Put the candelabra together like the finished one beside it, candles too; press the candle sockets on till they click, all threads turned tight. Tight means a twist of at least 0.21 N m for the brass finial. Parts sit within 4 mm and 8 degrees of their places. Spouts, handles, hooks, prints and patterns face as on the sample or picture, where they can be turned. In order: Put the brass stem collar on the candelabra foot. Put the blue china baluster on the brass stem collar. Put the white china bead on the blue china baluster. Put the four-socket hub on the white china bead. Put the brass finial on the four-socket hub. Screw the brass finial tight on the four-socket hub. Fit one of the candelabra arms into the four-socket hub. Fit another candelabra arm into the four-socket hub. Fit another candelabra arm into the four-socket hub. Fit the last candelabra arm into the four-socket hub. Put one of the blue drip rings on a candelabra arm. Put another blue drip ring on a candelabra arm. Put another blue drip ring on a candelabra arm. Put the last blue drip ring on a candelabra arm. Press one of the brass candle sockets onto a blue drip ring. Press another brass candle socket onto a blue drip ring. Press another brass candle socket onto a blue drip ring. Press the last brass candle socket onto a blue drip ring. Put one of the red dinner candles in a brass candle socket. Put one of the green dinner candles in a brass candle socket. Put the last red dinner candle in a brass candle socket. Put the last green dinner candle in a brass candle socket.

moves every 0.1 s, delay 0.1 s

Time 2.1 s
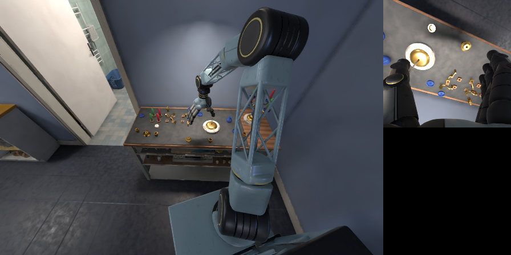C547 R518665429500600500404500471152t500408676i530590678m500590678r470590678e546525342

hold
Ri500503499r500503499
Ri500513494r500513494
Ri500520490r500520490
Ri500528482r500528482
Ri500522485r500522485
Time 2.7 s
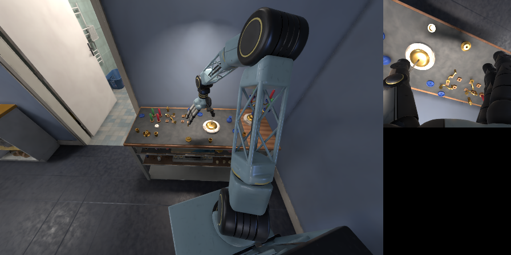C547 R518665429500600500404500471152t500408676i530601674m500590678r470601674e546525342

Ri500515489r500515489
Ri500507494r500507494
hold
Ri500501499r500501499
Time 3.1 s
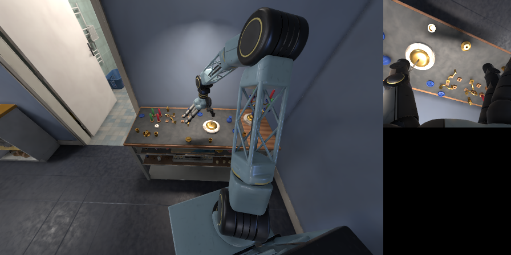C547 R518665429500600500404500471152t500407676i530623659m500590678r470623659e546525342

R499499500t500504500m500497500
R498497500501499500500t500507500m500493500
R497498499501498500500t500510500m500490500
R496501498501498501500t500511500m500490500
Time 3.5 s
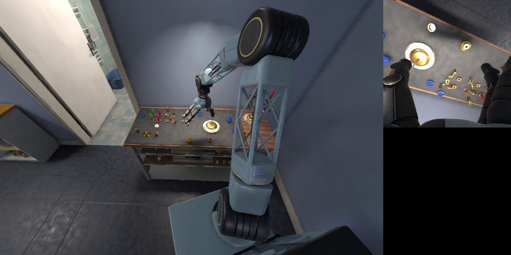C547 R518665429500600501404501470149t500413676i530622659m500585679r470622659e546524341

R495504499501498501500t500510499m500490499
R495505500501498501500t500508499m500489499
R495507499502497501500t500506499m500489499
R494508499502496501500t500506500m500490500
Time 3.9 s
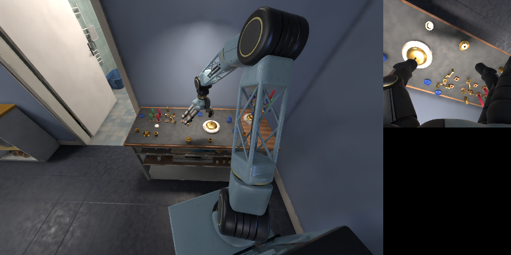C547 R516666428499600502405500467124t500424676i530623659m500571678r470623659e546525341

R494509499503495502500t500507500m500490500
R494511498503495502500t500508500m500489500
R494511498503495502500t500508500m500488500
R493511499503495502500t500509500m500488500
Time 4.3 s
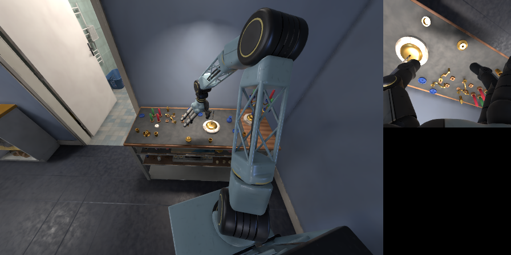C547 R513671428496600506408499461104t500431676i530623659m500559678r470623659e547525342

R494511498503495502500t500509500m500488500
R494511498503495502500t500509500m500488500
R494510499503495502500t500509500m500488500
R494511499503494502500t500509500m500488500
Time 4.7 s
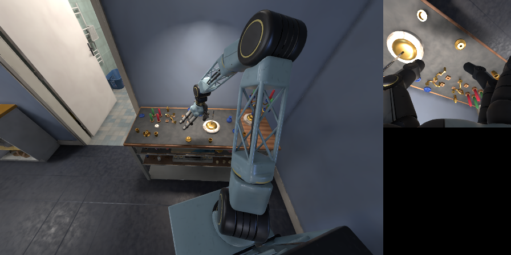C547 R510675427493599510411498454081t500440676i530623659m500544678r470623659e547526344

R494512499502494502500t500509500m500489500
R494512498502495502500t500510500m500495500
R494511499503495503500t500511500m500496500
R494511498503495503500t500511500
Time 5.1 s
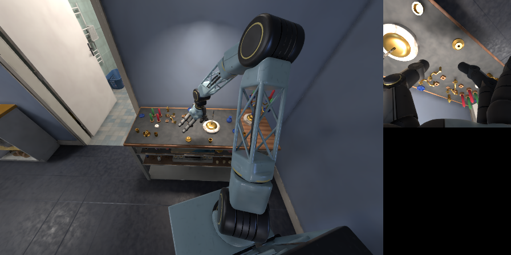C547 R508681427490599512415498447060t500450676i530623659m500534678r470623659e549528346

R495511498503495503500t500512500
R494511499502495502500t500503500
R494511499502494502500t500508498i500500499m500486497r500500499
R494511499502494503500t500502500i500502498m500499501r500502498
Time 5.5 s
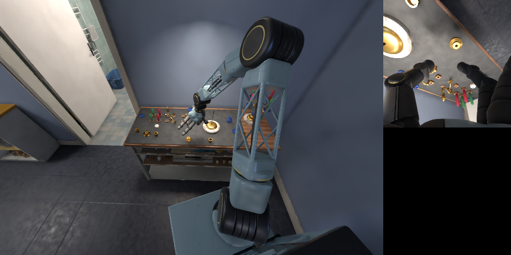C547 R505685426485598515420497441048t500460676i530623659m500532678r470623659e551530348

R495512499503495503500t500505500m500502501
R495512499503495503500t500504500m500499500
R494511499502495503500t500503500i500505496m500503500r500505496
R495511499502495503500i500505496r500505496
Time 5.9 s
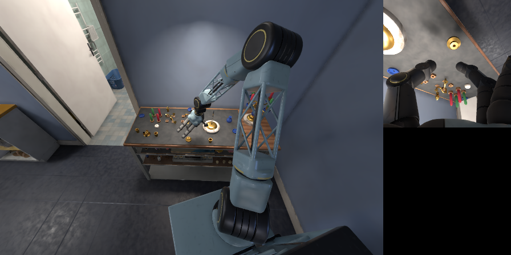C547 R503690426480596517425496434039t500465676i530621660m500528678r470621660e554533352

R496512499502495503500i500503497r500503497
R495512499502495503500
R494512499502494503500i500501499r500501499
R495512499502494503500i500503497r500503497
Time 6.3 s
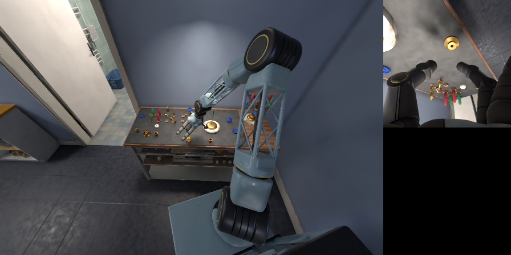C547 R500695426475595518430495429041t500466676i530622659m500531678r470622659e558537355

R496511499502495503500
R495511499502495503500i500503497r500503497
R495512499502495503500
R495512499502494503500
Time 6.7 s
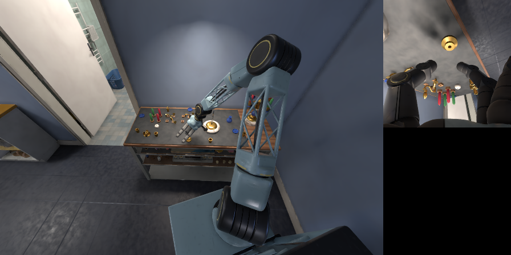C547 R498700425470594518436495423042t500466676i530623659m500531678r470623659e563542359

R495512499502495503500
R496512499502495503500
R497511500501495503500
R498510500501496502500
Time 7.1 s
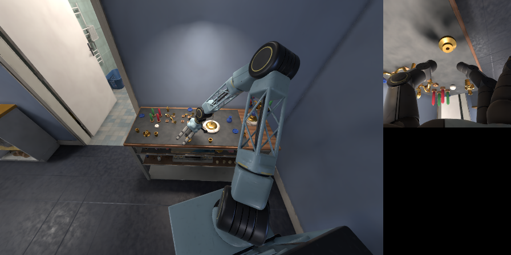C547 R496705425465592518442494419042t500466676i530622659m500531678r470622659e568548363

R498509500501497502500
R497509499501497502500
R499507500
R500505500500499501500
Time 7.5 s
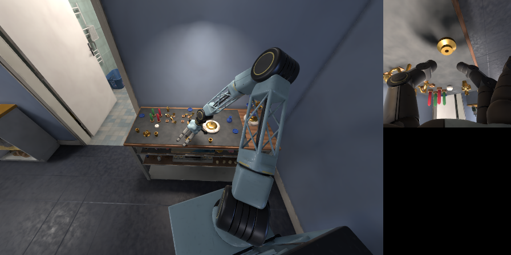C547 R495709425461591517447494415042t500466676i530622659m500531678r470622659e572553366

hold
R500501500
hold
hold
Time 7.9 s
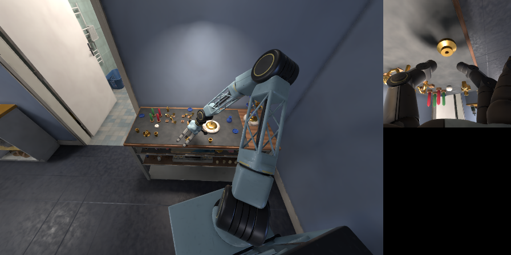C547 R495710425461590517448493415042t500466676i530622659m500531678r470622659e573555367

R501509499
R501518498501499500500
R501522499
R500518499t500501500i500502498m500499500r500502498
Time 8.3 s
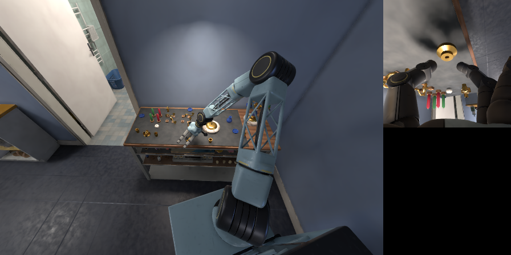C547 R495715425461590517448494415042t500466676i530622659m500531678r470622659e573557369

R501513499t500504500m500496500
R500509500
R500505500t500504500i500503497m500496500r500503497
R500502500t500504500m500496500
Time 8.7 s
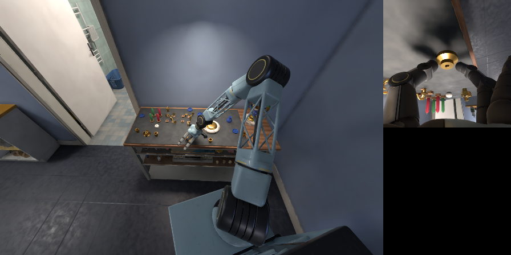C547 R495720424461590517448494415036t500468676i530621660m500528678r470621660e572561372

Rt500504500m500496500
Rt500504500m500496500
Rt500504500m500496500
Rt500504500m500496500
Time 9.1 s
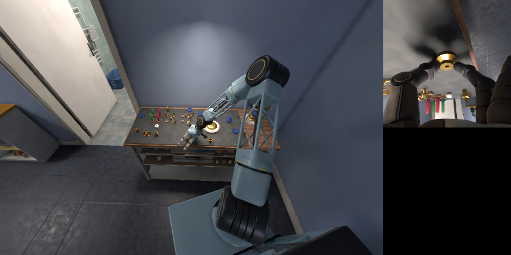C547 R495721424461590517448494415027t500473676i530621660m500524678r470621660e571561372

R500498500t500504500m500501500
R502489501t500509497i500502498m500485495r500502498
R505479503500501500500t500520492i500499501m500468485r500499501
R513468508500502500500t500527487i500495504m500456476r500495504
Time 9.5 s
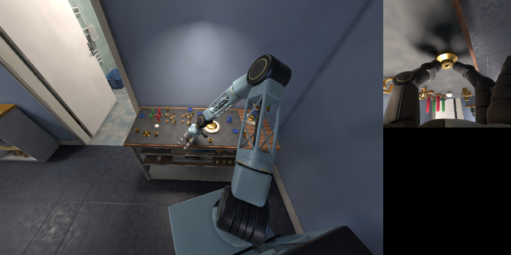C547 R496719424461590517448494415023t500476676i530621661m500523678r470621661e572560371

R521462514499502500500t500522490i500493506m500471484r500492506
R526458518499502500500t500521490i500492506m500475486r500492506e527483475
R530457520500503500500t500494504i500508493m500512508r500509492e525483474
R529458520500503500500t500496504m500509507
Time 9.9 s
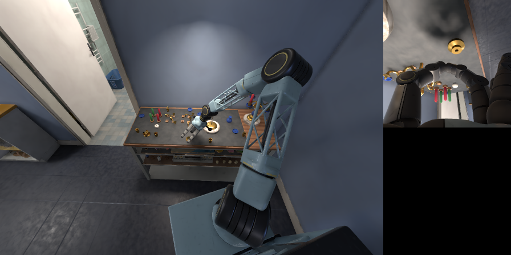C547 R504701431462591518445494417000t500487672i530612668m500504671r470613667e580553362

R531459520500503500500t500497503m500507506
R532460521499503500500t500501502m500501503
R531459521500503500500t500503501m500497501
R531460522500503500500t500504500m500496500
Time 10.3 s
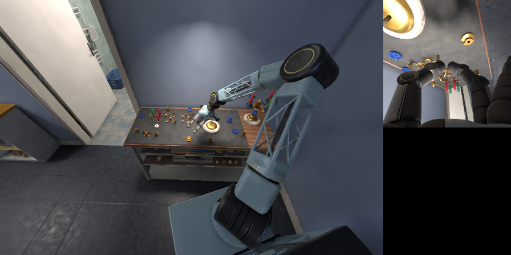C547 R516686438463591520442494419005t500483675i530621660m500511678r470624657e590547352

R533461522500503500500t500505500i500503497m500496500
R534462523499504500500t500505500
R534463523500504500500t500505500
R533468523500503500500t500508497i500502498m500487494r500498502
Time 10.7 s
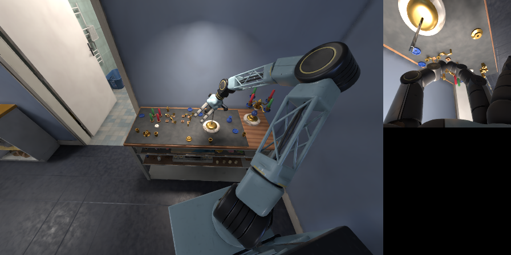C547 R532667449464591521437493422000t500488676i530621660m500508679r470625657e596544345

R532475521500503500500t500504498i500494504m500492497r500493506
R526487518i500495504m500494497r500493506
R519499513r500492506
R511509508500501500500t500502499m500495498r500492506
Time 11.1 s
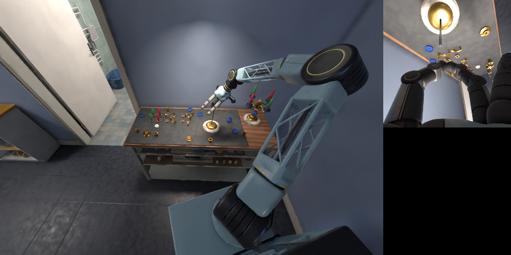C547 R543659456465591522435493424000t500488676i530614666m500508678r470620661e600545342

R505514504i500504497r500492505
R501510501
Rr500497502
Rm500496498
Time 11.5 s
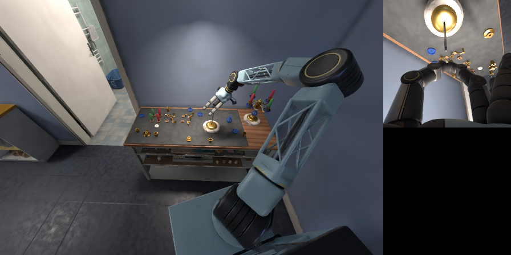C547 R546663458465591522434493425000t500488676i530615665m500508678r470610667e602548344

hold
R500499500t500502499
R497495498t500496499i500503498m500503499r500504498
R493491495t500485500i500505496m500516500r500510493
R484497490500499499500t500478500i500508493m500524500r500513490
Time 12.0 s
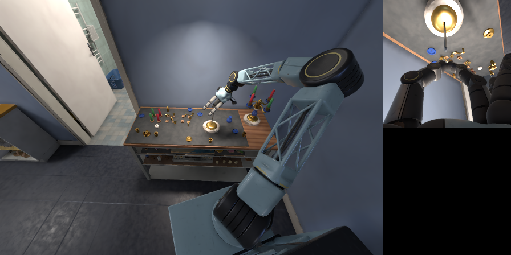C547 R546662458465591523434493425000t500487676i530616664m500508678r470611667e602547344

R477507485500498499500
R469519481500497500500
R466527477500497500500i500504496
R465531476501497500500
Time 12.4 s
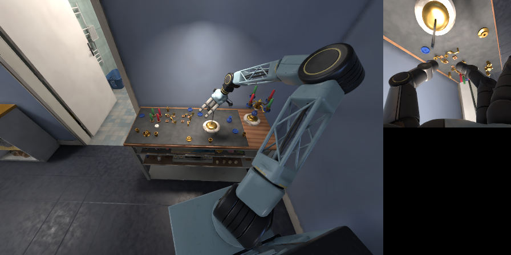C547 R537665452465591522436494423039t500468676i530622660m500530678r470623658e599545343

R465533477501497500500r500501499
R466534478500497500500t500501500i500504496
R467535478500497500500t500501500
R467535478500496500500
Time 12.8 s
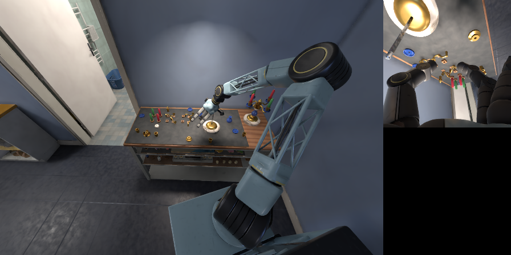C547 R523678443464591521439495421043t500466676i530622660m500532678r470624657e593545348

R467535478500496500500m500499500
R468536479500497500500
R468536479500497500500
R470536480501497500500
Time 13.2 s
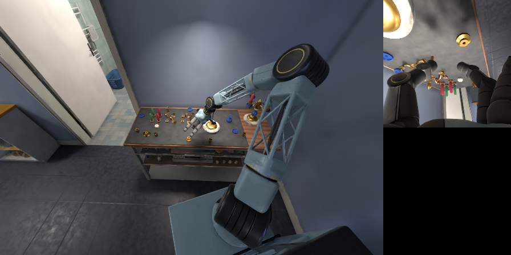C547 R509694434463591520443495418042t500466676i530622660m500532678r470625657e585548357

R473535482501497500500
R480530487
R488522492500499500500
R495511496
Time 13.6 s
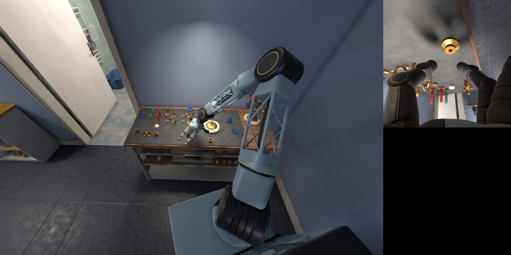C547 R498708427462591519447495415041t500467676i530622660m500531678r470625657e574553365

hold
hold
hold
hold
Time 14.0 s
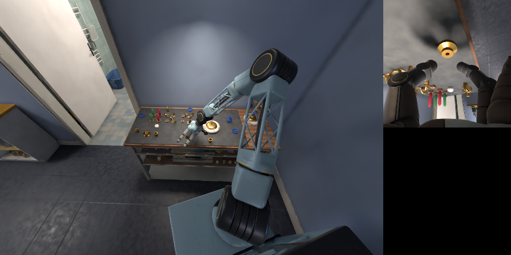C547 R496711426462591519447495415041t500467676i530622660m500531678r470625657e572554367

R500509500
R499518499
R499521499
R500517500t500502500i500503497m500498500
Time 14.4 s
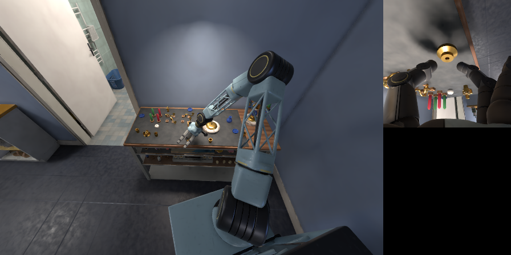C547 R496716425462591519447495415041t500467676i530622660m500531678r470625657e571557369

R500513500t500505500m500495500
R500509500500500500500
R500505500t500505500m500495500
Rt500505500m500495500
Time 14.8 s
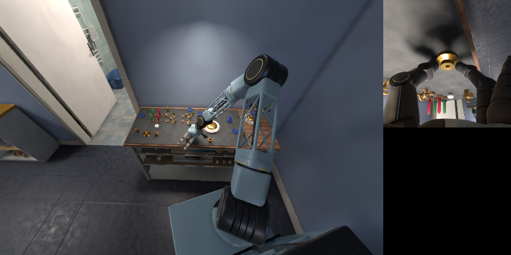C547 R496721425462591518447495415033t500470676i530621660m500527678r470625657e569560372

Rt500505500m500495500
Rt500505500m500501500
Rt500505500
Rt500505498i500503497m500490497r500499501
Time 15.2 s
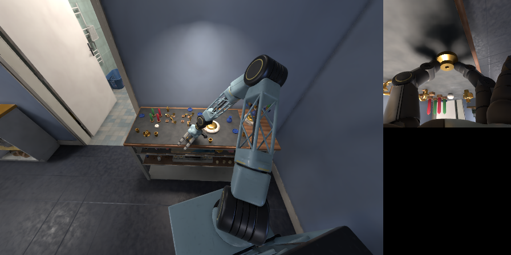C547 R496721426462591518447495415028t500474676i530621660m500525679r470625657e569561373

R500498500t500515494i500500499m500472489r500494505
R502489501t500525488i500497503m500457479r500493506
R505479503t500527487i500494505m500456477r500492506
R512468508500501500500t500528487i500494505m500457477r500492506
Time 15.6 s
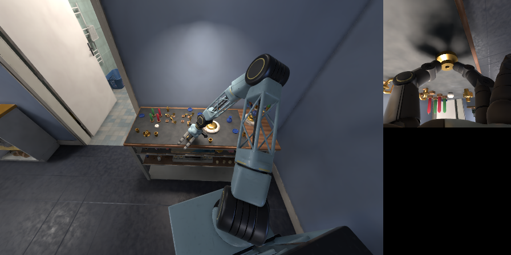C547 R496720426462591518447495415022t500477675i530617663m500522677r470620661e570560371

R520461513499502500500i500493505r500492506e525482478
R527458518499503500500r500492505
R530458520500503500500i500496503r500492505
R531459520500503500500i500495503r500492505
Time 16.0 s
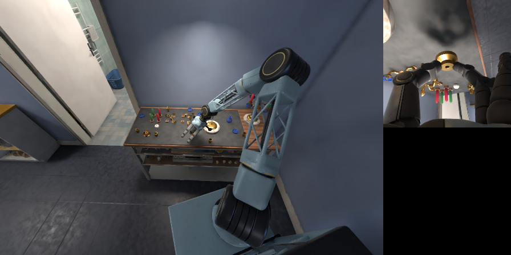C547 R505703432463591519444495417021t500477675i530610669m500522677r470610668e579553363

R531458520500503500500i500496502r500492505
R531459520500503500500i500499501r500492505
R531460521500504500500i500497502r500492504
R532460521499504500500
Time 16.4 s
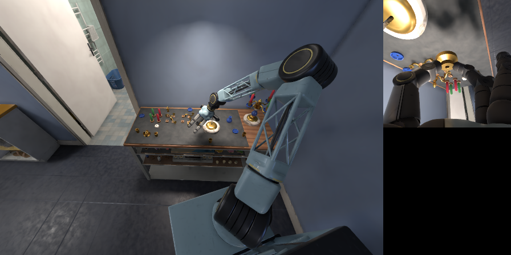C547 R519685440464591521441495420021t500477675i530607671m500522677r470601674e590547353

R532461522500503500500i500498501
R533462523500503500500r500497501
R533463522500503500500
R533468522500503499500i500498501
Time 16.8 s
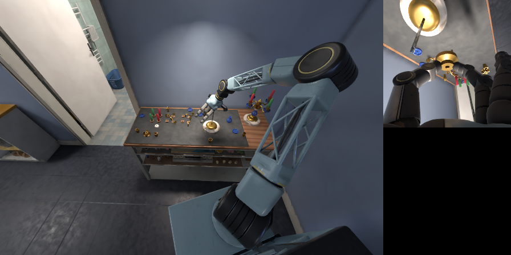C547 R533669449466591522437495423021t500477675i530604672m500522677r470595676e596544345

R532475521500503499500
R526488518
R519499513500501500500
R511509507500501500500i500498501
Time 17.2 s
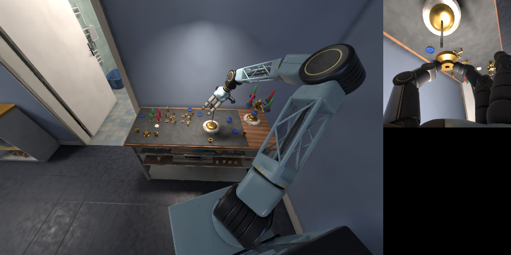C547 R545660457467592523434495425021t500477675i530603673m500522677r470594676e599545343

R505513503
R502510501
R500503500501501500500
Ri500498501
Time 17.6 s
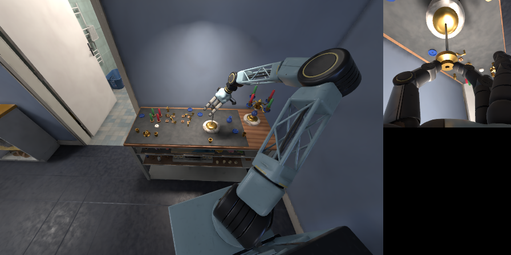C547 R547665458467592522434494425021t500477675i530601674m500522677r470594676e601548345

hold
R500501500499500500500
R501505500497500501500e500506505
R500509499495500503500e503511508
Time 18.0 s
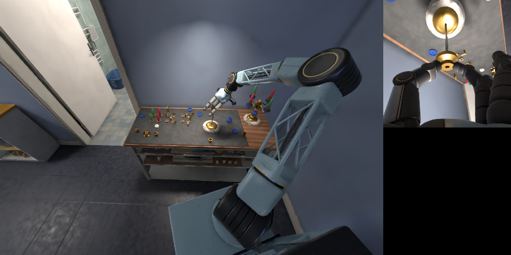C547 R547665458467592522433494426021t500477675i530600675m500522677r470594676e601548345

R500509499
R500508500498500501500
R500508500
R500510500
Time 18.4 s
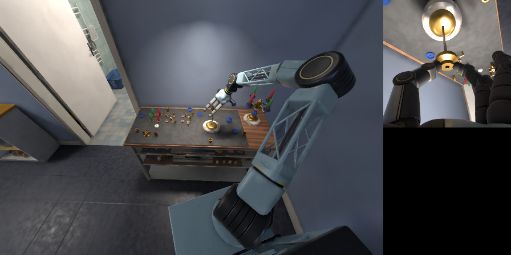C547 R547668458464592518433489426021t500477675i530600675m500522677r470594676e602551348

hold
hold
R500499499
hold
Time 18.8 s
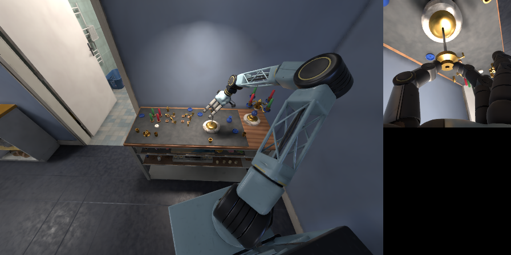C547 R547671458465592518433489426021t500477675i530600675m500522677r470594676e602552348

R500502500
R500511500
R500521500
R500529500
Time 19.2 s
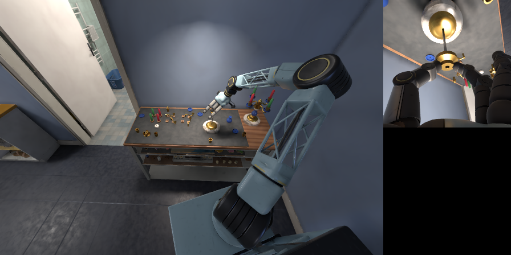C547 R547674458465592518433489426021t500477675i530600675m500522677r470594676e603553349

R500531500
R500532499
R500531499
R500531499
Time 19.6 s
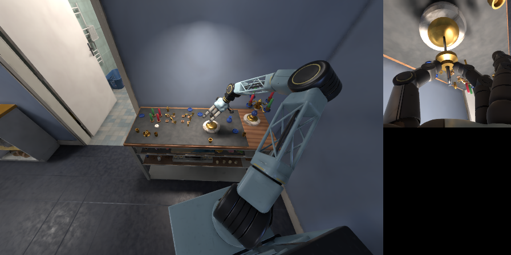C547 R547687458464592518434489426021t500477675i530600675m500522677r470594676e604560354

R501531500
R501532500
R501531500
R500527499
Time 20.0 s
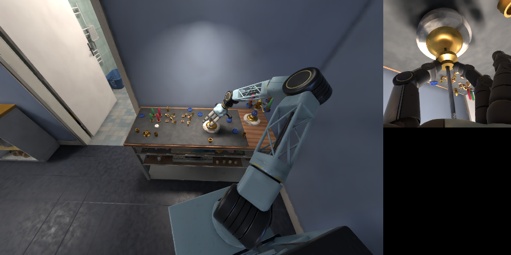C547 R547701458464592518434489426021t500477675i530599675m500522677r470594676e605567359

R500522499
R500513499
hold
hold
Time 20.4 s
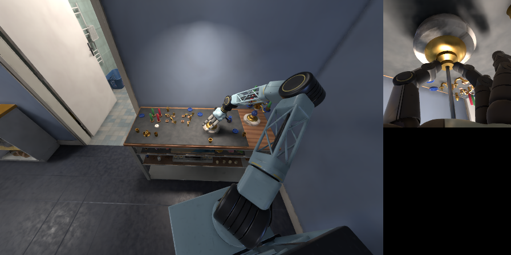C547 R547708458464592518434489426021t500477675i530599675m500522677r470594676e606573362

hold
Rt500514495m500477491
Rt500499500m500499500
Rm500501500
Rt500499500
Rt500499500m500500499
Rt500499500
Rt500495500i500502499m500504500r500502499
Rt500490500i500513492m500508500r500515492
Rt500489500i500515490r500517491
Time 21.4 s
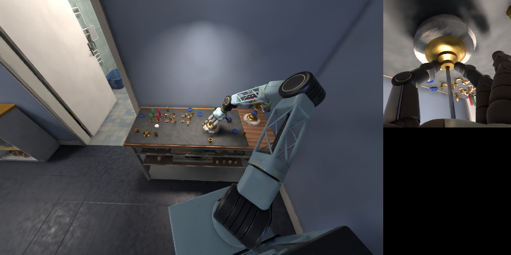C547 R547708458465592518434489426026t500475675i530600675m500525678r470594676e605572362

Rt500493500i500515490m500504500r500517490
R500500500t500498500i500514490r500515489
Rt500501501i500511492r500513490
R502495499t500502501i500508493m500499501r500511491
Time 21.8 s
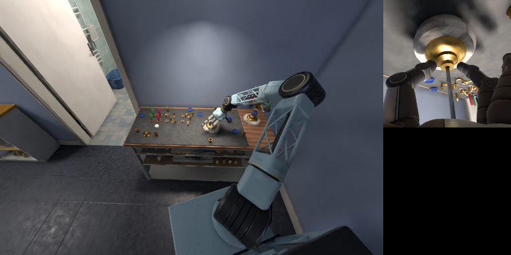C547 R547709458465592518434489426043t500465675i530617663m500532678r470614665e605572362

R506485497t500502500i500503497m500495499r500506496
R513479495499502499500t500510498i500499501m500483496r500497503
R522480493498504496500t500502499i500503497m500497499r500501500
R532485489496505494500t500500501i500505496m500504501r500501499
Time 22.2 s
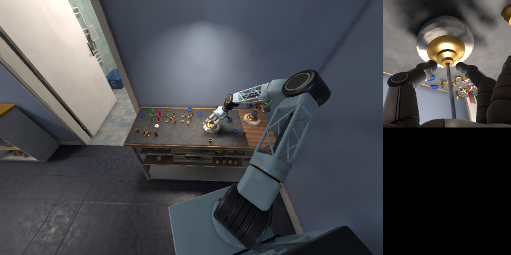C547 R549705457465592518433489426039t500467676i530621660m500529678r470624657e606569359

R540488483495506494500t500497501i500504496
R544491480494507494500
R542494484494507493500i500501499
R535496495494507493500t500499500
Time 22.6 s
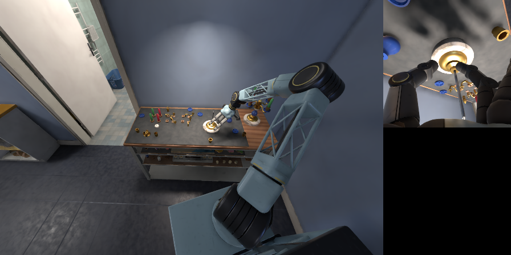C547 R563699451473595516427490433037t500469676i530624658m500529678r470624657e605560353

R530497506495506494500
R526497519495506494500
R523496534494506494500
R520497545494506494500
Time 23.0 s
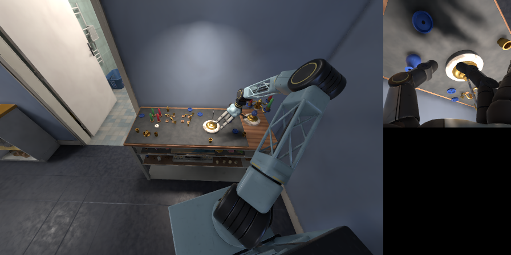C547 R579697452484598510419493442038t500468676i530625657m500530678r470625657e602558354

R518500551494507494500
R517503549495506494500
R514508542495505495500
R511512530496505496500
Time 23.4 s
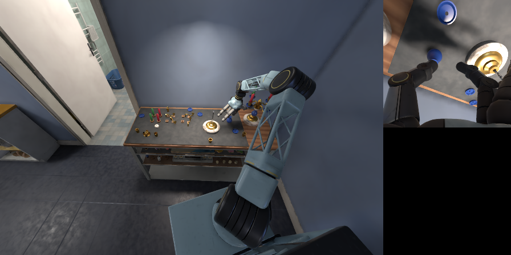C547 R588696471492600502414494450038t500468676i530625657m500530678r470625657e595571368

R507515518498504496500
R503513509499502497500
hold
hold
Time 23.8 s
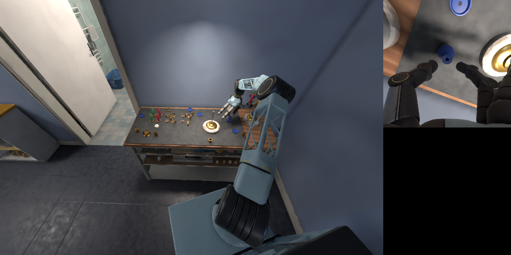C547 R592701479496600497411495455038t500468676i530625657m500530678r470625657e590583377

hold
hold
hold
R500509499
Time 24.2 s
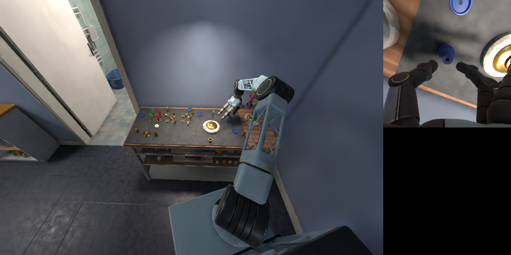C547 R592702480496600497411496455038t500468676i530625657m500530678r470625657e590583377

R499517498501500500500
R499521498
R500518499t500501500m500499500
R500514500t500505500m500496500
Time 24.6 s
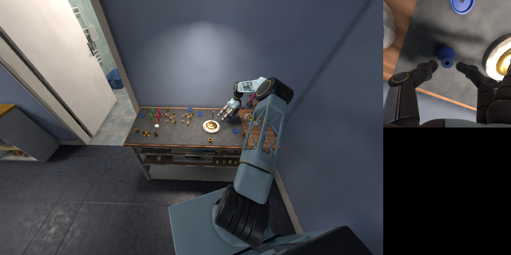C547 R591707479496600498411496455038t500468676i530625657m500530678r470625657e590586377

R500510500
R500504500t500505500m500496500
Rt500505500m500496500
Rt500505500m500496500
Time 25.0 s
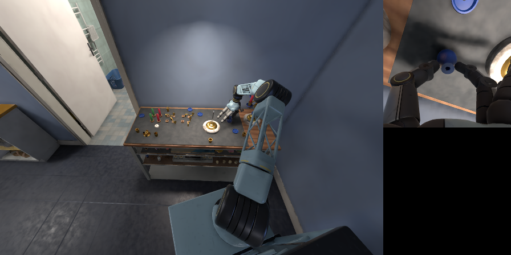C547 R591712479496600498411496455030t500472676i530625657m500526678r470625657e591588378

Rt500505500m500496500
Rt500505500m500496500
Rt500504500m500496500
R500498500t500505498i500499501m500492497r500499501
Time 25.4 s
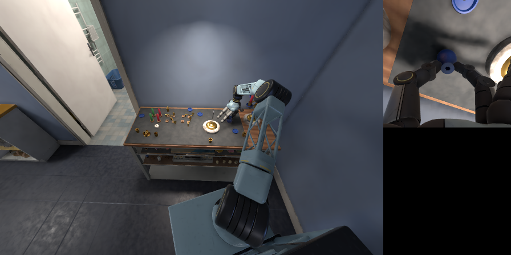C547 R591712479496600498411496455022t500477676i530625657m500523678r470625657e591588378

R499489500t500516493i500494505m500475489r500494505
R499476500t500526488i500493506m500461479r500493506
R496462498t500528486i500493506m500458477r500492506
R492453496i500492506r500492506
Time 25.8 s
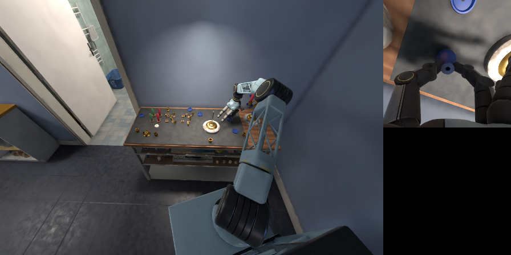C547 R591707479496600499411496455017t500480675i530620661m500520677r470620661e590585377

R485449495i500492506r500492506
R480449494i500492506r500492505
R474453492499500501500i500492505r500492505
R470456490i500492505m500458477r500492505
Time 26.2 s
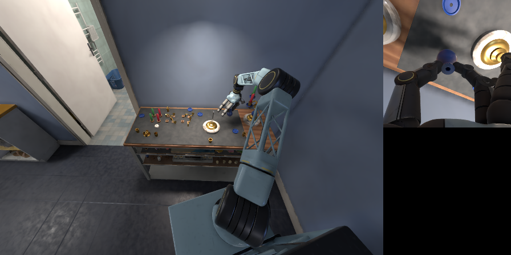C547 R586687477496600499411496455016t500480674i530612667m500520677r470611667e587571372

R466460488r500492505
R463462488i500494503r500492505
R460465487500500501500i500495503r500493504
R458467487
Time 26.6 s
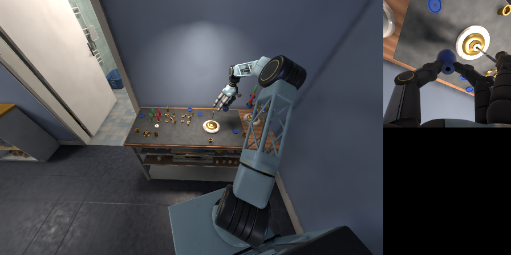C547 R572670473496600499411496455016t500480674i530604672m500520677r470602673e581558366

R457469486i500496502
R458472486
R462479487e488485491
R468486489e491490494
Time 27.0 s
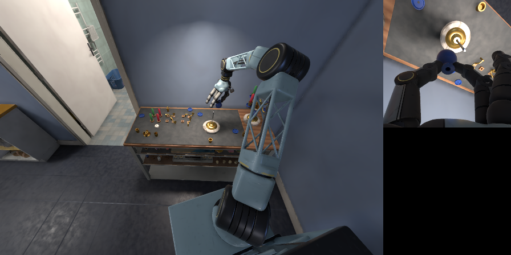C547 R554657467495600499411495455016t500480674i530598675m500520677r470597676e573547360

R478497493i500498500r500499500e494495498
R487505496e496499501
R495506498i500497501r500499500e499501502
Rr500498501e500501501
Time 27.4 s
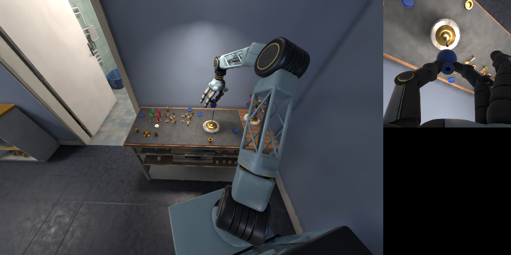C547 R544655464495600499411495455016t500480674i530596676m500520677r470596676e570544359

R500500500500500501500
hold
R500500500
R502501496
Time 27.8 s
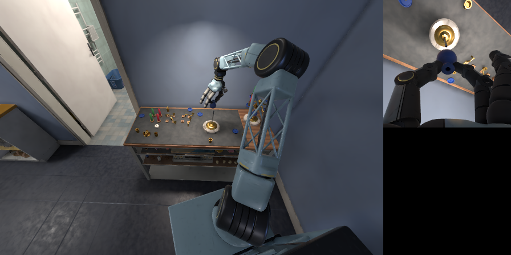C547 R543655464494600499411494455016t500480674i530594676m500520677r470595676e570545359

R504503492
R505504489
R505505489
R504504492
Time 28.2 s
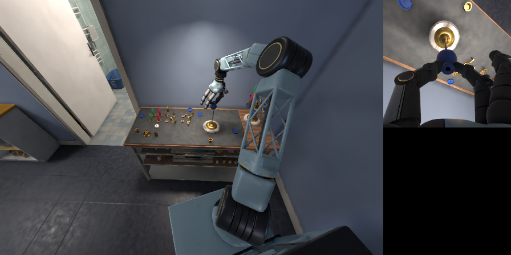C547 R545657461494600499411494455016t500480674i530594676m500520677r470594677e571543358

R502504495
R501505498
R500506499
R500508500
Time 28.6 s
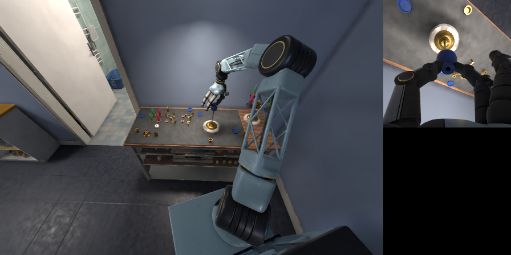C547 R546659459494600499411494455016t500480674i530594676m500520677r470594677e572542356

R500509500
R500507500
hold
hold
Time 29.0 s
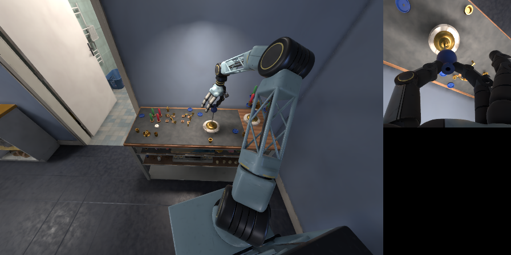C547 R546662459494600499411494455016t500480674i530594676m500520677r470594677e572544357

hold
R500511500
R500523500
R500531500
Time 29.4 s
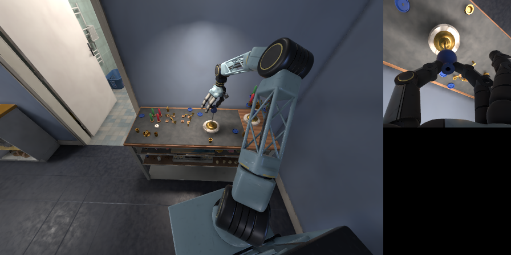C547 R546665459494600499411494455016t500480674i530594676m500520677r470594677e573544358

R500532500
R500532499
R500533499
R500532500
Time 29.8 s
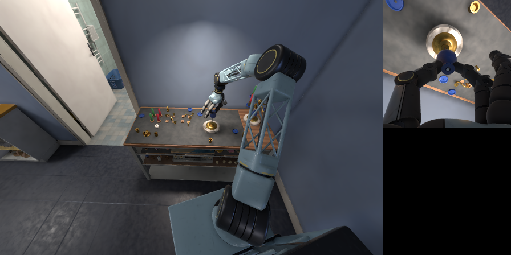C547 R546679459494600498411494455016t500480674i530594676m500520677r470594677e573550363

R500532500
R500528500
R500523499
R500513500
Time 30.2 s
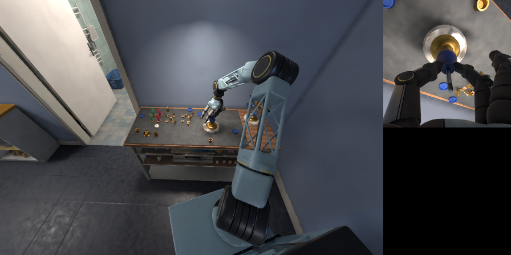C547 R546692459494600498411494455016t500480674i530594676m500520677r470594677e574556368

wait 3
Rt500513495m500477491
Rt500499500m500499500
Rm500500501
Rm500501500
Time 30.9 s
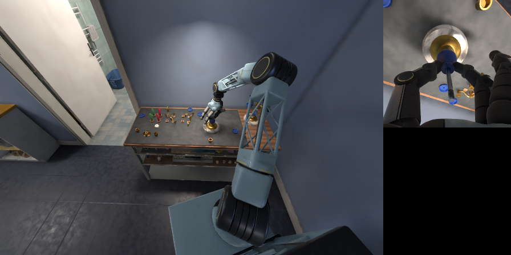C547 R546694459494600499411494455018t500479675i530594676m500521677r470594677e574557369

Rt500500499
Rt500499500m500500499
Rt500495500i500502499m500504499r500502499
Rt500490501i500515492m500508500r500516491
Rt500489501i500517491m500509501r500523487
Rt500493501i500517490m500505501r500523485
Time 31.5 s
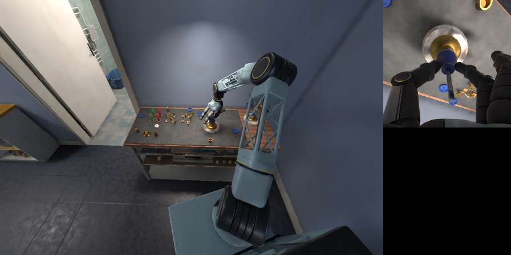C547 R546694459494600499411494455028t500474675i530597675m500526677r470598675e574557369

Ri500516489m500501501r500515489
Ri500514490r500509493
R500494500i500510492r500505495
R501484500r500503497
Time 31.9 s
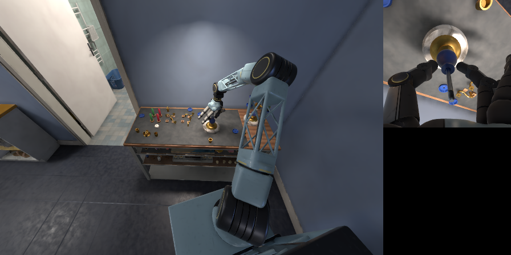C547 R546694459494600499411494455039t500468676i530621660m500530678r470622659e574557369

R501472500i500502498
R501463500
R500458500500500499500i500501499
R499455500500500498500
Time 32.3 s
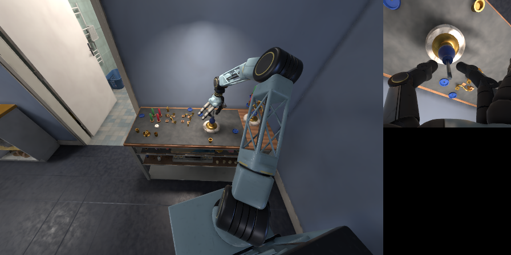C547 R546684459494600499411494455039t500468676i530624658m500530678r470624657e573552365

R499459500
R500469500499500499500
R501483500499500499500
R500493500
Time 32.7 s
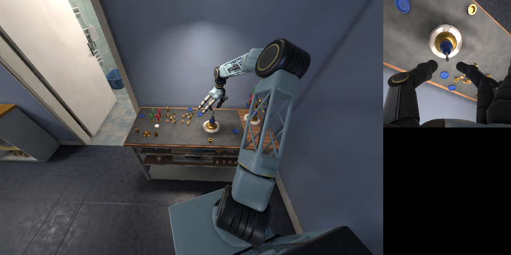C547 R546666459497600499411496455039t500468676i530624657m500530678r470624657e571545359

hold
hold
hold
B503500503
B510500513
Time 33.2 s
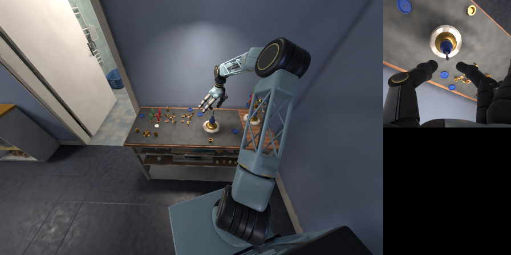C547 R546665459497600499411497455039t500468676i530624657m500530678r470624657e571544359

B522501528
R497501501 B533501542
R496501501 B543502552
B549503561
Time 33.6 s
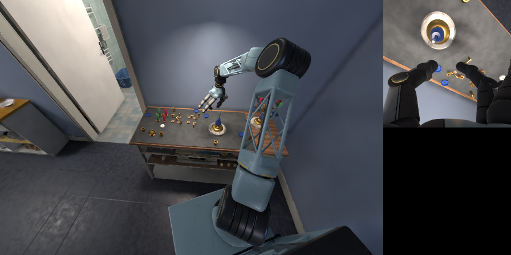C547 R546665459496600499411496455039t500468676i530624657m500530678r470624657e568544362

R498500501 B554503568
B556504569
B555504569
R499500499500499500500 B551503564
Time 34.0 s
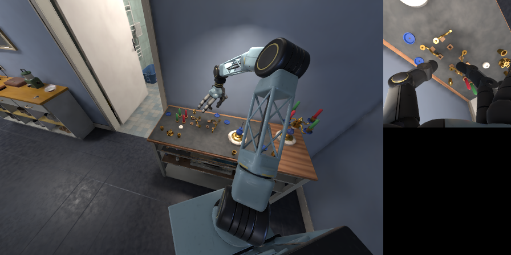C547 R546665459497600499411497455039t500468676i530624657m500530678r470624657e570544359

B546503555
B538502547
R501499499 B527501534
B515501518
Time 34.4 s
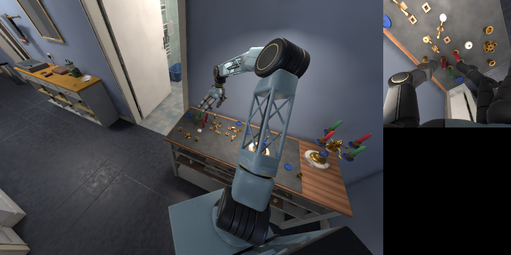C547 R545666459497600498411496454039t500468676i530624657m500530678r470624657e568544361

R504498498
hold
R501500500
R500500500
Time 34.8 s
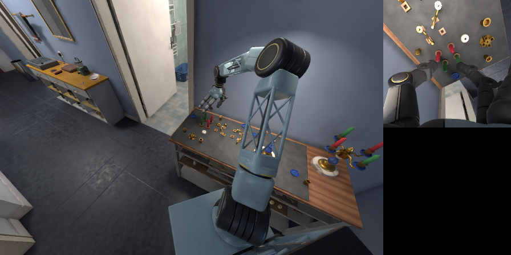C547 R546665459497600498411497454039t500468676i530624657m500530678r470624657e571544359

R500500500500501500500
hold
hold
hold
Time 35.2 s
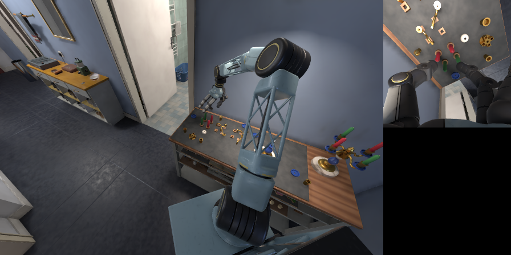C547 R546665459497600499411497455039t500468676i530624657m500530678r470624657e571544359

R496503496500504500500t500499500m500501500
R492508492500508500500t500495500m500505500
R488518490500513500500m500506500
R487526489500517500500
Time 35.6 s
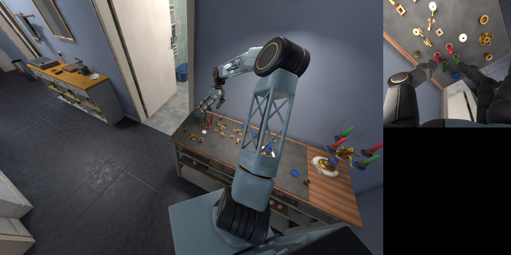C547 R544668457497600499407497462043t500466676i530624657m500532678r470624657e570543359

R488531488500519500500
R488531488500519500500
R488531488500519500500t500499500
R487531489500519500500
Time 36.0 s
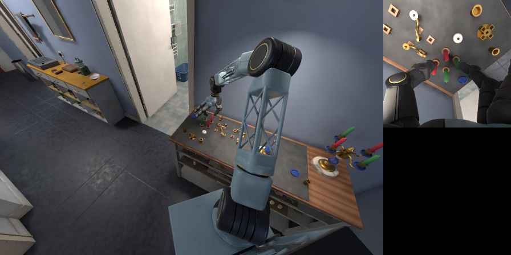C547 R540679453497600500401497486049t500463676i530624657m500536678r470624657e565544361

R488531489500519500500
R489532489500519500500
R489532489500519500500
R489532490500519500500
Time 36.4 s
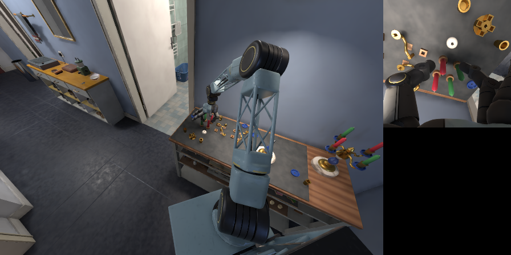C547 R534694448497600501402497518050t500463676i530624657m500536678r470624657e558546364

R489532490500519500500
R491532491500518499500
R493528493500515499500
R495522495500511500500
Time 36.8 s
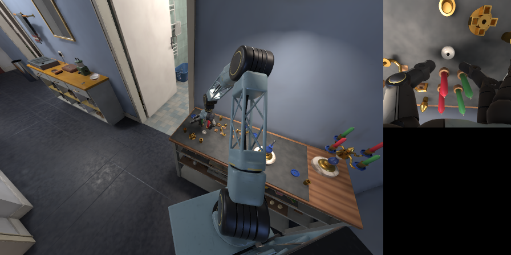C547 R530708444497600501410497544050t500463676i530624657m500536678r470624657e551551369

R498513497500506500500
hold
hold
hold
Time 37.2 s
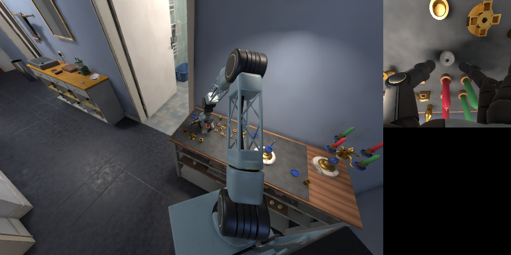C547 R529713443498600501414497550050t500463676i530624657m500536678r470624657e548553371

R500508500
R499517500
R499520500
R500517500t500501500m500498500
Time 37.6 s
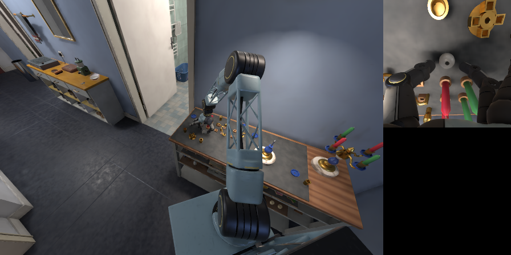C547 R528717443498600501414497550050t500463676i530624657m500536678r470624657e547555373

R500512499t500505500m500494500
R500509499
R500505500t500505500m500494500
Rt500505500m500494500
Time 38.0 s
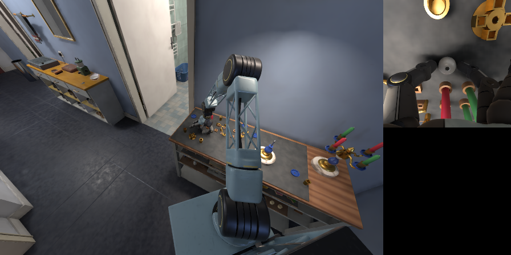C547 R528722443498600501414497550041t500466676i530624657m500531678r470624657e547559376

Rt500505500m500494500
Rt500505500m500499499
Rt500505499i500499501m500491497
Rt500516495i500494505m500474490r500496504
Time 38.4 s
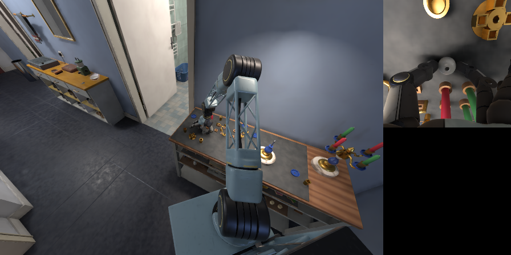C547 R528722443498600501414497550035t500470676i530624657m500529679r470624657e547559376

R500498499t500525490i500493506m500458481r500493506
R500487499t500529488i500492506m500456478r500492506
R501474499t500530487i500492506m500456477r500492506
R506460497i500492506m500456478r500492506
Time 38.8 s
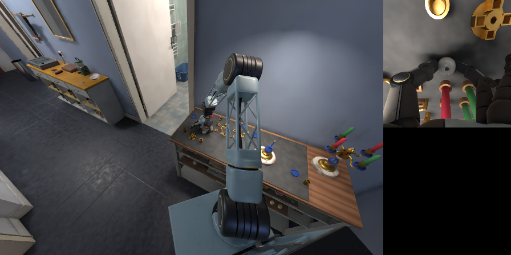C547 R528719443498600502414497550031t500471675i530617663m500525677r470617663e547558375

R513451494i500492505r500492505
R521449490t500529488i500492505r500492505
R527452486i500492505r500492505
R533458483i500492505r500492505
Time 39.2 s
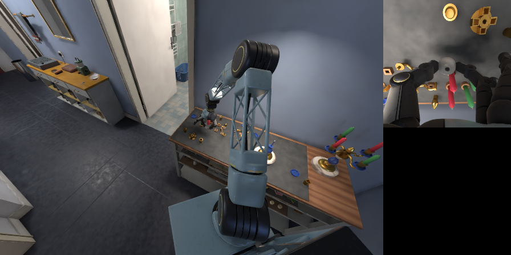C547 R535699440498600502413497550030t500472675i530607669m500526678r470608669e551545365

R538462481i500492505r500492505
R542468479i500492504r500492504
R545472478
R546476477499500501500
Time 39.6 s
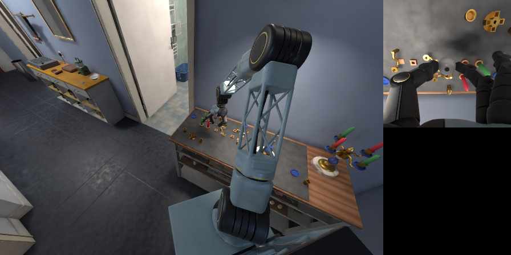C547 R549685433498600502413497550030t500472675i530599674m500526678r470600674e559533351

R547478476i500497501r500497501
R548481476
R549483475
R549485475
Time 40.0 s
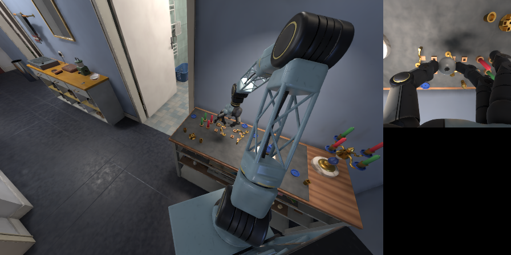C547 R571675421496600502413496550030t500472675i530594676m500526678r470595676e568526338

R550486475
R549488475
R549489476
R550489475
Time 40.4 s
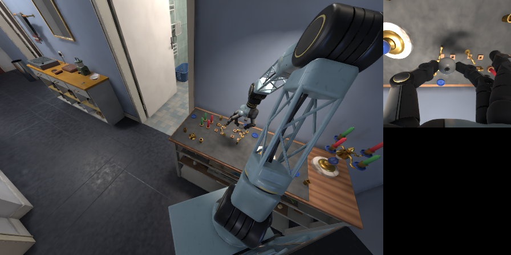C547 R592670410496600502413496550030t500472675i530594676m500526678r470595676e575522328

R551489475
R550490475
R550491475
R550492475
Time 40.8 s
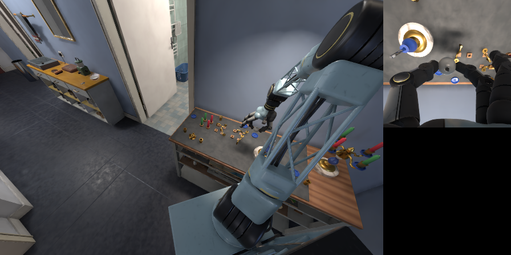C547 R613666400496600501413496550030t500472675i530594676m500526678r470595676e581520319

R550493474
R548497475
R543500478
R532505484
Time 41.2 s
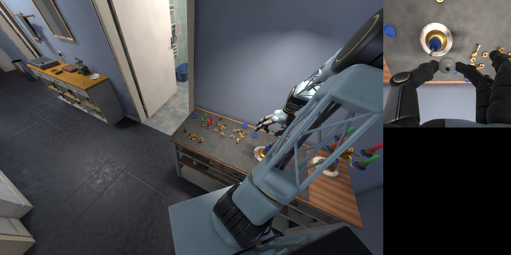C547 R633664389496600501413496550030t500472675i530594676m500526678r470595676e587520313

R520508490
R509506496
hold
hold
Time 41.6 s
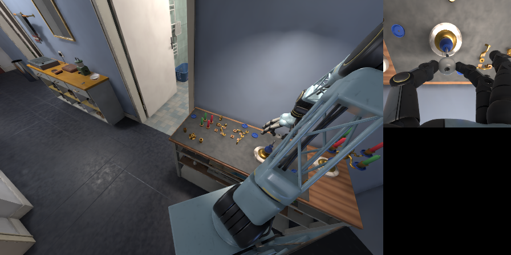C547 R641666385496600501413496550030t500472675i530594676m500526678r470595676e592522312

hold
hold
R498502498499500500500
R496505496
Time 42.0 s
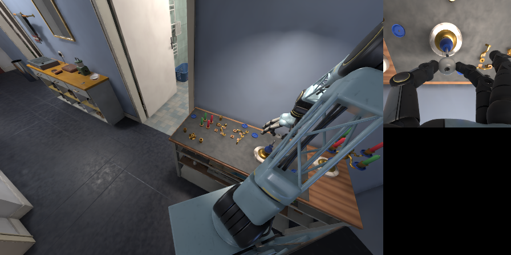C547 R641666385497600501413497550030t500472675i530594676m500526678r470595676e592522312

R495507496499500499500
R497506496
R498506498499500500500
R499506499e506503500
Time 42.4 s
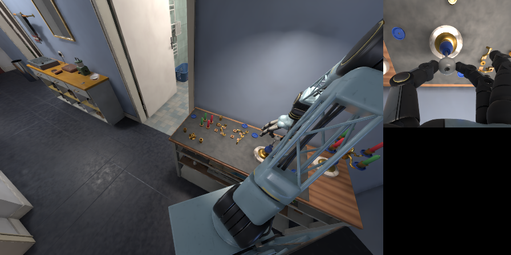C547 R639669383497600500414498550030t500472675i530594676m500526678r470595676e592522313

R500508500
R500509500
R500506500
hold
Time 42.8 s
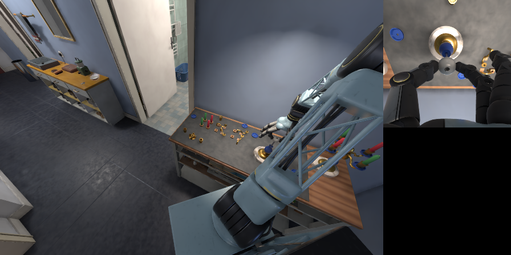C547 R639673384497600499414498550030t500472675i530594676m500526678r470595676e594524314

hold
hold
R500509500
R500520500
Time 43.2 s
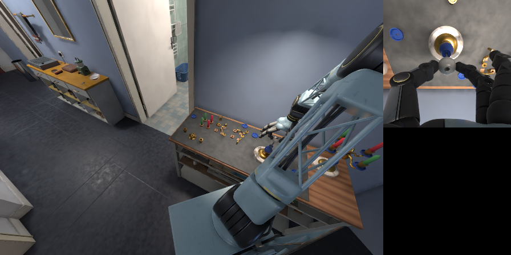C547 R639673384497600499414498550030t500472675i530594676m500526678r470595676e594524314

R500527500
R500527500
R499524500
R499519500
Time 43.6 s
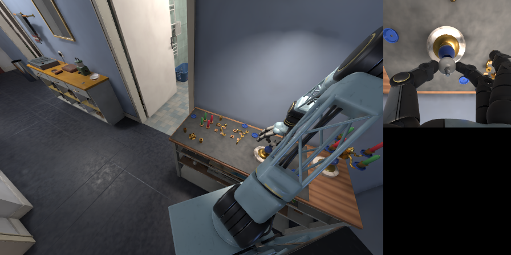C547 R639683383497600499414498550030t500472675i530594676m500526678r470595676e599528318

R500511500
hold
hold
hold
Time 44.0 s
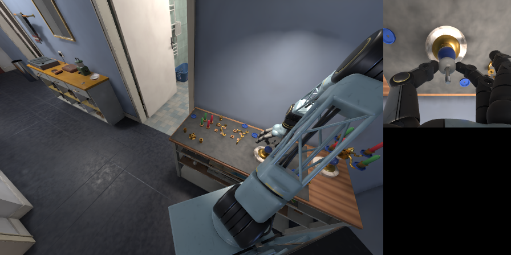C547 R640687384497600499414498550030t500472675i530594676m500526677r470595676e601531321

Rt500515495m500476492
R500503500t500499500m500499500
Rm500500501
Rm500501500
Rt500499500
Rm500500499
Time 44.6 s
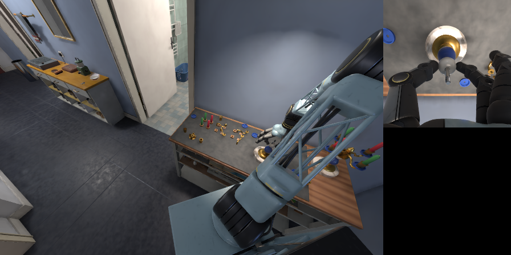C547 R640688384497600499414498550034t500470675i530594676m500528678r470595676e601531321

Rt500495500i500502499m500504499r500502499
Rt500491501i500515492m500508500r500515492
Rt500491501i500520489m500509501r500520489
Rt500496501i500518490m500505501r500517490
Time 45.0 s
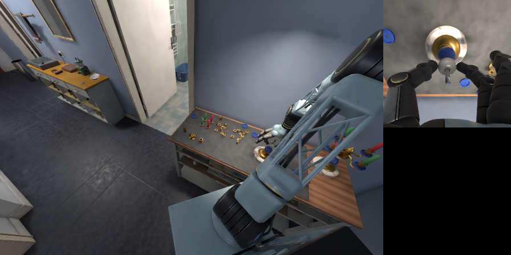C547 R639688384497600499414498550039t500468675i530595676m500530677r470595676e601531321

Rt500499500i500515490m500501500r500514490
Ri500511491r500512491
R500493500i500508493
R500482500i500505495r500505496
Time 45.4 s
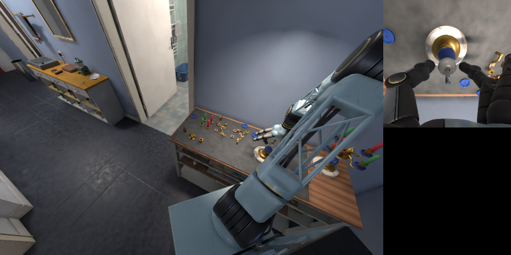C547 R639688384497600499414498550050t500462676i530619662m500536678r470619662e601531321

R500469500500501500500t500496500m500504500
R498460500500503500500t500493500i500502499m500507500r500501499
R494455503500507500500t500490500m500510500
R487454505500510500500
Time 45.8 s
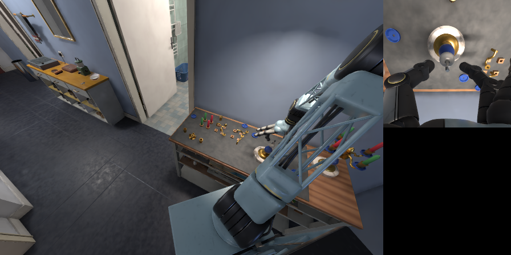C547 R639677384497600499414498552055t500460676i530624657m500538678r470622659e596526316

R479458508500511500500
R471466510500511500500
R463477513500512501500
R455486515499512501500
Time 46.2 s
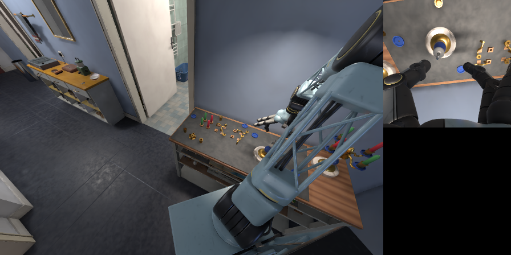C547 R631659387498600501423498564069t500452676i530625657m500545678r470623658e583518311

R450495517499513500500
R448502518500514500500
R448508518500514500500
R449512518500514500500
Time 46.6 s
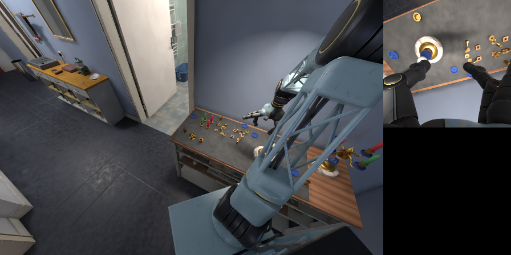C547 R611656394498600501437498578070t500452676i530625657m500546678r470623658e573515312

R449516517500514500500
R449519517501513500500
R450520517501513501500
R451522516500514501500
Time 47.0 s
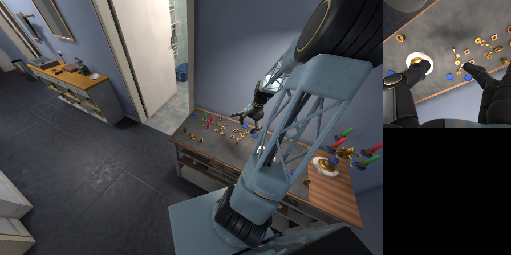C547 R592661400499600501453499588070t500452676i530625657m500546678r470623658e566515319

R452523516500514500500
R452524516501514500500
R452524517501514500500
R452524516500513500500
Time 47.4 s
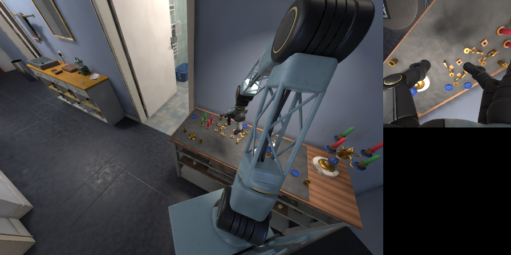C547 R569672408499600502474498597070t500452676i530625657m500546678r470623658e559519329

R452525516500513500500
R452525516501514500500
R453525516501514500500
R453525516501514500500e473517526
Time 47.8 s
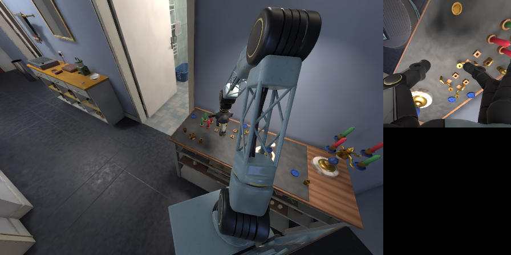C547 R549683415499600502494498600070t500452676i530625657m500546678r470623658e549524341

R453526516500514500500e471519526
R453526516500513500500e468520525
R453526516501513500500e465521523
R453527516501514500500e464522522
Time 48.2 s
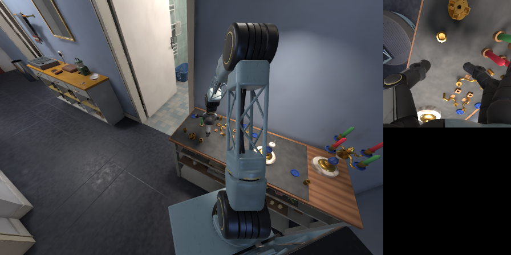C547 R529694422500600501515499599070t500452676i530625657m500546678r470623658e536532352

R454527516501513500500e464524521
R456528515500512500500e464526519
R463526513501510500500e469524516
R474522509501506500500e478519512
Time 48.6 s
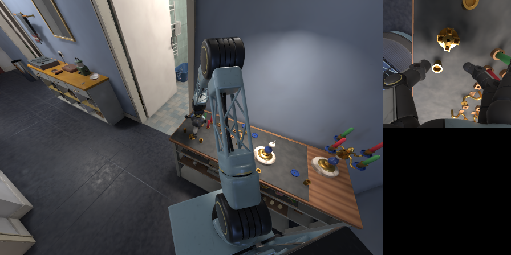C547 R510706429501600501534498594070t500452676i530625657m500546678r470623658e520543361

R486514505501503500500e488512508
R495506502e496505503
hold
hold
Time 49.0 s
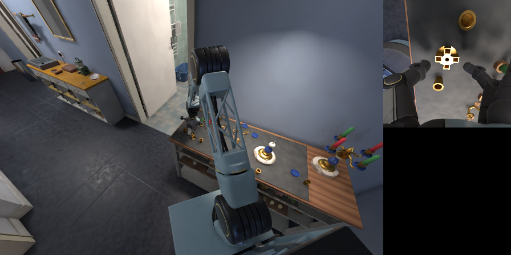C547 R502712432501600502539498592070t500452676i530625657m500546678r470623658e514549365

hold
R499509500
R499517501
R499520501
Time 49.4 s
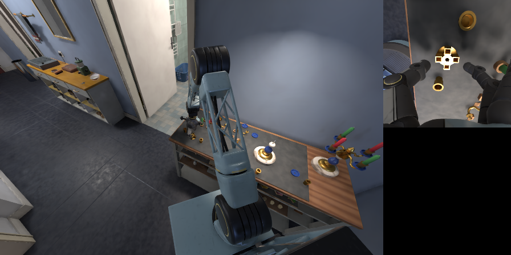C547 R502713432501600502539497592070t500452676i530625657m500546678r470623658e514549365

R500517501500501500500t500502500m500498500
R500513500t500505500m500495500
R500509500
R500504500t500505500m500495500
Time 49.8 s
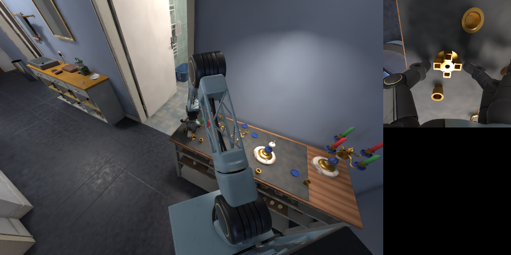C547 R502721432501600502540498592067t500453676i530625657m500544678r470623658e513554369

Rt500505500m500495500
Rt500505500m500495500
Rt500505500m500500501
Rt500505499i500499501m500493499r500501499
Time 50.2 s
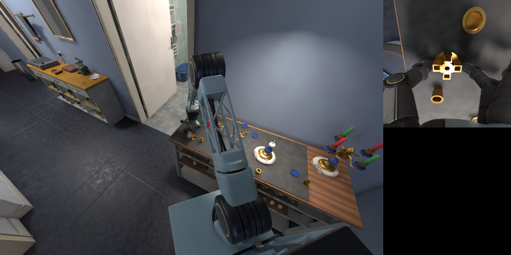C547 R502722432501600502540498592058t500458676i530625657m500540678r470623658e512555370

Rt500516496i500496503m500474493r500498502
R500498500t500526492i500493506m500458484r500494505
R501489500t500530490i500493506m500454481r500491507
R505478498t500532490i500492506m500454481r500491507
R516468494i500492506r500494505
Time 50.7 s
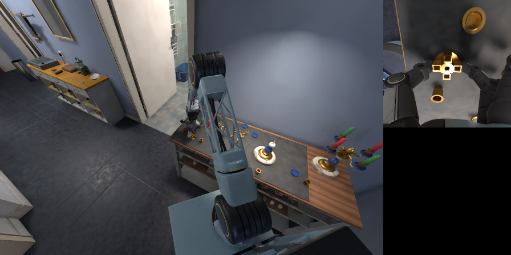C547 R502720432501600502540498592052t500461675i530619662m500537677r470616664e513554369

R527463490t500531490i500492506r500497502
R536463487i500492505
R542466485i500492505r500498501
R546470484i500494504r500497502
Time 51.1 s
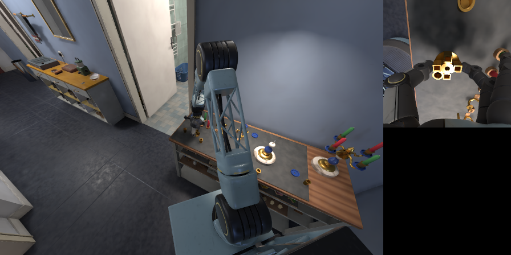C547 R512706429501600503540497592052t500461675i530610669m500537677r470609670e520542361

R547472483i500493504r500497502
R548474483i500495503r500496502
R548475483i500498501r500498501
R548477483i500498501
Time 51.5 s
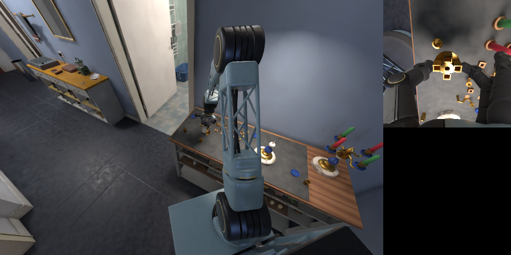C547 R531694421501600503540497592052t500461675i530601674m500537677r470605672e532532351

R549477482r500497501
R549477482
R549478482500501500500
R549479483i500499500r500495502
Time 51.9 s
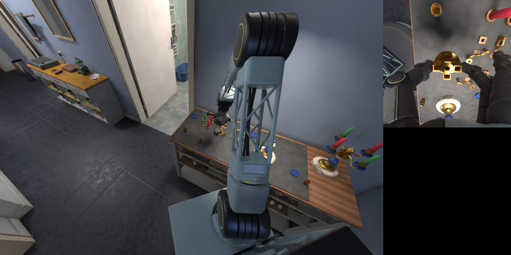C547 R549686415501600502540497592052t500461675i530600674m500537677r470602673e543524341

R550480482
R550480482i500498500r500495502
R550480482i500497501
R550480482i500496502
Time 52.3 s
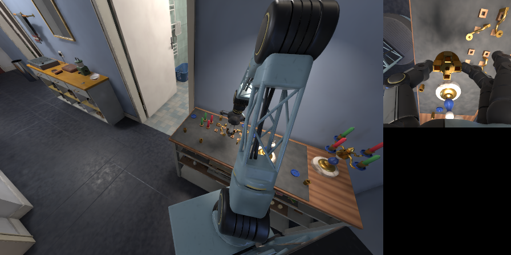C547 R573676406501600503541497591052t500461675i530598675m500537677r470597675e552519332

R550481482
R550481482
R550482482
R551483482
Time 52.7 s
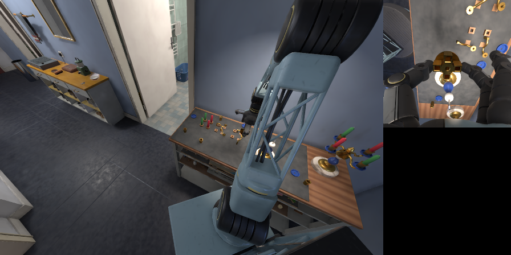C547 R594668398501600503541497591052t500461675i530595677m500537677r470595676e559516324

R552484482499501500500
R552486482e519500489
R552487482
R552490481
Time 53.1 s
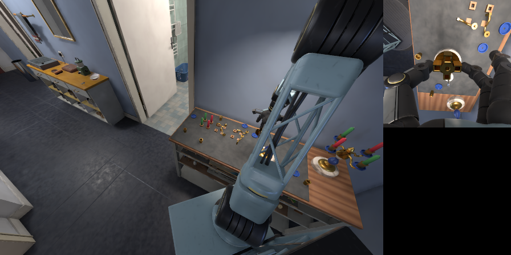C547 R616662391500600502541498591052t500461675i530594677m500537677r470595676e566515318

R551493481
R544500484
R535506487
R521511493
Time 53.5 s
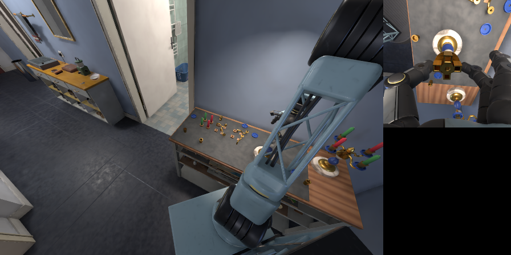C547 R636659383500600502542498591052t500461675i530594677m500537677r470595676e574517317

R511513496
R504508499
hold
R499499500
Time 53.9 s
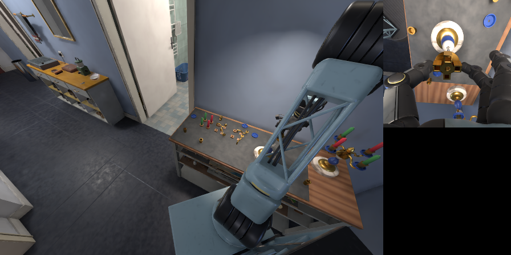C547 R643664380500600502542498591052t500461675i530594677m500537677r470595676e579519319

hold
hold
hold
R496502502
R493504504
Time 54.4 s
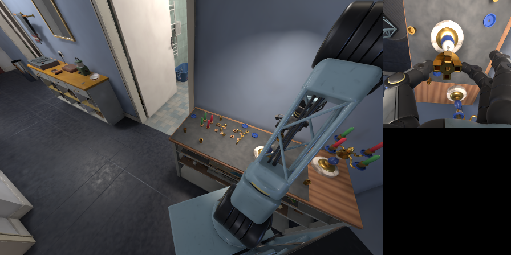C547 R643664381501600502542498591052t500461675i530594677m500537677r470595676e579519319

R492506505
R493506505499500499500
R495505503
R496505503
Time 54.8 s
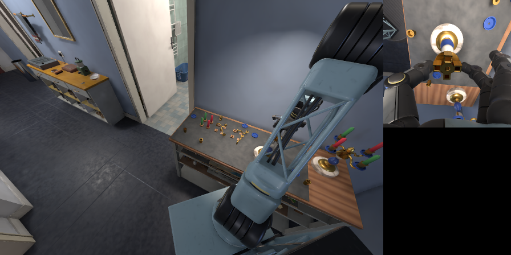C547 R640666382501600501542499591052t500461675i530594677m500537677r470595676e578520321

R498505501
R499506500
R500508500
R500509500
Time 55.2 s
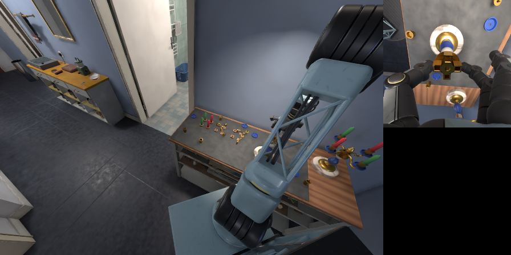C547 R639669383501600501541499591052t500461675i530594677m500537677r470595676e579521322

R500506500
hold
hold
hold
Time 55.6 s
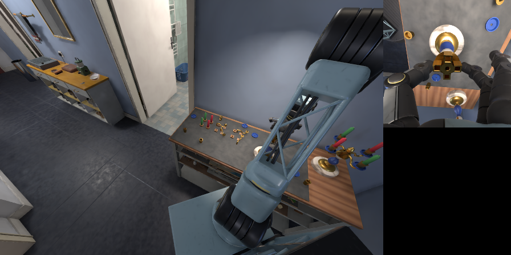C547 R639672383501600501541499591052t500461675i530594677m500537677r470595676e580522323

hold
R500508500
R500517500
R500521500
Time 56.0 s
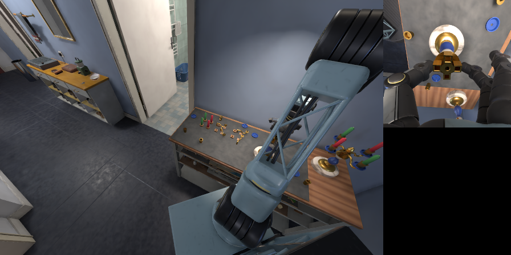C547 R639673383501600501541499591052t500461675i530594677m500537677r470595676e580522324

R500517500
R500509499
hold
hold
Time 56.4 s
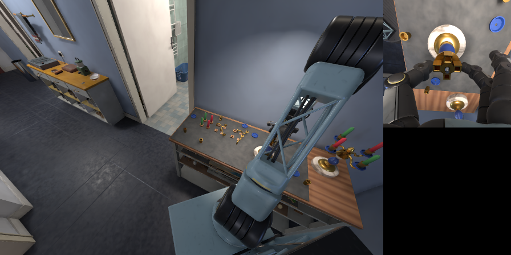C547 R639680383501600501542499591052t500461675i530594677m500537677r470595676e583525327

hold
Rt500516496m500475493
Rt500500501m500499500
Rt500499500m500501500
hold
R500501500t500500499
Rt500499500m500499500
Rt500495500i500502499m500504500r500502499
Rt500492500i500516491m500508500r500514492
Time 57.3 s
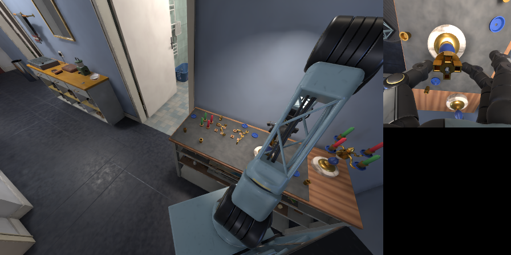C547 R639680383501600501541499591057t500459675i530594677m500540678r470595676e583525327

Rt500492500i500519489m500508500r500517491
Rt500495500i500519488m500504500r500516490
Rt500498500i500515489r500514491
Ri500512491m500499500r500512491
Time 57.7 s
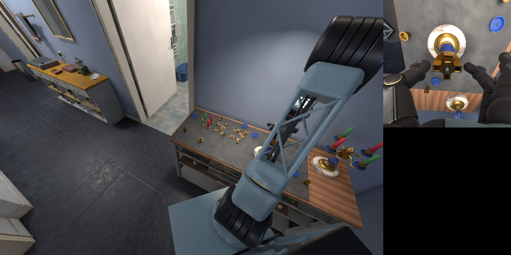C547 R639680383501600501541499591072t500452675i530611667m500547678r470611668e583525327

R499494500i500509493r500510493
R499483500r500506495
R498477502t500503500m500497500
R496479505500498500500t500507500i500501499m500493500
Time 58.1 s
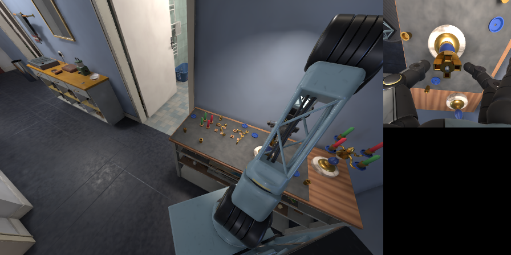C547 R639677383501600501541499591071t500452675i530624658m500546678r470623658e582524326

R491486514500495500500t500510500m500490500
R484492526500491500500t500512500m500489500
R477498536500487500500t500503500m500498500
R472504542500484500500t500508499i500497502m500488498r500498501
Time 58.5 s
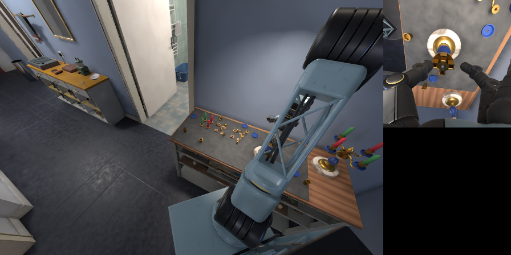C547 R636671387501600501537498593058t500458676i530624657m500539678r470624657e578522325

R472508543500482500500t500501500i500501500m500499500r500500499
R471510544500481500500t500504500i500501499m500496500r500501499
R471511544500482500500t500504500i500501499m500495500r500501499
R471512544500482500500t500515496i500496504m500477493r500497503
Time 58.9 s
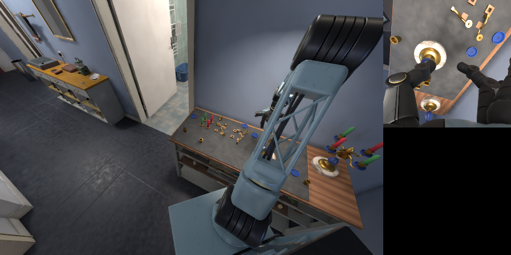C547 R625672405501600501514499599044t500464675i530623658m500532677r470623658e577526334

R471513543500482500500t500501501i500501500m500499501r500500501
R472514543501482500500t500499501m500505502
R471514543501482501500
R472515543500482501500r500501499
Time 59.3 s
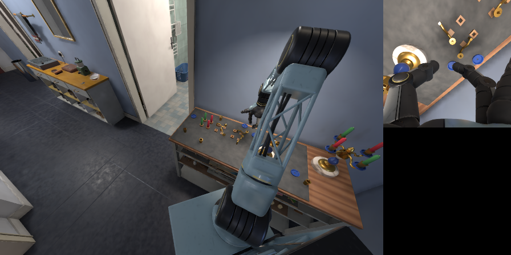C547 R611678426501600500484500599032t500470675i530624658m500525677r470624658e576534345

R472515543500482500500
R472515543501482500500
R471515543501482500500
R473516542501482500500
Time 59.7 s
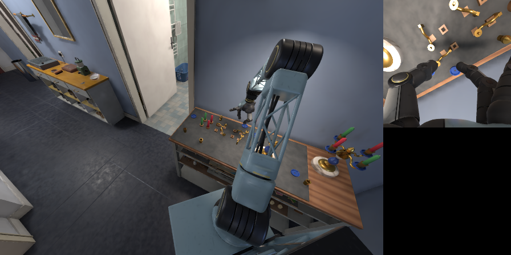C547 R600685444500600500458500591039t500468676i530623658m500530678r470625657e575544356

R472517543501482500500
R472516543501482500500
R472516542501482500500
R472518542501482500500
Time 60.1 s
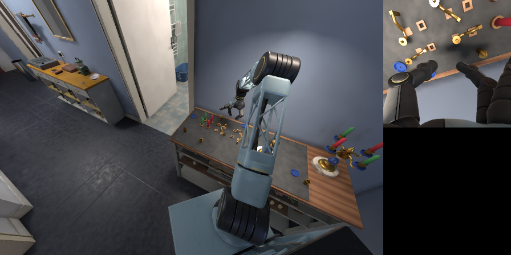C547 R589691460500600500438500579039t500467676i530623658m500530678r470625657e573556368

R473519541501482500500
R474520540501483500500
R479519533501487500500
R485517523501492500500
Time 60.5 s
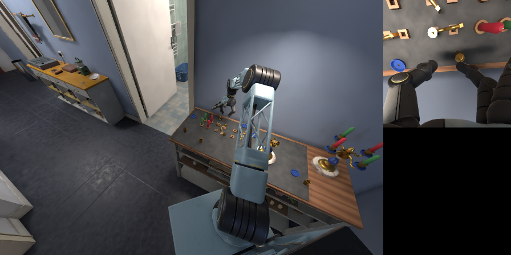C547 R578698477500600500420500560039t500467676i530623658m500530678r470625657e570572379

R492511512501496500500
R497505505501498500500
hold
hold
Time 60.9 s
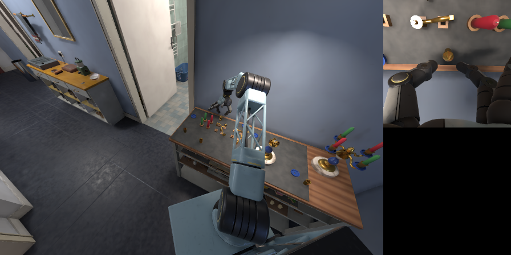C547 R572705486500600500414500550039t500467676i530623658m500530678r470625657e568581384

R500499499
R499503499
R497509497
R497515497
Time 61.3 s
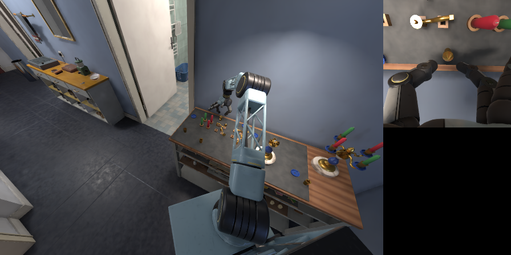C547 R572705486500600501413500550039t500467676i530623658m500530678r470625657e568581384

R498518498
R499519499
R500516499
R500512500t500503500m500496500
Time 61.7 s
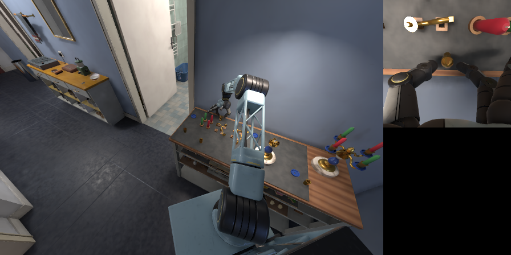C547 R571711485500600500413500550039t500467676i530623658m500530678r470625657e567584385

R500509500t500505500m500495500
R500507500m500495500
Rt500505500m500495500
Rt500505500m500495500
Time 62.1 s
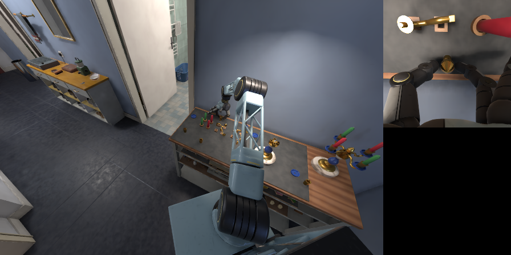C547 R571716485500600500413500550031t500471676i530623658m500526678r470625657e567587386

Rt500505500m500495500
Rt500505498i500501499m500492497r500499501
Rt500515494i500498502m500475489r500494505
Rt500525488i500494505m500460479r500493506
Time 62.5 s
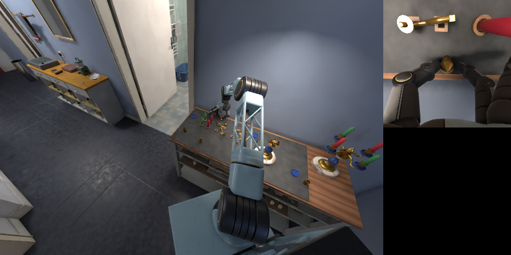C547 R571716485500600501413500550025t500474676i530623659m500523678r470624657e567587386

R500493499t500529487i500491507m500457476r500492506
R500481499i500491507r500492506
R503468495i500494505m500457477r500492506e505478490
R508458488i500497502r500492505e508467484
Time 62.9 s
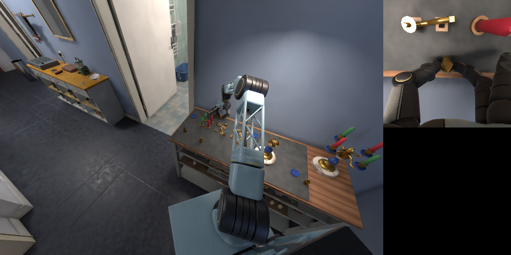C547 R571712485500600501413500550022t500476675i530611669m500522677r470615665e567584385

R515455479r500492505e511459478
R519456471i500498501r500492505
R522462465499499500500i500497502r500492505
R525467461499498500500i500497502r500492505
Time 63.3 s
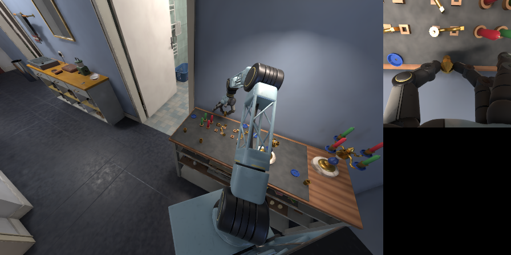C547 R578694475500600501413500550022t500476675i530608670m500522677r470605671e572568376

R527471459499494500500i500496502r500492504
R529474457499489500500i500498501r500494503
R530477456499485501500
R529480456499484501500i500497501r500497501
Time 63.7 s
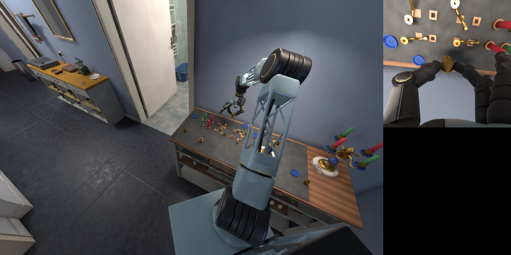C547 R589682458501600501408500540022t500476675i530604672m500522677r470597675e578552363

R530481456499483500500
R530482455499483500500
R531484455499483501500i500495502
R531485455499483501500
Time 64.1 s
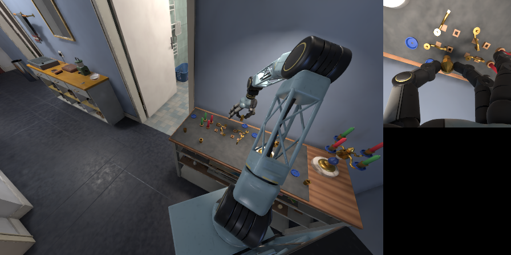C547 R602675439500600501401500516022t500476675i530601674m500522677r470594676e586540347

R531486455499483500500i500495502
R530486454499483500500
R530486454499483500500
R531486454499483500500
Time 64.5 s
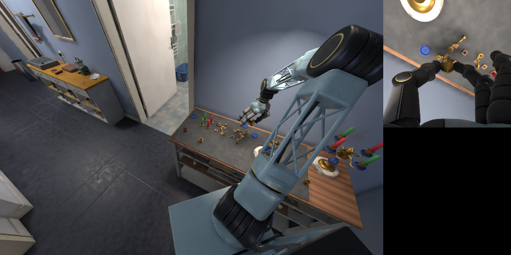C547 R614669420500600500400500491022t500476675i530596676m500522677r470594676e592532331

R531486455499483501500
R530486455499484501500
R531487455499484500500
R530488456499484500500
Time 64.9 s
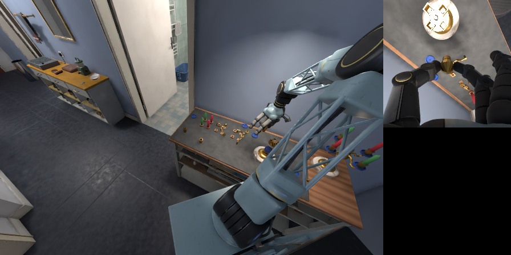C547 R627663401499600499406499467022t500476675i530595676m500522677r470594676e596526316

R526491461499486500500e507493470
R520496470500491500500
R513499481500495500500
hold
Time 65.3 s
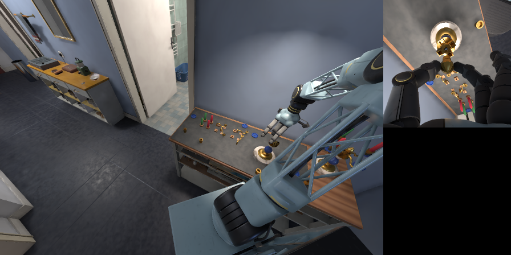C547 R637660386500600499413499451022t500476675i530595676m500522677r470594676e598522303

hold
hold
hold
R502502498
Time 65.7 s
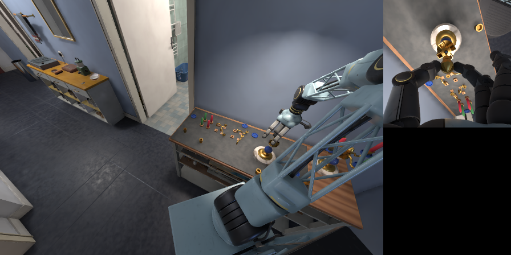C547 R638660385499600499413499450022t500476675i530595676m500522677r470594676e598522302

R504504496500501501500
R504506495
R503506496
R501506498
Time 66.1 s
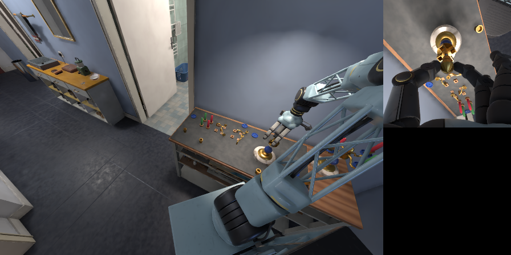C547 R639663383498600499413498451022t500476675i530595676m500522677r470594676e599523302

R500505500
R500505500
R500506500
R500508500501500499500
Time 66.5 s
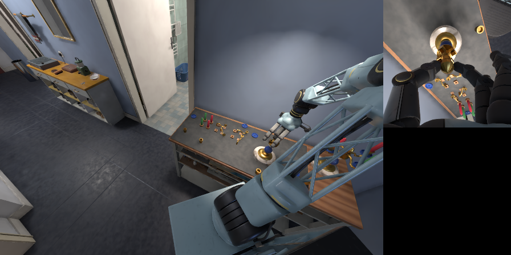C547 R639665383498600499413498451022t500476675i530595676m500522677r470594676e601524302

R500509500
R500506499501500499500
hold
R500501499
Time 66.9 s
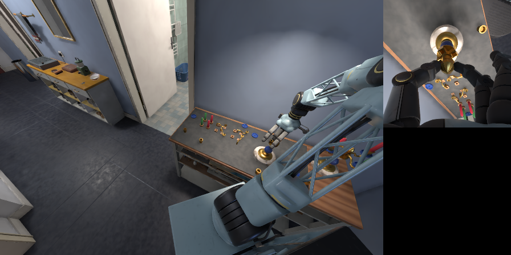C547 R639668383499600500413499451022t500476675i530595676m500522677r470594676e601524303

hold
R500501499500503499500
R500501499500519499500
R500501499500537500500
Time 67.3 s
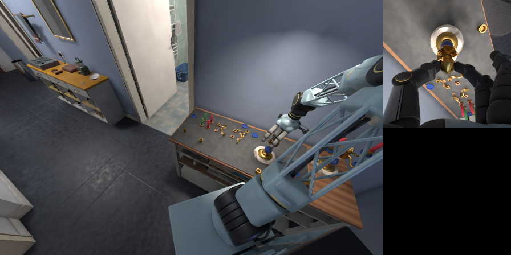C547 R639668383500600500411500454022t500476675i530595676m500522677r470594676e601524303

R501501499499547500500
R501501499499549500500
R501501499500549499500
R501501499500550499500
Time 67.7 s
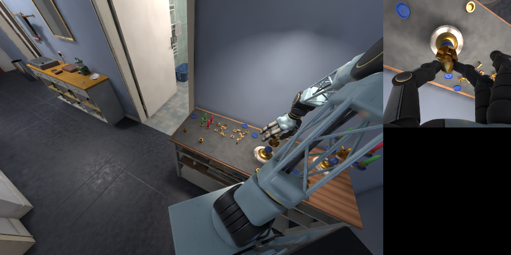C547 R639668383499600500402500519022t500476675i530595676m500522677r470594676e596523308

R501501499500550500500
R501501499499549500500
R501501499499549499500
R501501499499549499500
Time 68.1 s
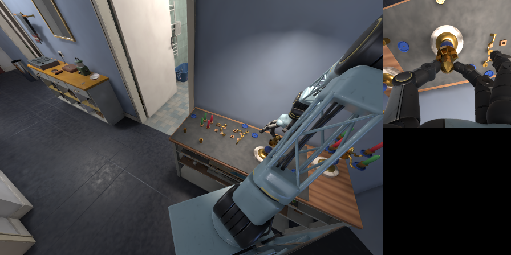C547 R639668383500600500438500578022t500476675i530595676m500522677r470594676e590521313

R501501499499549500500
R501501499499549500500
R501501499499549500500
R501501499499549499500e490500509
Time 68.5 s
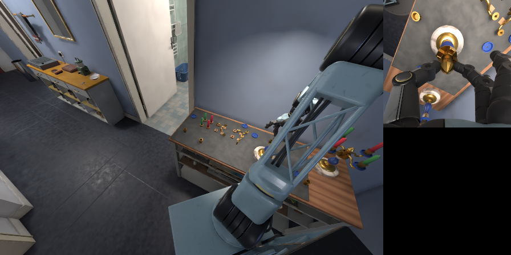C547 R639668383500600500495500600022t500476675i530595676m500522677r470594676e584521318

R501501498499549499500
R501501498499549500500
R501501499499549500500
R501501498499549500500
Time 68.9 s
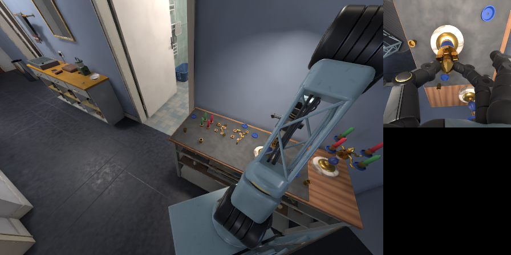C547 R639668383500600500568500573022t500476675i530595676m500522677r470594676e580521322

R501501498500548500500
R501501498500548500500
R501501498499549500500
R501501498499549500500
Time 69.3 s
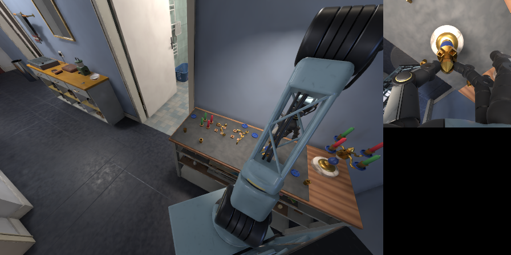C547 R639668383500600501598499521022t500476675i530595676m500522677r470594676e574521326

R501501498499549501500
R501501498500549501500
R501501498500549500500
R501501498499549500500
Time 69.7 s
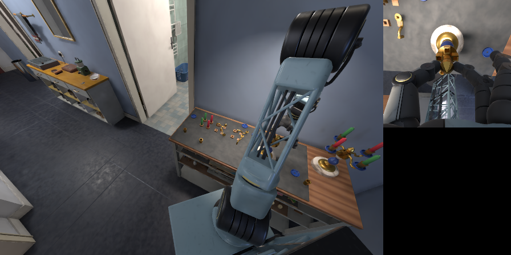C547 R639668383500600500583500445022t500475675i530595676m500521677r470594676e568523332

R501501498499549500500
R501501498500550500500
R501501498500546500500
R501501499500538500500e491505511
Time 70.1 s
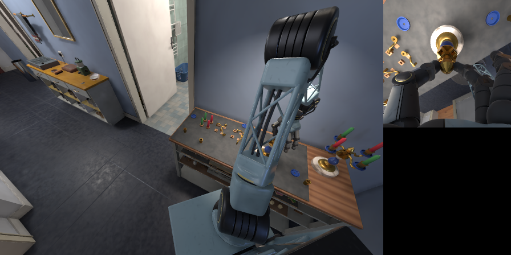C547 R639668383500600500527500404022t500475675i530595676m500521677r470594676e562525338

R501501499500528500500
R501501498500518500500
R501501499500510500500
hold
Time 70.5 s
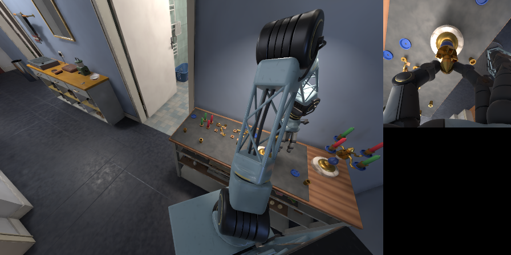C547 R639668383500600500491500400022t500475675i530595676m500521677r470594676e559526342

hold
Rt500522491m500467484
Rt500507498m500488496
Rt500499500m500500501
Rm500501500
hold
Rt500500499
Rt500498500m500502500
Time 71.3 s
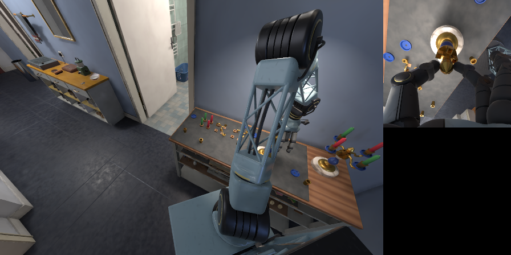C547 R639668383500600500489500401027t500473675i530595676m500523678r470594676e558527342

Rt500496500m500504500
hold
Rm500502500
R500500500500497500500t500499500i500512494m500502500r500513494
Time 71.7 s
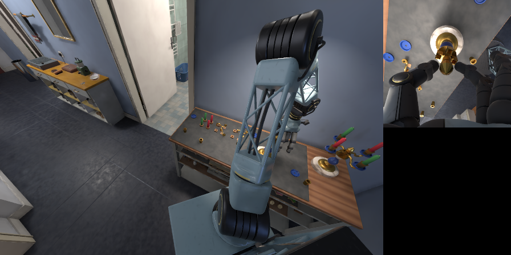C547 R639668383500600500490500401034t500470675i530595676m500527678r470594676e558527342

R500500500500480500500i500520489r500517491
R500500500500462500500i500520488r500517490
R500499499500453500500i500516489m500501500r500516489
R500499500500451500500i500511491r500514489
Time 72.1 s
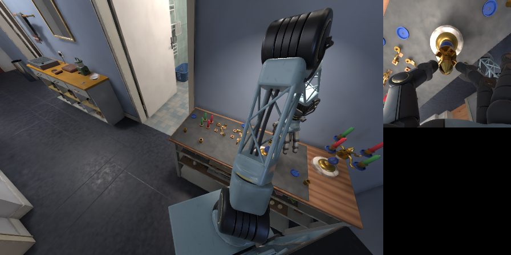C547 R639668383500600500526500403035t500469675i530614665m500528678r470611667e561526340

R500500500500451500500i500508494r500511492
R500500500500451500500r500506495
R500500500500451501500i500503498
R499499500500452501500r500501499
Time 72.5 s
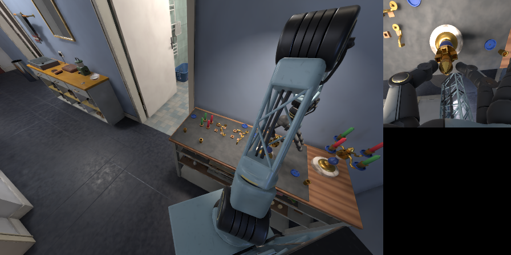C547 R639668383500600500583499445036t500469675i530624658m500529678r470624658e567523334

R500500499501452500500
R500500500501451500500
R500500500500451500500i500502498
R500499500500452500500i500502498
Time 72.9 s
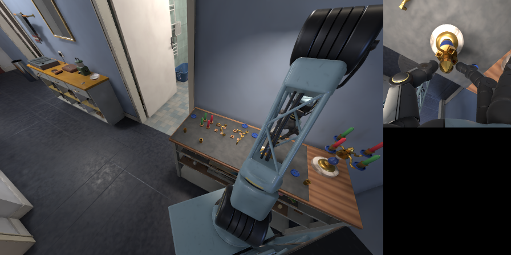C547 R640668383500600500599500513036t500469675i530623659m500529678r470624657e572522329

R499499500500452501500
R499499499500452501500e515499485
R500500500500452500500
R500500500501451500500i500503497
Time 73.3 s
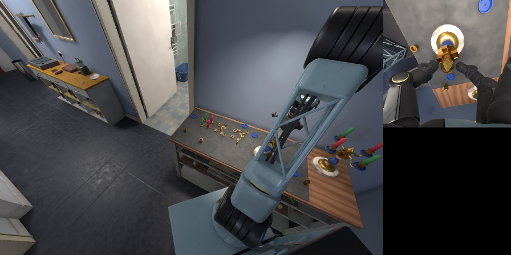C547 R639668383500600499573500568036t500469675i530623659m500529678r470624657e578521323

R500500500501451501500
R500500500500452501500
R501500500500452500500
R500500500500451500500
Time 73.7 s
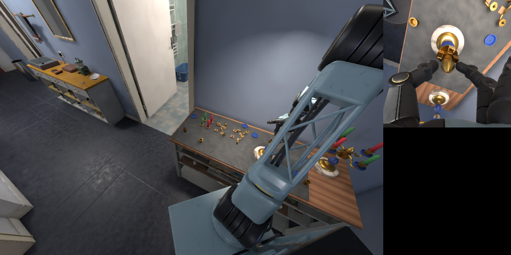C547 R639668383500600500510500599036t500469675i530622659m500529678r470624657e583521318

R499500499500451500500
R500500500500452500500
R500500500501452500500
R500500500501452501500
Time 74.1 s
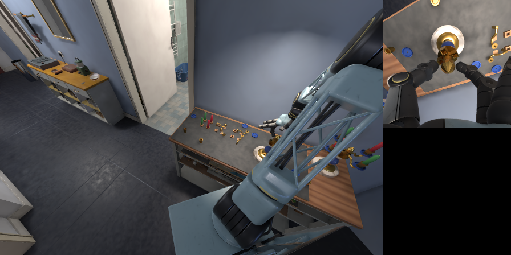C547 R639668383500600499443501582036t500469675i530622659m500529678r470624657e588521314

R500500500500452500500
R500500500500451500500
R499500500500451500500e517503486
R500500499500461500500
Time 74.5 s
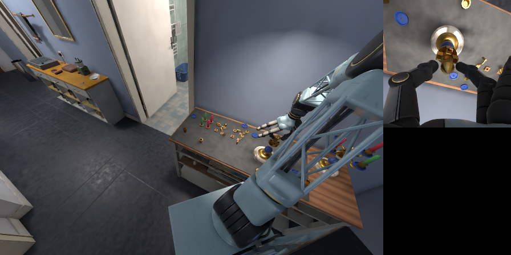C547 R639668383500600500401500515036t500469675i530622659m500529678r470624657e594522309

R501500500500480500500
R499500501500494500500
hold
Rt500502500i500502498m500497500
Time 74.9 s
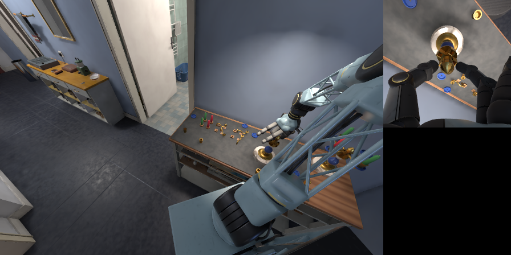C547 R639668383500600499401500487036t500469675i530622659m500529678r470624657e598523306

Rt500504500m500496500
Rm500496500
Rt500504500i500503497m500496500
Rt500504500m500496500
Rt500503501m500501500
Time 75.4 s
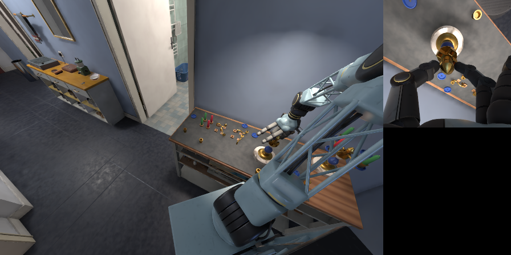C547 R639668383500600500401500488028t500473675i530621660m500525678r470624657e597523306

Rt500502500m500495499
Rt500513495i500501499m500477491r500495504
Rt500523490i500497502m500462482r500493506
Rt500528487i500493505m500457477r500493506
R500499500500509500500i500493505r500492506
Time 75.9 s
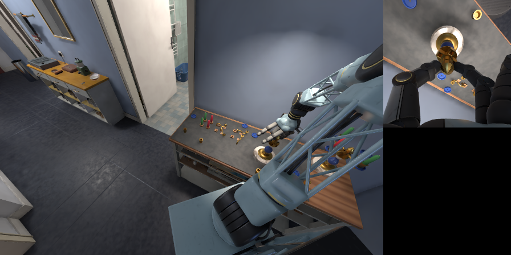C547 R639668383500600499401500488023t500476675i530617664m500522677r470620661e597523306

R500499500500528500500t500528487i500496503m500457477r500492506
R500499500500543500500i500499501r500492506
R500499500500549500500r500492505
R501499500500550500500t500527488i500501499r500492505
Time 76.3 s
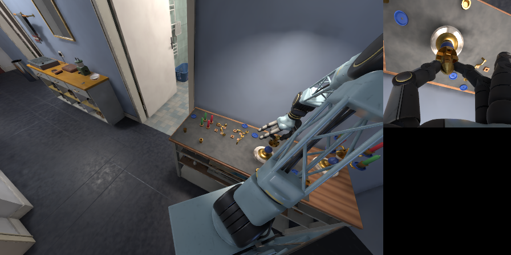C547 R639668383500600500405500532022t500476675i530608670m500522677r470611668e595522309

R501499500500550499500r500492505
R501499500499549499500r500492505
R501499500499549500500i500497502r500493504
R502499500500549500500i500495503r500496502
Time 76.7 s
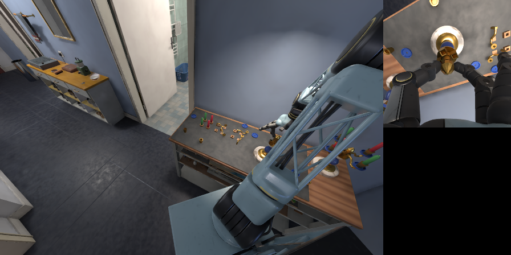C547 R639668383500600500450500587022t500476675i530608670m500522677r470601674e589521314

R502499500500549499500
R502499499499550499500
R502499499499550500500i500498501r500498500
R502499499499549500500
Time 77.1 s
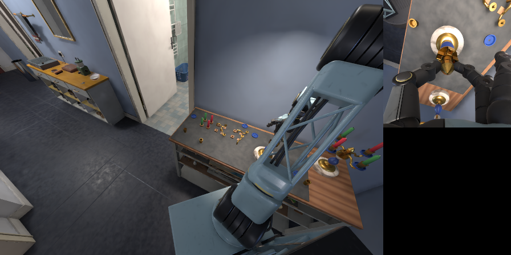C547 R639668383500600500520500598022t500476675i530603673m500522677r470598675e583521319

R502499498499549500500i500498501r500497501e490501509
R502499498499549499500
R502499498499549499500
R502499498499550500500
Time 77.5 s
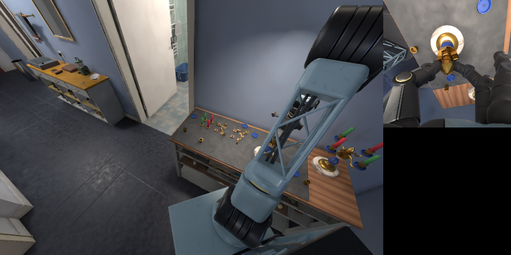C547 R639668383500600500580500560022t500476675i530602674m500522677r470595676e578521323

R502499498499550500500i500498501
R502499497500549500500
R501500497500549500500
R501499497499549500500
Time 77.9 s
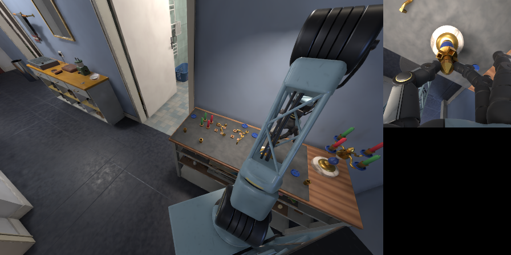C547 R639668383500600501600500492022t500476675i530600674m500522677r470595676e572522328

R501499497499549500500
R501500497499549500500
R500499497500550500500
R500499497499550500500e488504512
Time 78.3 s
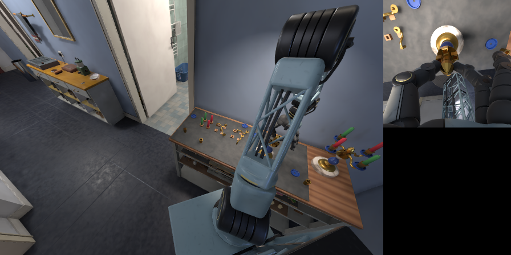C547 R640668383500600500570500428022t500476675i530600675m500521677r470595676e566523334

R500499497499549500500
R500499497500549500500
R500499498500549500500
R500499498500549500500
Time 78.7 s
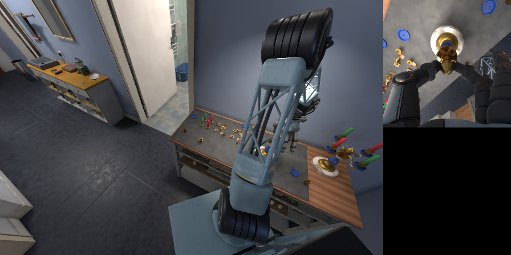C547 R639668383500600500504500400022t500476675i530600675m500521677r470595676e561525339

R500499498499549500500
R500499499499545500500
R500499499500537500500
R500499499500527500500
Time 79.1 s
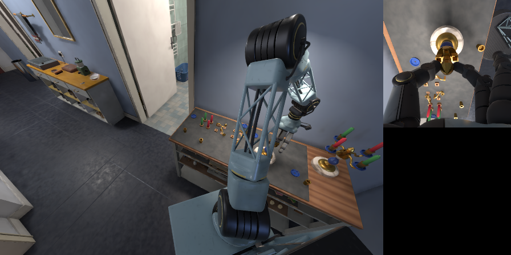C547 R639668383500600500446500416022t500476675i530600675m500522677r470595676e554529347

R500499499500517500500
R500499499500509500500
hold
hold
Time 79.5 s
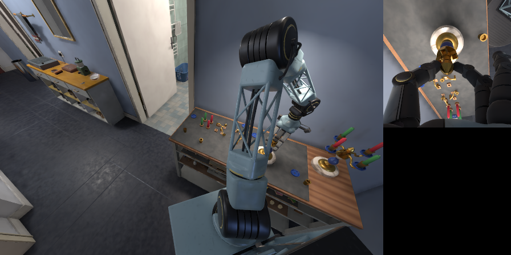C547 R639668383500600500424500435022t500476675i530600675m500522677r470595676e551531350

Rt500522491i500499500m500467485
Rt500508497m500488496
Rt500499500i500501500m500500501
Ri500501500m500501500
Rt500499500
Rm500500499
R500500500t500498499m500502499
Rt500496499m500503499
Rm500503500
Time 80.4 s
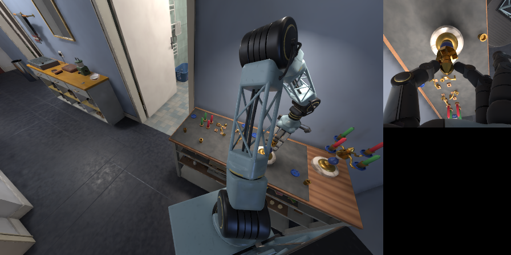C547 R639668383500600500424500435028t500473675i530600675m500525678r470595676e551531350

Rt500498500i500507496m500503500r500508496
R500500500500497500500t500499501i500513492m500502501r500518490
R500500500500480500500i500518488r500520488
R500500500500461500500i500516488r500518488
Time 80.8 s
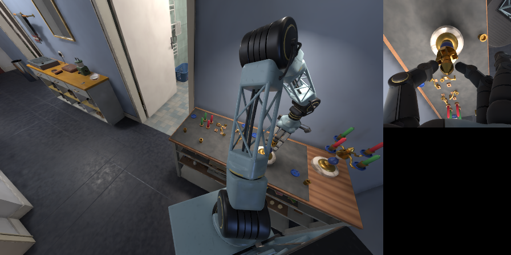C547 R639668383500600500425500434035t500470675i530606672m500528677r470602673e551531350

R500499500500452500500i500512490r500513490
R500500500500451500500i500505496r500509493
R500500500500451500500t500499500i500505496r500506495
R500500500500451500500i500505496
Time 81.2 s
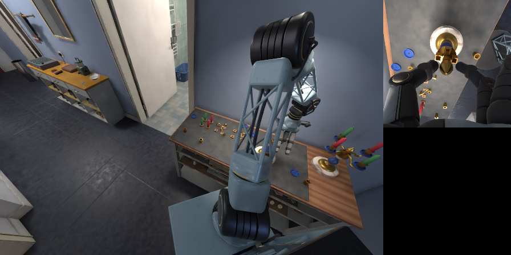C547 R639668383500600500479500402036t500469676i530619662m500529678r470621660e557527344

R499499500500451501500i500504496
R499499500500450501500
R500499500501450500500
R500500500501451500500i500501499
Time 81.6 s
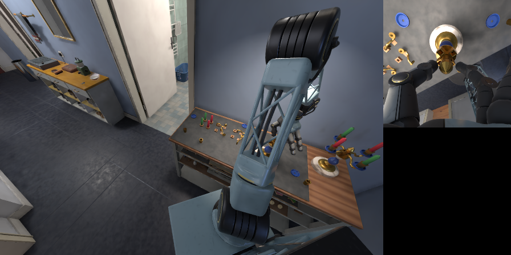C547 R639668383500600499549499413036t500469676i530624658m500529678r470624657e564525337

R500500499500451500500
R500500500500451500500e517495484
R500499500500451501500
R500499499500451501500
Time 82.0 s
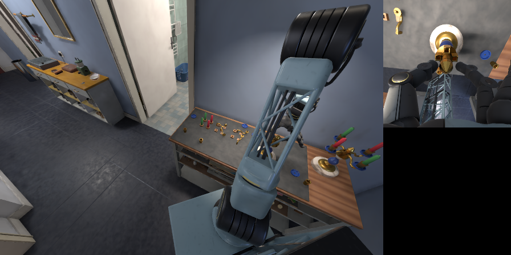C547 R639668383501600499595499468037t500468676i530625657m500529678r470624657e570522331

R500500500501451501500
R499500500501451500500
R500499499500451500500
R500500500500451500500
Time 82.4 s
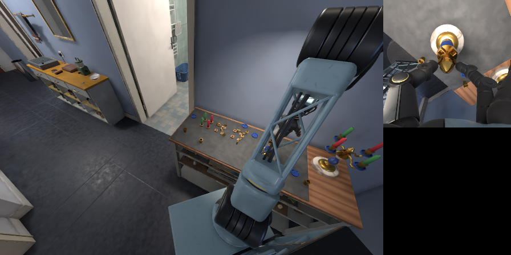C547 R639668383500600500592500538037t500468676i530625657m500529678r470624657e576521325

R500500500500451500500
R500500499500452501500
R500500500500453501500
R500500500501453500500
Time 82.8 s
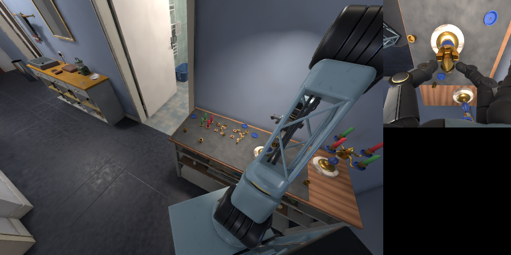C547 R639668383501600500552500586037t500468676i530625657m500529678r470624657e580521321

R500500500501453500500
R500499499500453500500
R500500500500452500500
R500500501500451500500
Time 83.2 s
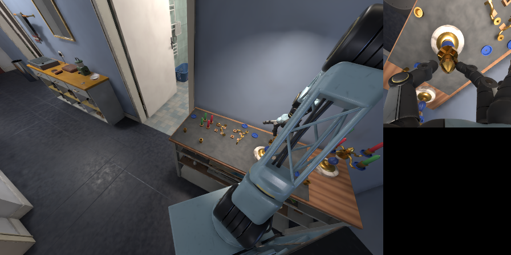C547 R640668383500600500477500597037t500468676i530625657m500529678r470624657e586521316

R500500500500451501500
R500500500500451501500
R500500500500451500500e516503486
R500499500501453500500
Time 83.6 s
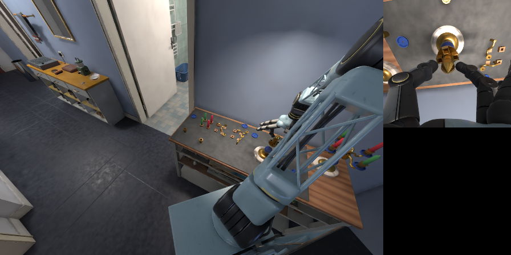C547 R640668383500600500418500557037t500468676i530625657m500529678r470624657e591522312

R500499500501469500500
R500500500500488500500
hold
R499500500500500500500t500501500m500498500
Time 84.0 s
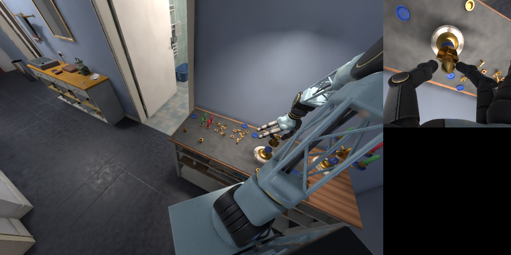C547 R640668383500600500401500515037t500468676i530625657m500529678r470624657e595522308

Rt500504500m500495500
Rm500495500
Rt500504500m500495500
Rt500504500m500500499
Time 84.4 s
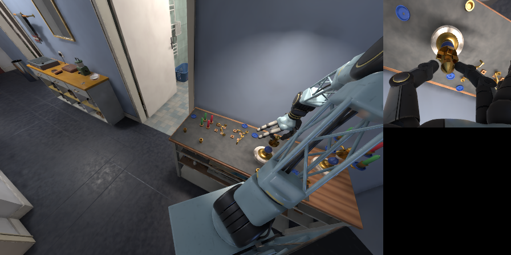C547 R639668383500600500401500515031t500471676i530625657m500526678r470624657e595522308

Rt500504500m500500499
Rt500504500
Rt500501500
Rt500508497i500497503m500485495r500498502
Rt500519493i500493506m500468487r500493506
R500500500500502500500t500528487i500493506m500456477
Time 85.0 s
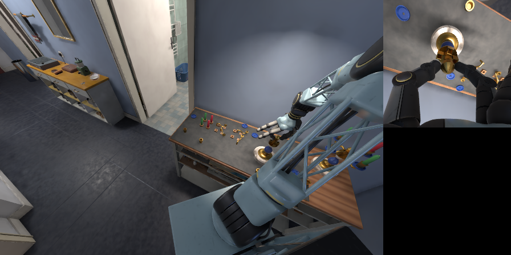C547 R639668383500600500401500515027t500475676i530625657m500526678r470624657e595522308

R500500500500518500500i500492506m500458478r500492506
R500500500500536500500t500528487i500492506m500458478r500492506
R500499500500546500500i500492506r500492506
R500499500500548500500i500492505r500492505
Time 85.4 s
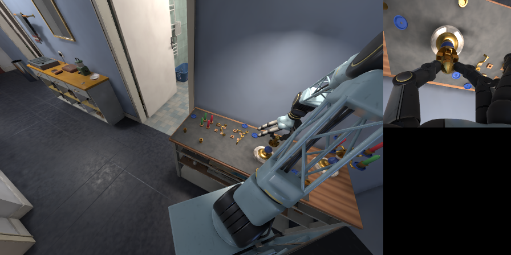C547 R639668383500600500408500539022t500477675i530615664m500523677r470615665e593522310

R501499500499548500500i500492505r500492505
R501499500499548500500i500492505r500492505
R501499500500548499500i500492505r500492505
R501499500500548499500i500492505r500492504
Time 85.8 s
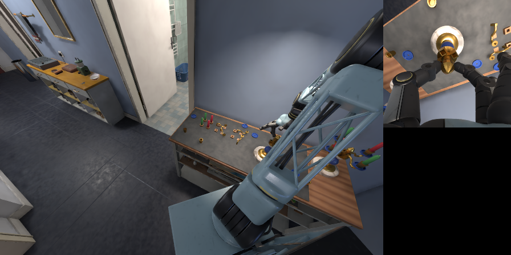C547 R639668383499600500455500590022t500477675i530606671m500523677r470606671e588521315

R501499500499548500500
R502499500499548500500
R502499499500548499500i500499500r500496502
R502499499500548499500
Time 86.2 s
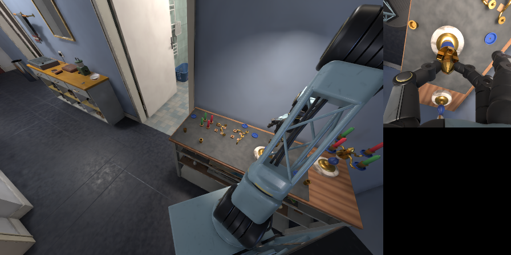C547 R639668383500600500524500597022t500477675i530598675m500523677r470598675e582521320

R502499499499548500500
R502499499499548500500i500498500e491502510
R502499498499548500500
R502499498500548500500i500497501
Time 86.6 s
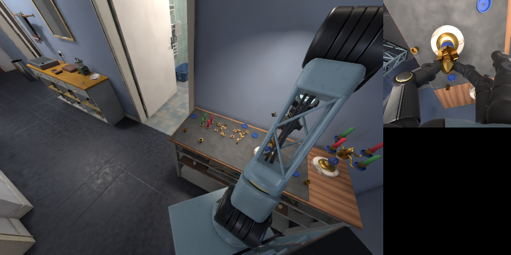C547 R639668383500600500581500558022t500477675i530597675m500523677r470595677e577521324

R502500498500548500500
R502500498499548500500
R502499498499548500500
R501500498499548500500
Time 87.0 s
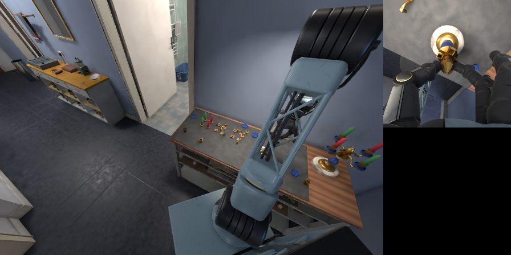C547 R639668383500600500600500492022t500477675i530595676m500523677r470594677e572522329

R501500497500548500500
R501499497500548500500
R501499497499549500500
R501500497499549500500
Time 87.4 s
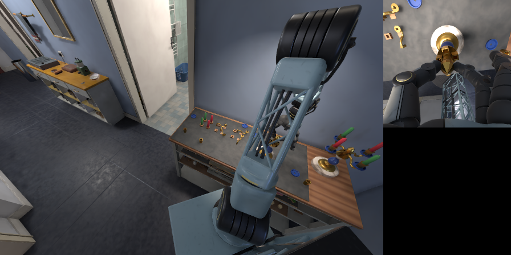C547 R639668383500600500571500429022t500476675i530595676m500522677r470594677e566523334

R500500497499550500500
R500499497500550500500e487506513
R500500498500550500500
R500500498499550500500
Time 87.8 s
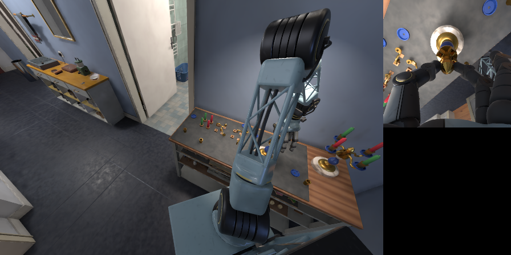C547 R639668383500600500506500400022t500476675i530595676m500522677r470594677e560526340

R500499498499550500500
R500500498500547500500
R500499498500539500500
R500499499499529500500
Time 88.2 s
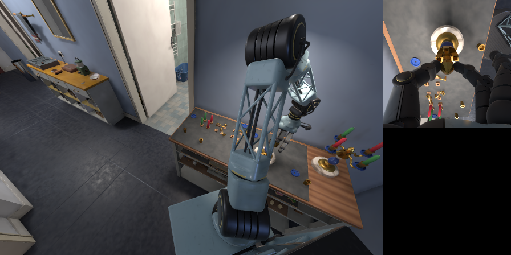C547 R639668383500600500439500421022t500476675i530595676m500522677r470594677e553530348

R500499499499519500500
R500499499500510500500
R501499499500504500500
hold
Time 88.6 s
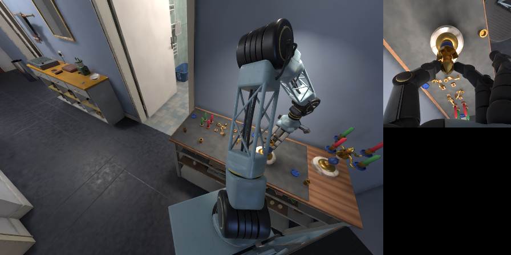C547 R639668383500600500418500443022t500476675i530595676m500522677r470594677e550532351

hold
Rt500518493m500473489
Rt500503499m500495499
Rt500499500m500500501
Rm500500499
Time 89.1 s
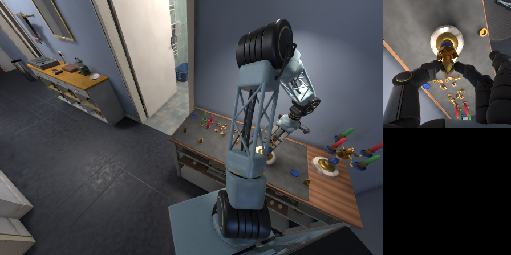C547 R639668383500600500417500445025t500476675i530595676m500524678r470594677e550533352

R500500499t500499499m500500499
Rt500499500m500500499
Rt500497500m500502500
Rt500497500m500503500
hold
Rt500498500i500512494r500513493
R500500500500492500500t500498500i500520489r500517491
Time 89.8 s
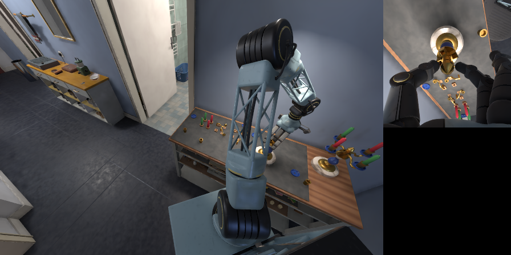C547 R639668383500600500417500444033t500471675i530595676m500528677r470595677e550533352

R500500500500473500500i500520488r500521487
R500500500500457500500t500498501i500517488m500501501r500516489
R500499499500450500500i500512491r500513490
R500499500501449500500i500509493r500509493
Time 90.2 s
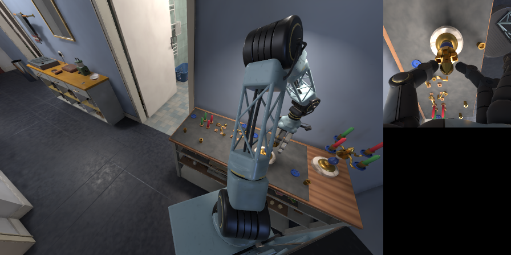C547 R639668383500600499448500414036t500469676i530617663m500529678r470617663e553530348

R499500500501450501500e519489479
R500500500500451500500r500503498
R500499500500452500500i500501499
R499499500500452500500
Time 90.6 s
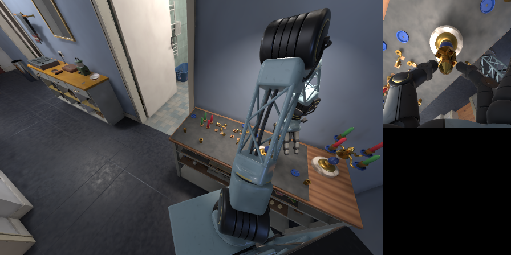C547 R639668383500600500519499402037t500469676i530624658m500529678r470624658e560526340

R500499500500451501500r500501499
R500500500500451501500
R500500500501452500500
R499500500501452500500
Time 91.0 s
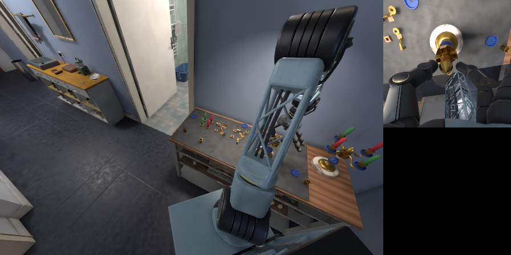C547 R639668383500600499579499438037t500469676i530624657m500529678r470623658e566523334

R499499499500452500500
R500500500500452500500
R500500500500452501500
R500499499500451501500
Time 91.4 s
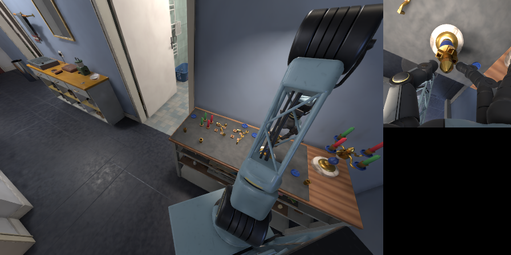C547 R639668383501600500600499505037t500469676i530624657m500529678r470623658e571522329

R500499500501451501500e516497486
R500500500501452500500
R500500500500452500500
R500500500500452500500
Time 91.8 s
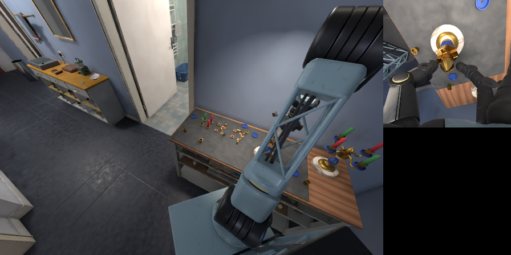C547 R639668383500600500572500569037t500469676i530624657m500529678r470623658e577521324

R500500500500452500500
R500500499500452500500
R500500500500451501500
R500500500500451501500
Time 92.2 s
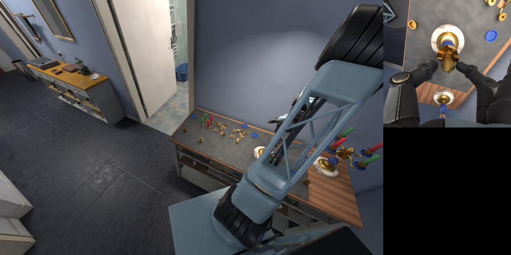C547 R639668383500600500510500600037t500469676i530624657m500529678r470623658e582521319

R500500500501452500500
R499500500501452500500e515501486
R500499500500454500500
R501500500500469500500
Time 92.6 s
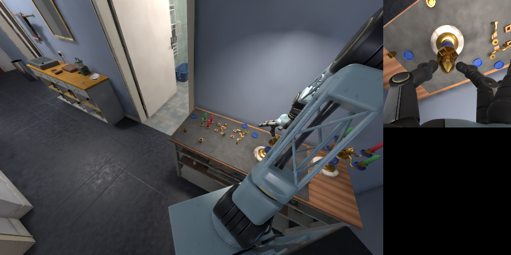C547 R639668383500600500449500586037t500469676i530624657m500529678r470623658e588521314

hold
hold
Rt500502500m500498500
Rt500506500m500494500
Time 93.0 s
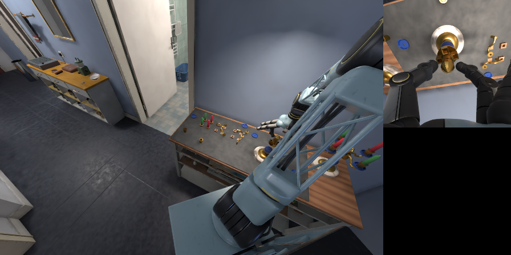C547 R640668383500600500428500569037t500469676i530624657m500529678r470623658e590521312

hold
Rt500506500m500494500
Rt500506500m500499500
Rt500506500
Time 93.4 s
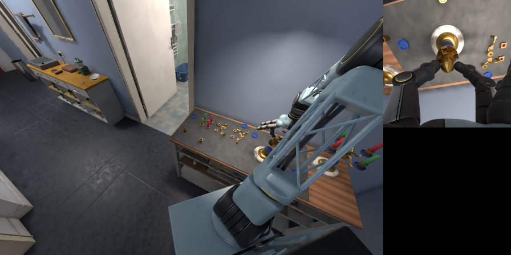C547 R639668383500600500428500570027t500474676i530624657m500525679r470623658e590521312

Rt500509497i500498502m500483494r500500499
Rt500519492i500493506m500466485r500497503
Rt500528486m500453474r500493506
R500502500t500528486i500492506m500455475r500492506
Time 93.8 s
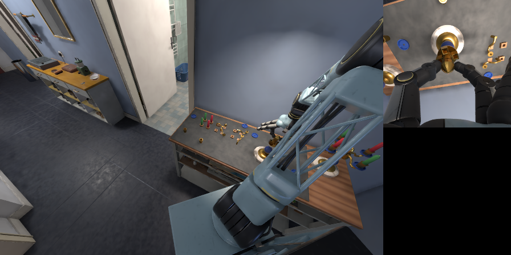C547 R639668383500600500428500570023t500477676i530621660m500523678r470620661e590521312

R500503499500502500500t500529486i500492506m500454475r500491506
R500503500500518500500i500492506r500493505
R500503500500537500500i500492505m500455476r500492505
R500503500499547500500i500492505r500492505
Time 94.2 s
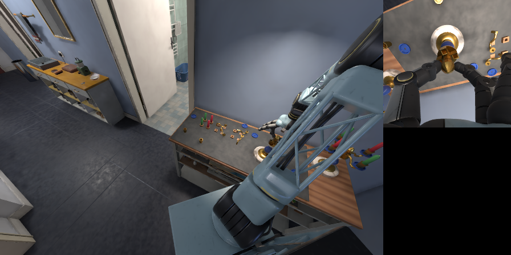C547 R639668383500600500441500581022t500478675i530612667m500523678r470611668e590521313

R500503500499550500500i500492505r500493504
R500503500500550500500i500492505r500494503
R501503500500550500500i500492504r500495503
R501503500499550500500i500495502r500495503
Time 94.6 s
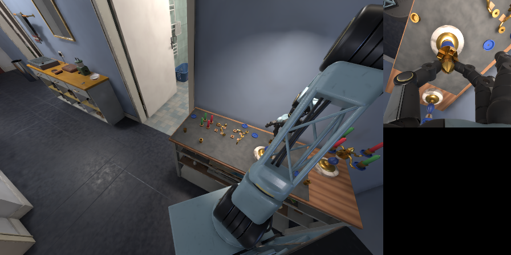C547 R639668383500600501508499600022t500478675i530602673m500523678r470602673e584521318

R501503500499550500500
R501503500499550500500i500496502r500498501
R502503500499550500500
R502503499499550500500
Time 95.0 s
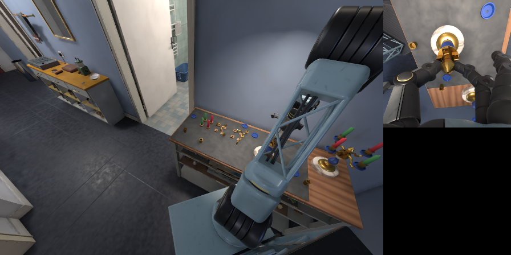C547 R639668383500600500572500570022t500477675i530597675m500523678r470598675e579521323

R502503499499550500500e490503511
R502503499499550500500
R502503499500550500500
R502503499500550499500
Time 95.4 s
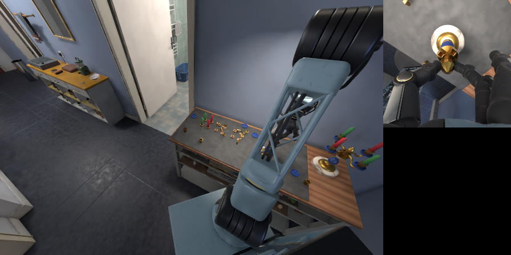C547 R639668383500600500600500505022t500477675i530595677m500523678r470598675e574522328

R502503498499551500500
R502503498499551500500
R502503498499550500500
R502503498500550500500
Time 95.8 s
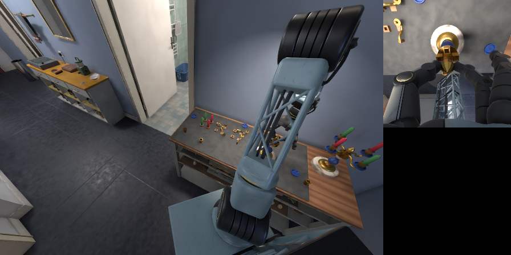C547 R639668383500600500578500438022t500477675i530595677m500522678r470598675e568523333

R501503498500550500500
R501503498499551500500
R501503498499551500500
R501503498499550500500e487508517
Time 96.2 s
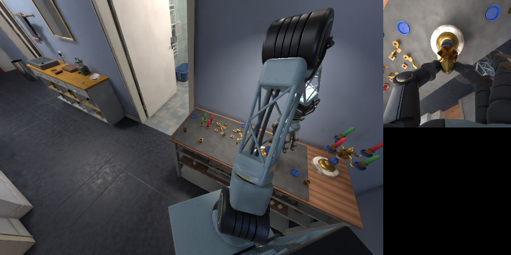C547 R639668383500600500518500402022t500477675i530595677m500522678r470598675e561525340

R501503497499543500500
R501503498499535500500
R501503498500525500500
R501503498500517500500
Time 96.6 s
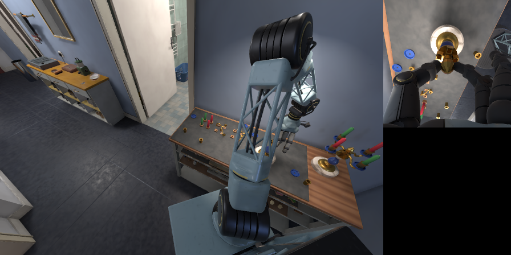C547 R639668383500600500464500407022t500477675i530595677m500523678r470598675e556528345

hold
hold
R500503498500503500500
hold
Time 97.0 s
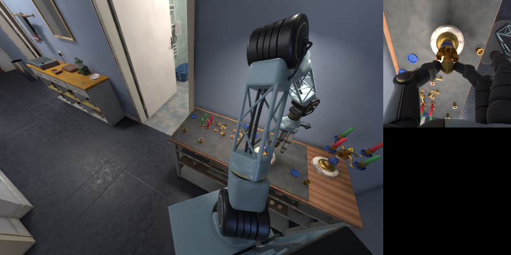C547 R640668383500600500456500410022t500477675i530595677m500522678r470598675e555529346

Rt500524490m500463483r500499500
Rt500510497m500485495
Rt500499500m500500501r500501500
Rm500501500r500501500
hold
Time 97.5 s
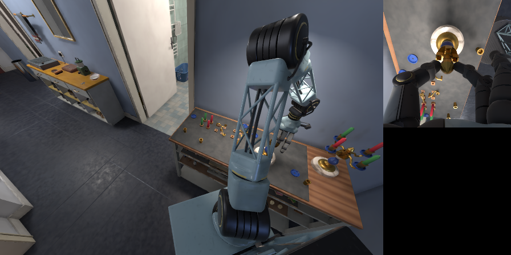C547 R639668383500600500455500411025t500475676i530595677m500524678r470598675e555529346

Rt500500499m500500499
Rt500498500m500502500
Rt500494500i500509496m500506500r500507496
Rt500493500i500517491m500507500r500514491
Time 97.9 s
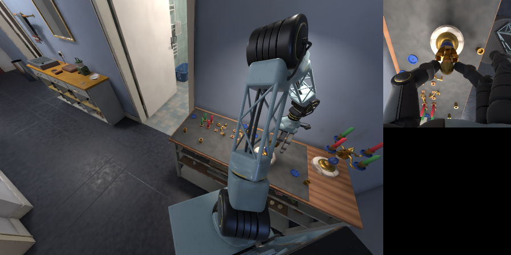C547 R639669383500600500454500411029t500473676i530595677m500525678r470598675e555529347

Rt500493500i500517490m500505500r500519487
Rt500497500i500514491m500502500r500518487
Ri500512491r500513490
R500499501t500501500i500511491r500508494
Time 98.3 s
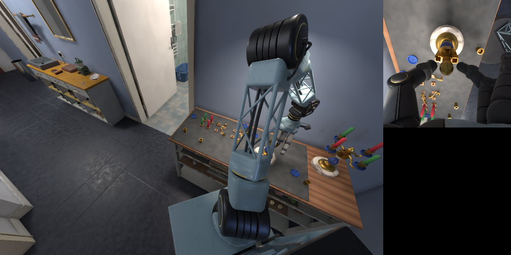C547 R639669383500600500454500411041t500466676i530614666m500531678r470618662e555529347

R500490500i500506495r500504496
R500479500i500507494m500499500r500502498
R499473500t500504500m500496500
R498474501499499500500t500504500
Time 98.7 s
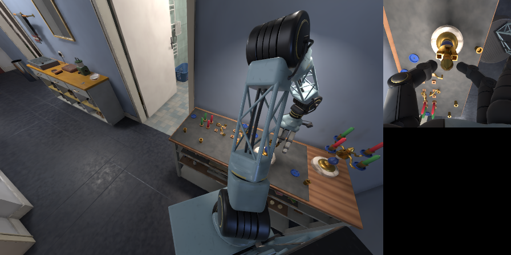C547 R639663383500600500454500411040t500467676i530622659m500530678r470621660e554528345

R493483508499496500500t500504500m500496500
R487493514500492501500t500504500m500496500
R478503520499488501500t500504500m500496500
R474508525499484500500t500504500m500496500
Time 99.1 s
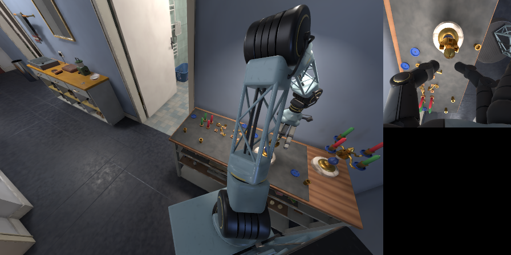C547 R636658387500600500461500408030t500472676i530625657m500525678r470620661e550525342

R471512528499481500500t500501500
R472514527499481500500t500510497i500497502m500485495r500502498
R473515526500481500500t500502500i500499500m500499500r500505496
R472515526500481501500t500506498i500499501m500491497r500504497
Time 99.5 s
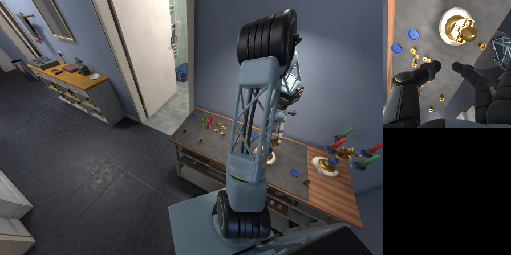C547 R624663398500600498487498401016t500477675i530623658m500517676r470619662e547527345

R473517525499481501500t500498502i500502498m500506503r500505496
R475521524499482500500r500504497
R476525523500482500500
R478527521500481500500
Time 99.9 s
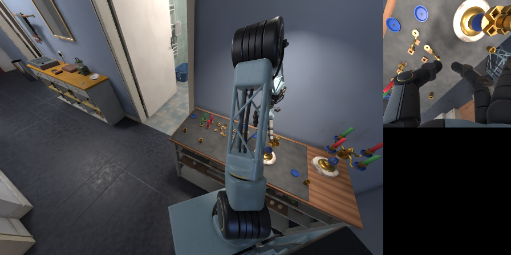C547 R613671408501600496514496401019t500477676i530621660m500520678r470624658e544530349

R481530518500481500500i500503497m500501500
R483533516500481500500i500503497
R486535512500482500500i500503497
R488537510500482500500i500503497
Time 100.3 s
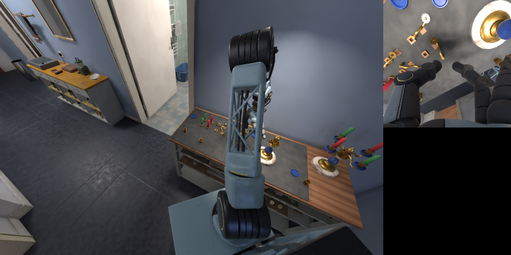C547 R606682415502600496538495408021t500476676i530619662m500521678r470625657e544536356

R491538508500481500500i500503497
R493539506500481499500e512518516
R495538504500483499500
R497535502500486500500
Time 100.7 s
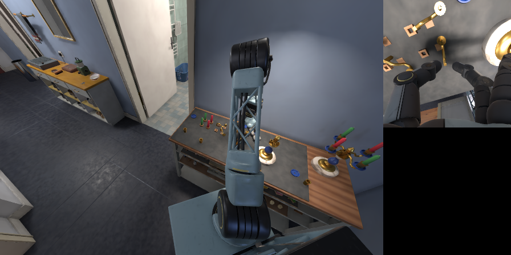C547 R601701419504600495564494424022t500476676i530616665m500521678r470625657e547544364

R498526501500490500500i500506495
R499516500501494500500
R500507500
Ri500505496
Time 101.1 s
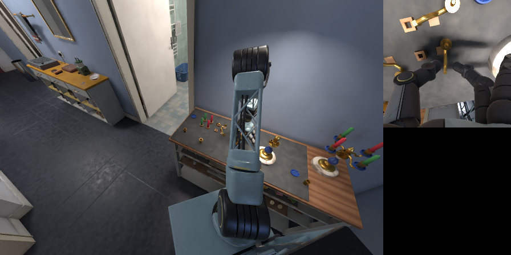C547 R601710420504600495574494433022t500476676i530617664m500521678r470625657e551550369

Ri500505496
Ri500505496
R499500500i500504496
R497504498i500503497
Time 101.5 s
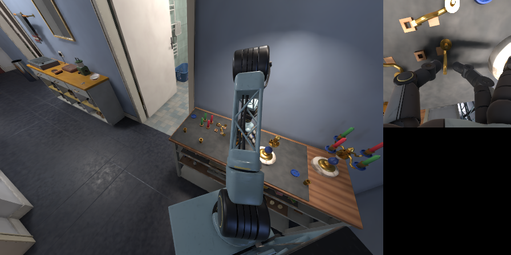C547 R601711420504600496574494433022t500476676i530622660m500521678r470625657e551550369

R494509496
R494514497499499499500
R496516498t500502500m500498500
R499514499500500500500t500506500m500495500
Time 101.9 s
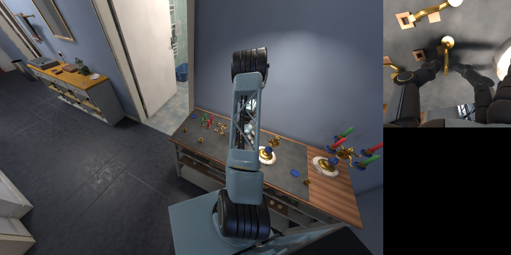C547 R599714419505600496574494433022t500476676i530624657m500521678r470625657e551552370

R501509499m500495500
R501504499t500506500m500495500
R499502500t500506500m500495500
Rt500506500m500495500
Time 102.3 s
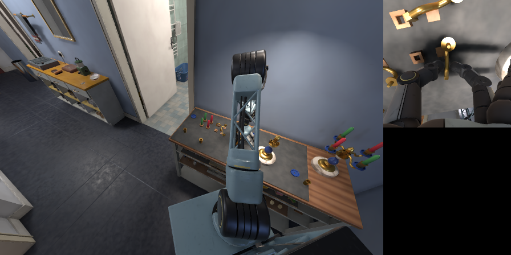C547 R599718419505600496574494433010t500482676i530624657m500516678r470625657e552555372

Rt500506500m500495500
Rt500505498i500499501m500492497r500499501
Rt500515492i500494505m500475487r500494505
R500499500t500525486i500493506m500461476r500493506
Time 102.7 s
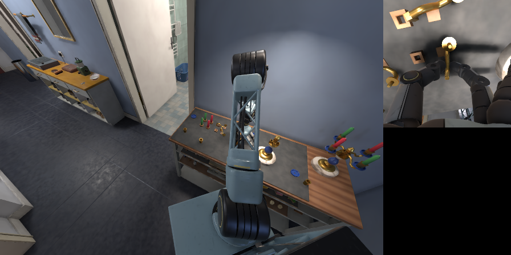C547 R599718419505600496574494433005t500485677i530624657m500514679r470624657e552555372

R500491500t500528484i500492506m500457473r500492506
R500481500t500528484i500492506m500457473r500492506
R501469499500504500500i500492506r500492506
R503460498500509500500t500527485i500492505r500492505
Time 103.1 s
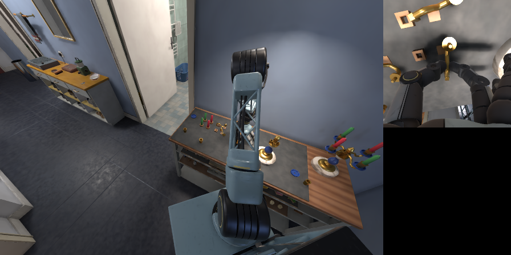C547 R599713419505600496574494433002t500487675i530615665m500513678r470615665e551552370

R507453495499514500500i500492505r500492505
R511449492499517500500i500492505r500492505
R515448490499519500500i500492505r500492505
R517449488499519500500i500492505r500492505
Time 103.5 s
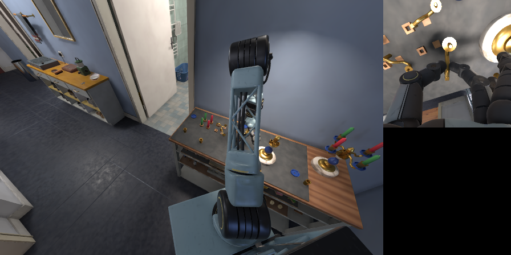C547 R602693416504600495558494419002t500487675i530605671m500513678r470605671e546542362

R519450486499519500500i500493504r500492504e497478476
R521452485499519500500
R523453483499519500500
R524454483499519500500r500497501
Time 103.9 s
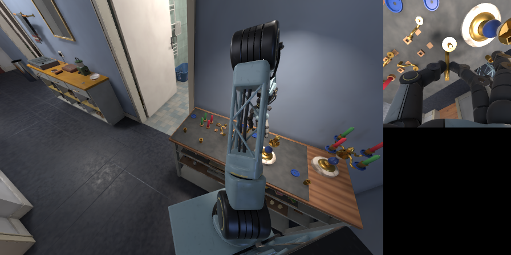C547 R610672410502600493533493406002t500487675i530598675m500513678r470597675e544533352

R525454482499519499500
R526455481499519500500
R526456480499519500500
R527457480499519500500
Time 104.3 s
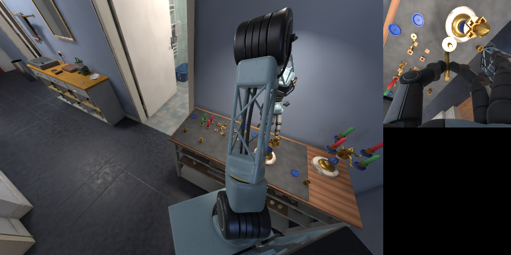C547 R621653402500600493505493400002t500487675i530597676m500513678r470594676e544526344

R528458479499519500500
R529460478500519500500
R531465476500519500500
R532470476499517500500
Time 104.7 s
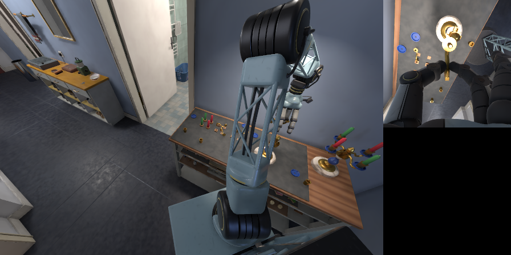C547 R632636393498600493477493403002t500487675i530597676m500513678r470594676e546522337

R530482478499514500500
R526495481499510500500
R522511482499506500500
R520524484500504500500
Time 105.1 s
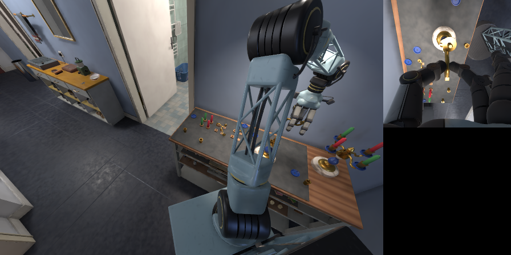C547 R644630384496600493460492409002t500487675i530597676m500513678r470594676e550522336

R516539487
R512549490
R508553494
R504552496e514516518
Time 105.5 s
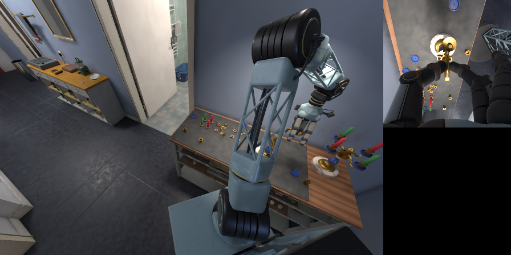C547 R651647379495600493457492410002t500487675i530597676m500513678r470594676e557527343

R502543497500500499500e512513514
R500531498
R499519500
R499512500
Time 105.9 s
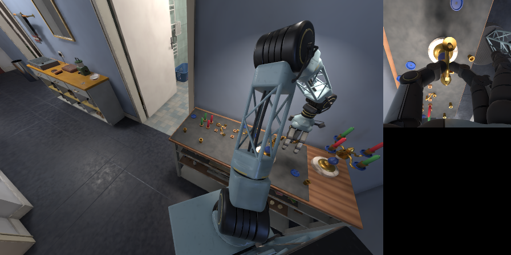C547 R651664378496600493457492410002t500487675i530597676m500513678r470594676e562533349

R501505500
hold
hold
hold
R498501499498503499500
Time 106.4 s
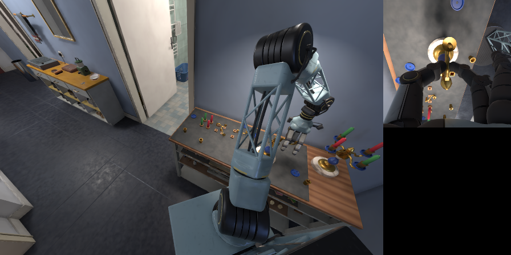C547 R652666378496600493457492410002t500487675i530597676m500513678r470594676e563534351

R497503498496506497500
R496504498496507497500
R497505498497505498500
R499505498
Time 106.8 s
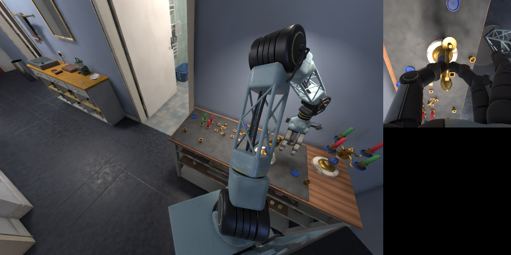C547 R651667377498599490452490413002t500487675i530597676m500513678r470594676e560536353

R500506500
R500507500
R500508500
R500505500
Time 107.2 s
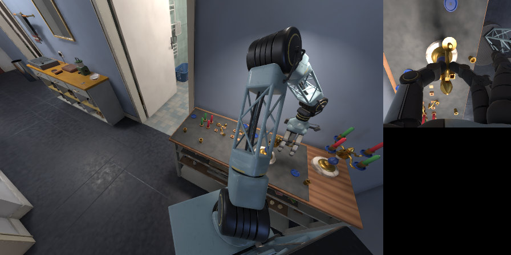C547 R651670377499599488450489414002t500487675i530597676m500513678r470594676e560537355

hold
hold
R499504500499500500500
R499509501498499500500
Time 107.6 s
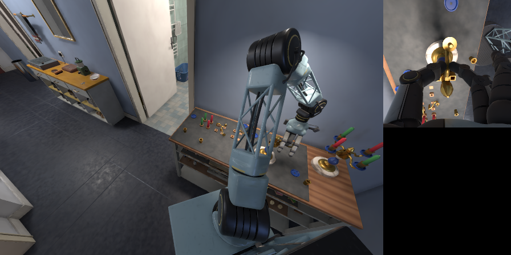C547 R651672377499599488450489414002t500487675i530597676m500513678r470594676e560538356

R499511501498498499500
R500509501499498499500
R499504500
hold
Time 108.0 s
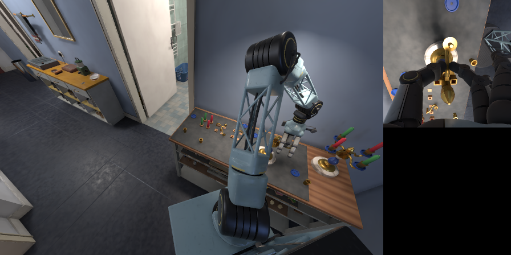C547 R651676377500599486451487414002t500487675i530597676m500513678r470594676e560540358

hold
Rt500514494m500476489
Rt500501500m500499500
Rt500499500m500501500
hold
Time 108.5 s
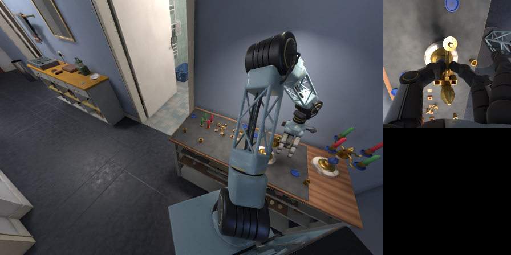C547 R650676377500599486451488414005t500486676i530597676m500514678r470594676e560540358

Rt500500499m500500499
R500501500t500499499
Rt500495499i500502499m500504499r500502499
Rt500491500i500514492m500507500r500515492
Rt500491500i500517490m500508500r500520489
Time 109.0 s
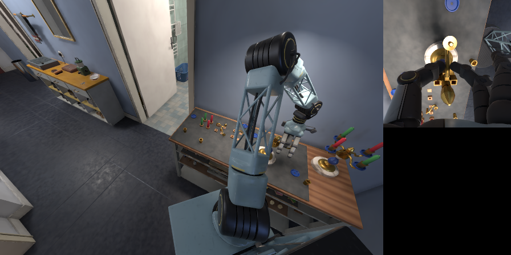C547 R650676377500599486451487414011t500483675i530598675m500517677r470595676e560541358

Rt500495501i500516490m500504501r500520488
Ri500513491m500501500r500517488
Ri500510492m500499500r500511491
R500493501i500507494r500507494
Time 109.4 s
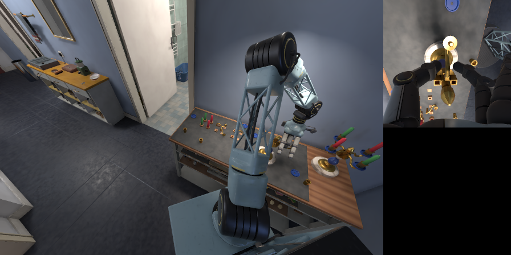C547 R650676377500599486451488414023t500476676i530618663m500523678r470619662e560541358

R500482502i500505496r500504497
R499469504500499501500i500505496
R498459505501499502500
R497457508502499502500
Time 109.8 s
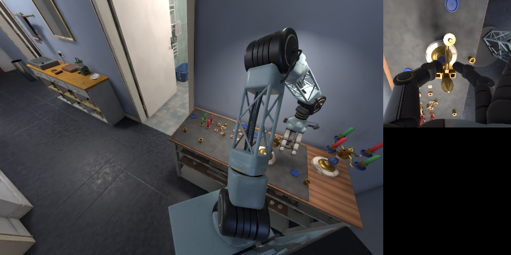C547 R650667378499599486452487413022t500476676i530623658m500522678r470625657e559538356

R494462512502498503500i500502498
R490473519502498504500
R486485524502498504500
R482499530502498504500
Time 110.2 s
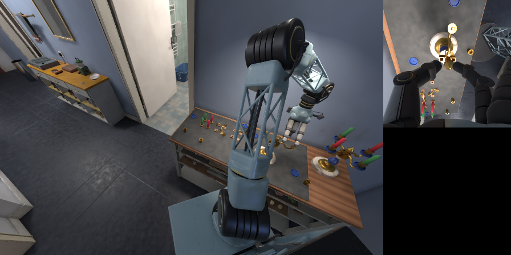C547 R647653385496599489455488412022t500476676i530623659m500522678r470625657e556532350

R478512536503497504500
R476524540504497504500
R477531540504497505500
R477534537504497505500
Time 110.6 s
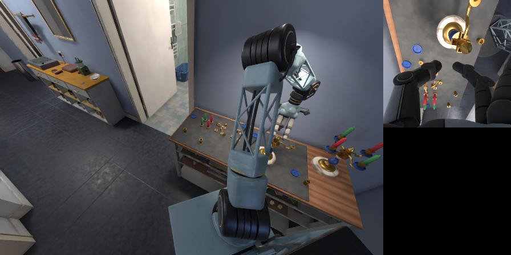C547 R639657398491599492458489410022t500476676i530623659m500522678r470625657e555535354

R478537536504497505500
R479539535504497505500
R479539534504497505500
R479540533504498505500
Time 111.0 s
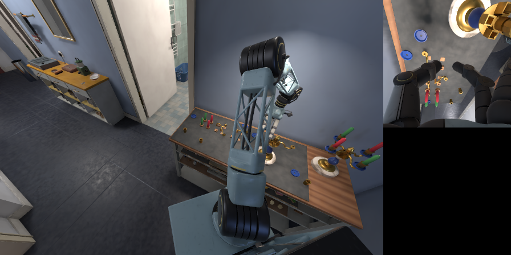C547 R628674415483599496464491407022t500476676i530623659m500522678r470625657e557544362

R480539533504498505500
R480540533504497505500
R480541533504497505500
R480542532503498505500
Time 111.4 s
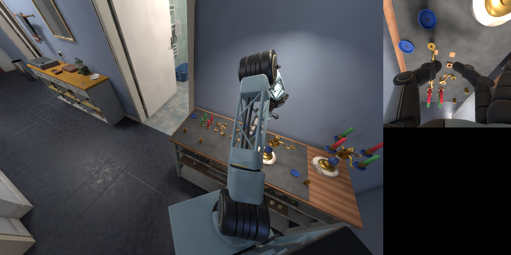C547 R621689428477597499468492406022t500476676i530623659m500522678r470625657e560555371

R482541531503498505500
R486537526503498504500
R490530517503499503500
R494519509
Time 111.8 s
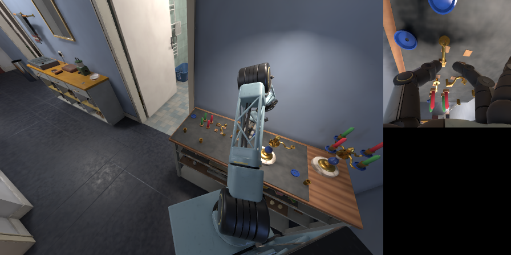C547 R612707441470595502472493404022t500476676i530623659m500522678r470625657e564569379

R498508503
R500502500501500500500
hold
hold
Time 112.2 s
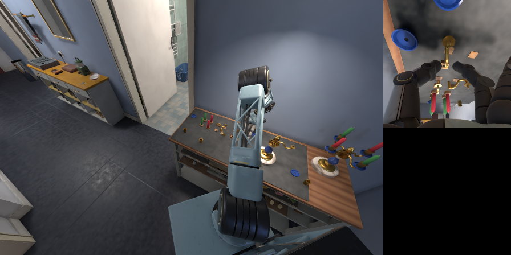C547 R611711443469595503472494404022t500476676i530623659m500522678r470625657e566572380

R500508499
R500517498
R501521499
R501518500t500502500i500502498m500499500
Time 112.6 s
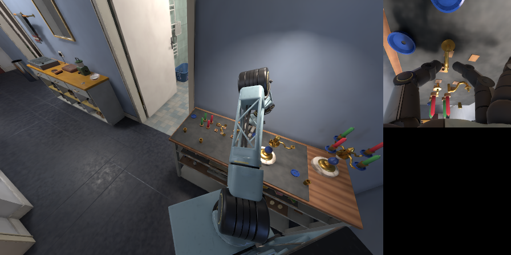C547 R611715442469595503472494404022t500476676i530623659m500522678r470625657e566574381

R500514499t500505500m500495500
R500509499t500505500
R500505500t500505500m500495500
Rt500505500m500495500
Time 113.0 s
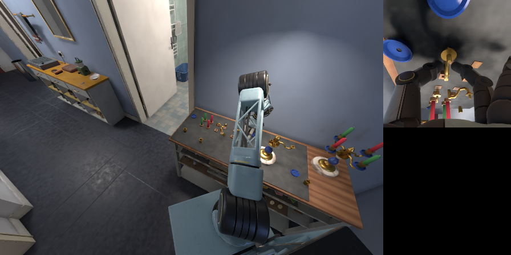C547 R612720442469595503472494404014t500480676i530622659m500518678r470625657e568578382

Rt500505500m500495500
Rt500505500m500495500
Rt500501500m500499500
Rt500510495i500501499m500483492r500498502
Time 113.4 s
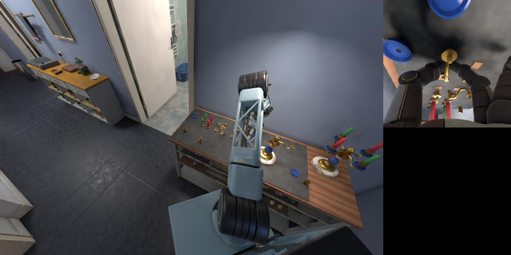C547 R612721442469595503472494404007t500484676i530622659m500515679r470625657e568578383

R500498500t500521489i500497502m500468482r500495504
R500490500t500528484i500493505m500458473r500491507
R500481499500498500500i500492506m500459474r500492507
R500476498500492500500i500495504r500492506
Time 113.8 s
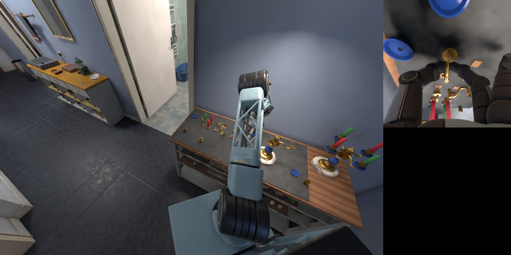C547 R612718442469595503472494404003t500486675i530613666m500513677r470618663e568577382

R501477496500485500500t500526486i500498501r500492506
R502481495500482500500r500492505
R503484494499481501500i500499500r500492505
R503485493499481501500i500495503r500493504
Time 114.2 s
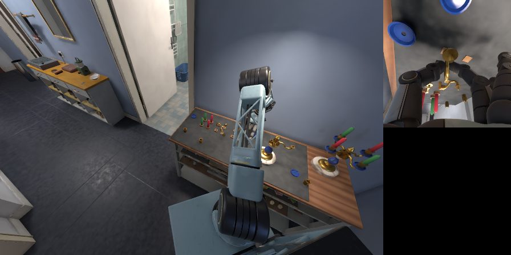C547 R612709440469595497493494400003t500487674i530609669m500513677r470609669e567573380

R502487492500481500500i500493504r500492504
R502487492500481500500
R502487491500481500500i500495503r500494503
R502488491499480500500i500496502r500494503
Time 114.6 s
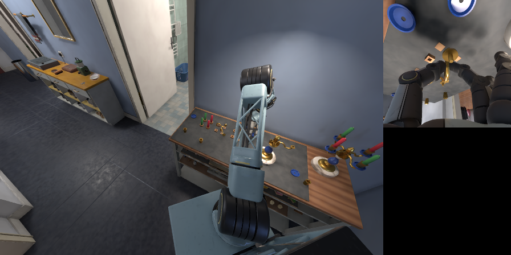C547 R613704437471595489517494402003t500487674i530603673m500513677r470601673e567570379

R502489490499480500500
R502489490500481500500
R502489489500481500500i500498501
R502488489499481500500
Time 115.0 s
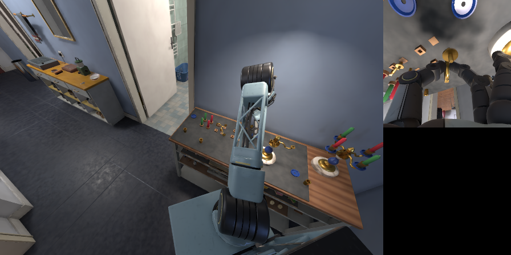C547 R614700433475595481545494411003t500487674i530599675m500513677r470596676e567567377

R502489490499481500500
R503489490500481499500
R504489488500481499500
R502489488500481500500
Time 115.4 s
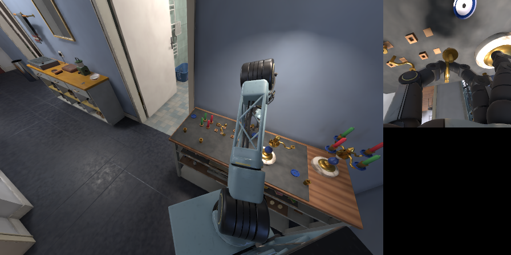C547 R616695428483595474570493429003t500487674i530598676m500513677r470595676e564563375

R502490489499481500500
R502490488499481500500
R502490488500481499500
R502489488500481499500
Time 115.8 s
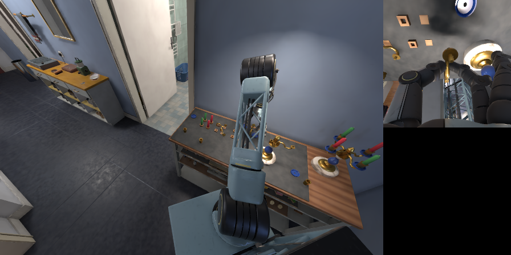C547 R617690423491595470587493451003t500487674i530598676m500513677r470595676e562558373

R502490488500481500500
R502490488500481500500
R503490487500481500500
R503490487499481499500
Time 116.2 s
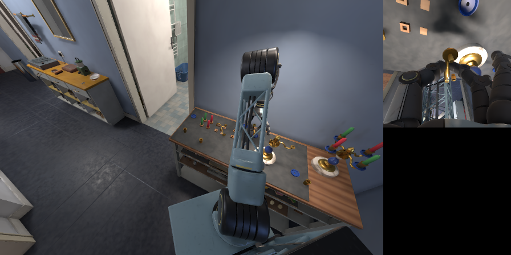C547 R618687418499595469596493474003t500487674i530598676m500513677r470595676e560552368

R503490487499481499500
R502490488500481500500
R502490487500481500500
R503490487500481499500
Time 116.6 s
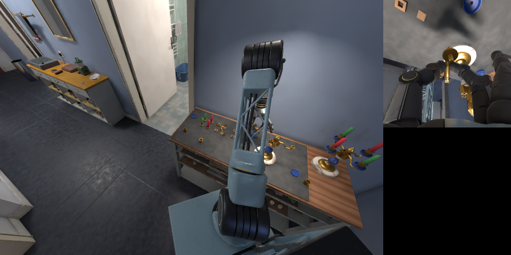C547 R620682412509595470600492506003t500487674i530598676m500513677r470595676e557545363

R502490487500481499500
R502490487500481500500
R503490487500481500500
R503490487500481500500
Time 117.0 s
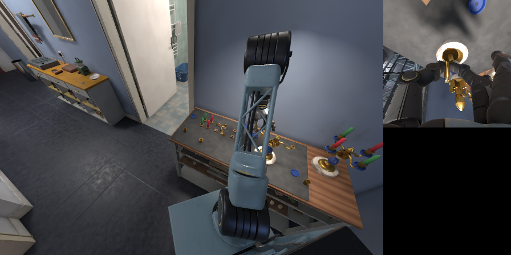C547 R621678407518595474594492533003t500487674i530598676m500513677r470595676e555538357

R502491486500482500500
R503490486500482499500
R503491486500481499500
R502491487500481500500
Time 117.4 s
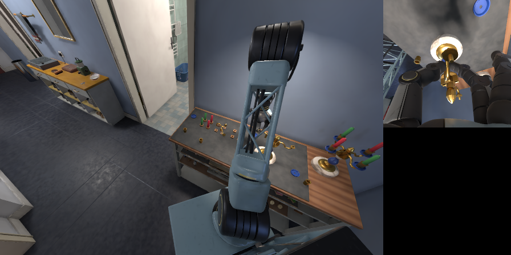C547 R623674401525595480581491557003t500487674i530598676m500513677r470595676e554531349

R503490486500481500500
R504490486500481500500
R504491485500482500500
R504493484500483500500t500525487i500499500m500458474
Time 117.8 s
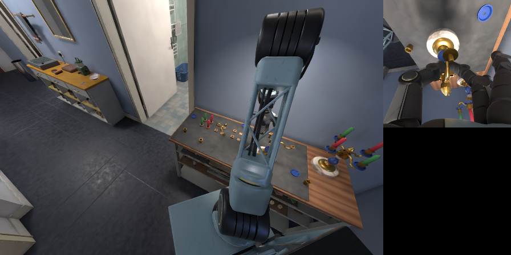C547 R624671397529595487565491576003t500487674i530598676m500513677r470595676e555524340

R504494485500486500500
R502496490500492500500
Ri500498501
R500500500
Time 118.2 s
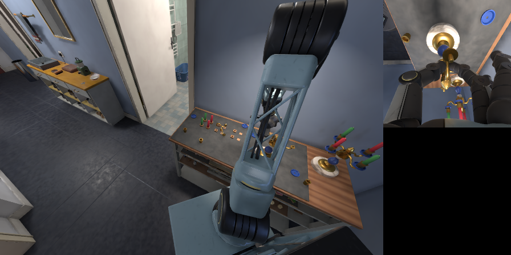C547 R625669391531595493548491587003t500487675i530596676m500513677r470595676e555520332

hold
hold
hold
R500503500504499502500
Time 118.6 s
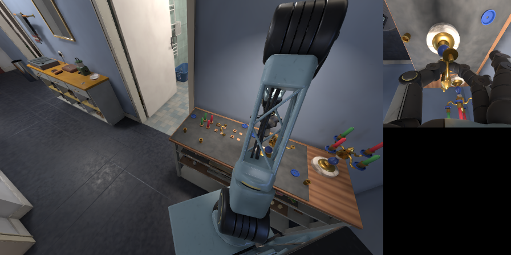C547 R625669391531595493548491587003t500487675i530595677m500513677r470595676e555520332

R501506500507499503500
R502506499506499502500
R500506500
R500507500
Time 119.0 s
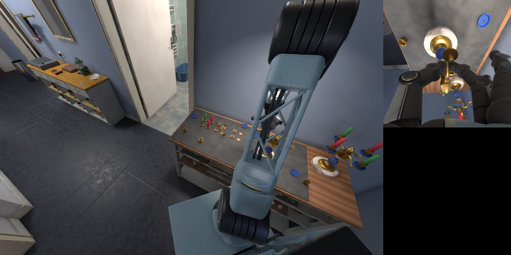C547 R625671391529596499547487587003t500487675i530595677m500513677r470595676e558519330

R500508499
R501506499
hold
hold
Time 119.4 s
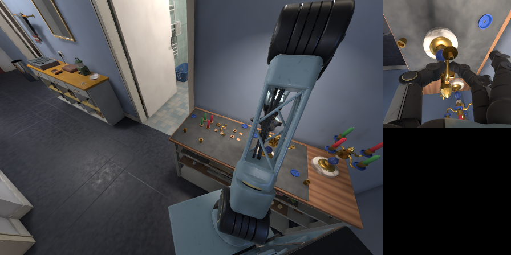C547 R626674391529596500547486587003t500487675i530595677m500513677r470595676e558520332

hold
R499495500
R499490500
hold
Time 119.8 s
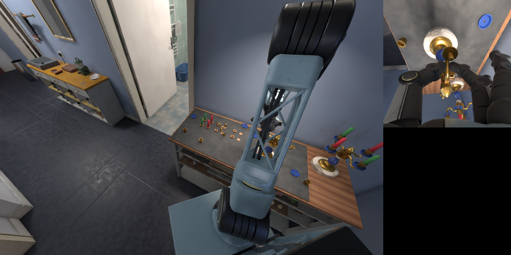C547 R626673391529596500547486587003t500487675i530595677m500513677r470595676e558520331

R500497500
hold
hold
R500499500499500501500
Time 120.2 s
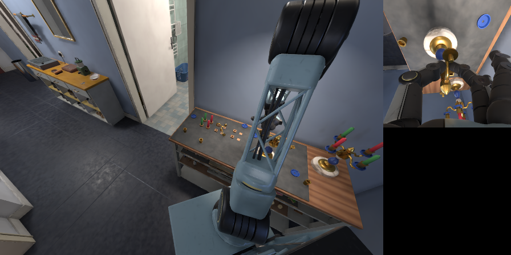C547 R625671391529596500547486587003t500487675i530595677m500513677r470595676e558519330

hold
hold
R500502500
R499505500
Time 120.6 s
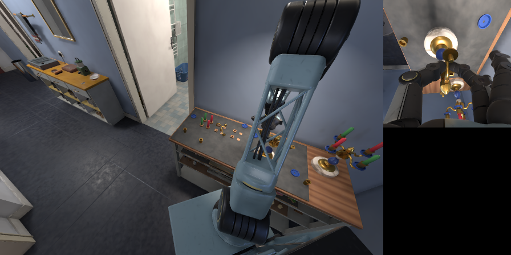C547 R626671391528596499547487587003t500487675i530595677m500513677r470595676e558519330

R500508500
R500505500
hold
hold
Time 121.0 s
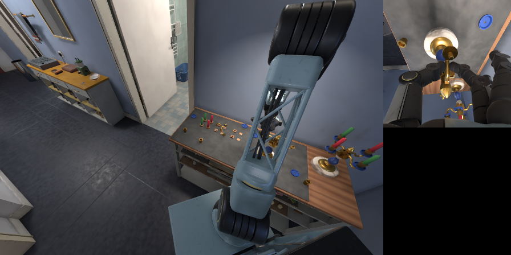C547 R626673391528596499547487587003t500487675i530595677m500513677r470595676e559520332

R499495500
R499491500
R500492500
hold
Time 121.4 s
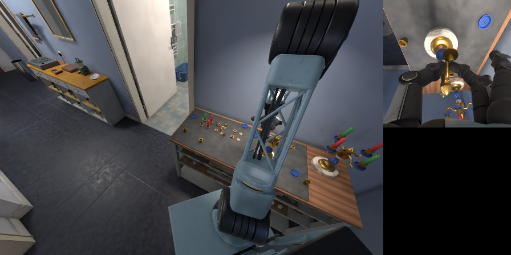C547 R625672391528596499547487587003t500487675i530595677m500513677r470595676e558519331

hold
hold
hold
hold
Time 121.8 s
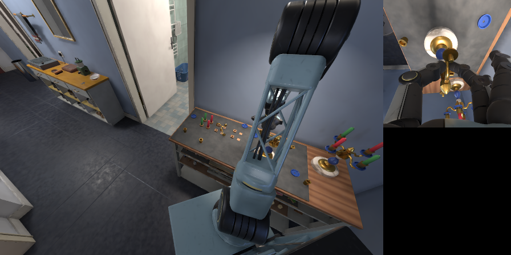C547 R626671391528596499547487587003t500487675i530595677m500513677r470595676e558519330

R500501500m500458473
R499502500
R499505500
R500507500
R500506500
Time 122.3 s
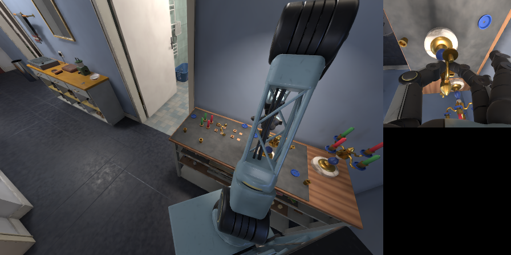C547 R625672391528596499547487587003t500487675i530595677m500513677r470595676e559520331

hold
hold
R500500500
R500499500
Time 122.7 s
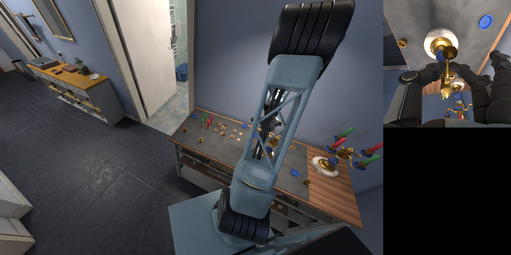C547 R625674391528596499547487587003t500487675i530595677m500513677r470595676e559520332

R500495500
R500492500
R500493500
hold
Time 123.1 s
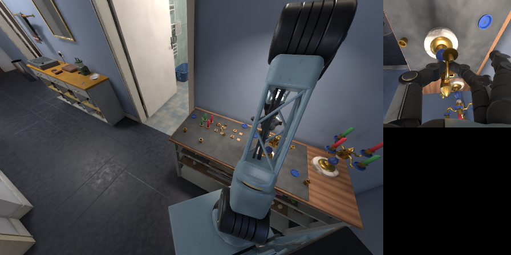C547 R625672391528596499547487587003t500487675i530595677m500513677r470595676e558520331

hold
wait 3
R500500500
R500502500
R500505500e505502501
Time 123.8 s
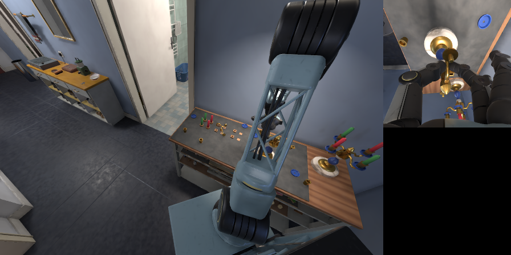C547 R626671391528596499547487587003t500487675i530595677m500513677r470595676e558519330

R500507500e505502502
R500505500
hold
hold
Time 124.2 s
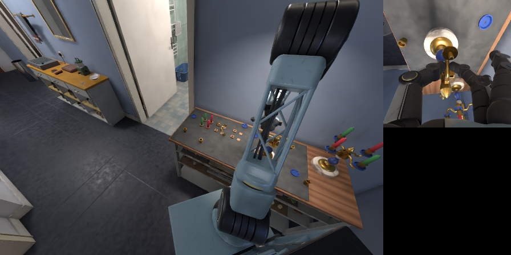C547 R626673391528596499547487587003t500487675i530595677m500513677r470595676e560520331

hold
R501501499499501500500
R502501499498501499500
hold
R500502500
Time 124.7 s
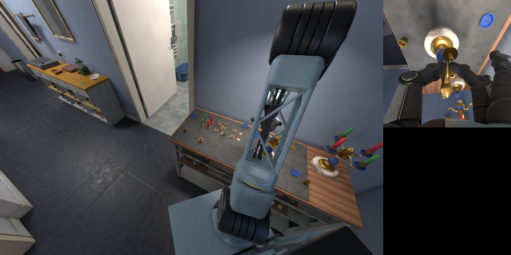C547 R626674391529596497548488587003t500487675i530595677m500513677r470595676e559521332

R500503500
R500504500
hold
hold
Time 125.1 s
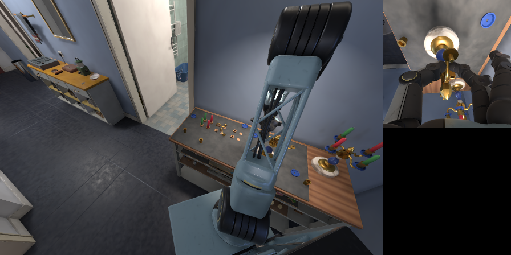C547 R626675391529596497548489587003t500487675i530595677m500513677r470595676e560521333

hold
hold
R500507500
R500512500
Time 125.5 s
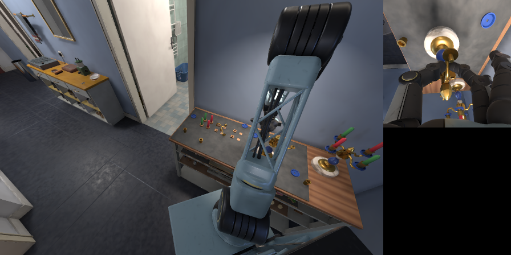C547 R626675391529596497548488587003t500487675i530595677m500513677r470595676e560521334

R500510500
hold
hold
Rt500513495m500476489
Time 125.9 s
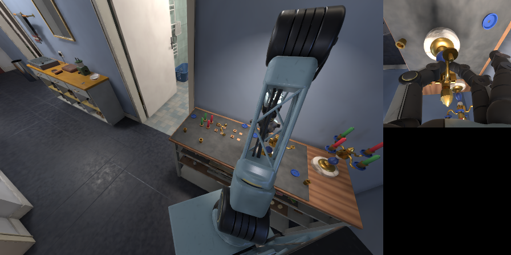C547 R626678391529596497548488587003t500487675i530595677m500513677r470595676e560523336

R500501500t500499500m500499500
Rm500501500
hold
Rt500500499m500500499
Rt500499500
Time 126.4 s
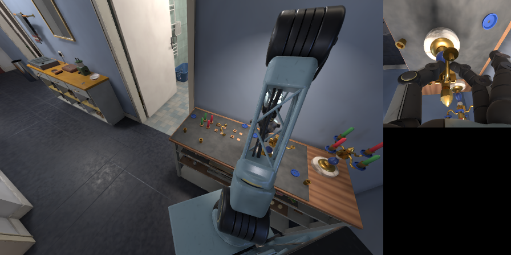C547 R626678391529596497548488587007t500485675i530595677m500515677r470595676e560523336

Rt500495500i500502499m500504500r500502499
Rt500491501i500516491m500506500r500515492
Rt500491501i500521488m500507501r500517491
Rt500495501i500520487m500504501r500516490
Ri500515489m500501500r500514490
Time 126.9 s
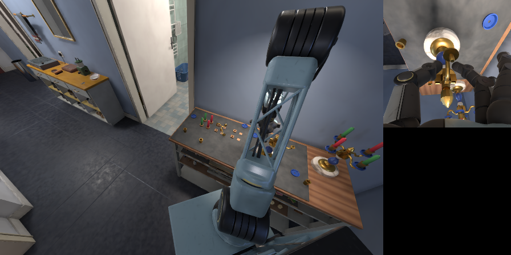C547 R626679391529596497548489587021t500477675i530611668m500521678r470609669e560523336

Ri500510492r500512491
R498494500i500507494r500510492
R495483500i500504496
R492471501500502500500r500503497
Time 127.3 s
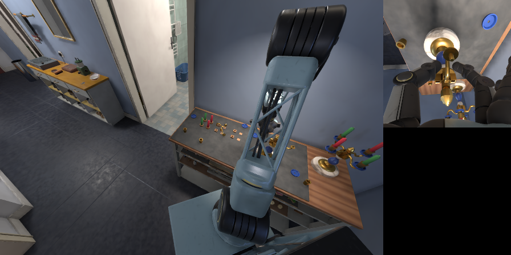C547 R626678391529596497548489587022t500476676i530622659m500521678r470622660e560523335

R491464503501504501500
R489467507502506501500
R484474512502507501500i500501500
R477486519502509502500
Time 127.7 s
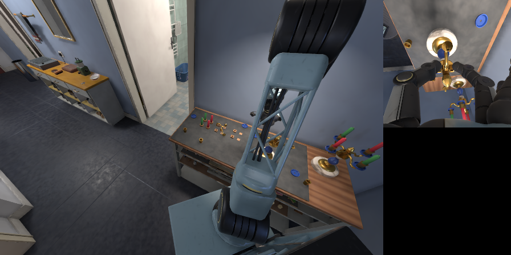C547 R621663393528596497554487583022t500476676i530624657m500521678r470624657e556517327

R471499526503511502500
R466512530503512502500
R464521532504513502500
R464527533505514502500
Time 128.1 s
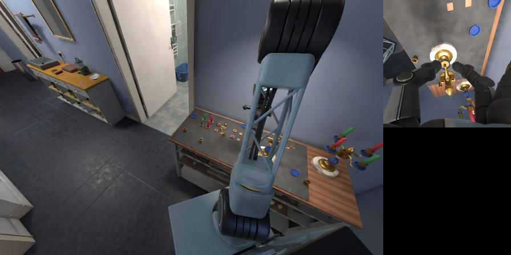C547 R609664404525597497567485573022t500476676i530625657m500521678r470624657e551518330

R465530532505514502500
R466533531505514501500
R467534530505514501500
R467535529506514501500
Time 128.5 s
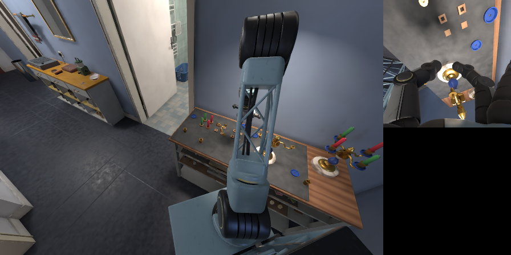C547 R594677418523597499581482556022t500476676i530625657m500521678r470624657e545526344

R468535529506514500500
R468536529506514500500
R468537529506514500500
R469537528505514500500
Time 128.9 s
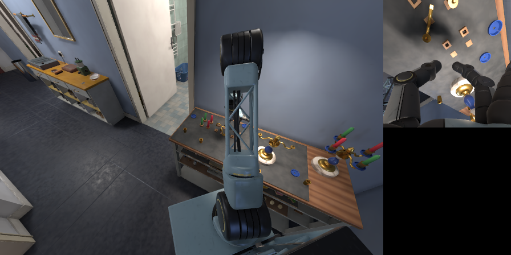C547 R581692430522597501591479536022t500476676i530625657m500521678r470624657e536537357

R470537527505514499500
R475534522505511499500e479529522
R483527515504507499500
R492517507502504500500
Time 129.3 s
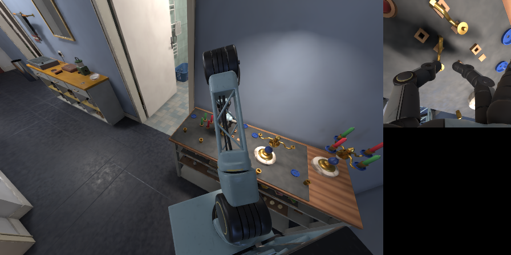C547 R569707440524597503595476518022t500476676i530625657m500521678r470624657e525550368

hold
R499501501
hold
hold
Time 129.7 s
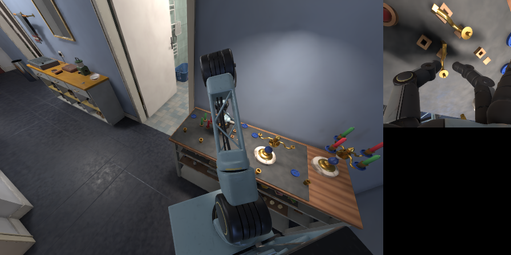C547 R568710442524597504596476516022t500476676i530625657m500521678r470624657e523554371

R499509501
R499517501
R499520501
R500516501t500502500m500499500
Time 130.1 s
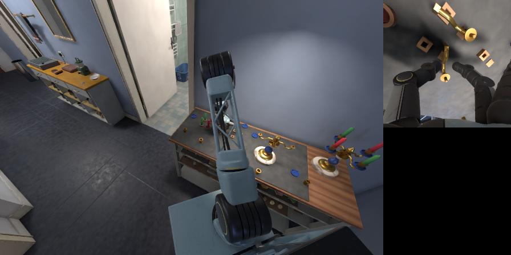C547 R567715442524597503596476516022t500476676i530625657m500521678r470624657e523557373

R500512500t500505500m500496500
R500510500
R500505500t500505500m500496500
Rt500505500m500496500
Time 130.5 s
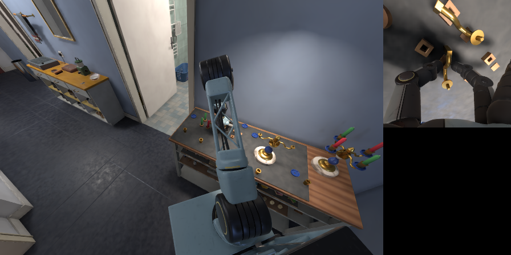C547 R567720442524597504596476516015t500480676i530625657m500518678r470624657e523561375

Rt500505500m500496500
Rt500505500m500496500
Rt500505500m500496500
Rt500509496i500498502m500485494r500497503
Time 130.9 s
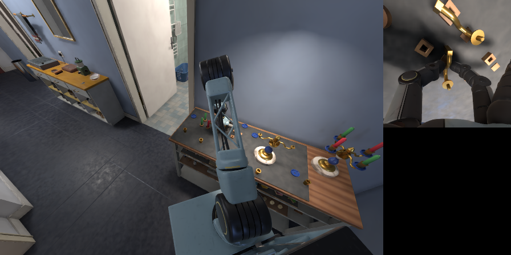C547 R567720442524597504596476516007t500484676i530625657m500515678r470624657e523561376

R500499500t500519490i500495505m500469484r500493506
R500490500t500527484i500491507m500458473r500493506
R500479500500499500500i500491507m500460474r500492506
R500468499500493500500t500527485i500492506m500458474r500492506
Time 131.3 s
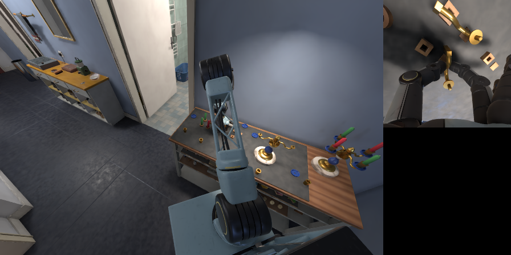C547 R567718442524597504596476516003t500487675i530618663m500513677r470618662e523560375

R501462498500487500500i500492505r500492506
R502461498500483500500i500492505r500492505
R503463498500482500500i500492505r500492505
R504465498500481500500i500492505r500492505
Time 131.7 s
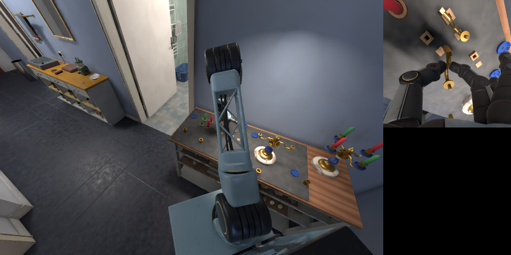C547 R568704442523597508592476531003t500487675i530609668m500513677r470610668e526548367

R505465497500481500500i500492505r500492505
R507465496500481500500i500492504r500492504
R508466495500481500500
R509467494499481500500
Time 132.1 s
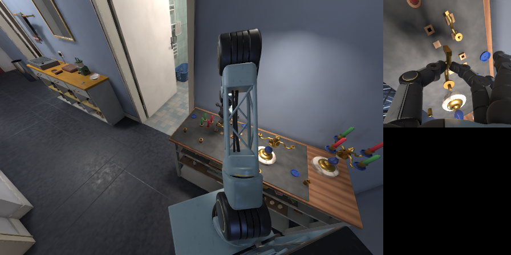C547 R570688441520597515578475558003t500487675i530599674m500513677r470599675e533537357

R511467493499481500500i500496501r500497501
R513468492500481500500
R516470491500481501500
R518472490500481501500
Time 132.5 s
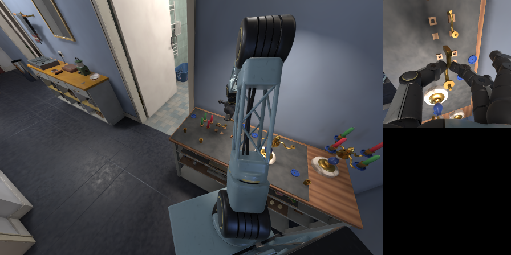C547 R575674438515597520558475577003t500487675i530594676m500513677r470596676e543527345

R521474489500481500500
R523477487500481500500
R525480485499481501500
R527484484499482501500
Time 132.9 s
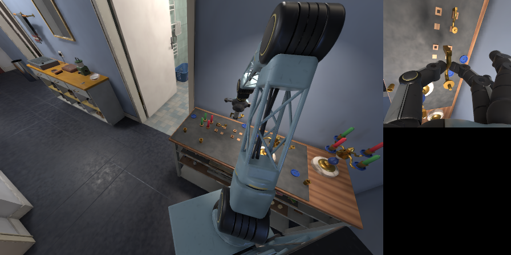C547 R582665433510597523537475589003t500487675i530594676m500513677r470595676e555521334

R528488485500482500500
R529492484500482500500e522496483
R530495483500481500500e523498485
R531497483500481500500
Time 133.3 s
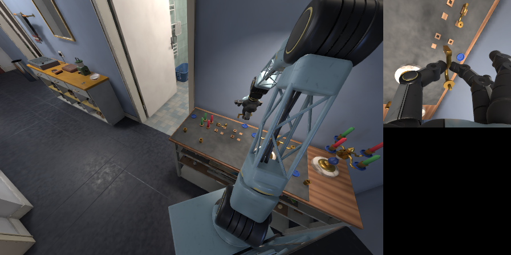C547 R595659426503597524509476597003t500487675i530594676m500513677r470595676e566518325

R532499482500481500500
R531502483500481501500
R531504483500481501500
R531505483500481500500
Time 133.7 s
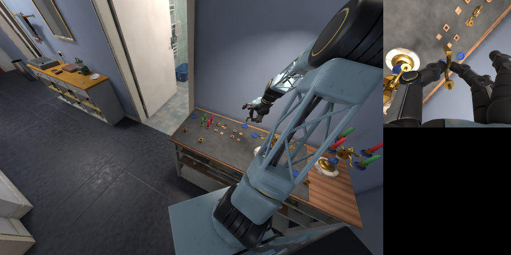C547 R608659418496597524482475595003t500487675i530594676m500513677r470595676e577519319

R530505483500481500500
R530505483500481500500
R531505483500481500500
R531505483500481500500
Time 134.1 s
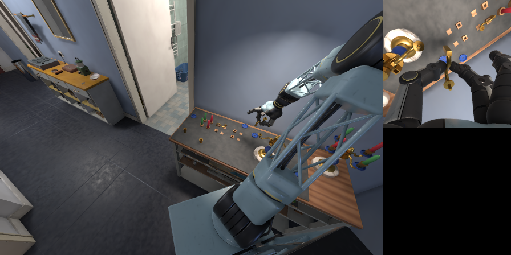C547 R619661412490597522459476588003t500487675i530594676m500513677r470595676e589522314

R530505483500481500500
R530506483500481500500
R530506484500481500500
R531507483500481500500
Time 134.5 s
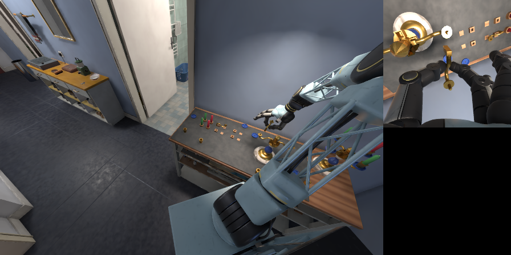C547 R634664404484597518433476570003t500487675i530594676m500513677r470595676e601526310

R531508484500482500500
R528509485500486500500
R521508488500490500500
R512505493500495499500
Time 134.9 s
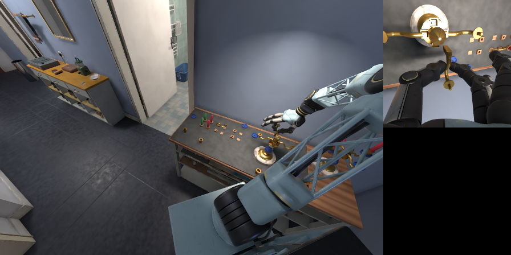C547 R645668397480597514419475553003t500487675i530594676m500513677r470595676e611532307

R504502498500498499500
hold
hold
R500501498501503499500
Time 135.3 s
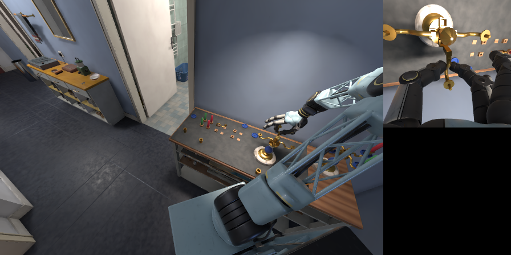C547 R648669396480597513417476550003t500487675i530594676m500513677r470595676e613534306

R500503496502506498500
R500504495502506498500
R500504497501504498500
R500505499
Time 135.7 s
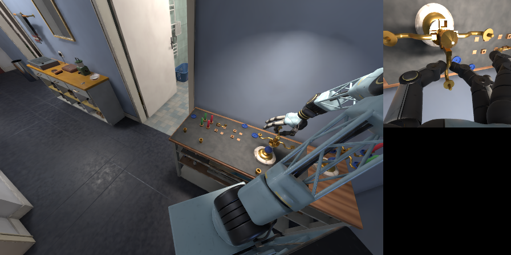C547 R648670395483597517420477555003t500487675i530594676m500513677r470595676e612532305

R499506500
R500507499
R500508500
R500505500
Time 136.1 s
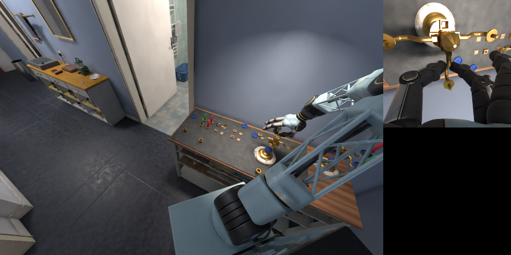C547 R648673394484597517420477556003t500487675i530594676m500513677r470595676e612533306

hold
hold
R500504500501500500500
R500509500502500499500
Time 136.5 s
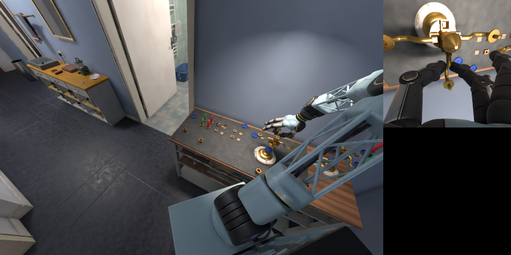C547 R648674394484597517420477556003t500487675i530594676m500513677r470595676e613533306

R499511499
R499509499501500498500
R499505499501500499500
hold
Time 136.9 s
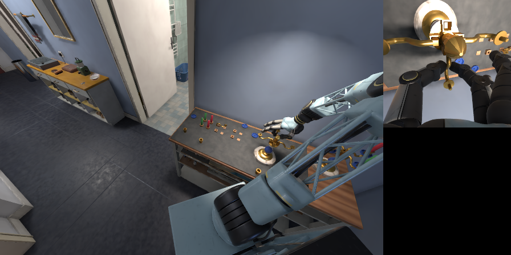C547 R648678394485597518420477555003t500487675i530594676m500513677r470595676e614534306

R500500499
hold
Rt500520490m500467481
Rt500507497m500488495
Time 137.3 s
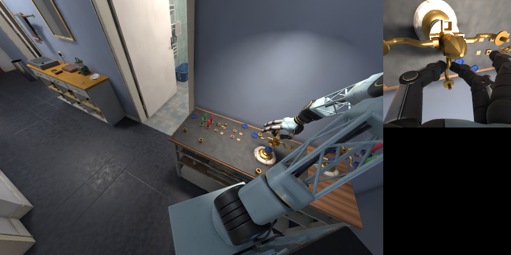C547 R648678394485597519420477555003t500487675i530594676m500513677r470595676e614534306

Rt500499500m500500501
Rm500501500
Rt500499500
Rm500500499
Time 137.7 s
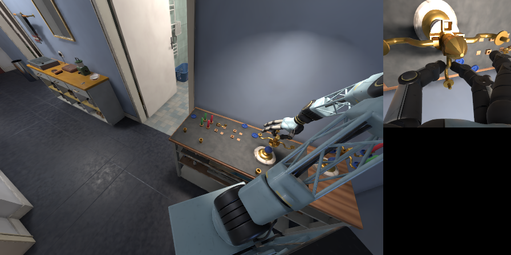C547 R648678394485597519420477555008t500485675i530594676m500516678r470595676e614534306

Rt500497500i500504498m500502500r500504498
Rt500492500i500512494m500506500r500512494
Rt500491500i500516491m500507500r500517491
Rt500494500i500521488m500504500r500516490
Ri500515491r500516489
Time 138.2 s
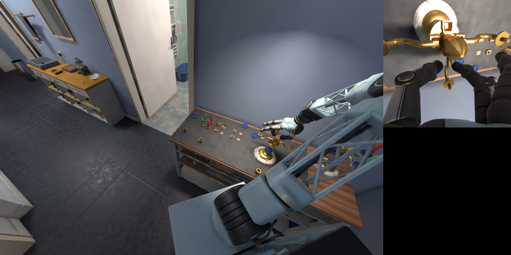C547 R648678394485597519420477555020t500478675i530606670m500521678r470608669e614534306

Ri500511492r500513490
R500498500i500507494
R502488498i500506495r500504496
R503478496r500503497
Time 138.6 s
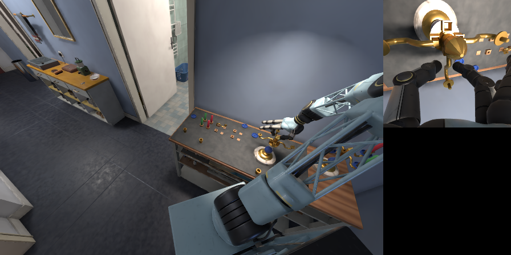C547 R648678394485597519420477555022t500477675i530620661m500522678r470622660e614534306

R501474498500502500500i500502498r500504496
R496476502500504500500
R487483511499506500500
R478490518499509500500
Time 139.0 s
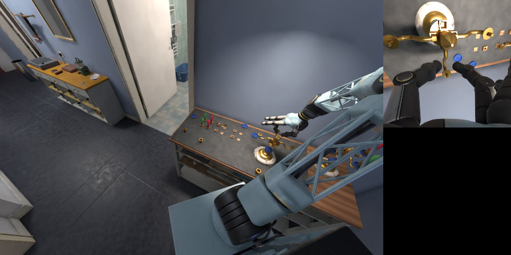C547 R648669393486597520421477557022t500477675i530624657m500522678r470621660e609530303

R468500527499513501500
R462508532500516501500
R458514534500517501500
R459516534499518501500
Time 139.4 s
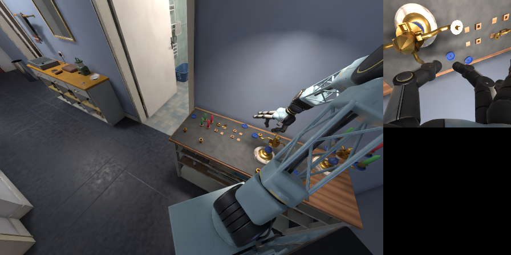C547 R634668406489597521435477573022t500477675i530624657m500522678r470621660e602527310

R460518533499518501500
R461519532500517500500
R463519531500516500500e481507531
R464519531500516500500e482508530
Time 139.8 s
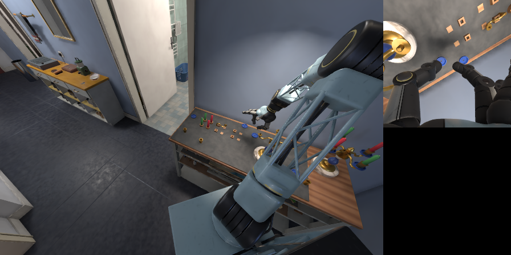C547 R617676420494597522456477587022t500477675i530624657m500522678r470621660e593528325

R465520530500516501500
R464520530501516501500e481511531
R463520531501517500500e484513530
R463522531500517500500e485516531
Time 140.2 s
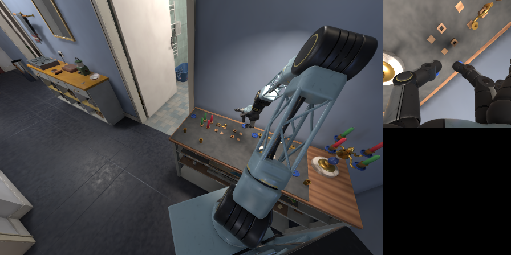C547 R603684433498597523479477595022t500477675i530624657m500522678r470621660e585532338

R462523533500517501500e483518532
R461524533501518501500e480520533
R462524532501518501500e477521533
R463524531501518501500e470521534
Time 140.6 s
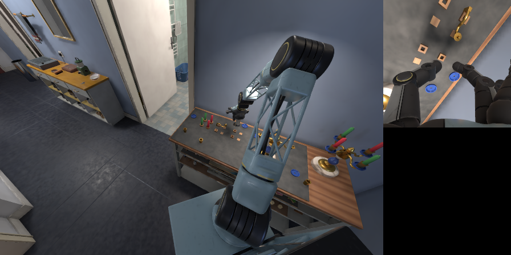C547 R587694447503597523504477597022t500477675i530624657m500522678r470621660e578540352

R465525531501517500500e462521534
R465525530501516500500
R469525525501514500500
R479521518501510500500
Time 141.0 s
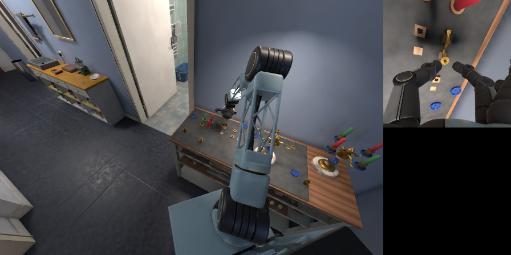C547 R572705460507597523528476593022t500477675i530624657m500522678r470621660e564550366

R488515510501505500500
R496506504
hold
R500499500
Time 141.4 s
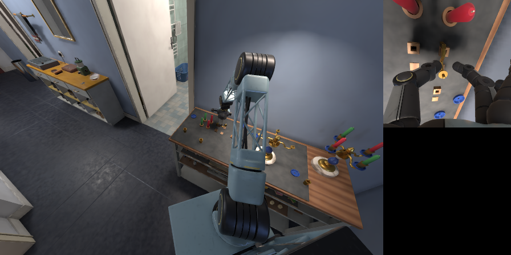C547 R568710463509597523534476591022t500477675i530624657m500522678r470621660e556556372

R500500500500500500500
R500504499
R500513498
R499519498
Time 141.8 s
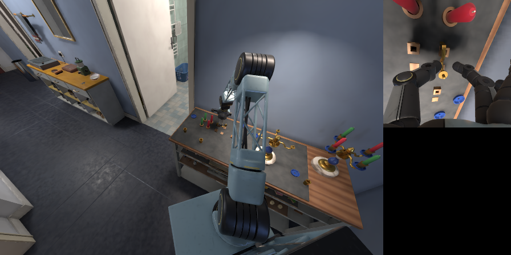C547 R568711463509597523534476591022t500477675i530624657m500522678r470621660e556556372

R499520499
R500516499t500502500m500497500r500504496
R501512499t500504500m500496500
R501507500m500496500
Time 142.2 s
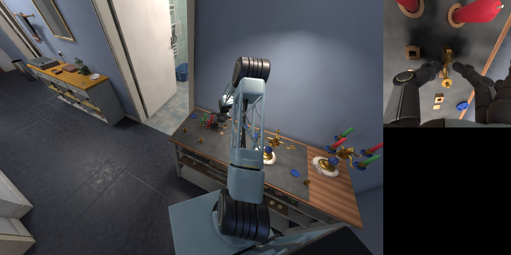C547 R567719463509597523534476591020t500477675i530624657m500521678r470621660e556561376

Rt500504500m500496500r500504496
R500501500t500504500m500496500
Rm500496500
Rt500504501m500501500
Rt500506498i500498502m500489496r500503497
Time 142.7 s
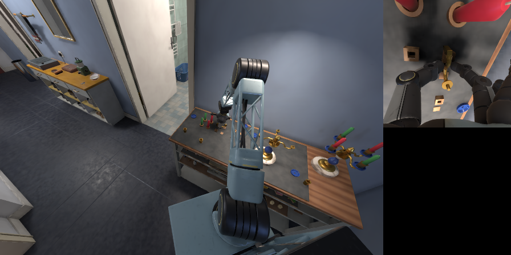C547 R567721463509597523534476591011t500482676i530624657m500517679r470620661e556562376

Rt500513494i500495504m500477489r500499500
R500496500t500519490i500493506m500466482r500496503
R500487500t500519490i500492506m500466482r500494504
R501477496500502500500t500518491i500492506m500464480r500496503
R506471490500505500500t500515493i500492506m500472485r500497502
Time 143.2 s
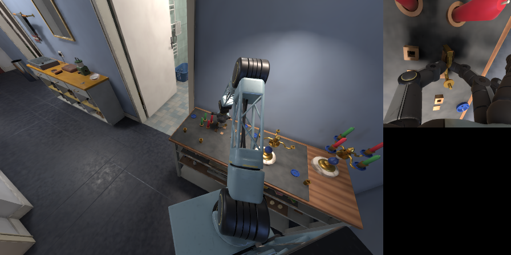C547 R567719463509597523534476591003t500487673i530618662m500513677r470612667e556561375

R512467483500508500500t500512494i500492505m500476488r500499500
R517463476500512500500t500515493i500492505m500472486
R519460470499515500500t500518491i500492505m500468482
R521460468499516499500t500521489i500492505m500465479
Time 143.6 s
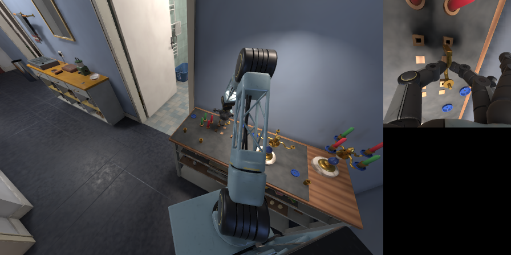C547 R572705456511597522544475586003t500487674i530608669m500513677r470604673e554549367

R521461468499517499500t500523487i500492504m500462476
R521461468499517500500i500491504
R522461467499517500500t500524487i500493503m500461476
R523461468499517500500e496473468
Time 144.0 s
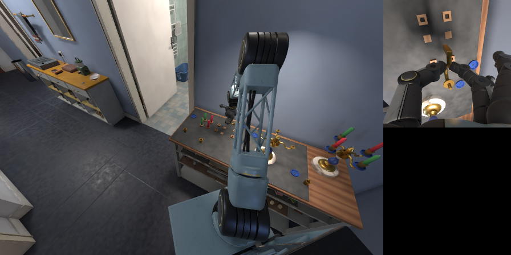C547 R581689443516597519564475573003t500487673i530599674m500513677r470602674e551535355

R522462468499517499500e495475468
R522462468499517499500
R523462467499517500500
R523462467499518500500
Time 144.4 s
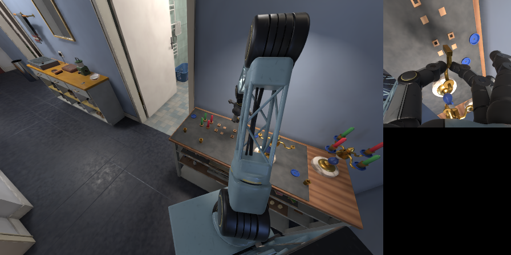C547 R589675431520597515578475558002t500487673i530595676m500513677r470602674e549525341

R523462467499518499500
R522462468499517499500
R523463467499517500500
R525464465499517500500
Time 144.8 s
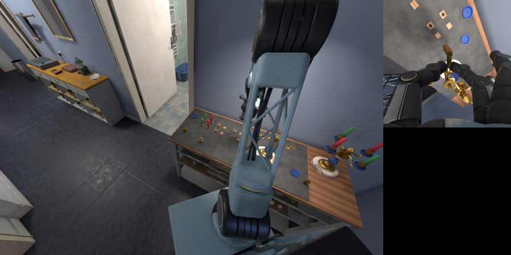C547 R599659417523597510590475536002t500487673i530595676m500513677r470602674e547516327

R526466465499517499500
R525468464499517499500
R526471462499518500500
R529475460499518500500
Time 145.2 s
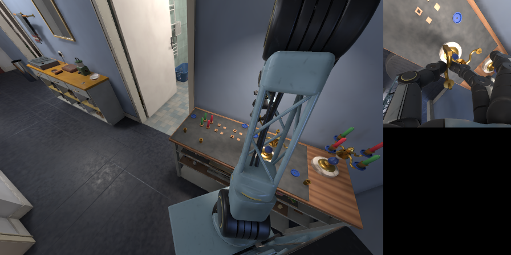C547 R610642400525597503596475510002t500487673i530595676m500513677r470602674e546511314

R529482461499516500500
R526492464499514499500
R524503467499513499500
R521515472499513500500
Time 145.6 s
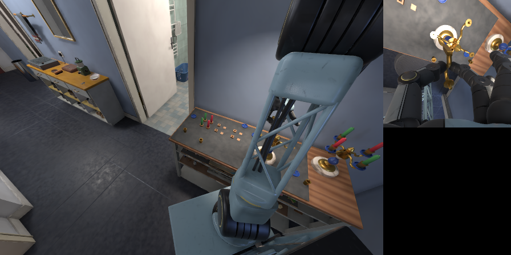C547 R620635385524597498596476490002t500487673i530595676m500513677r470602674e547508305

R518526476499514500500
R514538481499515499500
R510547485499515499500
R507550490500515500500
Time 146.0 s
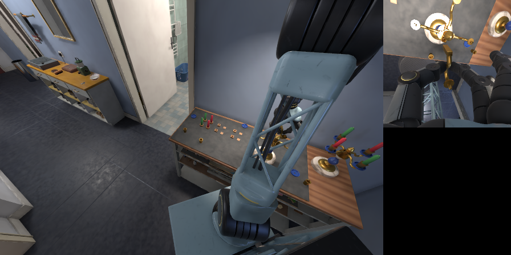C547 R628643374524597492592475471002t500487673i530595676m500513677r470602674e550510310

R504546495500513500500e511516535
R502535498500509499500
R500523499500505499500
R499513499500503500500
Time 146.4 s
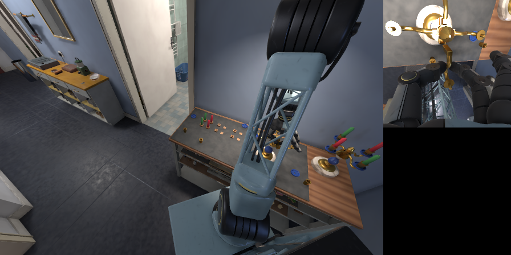C547 R631663370522597487585475453002t500487673i530595676m500513677r470602674e554516325

R500507500
R500503500
hold
hold
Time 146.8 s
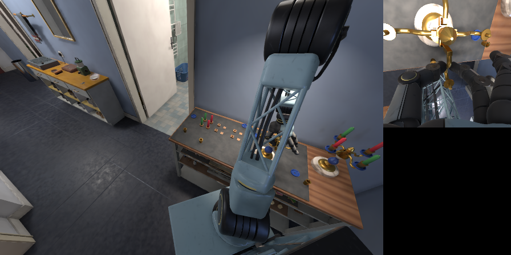C547 R631668370521597486583475450002t500487673i530595676m500513677r470602674e555518328

R500499500
R500500501499501500500
R501502503497504501500
R501504505495505502500
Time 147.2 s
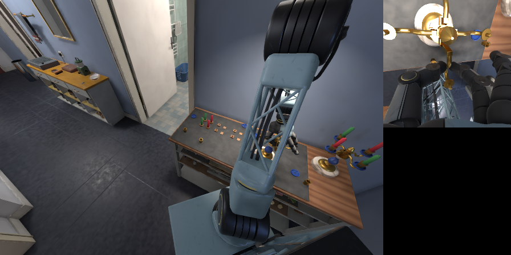C547 R631668370521597486582474450002t500487673i530595676m500513677r470602674e555518329

R501505505495505502500
R500504503496503501500
R500504500
R500506500t500524487m500461477r500506496
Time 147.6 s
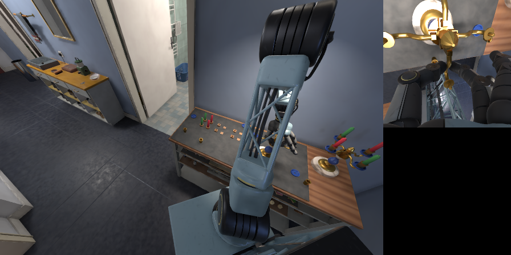C547 R631670371518596479580473446002t500487673i530595676m500513677r470602674e555522335

R500508500
R500508500
hold
hold
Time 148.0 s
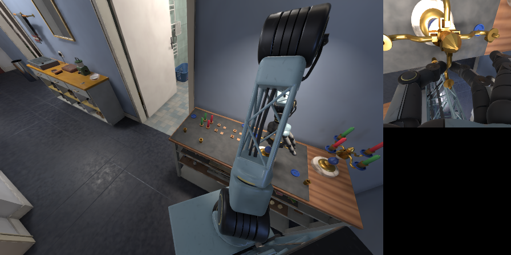C547 R631673371518596478580473446002t500487673i530595676m500513677r470603674e556523338

hold
hold
R500504500499501501500
R500508500
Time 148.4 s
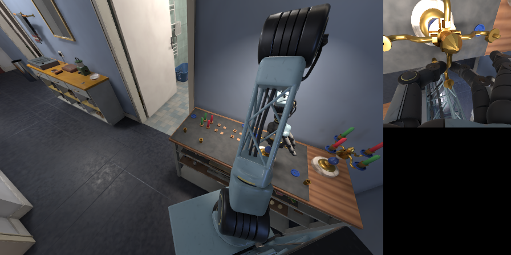C547 R631674371518596478580473446002t500487673i530595676m500513677r470603673e556523338

R500510501498500501500
R500509500
R500505500
hold
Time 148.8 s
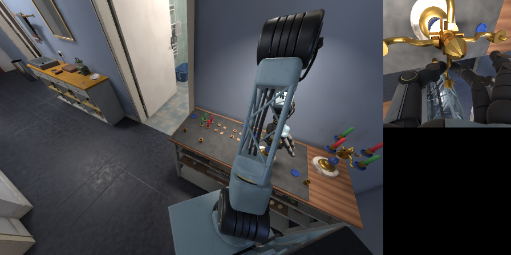C547 R631677372517596476580473446002t500487673i530595676m500513677r470603673e558526341

hold
R500501500t500513494m500479491r500503498
Rt500501500m500499500r500501500
Rt500499500m500501500
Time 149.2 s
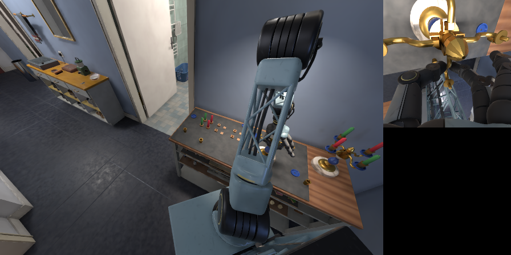C547 R631678372517596476580473446003t500487673i530595676m500514677r470603674e558526341

hold
Rt500499499
Rt500499500i500502499m500500499
Rt500495500i500504498m500504499r500501499
Rt500495501m500505500
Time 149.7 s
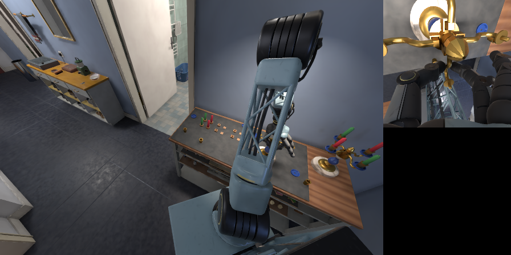C547 R631678372517596476580473446008t500485673i530595676m500516677r470603673e558526342

Rt500495500m500504500r500501500
Rt500497501i500512494m500502501r500509494
R499493501t500497502i500518489r500515489
R497483504t500497502i500517490m500501501r500516488
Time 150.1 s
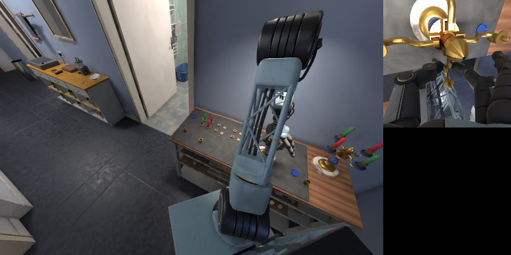C547 R631678372517596476580473446017t500480674i530600673m500520677r470606672e558526342

R496470506500499501500t500493501i500514491m500505500r500512490
R497460505501497501500t500490500i500510493m500508500r500508494
R499453506503495502500t500488500i500507494m500511500
R500448510504494503500t500487500m500512500r500503498
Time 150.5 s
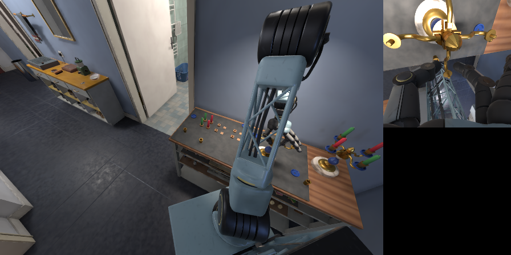C547 R630667373516596477581473448027t500474675i530621661m500524678r470622659e555521334

R501453515503493503500t500487500m500512500
R501464520503494503500t500488500i500504496m500511500
R502479526503495503500
R505491531502495503500r500501499
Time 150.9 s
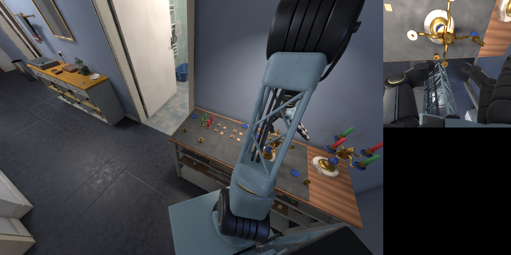C547 R630648380515598484586479454055t500460676i530621660m500538678r470624658e553515323

R506506537502494503500i500503497e514511521
R507520543503493503500i500503497
R508530543505493504500
R507536542505492504500
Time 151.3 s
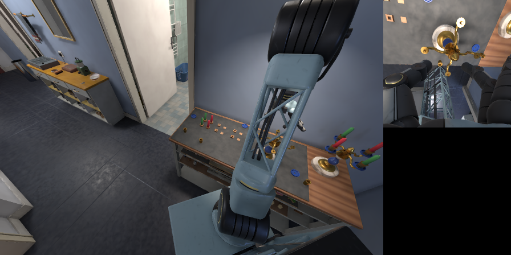C547 R633649395512599488591484461063t500456675i530621660m500542678r470623658e558519331

R507539539505492504500i500503497r500502498
R507542537505492504500
R508544536505492504500
R507545535504492505500i500503497
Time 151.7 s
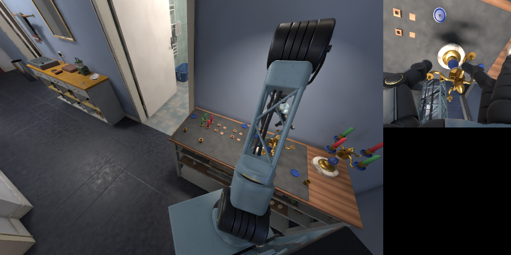C547 R636665412506600494595492471063t500456675i530620661m500542678r470623659e567530344

R506546532504493504500
R506548530503494503500i500503497
R505549527i500503497
R504552524502499500500i500503497
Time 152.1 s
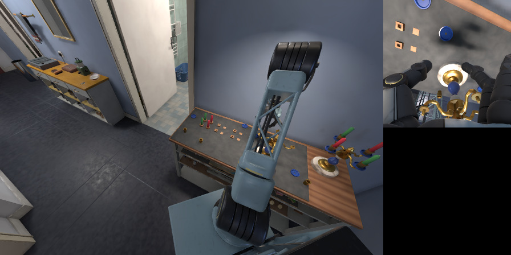C547 R638684426501600498598499481063t500455675i530618663m500542678r470623659e578545356

R503552518i500503497
R502550512i500504496
R501541507
R501529503i500506495
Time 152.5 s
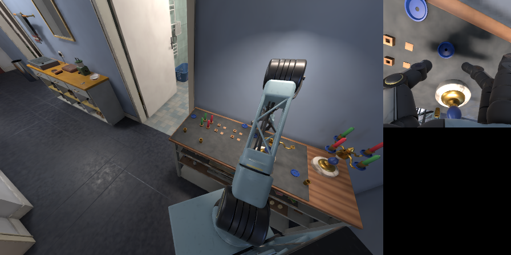C547 R639702433500600499598500483063t500455675i530616665m500542678r470623659e583560367

R500515501
R500506500
Ri500505496
Ri500505496
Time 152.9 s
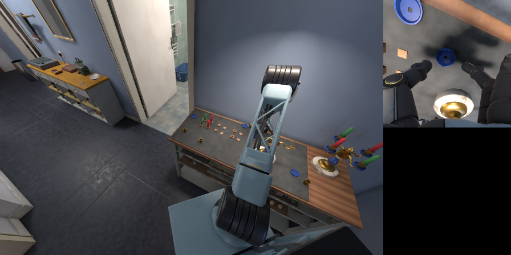C547 R640713435500600500598500482063t500455675i530618663m500542678r470623659e585565370

Ri500505496
R499504500i500504496
R497513500i500503497
R497519500
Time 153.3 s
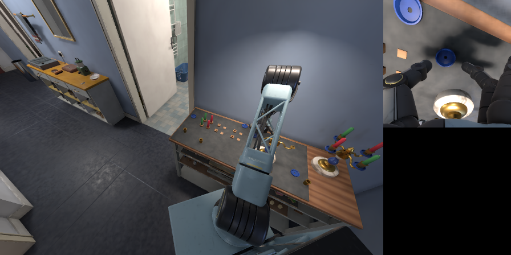C547 R640713435501600500598499482063t500455675i530622659m500542678r470623659e585566370

R498519501
R500516500t500503500m500497500r500502498e507510502
R500512500t500505500m500495500e507508501
R500506500e504504501
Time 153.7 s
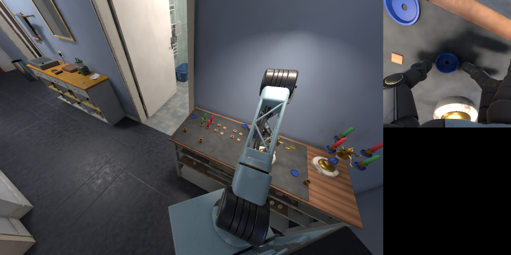C547 R639721435500600500598499482062t500456675i530624657m500542678r470623659e587570372

R499502500t500505500m500495500e501501501
Rt500505500m500495500e500501501
hold
Rt500505500m500495500
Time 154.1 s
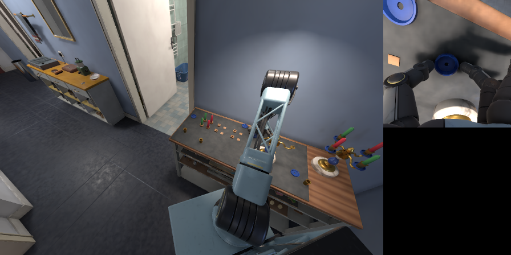C547 R639723435501600500598499482053t500461676i530624657m500538678r470622659e587571372

Rm500495500
Rt500505500
R499495500t500501500m500496499
R499484500t500504499i500496504m500492498r500500499
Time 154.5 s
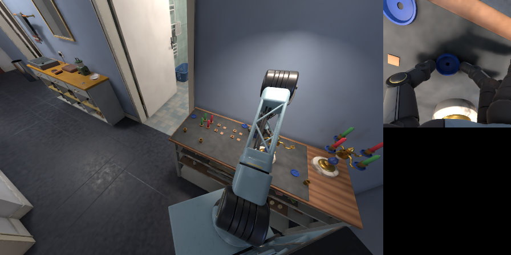C547 R639723435501600500598499482049t500464676i530624657m500537678r470622659e587571372

R501468497t500506498i500493506m500488497r500496504
R503454492500500501500t500507498i500493506r500492506
R504447488t500508498i500492506m500488498r500492506
R506445484499500501500i500492506r500492506
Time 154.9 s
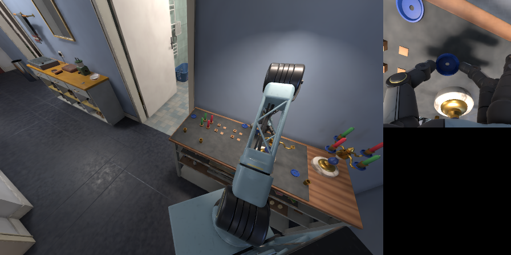C547 R639711434500600500598500482047t500464676i530619662m500535678r470617664e585563368

R507446482i500492506r500492505
R508446481i500492505r500493504
R508447479i500492505r500496502
R508447478i500493504r500494503
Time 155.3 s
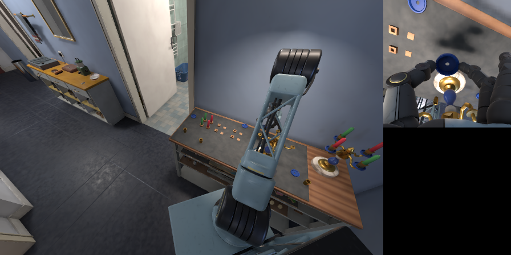C547 R642685425500600500598500482047t500464676i530608669m500535678r470606671e582548357

R509448477i500492504r500493504
R510449476498500501500
R511450475i500494503r500495503
R511451474i500494503r500497501
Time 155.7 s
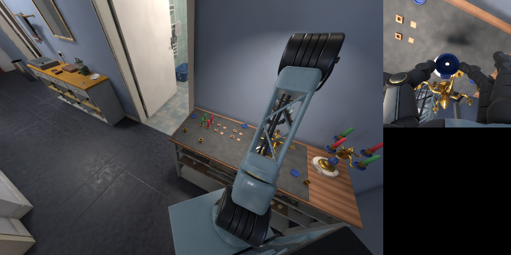C547 R646666417500600500598500482047t500464676i530601674m500535678r470600674e579535346

R510458474
R509470475
R508487479r500498501
R508503483e506497492
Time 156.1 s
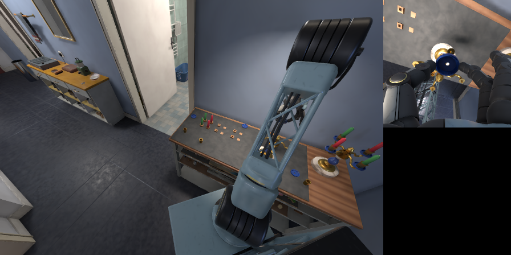C547 R650648405499600499598501482047t500464676i530595676m500535678r470597675e576527335

R505518488e509503499
R503531492
R501533496499500500500
R500525498
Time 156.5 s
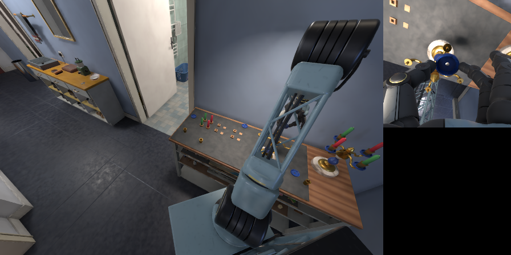C547 R652657400499600498598501482047t500464676i530595676m500535678r470595676e579527334

R500513499
R500505499
hold
hold
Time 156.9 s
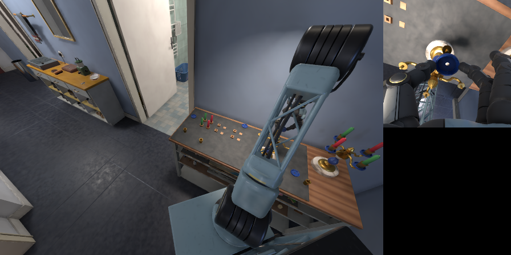C547 R652662400499600498598501482047t500464676i530595676m500535678r470595676e581530337

hold
R500502504
R501504508500499501500
R501506511499499501500
R501506509499500501500
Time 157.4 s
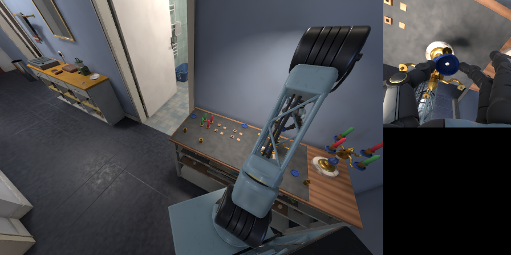C547 R653663401498600498598501483047t500464676i530595676m500535678r470595676e582531338

R500505507
R500505505
R500505502
R499506501
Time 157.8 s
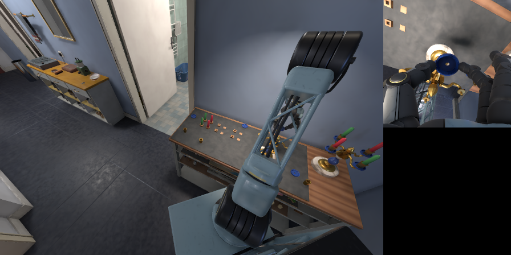C547 R653666404497600497598502483047t500464676i530595676m500535678r470595676e583534341

R499506500
R500507500
R500510499
R499511499
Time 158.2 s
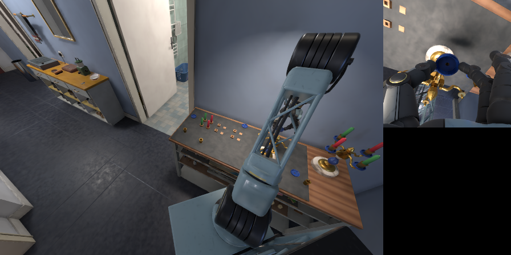C547 R653668405498600497598502483047t500464676i530595676m500535678r470595676e583535342

R499508500
hold
hold
Rt500506499m500491498
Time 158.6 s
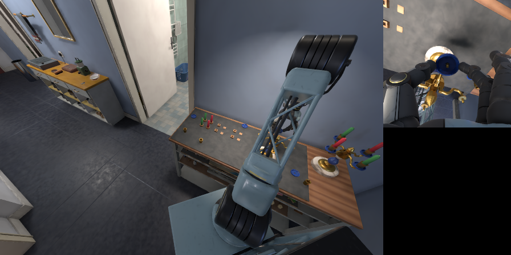C547 R653671405498600497598502483048t500464676i530595676m500535678r470595676e584536343

Rt500502500m500497500
Rt500499500m500501500
hold
Rt500499500m500501500
Rt500499500m500501500
Rt500497500m500503500
Rt500492500i500510495m500507500r500510495
Ri500517491m500506500r500517491
Ri500519489m500503500r500522486
Ri500516489m500501500r500519487
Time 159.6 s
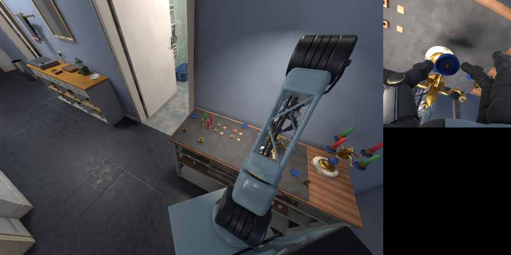C547 R653672405498600497598502483060t500458676i530603673m500542678r470603673e584536343

Rt500499500i500512491
R500497500i500510492r500508493
R500486500500499501500i500507494
R500473500500497500500r500503497
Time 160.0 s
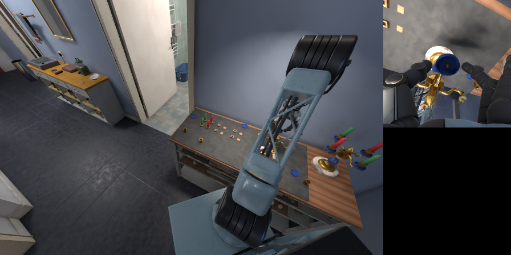C547 R653671405498600497598502483063t500456676i530621660m500542678r470622660e584536343

R501459499500492500500
R501450498500487500500i500502498
R503444497500484500500
R503444495500483500500i500503497
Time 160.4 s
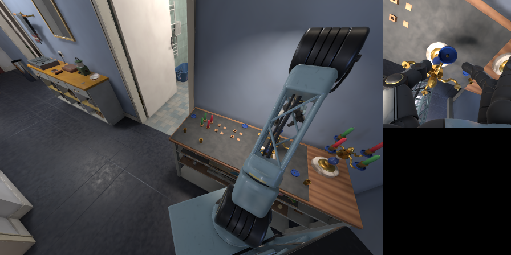C547 R653656404498600497600502493063t500456676i530623659m500542678r470624657e581530337

R504445492500483500500
R506447489500483500500
R509449484500483500500
R511453480500483500500
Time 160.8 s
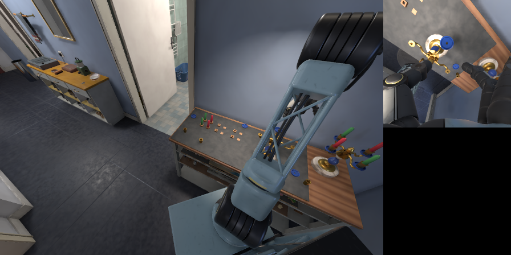C547 R655632401499600497598501519063t500456676i530622659m500542678r470624657e578523327

R514463475500485500500
R516475471500486500500
R519489465500487501500
R521500460500486501500
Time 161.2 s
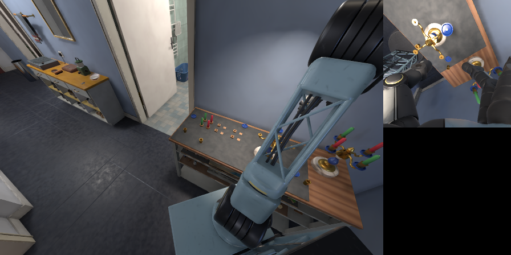C547 R660616391500600497591501541063t500456676i530622659m500542678r470624657e576518318

R522512458501484500500e509495480
R522522458501483500500
R521531460500483500500
R519537464500483500500
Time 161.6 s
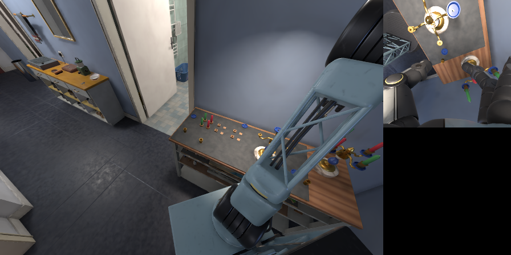C547 R669620374500600499580501560063t500456676i530622659m500542678r470624657e580516310

R515543469500483500500
R513546473501483500500
R512550478501483499500
R510551481501483499500
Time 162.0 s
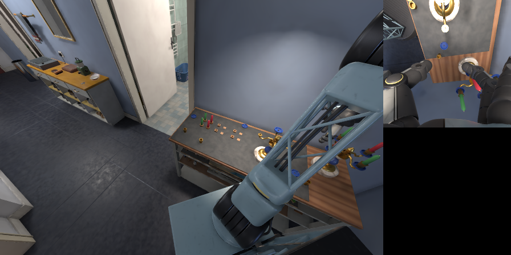C547 R675635362500600499564501577063t500456676i530622659m500542678r470624657e587518308

R507552485500483500500
R507553487500484500500
R506554489500488500500
R504554491501492500500
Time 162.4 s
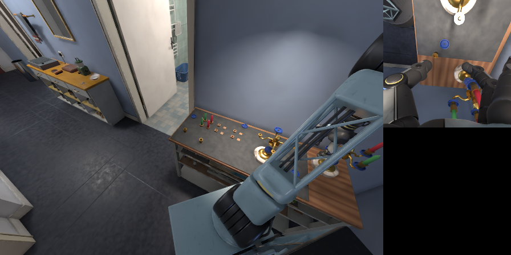C547 R680657354500600499543501590063t500456676i530622659m500542678r470624657e597524310

R503554492e527520506
R503555494e527523508
R502555495e527525510
R501554497e526526512
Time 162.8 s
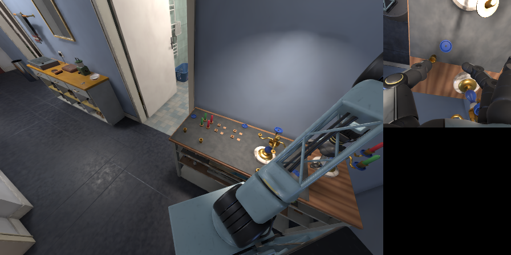C547 R682683350499600500534500594063t500456676i530622659m500542678r470624657e609533313

R501551498e525526512
R500547498e522526511
R500535499e516519507
R500522499
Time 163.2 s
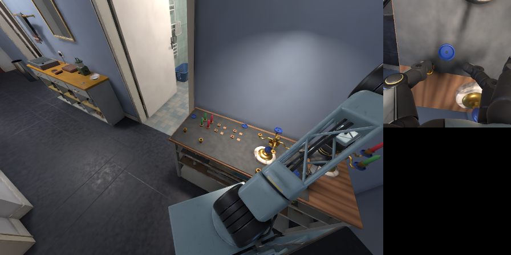C547 R682705349499600500534500594063t500456676i530622659m500542678r470624657e619544318

R500512500
R499509500
hold
R500501499
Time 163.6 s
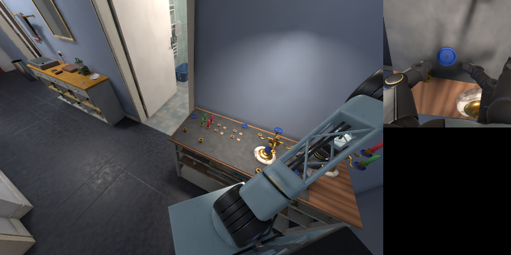C547 R682713349500600500534500594063t500456676i530622659m500542678r470624657e623548319

hold
R500500500
R499502501
R498509500
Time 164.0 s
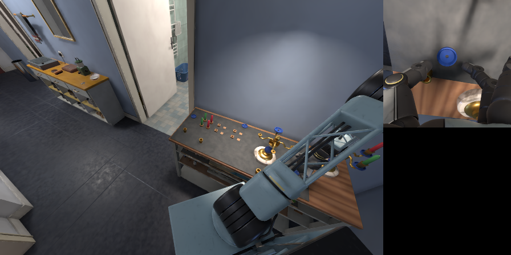C547 R682713349500600500534500594063t500456676i530622659m500542678r470624657e623549319

R498517500500500499500
R498520500
R499518500t500502500i500502498m500498500
R500513499t500505500m500495500
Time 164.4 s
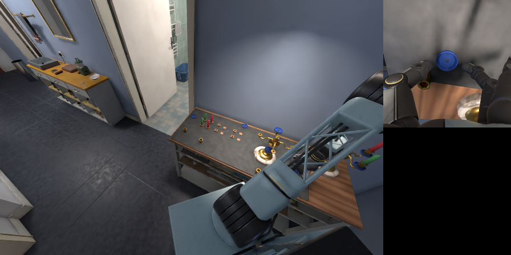C547 R681719349500600500534500594063t500456676i530622659m500542678r470624657e625552321

R500509500
R500504500t500505500i500503497m500495500
Rt500505500m500495500
Rt500505500m500495500
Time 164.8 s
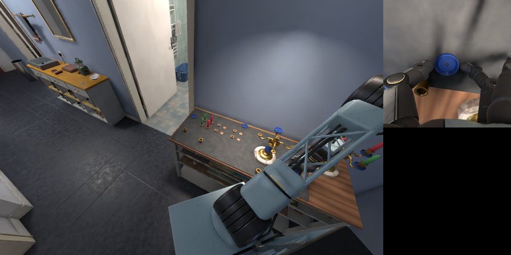C547 R682723349501600500534500594055t500459676i530621660m500538678r470624657e627555322

Rt500505500m500495500
Rt500505500m500495500
Rt500501500m500498500
R499500500t500504499i500502498m500493498r500498502
R499490500t500507498i500498501m500489497r500493506
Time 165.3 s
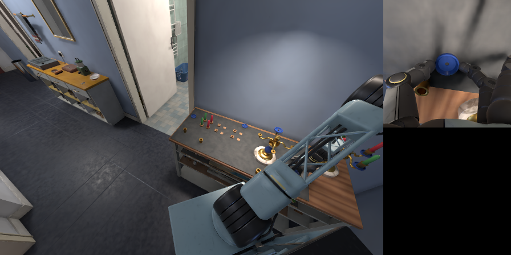C547 R682723349501600500534500594049t500462676i530621660m500535678r470624657e627555322

R499478500t500508498i500494505m500487497
R500462501t500508498i500493505r500492506
R499454501500500501500i500495504r500492506
R499449502i500496503r500492506
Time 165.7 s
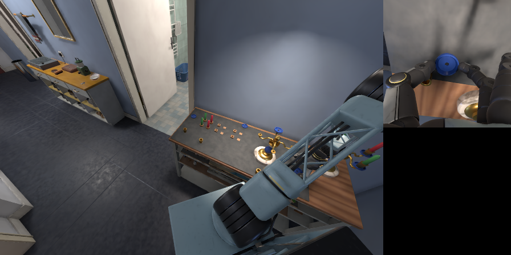C547 R681714349501600500534499594047t500463676i530614666m500534678r470617663e623549320

R498448503501500501500i500494504r500492505
R496447505501500501500i500497502r500492505
R494448506r500492505
R492450510500500502500i500498501r500492505
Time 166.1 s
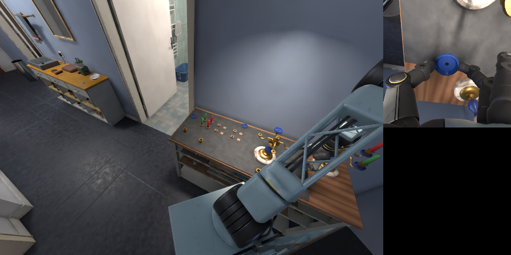C547 R680690351500600502534499594047t500463676i530608670m500534678r470607670e613536314

R490452513r500492505
R487458517
R483465521501500501500i500497502r500497501
R480472526
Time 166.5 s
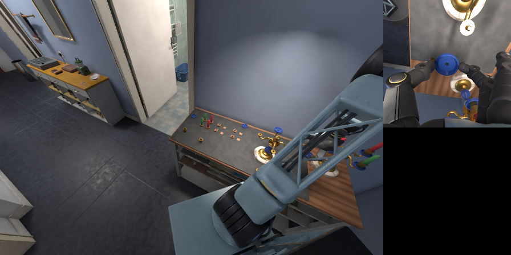C547 R675671357499600502534499594047t500463676i530606672m500534678r470598675e602527311

R479477527
R481486524500500501500r500497501
R486494517i500501499
R493500508
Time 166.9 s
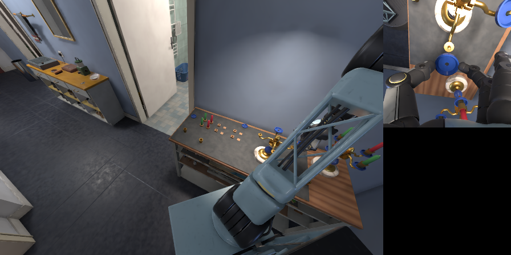C547 R667662367498600503534498594047t500463676i530603673m500534678r470596676e594523312

hold
R500500500i500498501
hold
R499500500i500496502
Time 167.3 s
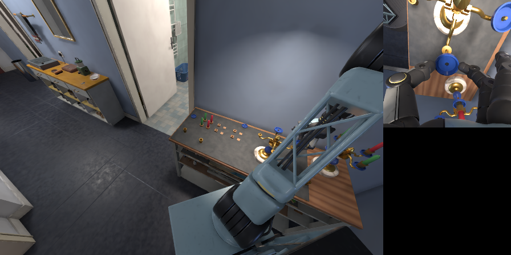C547 R666663368497600503534498594047t500463676i530603673m500534678r470595676e593523313

R496502501
R492503502
R490504503499500499500i500497501
R490504503
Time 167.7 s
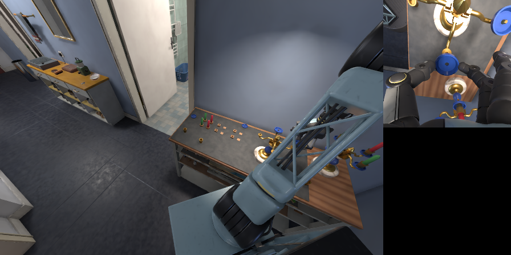C547 R664664369497600503534498594047t500463676i530600674m500534678r470595676e593523313

R492505503
R495505501499500500500i500497501
R498505500
R499505501
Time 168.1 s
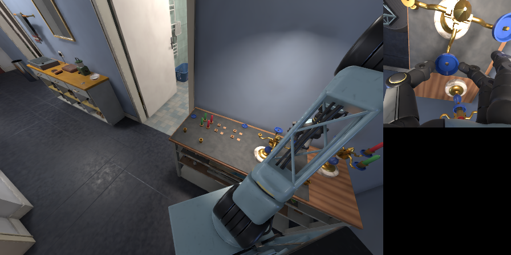C547 R661666370498600501534500594047t500463676i530596676m500534678r470595676e591523314

R500506500
R500507500
R499510500
R499511500
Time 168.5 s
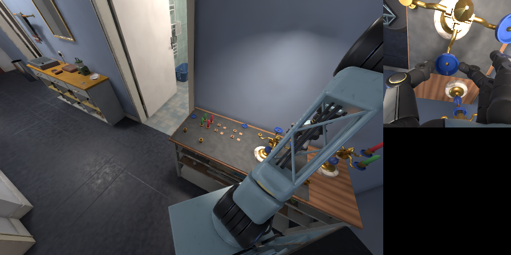C547 R661668370498600501534500594047t500463676i530595676m500534678r470595676e592524315

R500507500
R500502500
hold
hold
Rt500506499m500491498
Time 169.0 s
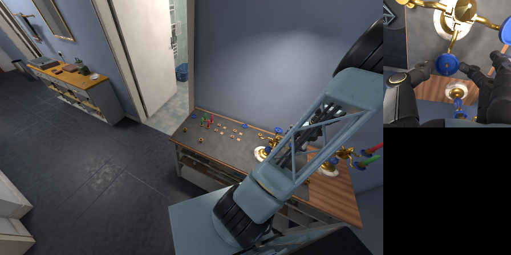C547 R661671370498600501534500594047t500463676i530595676m500534678r470595676e594525316

Rt500502500m500497500
Rt500499500m500501500
hold
Rt500499500m500501500
Rt500499500
Rt500497500m500503500
Rt500493500i500510495m500507500r500510495
Rt500494500i500517491r500517491
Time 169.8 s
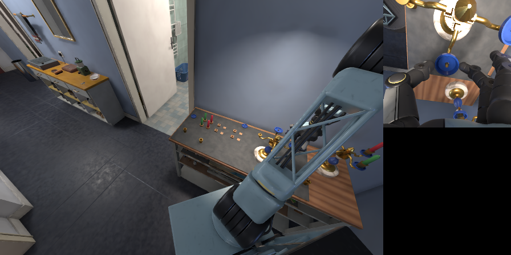C547 R661671370498600501534500594051t500461676i530595676m500536678r470595676e594525316

Ri500517490r500517490
Ri500516489r500516489
Ri500514490r500514489
R500498500i500511492r500511492
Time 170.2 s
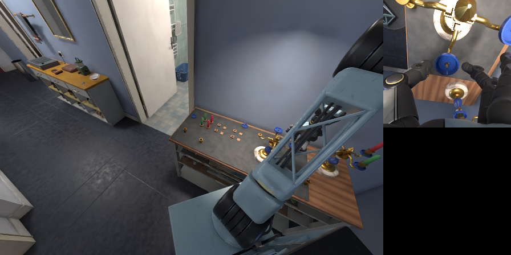C547 R661671370498600501534500594063t500456676i530613666m500542678r470612666e594525316

R500487500500499500500r500507495
R500474501500497499500i500502498r500503497
R498462505500493499500i500501499r500501499
R495457510500489499500i500502498r500501499
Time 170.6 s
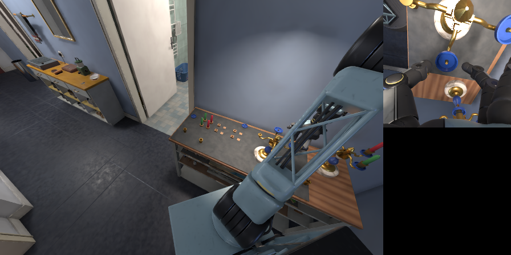C547 R661666370499600501532499595063t500456676i530623659m500542678r470624658e591523315

R493461519499487499500i500504497
R489471526499486498500r500504496
R486483536499485498500i500502498r500503497
R483494544500484498500
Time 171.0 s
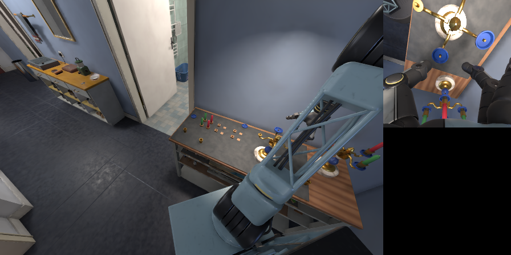C547 R658650377501600500515499599063t500456676i530624658m500542678r470623659e585519312

R481504549500483498500e504509518
R480512550500482498500
R480518549500481498500
R480521549501481498500
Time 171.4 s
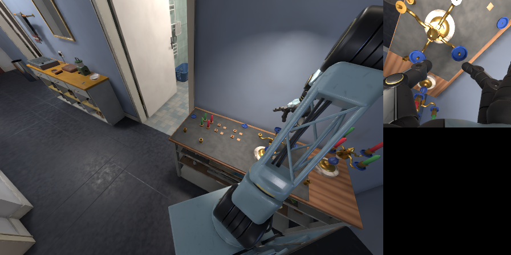C547 R651651397503600500490500600063t500456676i530625657m500542678r470622659e585522319

R481524548502481498500
R481526546502481497500
R482528545502481497500
R481529545502481498500
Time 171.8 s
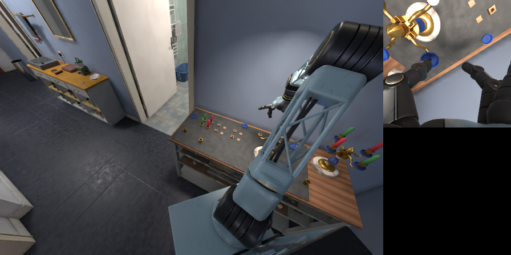C547 R643660417506600502463500593063t500456676i530625657m500542678r470622659e588530331

R483530544502481498500
R483531543502481498500
R483533542502482498500
R484534541503482498500
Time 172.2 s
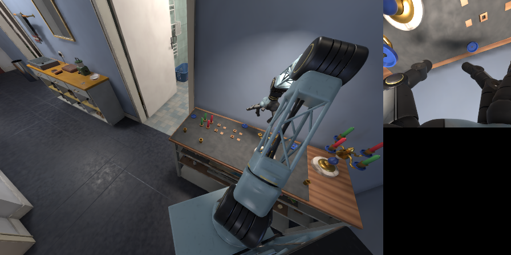C547 R635673436508600506439500579063t500456676i530625657m500542678r470622659e591540344

R485537539503481498500
R486539536503481498500
R487543533503481498500
R489545528503482498500
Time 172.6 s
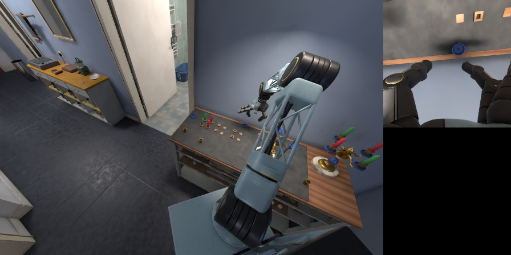C547 R629686451508599509422500562063t500456676i530625657m500542678r470622659e594553356

R492546521503484499500
R494543515503487499500
R498532507503491500500
R499520502502495500500
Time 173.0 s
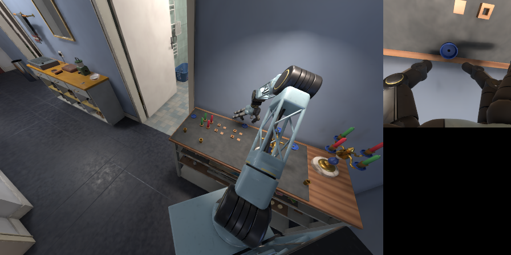C547 R625705462507599514409500541063t500456676i530625657m500542678r470622659e598568364

R501509500
hold
hold
hold
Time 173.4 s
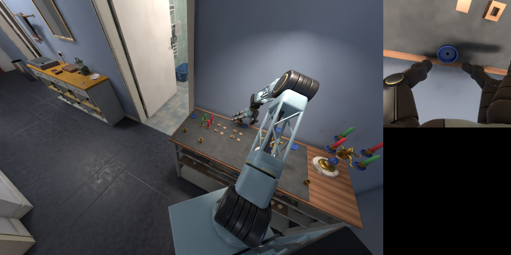C547 R625713463506598516406500535063t500456676i530625657m500542678r470622659e599571365

hold
hold
R499509498500499500500
R499518497
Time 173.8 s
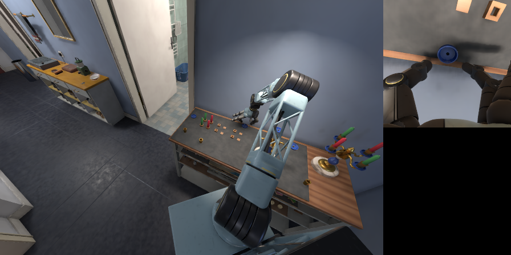C547 R625713463506598516406500535063t500456676i530625657m500542678r470622659e599571365

R499521498
R499517500t500502500m500498500r500502498
R500513500t500505500m500495500
R500510500
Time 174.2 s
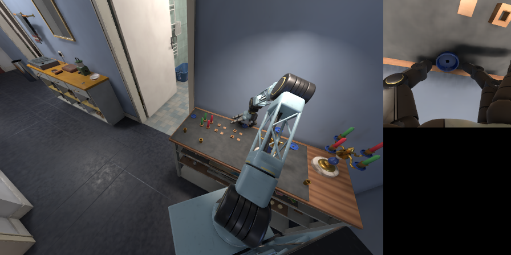C547 R624721463506599516406500534062t500456676i530625657m500542678r470622660e600575367

R500505500t500505500m500495500r500503497
Rt500505500m500495500
Rm500495500
Rm500495500
Rt500505500m500495500
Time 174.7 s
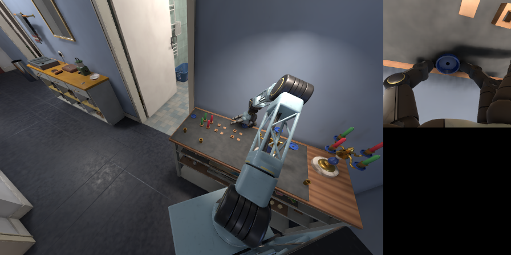C547 R625723463506598516406500534055t500459676i530625657m500538678r470621660e600577368

Rt500505500m500494500
R500501500t500505500
R499493498t500506500m500494500
R499482495500499500500t500502499m500497499
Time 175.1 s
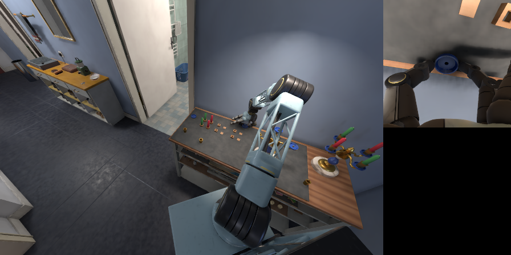C547 R625722463506598516406500534050t500461676i530625657m500535678r470621660e600577368

R498470485500496500500t500504499i500497503m500493498r500502498
R497464474500493500500t500506498i500493506m500488496r500498501
R497461466499491500500t500508498i500493506m500487497r500494505
R495461463499490500500t500509498i500492506m500487497r500493505
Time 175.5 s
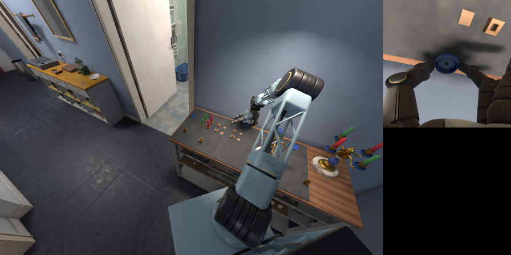C547 R624712457506598517404501529047t500462676i530623659m500533678r470619662e600566361

R495461461499490500500i500492506r500495504
R495462460499490500500i500492506r500495503
R496462460498490501500i500492505r500494504
R495463459498490501500i500492505
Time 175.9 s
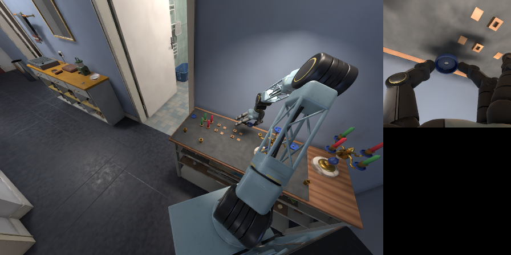C547 R622698443504598517401502516046t500463676i530614665m500533678r470612668e601549346

R495463459499490500500i500492505r500494503
R495463459499490500500i500492505r500496502
R495463459499490500500i500492504r500496502
R496464459498490500500i500495502r500495503
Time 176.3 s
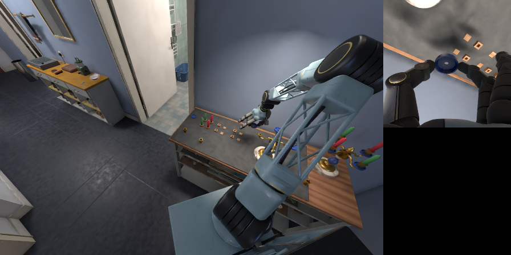C547 R620681424502599517400502500046t500463676i530604672m500533678r470604672e600535329

R495465459498490500500
R495468461499491501500i500496502e492478457
R496476468499493501500e493483465
R498485476499496500500
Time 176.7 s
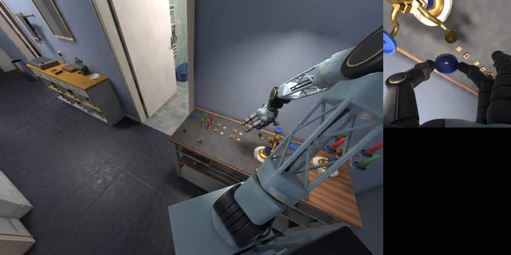C547 R618666407501599516401503486046t500463676i530598675m500533678r470599675e596523310

R498493488499498500500
hold
hold
hold
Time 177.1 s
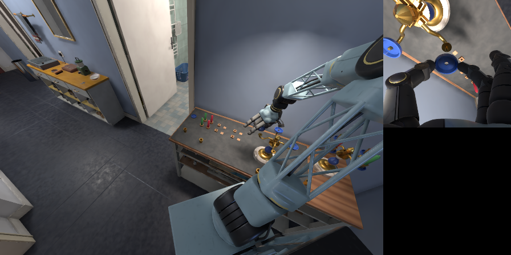C547 R617662401500599515402503482046t500463676i530595677m500533678r470599675e593520304

R501502496
R502504492
R502506490500500499500
R502506490
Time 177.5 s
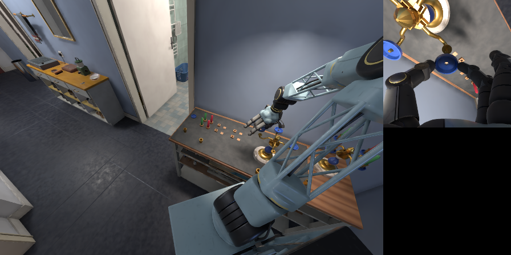C547 R617663399500599515402502482046t500463676i530595677m500533678r470599675e593520304

R501506492
R501505495
R501505498
R500506499
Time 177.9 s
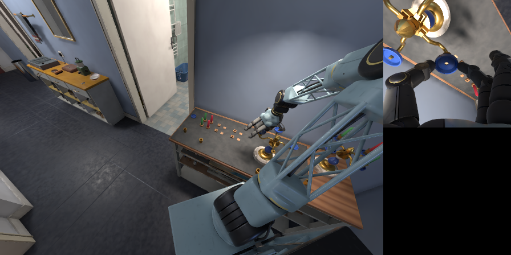C547 R618665396501599515402503482046t500463676i530595677m500533678r470599675e593520303

R500507499
R500507499
R500509500500500499500
R500511500
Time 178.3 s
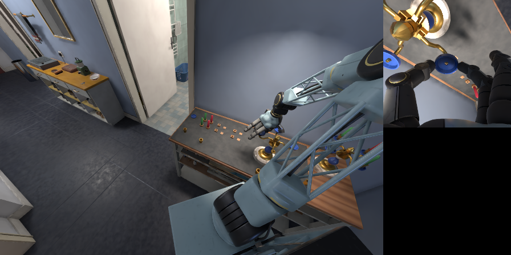C547 R618669396501599515402503482046t500463676i530595677m500533678r470599675e594521304

R500508500
hold
hold
hold
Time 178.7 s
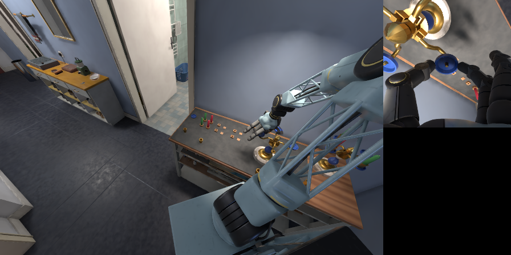C547 R618672396501599515402504482046t500463676i530595677m500533678r470599675e595522306

Rt500506499m500491498
Rt500502500m500497500
Rt500499500m500501500
hold
Rt500499500m500501500
Rt500499500
Rt500497500m500503500
Rt500492500i500510495m500508500r500509495
Rt500491500i500517491m500509500r500514491
Rt500495500i500522486m500506500r500518488
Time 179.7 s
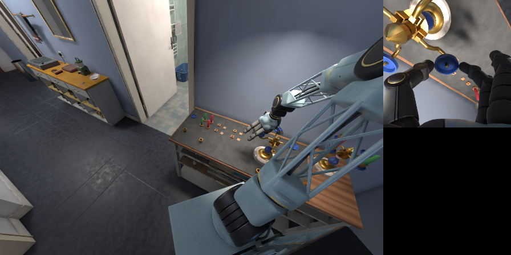C547 R618672395501599515402504482052t500460676i530595677m500536678r470599675e595522306

Rt500499500i500519487m500502500r500517488
Rr500513490
R500498500i500508493
R499491499t500501500i500504496r500504496
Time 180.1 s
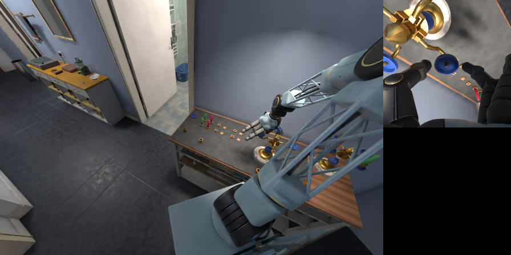C547 R618672395501599515402504482065t500454676i530619662m500543678r470619662e595522306

R498483499i500503497
R491482504500501500500
R483486513
R473493524499501500500i500505496
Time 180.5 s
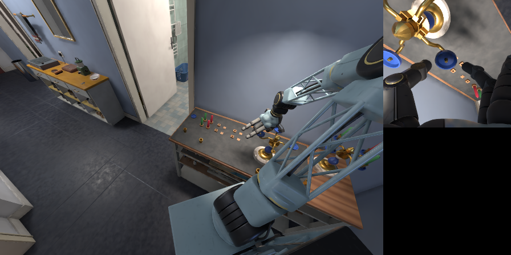C547 R617666396502599515402504483064t500455676i530621661m500543678r470624657e592519304

R465497532498501500500
R461501536498501500500
R459503537498502501500i500501499
R460505537
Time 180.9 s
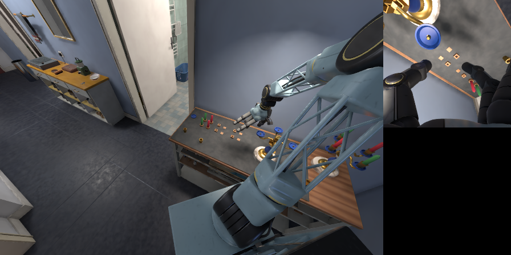C547 R605664406502599513401504484064t500455676i530624657m500543678r470624657e588520313

R460507536499501500500
R460508536499501500500
R460508537499502500500
R460509537499502500500
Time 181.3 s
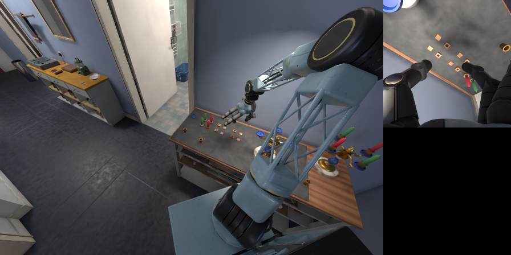C547 R586667423501599511401503486064t500455676i530625657m500543678r470624657e584525327

R460509537499502500500e490518534
R460509536499502500500
R461510536
R461511536499501501500
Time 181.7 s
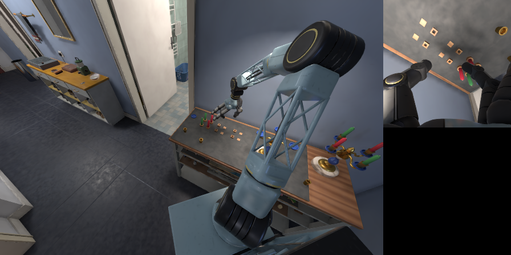C547 R570671439502600508401502490064t500455676i530625657m500543678r470624657e579532341

R460511536499502501500
R461511537499502500500
R461512536499501500500
R461513536499501500500
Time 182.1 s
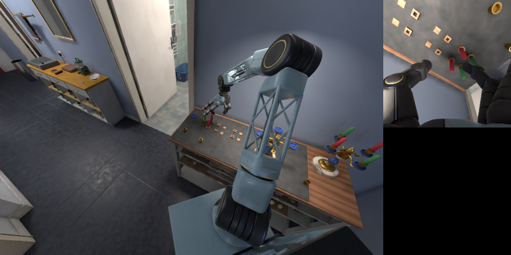C547 R553675454501600506400502492064t500455676i530625657m500543678r470624657e572542356

R462514536500502500500
R461515536500502500500
R462517535500502501500
R463519535499502501500
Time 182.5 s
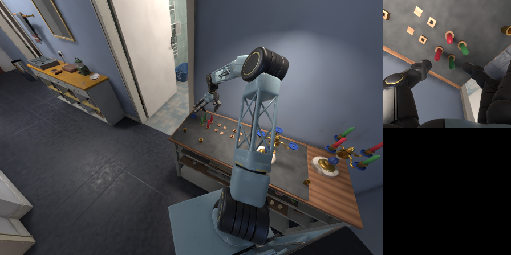C547 R537681470501600504400502494064t500455676i530625657m500543678r470624657e562555370

R464520535
R463523534500501500500
R465526533500502500500
R468531531499502500500
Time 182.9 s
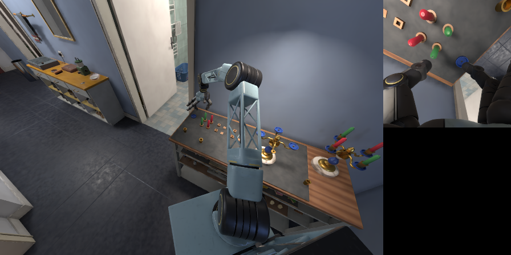C547 R521690484500600502400500497064t500455676i530625657m500543678r470624657e551572383

R471535528499502500500
R477537521
R484536515501501501500
R492529509
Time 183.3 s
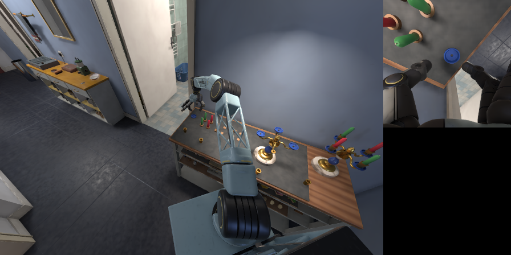C547 R509704495500600499400500500064t500455676i530625657m500543678r470624657e539594392

R497520504
R499508501
hold
R501499500500500500500
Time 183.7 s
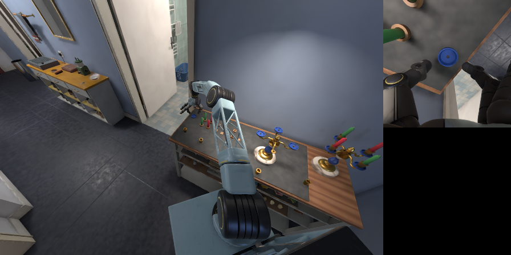C547 R506713498500600500400500500064t500455676i530625657m500543678r470624657e536603394

hold
hold
R499509499
R498518498
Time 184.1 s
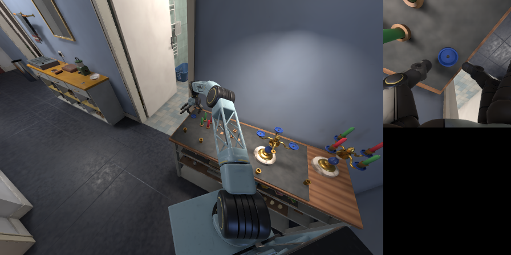C547 R506713498500600500400500500064t500455676i530625657m500543678r470624657e537603394

R498522498500500499500
R500518499t500502500m500498500
R500513499t500505500m500495500
R500509500t500505500
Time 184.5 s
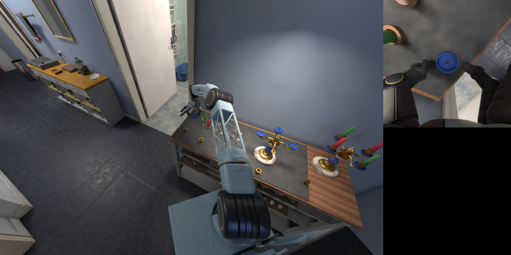C547 R506720497500600500400500500064t500455676i530625657m500543678r470624657e535607395

R500505500t500505500m500495500
Rt500505500m500495500
Rt500505500m500495500
Rt500506500m500495500
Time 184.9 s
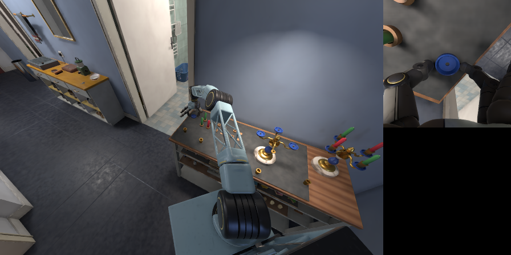C547 R506722498500600500400500500055t500459676i530625657m500538678r470624657e535609395

Rt500506500m500495500
Rt500502499i500499501m500496499
R499500499t500505498i500496503m500492498r500496504
R500489499t500507498i500493506m500487497r500493506e506493499
R501475498t500508498i500493506r500493506
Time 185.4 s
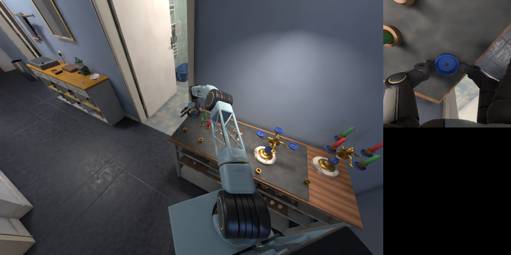C547 R506722497501600500400501500050t500462676i530622659m500535678r470623658e535608395

R507459493t500508498i500492506m500487497r500492506
R511452487i500492506r500492506
R518451480i500492506r500492506
R525456474i500492505r500492505
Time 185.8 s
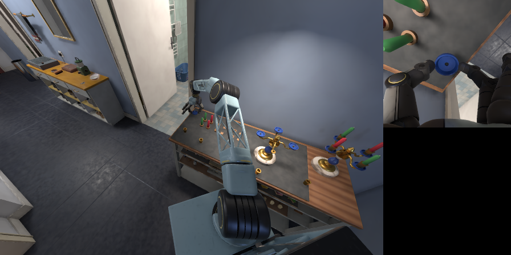C547 R509706494500600501400500500049t500462676i530613666m500534678r470613666e540595392

R529461469i500492505r500492505
R532465465i500492505r500492505
R534470463i500492504r500492505
R535473462r500492504
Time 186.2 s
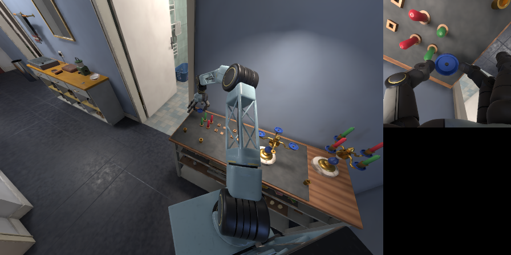C547 R520692482500600501400500500049t500462676i530605671m500534678r470605671e551572383

R536477461
R537479460i500495502
R537481459r500497501
R537482460500500500500
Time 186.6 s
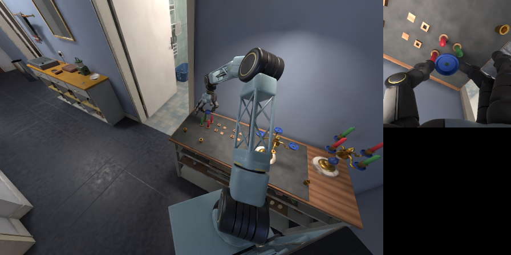C547 R536681464500600501400500500049t500462676i530597675m500534678r470597675e561554370

R537484459e522470466
R538485459e521473466
R539487459e518475466
R538488459499500499500e516476466
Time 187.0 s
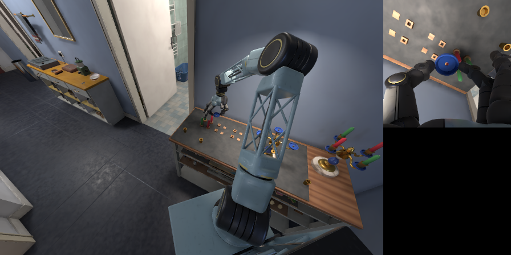C547 R552674447500600502400500500049t500462676i530595676m500534678r470595676e570540355

R538488458
R539489458
R539490459
R538490459
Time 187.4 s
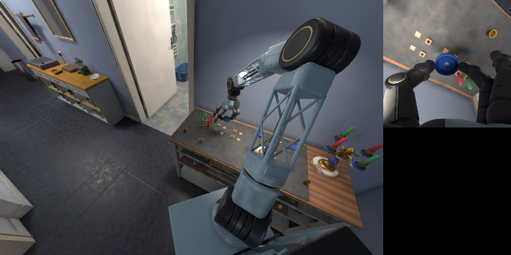C547 R568670429501600502400501500049t500462676i530595676m500534678r470595676e576530340

R537490459
R538491458
R538491458
R539491459
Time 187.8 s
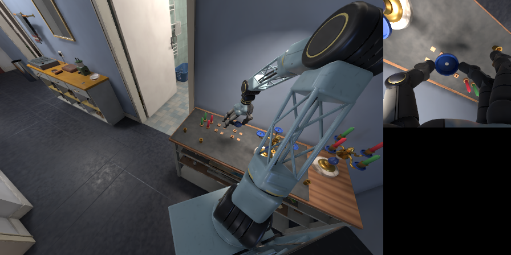C547 R584666412501600501400501500049t500462676i530595676m500534678r470595676e579522325

R539491459
R538492458
R538493458
R538493459
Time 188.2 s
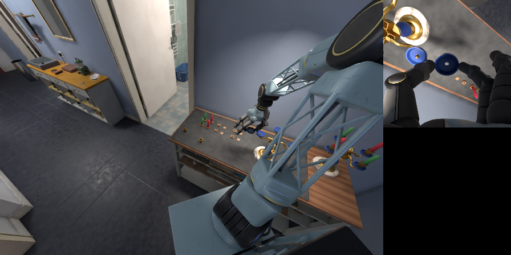C547 R600662394501600501400501500049t500462676i530595676m500534678r470595676e580516310

R539494459500500499500
R538495459
R537497460
R534501463
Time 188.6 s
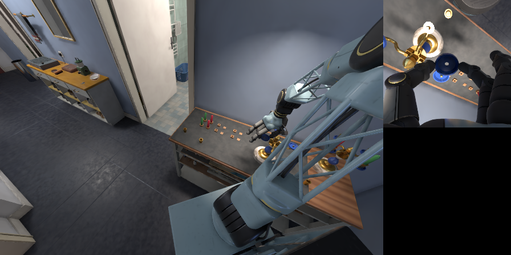C547 R616660377502600502400502500049t500462676i530595676m500534678r470595676e579513299

R525505472e508500487
R516507483e509502493
R507505492
R502502498
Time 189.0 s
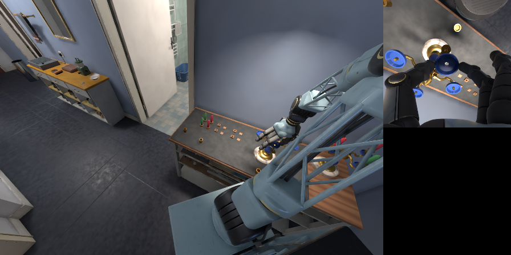C547 R626662366501600502400501500049t500462676i530595676m500534678r470595676e582512293

hold
hold
R500503496500501500500
R500505492501501500500
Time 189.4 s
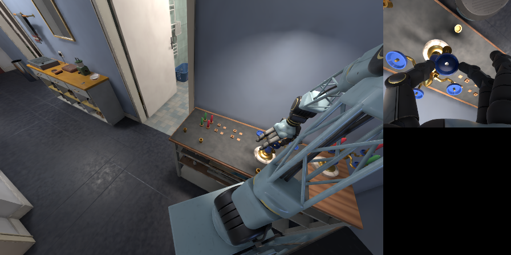C547 R626662366502600501400502500049t500462676i530595676m500534678r470595676e582513293

R500506490
R500506491501500500500
R500507494
R500506495
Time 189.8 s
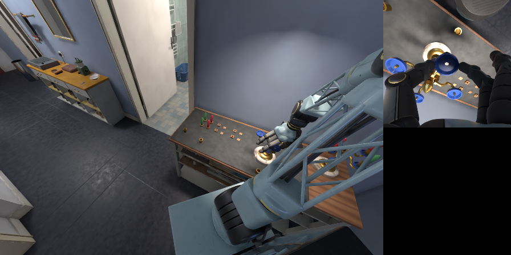C547 R626664362502600502400502501049t500462676i530595676m500534678r470595676e582512292

R500506498
R500506500
R500506501
R500507500
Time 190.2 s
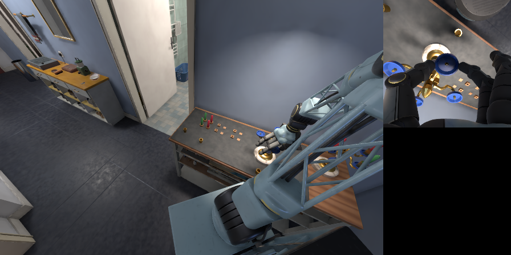C547 R626667361502600503400502501049t500462676i530595676m500534678r470595676e584513292

R500509500
R500511500
R500508500
hold
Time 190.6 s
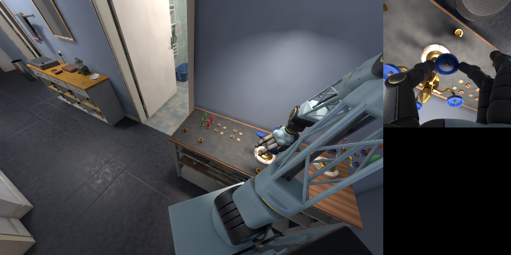C547 R626672361502600502400502501049t500462676i530595676m500534678r470595676e586514294

hold
R500500500
Rt500506499m500490498
Rt500502500m500497500
Rt500499500m500501500
hold
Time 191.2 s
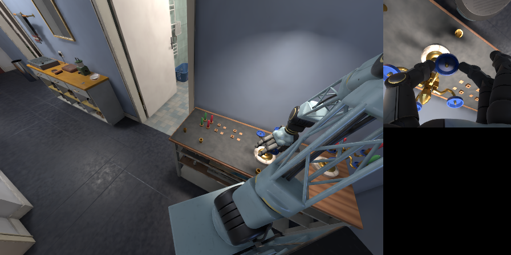C547 R626672361502600503400502501051t500461676i530595676m500536678r470595676e587515294

Rt500499500m500501500
Rt500499500
Rt500497500m500503500
Rt500493500i500510495m500507500r500510495
Ri500519489r500517491
Rt500496500i500520488m500504500r500517490
R500498500t500502500i500521485m500497500r500522485
R499488499501501501500t500507500m500493500
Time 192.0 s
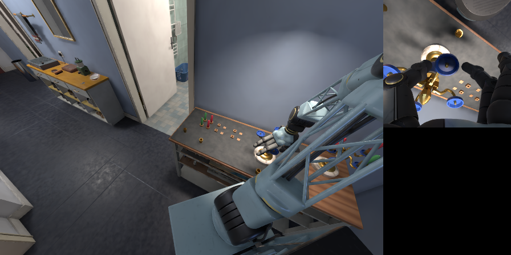C547 R626672361502600503400502501064t500455676i530611667m500542678r470609669e587515294

R498475497501502501500t500510500m500490500
R493464491503507500500t500502500m500498500
R487460486504511500500t500505499i500498502m500493498r500499500
R485466484504510501500t500502500i500501499m500498500r500501499
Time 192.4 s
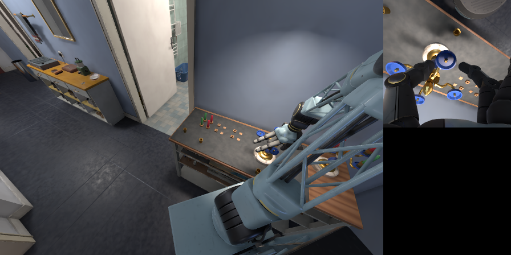C547 R625663360501600505400501505050t500462676i530624657m500535678r470623658e579511289

R487477486503508501500t500505500m500496500r500502498
R490495488502507501500
R491511490502507501500t500502500i500500501m500497500r500503497
R493529491503509501500i500501500m500499500r500503497
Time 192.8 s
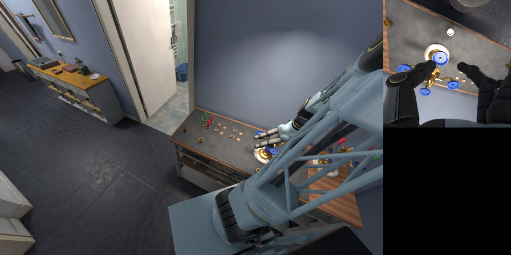C547 R619653354502600510402500518043t500465676i530624657m500532678r470621660e563506283

R495543493504512500500t500501500m500498500
R495552494505514500500t500504499i500497503m500494499r500502498
R495555496505515499500t500501500i500499501m500499500r500504496
R497554496505514499500i500501499m500502500r500505496
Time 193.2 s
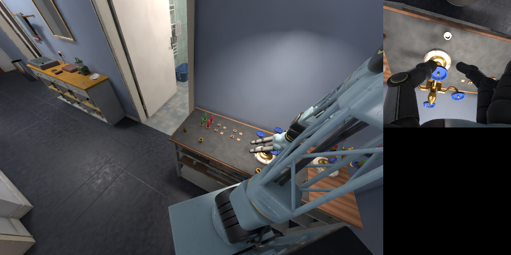C547 R617669351503599515406498534039t500466676i530624658m500529678r470620661e572508286

R498552498504512499500e542520530
R499549499503507499500
R498547499
R499541500i500502498
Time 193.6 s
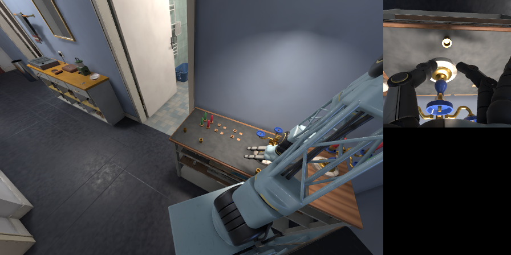C547 R616691350507598519413496549040t500467675i530623658m500530678r470624657e589517298

R500533500500500499500
R501524500
R500516500
R500509500
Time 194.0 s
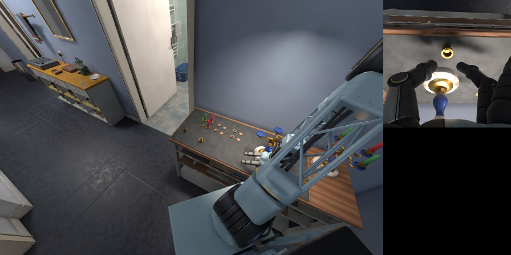C547 R616705350507598520413496549040t500467676i530623659m500531678r470625657e598526313

hold
hold
hold
R498509499
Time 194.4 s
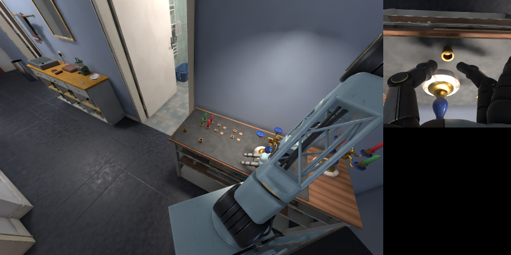C547 R616708350508598520413497549040t500467676i530623659m500531678r470625657e599527315

R497518499
R498521499
R499517500t500501500i500502498m500499500
R499512500t500504500m500496500
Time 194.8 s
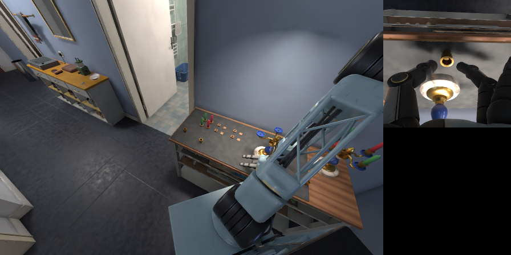C547 R615714349507598520413497549040t500467676i530623659m500531678r470625657e602532321

R500509500
R500505500t500504500m500496500
Rt500504500m500496500
Rt500504500m500496500
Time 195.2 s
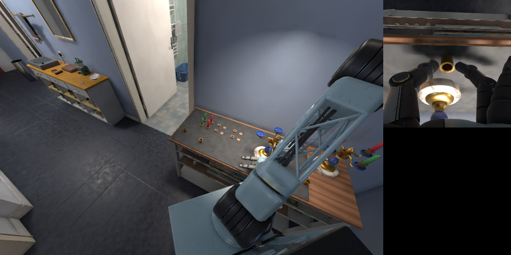C547 R615718350507598520413497550034t500470675i530622659m500527678r470625657e605536325

Rt500504500m500496500
Rt500499500m500500501
Rt500510497i500501499m500484495r500497503
R500498500t500521492i500497502m500468485r500493506
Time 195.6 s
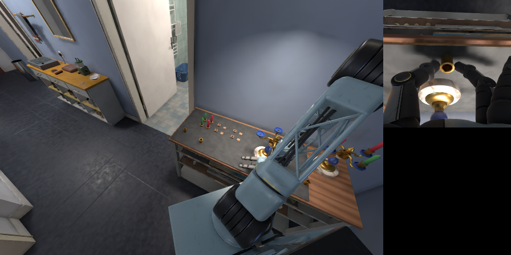C547 R615718350508598520413497549029t500473676i530622660m500525678r470625657e604536325

R500487500t500529487i500494505m500458477r500493506
R500472500i500492506r500492506
R500458499t500529487i500494504m500459478r500492506
R500449499i500496503r500492506
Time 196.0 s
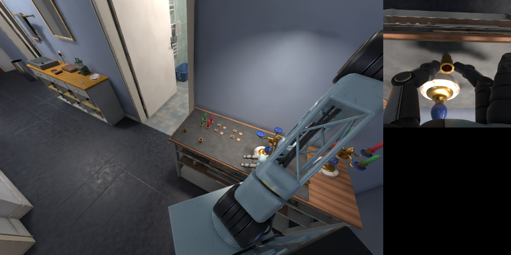C547 R615711350508598520413497549024t500475675i530612668m500522677r470617664e601531320

R501445500501500500500i500499501r500492505
R501444500r500492505e464467444
R501444500r500492505e456471452
R499442502r500492505e450473457
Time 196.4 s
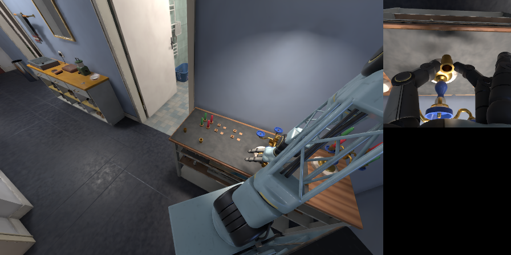C547 R615689349508598520413497550024t500475675i530608670m500522677r470607670e588516299

R499442501i500499500r500492504e448478463
R501444501501500500500
R503444502
R502443502i500495503r500496501
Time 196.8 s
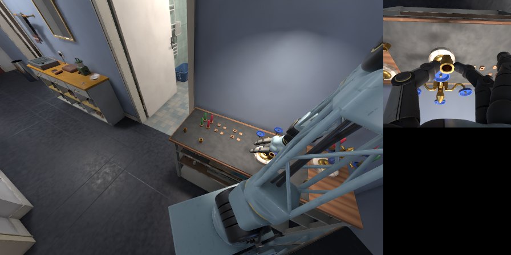C547 R615664350509597521413497550024t500475675i530607671m500522677r470598675e565506283

R502443503i500493504
R503445504
R503452504
R504462504501500500500
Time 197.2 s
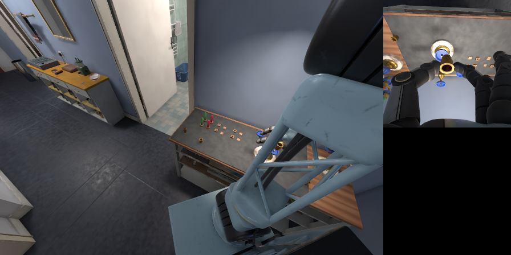C547 R616641351509597522413497550024t500475675i530601674m500522677r470594676e542503278

R506480506i500498501
R508498508
R512518512
R516533516
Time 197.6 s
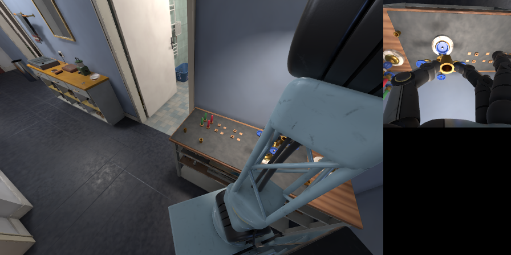C547 R619635353509597522413496550024t500475675i530599675m500522677r470594676e537503277

R518542518
R518545519501499499500
R513540515
R508530510
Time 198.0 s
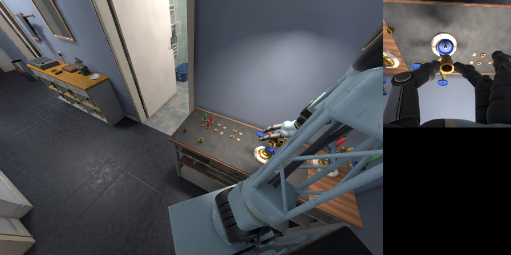C547 R626652361508597522413496549024t500475675i530599675m500522677r470594676e560505282

R503517505
hold
R500500500
hold
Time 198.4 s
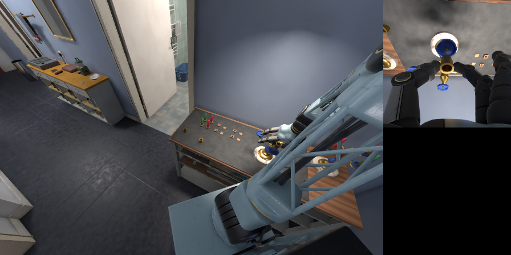C547 R627659363509597523413496549024t500475675i530599675m500522677r470594676e570508286

hold
R499502497
R497505494
R496507494
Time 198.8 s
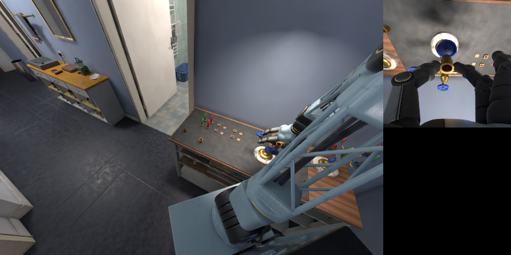C547 R627659362509597523413497549024t500475675i530599675m500522677r470594676e570508285

R497508495
R498507497
R499506499
R500506500
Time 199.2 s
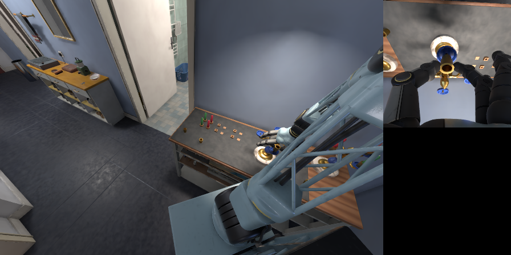C547 R626662360509597523413497549024t500475675i530599675m500522677r470594676e571508286

R500507500
R500508500
R500508500
R499510499
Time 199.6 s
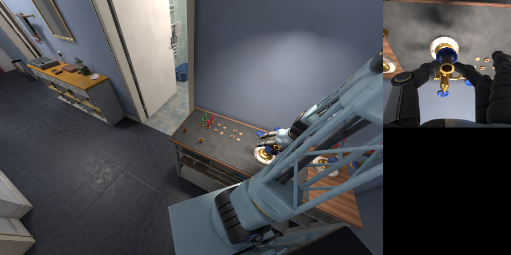C547 R626665360509597523413497549023t500475675i530599675m500522677r470594676e573509287

R499512499
R499514499
R500515499
R500514500
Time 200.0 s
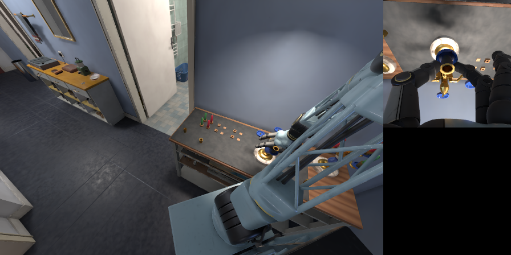C547 R626668360509597523413497549023t500476674i530599675m500523676r470594676e576509288

hold
hold
hold
hold
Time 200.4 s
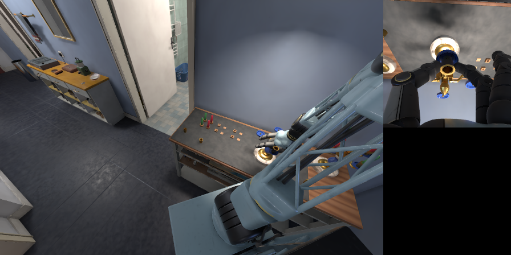C547 R626667360510597524413497549023t500477673i530599675m500523676r470594676e576509288

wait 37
R499512499
hold
hold
hold
hold
hold
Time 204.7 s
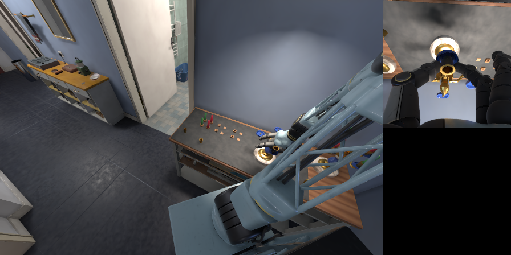C547 R626667360510597524413497549023t500477673i530599675m500523676r470594676e576509288

hold
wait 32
R500505500
R500500500500500500500t500520493i500499500m500467487
R500500500t500507498m500488497
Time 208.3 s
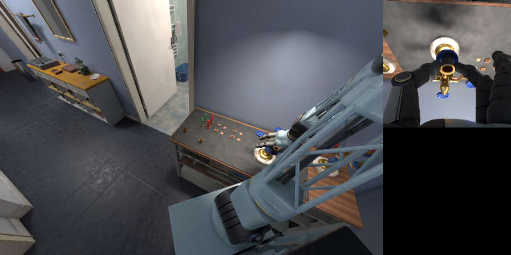C547 R626667360509597523413497549023t500476674i530599675m500523676r470594676e575509288

Rt500500499i500501500m500499500
Rt500500499i500501500m500500499
Rt500500499m500500499
hold
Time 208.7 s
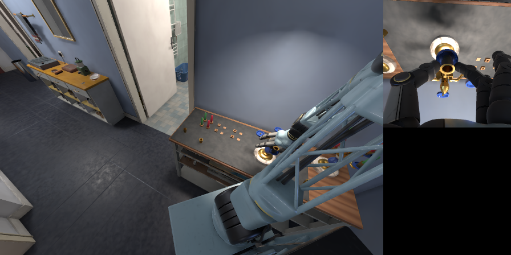C547 R626667360510597524413497549028t500474674i530599675m500525676r470594676e575509287

R500501500t500498500i500501499m500501500r500502499
Rm500501500
R500499500t500498500m500501500
R499490497m500501500
R499481495
R503479492
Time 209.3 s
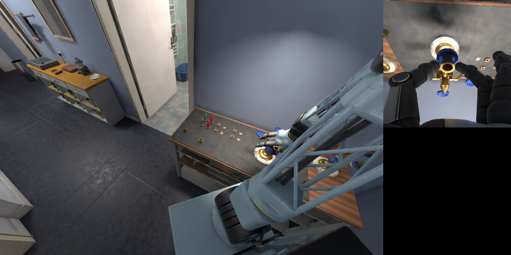C547 R626664359510597524413497549031t500472674i530600674m500527676r470596675e573509286

R511483491t500498501i500509495m500501501r500511495
R526487487t500497501i500516490m500502501r500519490
R537489483t500496501i500516489m500503501r500517490e504501497
R545491480t500497501i500514490m500502501r500516489e509503501
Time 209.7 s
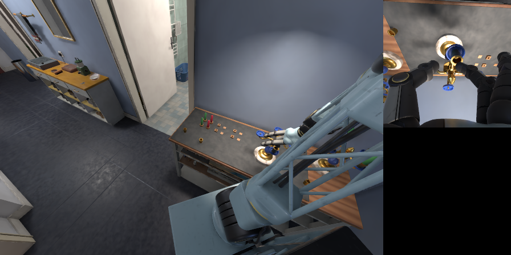C547 R633657355510597524413497549034t500470674i530611668m500528677r470609669e568507282

R548492480500501500500t500497501i500510492m500502501r500512491e515504502
R550494480499504500500i500507494r500509493
R550496480497508501500i500503497
R549500481496511502500i500505496r500502498
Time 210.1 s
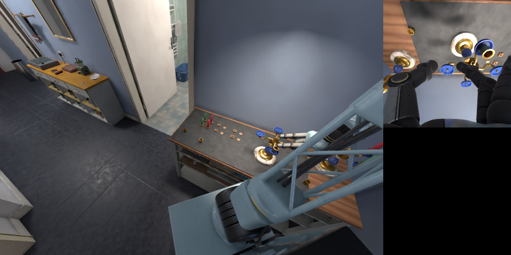C547 R653654346509597523415496552039t500468675i530621661m500531678r470623658e574508282

R549504482496513502500i500505496
R546513482496514502500
R543522483496513502500r500502498
R537532486496513503500r500503497
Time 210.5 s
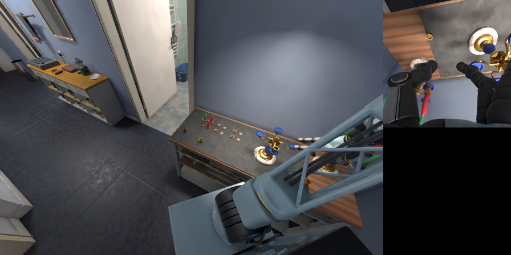C547 R673657338509598516426496567040t500467675i530624658m500531678r470622659e587513285

R532539488497514503500
R525545491497514503500
R519549493497514503500
R514552495497513503500
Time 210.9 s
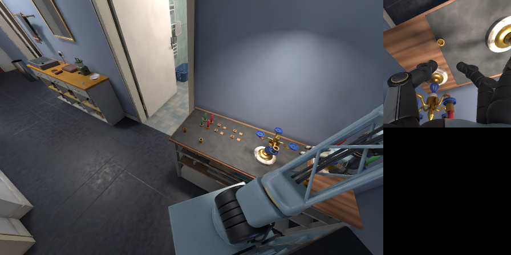C547 R686674333505599510441495580040t500467675i530623658m500531678r470622659e604523291

R511552496497513503500
R507552498497513503500
R504549500498513503500
R502540500499510503500
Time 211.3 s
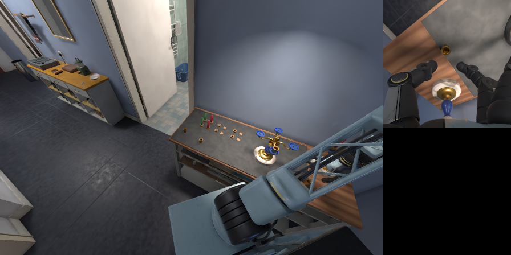C547 R690693331502600505455496589040t500467675i530623658m500531678r470622659e619536299

R501529499499506502500
R499518499500503500500
R499511501500502500500
hold
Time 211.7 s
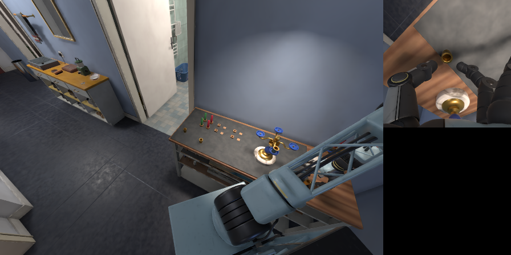C547 R690707331499600504465496594040t500467675i530623658m500531678r470622659e627545303

R500501500
hold
hold
R499509500
R498518500
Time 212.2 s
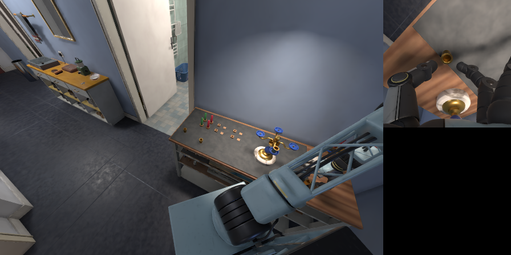C547 R690708331499600504466496594040t500467675i530623658m500531678r470622659e627545304

R498522499
R500518500t500501500m500498500r500502498
R500513500t500504500m500495500
R500509500
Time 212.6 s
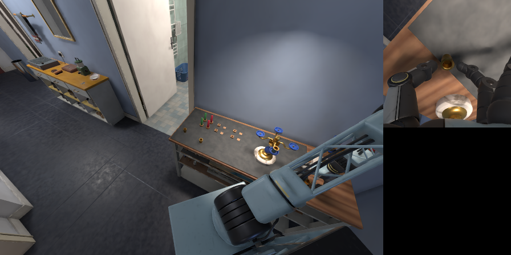C547 R690716331499600504466496594039t500467675i530623658m500530678r470622659e631550305

R500505500t500504500m500495500r500503497
Rt500504500m500495500
Rt500504500m500495500
Rt500504500m500499500
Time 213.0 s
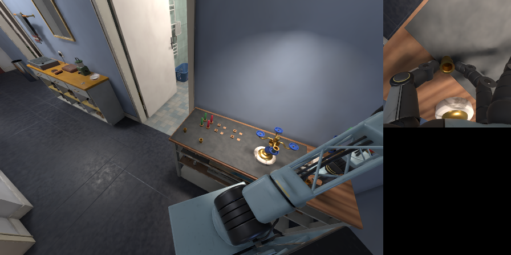C547 R690718331499600504466496594031t500471675i530623658m500525678r470621660e632552306

Rt500504499i500501499m500492497
Rt500515495i500498502m500475490r500500499
R499498500t500525489i500494505m500460480r500497503
R499488499t500528487i500491507m500458477r500494505
R500475500t500529487i500491507m500458477r500494505
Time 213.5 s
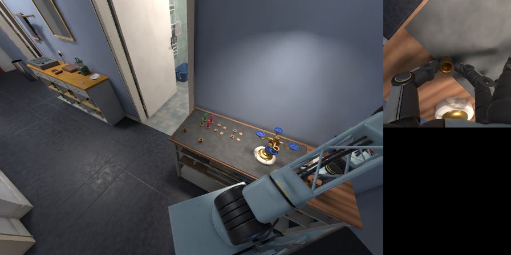C547 R690718331499600504466496594024t500474675i530621661m500521677r470618663e632552305

R500461501500501500500i500494505r500493505
R499452501500502500500i500497502r500494504
R498447502500503501500r500496503
R497446503500503501500i500498501r500495503
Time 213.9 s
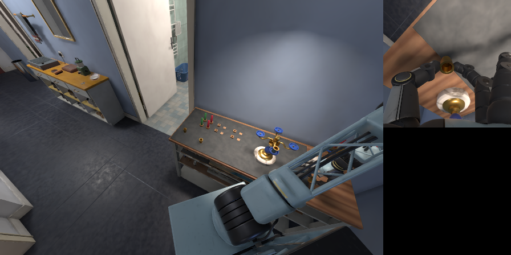C547 R690704331499600504468496595023t500475675i530609669m500521677r470610669e625542303

R496447506500503501500i500497502
R494447508500503501500i500497502r500498501
R493448510500503501500i500496502r500497501
R491450513500503501500i500498501r500496502
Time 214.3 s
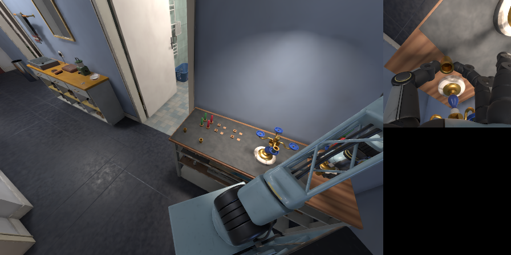C547 R688681333499600504472496596023t500475675i530607671m500521677r470606672e612531300

R488454519500503501500
R485459523500503501500i500497501r500495503
R482469527500502501500
R479479530500502501500
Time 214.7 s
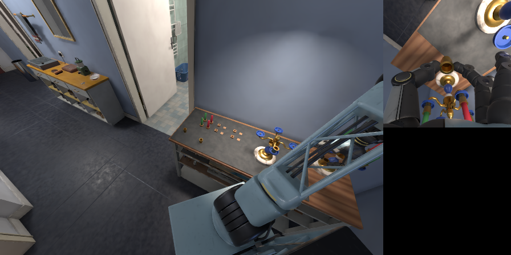C547 R683661341498600505476495597023t500475675i530604673m500521677r470601674e600522300

R475490536500503501500i500495502r500499500
R473497540500503501500
R472502542500502501500i500495502r500499500
R474503540501502501500r500498501
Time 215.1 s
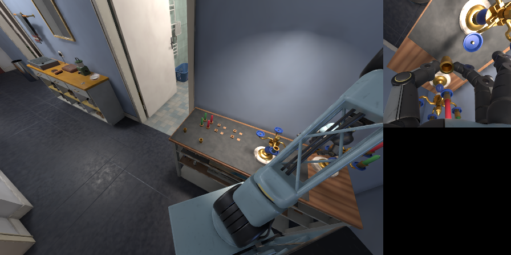C547 R675656353498600505480495598023t500475675i530599674m500521677r470598675e593520304

R479505531501502501500
R486506520r500497501
R493505510
hold
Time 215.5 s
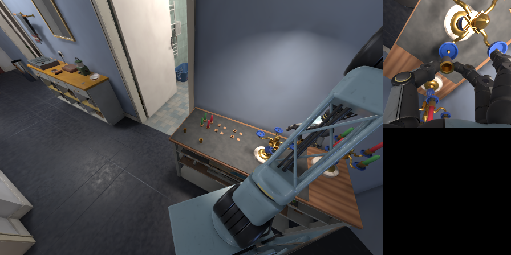C547 R665658368497600505483494598023t500475675i530595676m500521677r470597676e591521309

hold
hold
R497503499500500501500
R494506499
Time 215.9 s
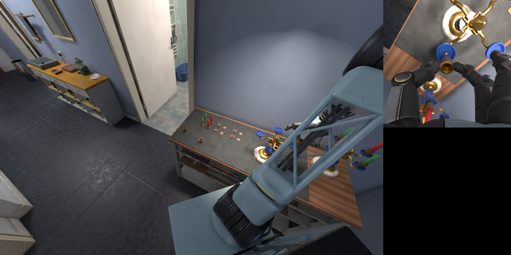C547 R664659370497600506483494598023t500475675i530595676m500521677r470595676e591521310

R494508498
R496507499500500501500
R498507499
R500506500
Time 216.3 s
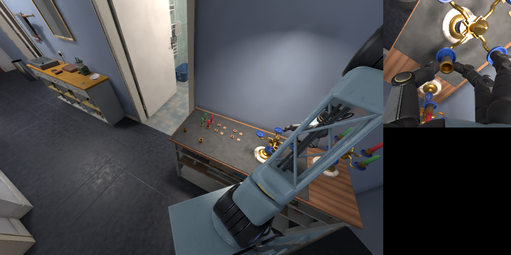C547 R662661369495600505483494598023t500475675i530595676m500521677r470595676e592521310

R499506500
R499506500
R500508499
R501509499
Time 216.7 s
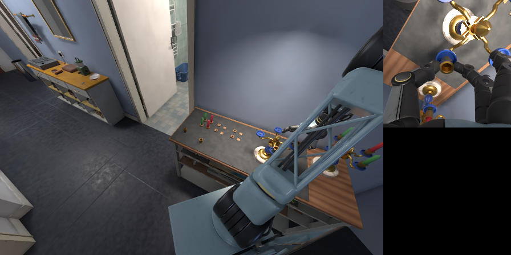C547 R661664369495600505483494598023t500475675i530595676m500521677r470595676e593522311

R500511499
R500514499
R500514500
R500515499
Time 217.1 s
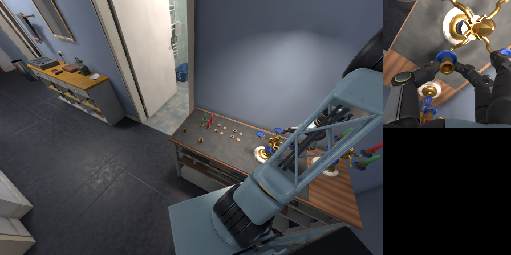C547 R662667369495600506483493598022t500476674i530595676m500522677r470595676e595523312

R500513499
hold
hold
hold
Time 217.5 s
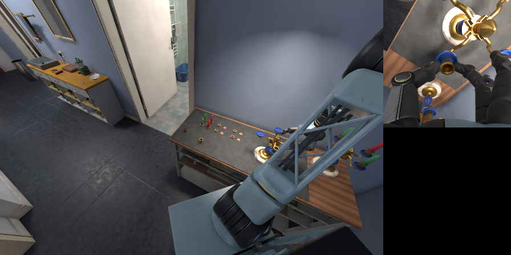C547 R662667369495600506483493598022t500477673i530595676m500522676r470595676e596524312

R500506500500500500500
R500500500t500520493m500466486
R500500500t500507498m500488497
Rt500500499m500499500
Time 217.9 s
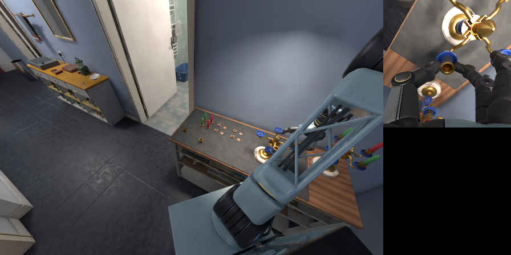C547 R662667369495600506483493598023t500476674i530595676m500522677r470595676e594523312

R500501499t500500499m500500499
Rt500500499m500500499
hold
Rt500498500m500501500
Rt500497500m500502500
Rt500497500m500502500
Rt500499500
R500498500
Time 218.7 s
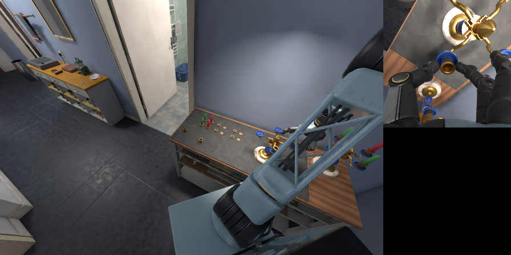C547 R661667369495600506483493598032t500472674i530595676m500527677r470595676e594523311

R501488500t500498501i500514493m500502501r500515492
R501477499t500497502i500520489m500503501r500517491
R497470500t500496502i500520488r500517490
R492469502i500515489r500516489
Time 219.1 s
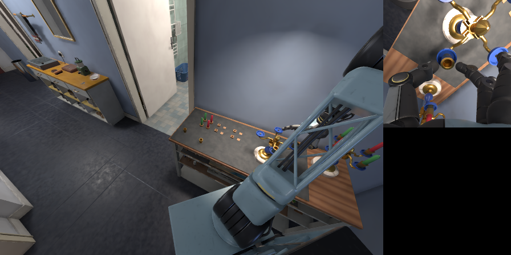C547 R662662369495600506483493598034t500470674i530606671m500528678r470605671e592522310

R482474506i500511491r500514490
R473481509m500501500r500510492
R461490513t500499500i500505496r500505496
R453498516r500502498
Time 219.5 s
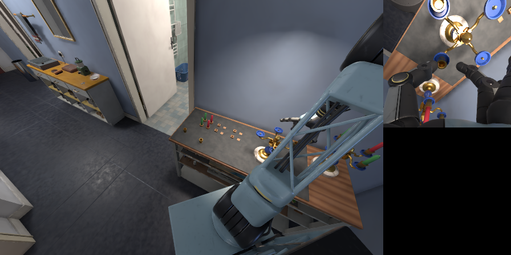C547 R653651372496600506483493598039t500468676i530623658m500530678r470622659e584517307

R449505518499500499500r500503497
R448510518
R449513517r500501499
R450515517
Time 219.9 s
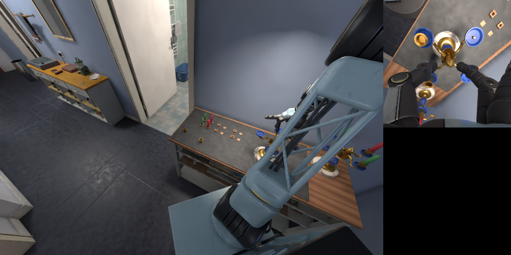C547 R635652378497600506483494598040t500467676i530625657m500530678r470624657e574513307

R451517517
R451518517500500500500
R451519517
R452520517500500500500
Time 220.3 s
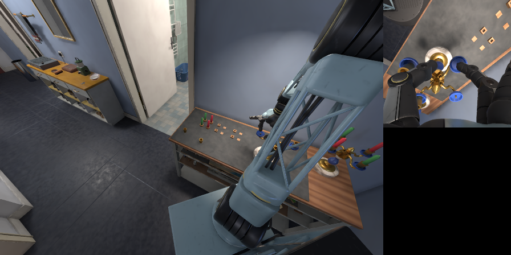C547 R611661386497600505483494598040t500467676i530625657m500530678r470625657e568513310

R452521517
R452522516
R452522516500500500500
R453522516
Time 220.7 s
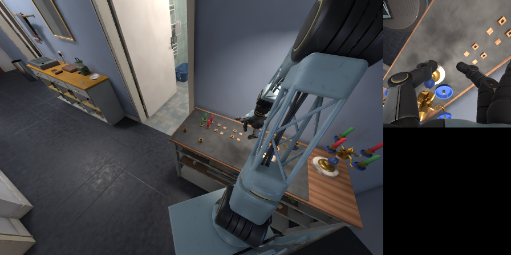C547 R591670393497600505483495598040t500467676i530625657m500530678r470625657e564514317

R453522517
R453523516500500499500
R453523516
R452523516
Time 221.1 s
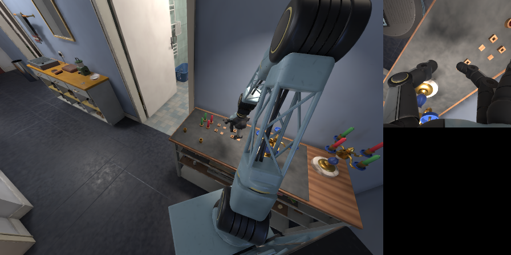C547 R573678400498600504483495598040t500467676i530625657m500530678r470625657e558518328

R453523516
R454523516e483514526
R454523517e481516526
R454523517500500500500e477517526
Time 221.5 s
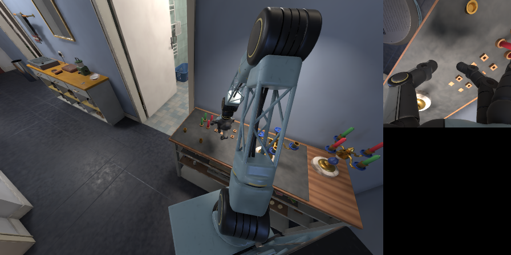C547 R554688407499600504483496598040t500467676i530625657m500530678r470625657e550523339

R453524516e474518527
R454525516e472519526
R456526515e472520525
R459525514e473521523
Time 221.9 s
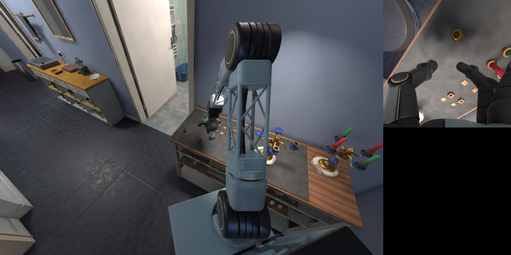C547 R532700415499600504483496598040t500467676i530625657m500530678r470625657e539531350

R468522511500500499500e478518519
R479518507e486514514
R491510503e494508507
Re499502501
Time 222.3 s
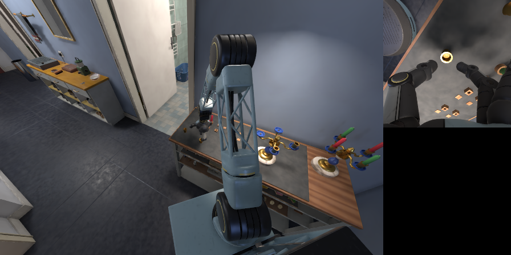C547 R520709419500600503483497599040t500467676i530625657m500530678r470625657e530539359

R500499500
hold
hold
hold
R500508499
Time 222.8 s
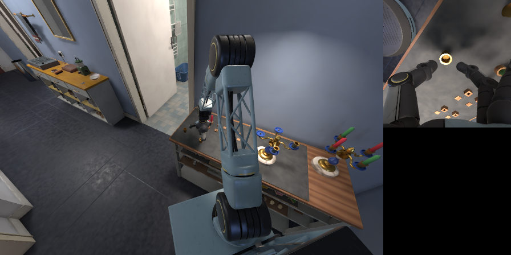C547 R520708419500600504483496599040t500467676i530625657m500530678r470625657e529539359

R499517498500499501500
R499520498
R500517499t500501500m500499500
R500512500t500505500m500496500
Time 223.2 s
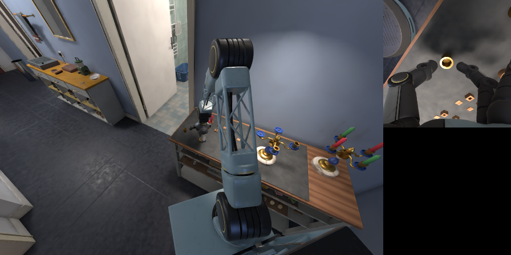C547 R519714418499600503482497598040t500467676i530625657m500530678r470625657e529543362

R500510500
R500505500t500505500m500496500
Rt500505500m500496500
Rt500505500m500496500
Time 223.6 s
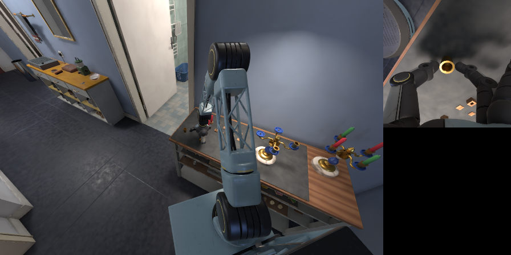C547 R519718418499600503482496598033t500471676i530625657m500527678r470625657e529545365

Rt500505500m500496500
Rt500504499m500493498r500499501
Rt500515494i500496503m500475490r500494505
R501499500t500525488i500493506m500461480r500493506
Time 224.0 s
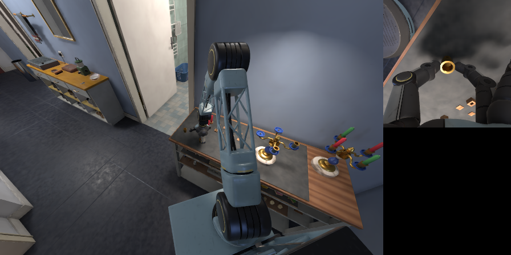C547 R519718419499600504482496598026t500475676i530625657m500525678r470624657e529545365

R502491500t500528487i500492507m500458478r500493506
R506482498t500528487i500492506m500457478r500492506
R517474496i500492506r500492506
R529470494i500492506r500492506
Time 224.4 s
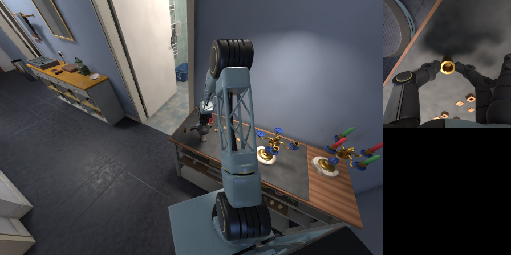C547 R521713418499600504482496598023t500477675i530615665m500523677r470615665e530543363

R538467493i500492505r500492505
R541467490i500492505r500492505
R543468491i500496502r500493504
R544469491499500499500i500495503r500493504
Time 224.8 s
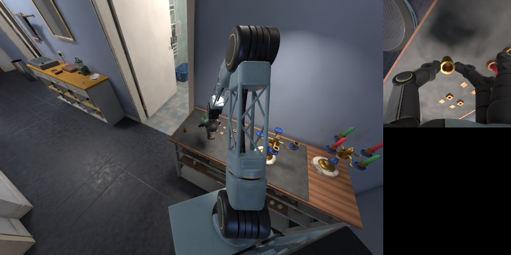C547 R535701415499600504482496598023t500477675i530606671m500523677r470607670e540533353

R545469491
R544469490i500495503r500495502
R545469490
R545470491r500497501
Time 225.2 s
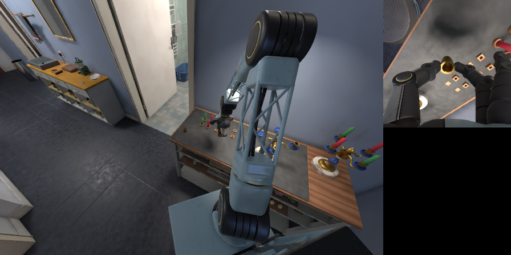C547 R556686411500600504482496598023t500477675i530601674m500523677r470599675e550525341

R545470491r500496502
R545471490
R545471490
R545471491499500499500
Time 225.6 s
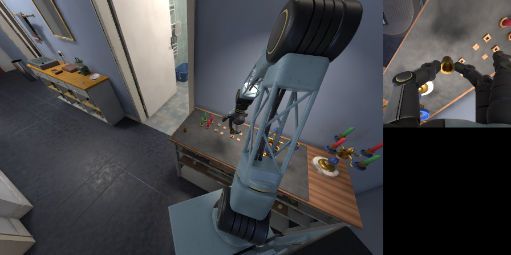C547 R575674406500600504482496598023t500477675i530600674m500523677r470595676e558519330

R546472491
R547473490
R548475490
R548476490
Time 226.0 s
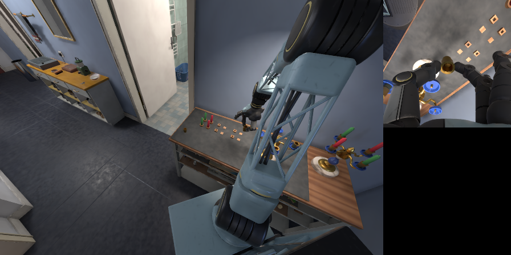C547 R594662402500600503482497598023t500477675i530600674m500523677r470594677e562516321

R547480490
R546484490
R539493492
R529503494499501499500
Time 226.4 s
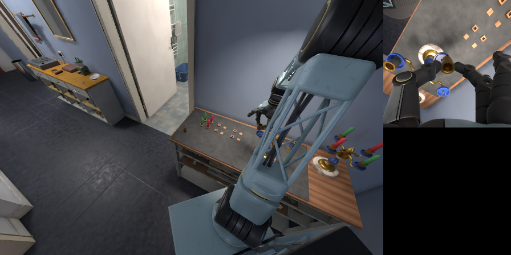C547 R614654398500600503482497598023t500477675i530600674m500523677r470594677e567515316

R517510497
R508513498
R502509499
hold
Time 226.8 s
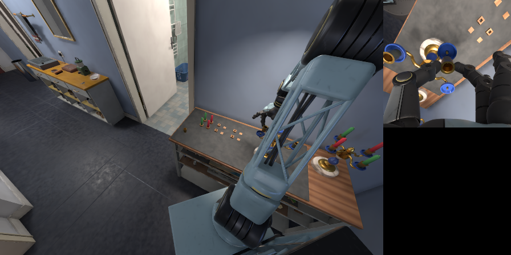C547 R621658396501600502483498599023t500477675i530600674m500523677r470594677e571517318

hold
hold
R496502499501499499500
R493505499
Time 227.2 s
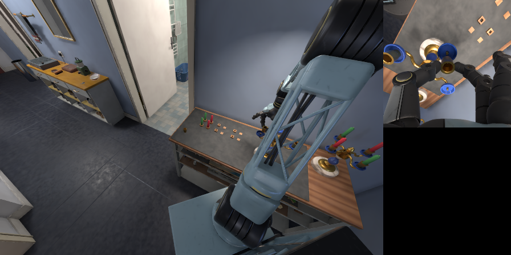C547 R620659396501600502483498599023t500477675i530600674m500523677r470594677e571517319

R492507499501500498500
R494507499
R497506500
R499505500
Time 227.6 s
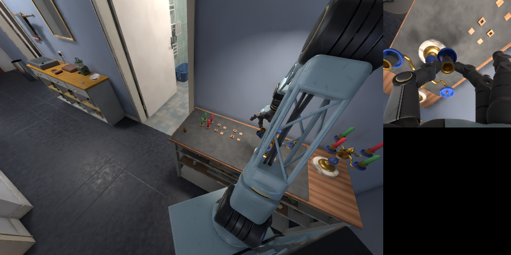C547 R618662396503600503482498598023t500477675i530600674m500523677r470594677e570517319

R500506500
R500507500
R500508500
R500509500
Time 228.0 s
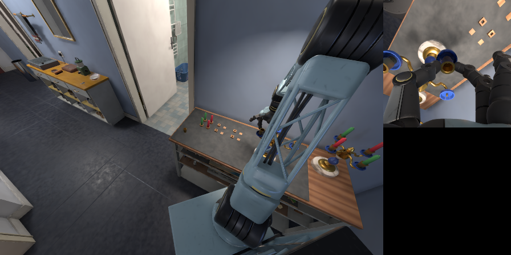C547 R618664396503600503482497598023t500477675i530600674m500523677r470594677e571517320

R499510500
R499511500
R499512500
R499513500
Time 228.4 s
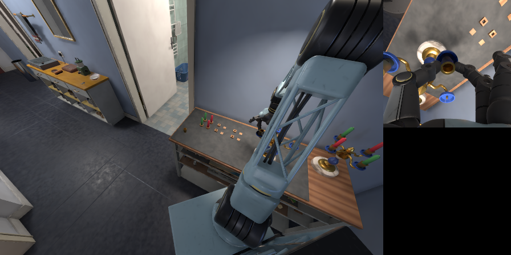C547 R618667396503600503482497598023t500477674i530600674m500523677r470594677e572518322

R498514500
hold
hold
R500506500
R500500500500500500500t500520492m500467486
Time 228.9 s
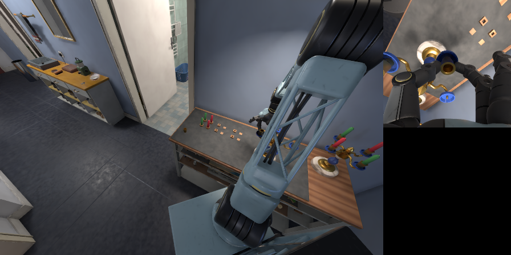C547 R618667397504600504482497598022t500477674i530600674m500523676r470594677e572518323

R500500500t500507498m500488497
Rt500500499m500499500
R500501500m500500499
Rt500500499m500500499
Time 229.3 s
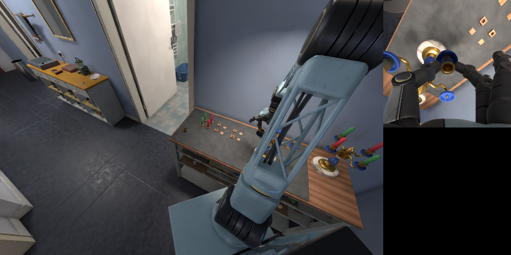C547 R618666396504600504482497598025t500475674i530600674m500524677r470594677e571518321

Rm500500499
Rt500498500m500502500
Rt500497500m500503500
Rt500497500m500503500
hold
R500498500t500497501i500512493m500502501r500515492
R500489499t500497501i500514491r500517491
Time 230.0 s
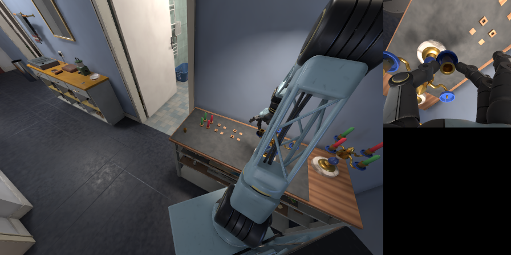C547 R618667396504600504482497598033t500472674i530600674m500528677r470594677e571518321

R498479499t500497501i500513491m500502501r500517490
R493478501t500497501i500506495r500516489
R485485505i500514488r500513490
R472494511i500515488r500510492
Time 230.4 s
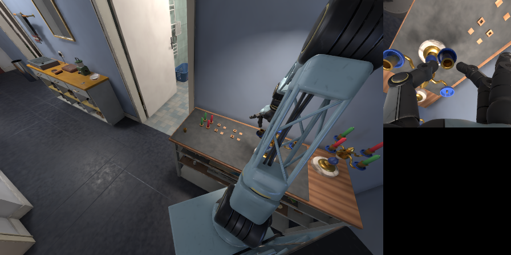C547 R617660396504600504482497598038t500469675i530610669m500530678r470614666e569516318

R459502516r500505496
R451508519i500508493r500505496
R448512520500499501500r500503497
R448514520
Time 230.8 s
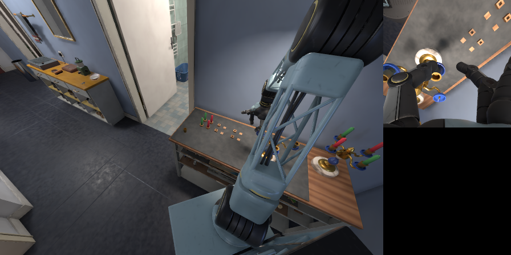C547 R604659401504600504483497598039t500468675i530623659m500530678r470622659e563515320

R449516520500500501500r500502498
R449517520
R450518520
R450518519
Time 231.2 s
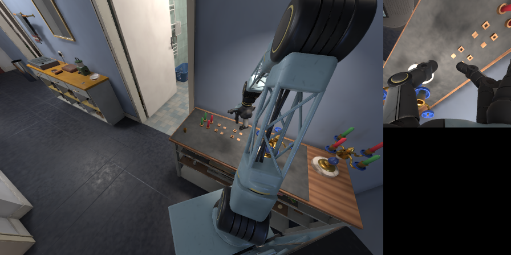C547 R580666410503600503482497598039t500468675i530625657m500530678r470622659e557517327

R450518519501500501500
R450519519
R450519520500500501500
R450520520
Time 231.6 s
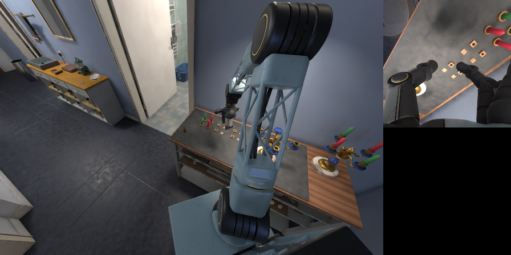C547 R559674419502600504482497598039t500468675i530625657m500530678r470623658e550522336

R450520520
R450520519501500501500
R450520519
R451520519
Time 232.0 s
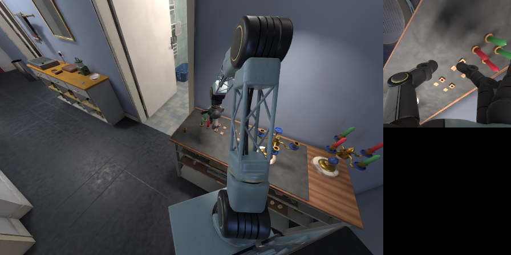C547 R537683427502600503483497598039t500468675i530625657m500530678r470623658e540528347

R451521519500499501500
R451521519
R451521519501500501500
R451521519
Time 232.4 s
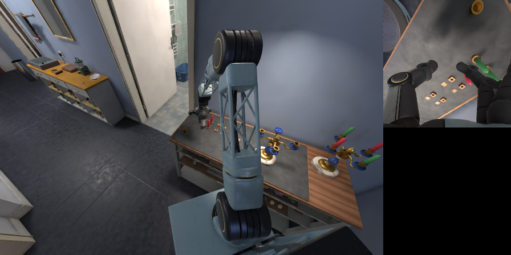C547 R516691436501600503482497598039t500468675i530625657m500530678r470623658e530537357

R451522519501500501500
R453524519
R456524518
R466521513
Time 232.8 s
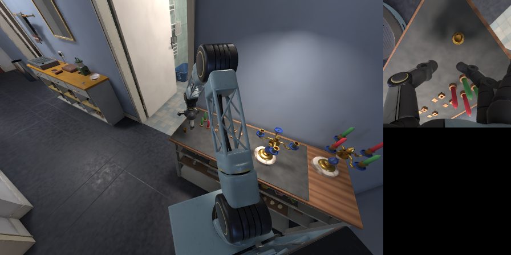C547 R496701444500600503482497598039t500468675i530625657m500530678r470623658e518548365

R477517508501500501500
R490510504
hold
hold
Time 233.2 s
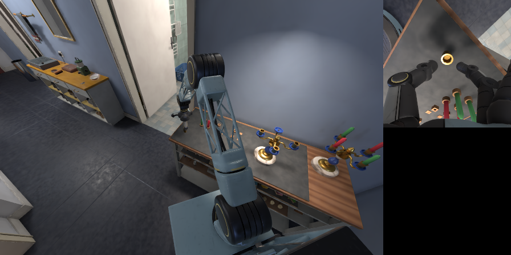C547 R485708448500600504482496598039t500468675i530625657m500530678r470623658e511556369

hold
hold
R500509499
R500517499
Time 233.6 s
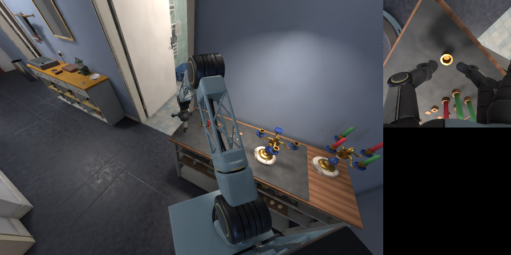C547 R485708448500600504482496598039t500468675i530625657m500530678r470623658e511555370

R500520500
R500516501t500501500m500499500r500501498
R500513499t500504500m500496500
R500510499
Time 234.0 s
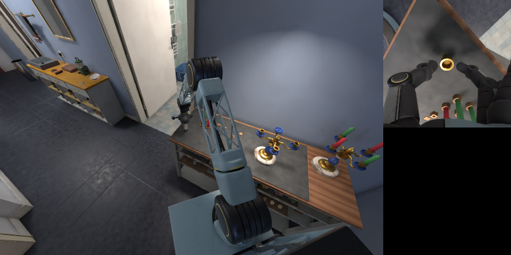C547 R485715448500600504482496598039t500468675i530625657m500530678r470623659e511560372

Rm500496500
Rt500504500m500496500
Rm500496500
Rt500504500m500496500
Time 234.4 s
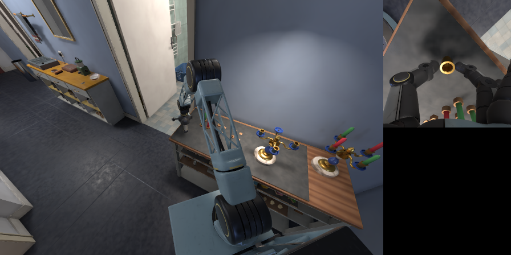C547 R485718448500600504482496598031t500472675i530625657m500526678r470619662e510561373

Rt500499500m500499500
Rt500510497i500496503m500483494r500503497
R501499500t500521492i500493506m500467485r500499500
R502490500t500529487i500493506m500458477r500496503
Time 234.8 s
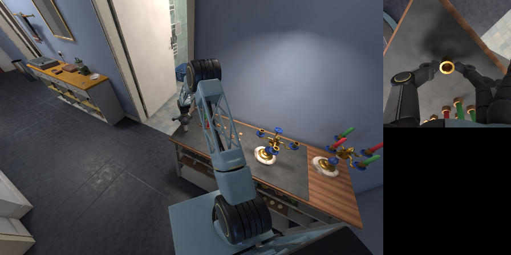C547 R485718448500600504482496598027t500473675i530624658m500524678r470619662e510561373

R505478499i500492506m500460478r500495504
R516469496t500529487i500492506m500459478r500496503e518477489
R528466493499500500500t500528488i500492506r500498502e525473487
R540466491i500492505r500498502
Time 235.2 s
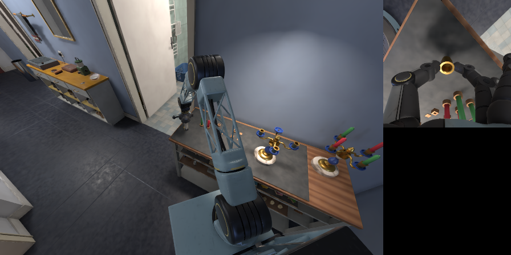C547 R488710447500600504482496598023t500475675i530614665m500522677r470611668e514556370

R544469489i500492505
R548472488i500492505r500498501
R549474488i500492505r500497502
R550476488499501501500i500493504r500496503
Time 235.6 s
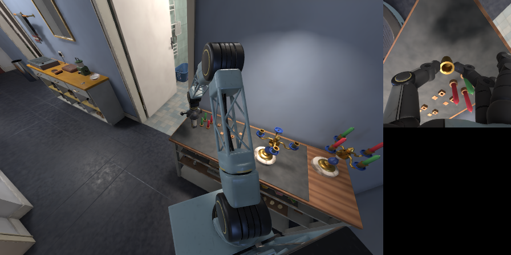C547 R506698443499600504482496598023t500475675i530605671m500522677r470608670e526544363

R550477487
R552478487499500500500r500499500
R551479487r500502498
R551480488499500500500
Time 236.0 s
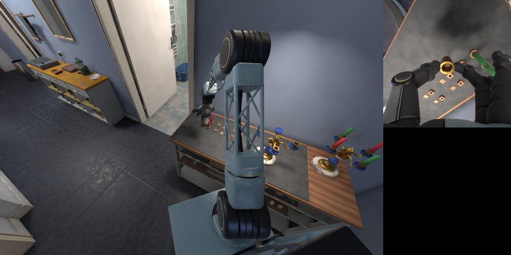C547 R527688437498600503483496598023t500475675i530599675m500522677r470605672e538535355

R551480488
R552481487
R551481487499500500500
R552481488
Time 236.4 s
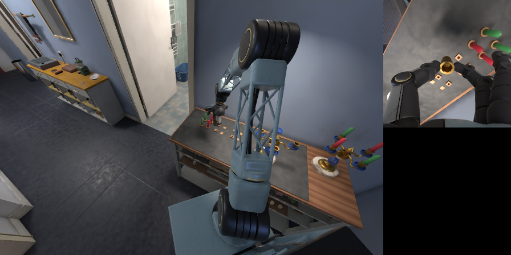C547 R546680432498600503483497598023t500475675i530599675m500522677r470602674e549529347

R552481488
R552482487499500500500
R552482487
R552483487
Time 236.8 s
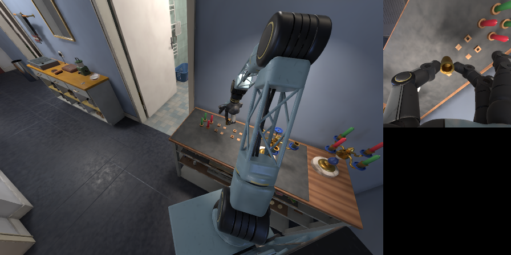C547 R571672426498600502483497598023t500475675i530599675m500522677r470602674e559525340

R552483487
R552483487499500500500
R553484487
R553485487
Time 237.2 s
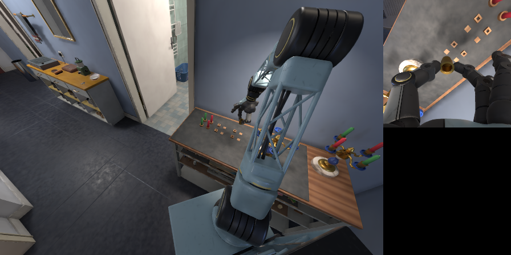C547 R593664421497600502483498598023t500475675i530599675m500522677r470602674e567523334

R553485487
R553486487
R554487487
R554488487499500500500
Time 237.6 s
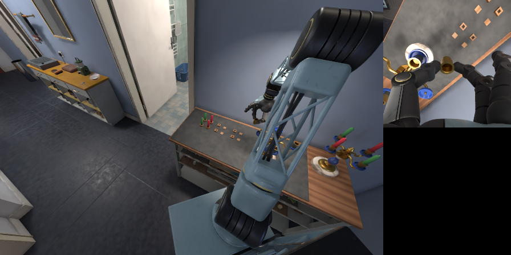C547 R612659416497600501482499598023t500475675i530599675m500522677r470602674e574523329

R554489487
R554492487
R553495487
R546501488
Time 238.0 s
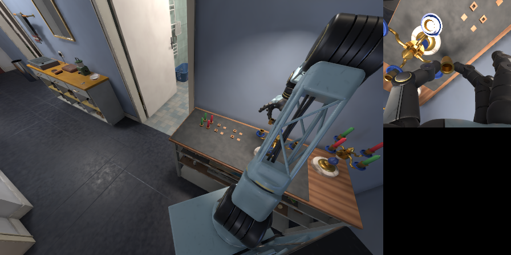C547 R638654409497600500482499598023t500475675i530599675m500522677r470602674e583525328

R537506490
R524511494
R513513497
R504509499
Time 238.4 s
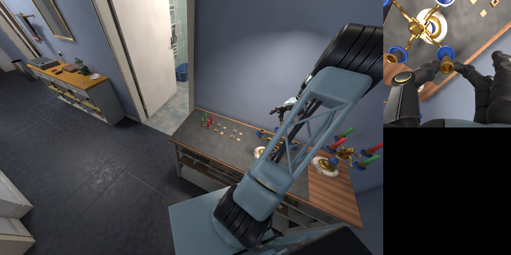C547 R654656405497600500482499598023t500475675i530599675m500522677r470602674e591529328

R500503500
hold
hold
R497503500499501500500
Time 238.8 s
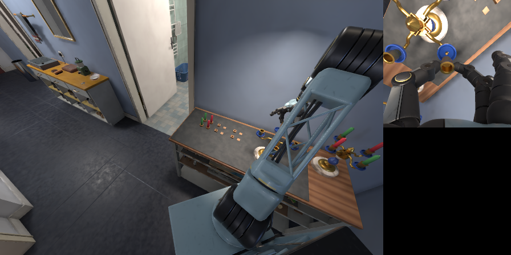C547 R655658405497600500482499598023t500475675i530599675m500522677r470602674e592530329

R494507499
R494509500
R496507500
R498506500
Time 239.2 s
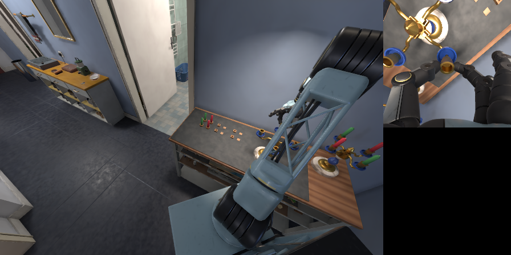C547 R653661405497600499483500599023t500475675i530599675m500522677r470602674e592531330

R499506499
R499506499
R499507499
R500508500e506504500
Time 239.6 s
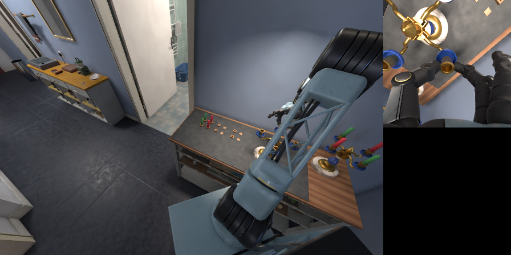C547 R653663405497600499483500599023t500475675i530599675m500522677r470602674e592532331

R500509500
R500510500
R500512500
R500514500
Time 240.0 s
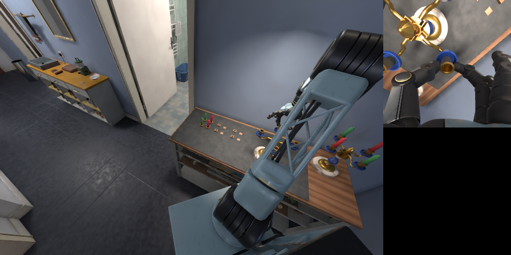C547 R653666405497600500483500599023t500476674i530599675m500522677r470602674e594532331

R500515500
R500514500
hold
hold
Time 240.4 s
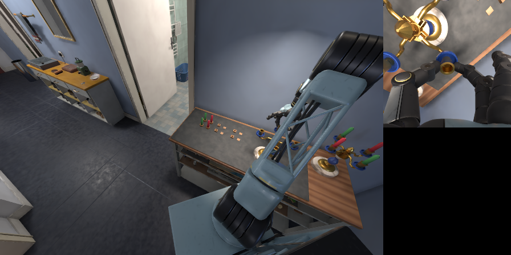C547 R653667405498600499483500599023t500476674i530599675m500522676r470602674e595533332

hold
hold
R500506500
R499500500t500521492i500499500m500468486r500505497
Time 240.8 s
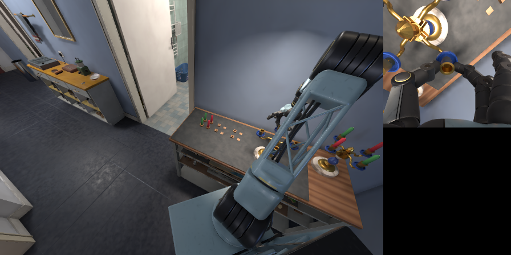C547 R653667405498600499483500599023t500476674i530599675m500522676r470602674e595533332

R500500500t500507498m500488497r500502499
R500500500t500500499i500501500m500499500r500501500
Ri500501500m500500499r500499500
Rt500500499m500500499
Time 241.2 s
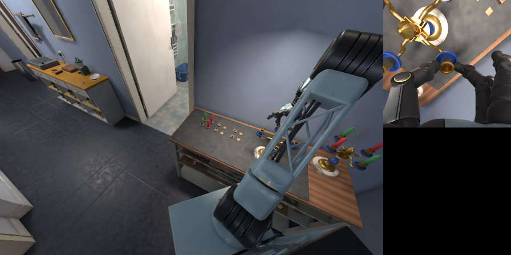C547 R653666405497600499483500599025t500474675i530598675m500523677r470603674e594532331

Rm500500499r500498501
Rt500497500i500504497m500504500r500501500
Rt500496500m500505500
Rr500503499
Rt500498501i500507496m500502501r500508495
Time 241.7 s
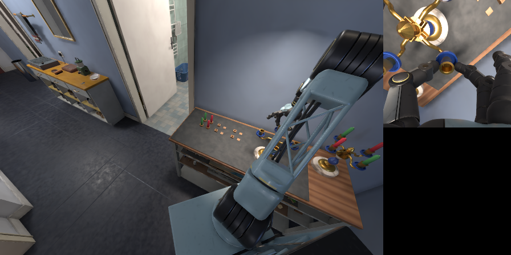C547 R653666405497600499483500599032t500471674i530601674m500526676r470602674e594532331

R500498499t500499501i500513492m500502501r500509494
R500489500t500499501i500517489r500514490
R499480500t500499501i500517487m500500501r500517486
R496478503t500503501m500497501
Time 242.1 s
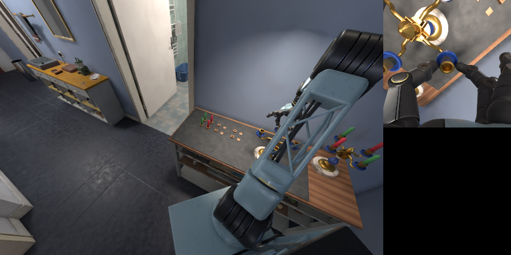C547 R653665404497600499483500599037t500469675i530613666m500529677r470610669e593532330

R490482507t500503500i500505496m500495499r500509492
R478490516t500513497i500497502m500481494r500503497
R466497523t500501500i500501499m500499500r500506495
R458503528t500506499i500499500m500493499r500505496
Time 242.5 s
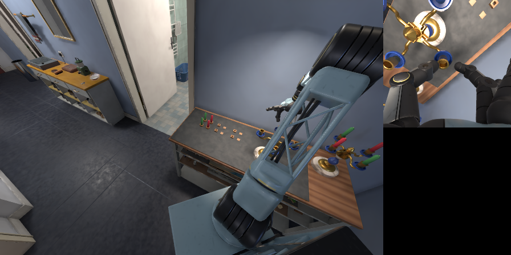C547 R648657408497600499483500599028t500472675i530623658m500523676r470619662e589529329

R455507530501500499500t500497501i500504497m500508503
R454510530r500503497
R454511529t500497501r500502498
R455512530
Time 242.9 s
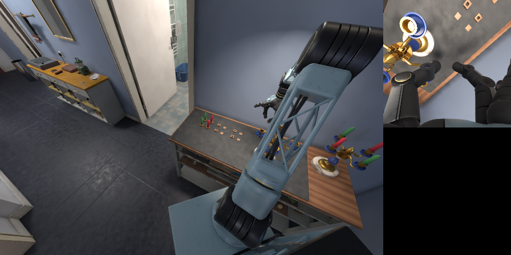C547 R630660420498600500483500599025t500474675i530625657m500523677r470623659e582529335

R456514530501500500500
R455514530
R455514529
R455515529501500500500
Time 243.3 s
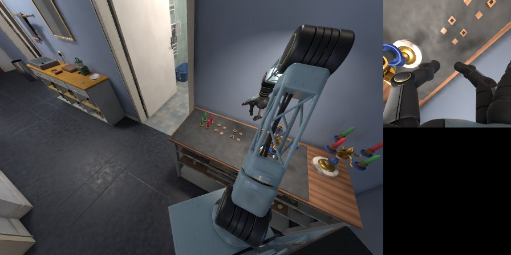C547 R611665433498600500484499599029t500473676i530625657m500525678r470624657e575532343

R456516529
R456515529502500500500
R456515529
R456516529
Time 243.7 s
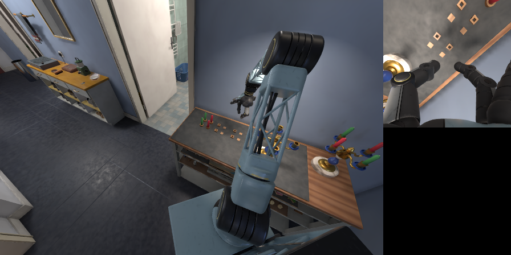C547 R595671444499600501484499599029t500473676i530625657m500525678r470624657e568537352

R456517529
R456517529501499500500
R456516529
R456517528502500500500
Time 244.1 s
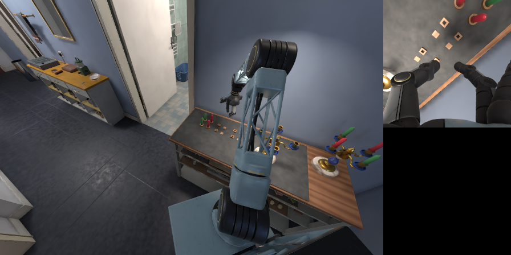C547 R574679457499600502483498599029t500473676i530625657m500525678r470624657e560544362

R457519528
R458520527
R461520526
R470518520
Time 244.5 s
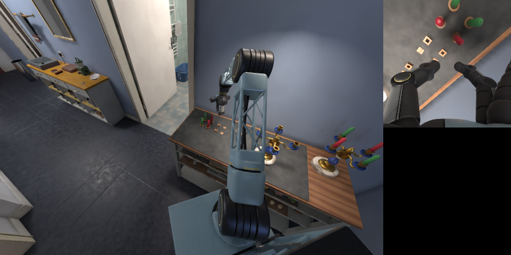C547 R556686470499600503483497599029t500473676i530625657m500525678r470624657e551553371

R481515512
R492509505501500500500
hold
hold
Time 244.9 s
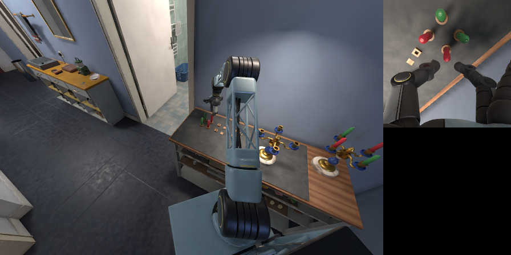C547 R547693475499600503483497599029t500473676i530625657m500525678r470624657e546560376

hold
hold
R500511500
R501521500501499499500
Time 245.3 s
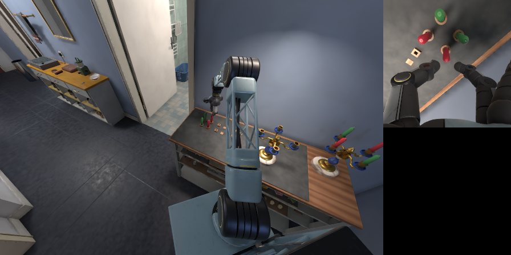C547 R547693476499600504483496598029t500473676i530625657m500525678r470624657e546560376

R501526500
R500522500t500501500m500499500
R500516499t500504500m500496500
R500511500
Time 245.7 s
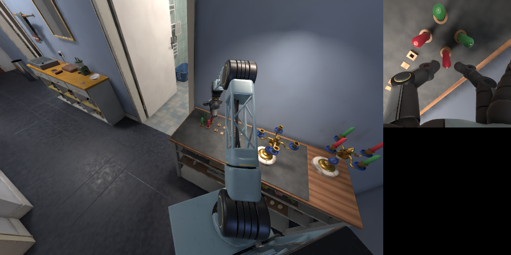C547 R547702476500600505482496598029t500473676i530625657m500525678r470624657e546565379

Rt500504500m500496500
Rt500504500m500496500
Rt500504500m500496500
R500500499t500504500m500496500
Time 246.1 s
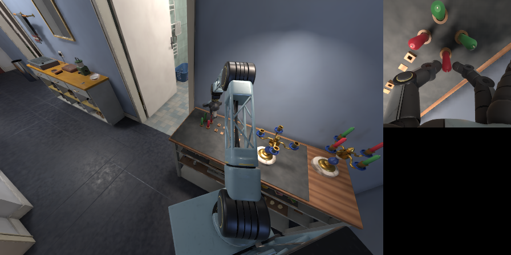C547 R547705476500600505482495598020t500477676i530625657m500521678r470624657e546566380

Rt500499500m500499500
Rt500504498i500498501m500492497r500498502
R500498500t500509496i500495505m500484493r500493506
R500490500t500514495i500492506m500479491
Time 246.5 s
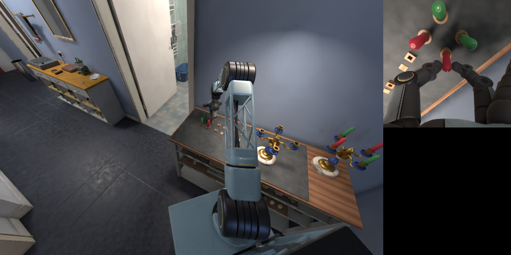C547 R547705476500600505482495598016t500479675i530623658m500518678r470624658e546566380

R501480499i500492506m500481492r500492506
R504470495t500513495i500492506r500492506
R509464490i500492506m500481492r500492506
R517461482i500492505r500492505
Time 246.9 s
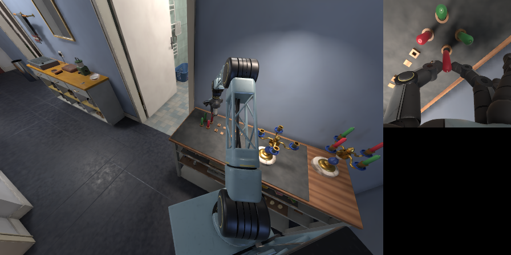C547 R548696474500600505482495598014t500480675i530614665m500517677r470614666e546561377

R523460474i500492505r500492505
R527463469i500492505r500492505
R529465467499500499500i500492505r500492505
R530468466i500492505r500493504
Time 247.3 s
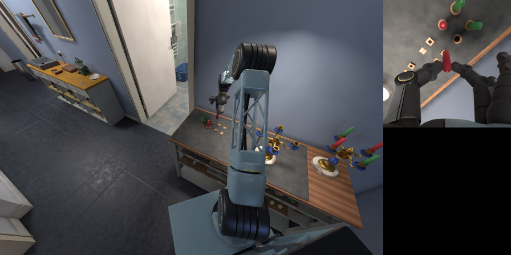C547 R556681465500600506482495598014t500480675i530606670m500517677r470606671e551547366

R531470466i500493504
R532471465
R533472464
R533473463499500499500i500499500r500498501
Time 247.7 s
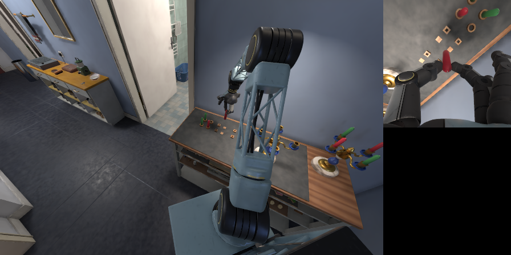C547 R569669451501600505482495598014t500480675i530598675m500517677r470599675e555534352

R533474463
R533475464
R533475464i500498500
R533475463
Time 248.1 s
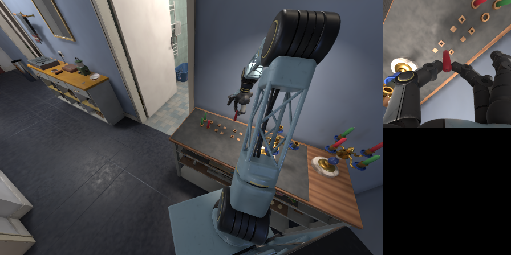C547 R585656433501600505482495598014t500480675i530596676m500517677r470598675e559524338

R533476462499500499500
R534477462
R534477463
R534478463
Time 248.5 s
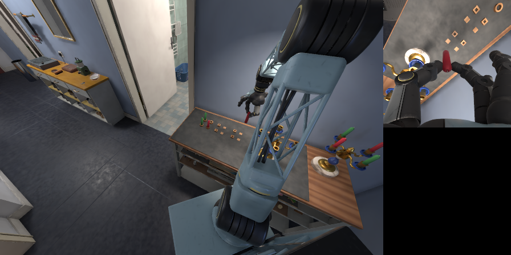C547 R599646417502600505482496598014t500480675i530594676m500517677r470598675e561517324

R534480462499501499500
R532483464
R529488468
R521497477
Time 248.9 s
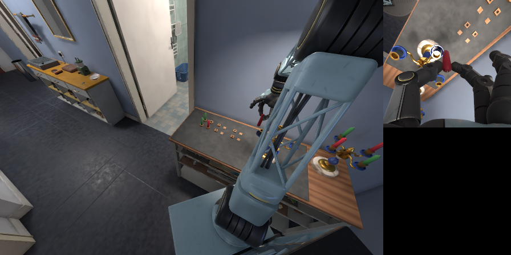C547 R613638402503600505483496598014t500480675i530594676m500517677r470598675e561512312

R514503486
R506505494
hold
hold
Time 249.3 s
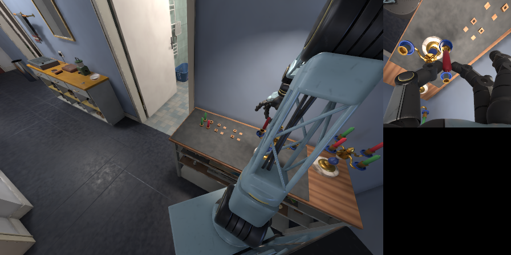C547 R618639396503600504483496598014t500480675i530594676m500517677r470598676e562511309

hold
R498502501
R497504501499500500500
R497506501498500500500
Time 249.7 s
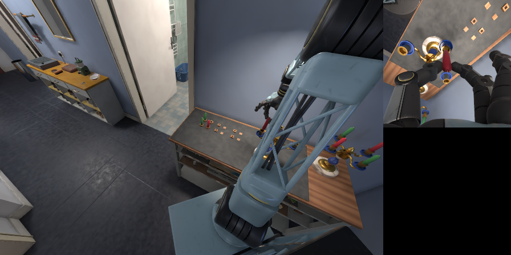C547 R618639396503600504483497598014t500480675i530594676m500517677r470598676e562511310

R499506501
R500506501
R500506500e505501501
R499506500
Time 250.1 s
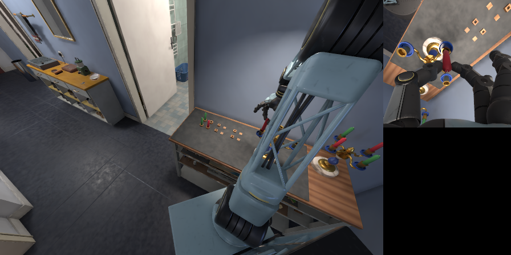C547 R617642397503600502483498599014t500480675i530594676m500517677r470598676e563512312

R500507499
R500511499
R500514500
R500514500
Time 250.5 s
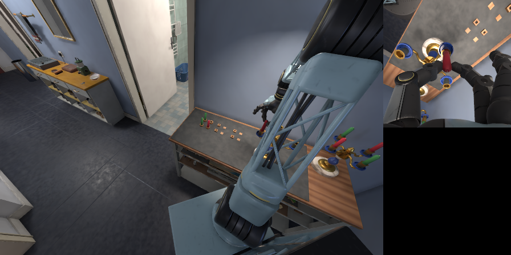C547 R617646396503600502483498598014t500480675i530594676m500517677r470598676e565513313

R499513501
R498512501
R498510501
R499508500
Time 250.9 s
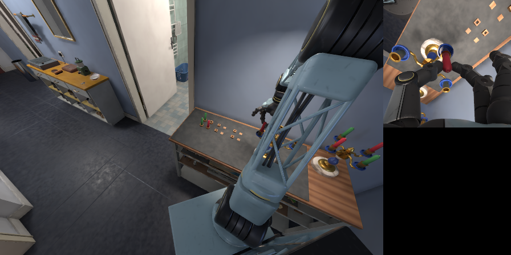C547 R617650397503600502483498598014t500480675i530594676m500518677r470598676e566514315

hold
R500507500
hold
R500506499
R501502498
R502498498t500508497m500485495r500499500
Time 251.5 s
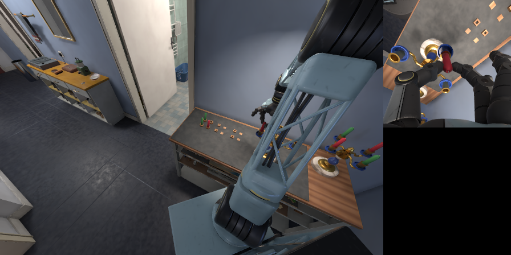C547 R616651397503600503483498598013t500481674i530594676m500518677r470598676e566514315

R502498498t500503499m500495499
R501500499t500500499m500501500r500501500
Rr500501500
Rt500499500
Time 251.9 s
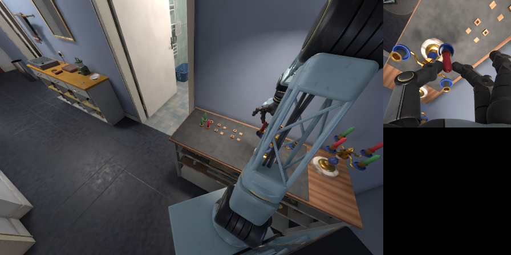C547 R617650397503600502483498598016t500480674i530594676m500520677r470598675e566514314

Rm500501500
Rt500497500i500502499m500503500r500501499
Rt500496500m500503500
Rt500496500
Ri500509496m500502500r500508495
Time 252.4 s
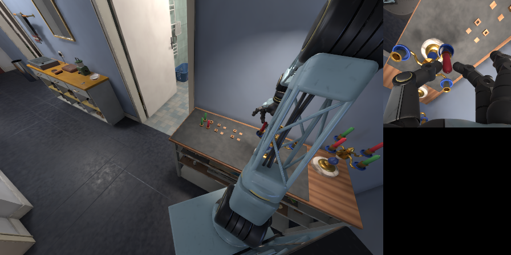C547 R617650396503600502483498598022t500477674i530596675m500523677r470598675e566514314

R500498500t500497501i500518490m500502501r500516490
R500488500i500517490r500516490
R499477500t500497502i500515490m500502501r500515490
R498472500t500498501i500511492r500512491
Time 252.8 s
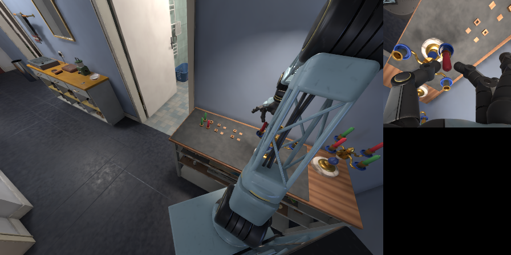C547 R617648396503600502483498598027t500474675i530610668m500525678r470611667e565513314

R496474502i500509494r500509493
R488483508500499501500i500507495
R479493516i500504497
R468503524500498500500i500502498r500501499
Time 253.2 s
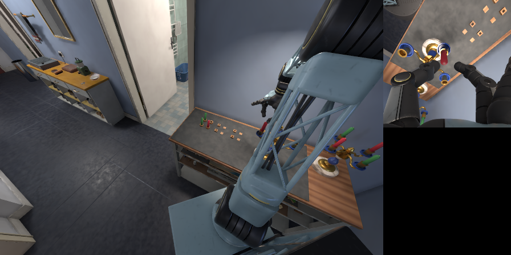C547 R613638399502600503482498598029t500473676i530623658m500525678r470624658e562511310

R460510530500498500500
R457515533500498500500
R456518533500498501500i500503498
R457520532501497501500
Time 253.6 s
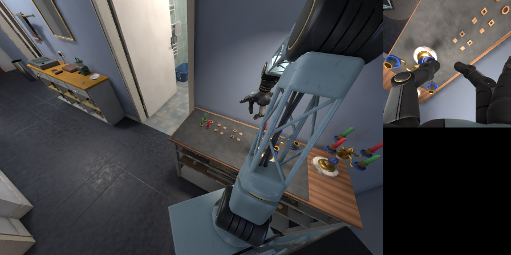C547 R597642411502600502479498598029t500473676i530622659m500525678r470625657e560513316

R458521531i500502498
R458521532501498500500
R457523532500497501500
R458524532501497501500
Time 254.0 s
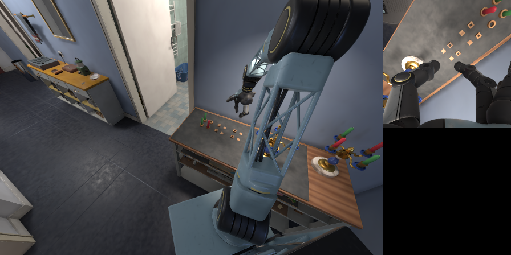C547 R579651425502600503476498597029t500473676i530625657m500525678r470625657e557517327

R459523531501498501500
R459523531501498501500
R459524531501498500500
R459524531501498500500
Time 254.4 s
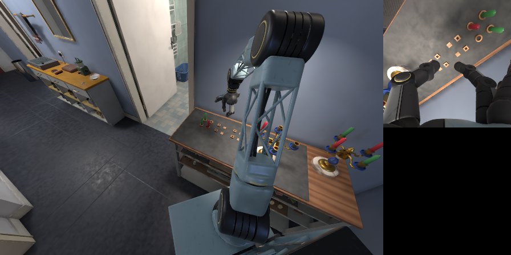C547 R562661438501600503473497596029t500473676i530625657m500525678r470625657e553525340

R459524530501497501500
R460526530501497501500e490523529
R460527530e489525529
R461528530501498501500e486527529
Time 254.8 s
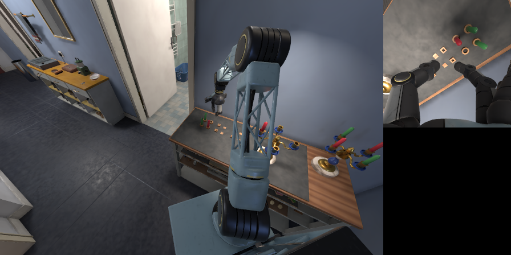C547 R544672451500600503470497595029t500473676i530625657m500525678r470625657e548534354

R461529529502497501500e484528529
R464531528
R468532525501498500500
R478529517
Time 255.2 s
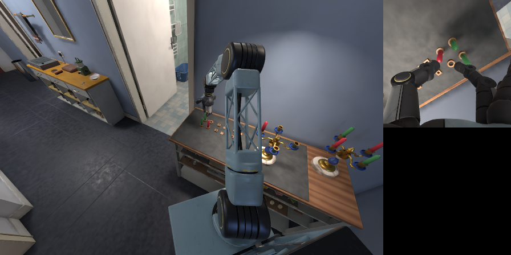C547 R529685464499600504467496594029t500473676i530625657m500526678r470625657e541546366

R488522509
R497511503
hold
hold
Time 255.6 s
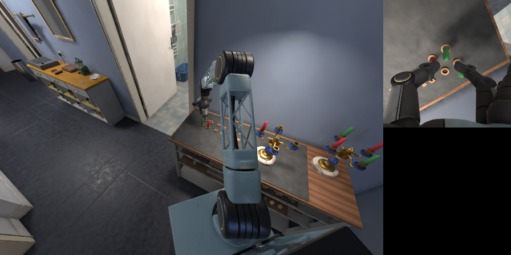C547 R524692467499600504466496594029t500473676i530625657m500526678r470625657e537554373

hold
hold
hold
R500507500
R500515500500500501500
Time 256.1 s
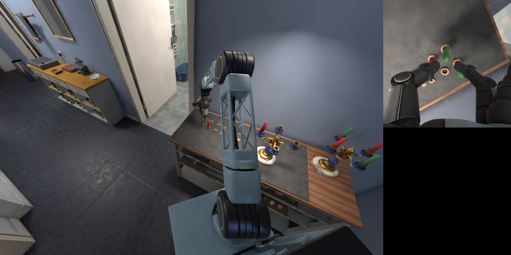C547 R524693467499600504466496594029t500473676i530625657m500526678r470625657e538554372

R500520500
R501520499
R500517499
R500514500t500501500m500498500
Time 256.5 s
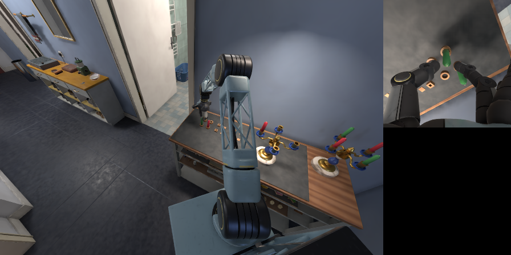C547 R524700467498600504466496594029t500473676i530625657m500526678r470625657e538558375

R500511500t500505500m500495500
R500508500
R500504500t500505500m500495500
Rt500505500m500495500
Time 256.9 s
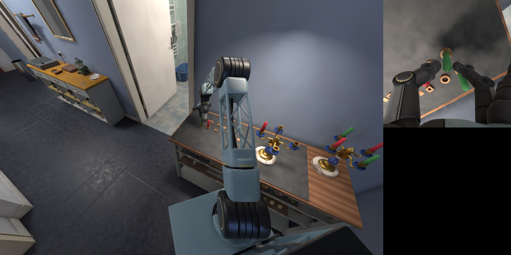C547 R524705467498600504466496594023t500476676i530625657m500522678r470625657e538561377

Rt500505500m500495500
Rt500501500m500499500
Rt500504498i500498502m500492497r500498502
Rt500509496i500493506m500484493r500494505
R500499500t500514494m500478490r500493506
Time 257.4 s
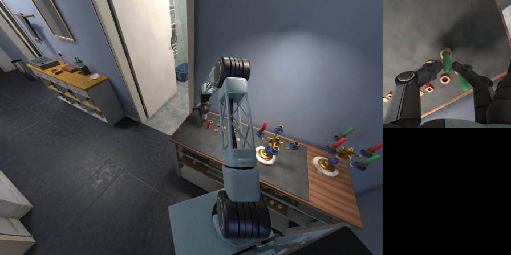C547 R524705467498600504466495594017t500479676i530625657m500519679r470625657e538561377

R500490500i500493506r500493506
R500480500i500492506r500492506
R501467499i500492506r500492506
R504459498i500492506r500492506
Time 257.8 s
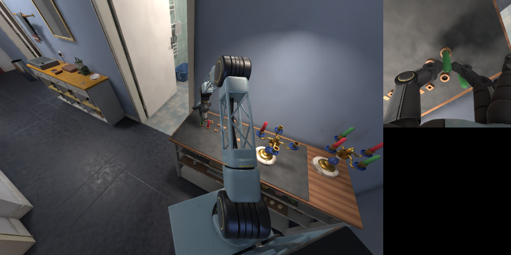C547 R524701467498600504466495594014t500480675i530616664m500517677r470617664e538559375

R509452496i500492505r500492505
R514449493
R520450490i500497502r500497502
R526453488i500496502r500495502
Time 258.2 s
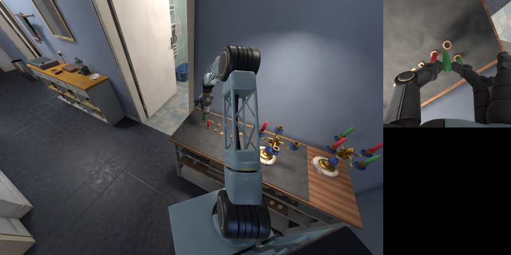C547 R527682466499600505466495594014t500480675i530606671m500517677r470606671e540548367

R532458485
R535462484
R539467482i500497502r500495503
R541470481499500501500i500496502r500493503
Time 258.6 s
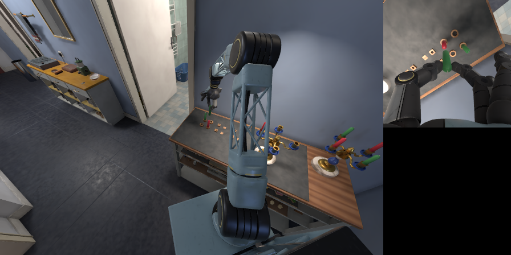C547 R540664460498600505466495594014t500480675i530602673m500517677r470601673e546536356

R544474479
R546476479499500500500i500499500r500497501
R546480479i500499500r500499500
R547482479
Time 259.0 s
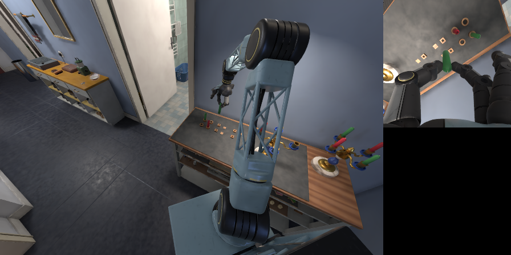C547 R558652451497600504466495594014t500480675i530598675m500517677r470594676e554529346

R548485478499500500500i500497501
R549486477
R548488477499500500500
R548490477
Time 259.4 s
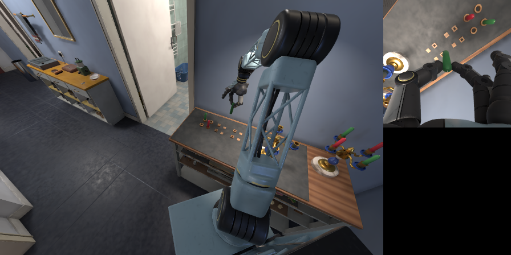C547 R578646442497600504466496594014t500480675i530596676m500517677r470594676e561524338

R549491478499500500500
R550491478
R550491477
R549492477
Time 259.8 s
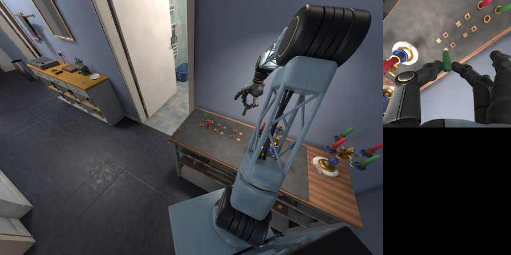C547 R599642432497600503466496594014t500480675i530596676m500517677r470594676e567522331

R549492477499500500500
R549493478
R549494477
R549494477e520502490
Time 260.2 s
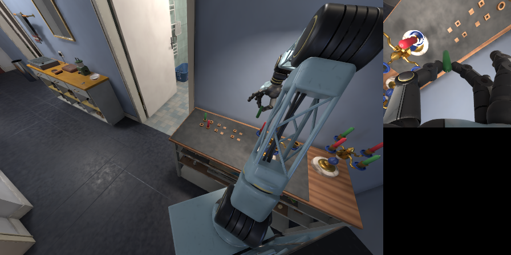C547 R617639423497600502466497594014t500480675i530596676m500517677r470594676e574521327

R550495477
R550496477
R547499478
R542502481
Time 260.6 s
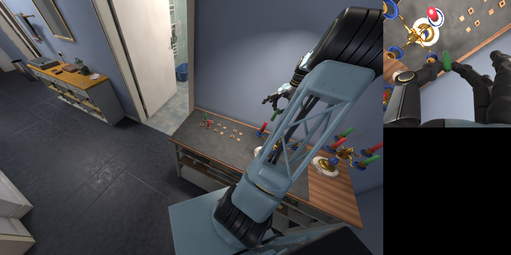C547 R640636412497600502466497594014t500480675i530596676m500517677r470594676e582522323

R531507485499500500500
R519508491
R507506496
R501502499
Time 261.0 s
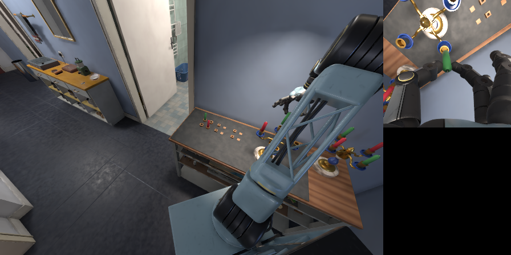C547 R654638406496600501466498594014t500480675i530596676m500517677r470594676e588525323

hold
hold
R498502499
R497505498501501500500
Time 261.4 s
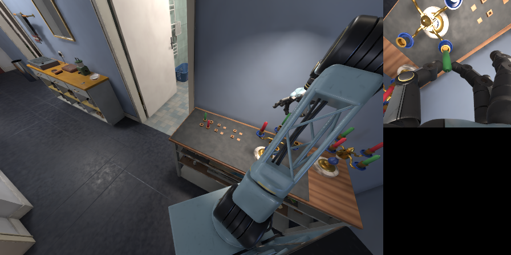C547 R654639406497600501466498594014t500480675i530596676m500517677r470594676e588525323

R497506498
R498506499501500500500
R499506499
R499506499
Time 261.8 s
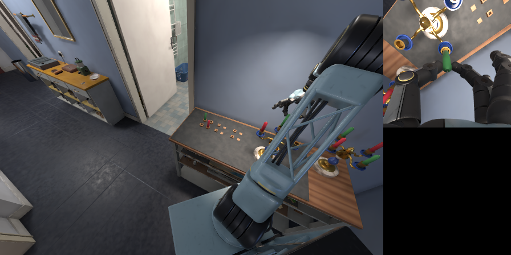C547 R653642405497600502466497594014t500480675i530596676m500517677r470594676e588525322

R500506500
R500507500
R500511500
R500514499
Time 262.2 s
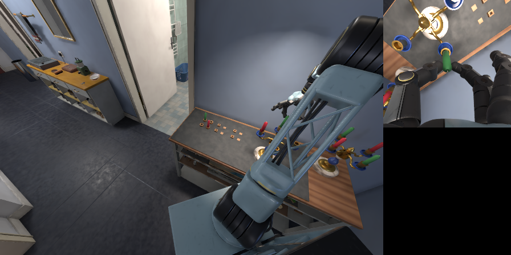C547 R653645405497600502466497594014t500480675i530596676m500517677r470594676e589525323

R500514500
R500512501
R501511502
R501510502
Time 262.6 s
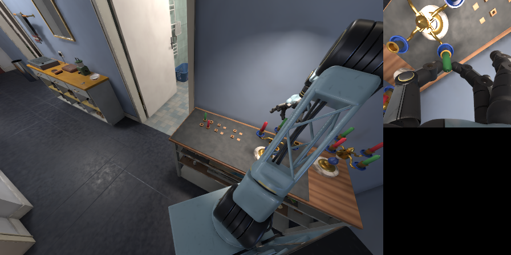C547 R654650405497600502466497594014t500480675i530596676m500517677r470594676e590527325

R500509501
hold
hold
R499502498
R498499497t500508497i500499500m500484494
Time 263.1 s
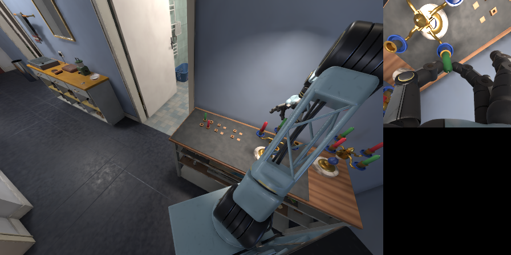C547 R654651406497600503466496594013t500481674i530596676m500518677r470594676e591528326

R498499498t500503499m500494498
Rt500500499i500501500m500501500
Rt500500499i500501500
Rt500499500
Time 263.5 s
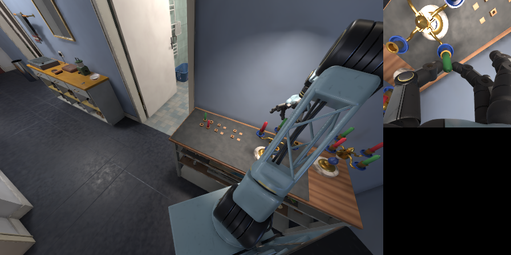C547 R654650405497600503466497594015t500480674i530595676m500519677r470594676e590527325

Rm500501500
Rt500497500i500502499m500503500r500502499
Rt500495500m500504500
hold
Rt500497501i500508496r500509496
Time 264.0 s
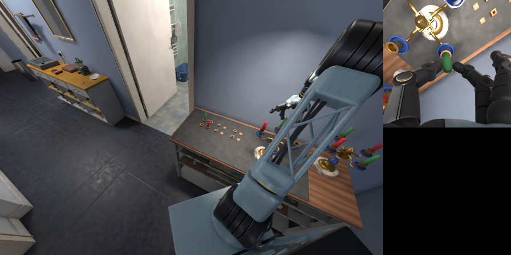C547 R653650405497600502466497594020t500478674i530596676m500522677r470595676e590527325

R500498499t500497501i500517490m500502500r500519490
R501488499i500518489r500520488
R501476499t500498501i500516489m500501501r500517488
R500470500i500512491r500512491
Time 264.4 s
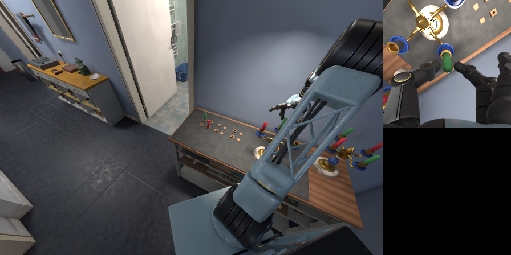C547 R654649405497600502466497594028t500474675i530611668m500525677r470611668e590527324

R497471501500499500500i500509493r500508493
R489478505500498500500r500505496
R479486510500497500500
R467496516500495500500t500499500i500501499
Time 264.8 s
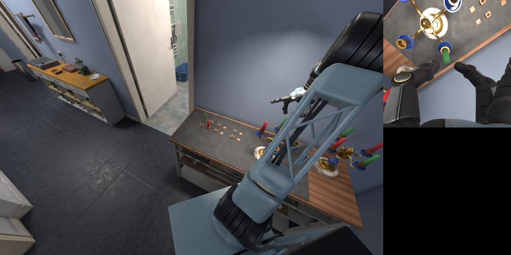C547 R653638405497600503465496594029t500473676i530623658m500526678r470622659e586523321

R457505520500493500500
R452512523500492500500
R451516523500492500500
R452519523500492500500
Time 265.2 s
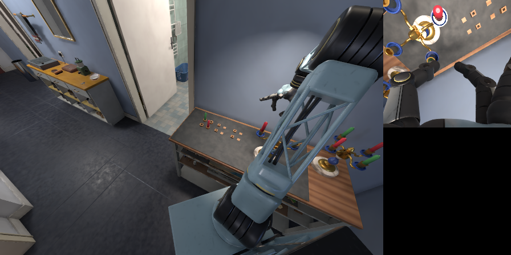C547 R635638413497600502456496590030t500472676i530623658m500525678r470624657e580522323

R453521522500492500500i500502498
R452522522501492500500
R452522522501492500500
R454523522501492500500
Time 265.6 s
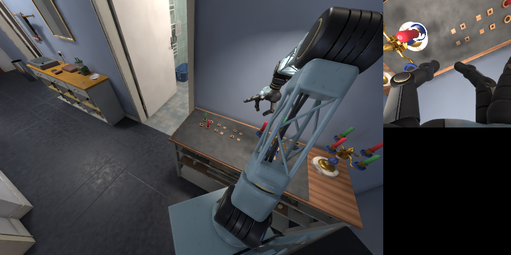C547 R615647423497600502446497584030t500472676i530623659m500525678r470624657e576523329

R454524522501492500500
R454524522500492500500
R454524521500492500500
R454525521501491500500
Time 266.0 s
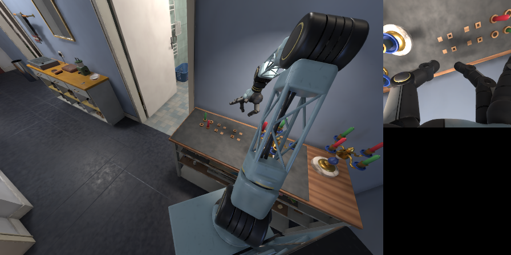C547 R598656431497600502438496578030t500472676i530623659m500525678r470624657e571526337

R454525521501491500500
R454525522501492500500
R454526522501492500500
R455526522501492500500
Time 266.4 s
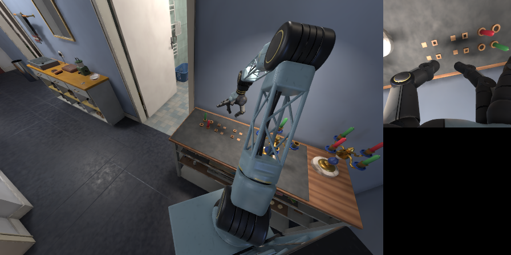C547 R576668442497600502427496569030t500472676i530623659m500525678r470624657e567532347

R456525521501492500500
R455526521501492500500
R455527521501492500500
R456528520501492500500
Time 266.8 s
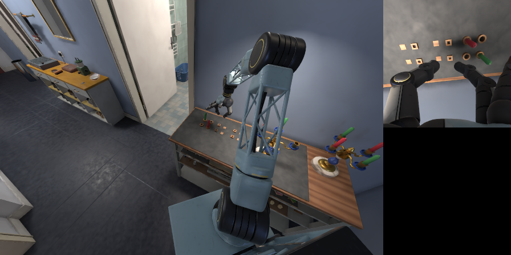C547 R558679451497600502420496560030t500472676i530623659m500525678r470624657e561540357

R460528519501493500500
R470524514501495500500
R481519509501497501500
R491510504
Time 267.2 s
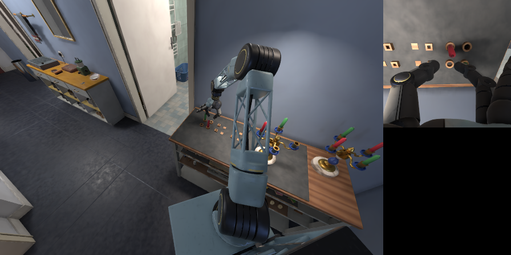C547 R541690459497600502414497551030t500472676i530623659m500525678r470624657e554549367

hold
hold
hold
hold
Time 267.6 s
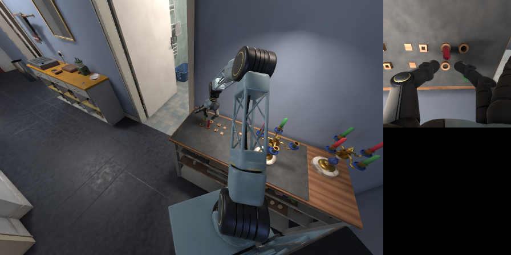C547 R539693460496600502414495550030t500472676i530623659m500525678r470624657e553551369

hold
R499507499
R498514498
R499520498
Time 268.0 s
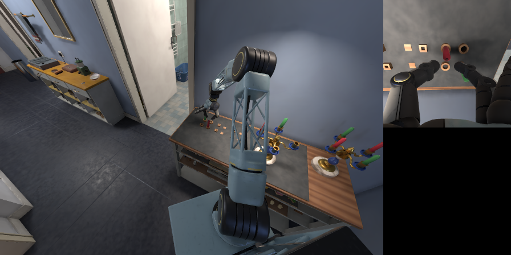C547 R539695460496600503414495550030t500472676i530623659m500525678r470624657e553551369

R500519499500499500500
R500517500
R500513500t500501500i500502498m500498500
R500511500t500504500m500494500
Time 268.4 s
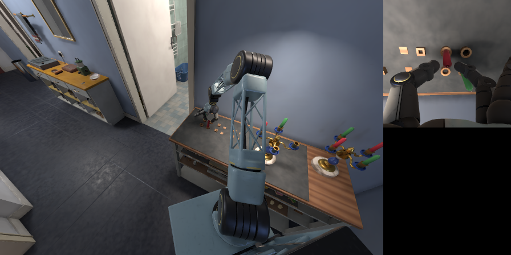C547 R538702459496600502413495550030t500472676i530623659m500525678r470624657e553555372

R500508500
Rt500504501m500494500
Rt500504501m500494500
Rt500505500m500494500
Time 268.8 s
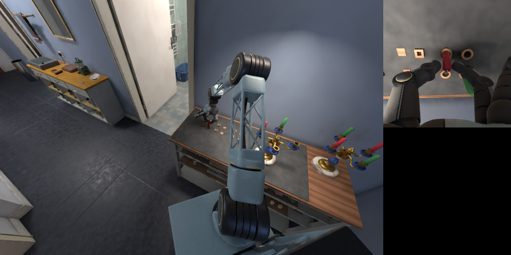C547 R538705459496600502413495550020t500476676i530622660m500519678r470624657e553557374

R500500500t500506500m500494500
Rt500504499m500495498
Rt500508497i500499500m500486494r500495504
R500499500t500513494i500495504m500478489r500493506
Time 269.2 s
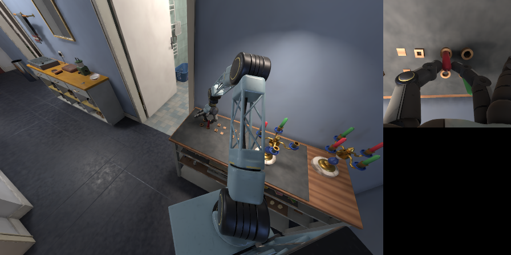C547 R538705459496600503413495550016t500478677i530622660m500517679r470624657e553557374

R500490500t500514494i500493506m500477489r500493506
R500479500t500515494i500494505m500477490r500492506
R502466498i500495503r500492506
R504457496i500495503r500492506
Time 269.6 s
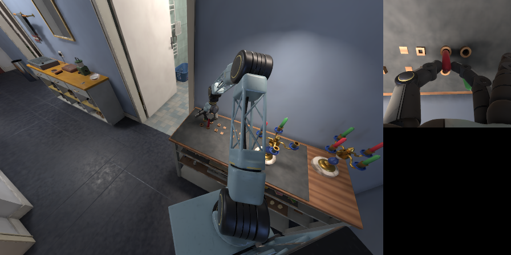C547 R538699459496600503413495550013t500479676i530613667m500516678r470615665e553555372

R508450494r500492505
R512447491i500501499r500492505
R517448487r500493504
R522450485r500493504
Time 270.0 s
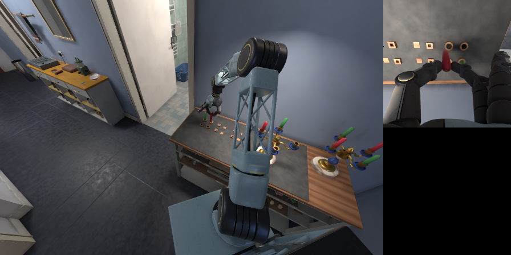C547 R542678456496600503413495550013t500479676i530603673m500516678r470606671e555543362

R526453482
R529456479r500495502e514475467
R532459477
R534462476500500500500r500497501
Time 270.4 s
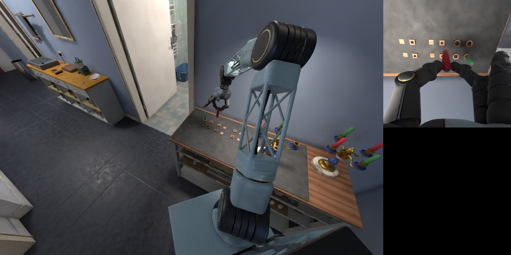C547 R552661449496600503413495550013t500479676i530602674m500516678r470600674e559532348

R536465475r500496502
R537467474
R539468473
R539470473
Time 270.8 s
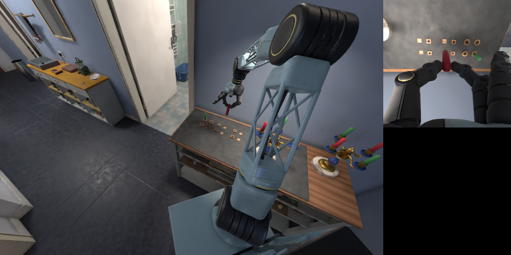C547 R567646439496600504413495550013t500479676i530602674m500516678r470595676e563522334

R540472472
R540473472500500501500
R541475471
R542476470
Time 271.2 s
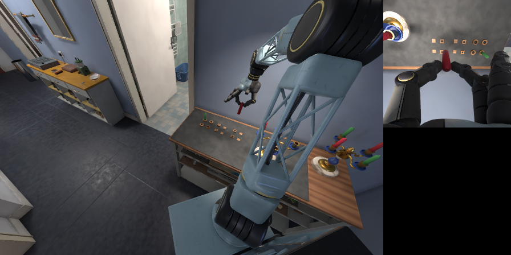C547 R585632425495600504413493549013t500479676i530602674m500516678r470594677e565516321

R542477470
R543478470
R543480470
R543480470
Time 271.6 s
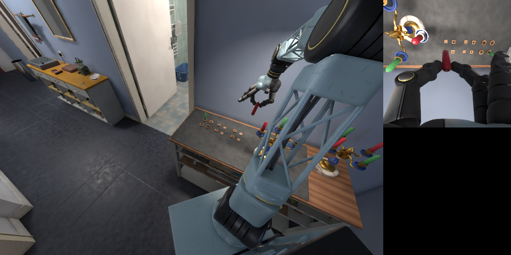C547 R603623413495600504413493549013t500479676i530602674m500516678r470594677e566512311

R544482469500500500500
R544483469
R544485468
R545488469
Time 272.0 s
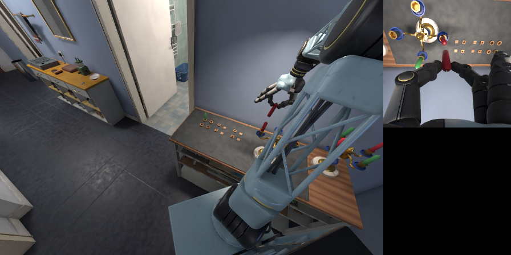C547 R622615399494600505413493549013t500479676i530602674m500516678r470594677e567510303

R546491468
R546495468500501500500
R545500468
R544507468500500500500
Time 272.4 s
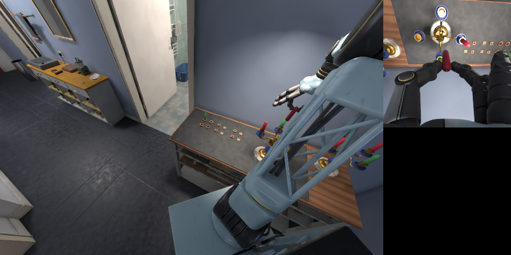C547 R639612387494600505414493550013t500479676i530602674m500516678r470594677e571510299

R541515471
R536524475
R528533480e521507500
R521540485
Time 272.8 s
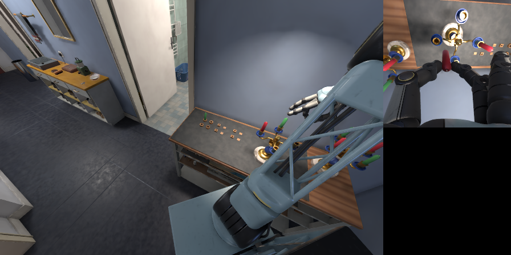C547 R656618375494600505413492550013t500479676i530602674m500516678r470594677e578512299

R514541490
R507538495
R502526498
R500514499
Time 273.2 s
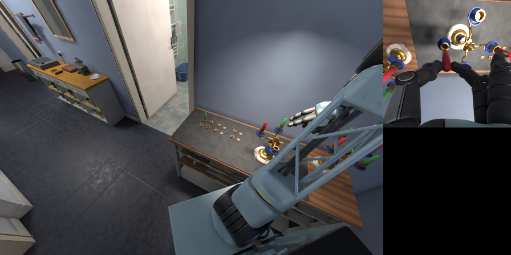C547 R662636370494600505414492550013t500479676i530602674m500516678r470594677e586516301

R500505500
hold
hold
hold
R498502498
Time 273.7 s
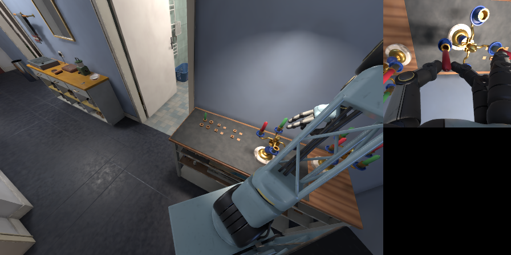C547 R663639370494600505413493550013t500479676i530602674m500516678r470594677e587517301

R497505496
R497506496499500500500
R498506497
R499506499
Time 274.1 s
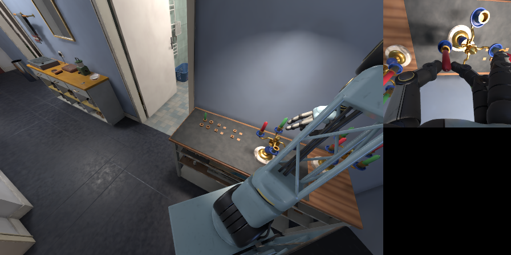C547 R662640369494600504414493550013t500479676i530602674m500516678r470594677e587516301

R499506499
R499506500
R500507500
R500511500
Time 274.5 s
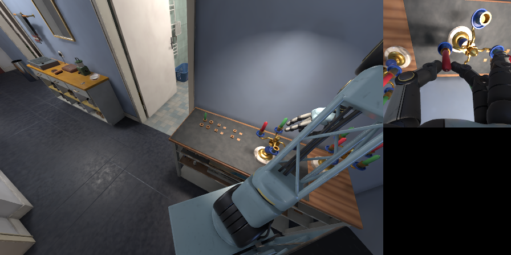C547 R661642369494600504413493550013t500479676i530602674m500516678r470594677e588517302

R500514500
R500514500
R501513500
R502511499
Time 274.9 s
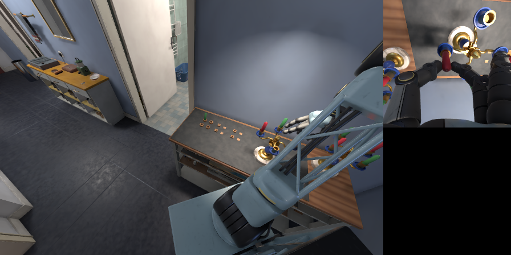C547 R662648369494600504413493550013t500479676i530602674m500516678r470594677e590518303

R502510498
R500508499
hold
hold
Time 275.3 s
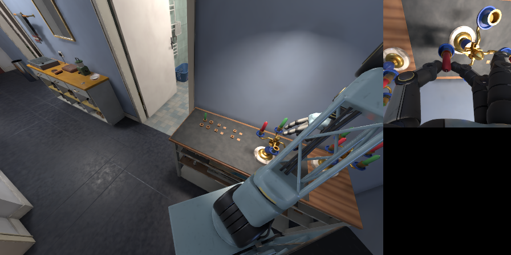C547 R663650369494600504413493550013t500479676i530602674m500516678r470594677e591519304

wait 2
R498502501
R497498502t500511496i500505497m500483493
R498498501t500504499i500502499m500494498
Rt500499500i500501500m500499500
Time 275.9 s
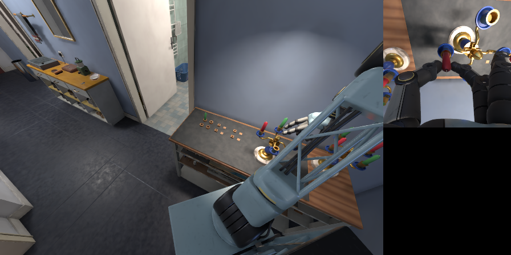C547 R662649369494600504413493550014t500479676i530603673m500516678r470594677e591519304

Ri500499501m500500499
Rt500499500m500500499
Rt500499500m500500499
Rt500497500i500504498m500504500r500506497
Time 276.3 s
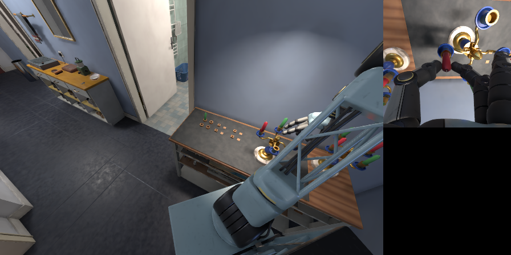C547 R662649369494600504413493550017t500477676i530603674m500518678r470594677e591519304

Rt500493500i500509494m500509501r500514493
Rt500493500i500511493m500509501r500517491
Rt500496500i500515489m500505500r500516490
R499498500t500499500i500514489r500513490
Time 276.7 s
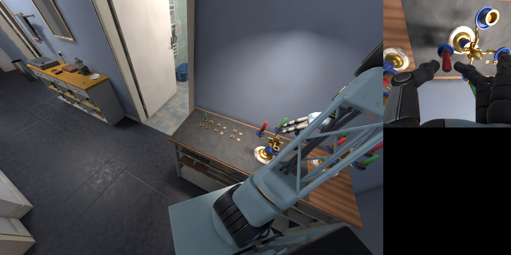C547 R662650369494600504413493550031t500471676i530610669m500526678r470609669e591519304

R500488500t500501500i500512490r500511491
R501477500r500510492
R501471500
R498472501r500504497
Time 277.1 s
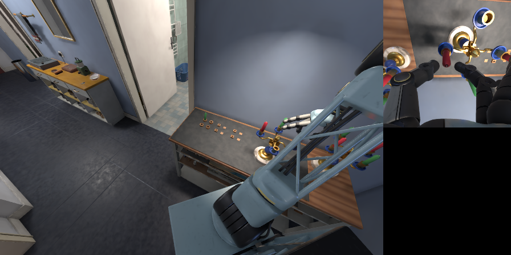C547 R662643369494600504413493550031t500471676i530623658m500526678r470622659e589517302

R491478508i500501499
R482483516
R471491526
R463498533
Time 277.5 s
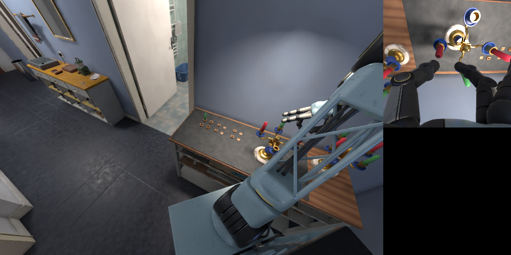C547 R657635373494600504413493550031t500472676i530624657m500526678r470625657e584515301

R459504537
R458507537
R458509536500500500500
R458511536
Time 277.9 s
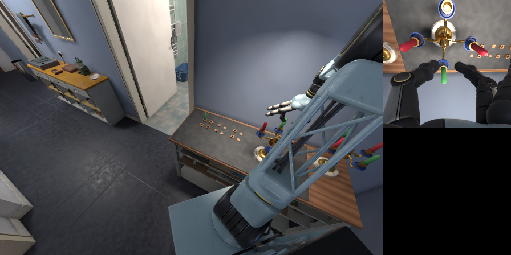C547 R640636389495600504414493550031t500472676i530624657m500526678r470625657e579514306

R459512536500500500500
R459513536
R459513536500500500500
R459514536
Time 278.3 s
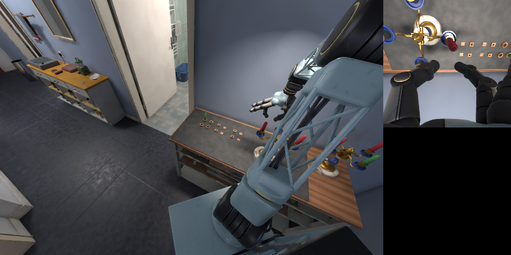C547 R623642404495600503414494550031t500472676i530624657m500526678r470625657e576516313

R459514536
R460515535
R460515535
R460516535
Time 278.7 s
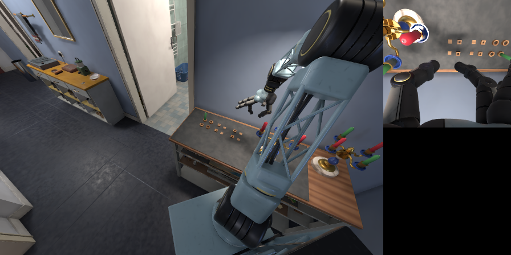C547 R606648419495600503414494550031t500472676i530624657m500526678r470625657e574519323

R460516536
R460516536
R460517535e494515528
R460517535e493516528
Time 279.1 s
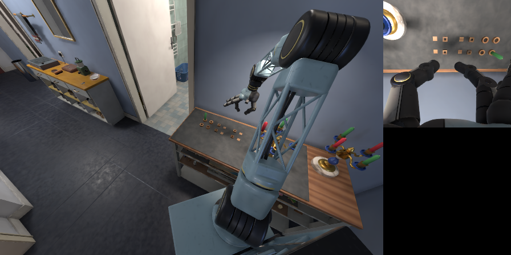C547 R591654432495600503414494550031t500472676i530624657m500526678r470625657e570525334

R460517535500500499500e490518529
R460518535e487519530
R460519535
R461519535
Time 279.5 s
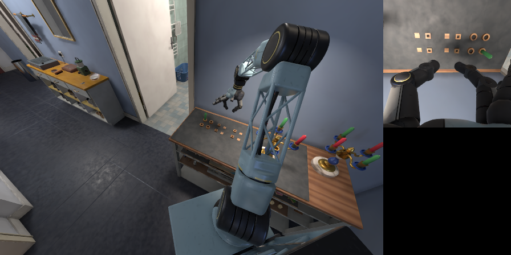C547 R572662449496600502414496550031t500472676i530624657m500526678r470625657e567532347

R461519535
R460520534
R461521534
R462523533
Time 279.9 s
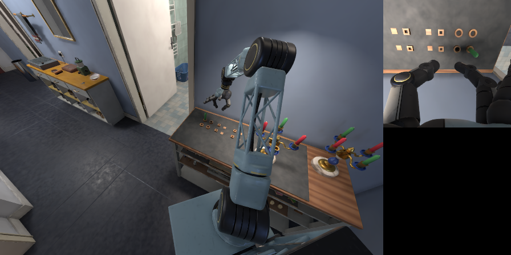C547 R557669462496600502414496550031t500472676i530624657m500526678r470625657e560543360

R463525533
R464527532
R467530529
R472531525
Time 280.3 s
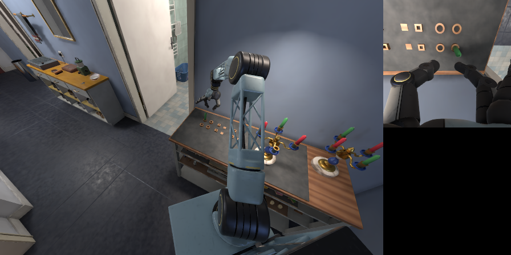C547 R540681478496600502414496550031t500472676i530624657m500526678r470625657e552556373

R483527516
R492520508
R498510502
hold
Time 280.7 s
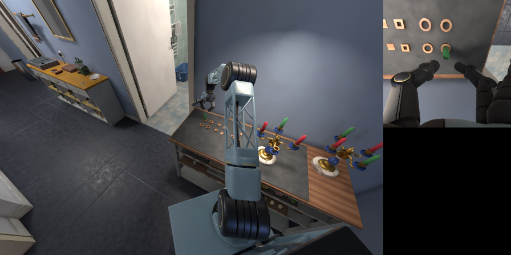C547 R533692484496600502414496550031t500472676i530624657m500526678r470625657e547568381

hold
R500500500500500500500
hold
hold
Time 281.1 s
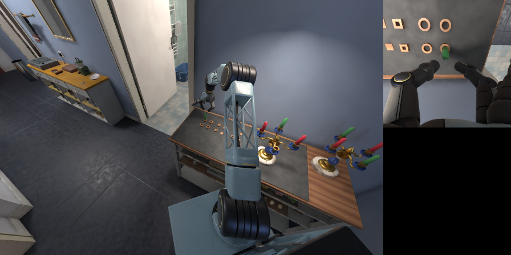C547 R533692484496600503414495550031t500472676i530624657m500526678r470625657e547568381

R501507499
R501515498
R501521498
R500520499
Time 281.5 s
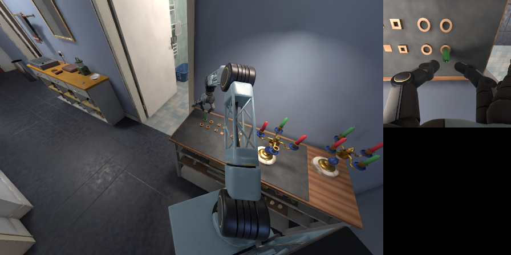C547 R533696484496600503414495550031t500472676i530624657m500526678r470625657e547569382

R500516499
R500513500t500502500m500499500
R500511500t500505500m500496500
R500509500t500505500
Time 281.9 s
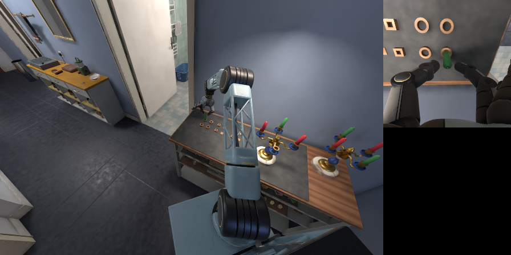C547 R533703484496600502414495550030t500472676i530624657m500526678r470625657e547573384

Rt500505500m500496500
Rt500505500m500496500
Rt500505500m500496500
Rt500505500m500496500
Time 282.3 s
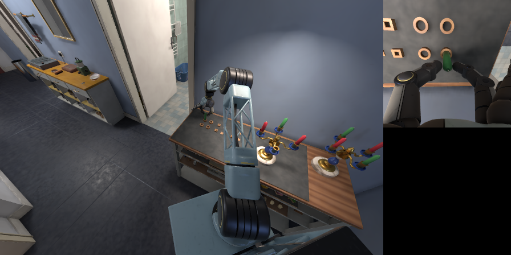C547 R533705483496600503414495550019t500478676i530624657m500521678r470625657e547574384

Rt500501500m500499500
Rt500505498i500498502m500492497r500499501
R500499500t500510496i500493506m500484494r500495504
R500491500t500514494m500478491r500491508
R500481499i500492506
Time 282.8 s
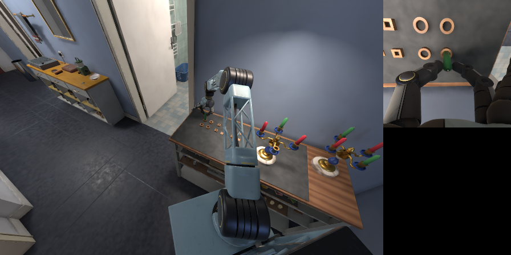C547 R533705483496600503414495550015t500480676i530623659m500519678r470623658e547574384

R504475494t500514494i500492506r500492506
R510474487i500492506r500492506
R518472477i500492505r500492506
R524470468i500492505r500492505
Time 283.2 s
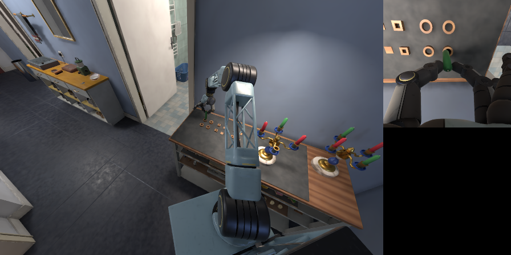C547 R535696481496600503414495550014t500481675i530613666m500518677r470613667e548567380

R528471463i500492505m500479491r500496503
R530474462i500492505
R530476462i500492504r500498501
R530476461500500499500r500500499
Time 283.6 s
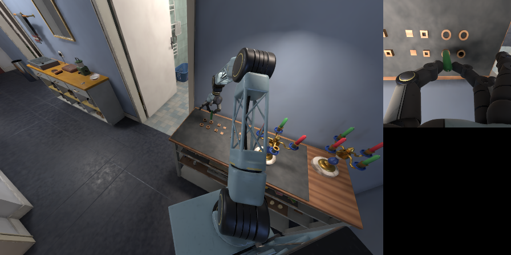C547 R544685469496600503414495550014t500481675i530605672m500518677r470607671e555550368

R531477460
R531478460i500496502
R531479461
R531479461
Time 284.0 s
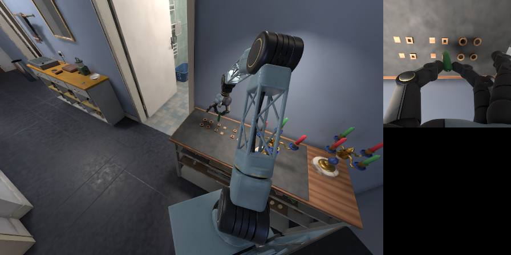C547 R557675452497600504413495550014t500481675i530598675m500518677r470602674e560536354

R530479460
R530480460500500500500
R531480460
R532480460
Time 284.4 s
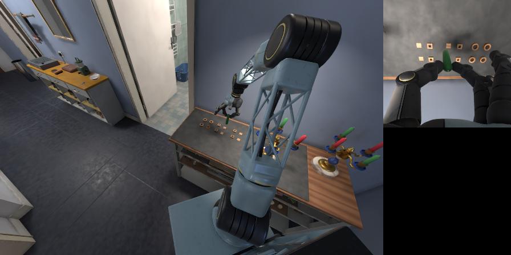C547 R571666433497600505413495550014t500481675i530595677m500518677r470602674e564526339

R532480460
R531481460
R531481460
R531481460500500499500
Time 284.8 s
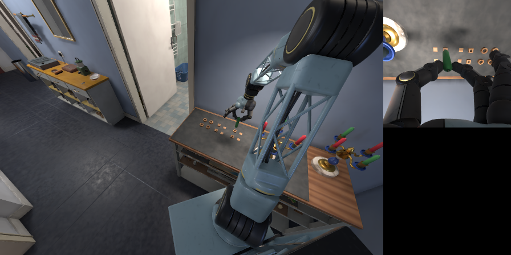C547 R584658416497600505413495550014t500481675i530595677m500518677r470602674e566518324

R531481459
R531482459
R531482460
R532483460
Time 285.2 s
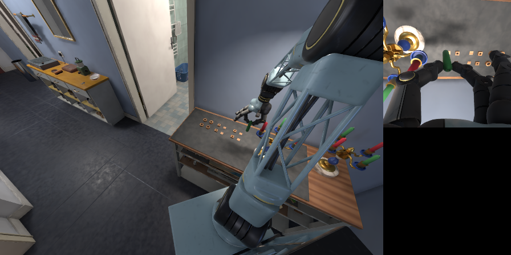C547 R598650399498600506413495550014t500481675i530595677m500518677r470602674e565511309

R532483459500500500500
R531483459
R532484459
R531486460
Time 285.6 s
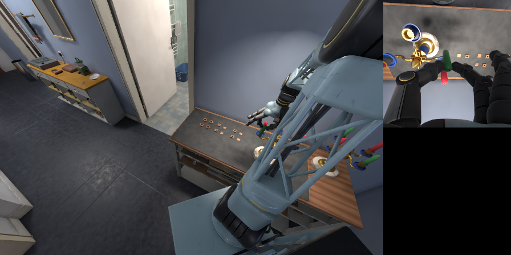C547 R611642382497600506413494550014t500481675i530595677m500518677r470602674e561508297

R530489461
R528492465
R521498474
R513504484
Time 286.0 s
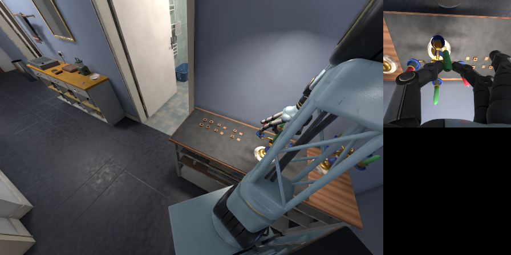C547 R623637365497600506413494550014t500481675i530595677m500518677r470602674e559506290

R506505492500500499500
hold
hold
hold
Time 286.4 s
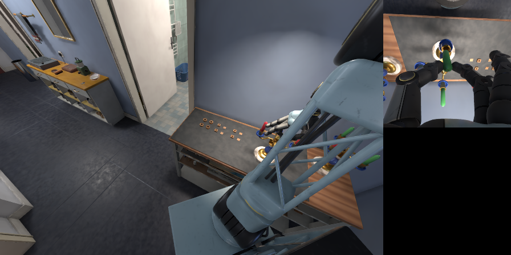C547 R627639361498600507413495549014t500481675i530595677m500518677r470602674e559506289

hold
hold
R498502500499500500500
R497505500499500501500
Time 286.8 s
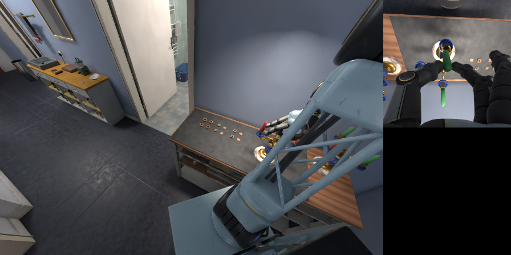C547 R627639361498600506413495550014t500481675i530595677m500518677r470602674e559506289

R498507499499500501500
R499507499499500501500
R499506500
R499506500
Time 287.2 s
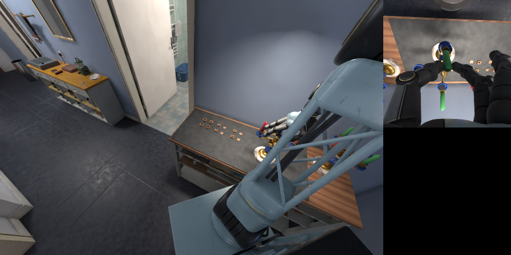C547 R626642361497600505413495550014t500481675i530595677m500518677r470602674e561506290

R500506500
R500507500
R500511500
R500514500
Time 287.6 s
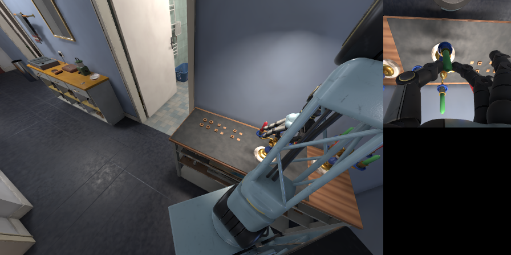C547 R626644361497600505413495550014t500481675i530595677m500518677r470602674e562507291

R500514499
R499513499
R499511498
R499510498
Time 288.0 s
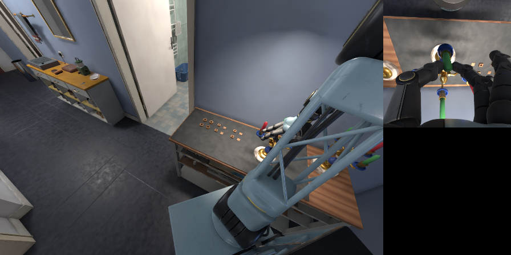C547 R626650360497600505413495550013t500482675i530595677m500518677r470602674e565508293

R499509499
R499508500
hold
hold
R501502502
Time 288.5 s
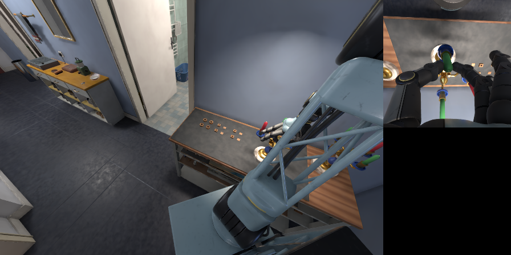C547 R626650360497600505413495550013t500482674i530595677m500519677r470602674e565508294

R501498503t500509497m500484495r500505497
R501499502t500503499m500494499r500502499
Rt500500499m500500499r500501500
Rm500500499
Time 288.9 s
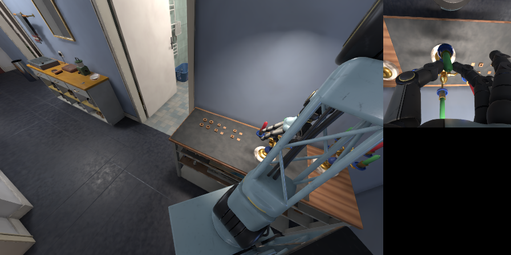C547 R626649360497600505413495550014t500482675i530595677m500519677r470603674e565508293

R500501501t500500499m500501500
Rt500499500r500499501
Rt500495501i500506497m500503501r500503498
Rt500493501m500504500r500504498
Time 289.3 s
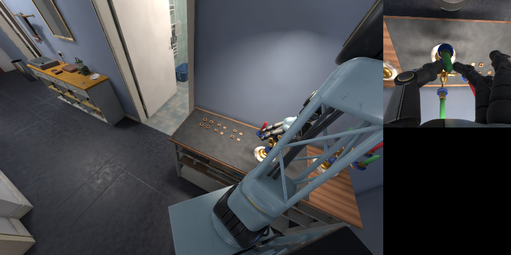C547 R626650360497600505413495550018t500481674i530595677m500522677r470603674e565508294

Ri500505498
Ri500512493m500502500r500509494
R500498500t500497501i500516490r500509494
R500488499i500516489m500500501r500510493
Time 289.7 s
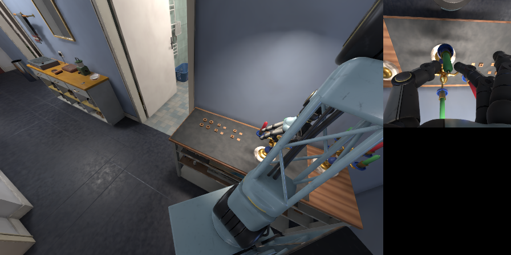C547 R626650361497600505413495550027t500475675i530602673m500525677r470606671e565508294

R501477499i500515489r500509493
R501469499i500510492r500507495
R501466499499501499500t500499500i500507494r500505496
R500461500497501498500r500505496
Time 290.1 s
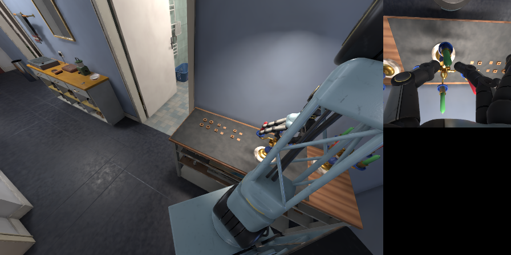C547 R626642360497600505413495550029t500473676i530621660m500525678r470616665e561506290

R499459500496500498500i500502498m500501500r500506494
R499466501r500505495
R501475501498500499500r500505496
R501487500
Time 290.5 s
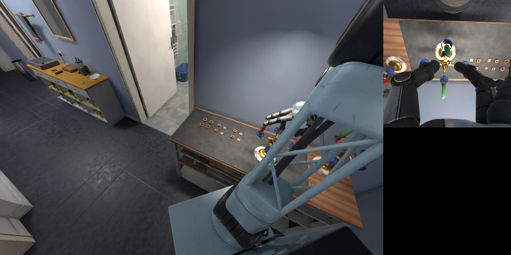C547 R626627360499600502414499550030t500472676i530624657m500525678r470620661e554505285

hold
Rr500502498
hold
hold
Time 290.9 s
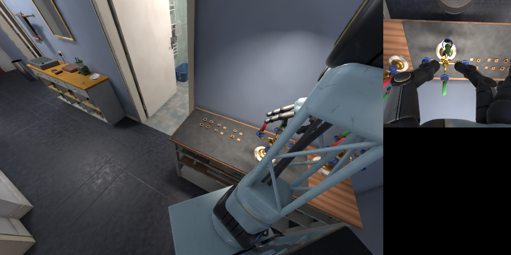C547 R626622360500600500414500550030t500472676i530624657m500526678r470625657e553504285

hold
hold
hold
hold
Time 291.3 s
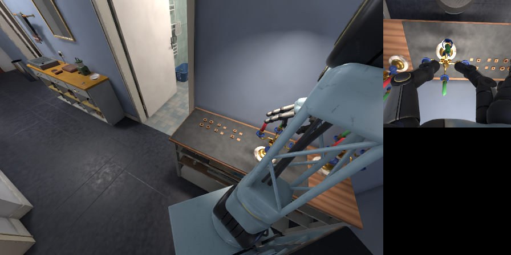C547 R626622360500600500414500550030t500472676i530624657m500526678r470625657e553504285

hold
hold
hold
hold
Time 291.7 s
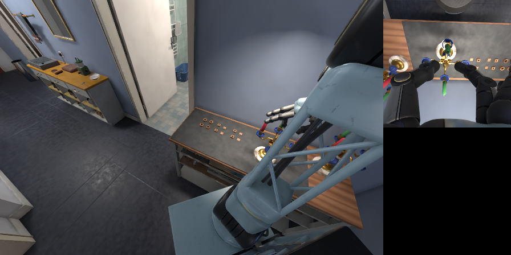C547 R626622360500600500414500550030t500472676i530624657m500526678r470625657e553504285

done
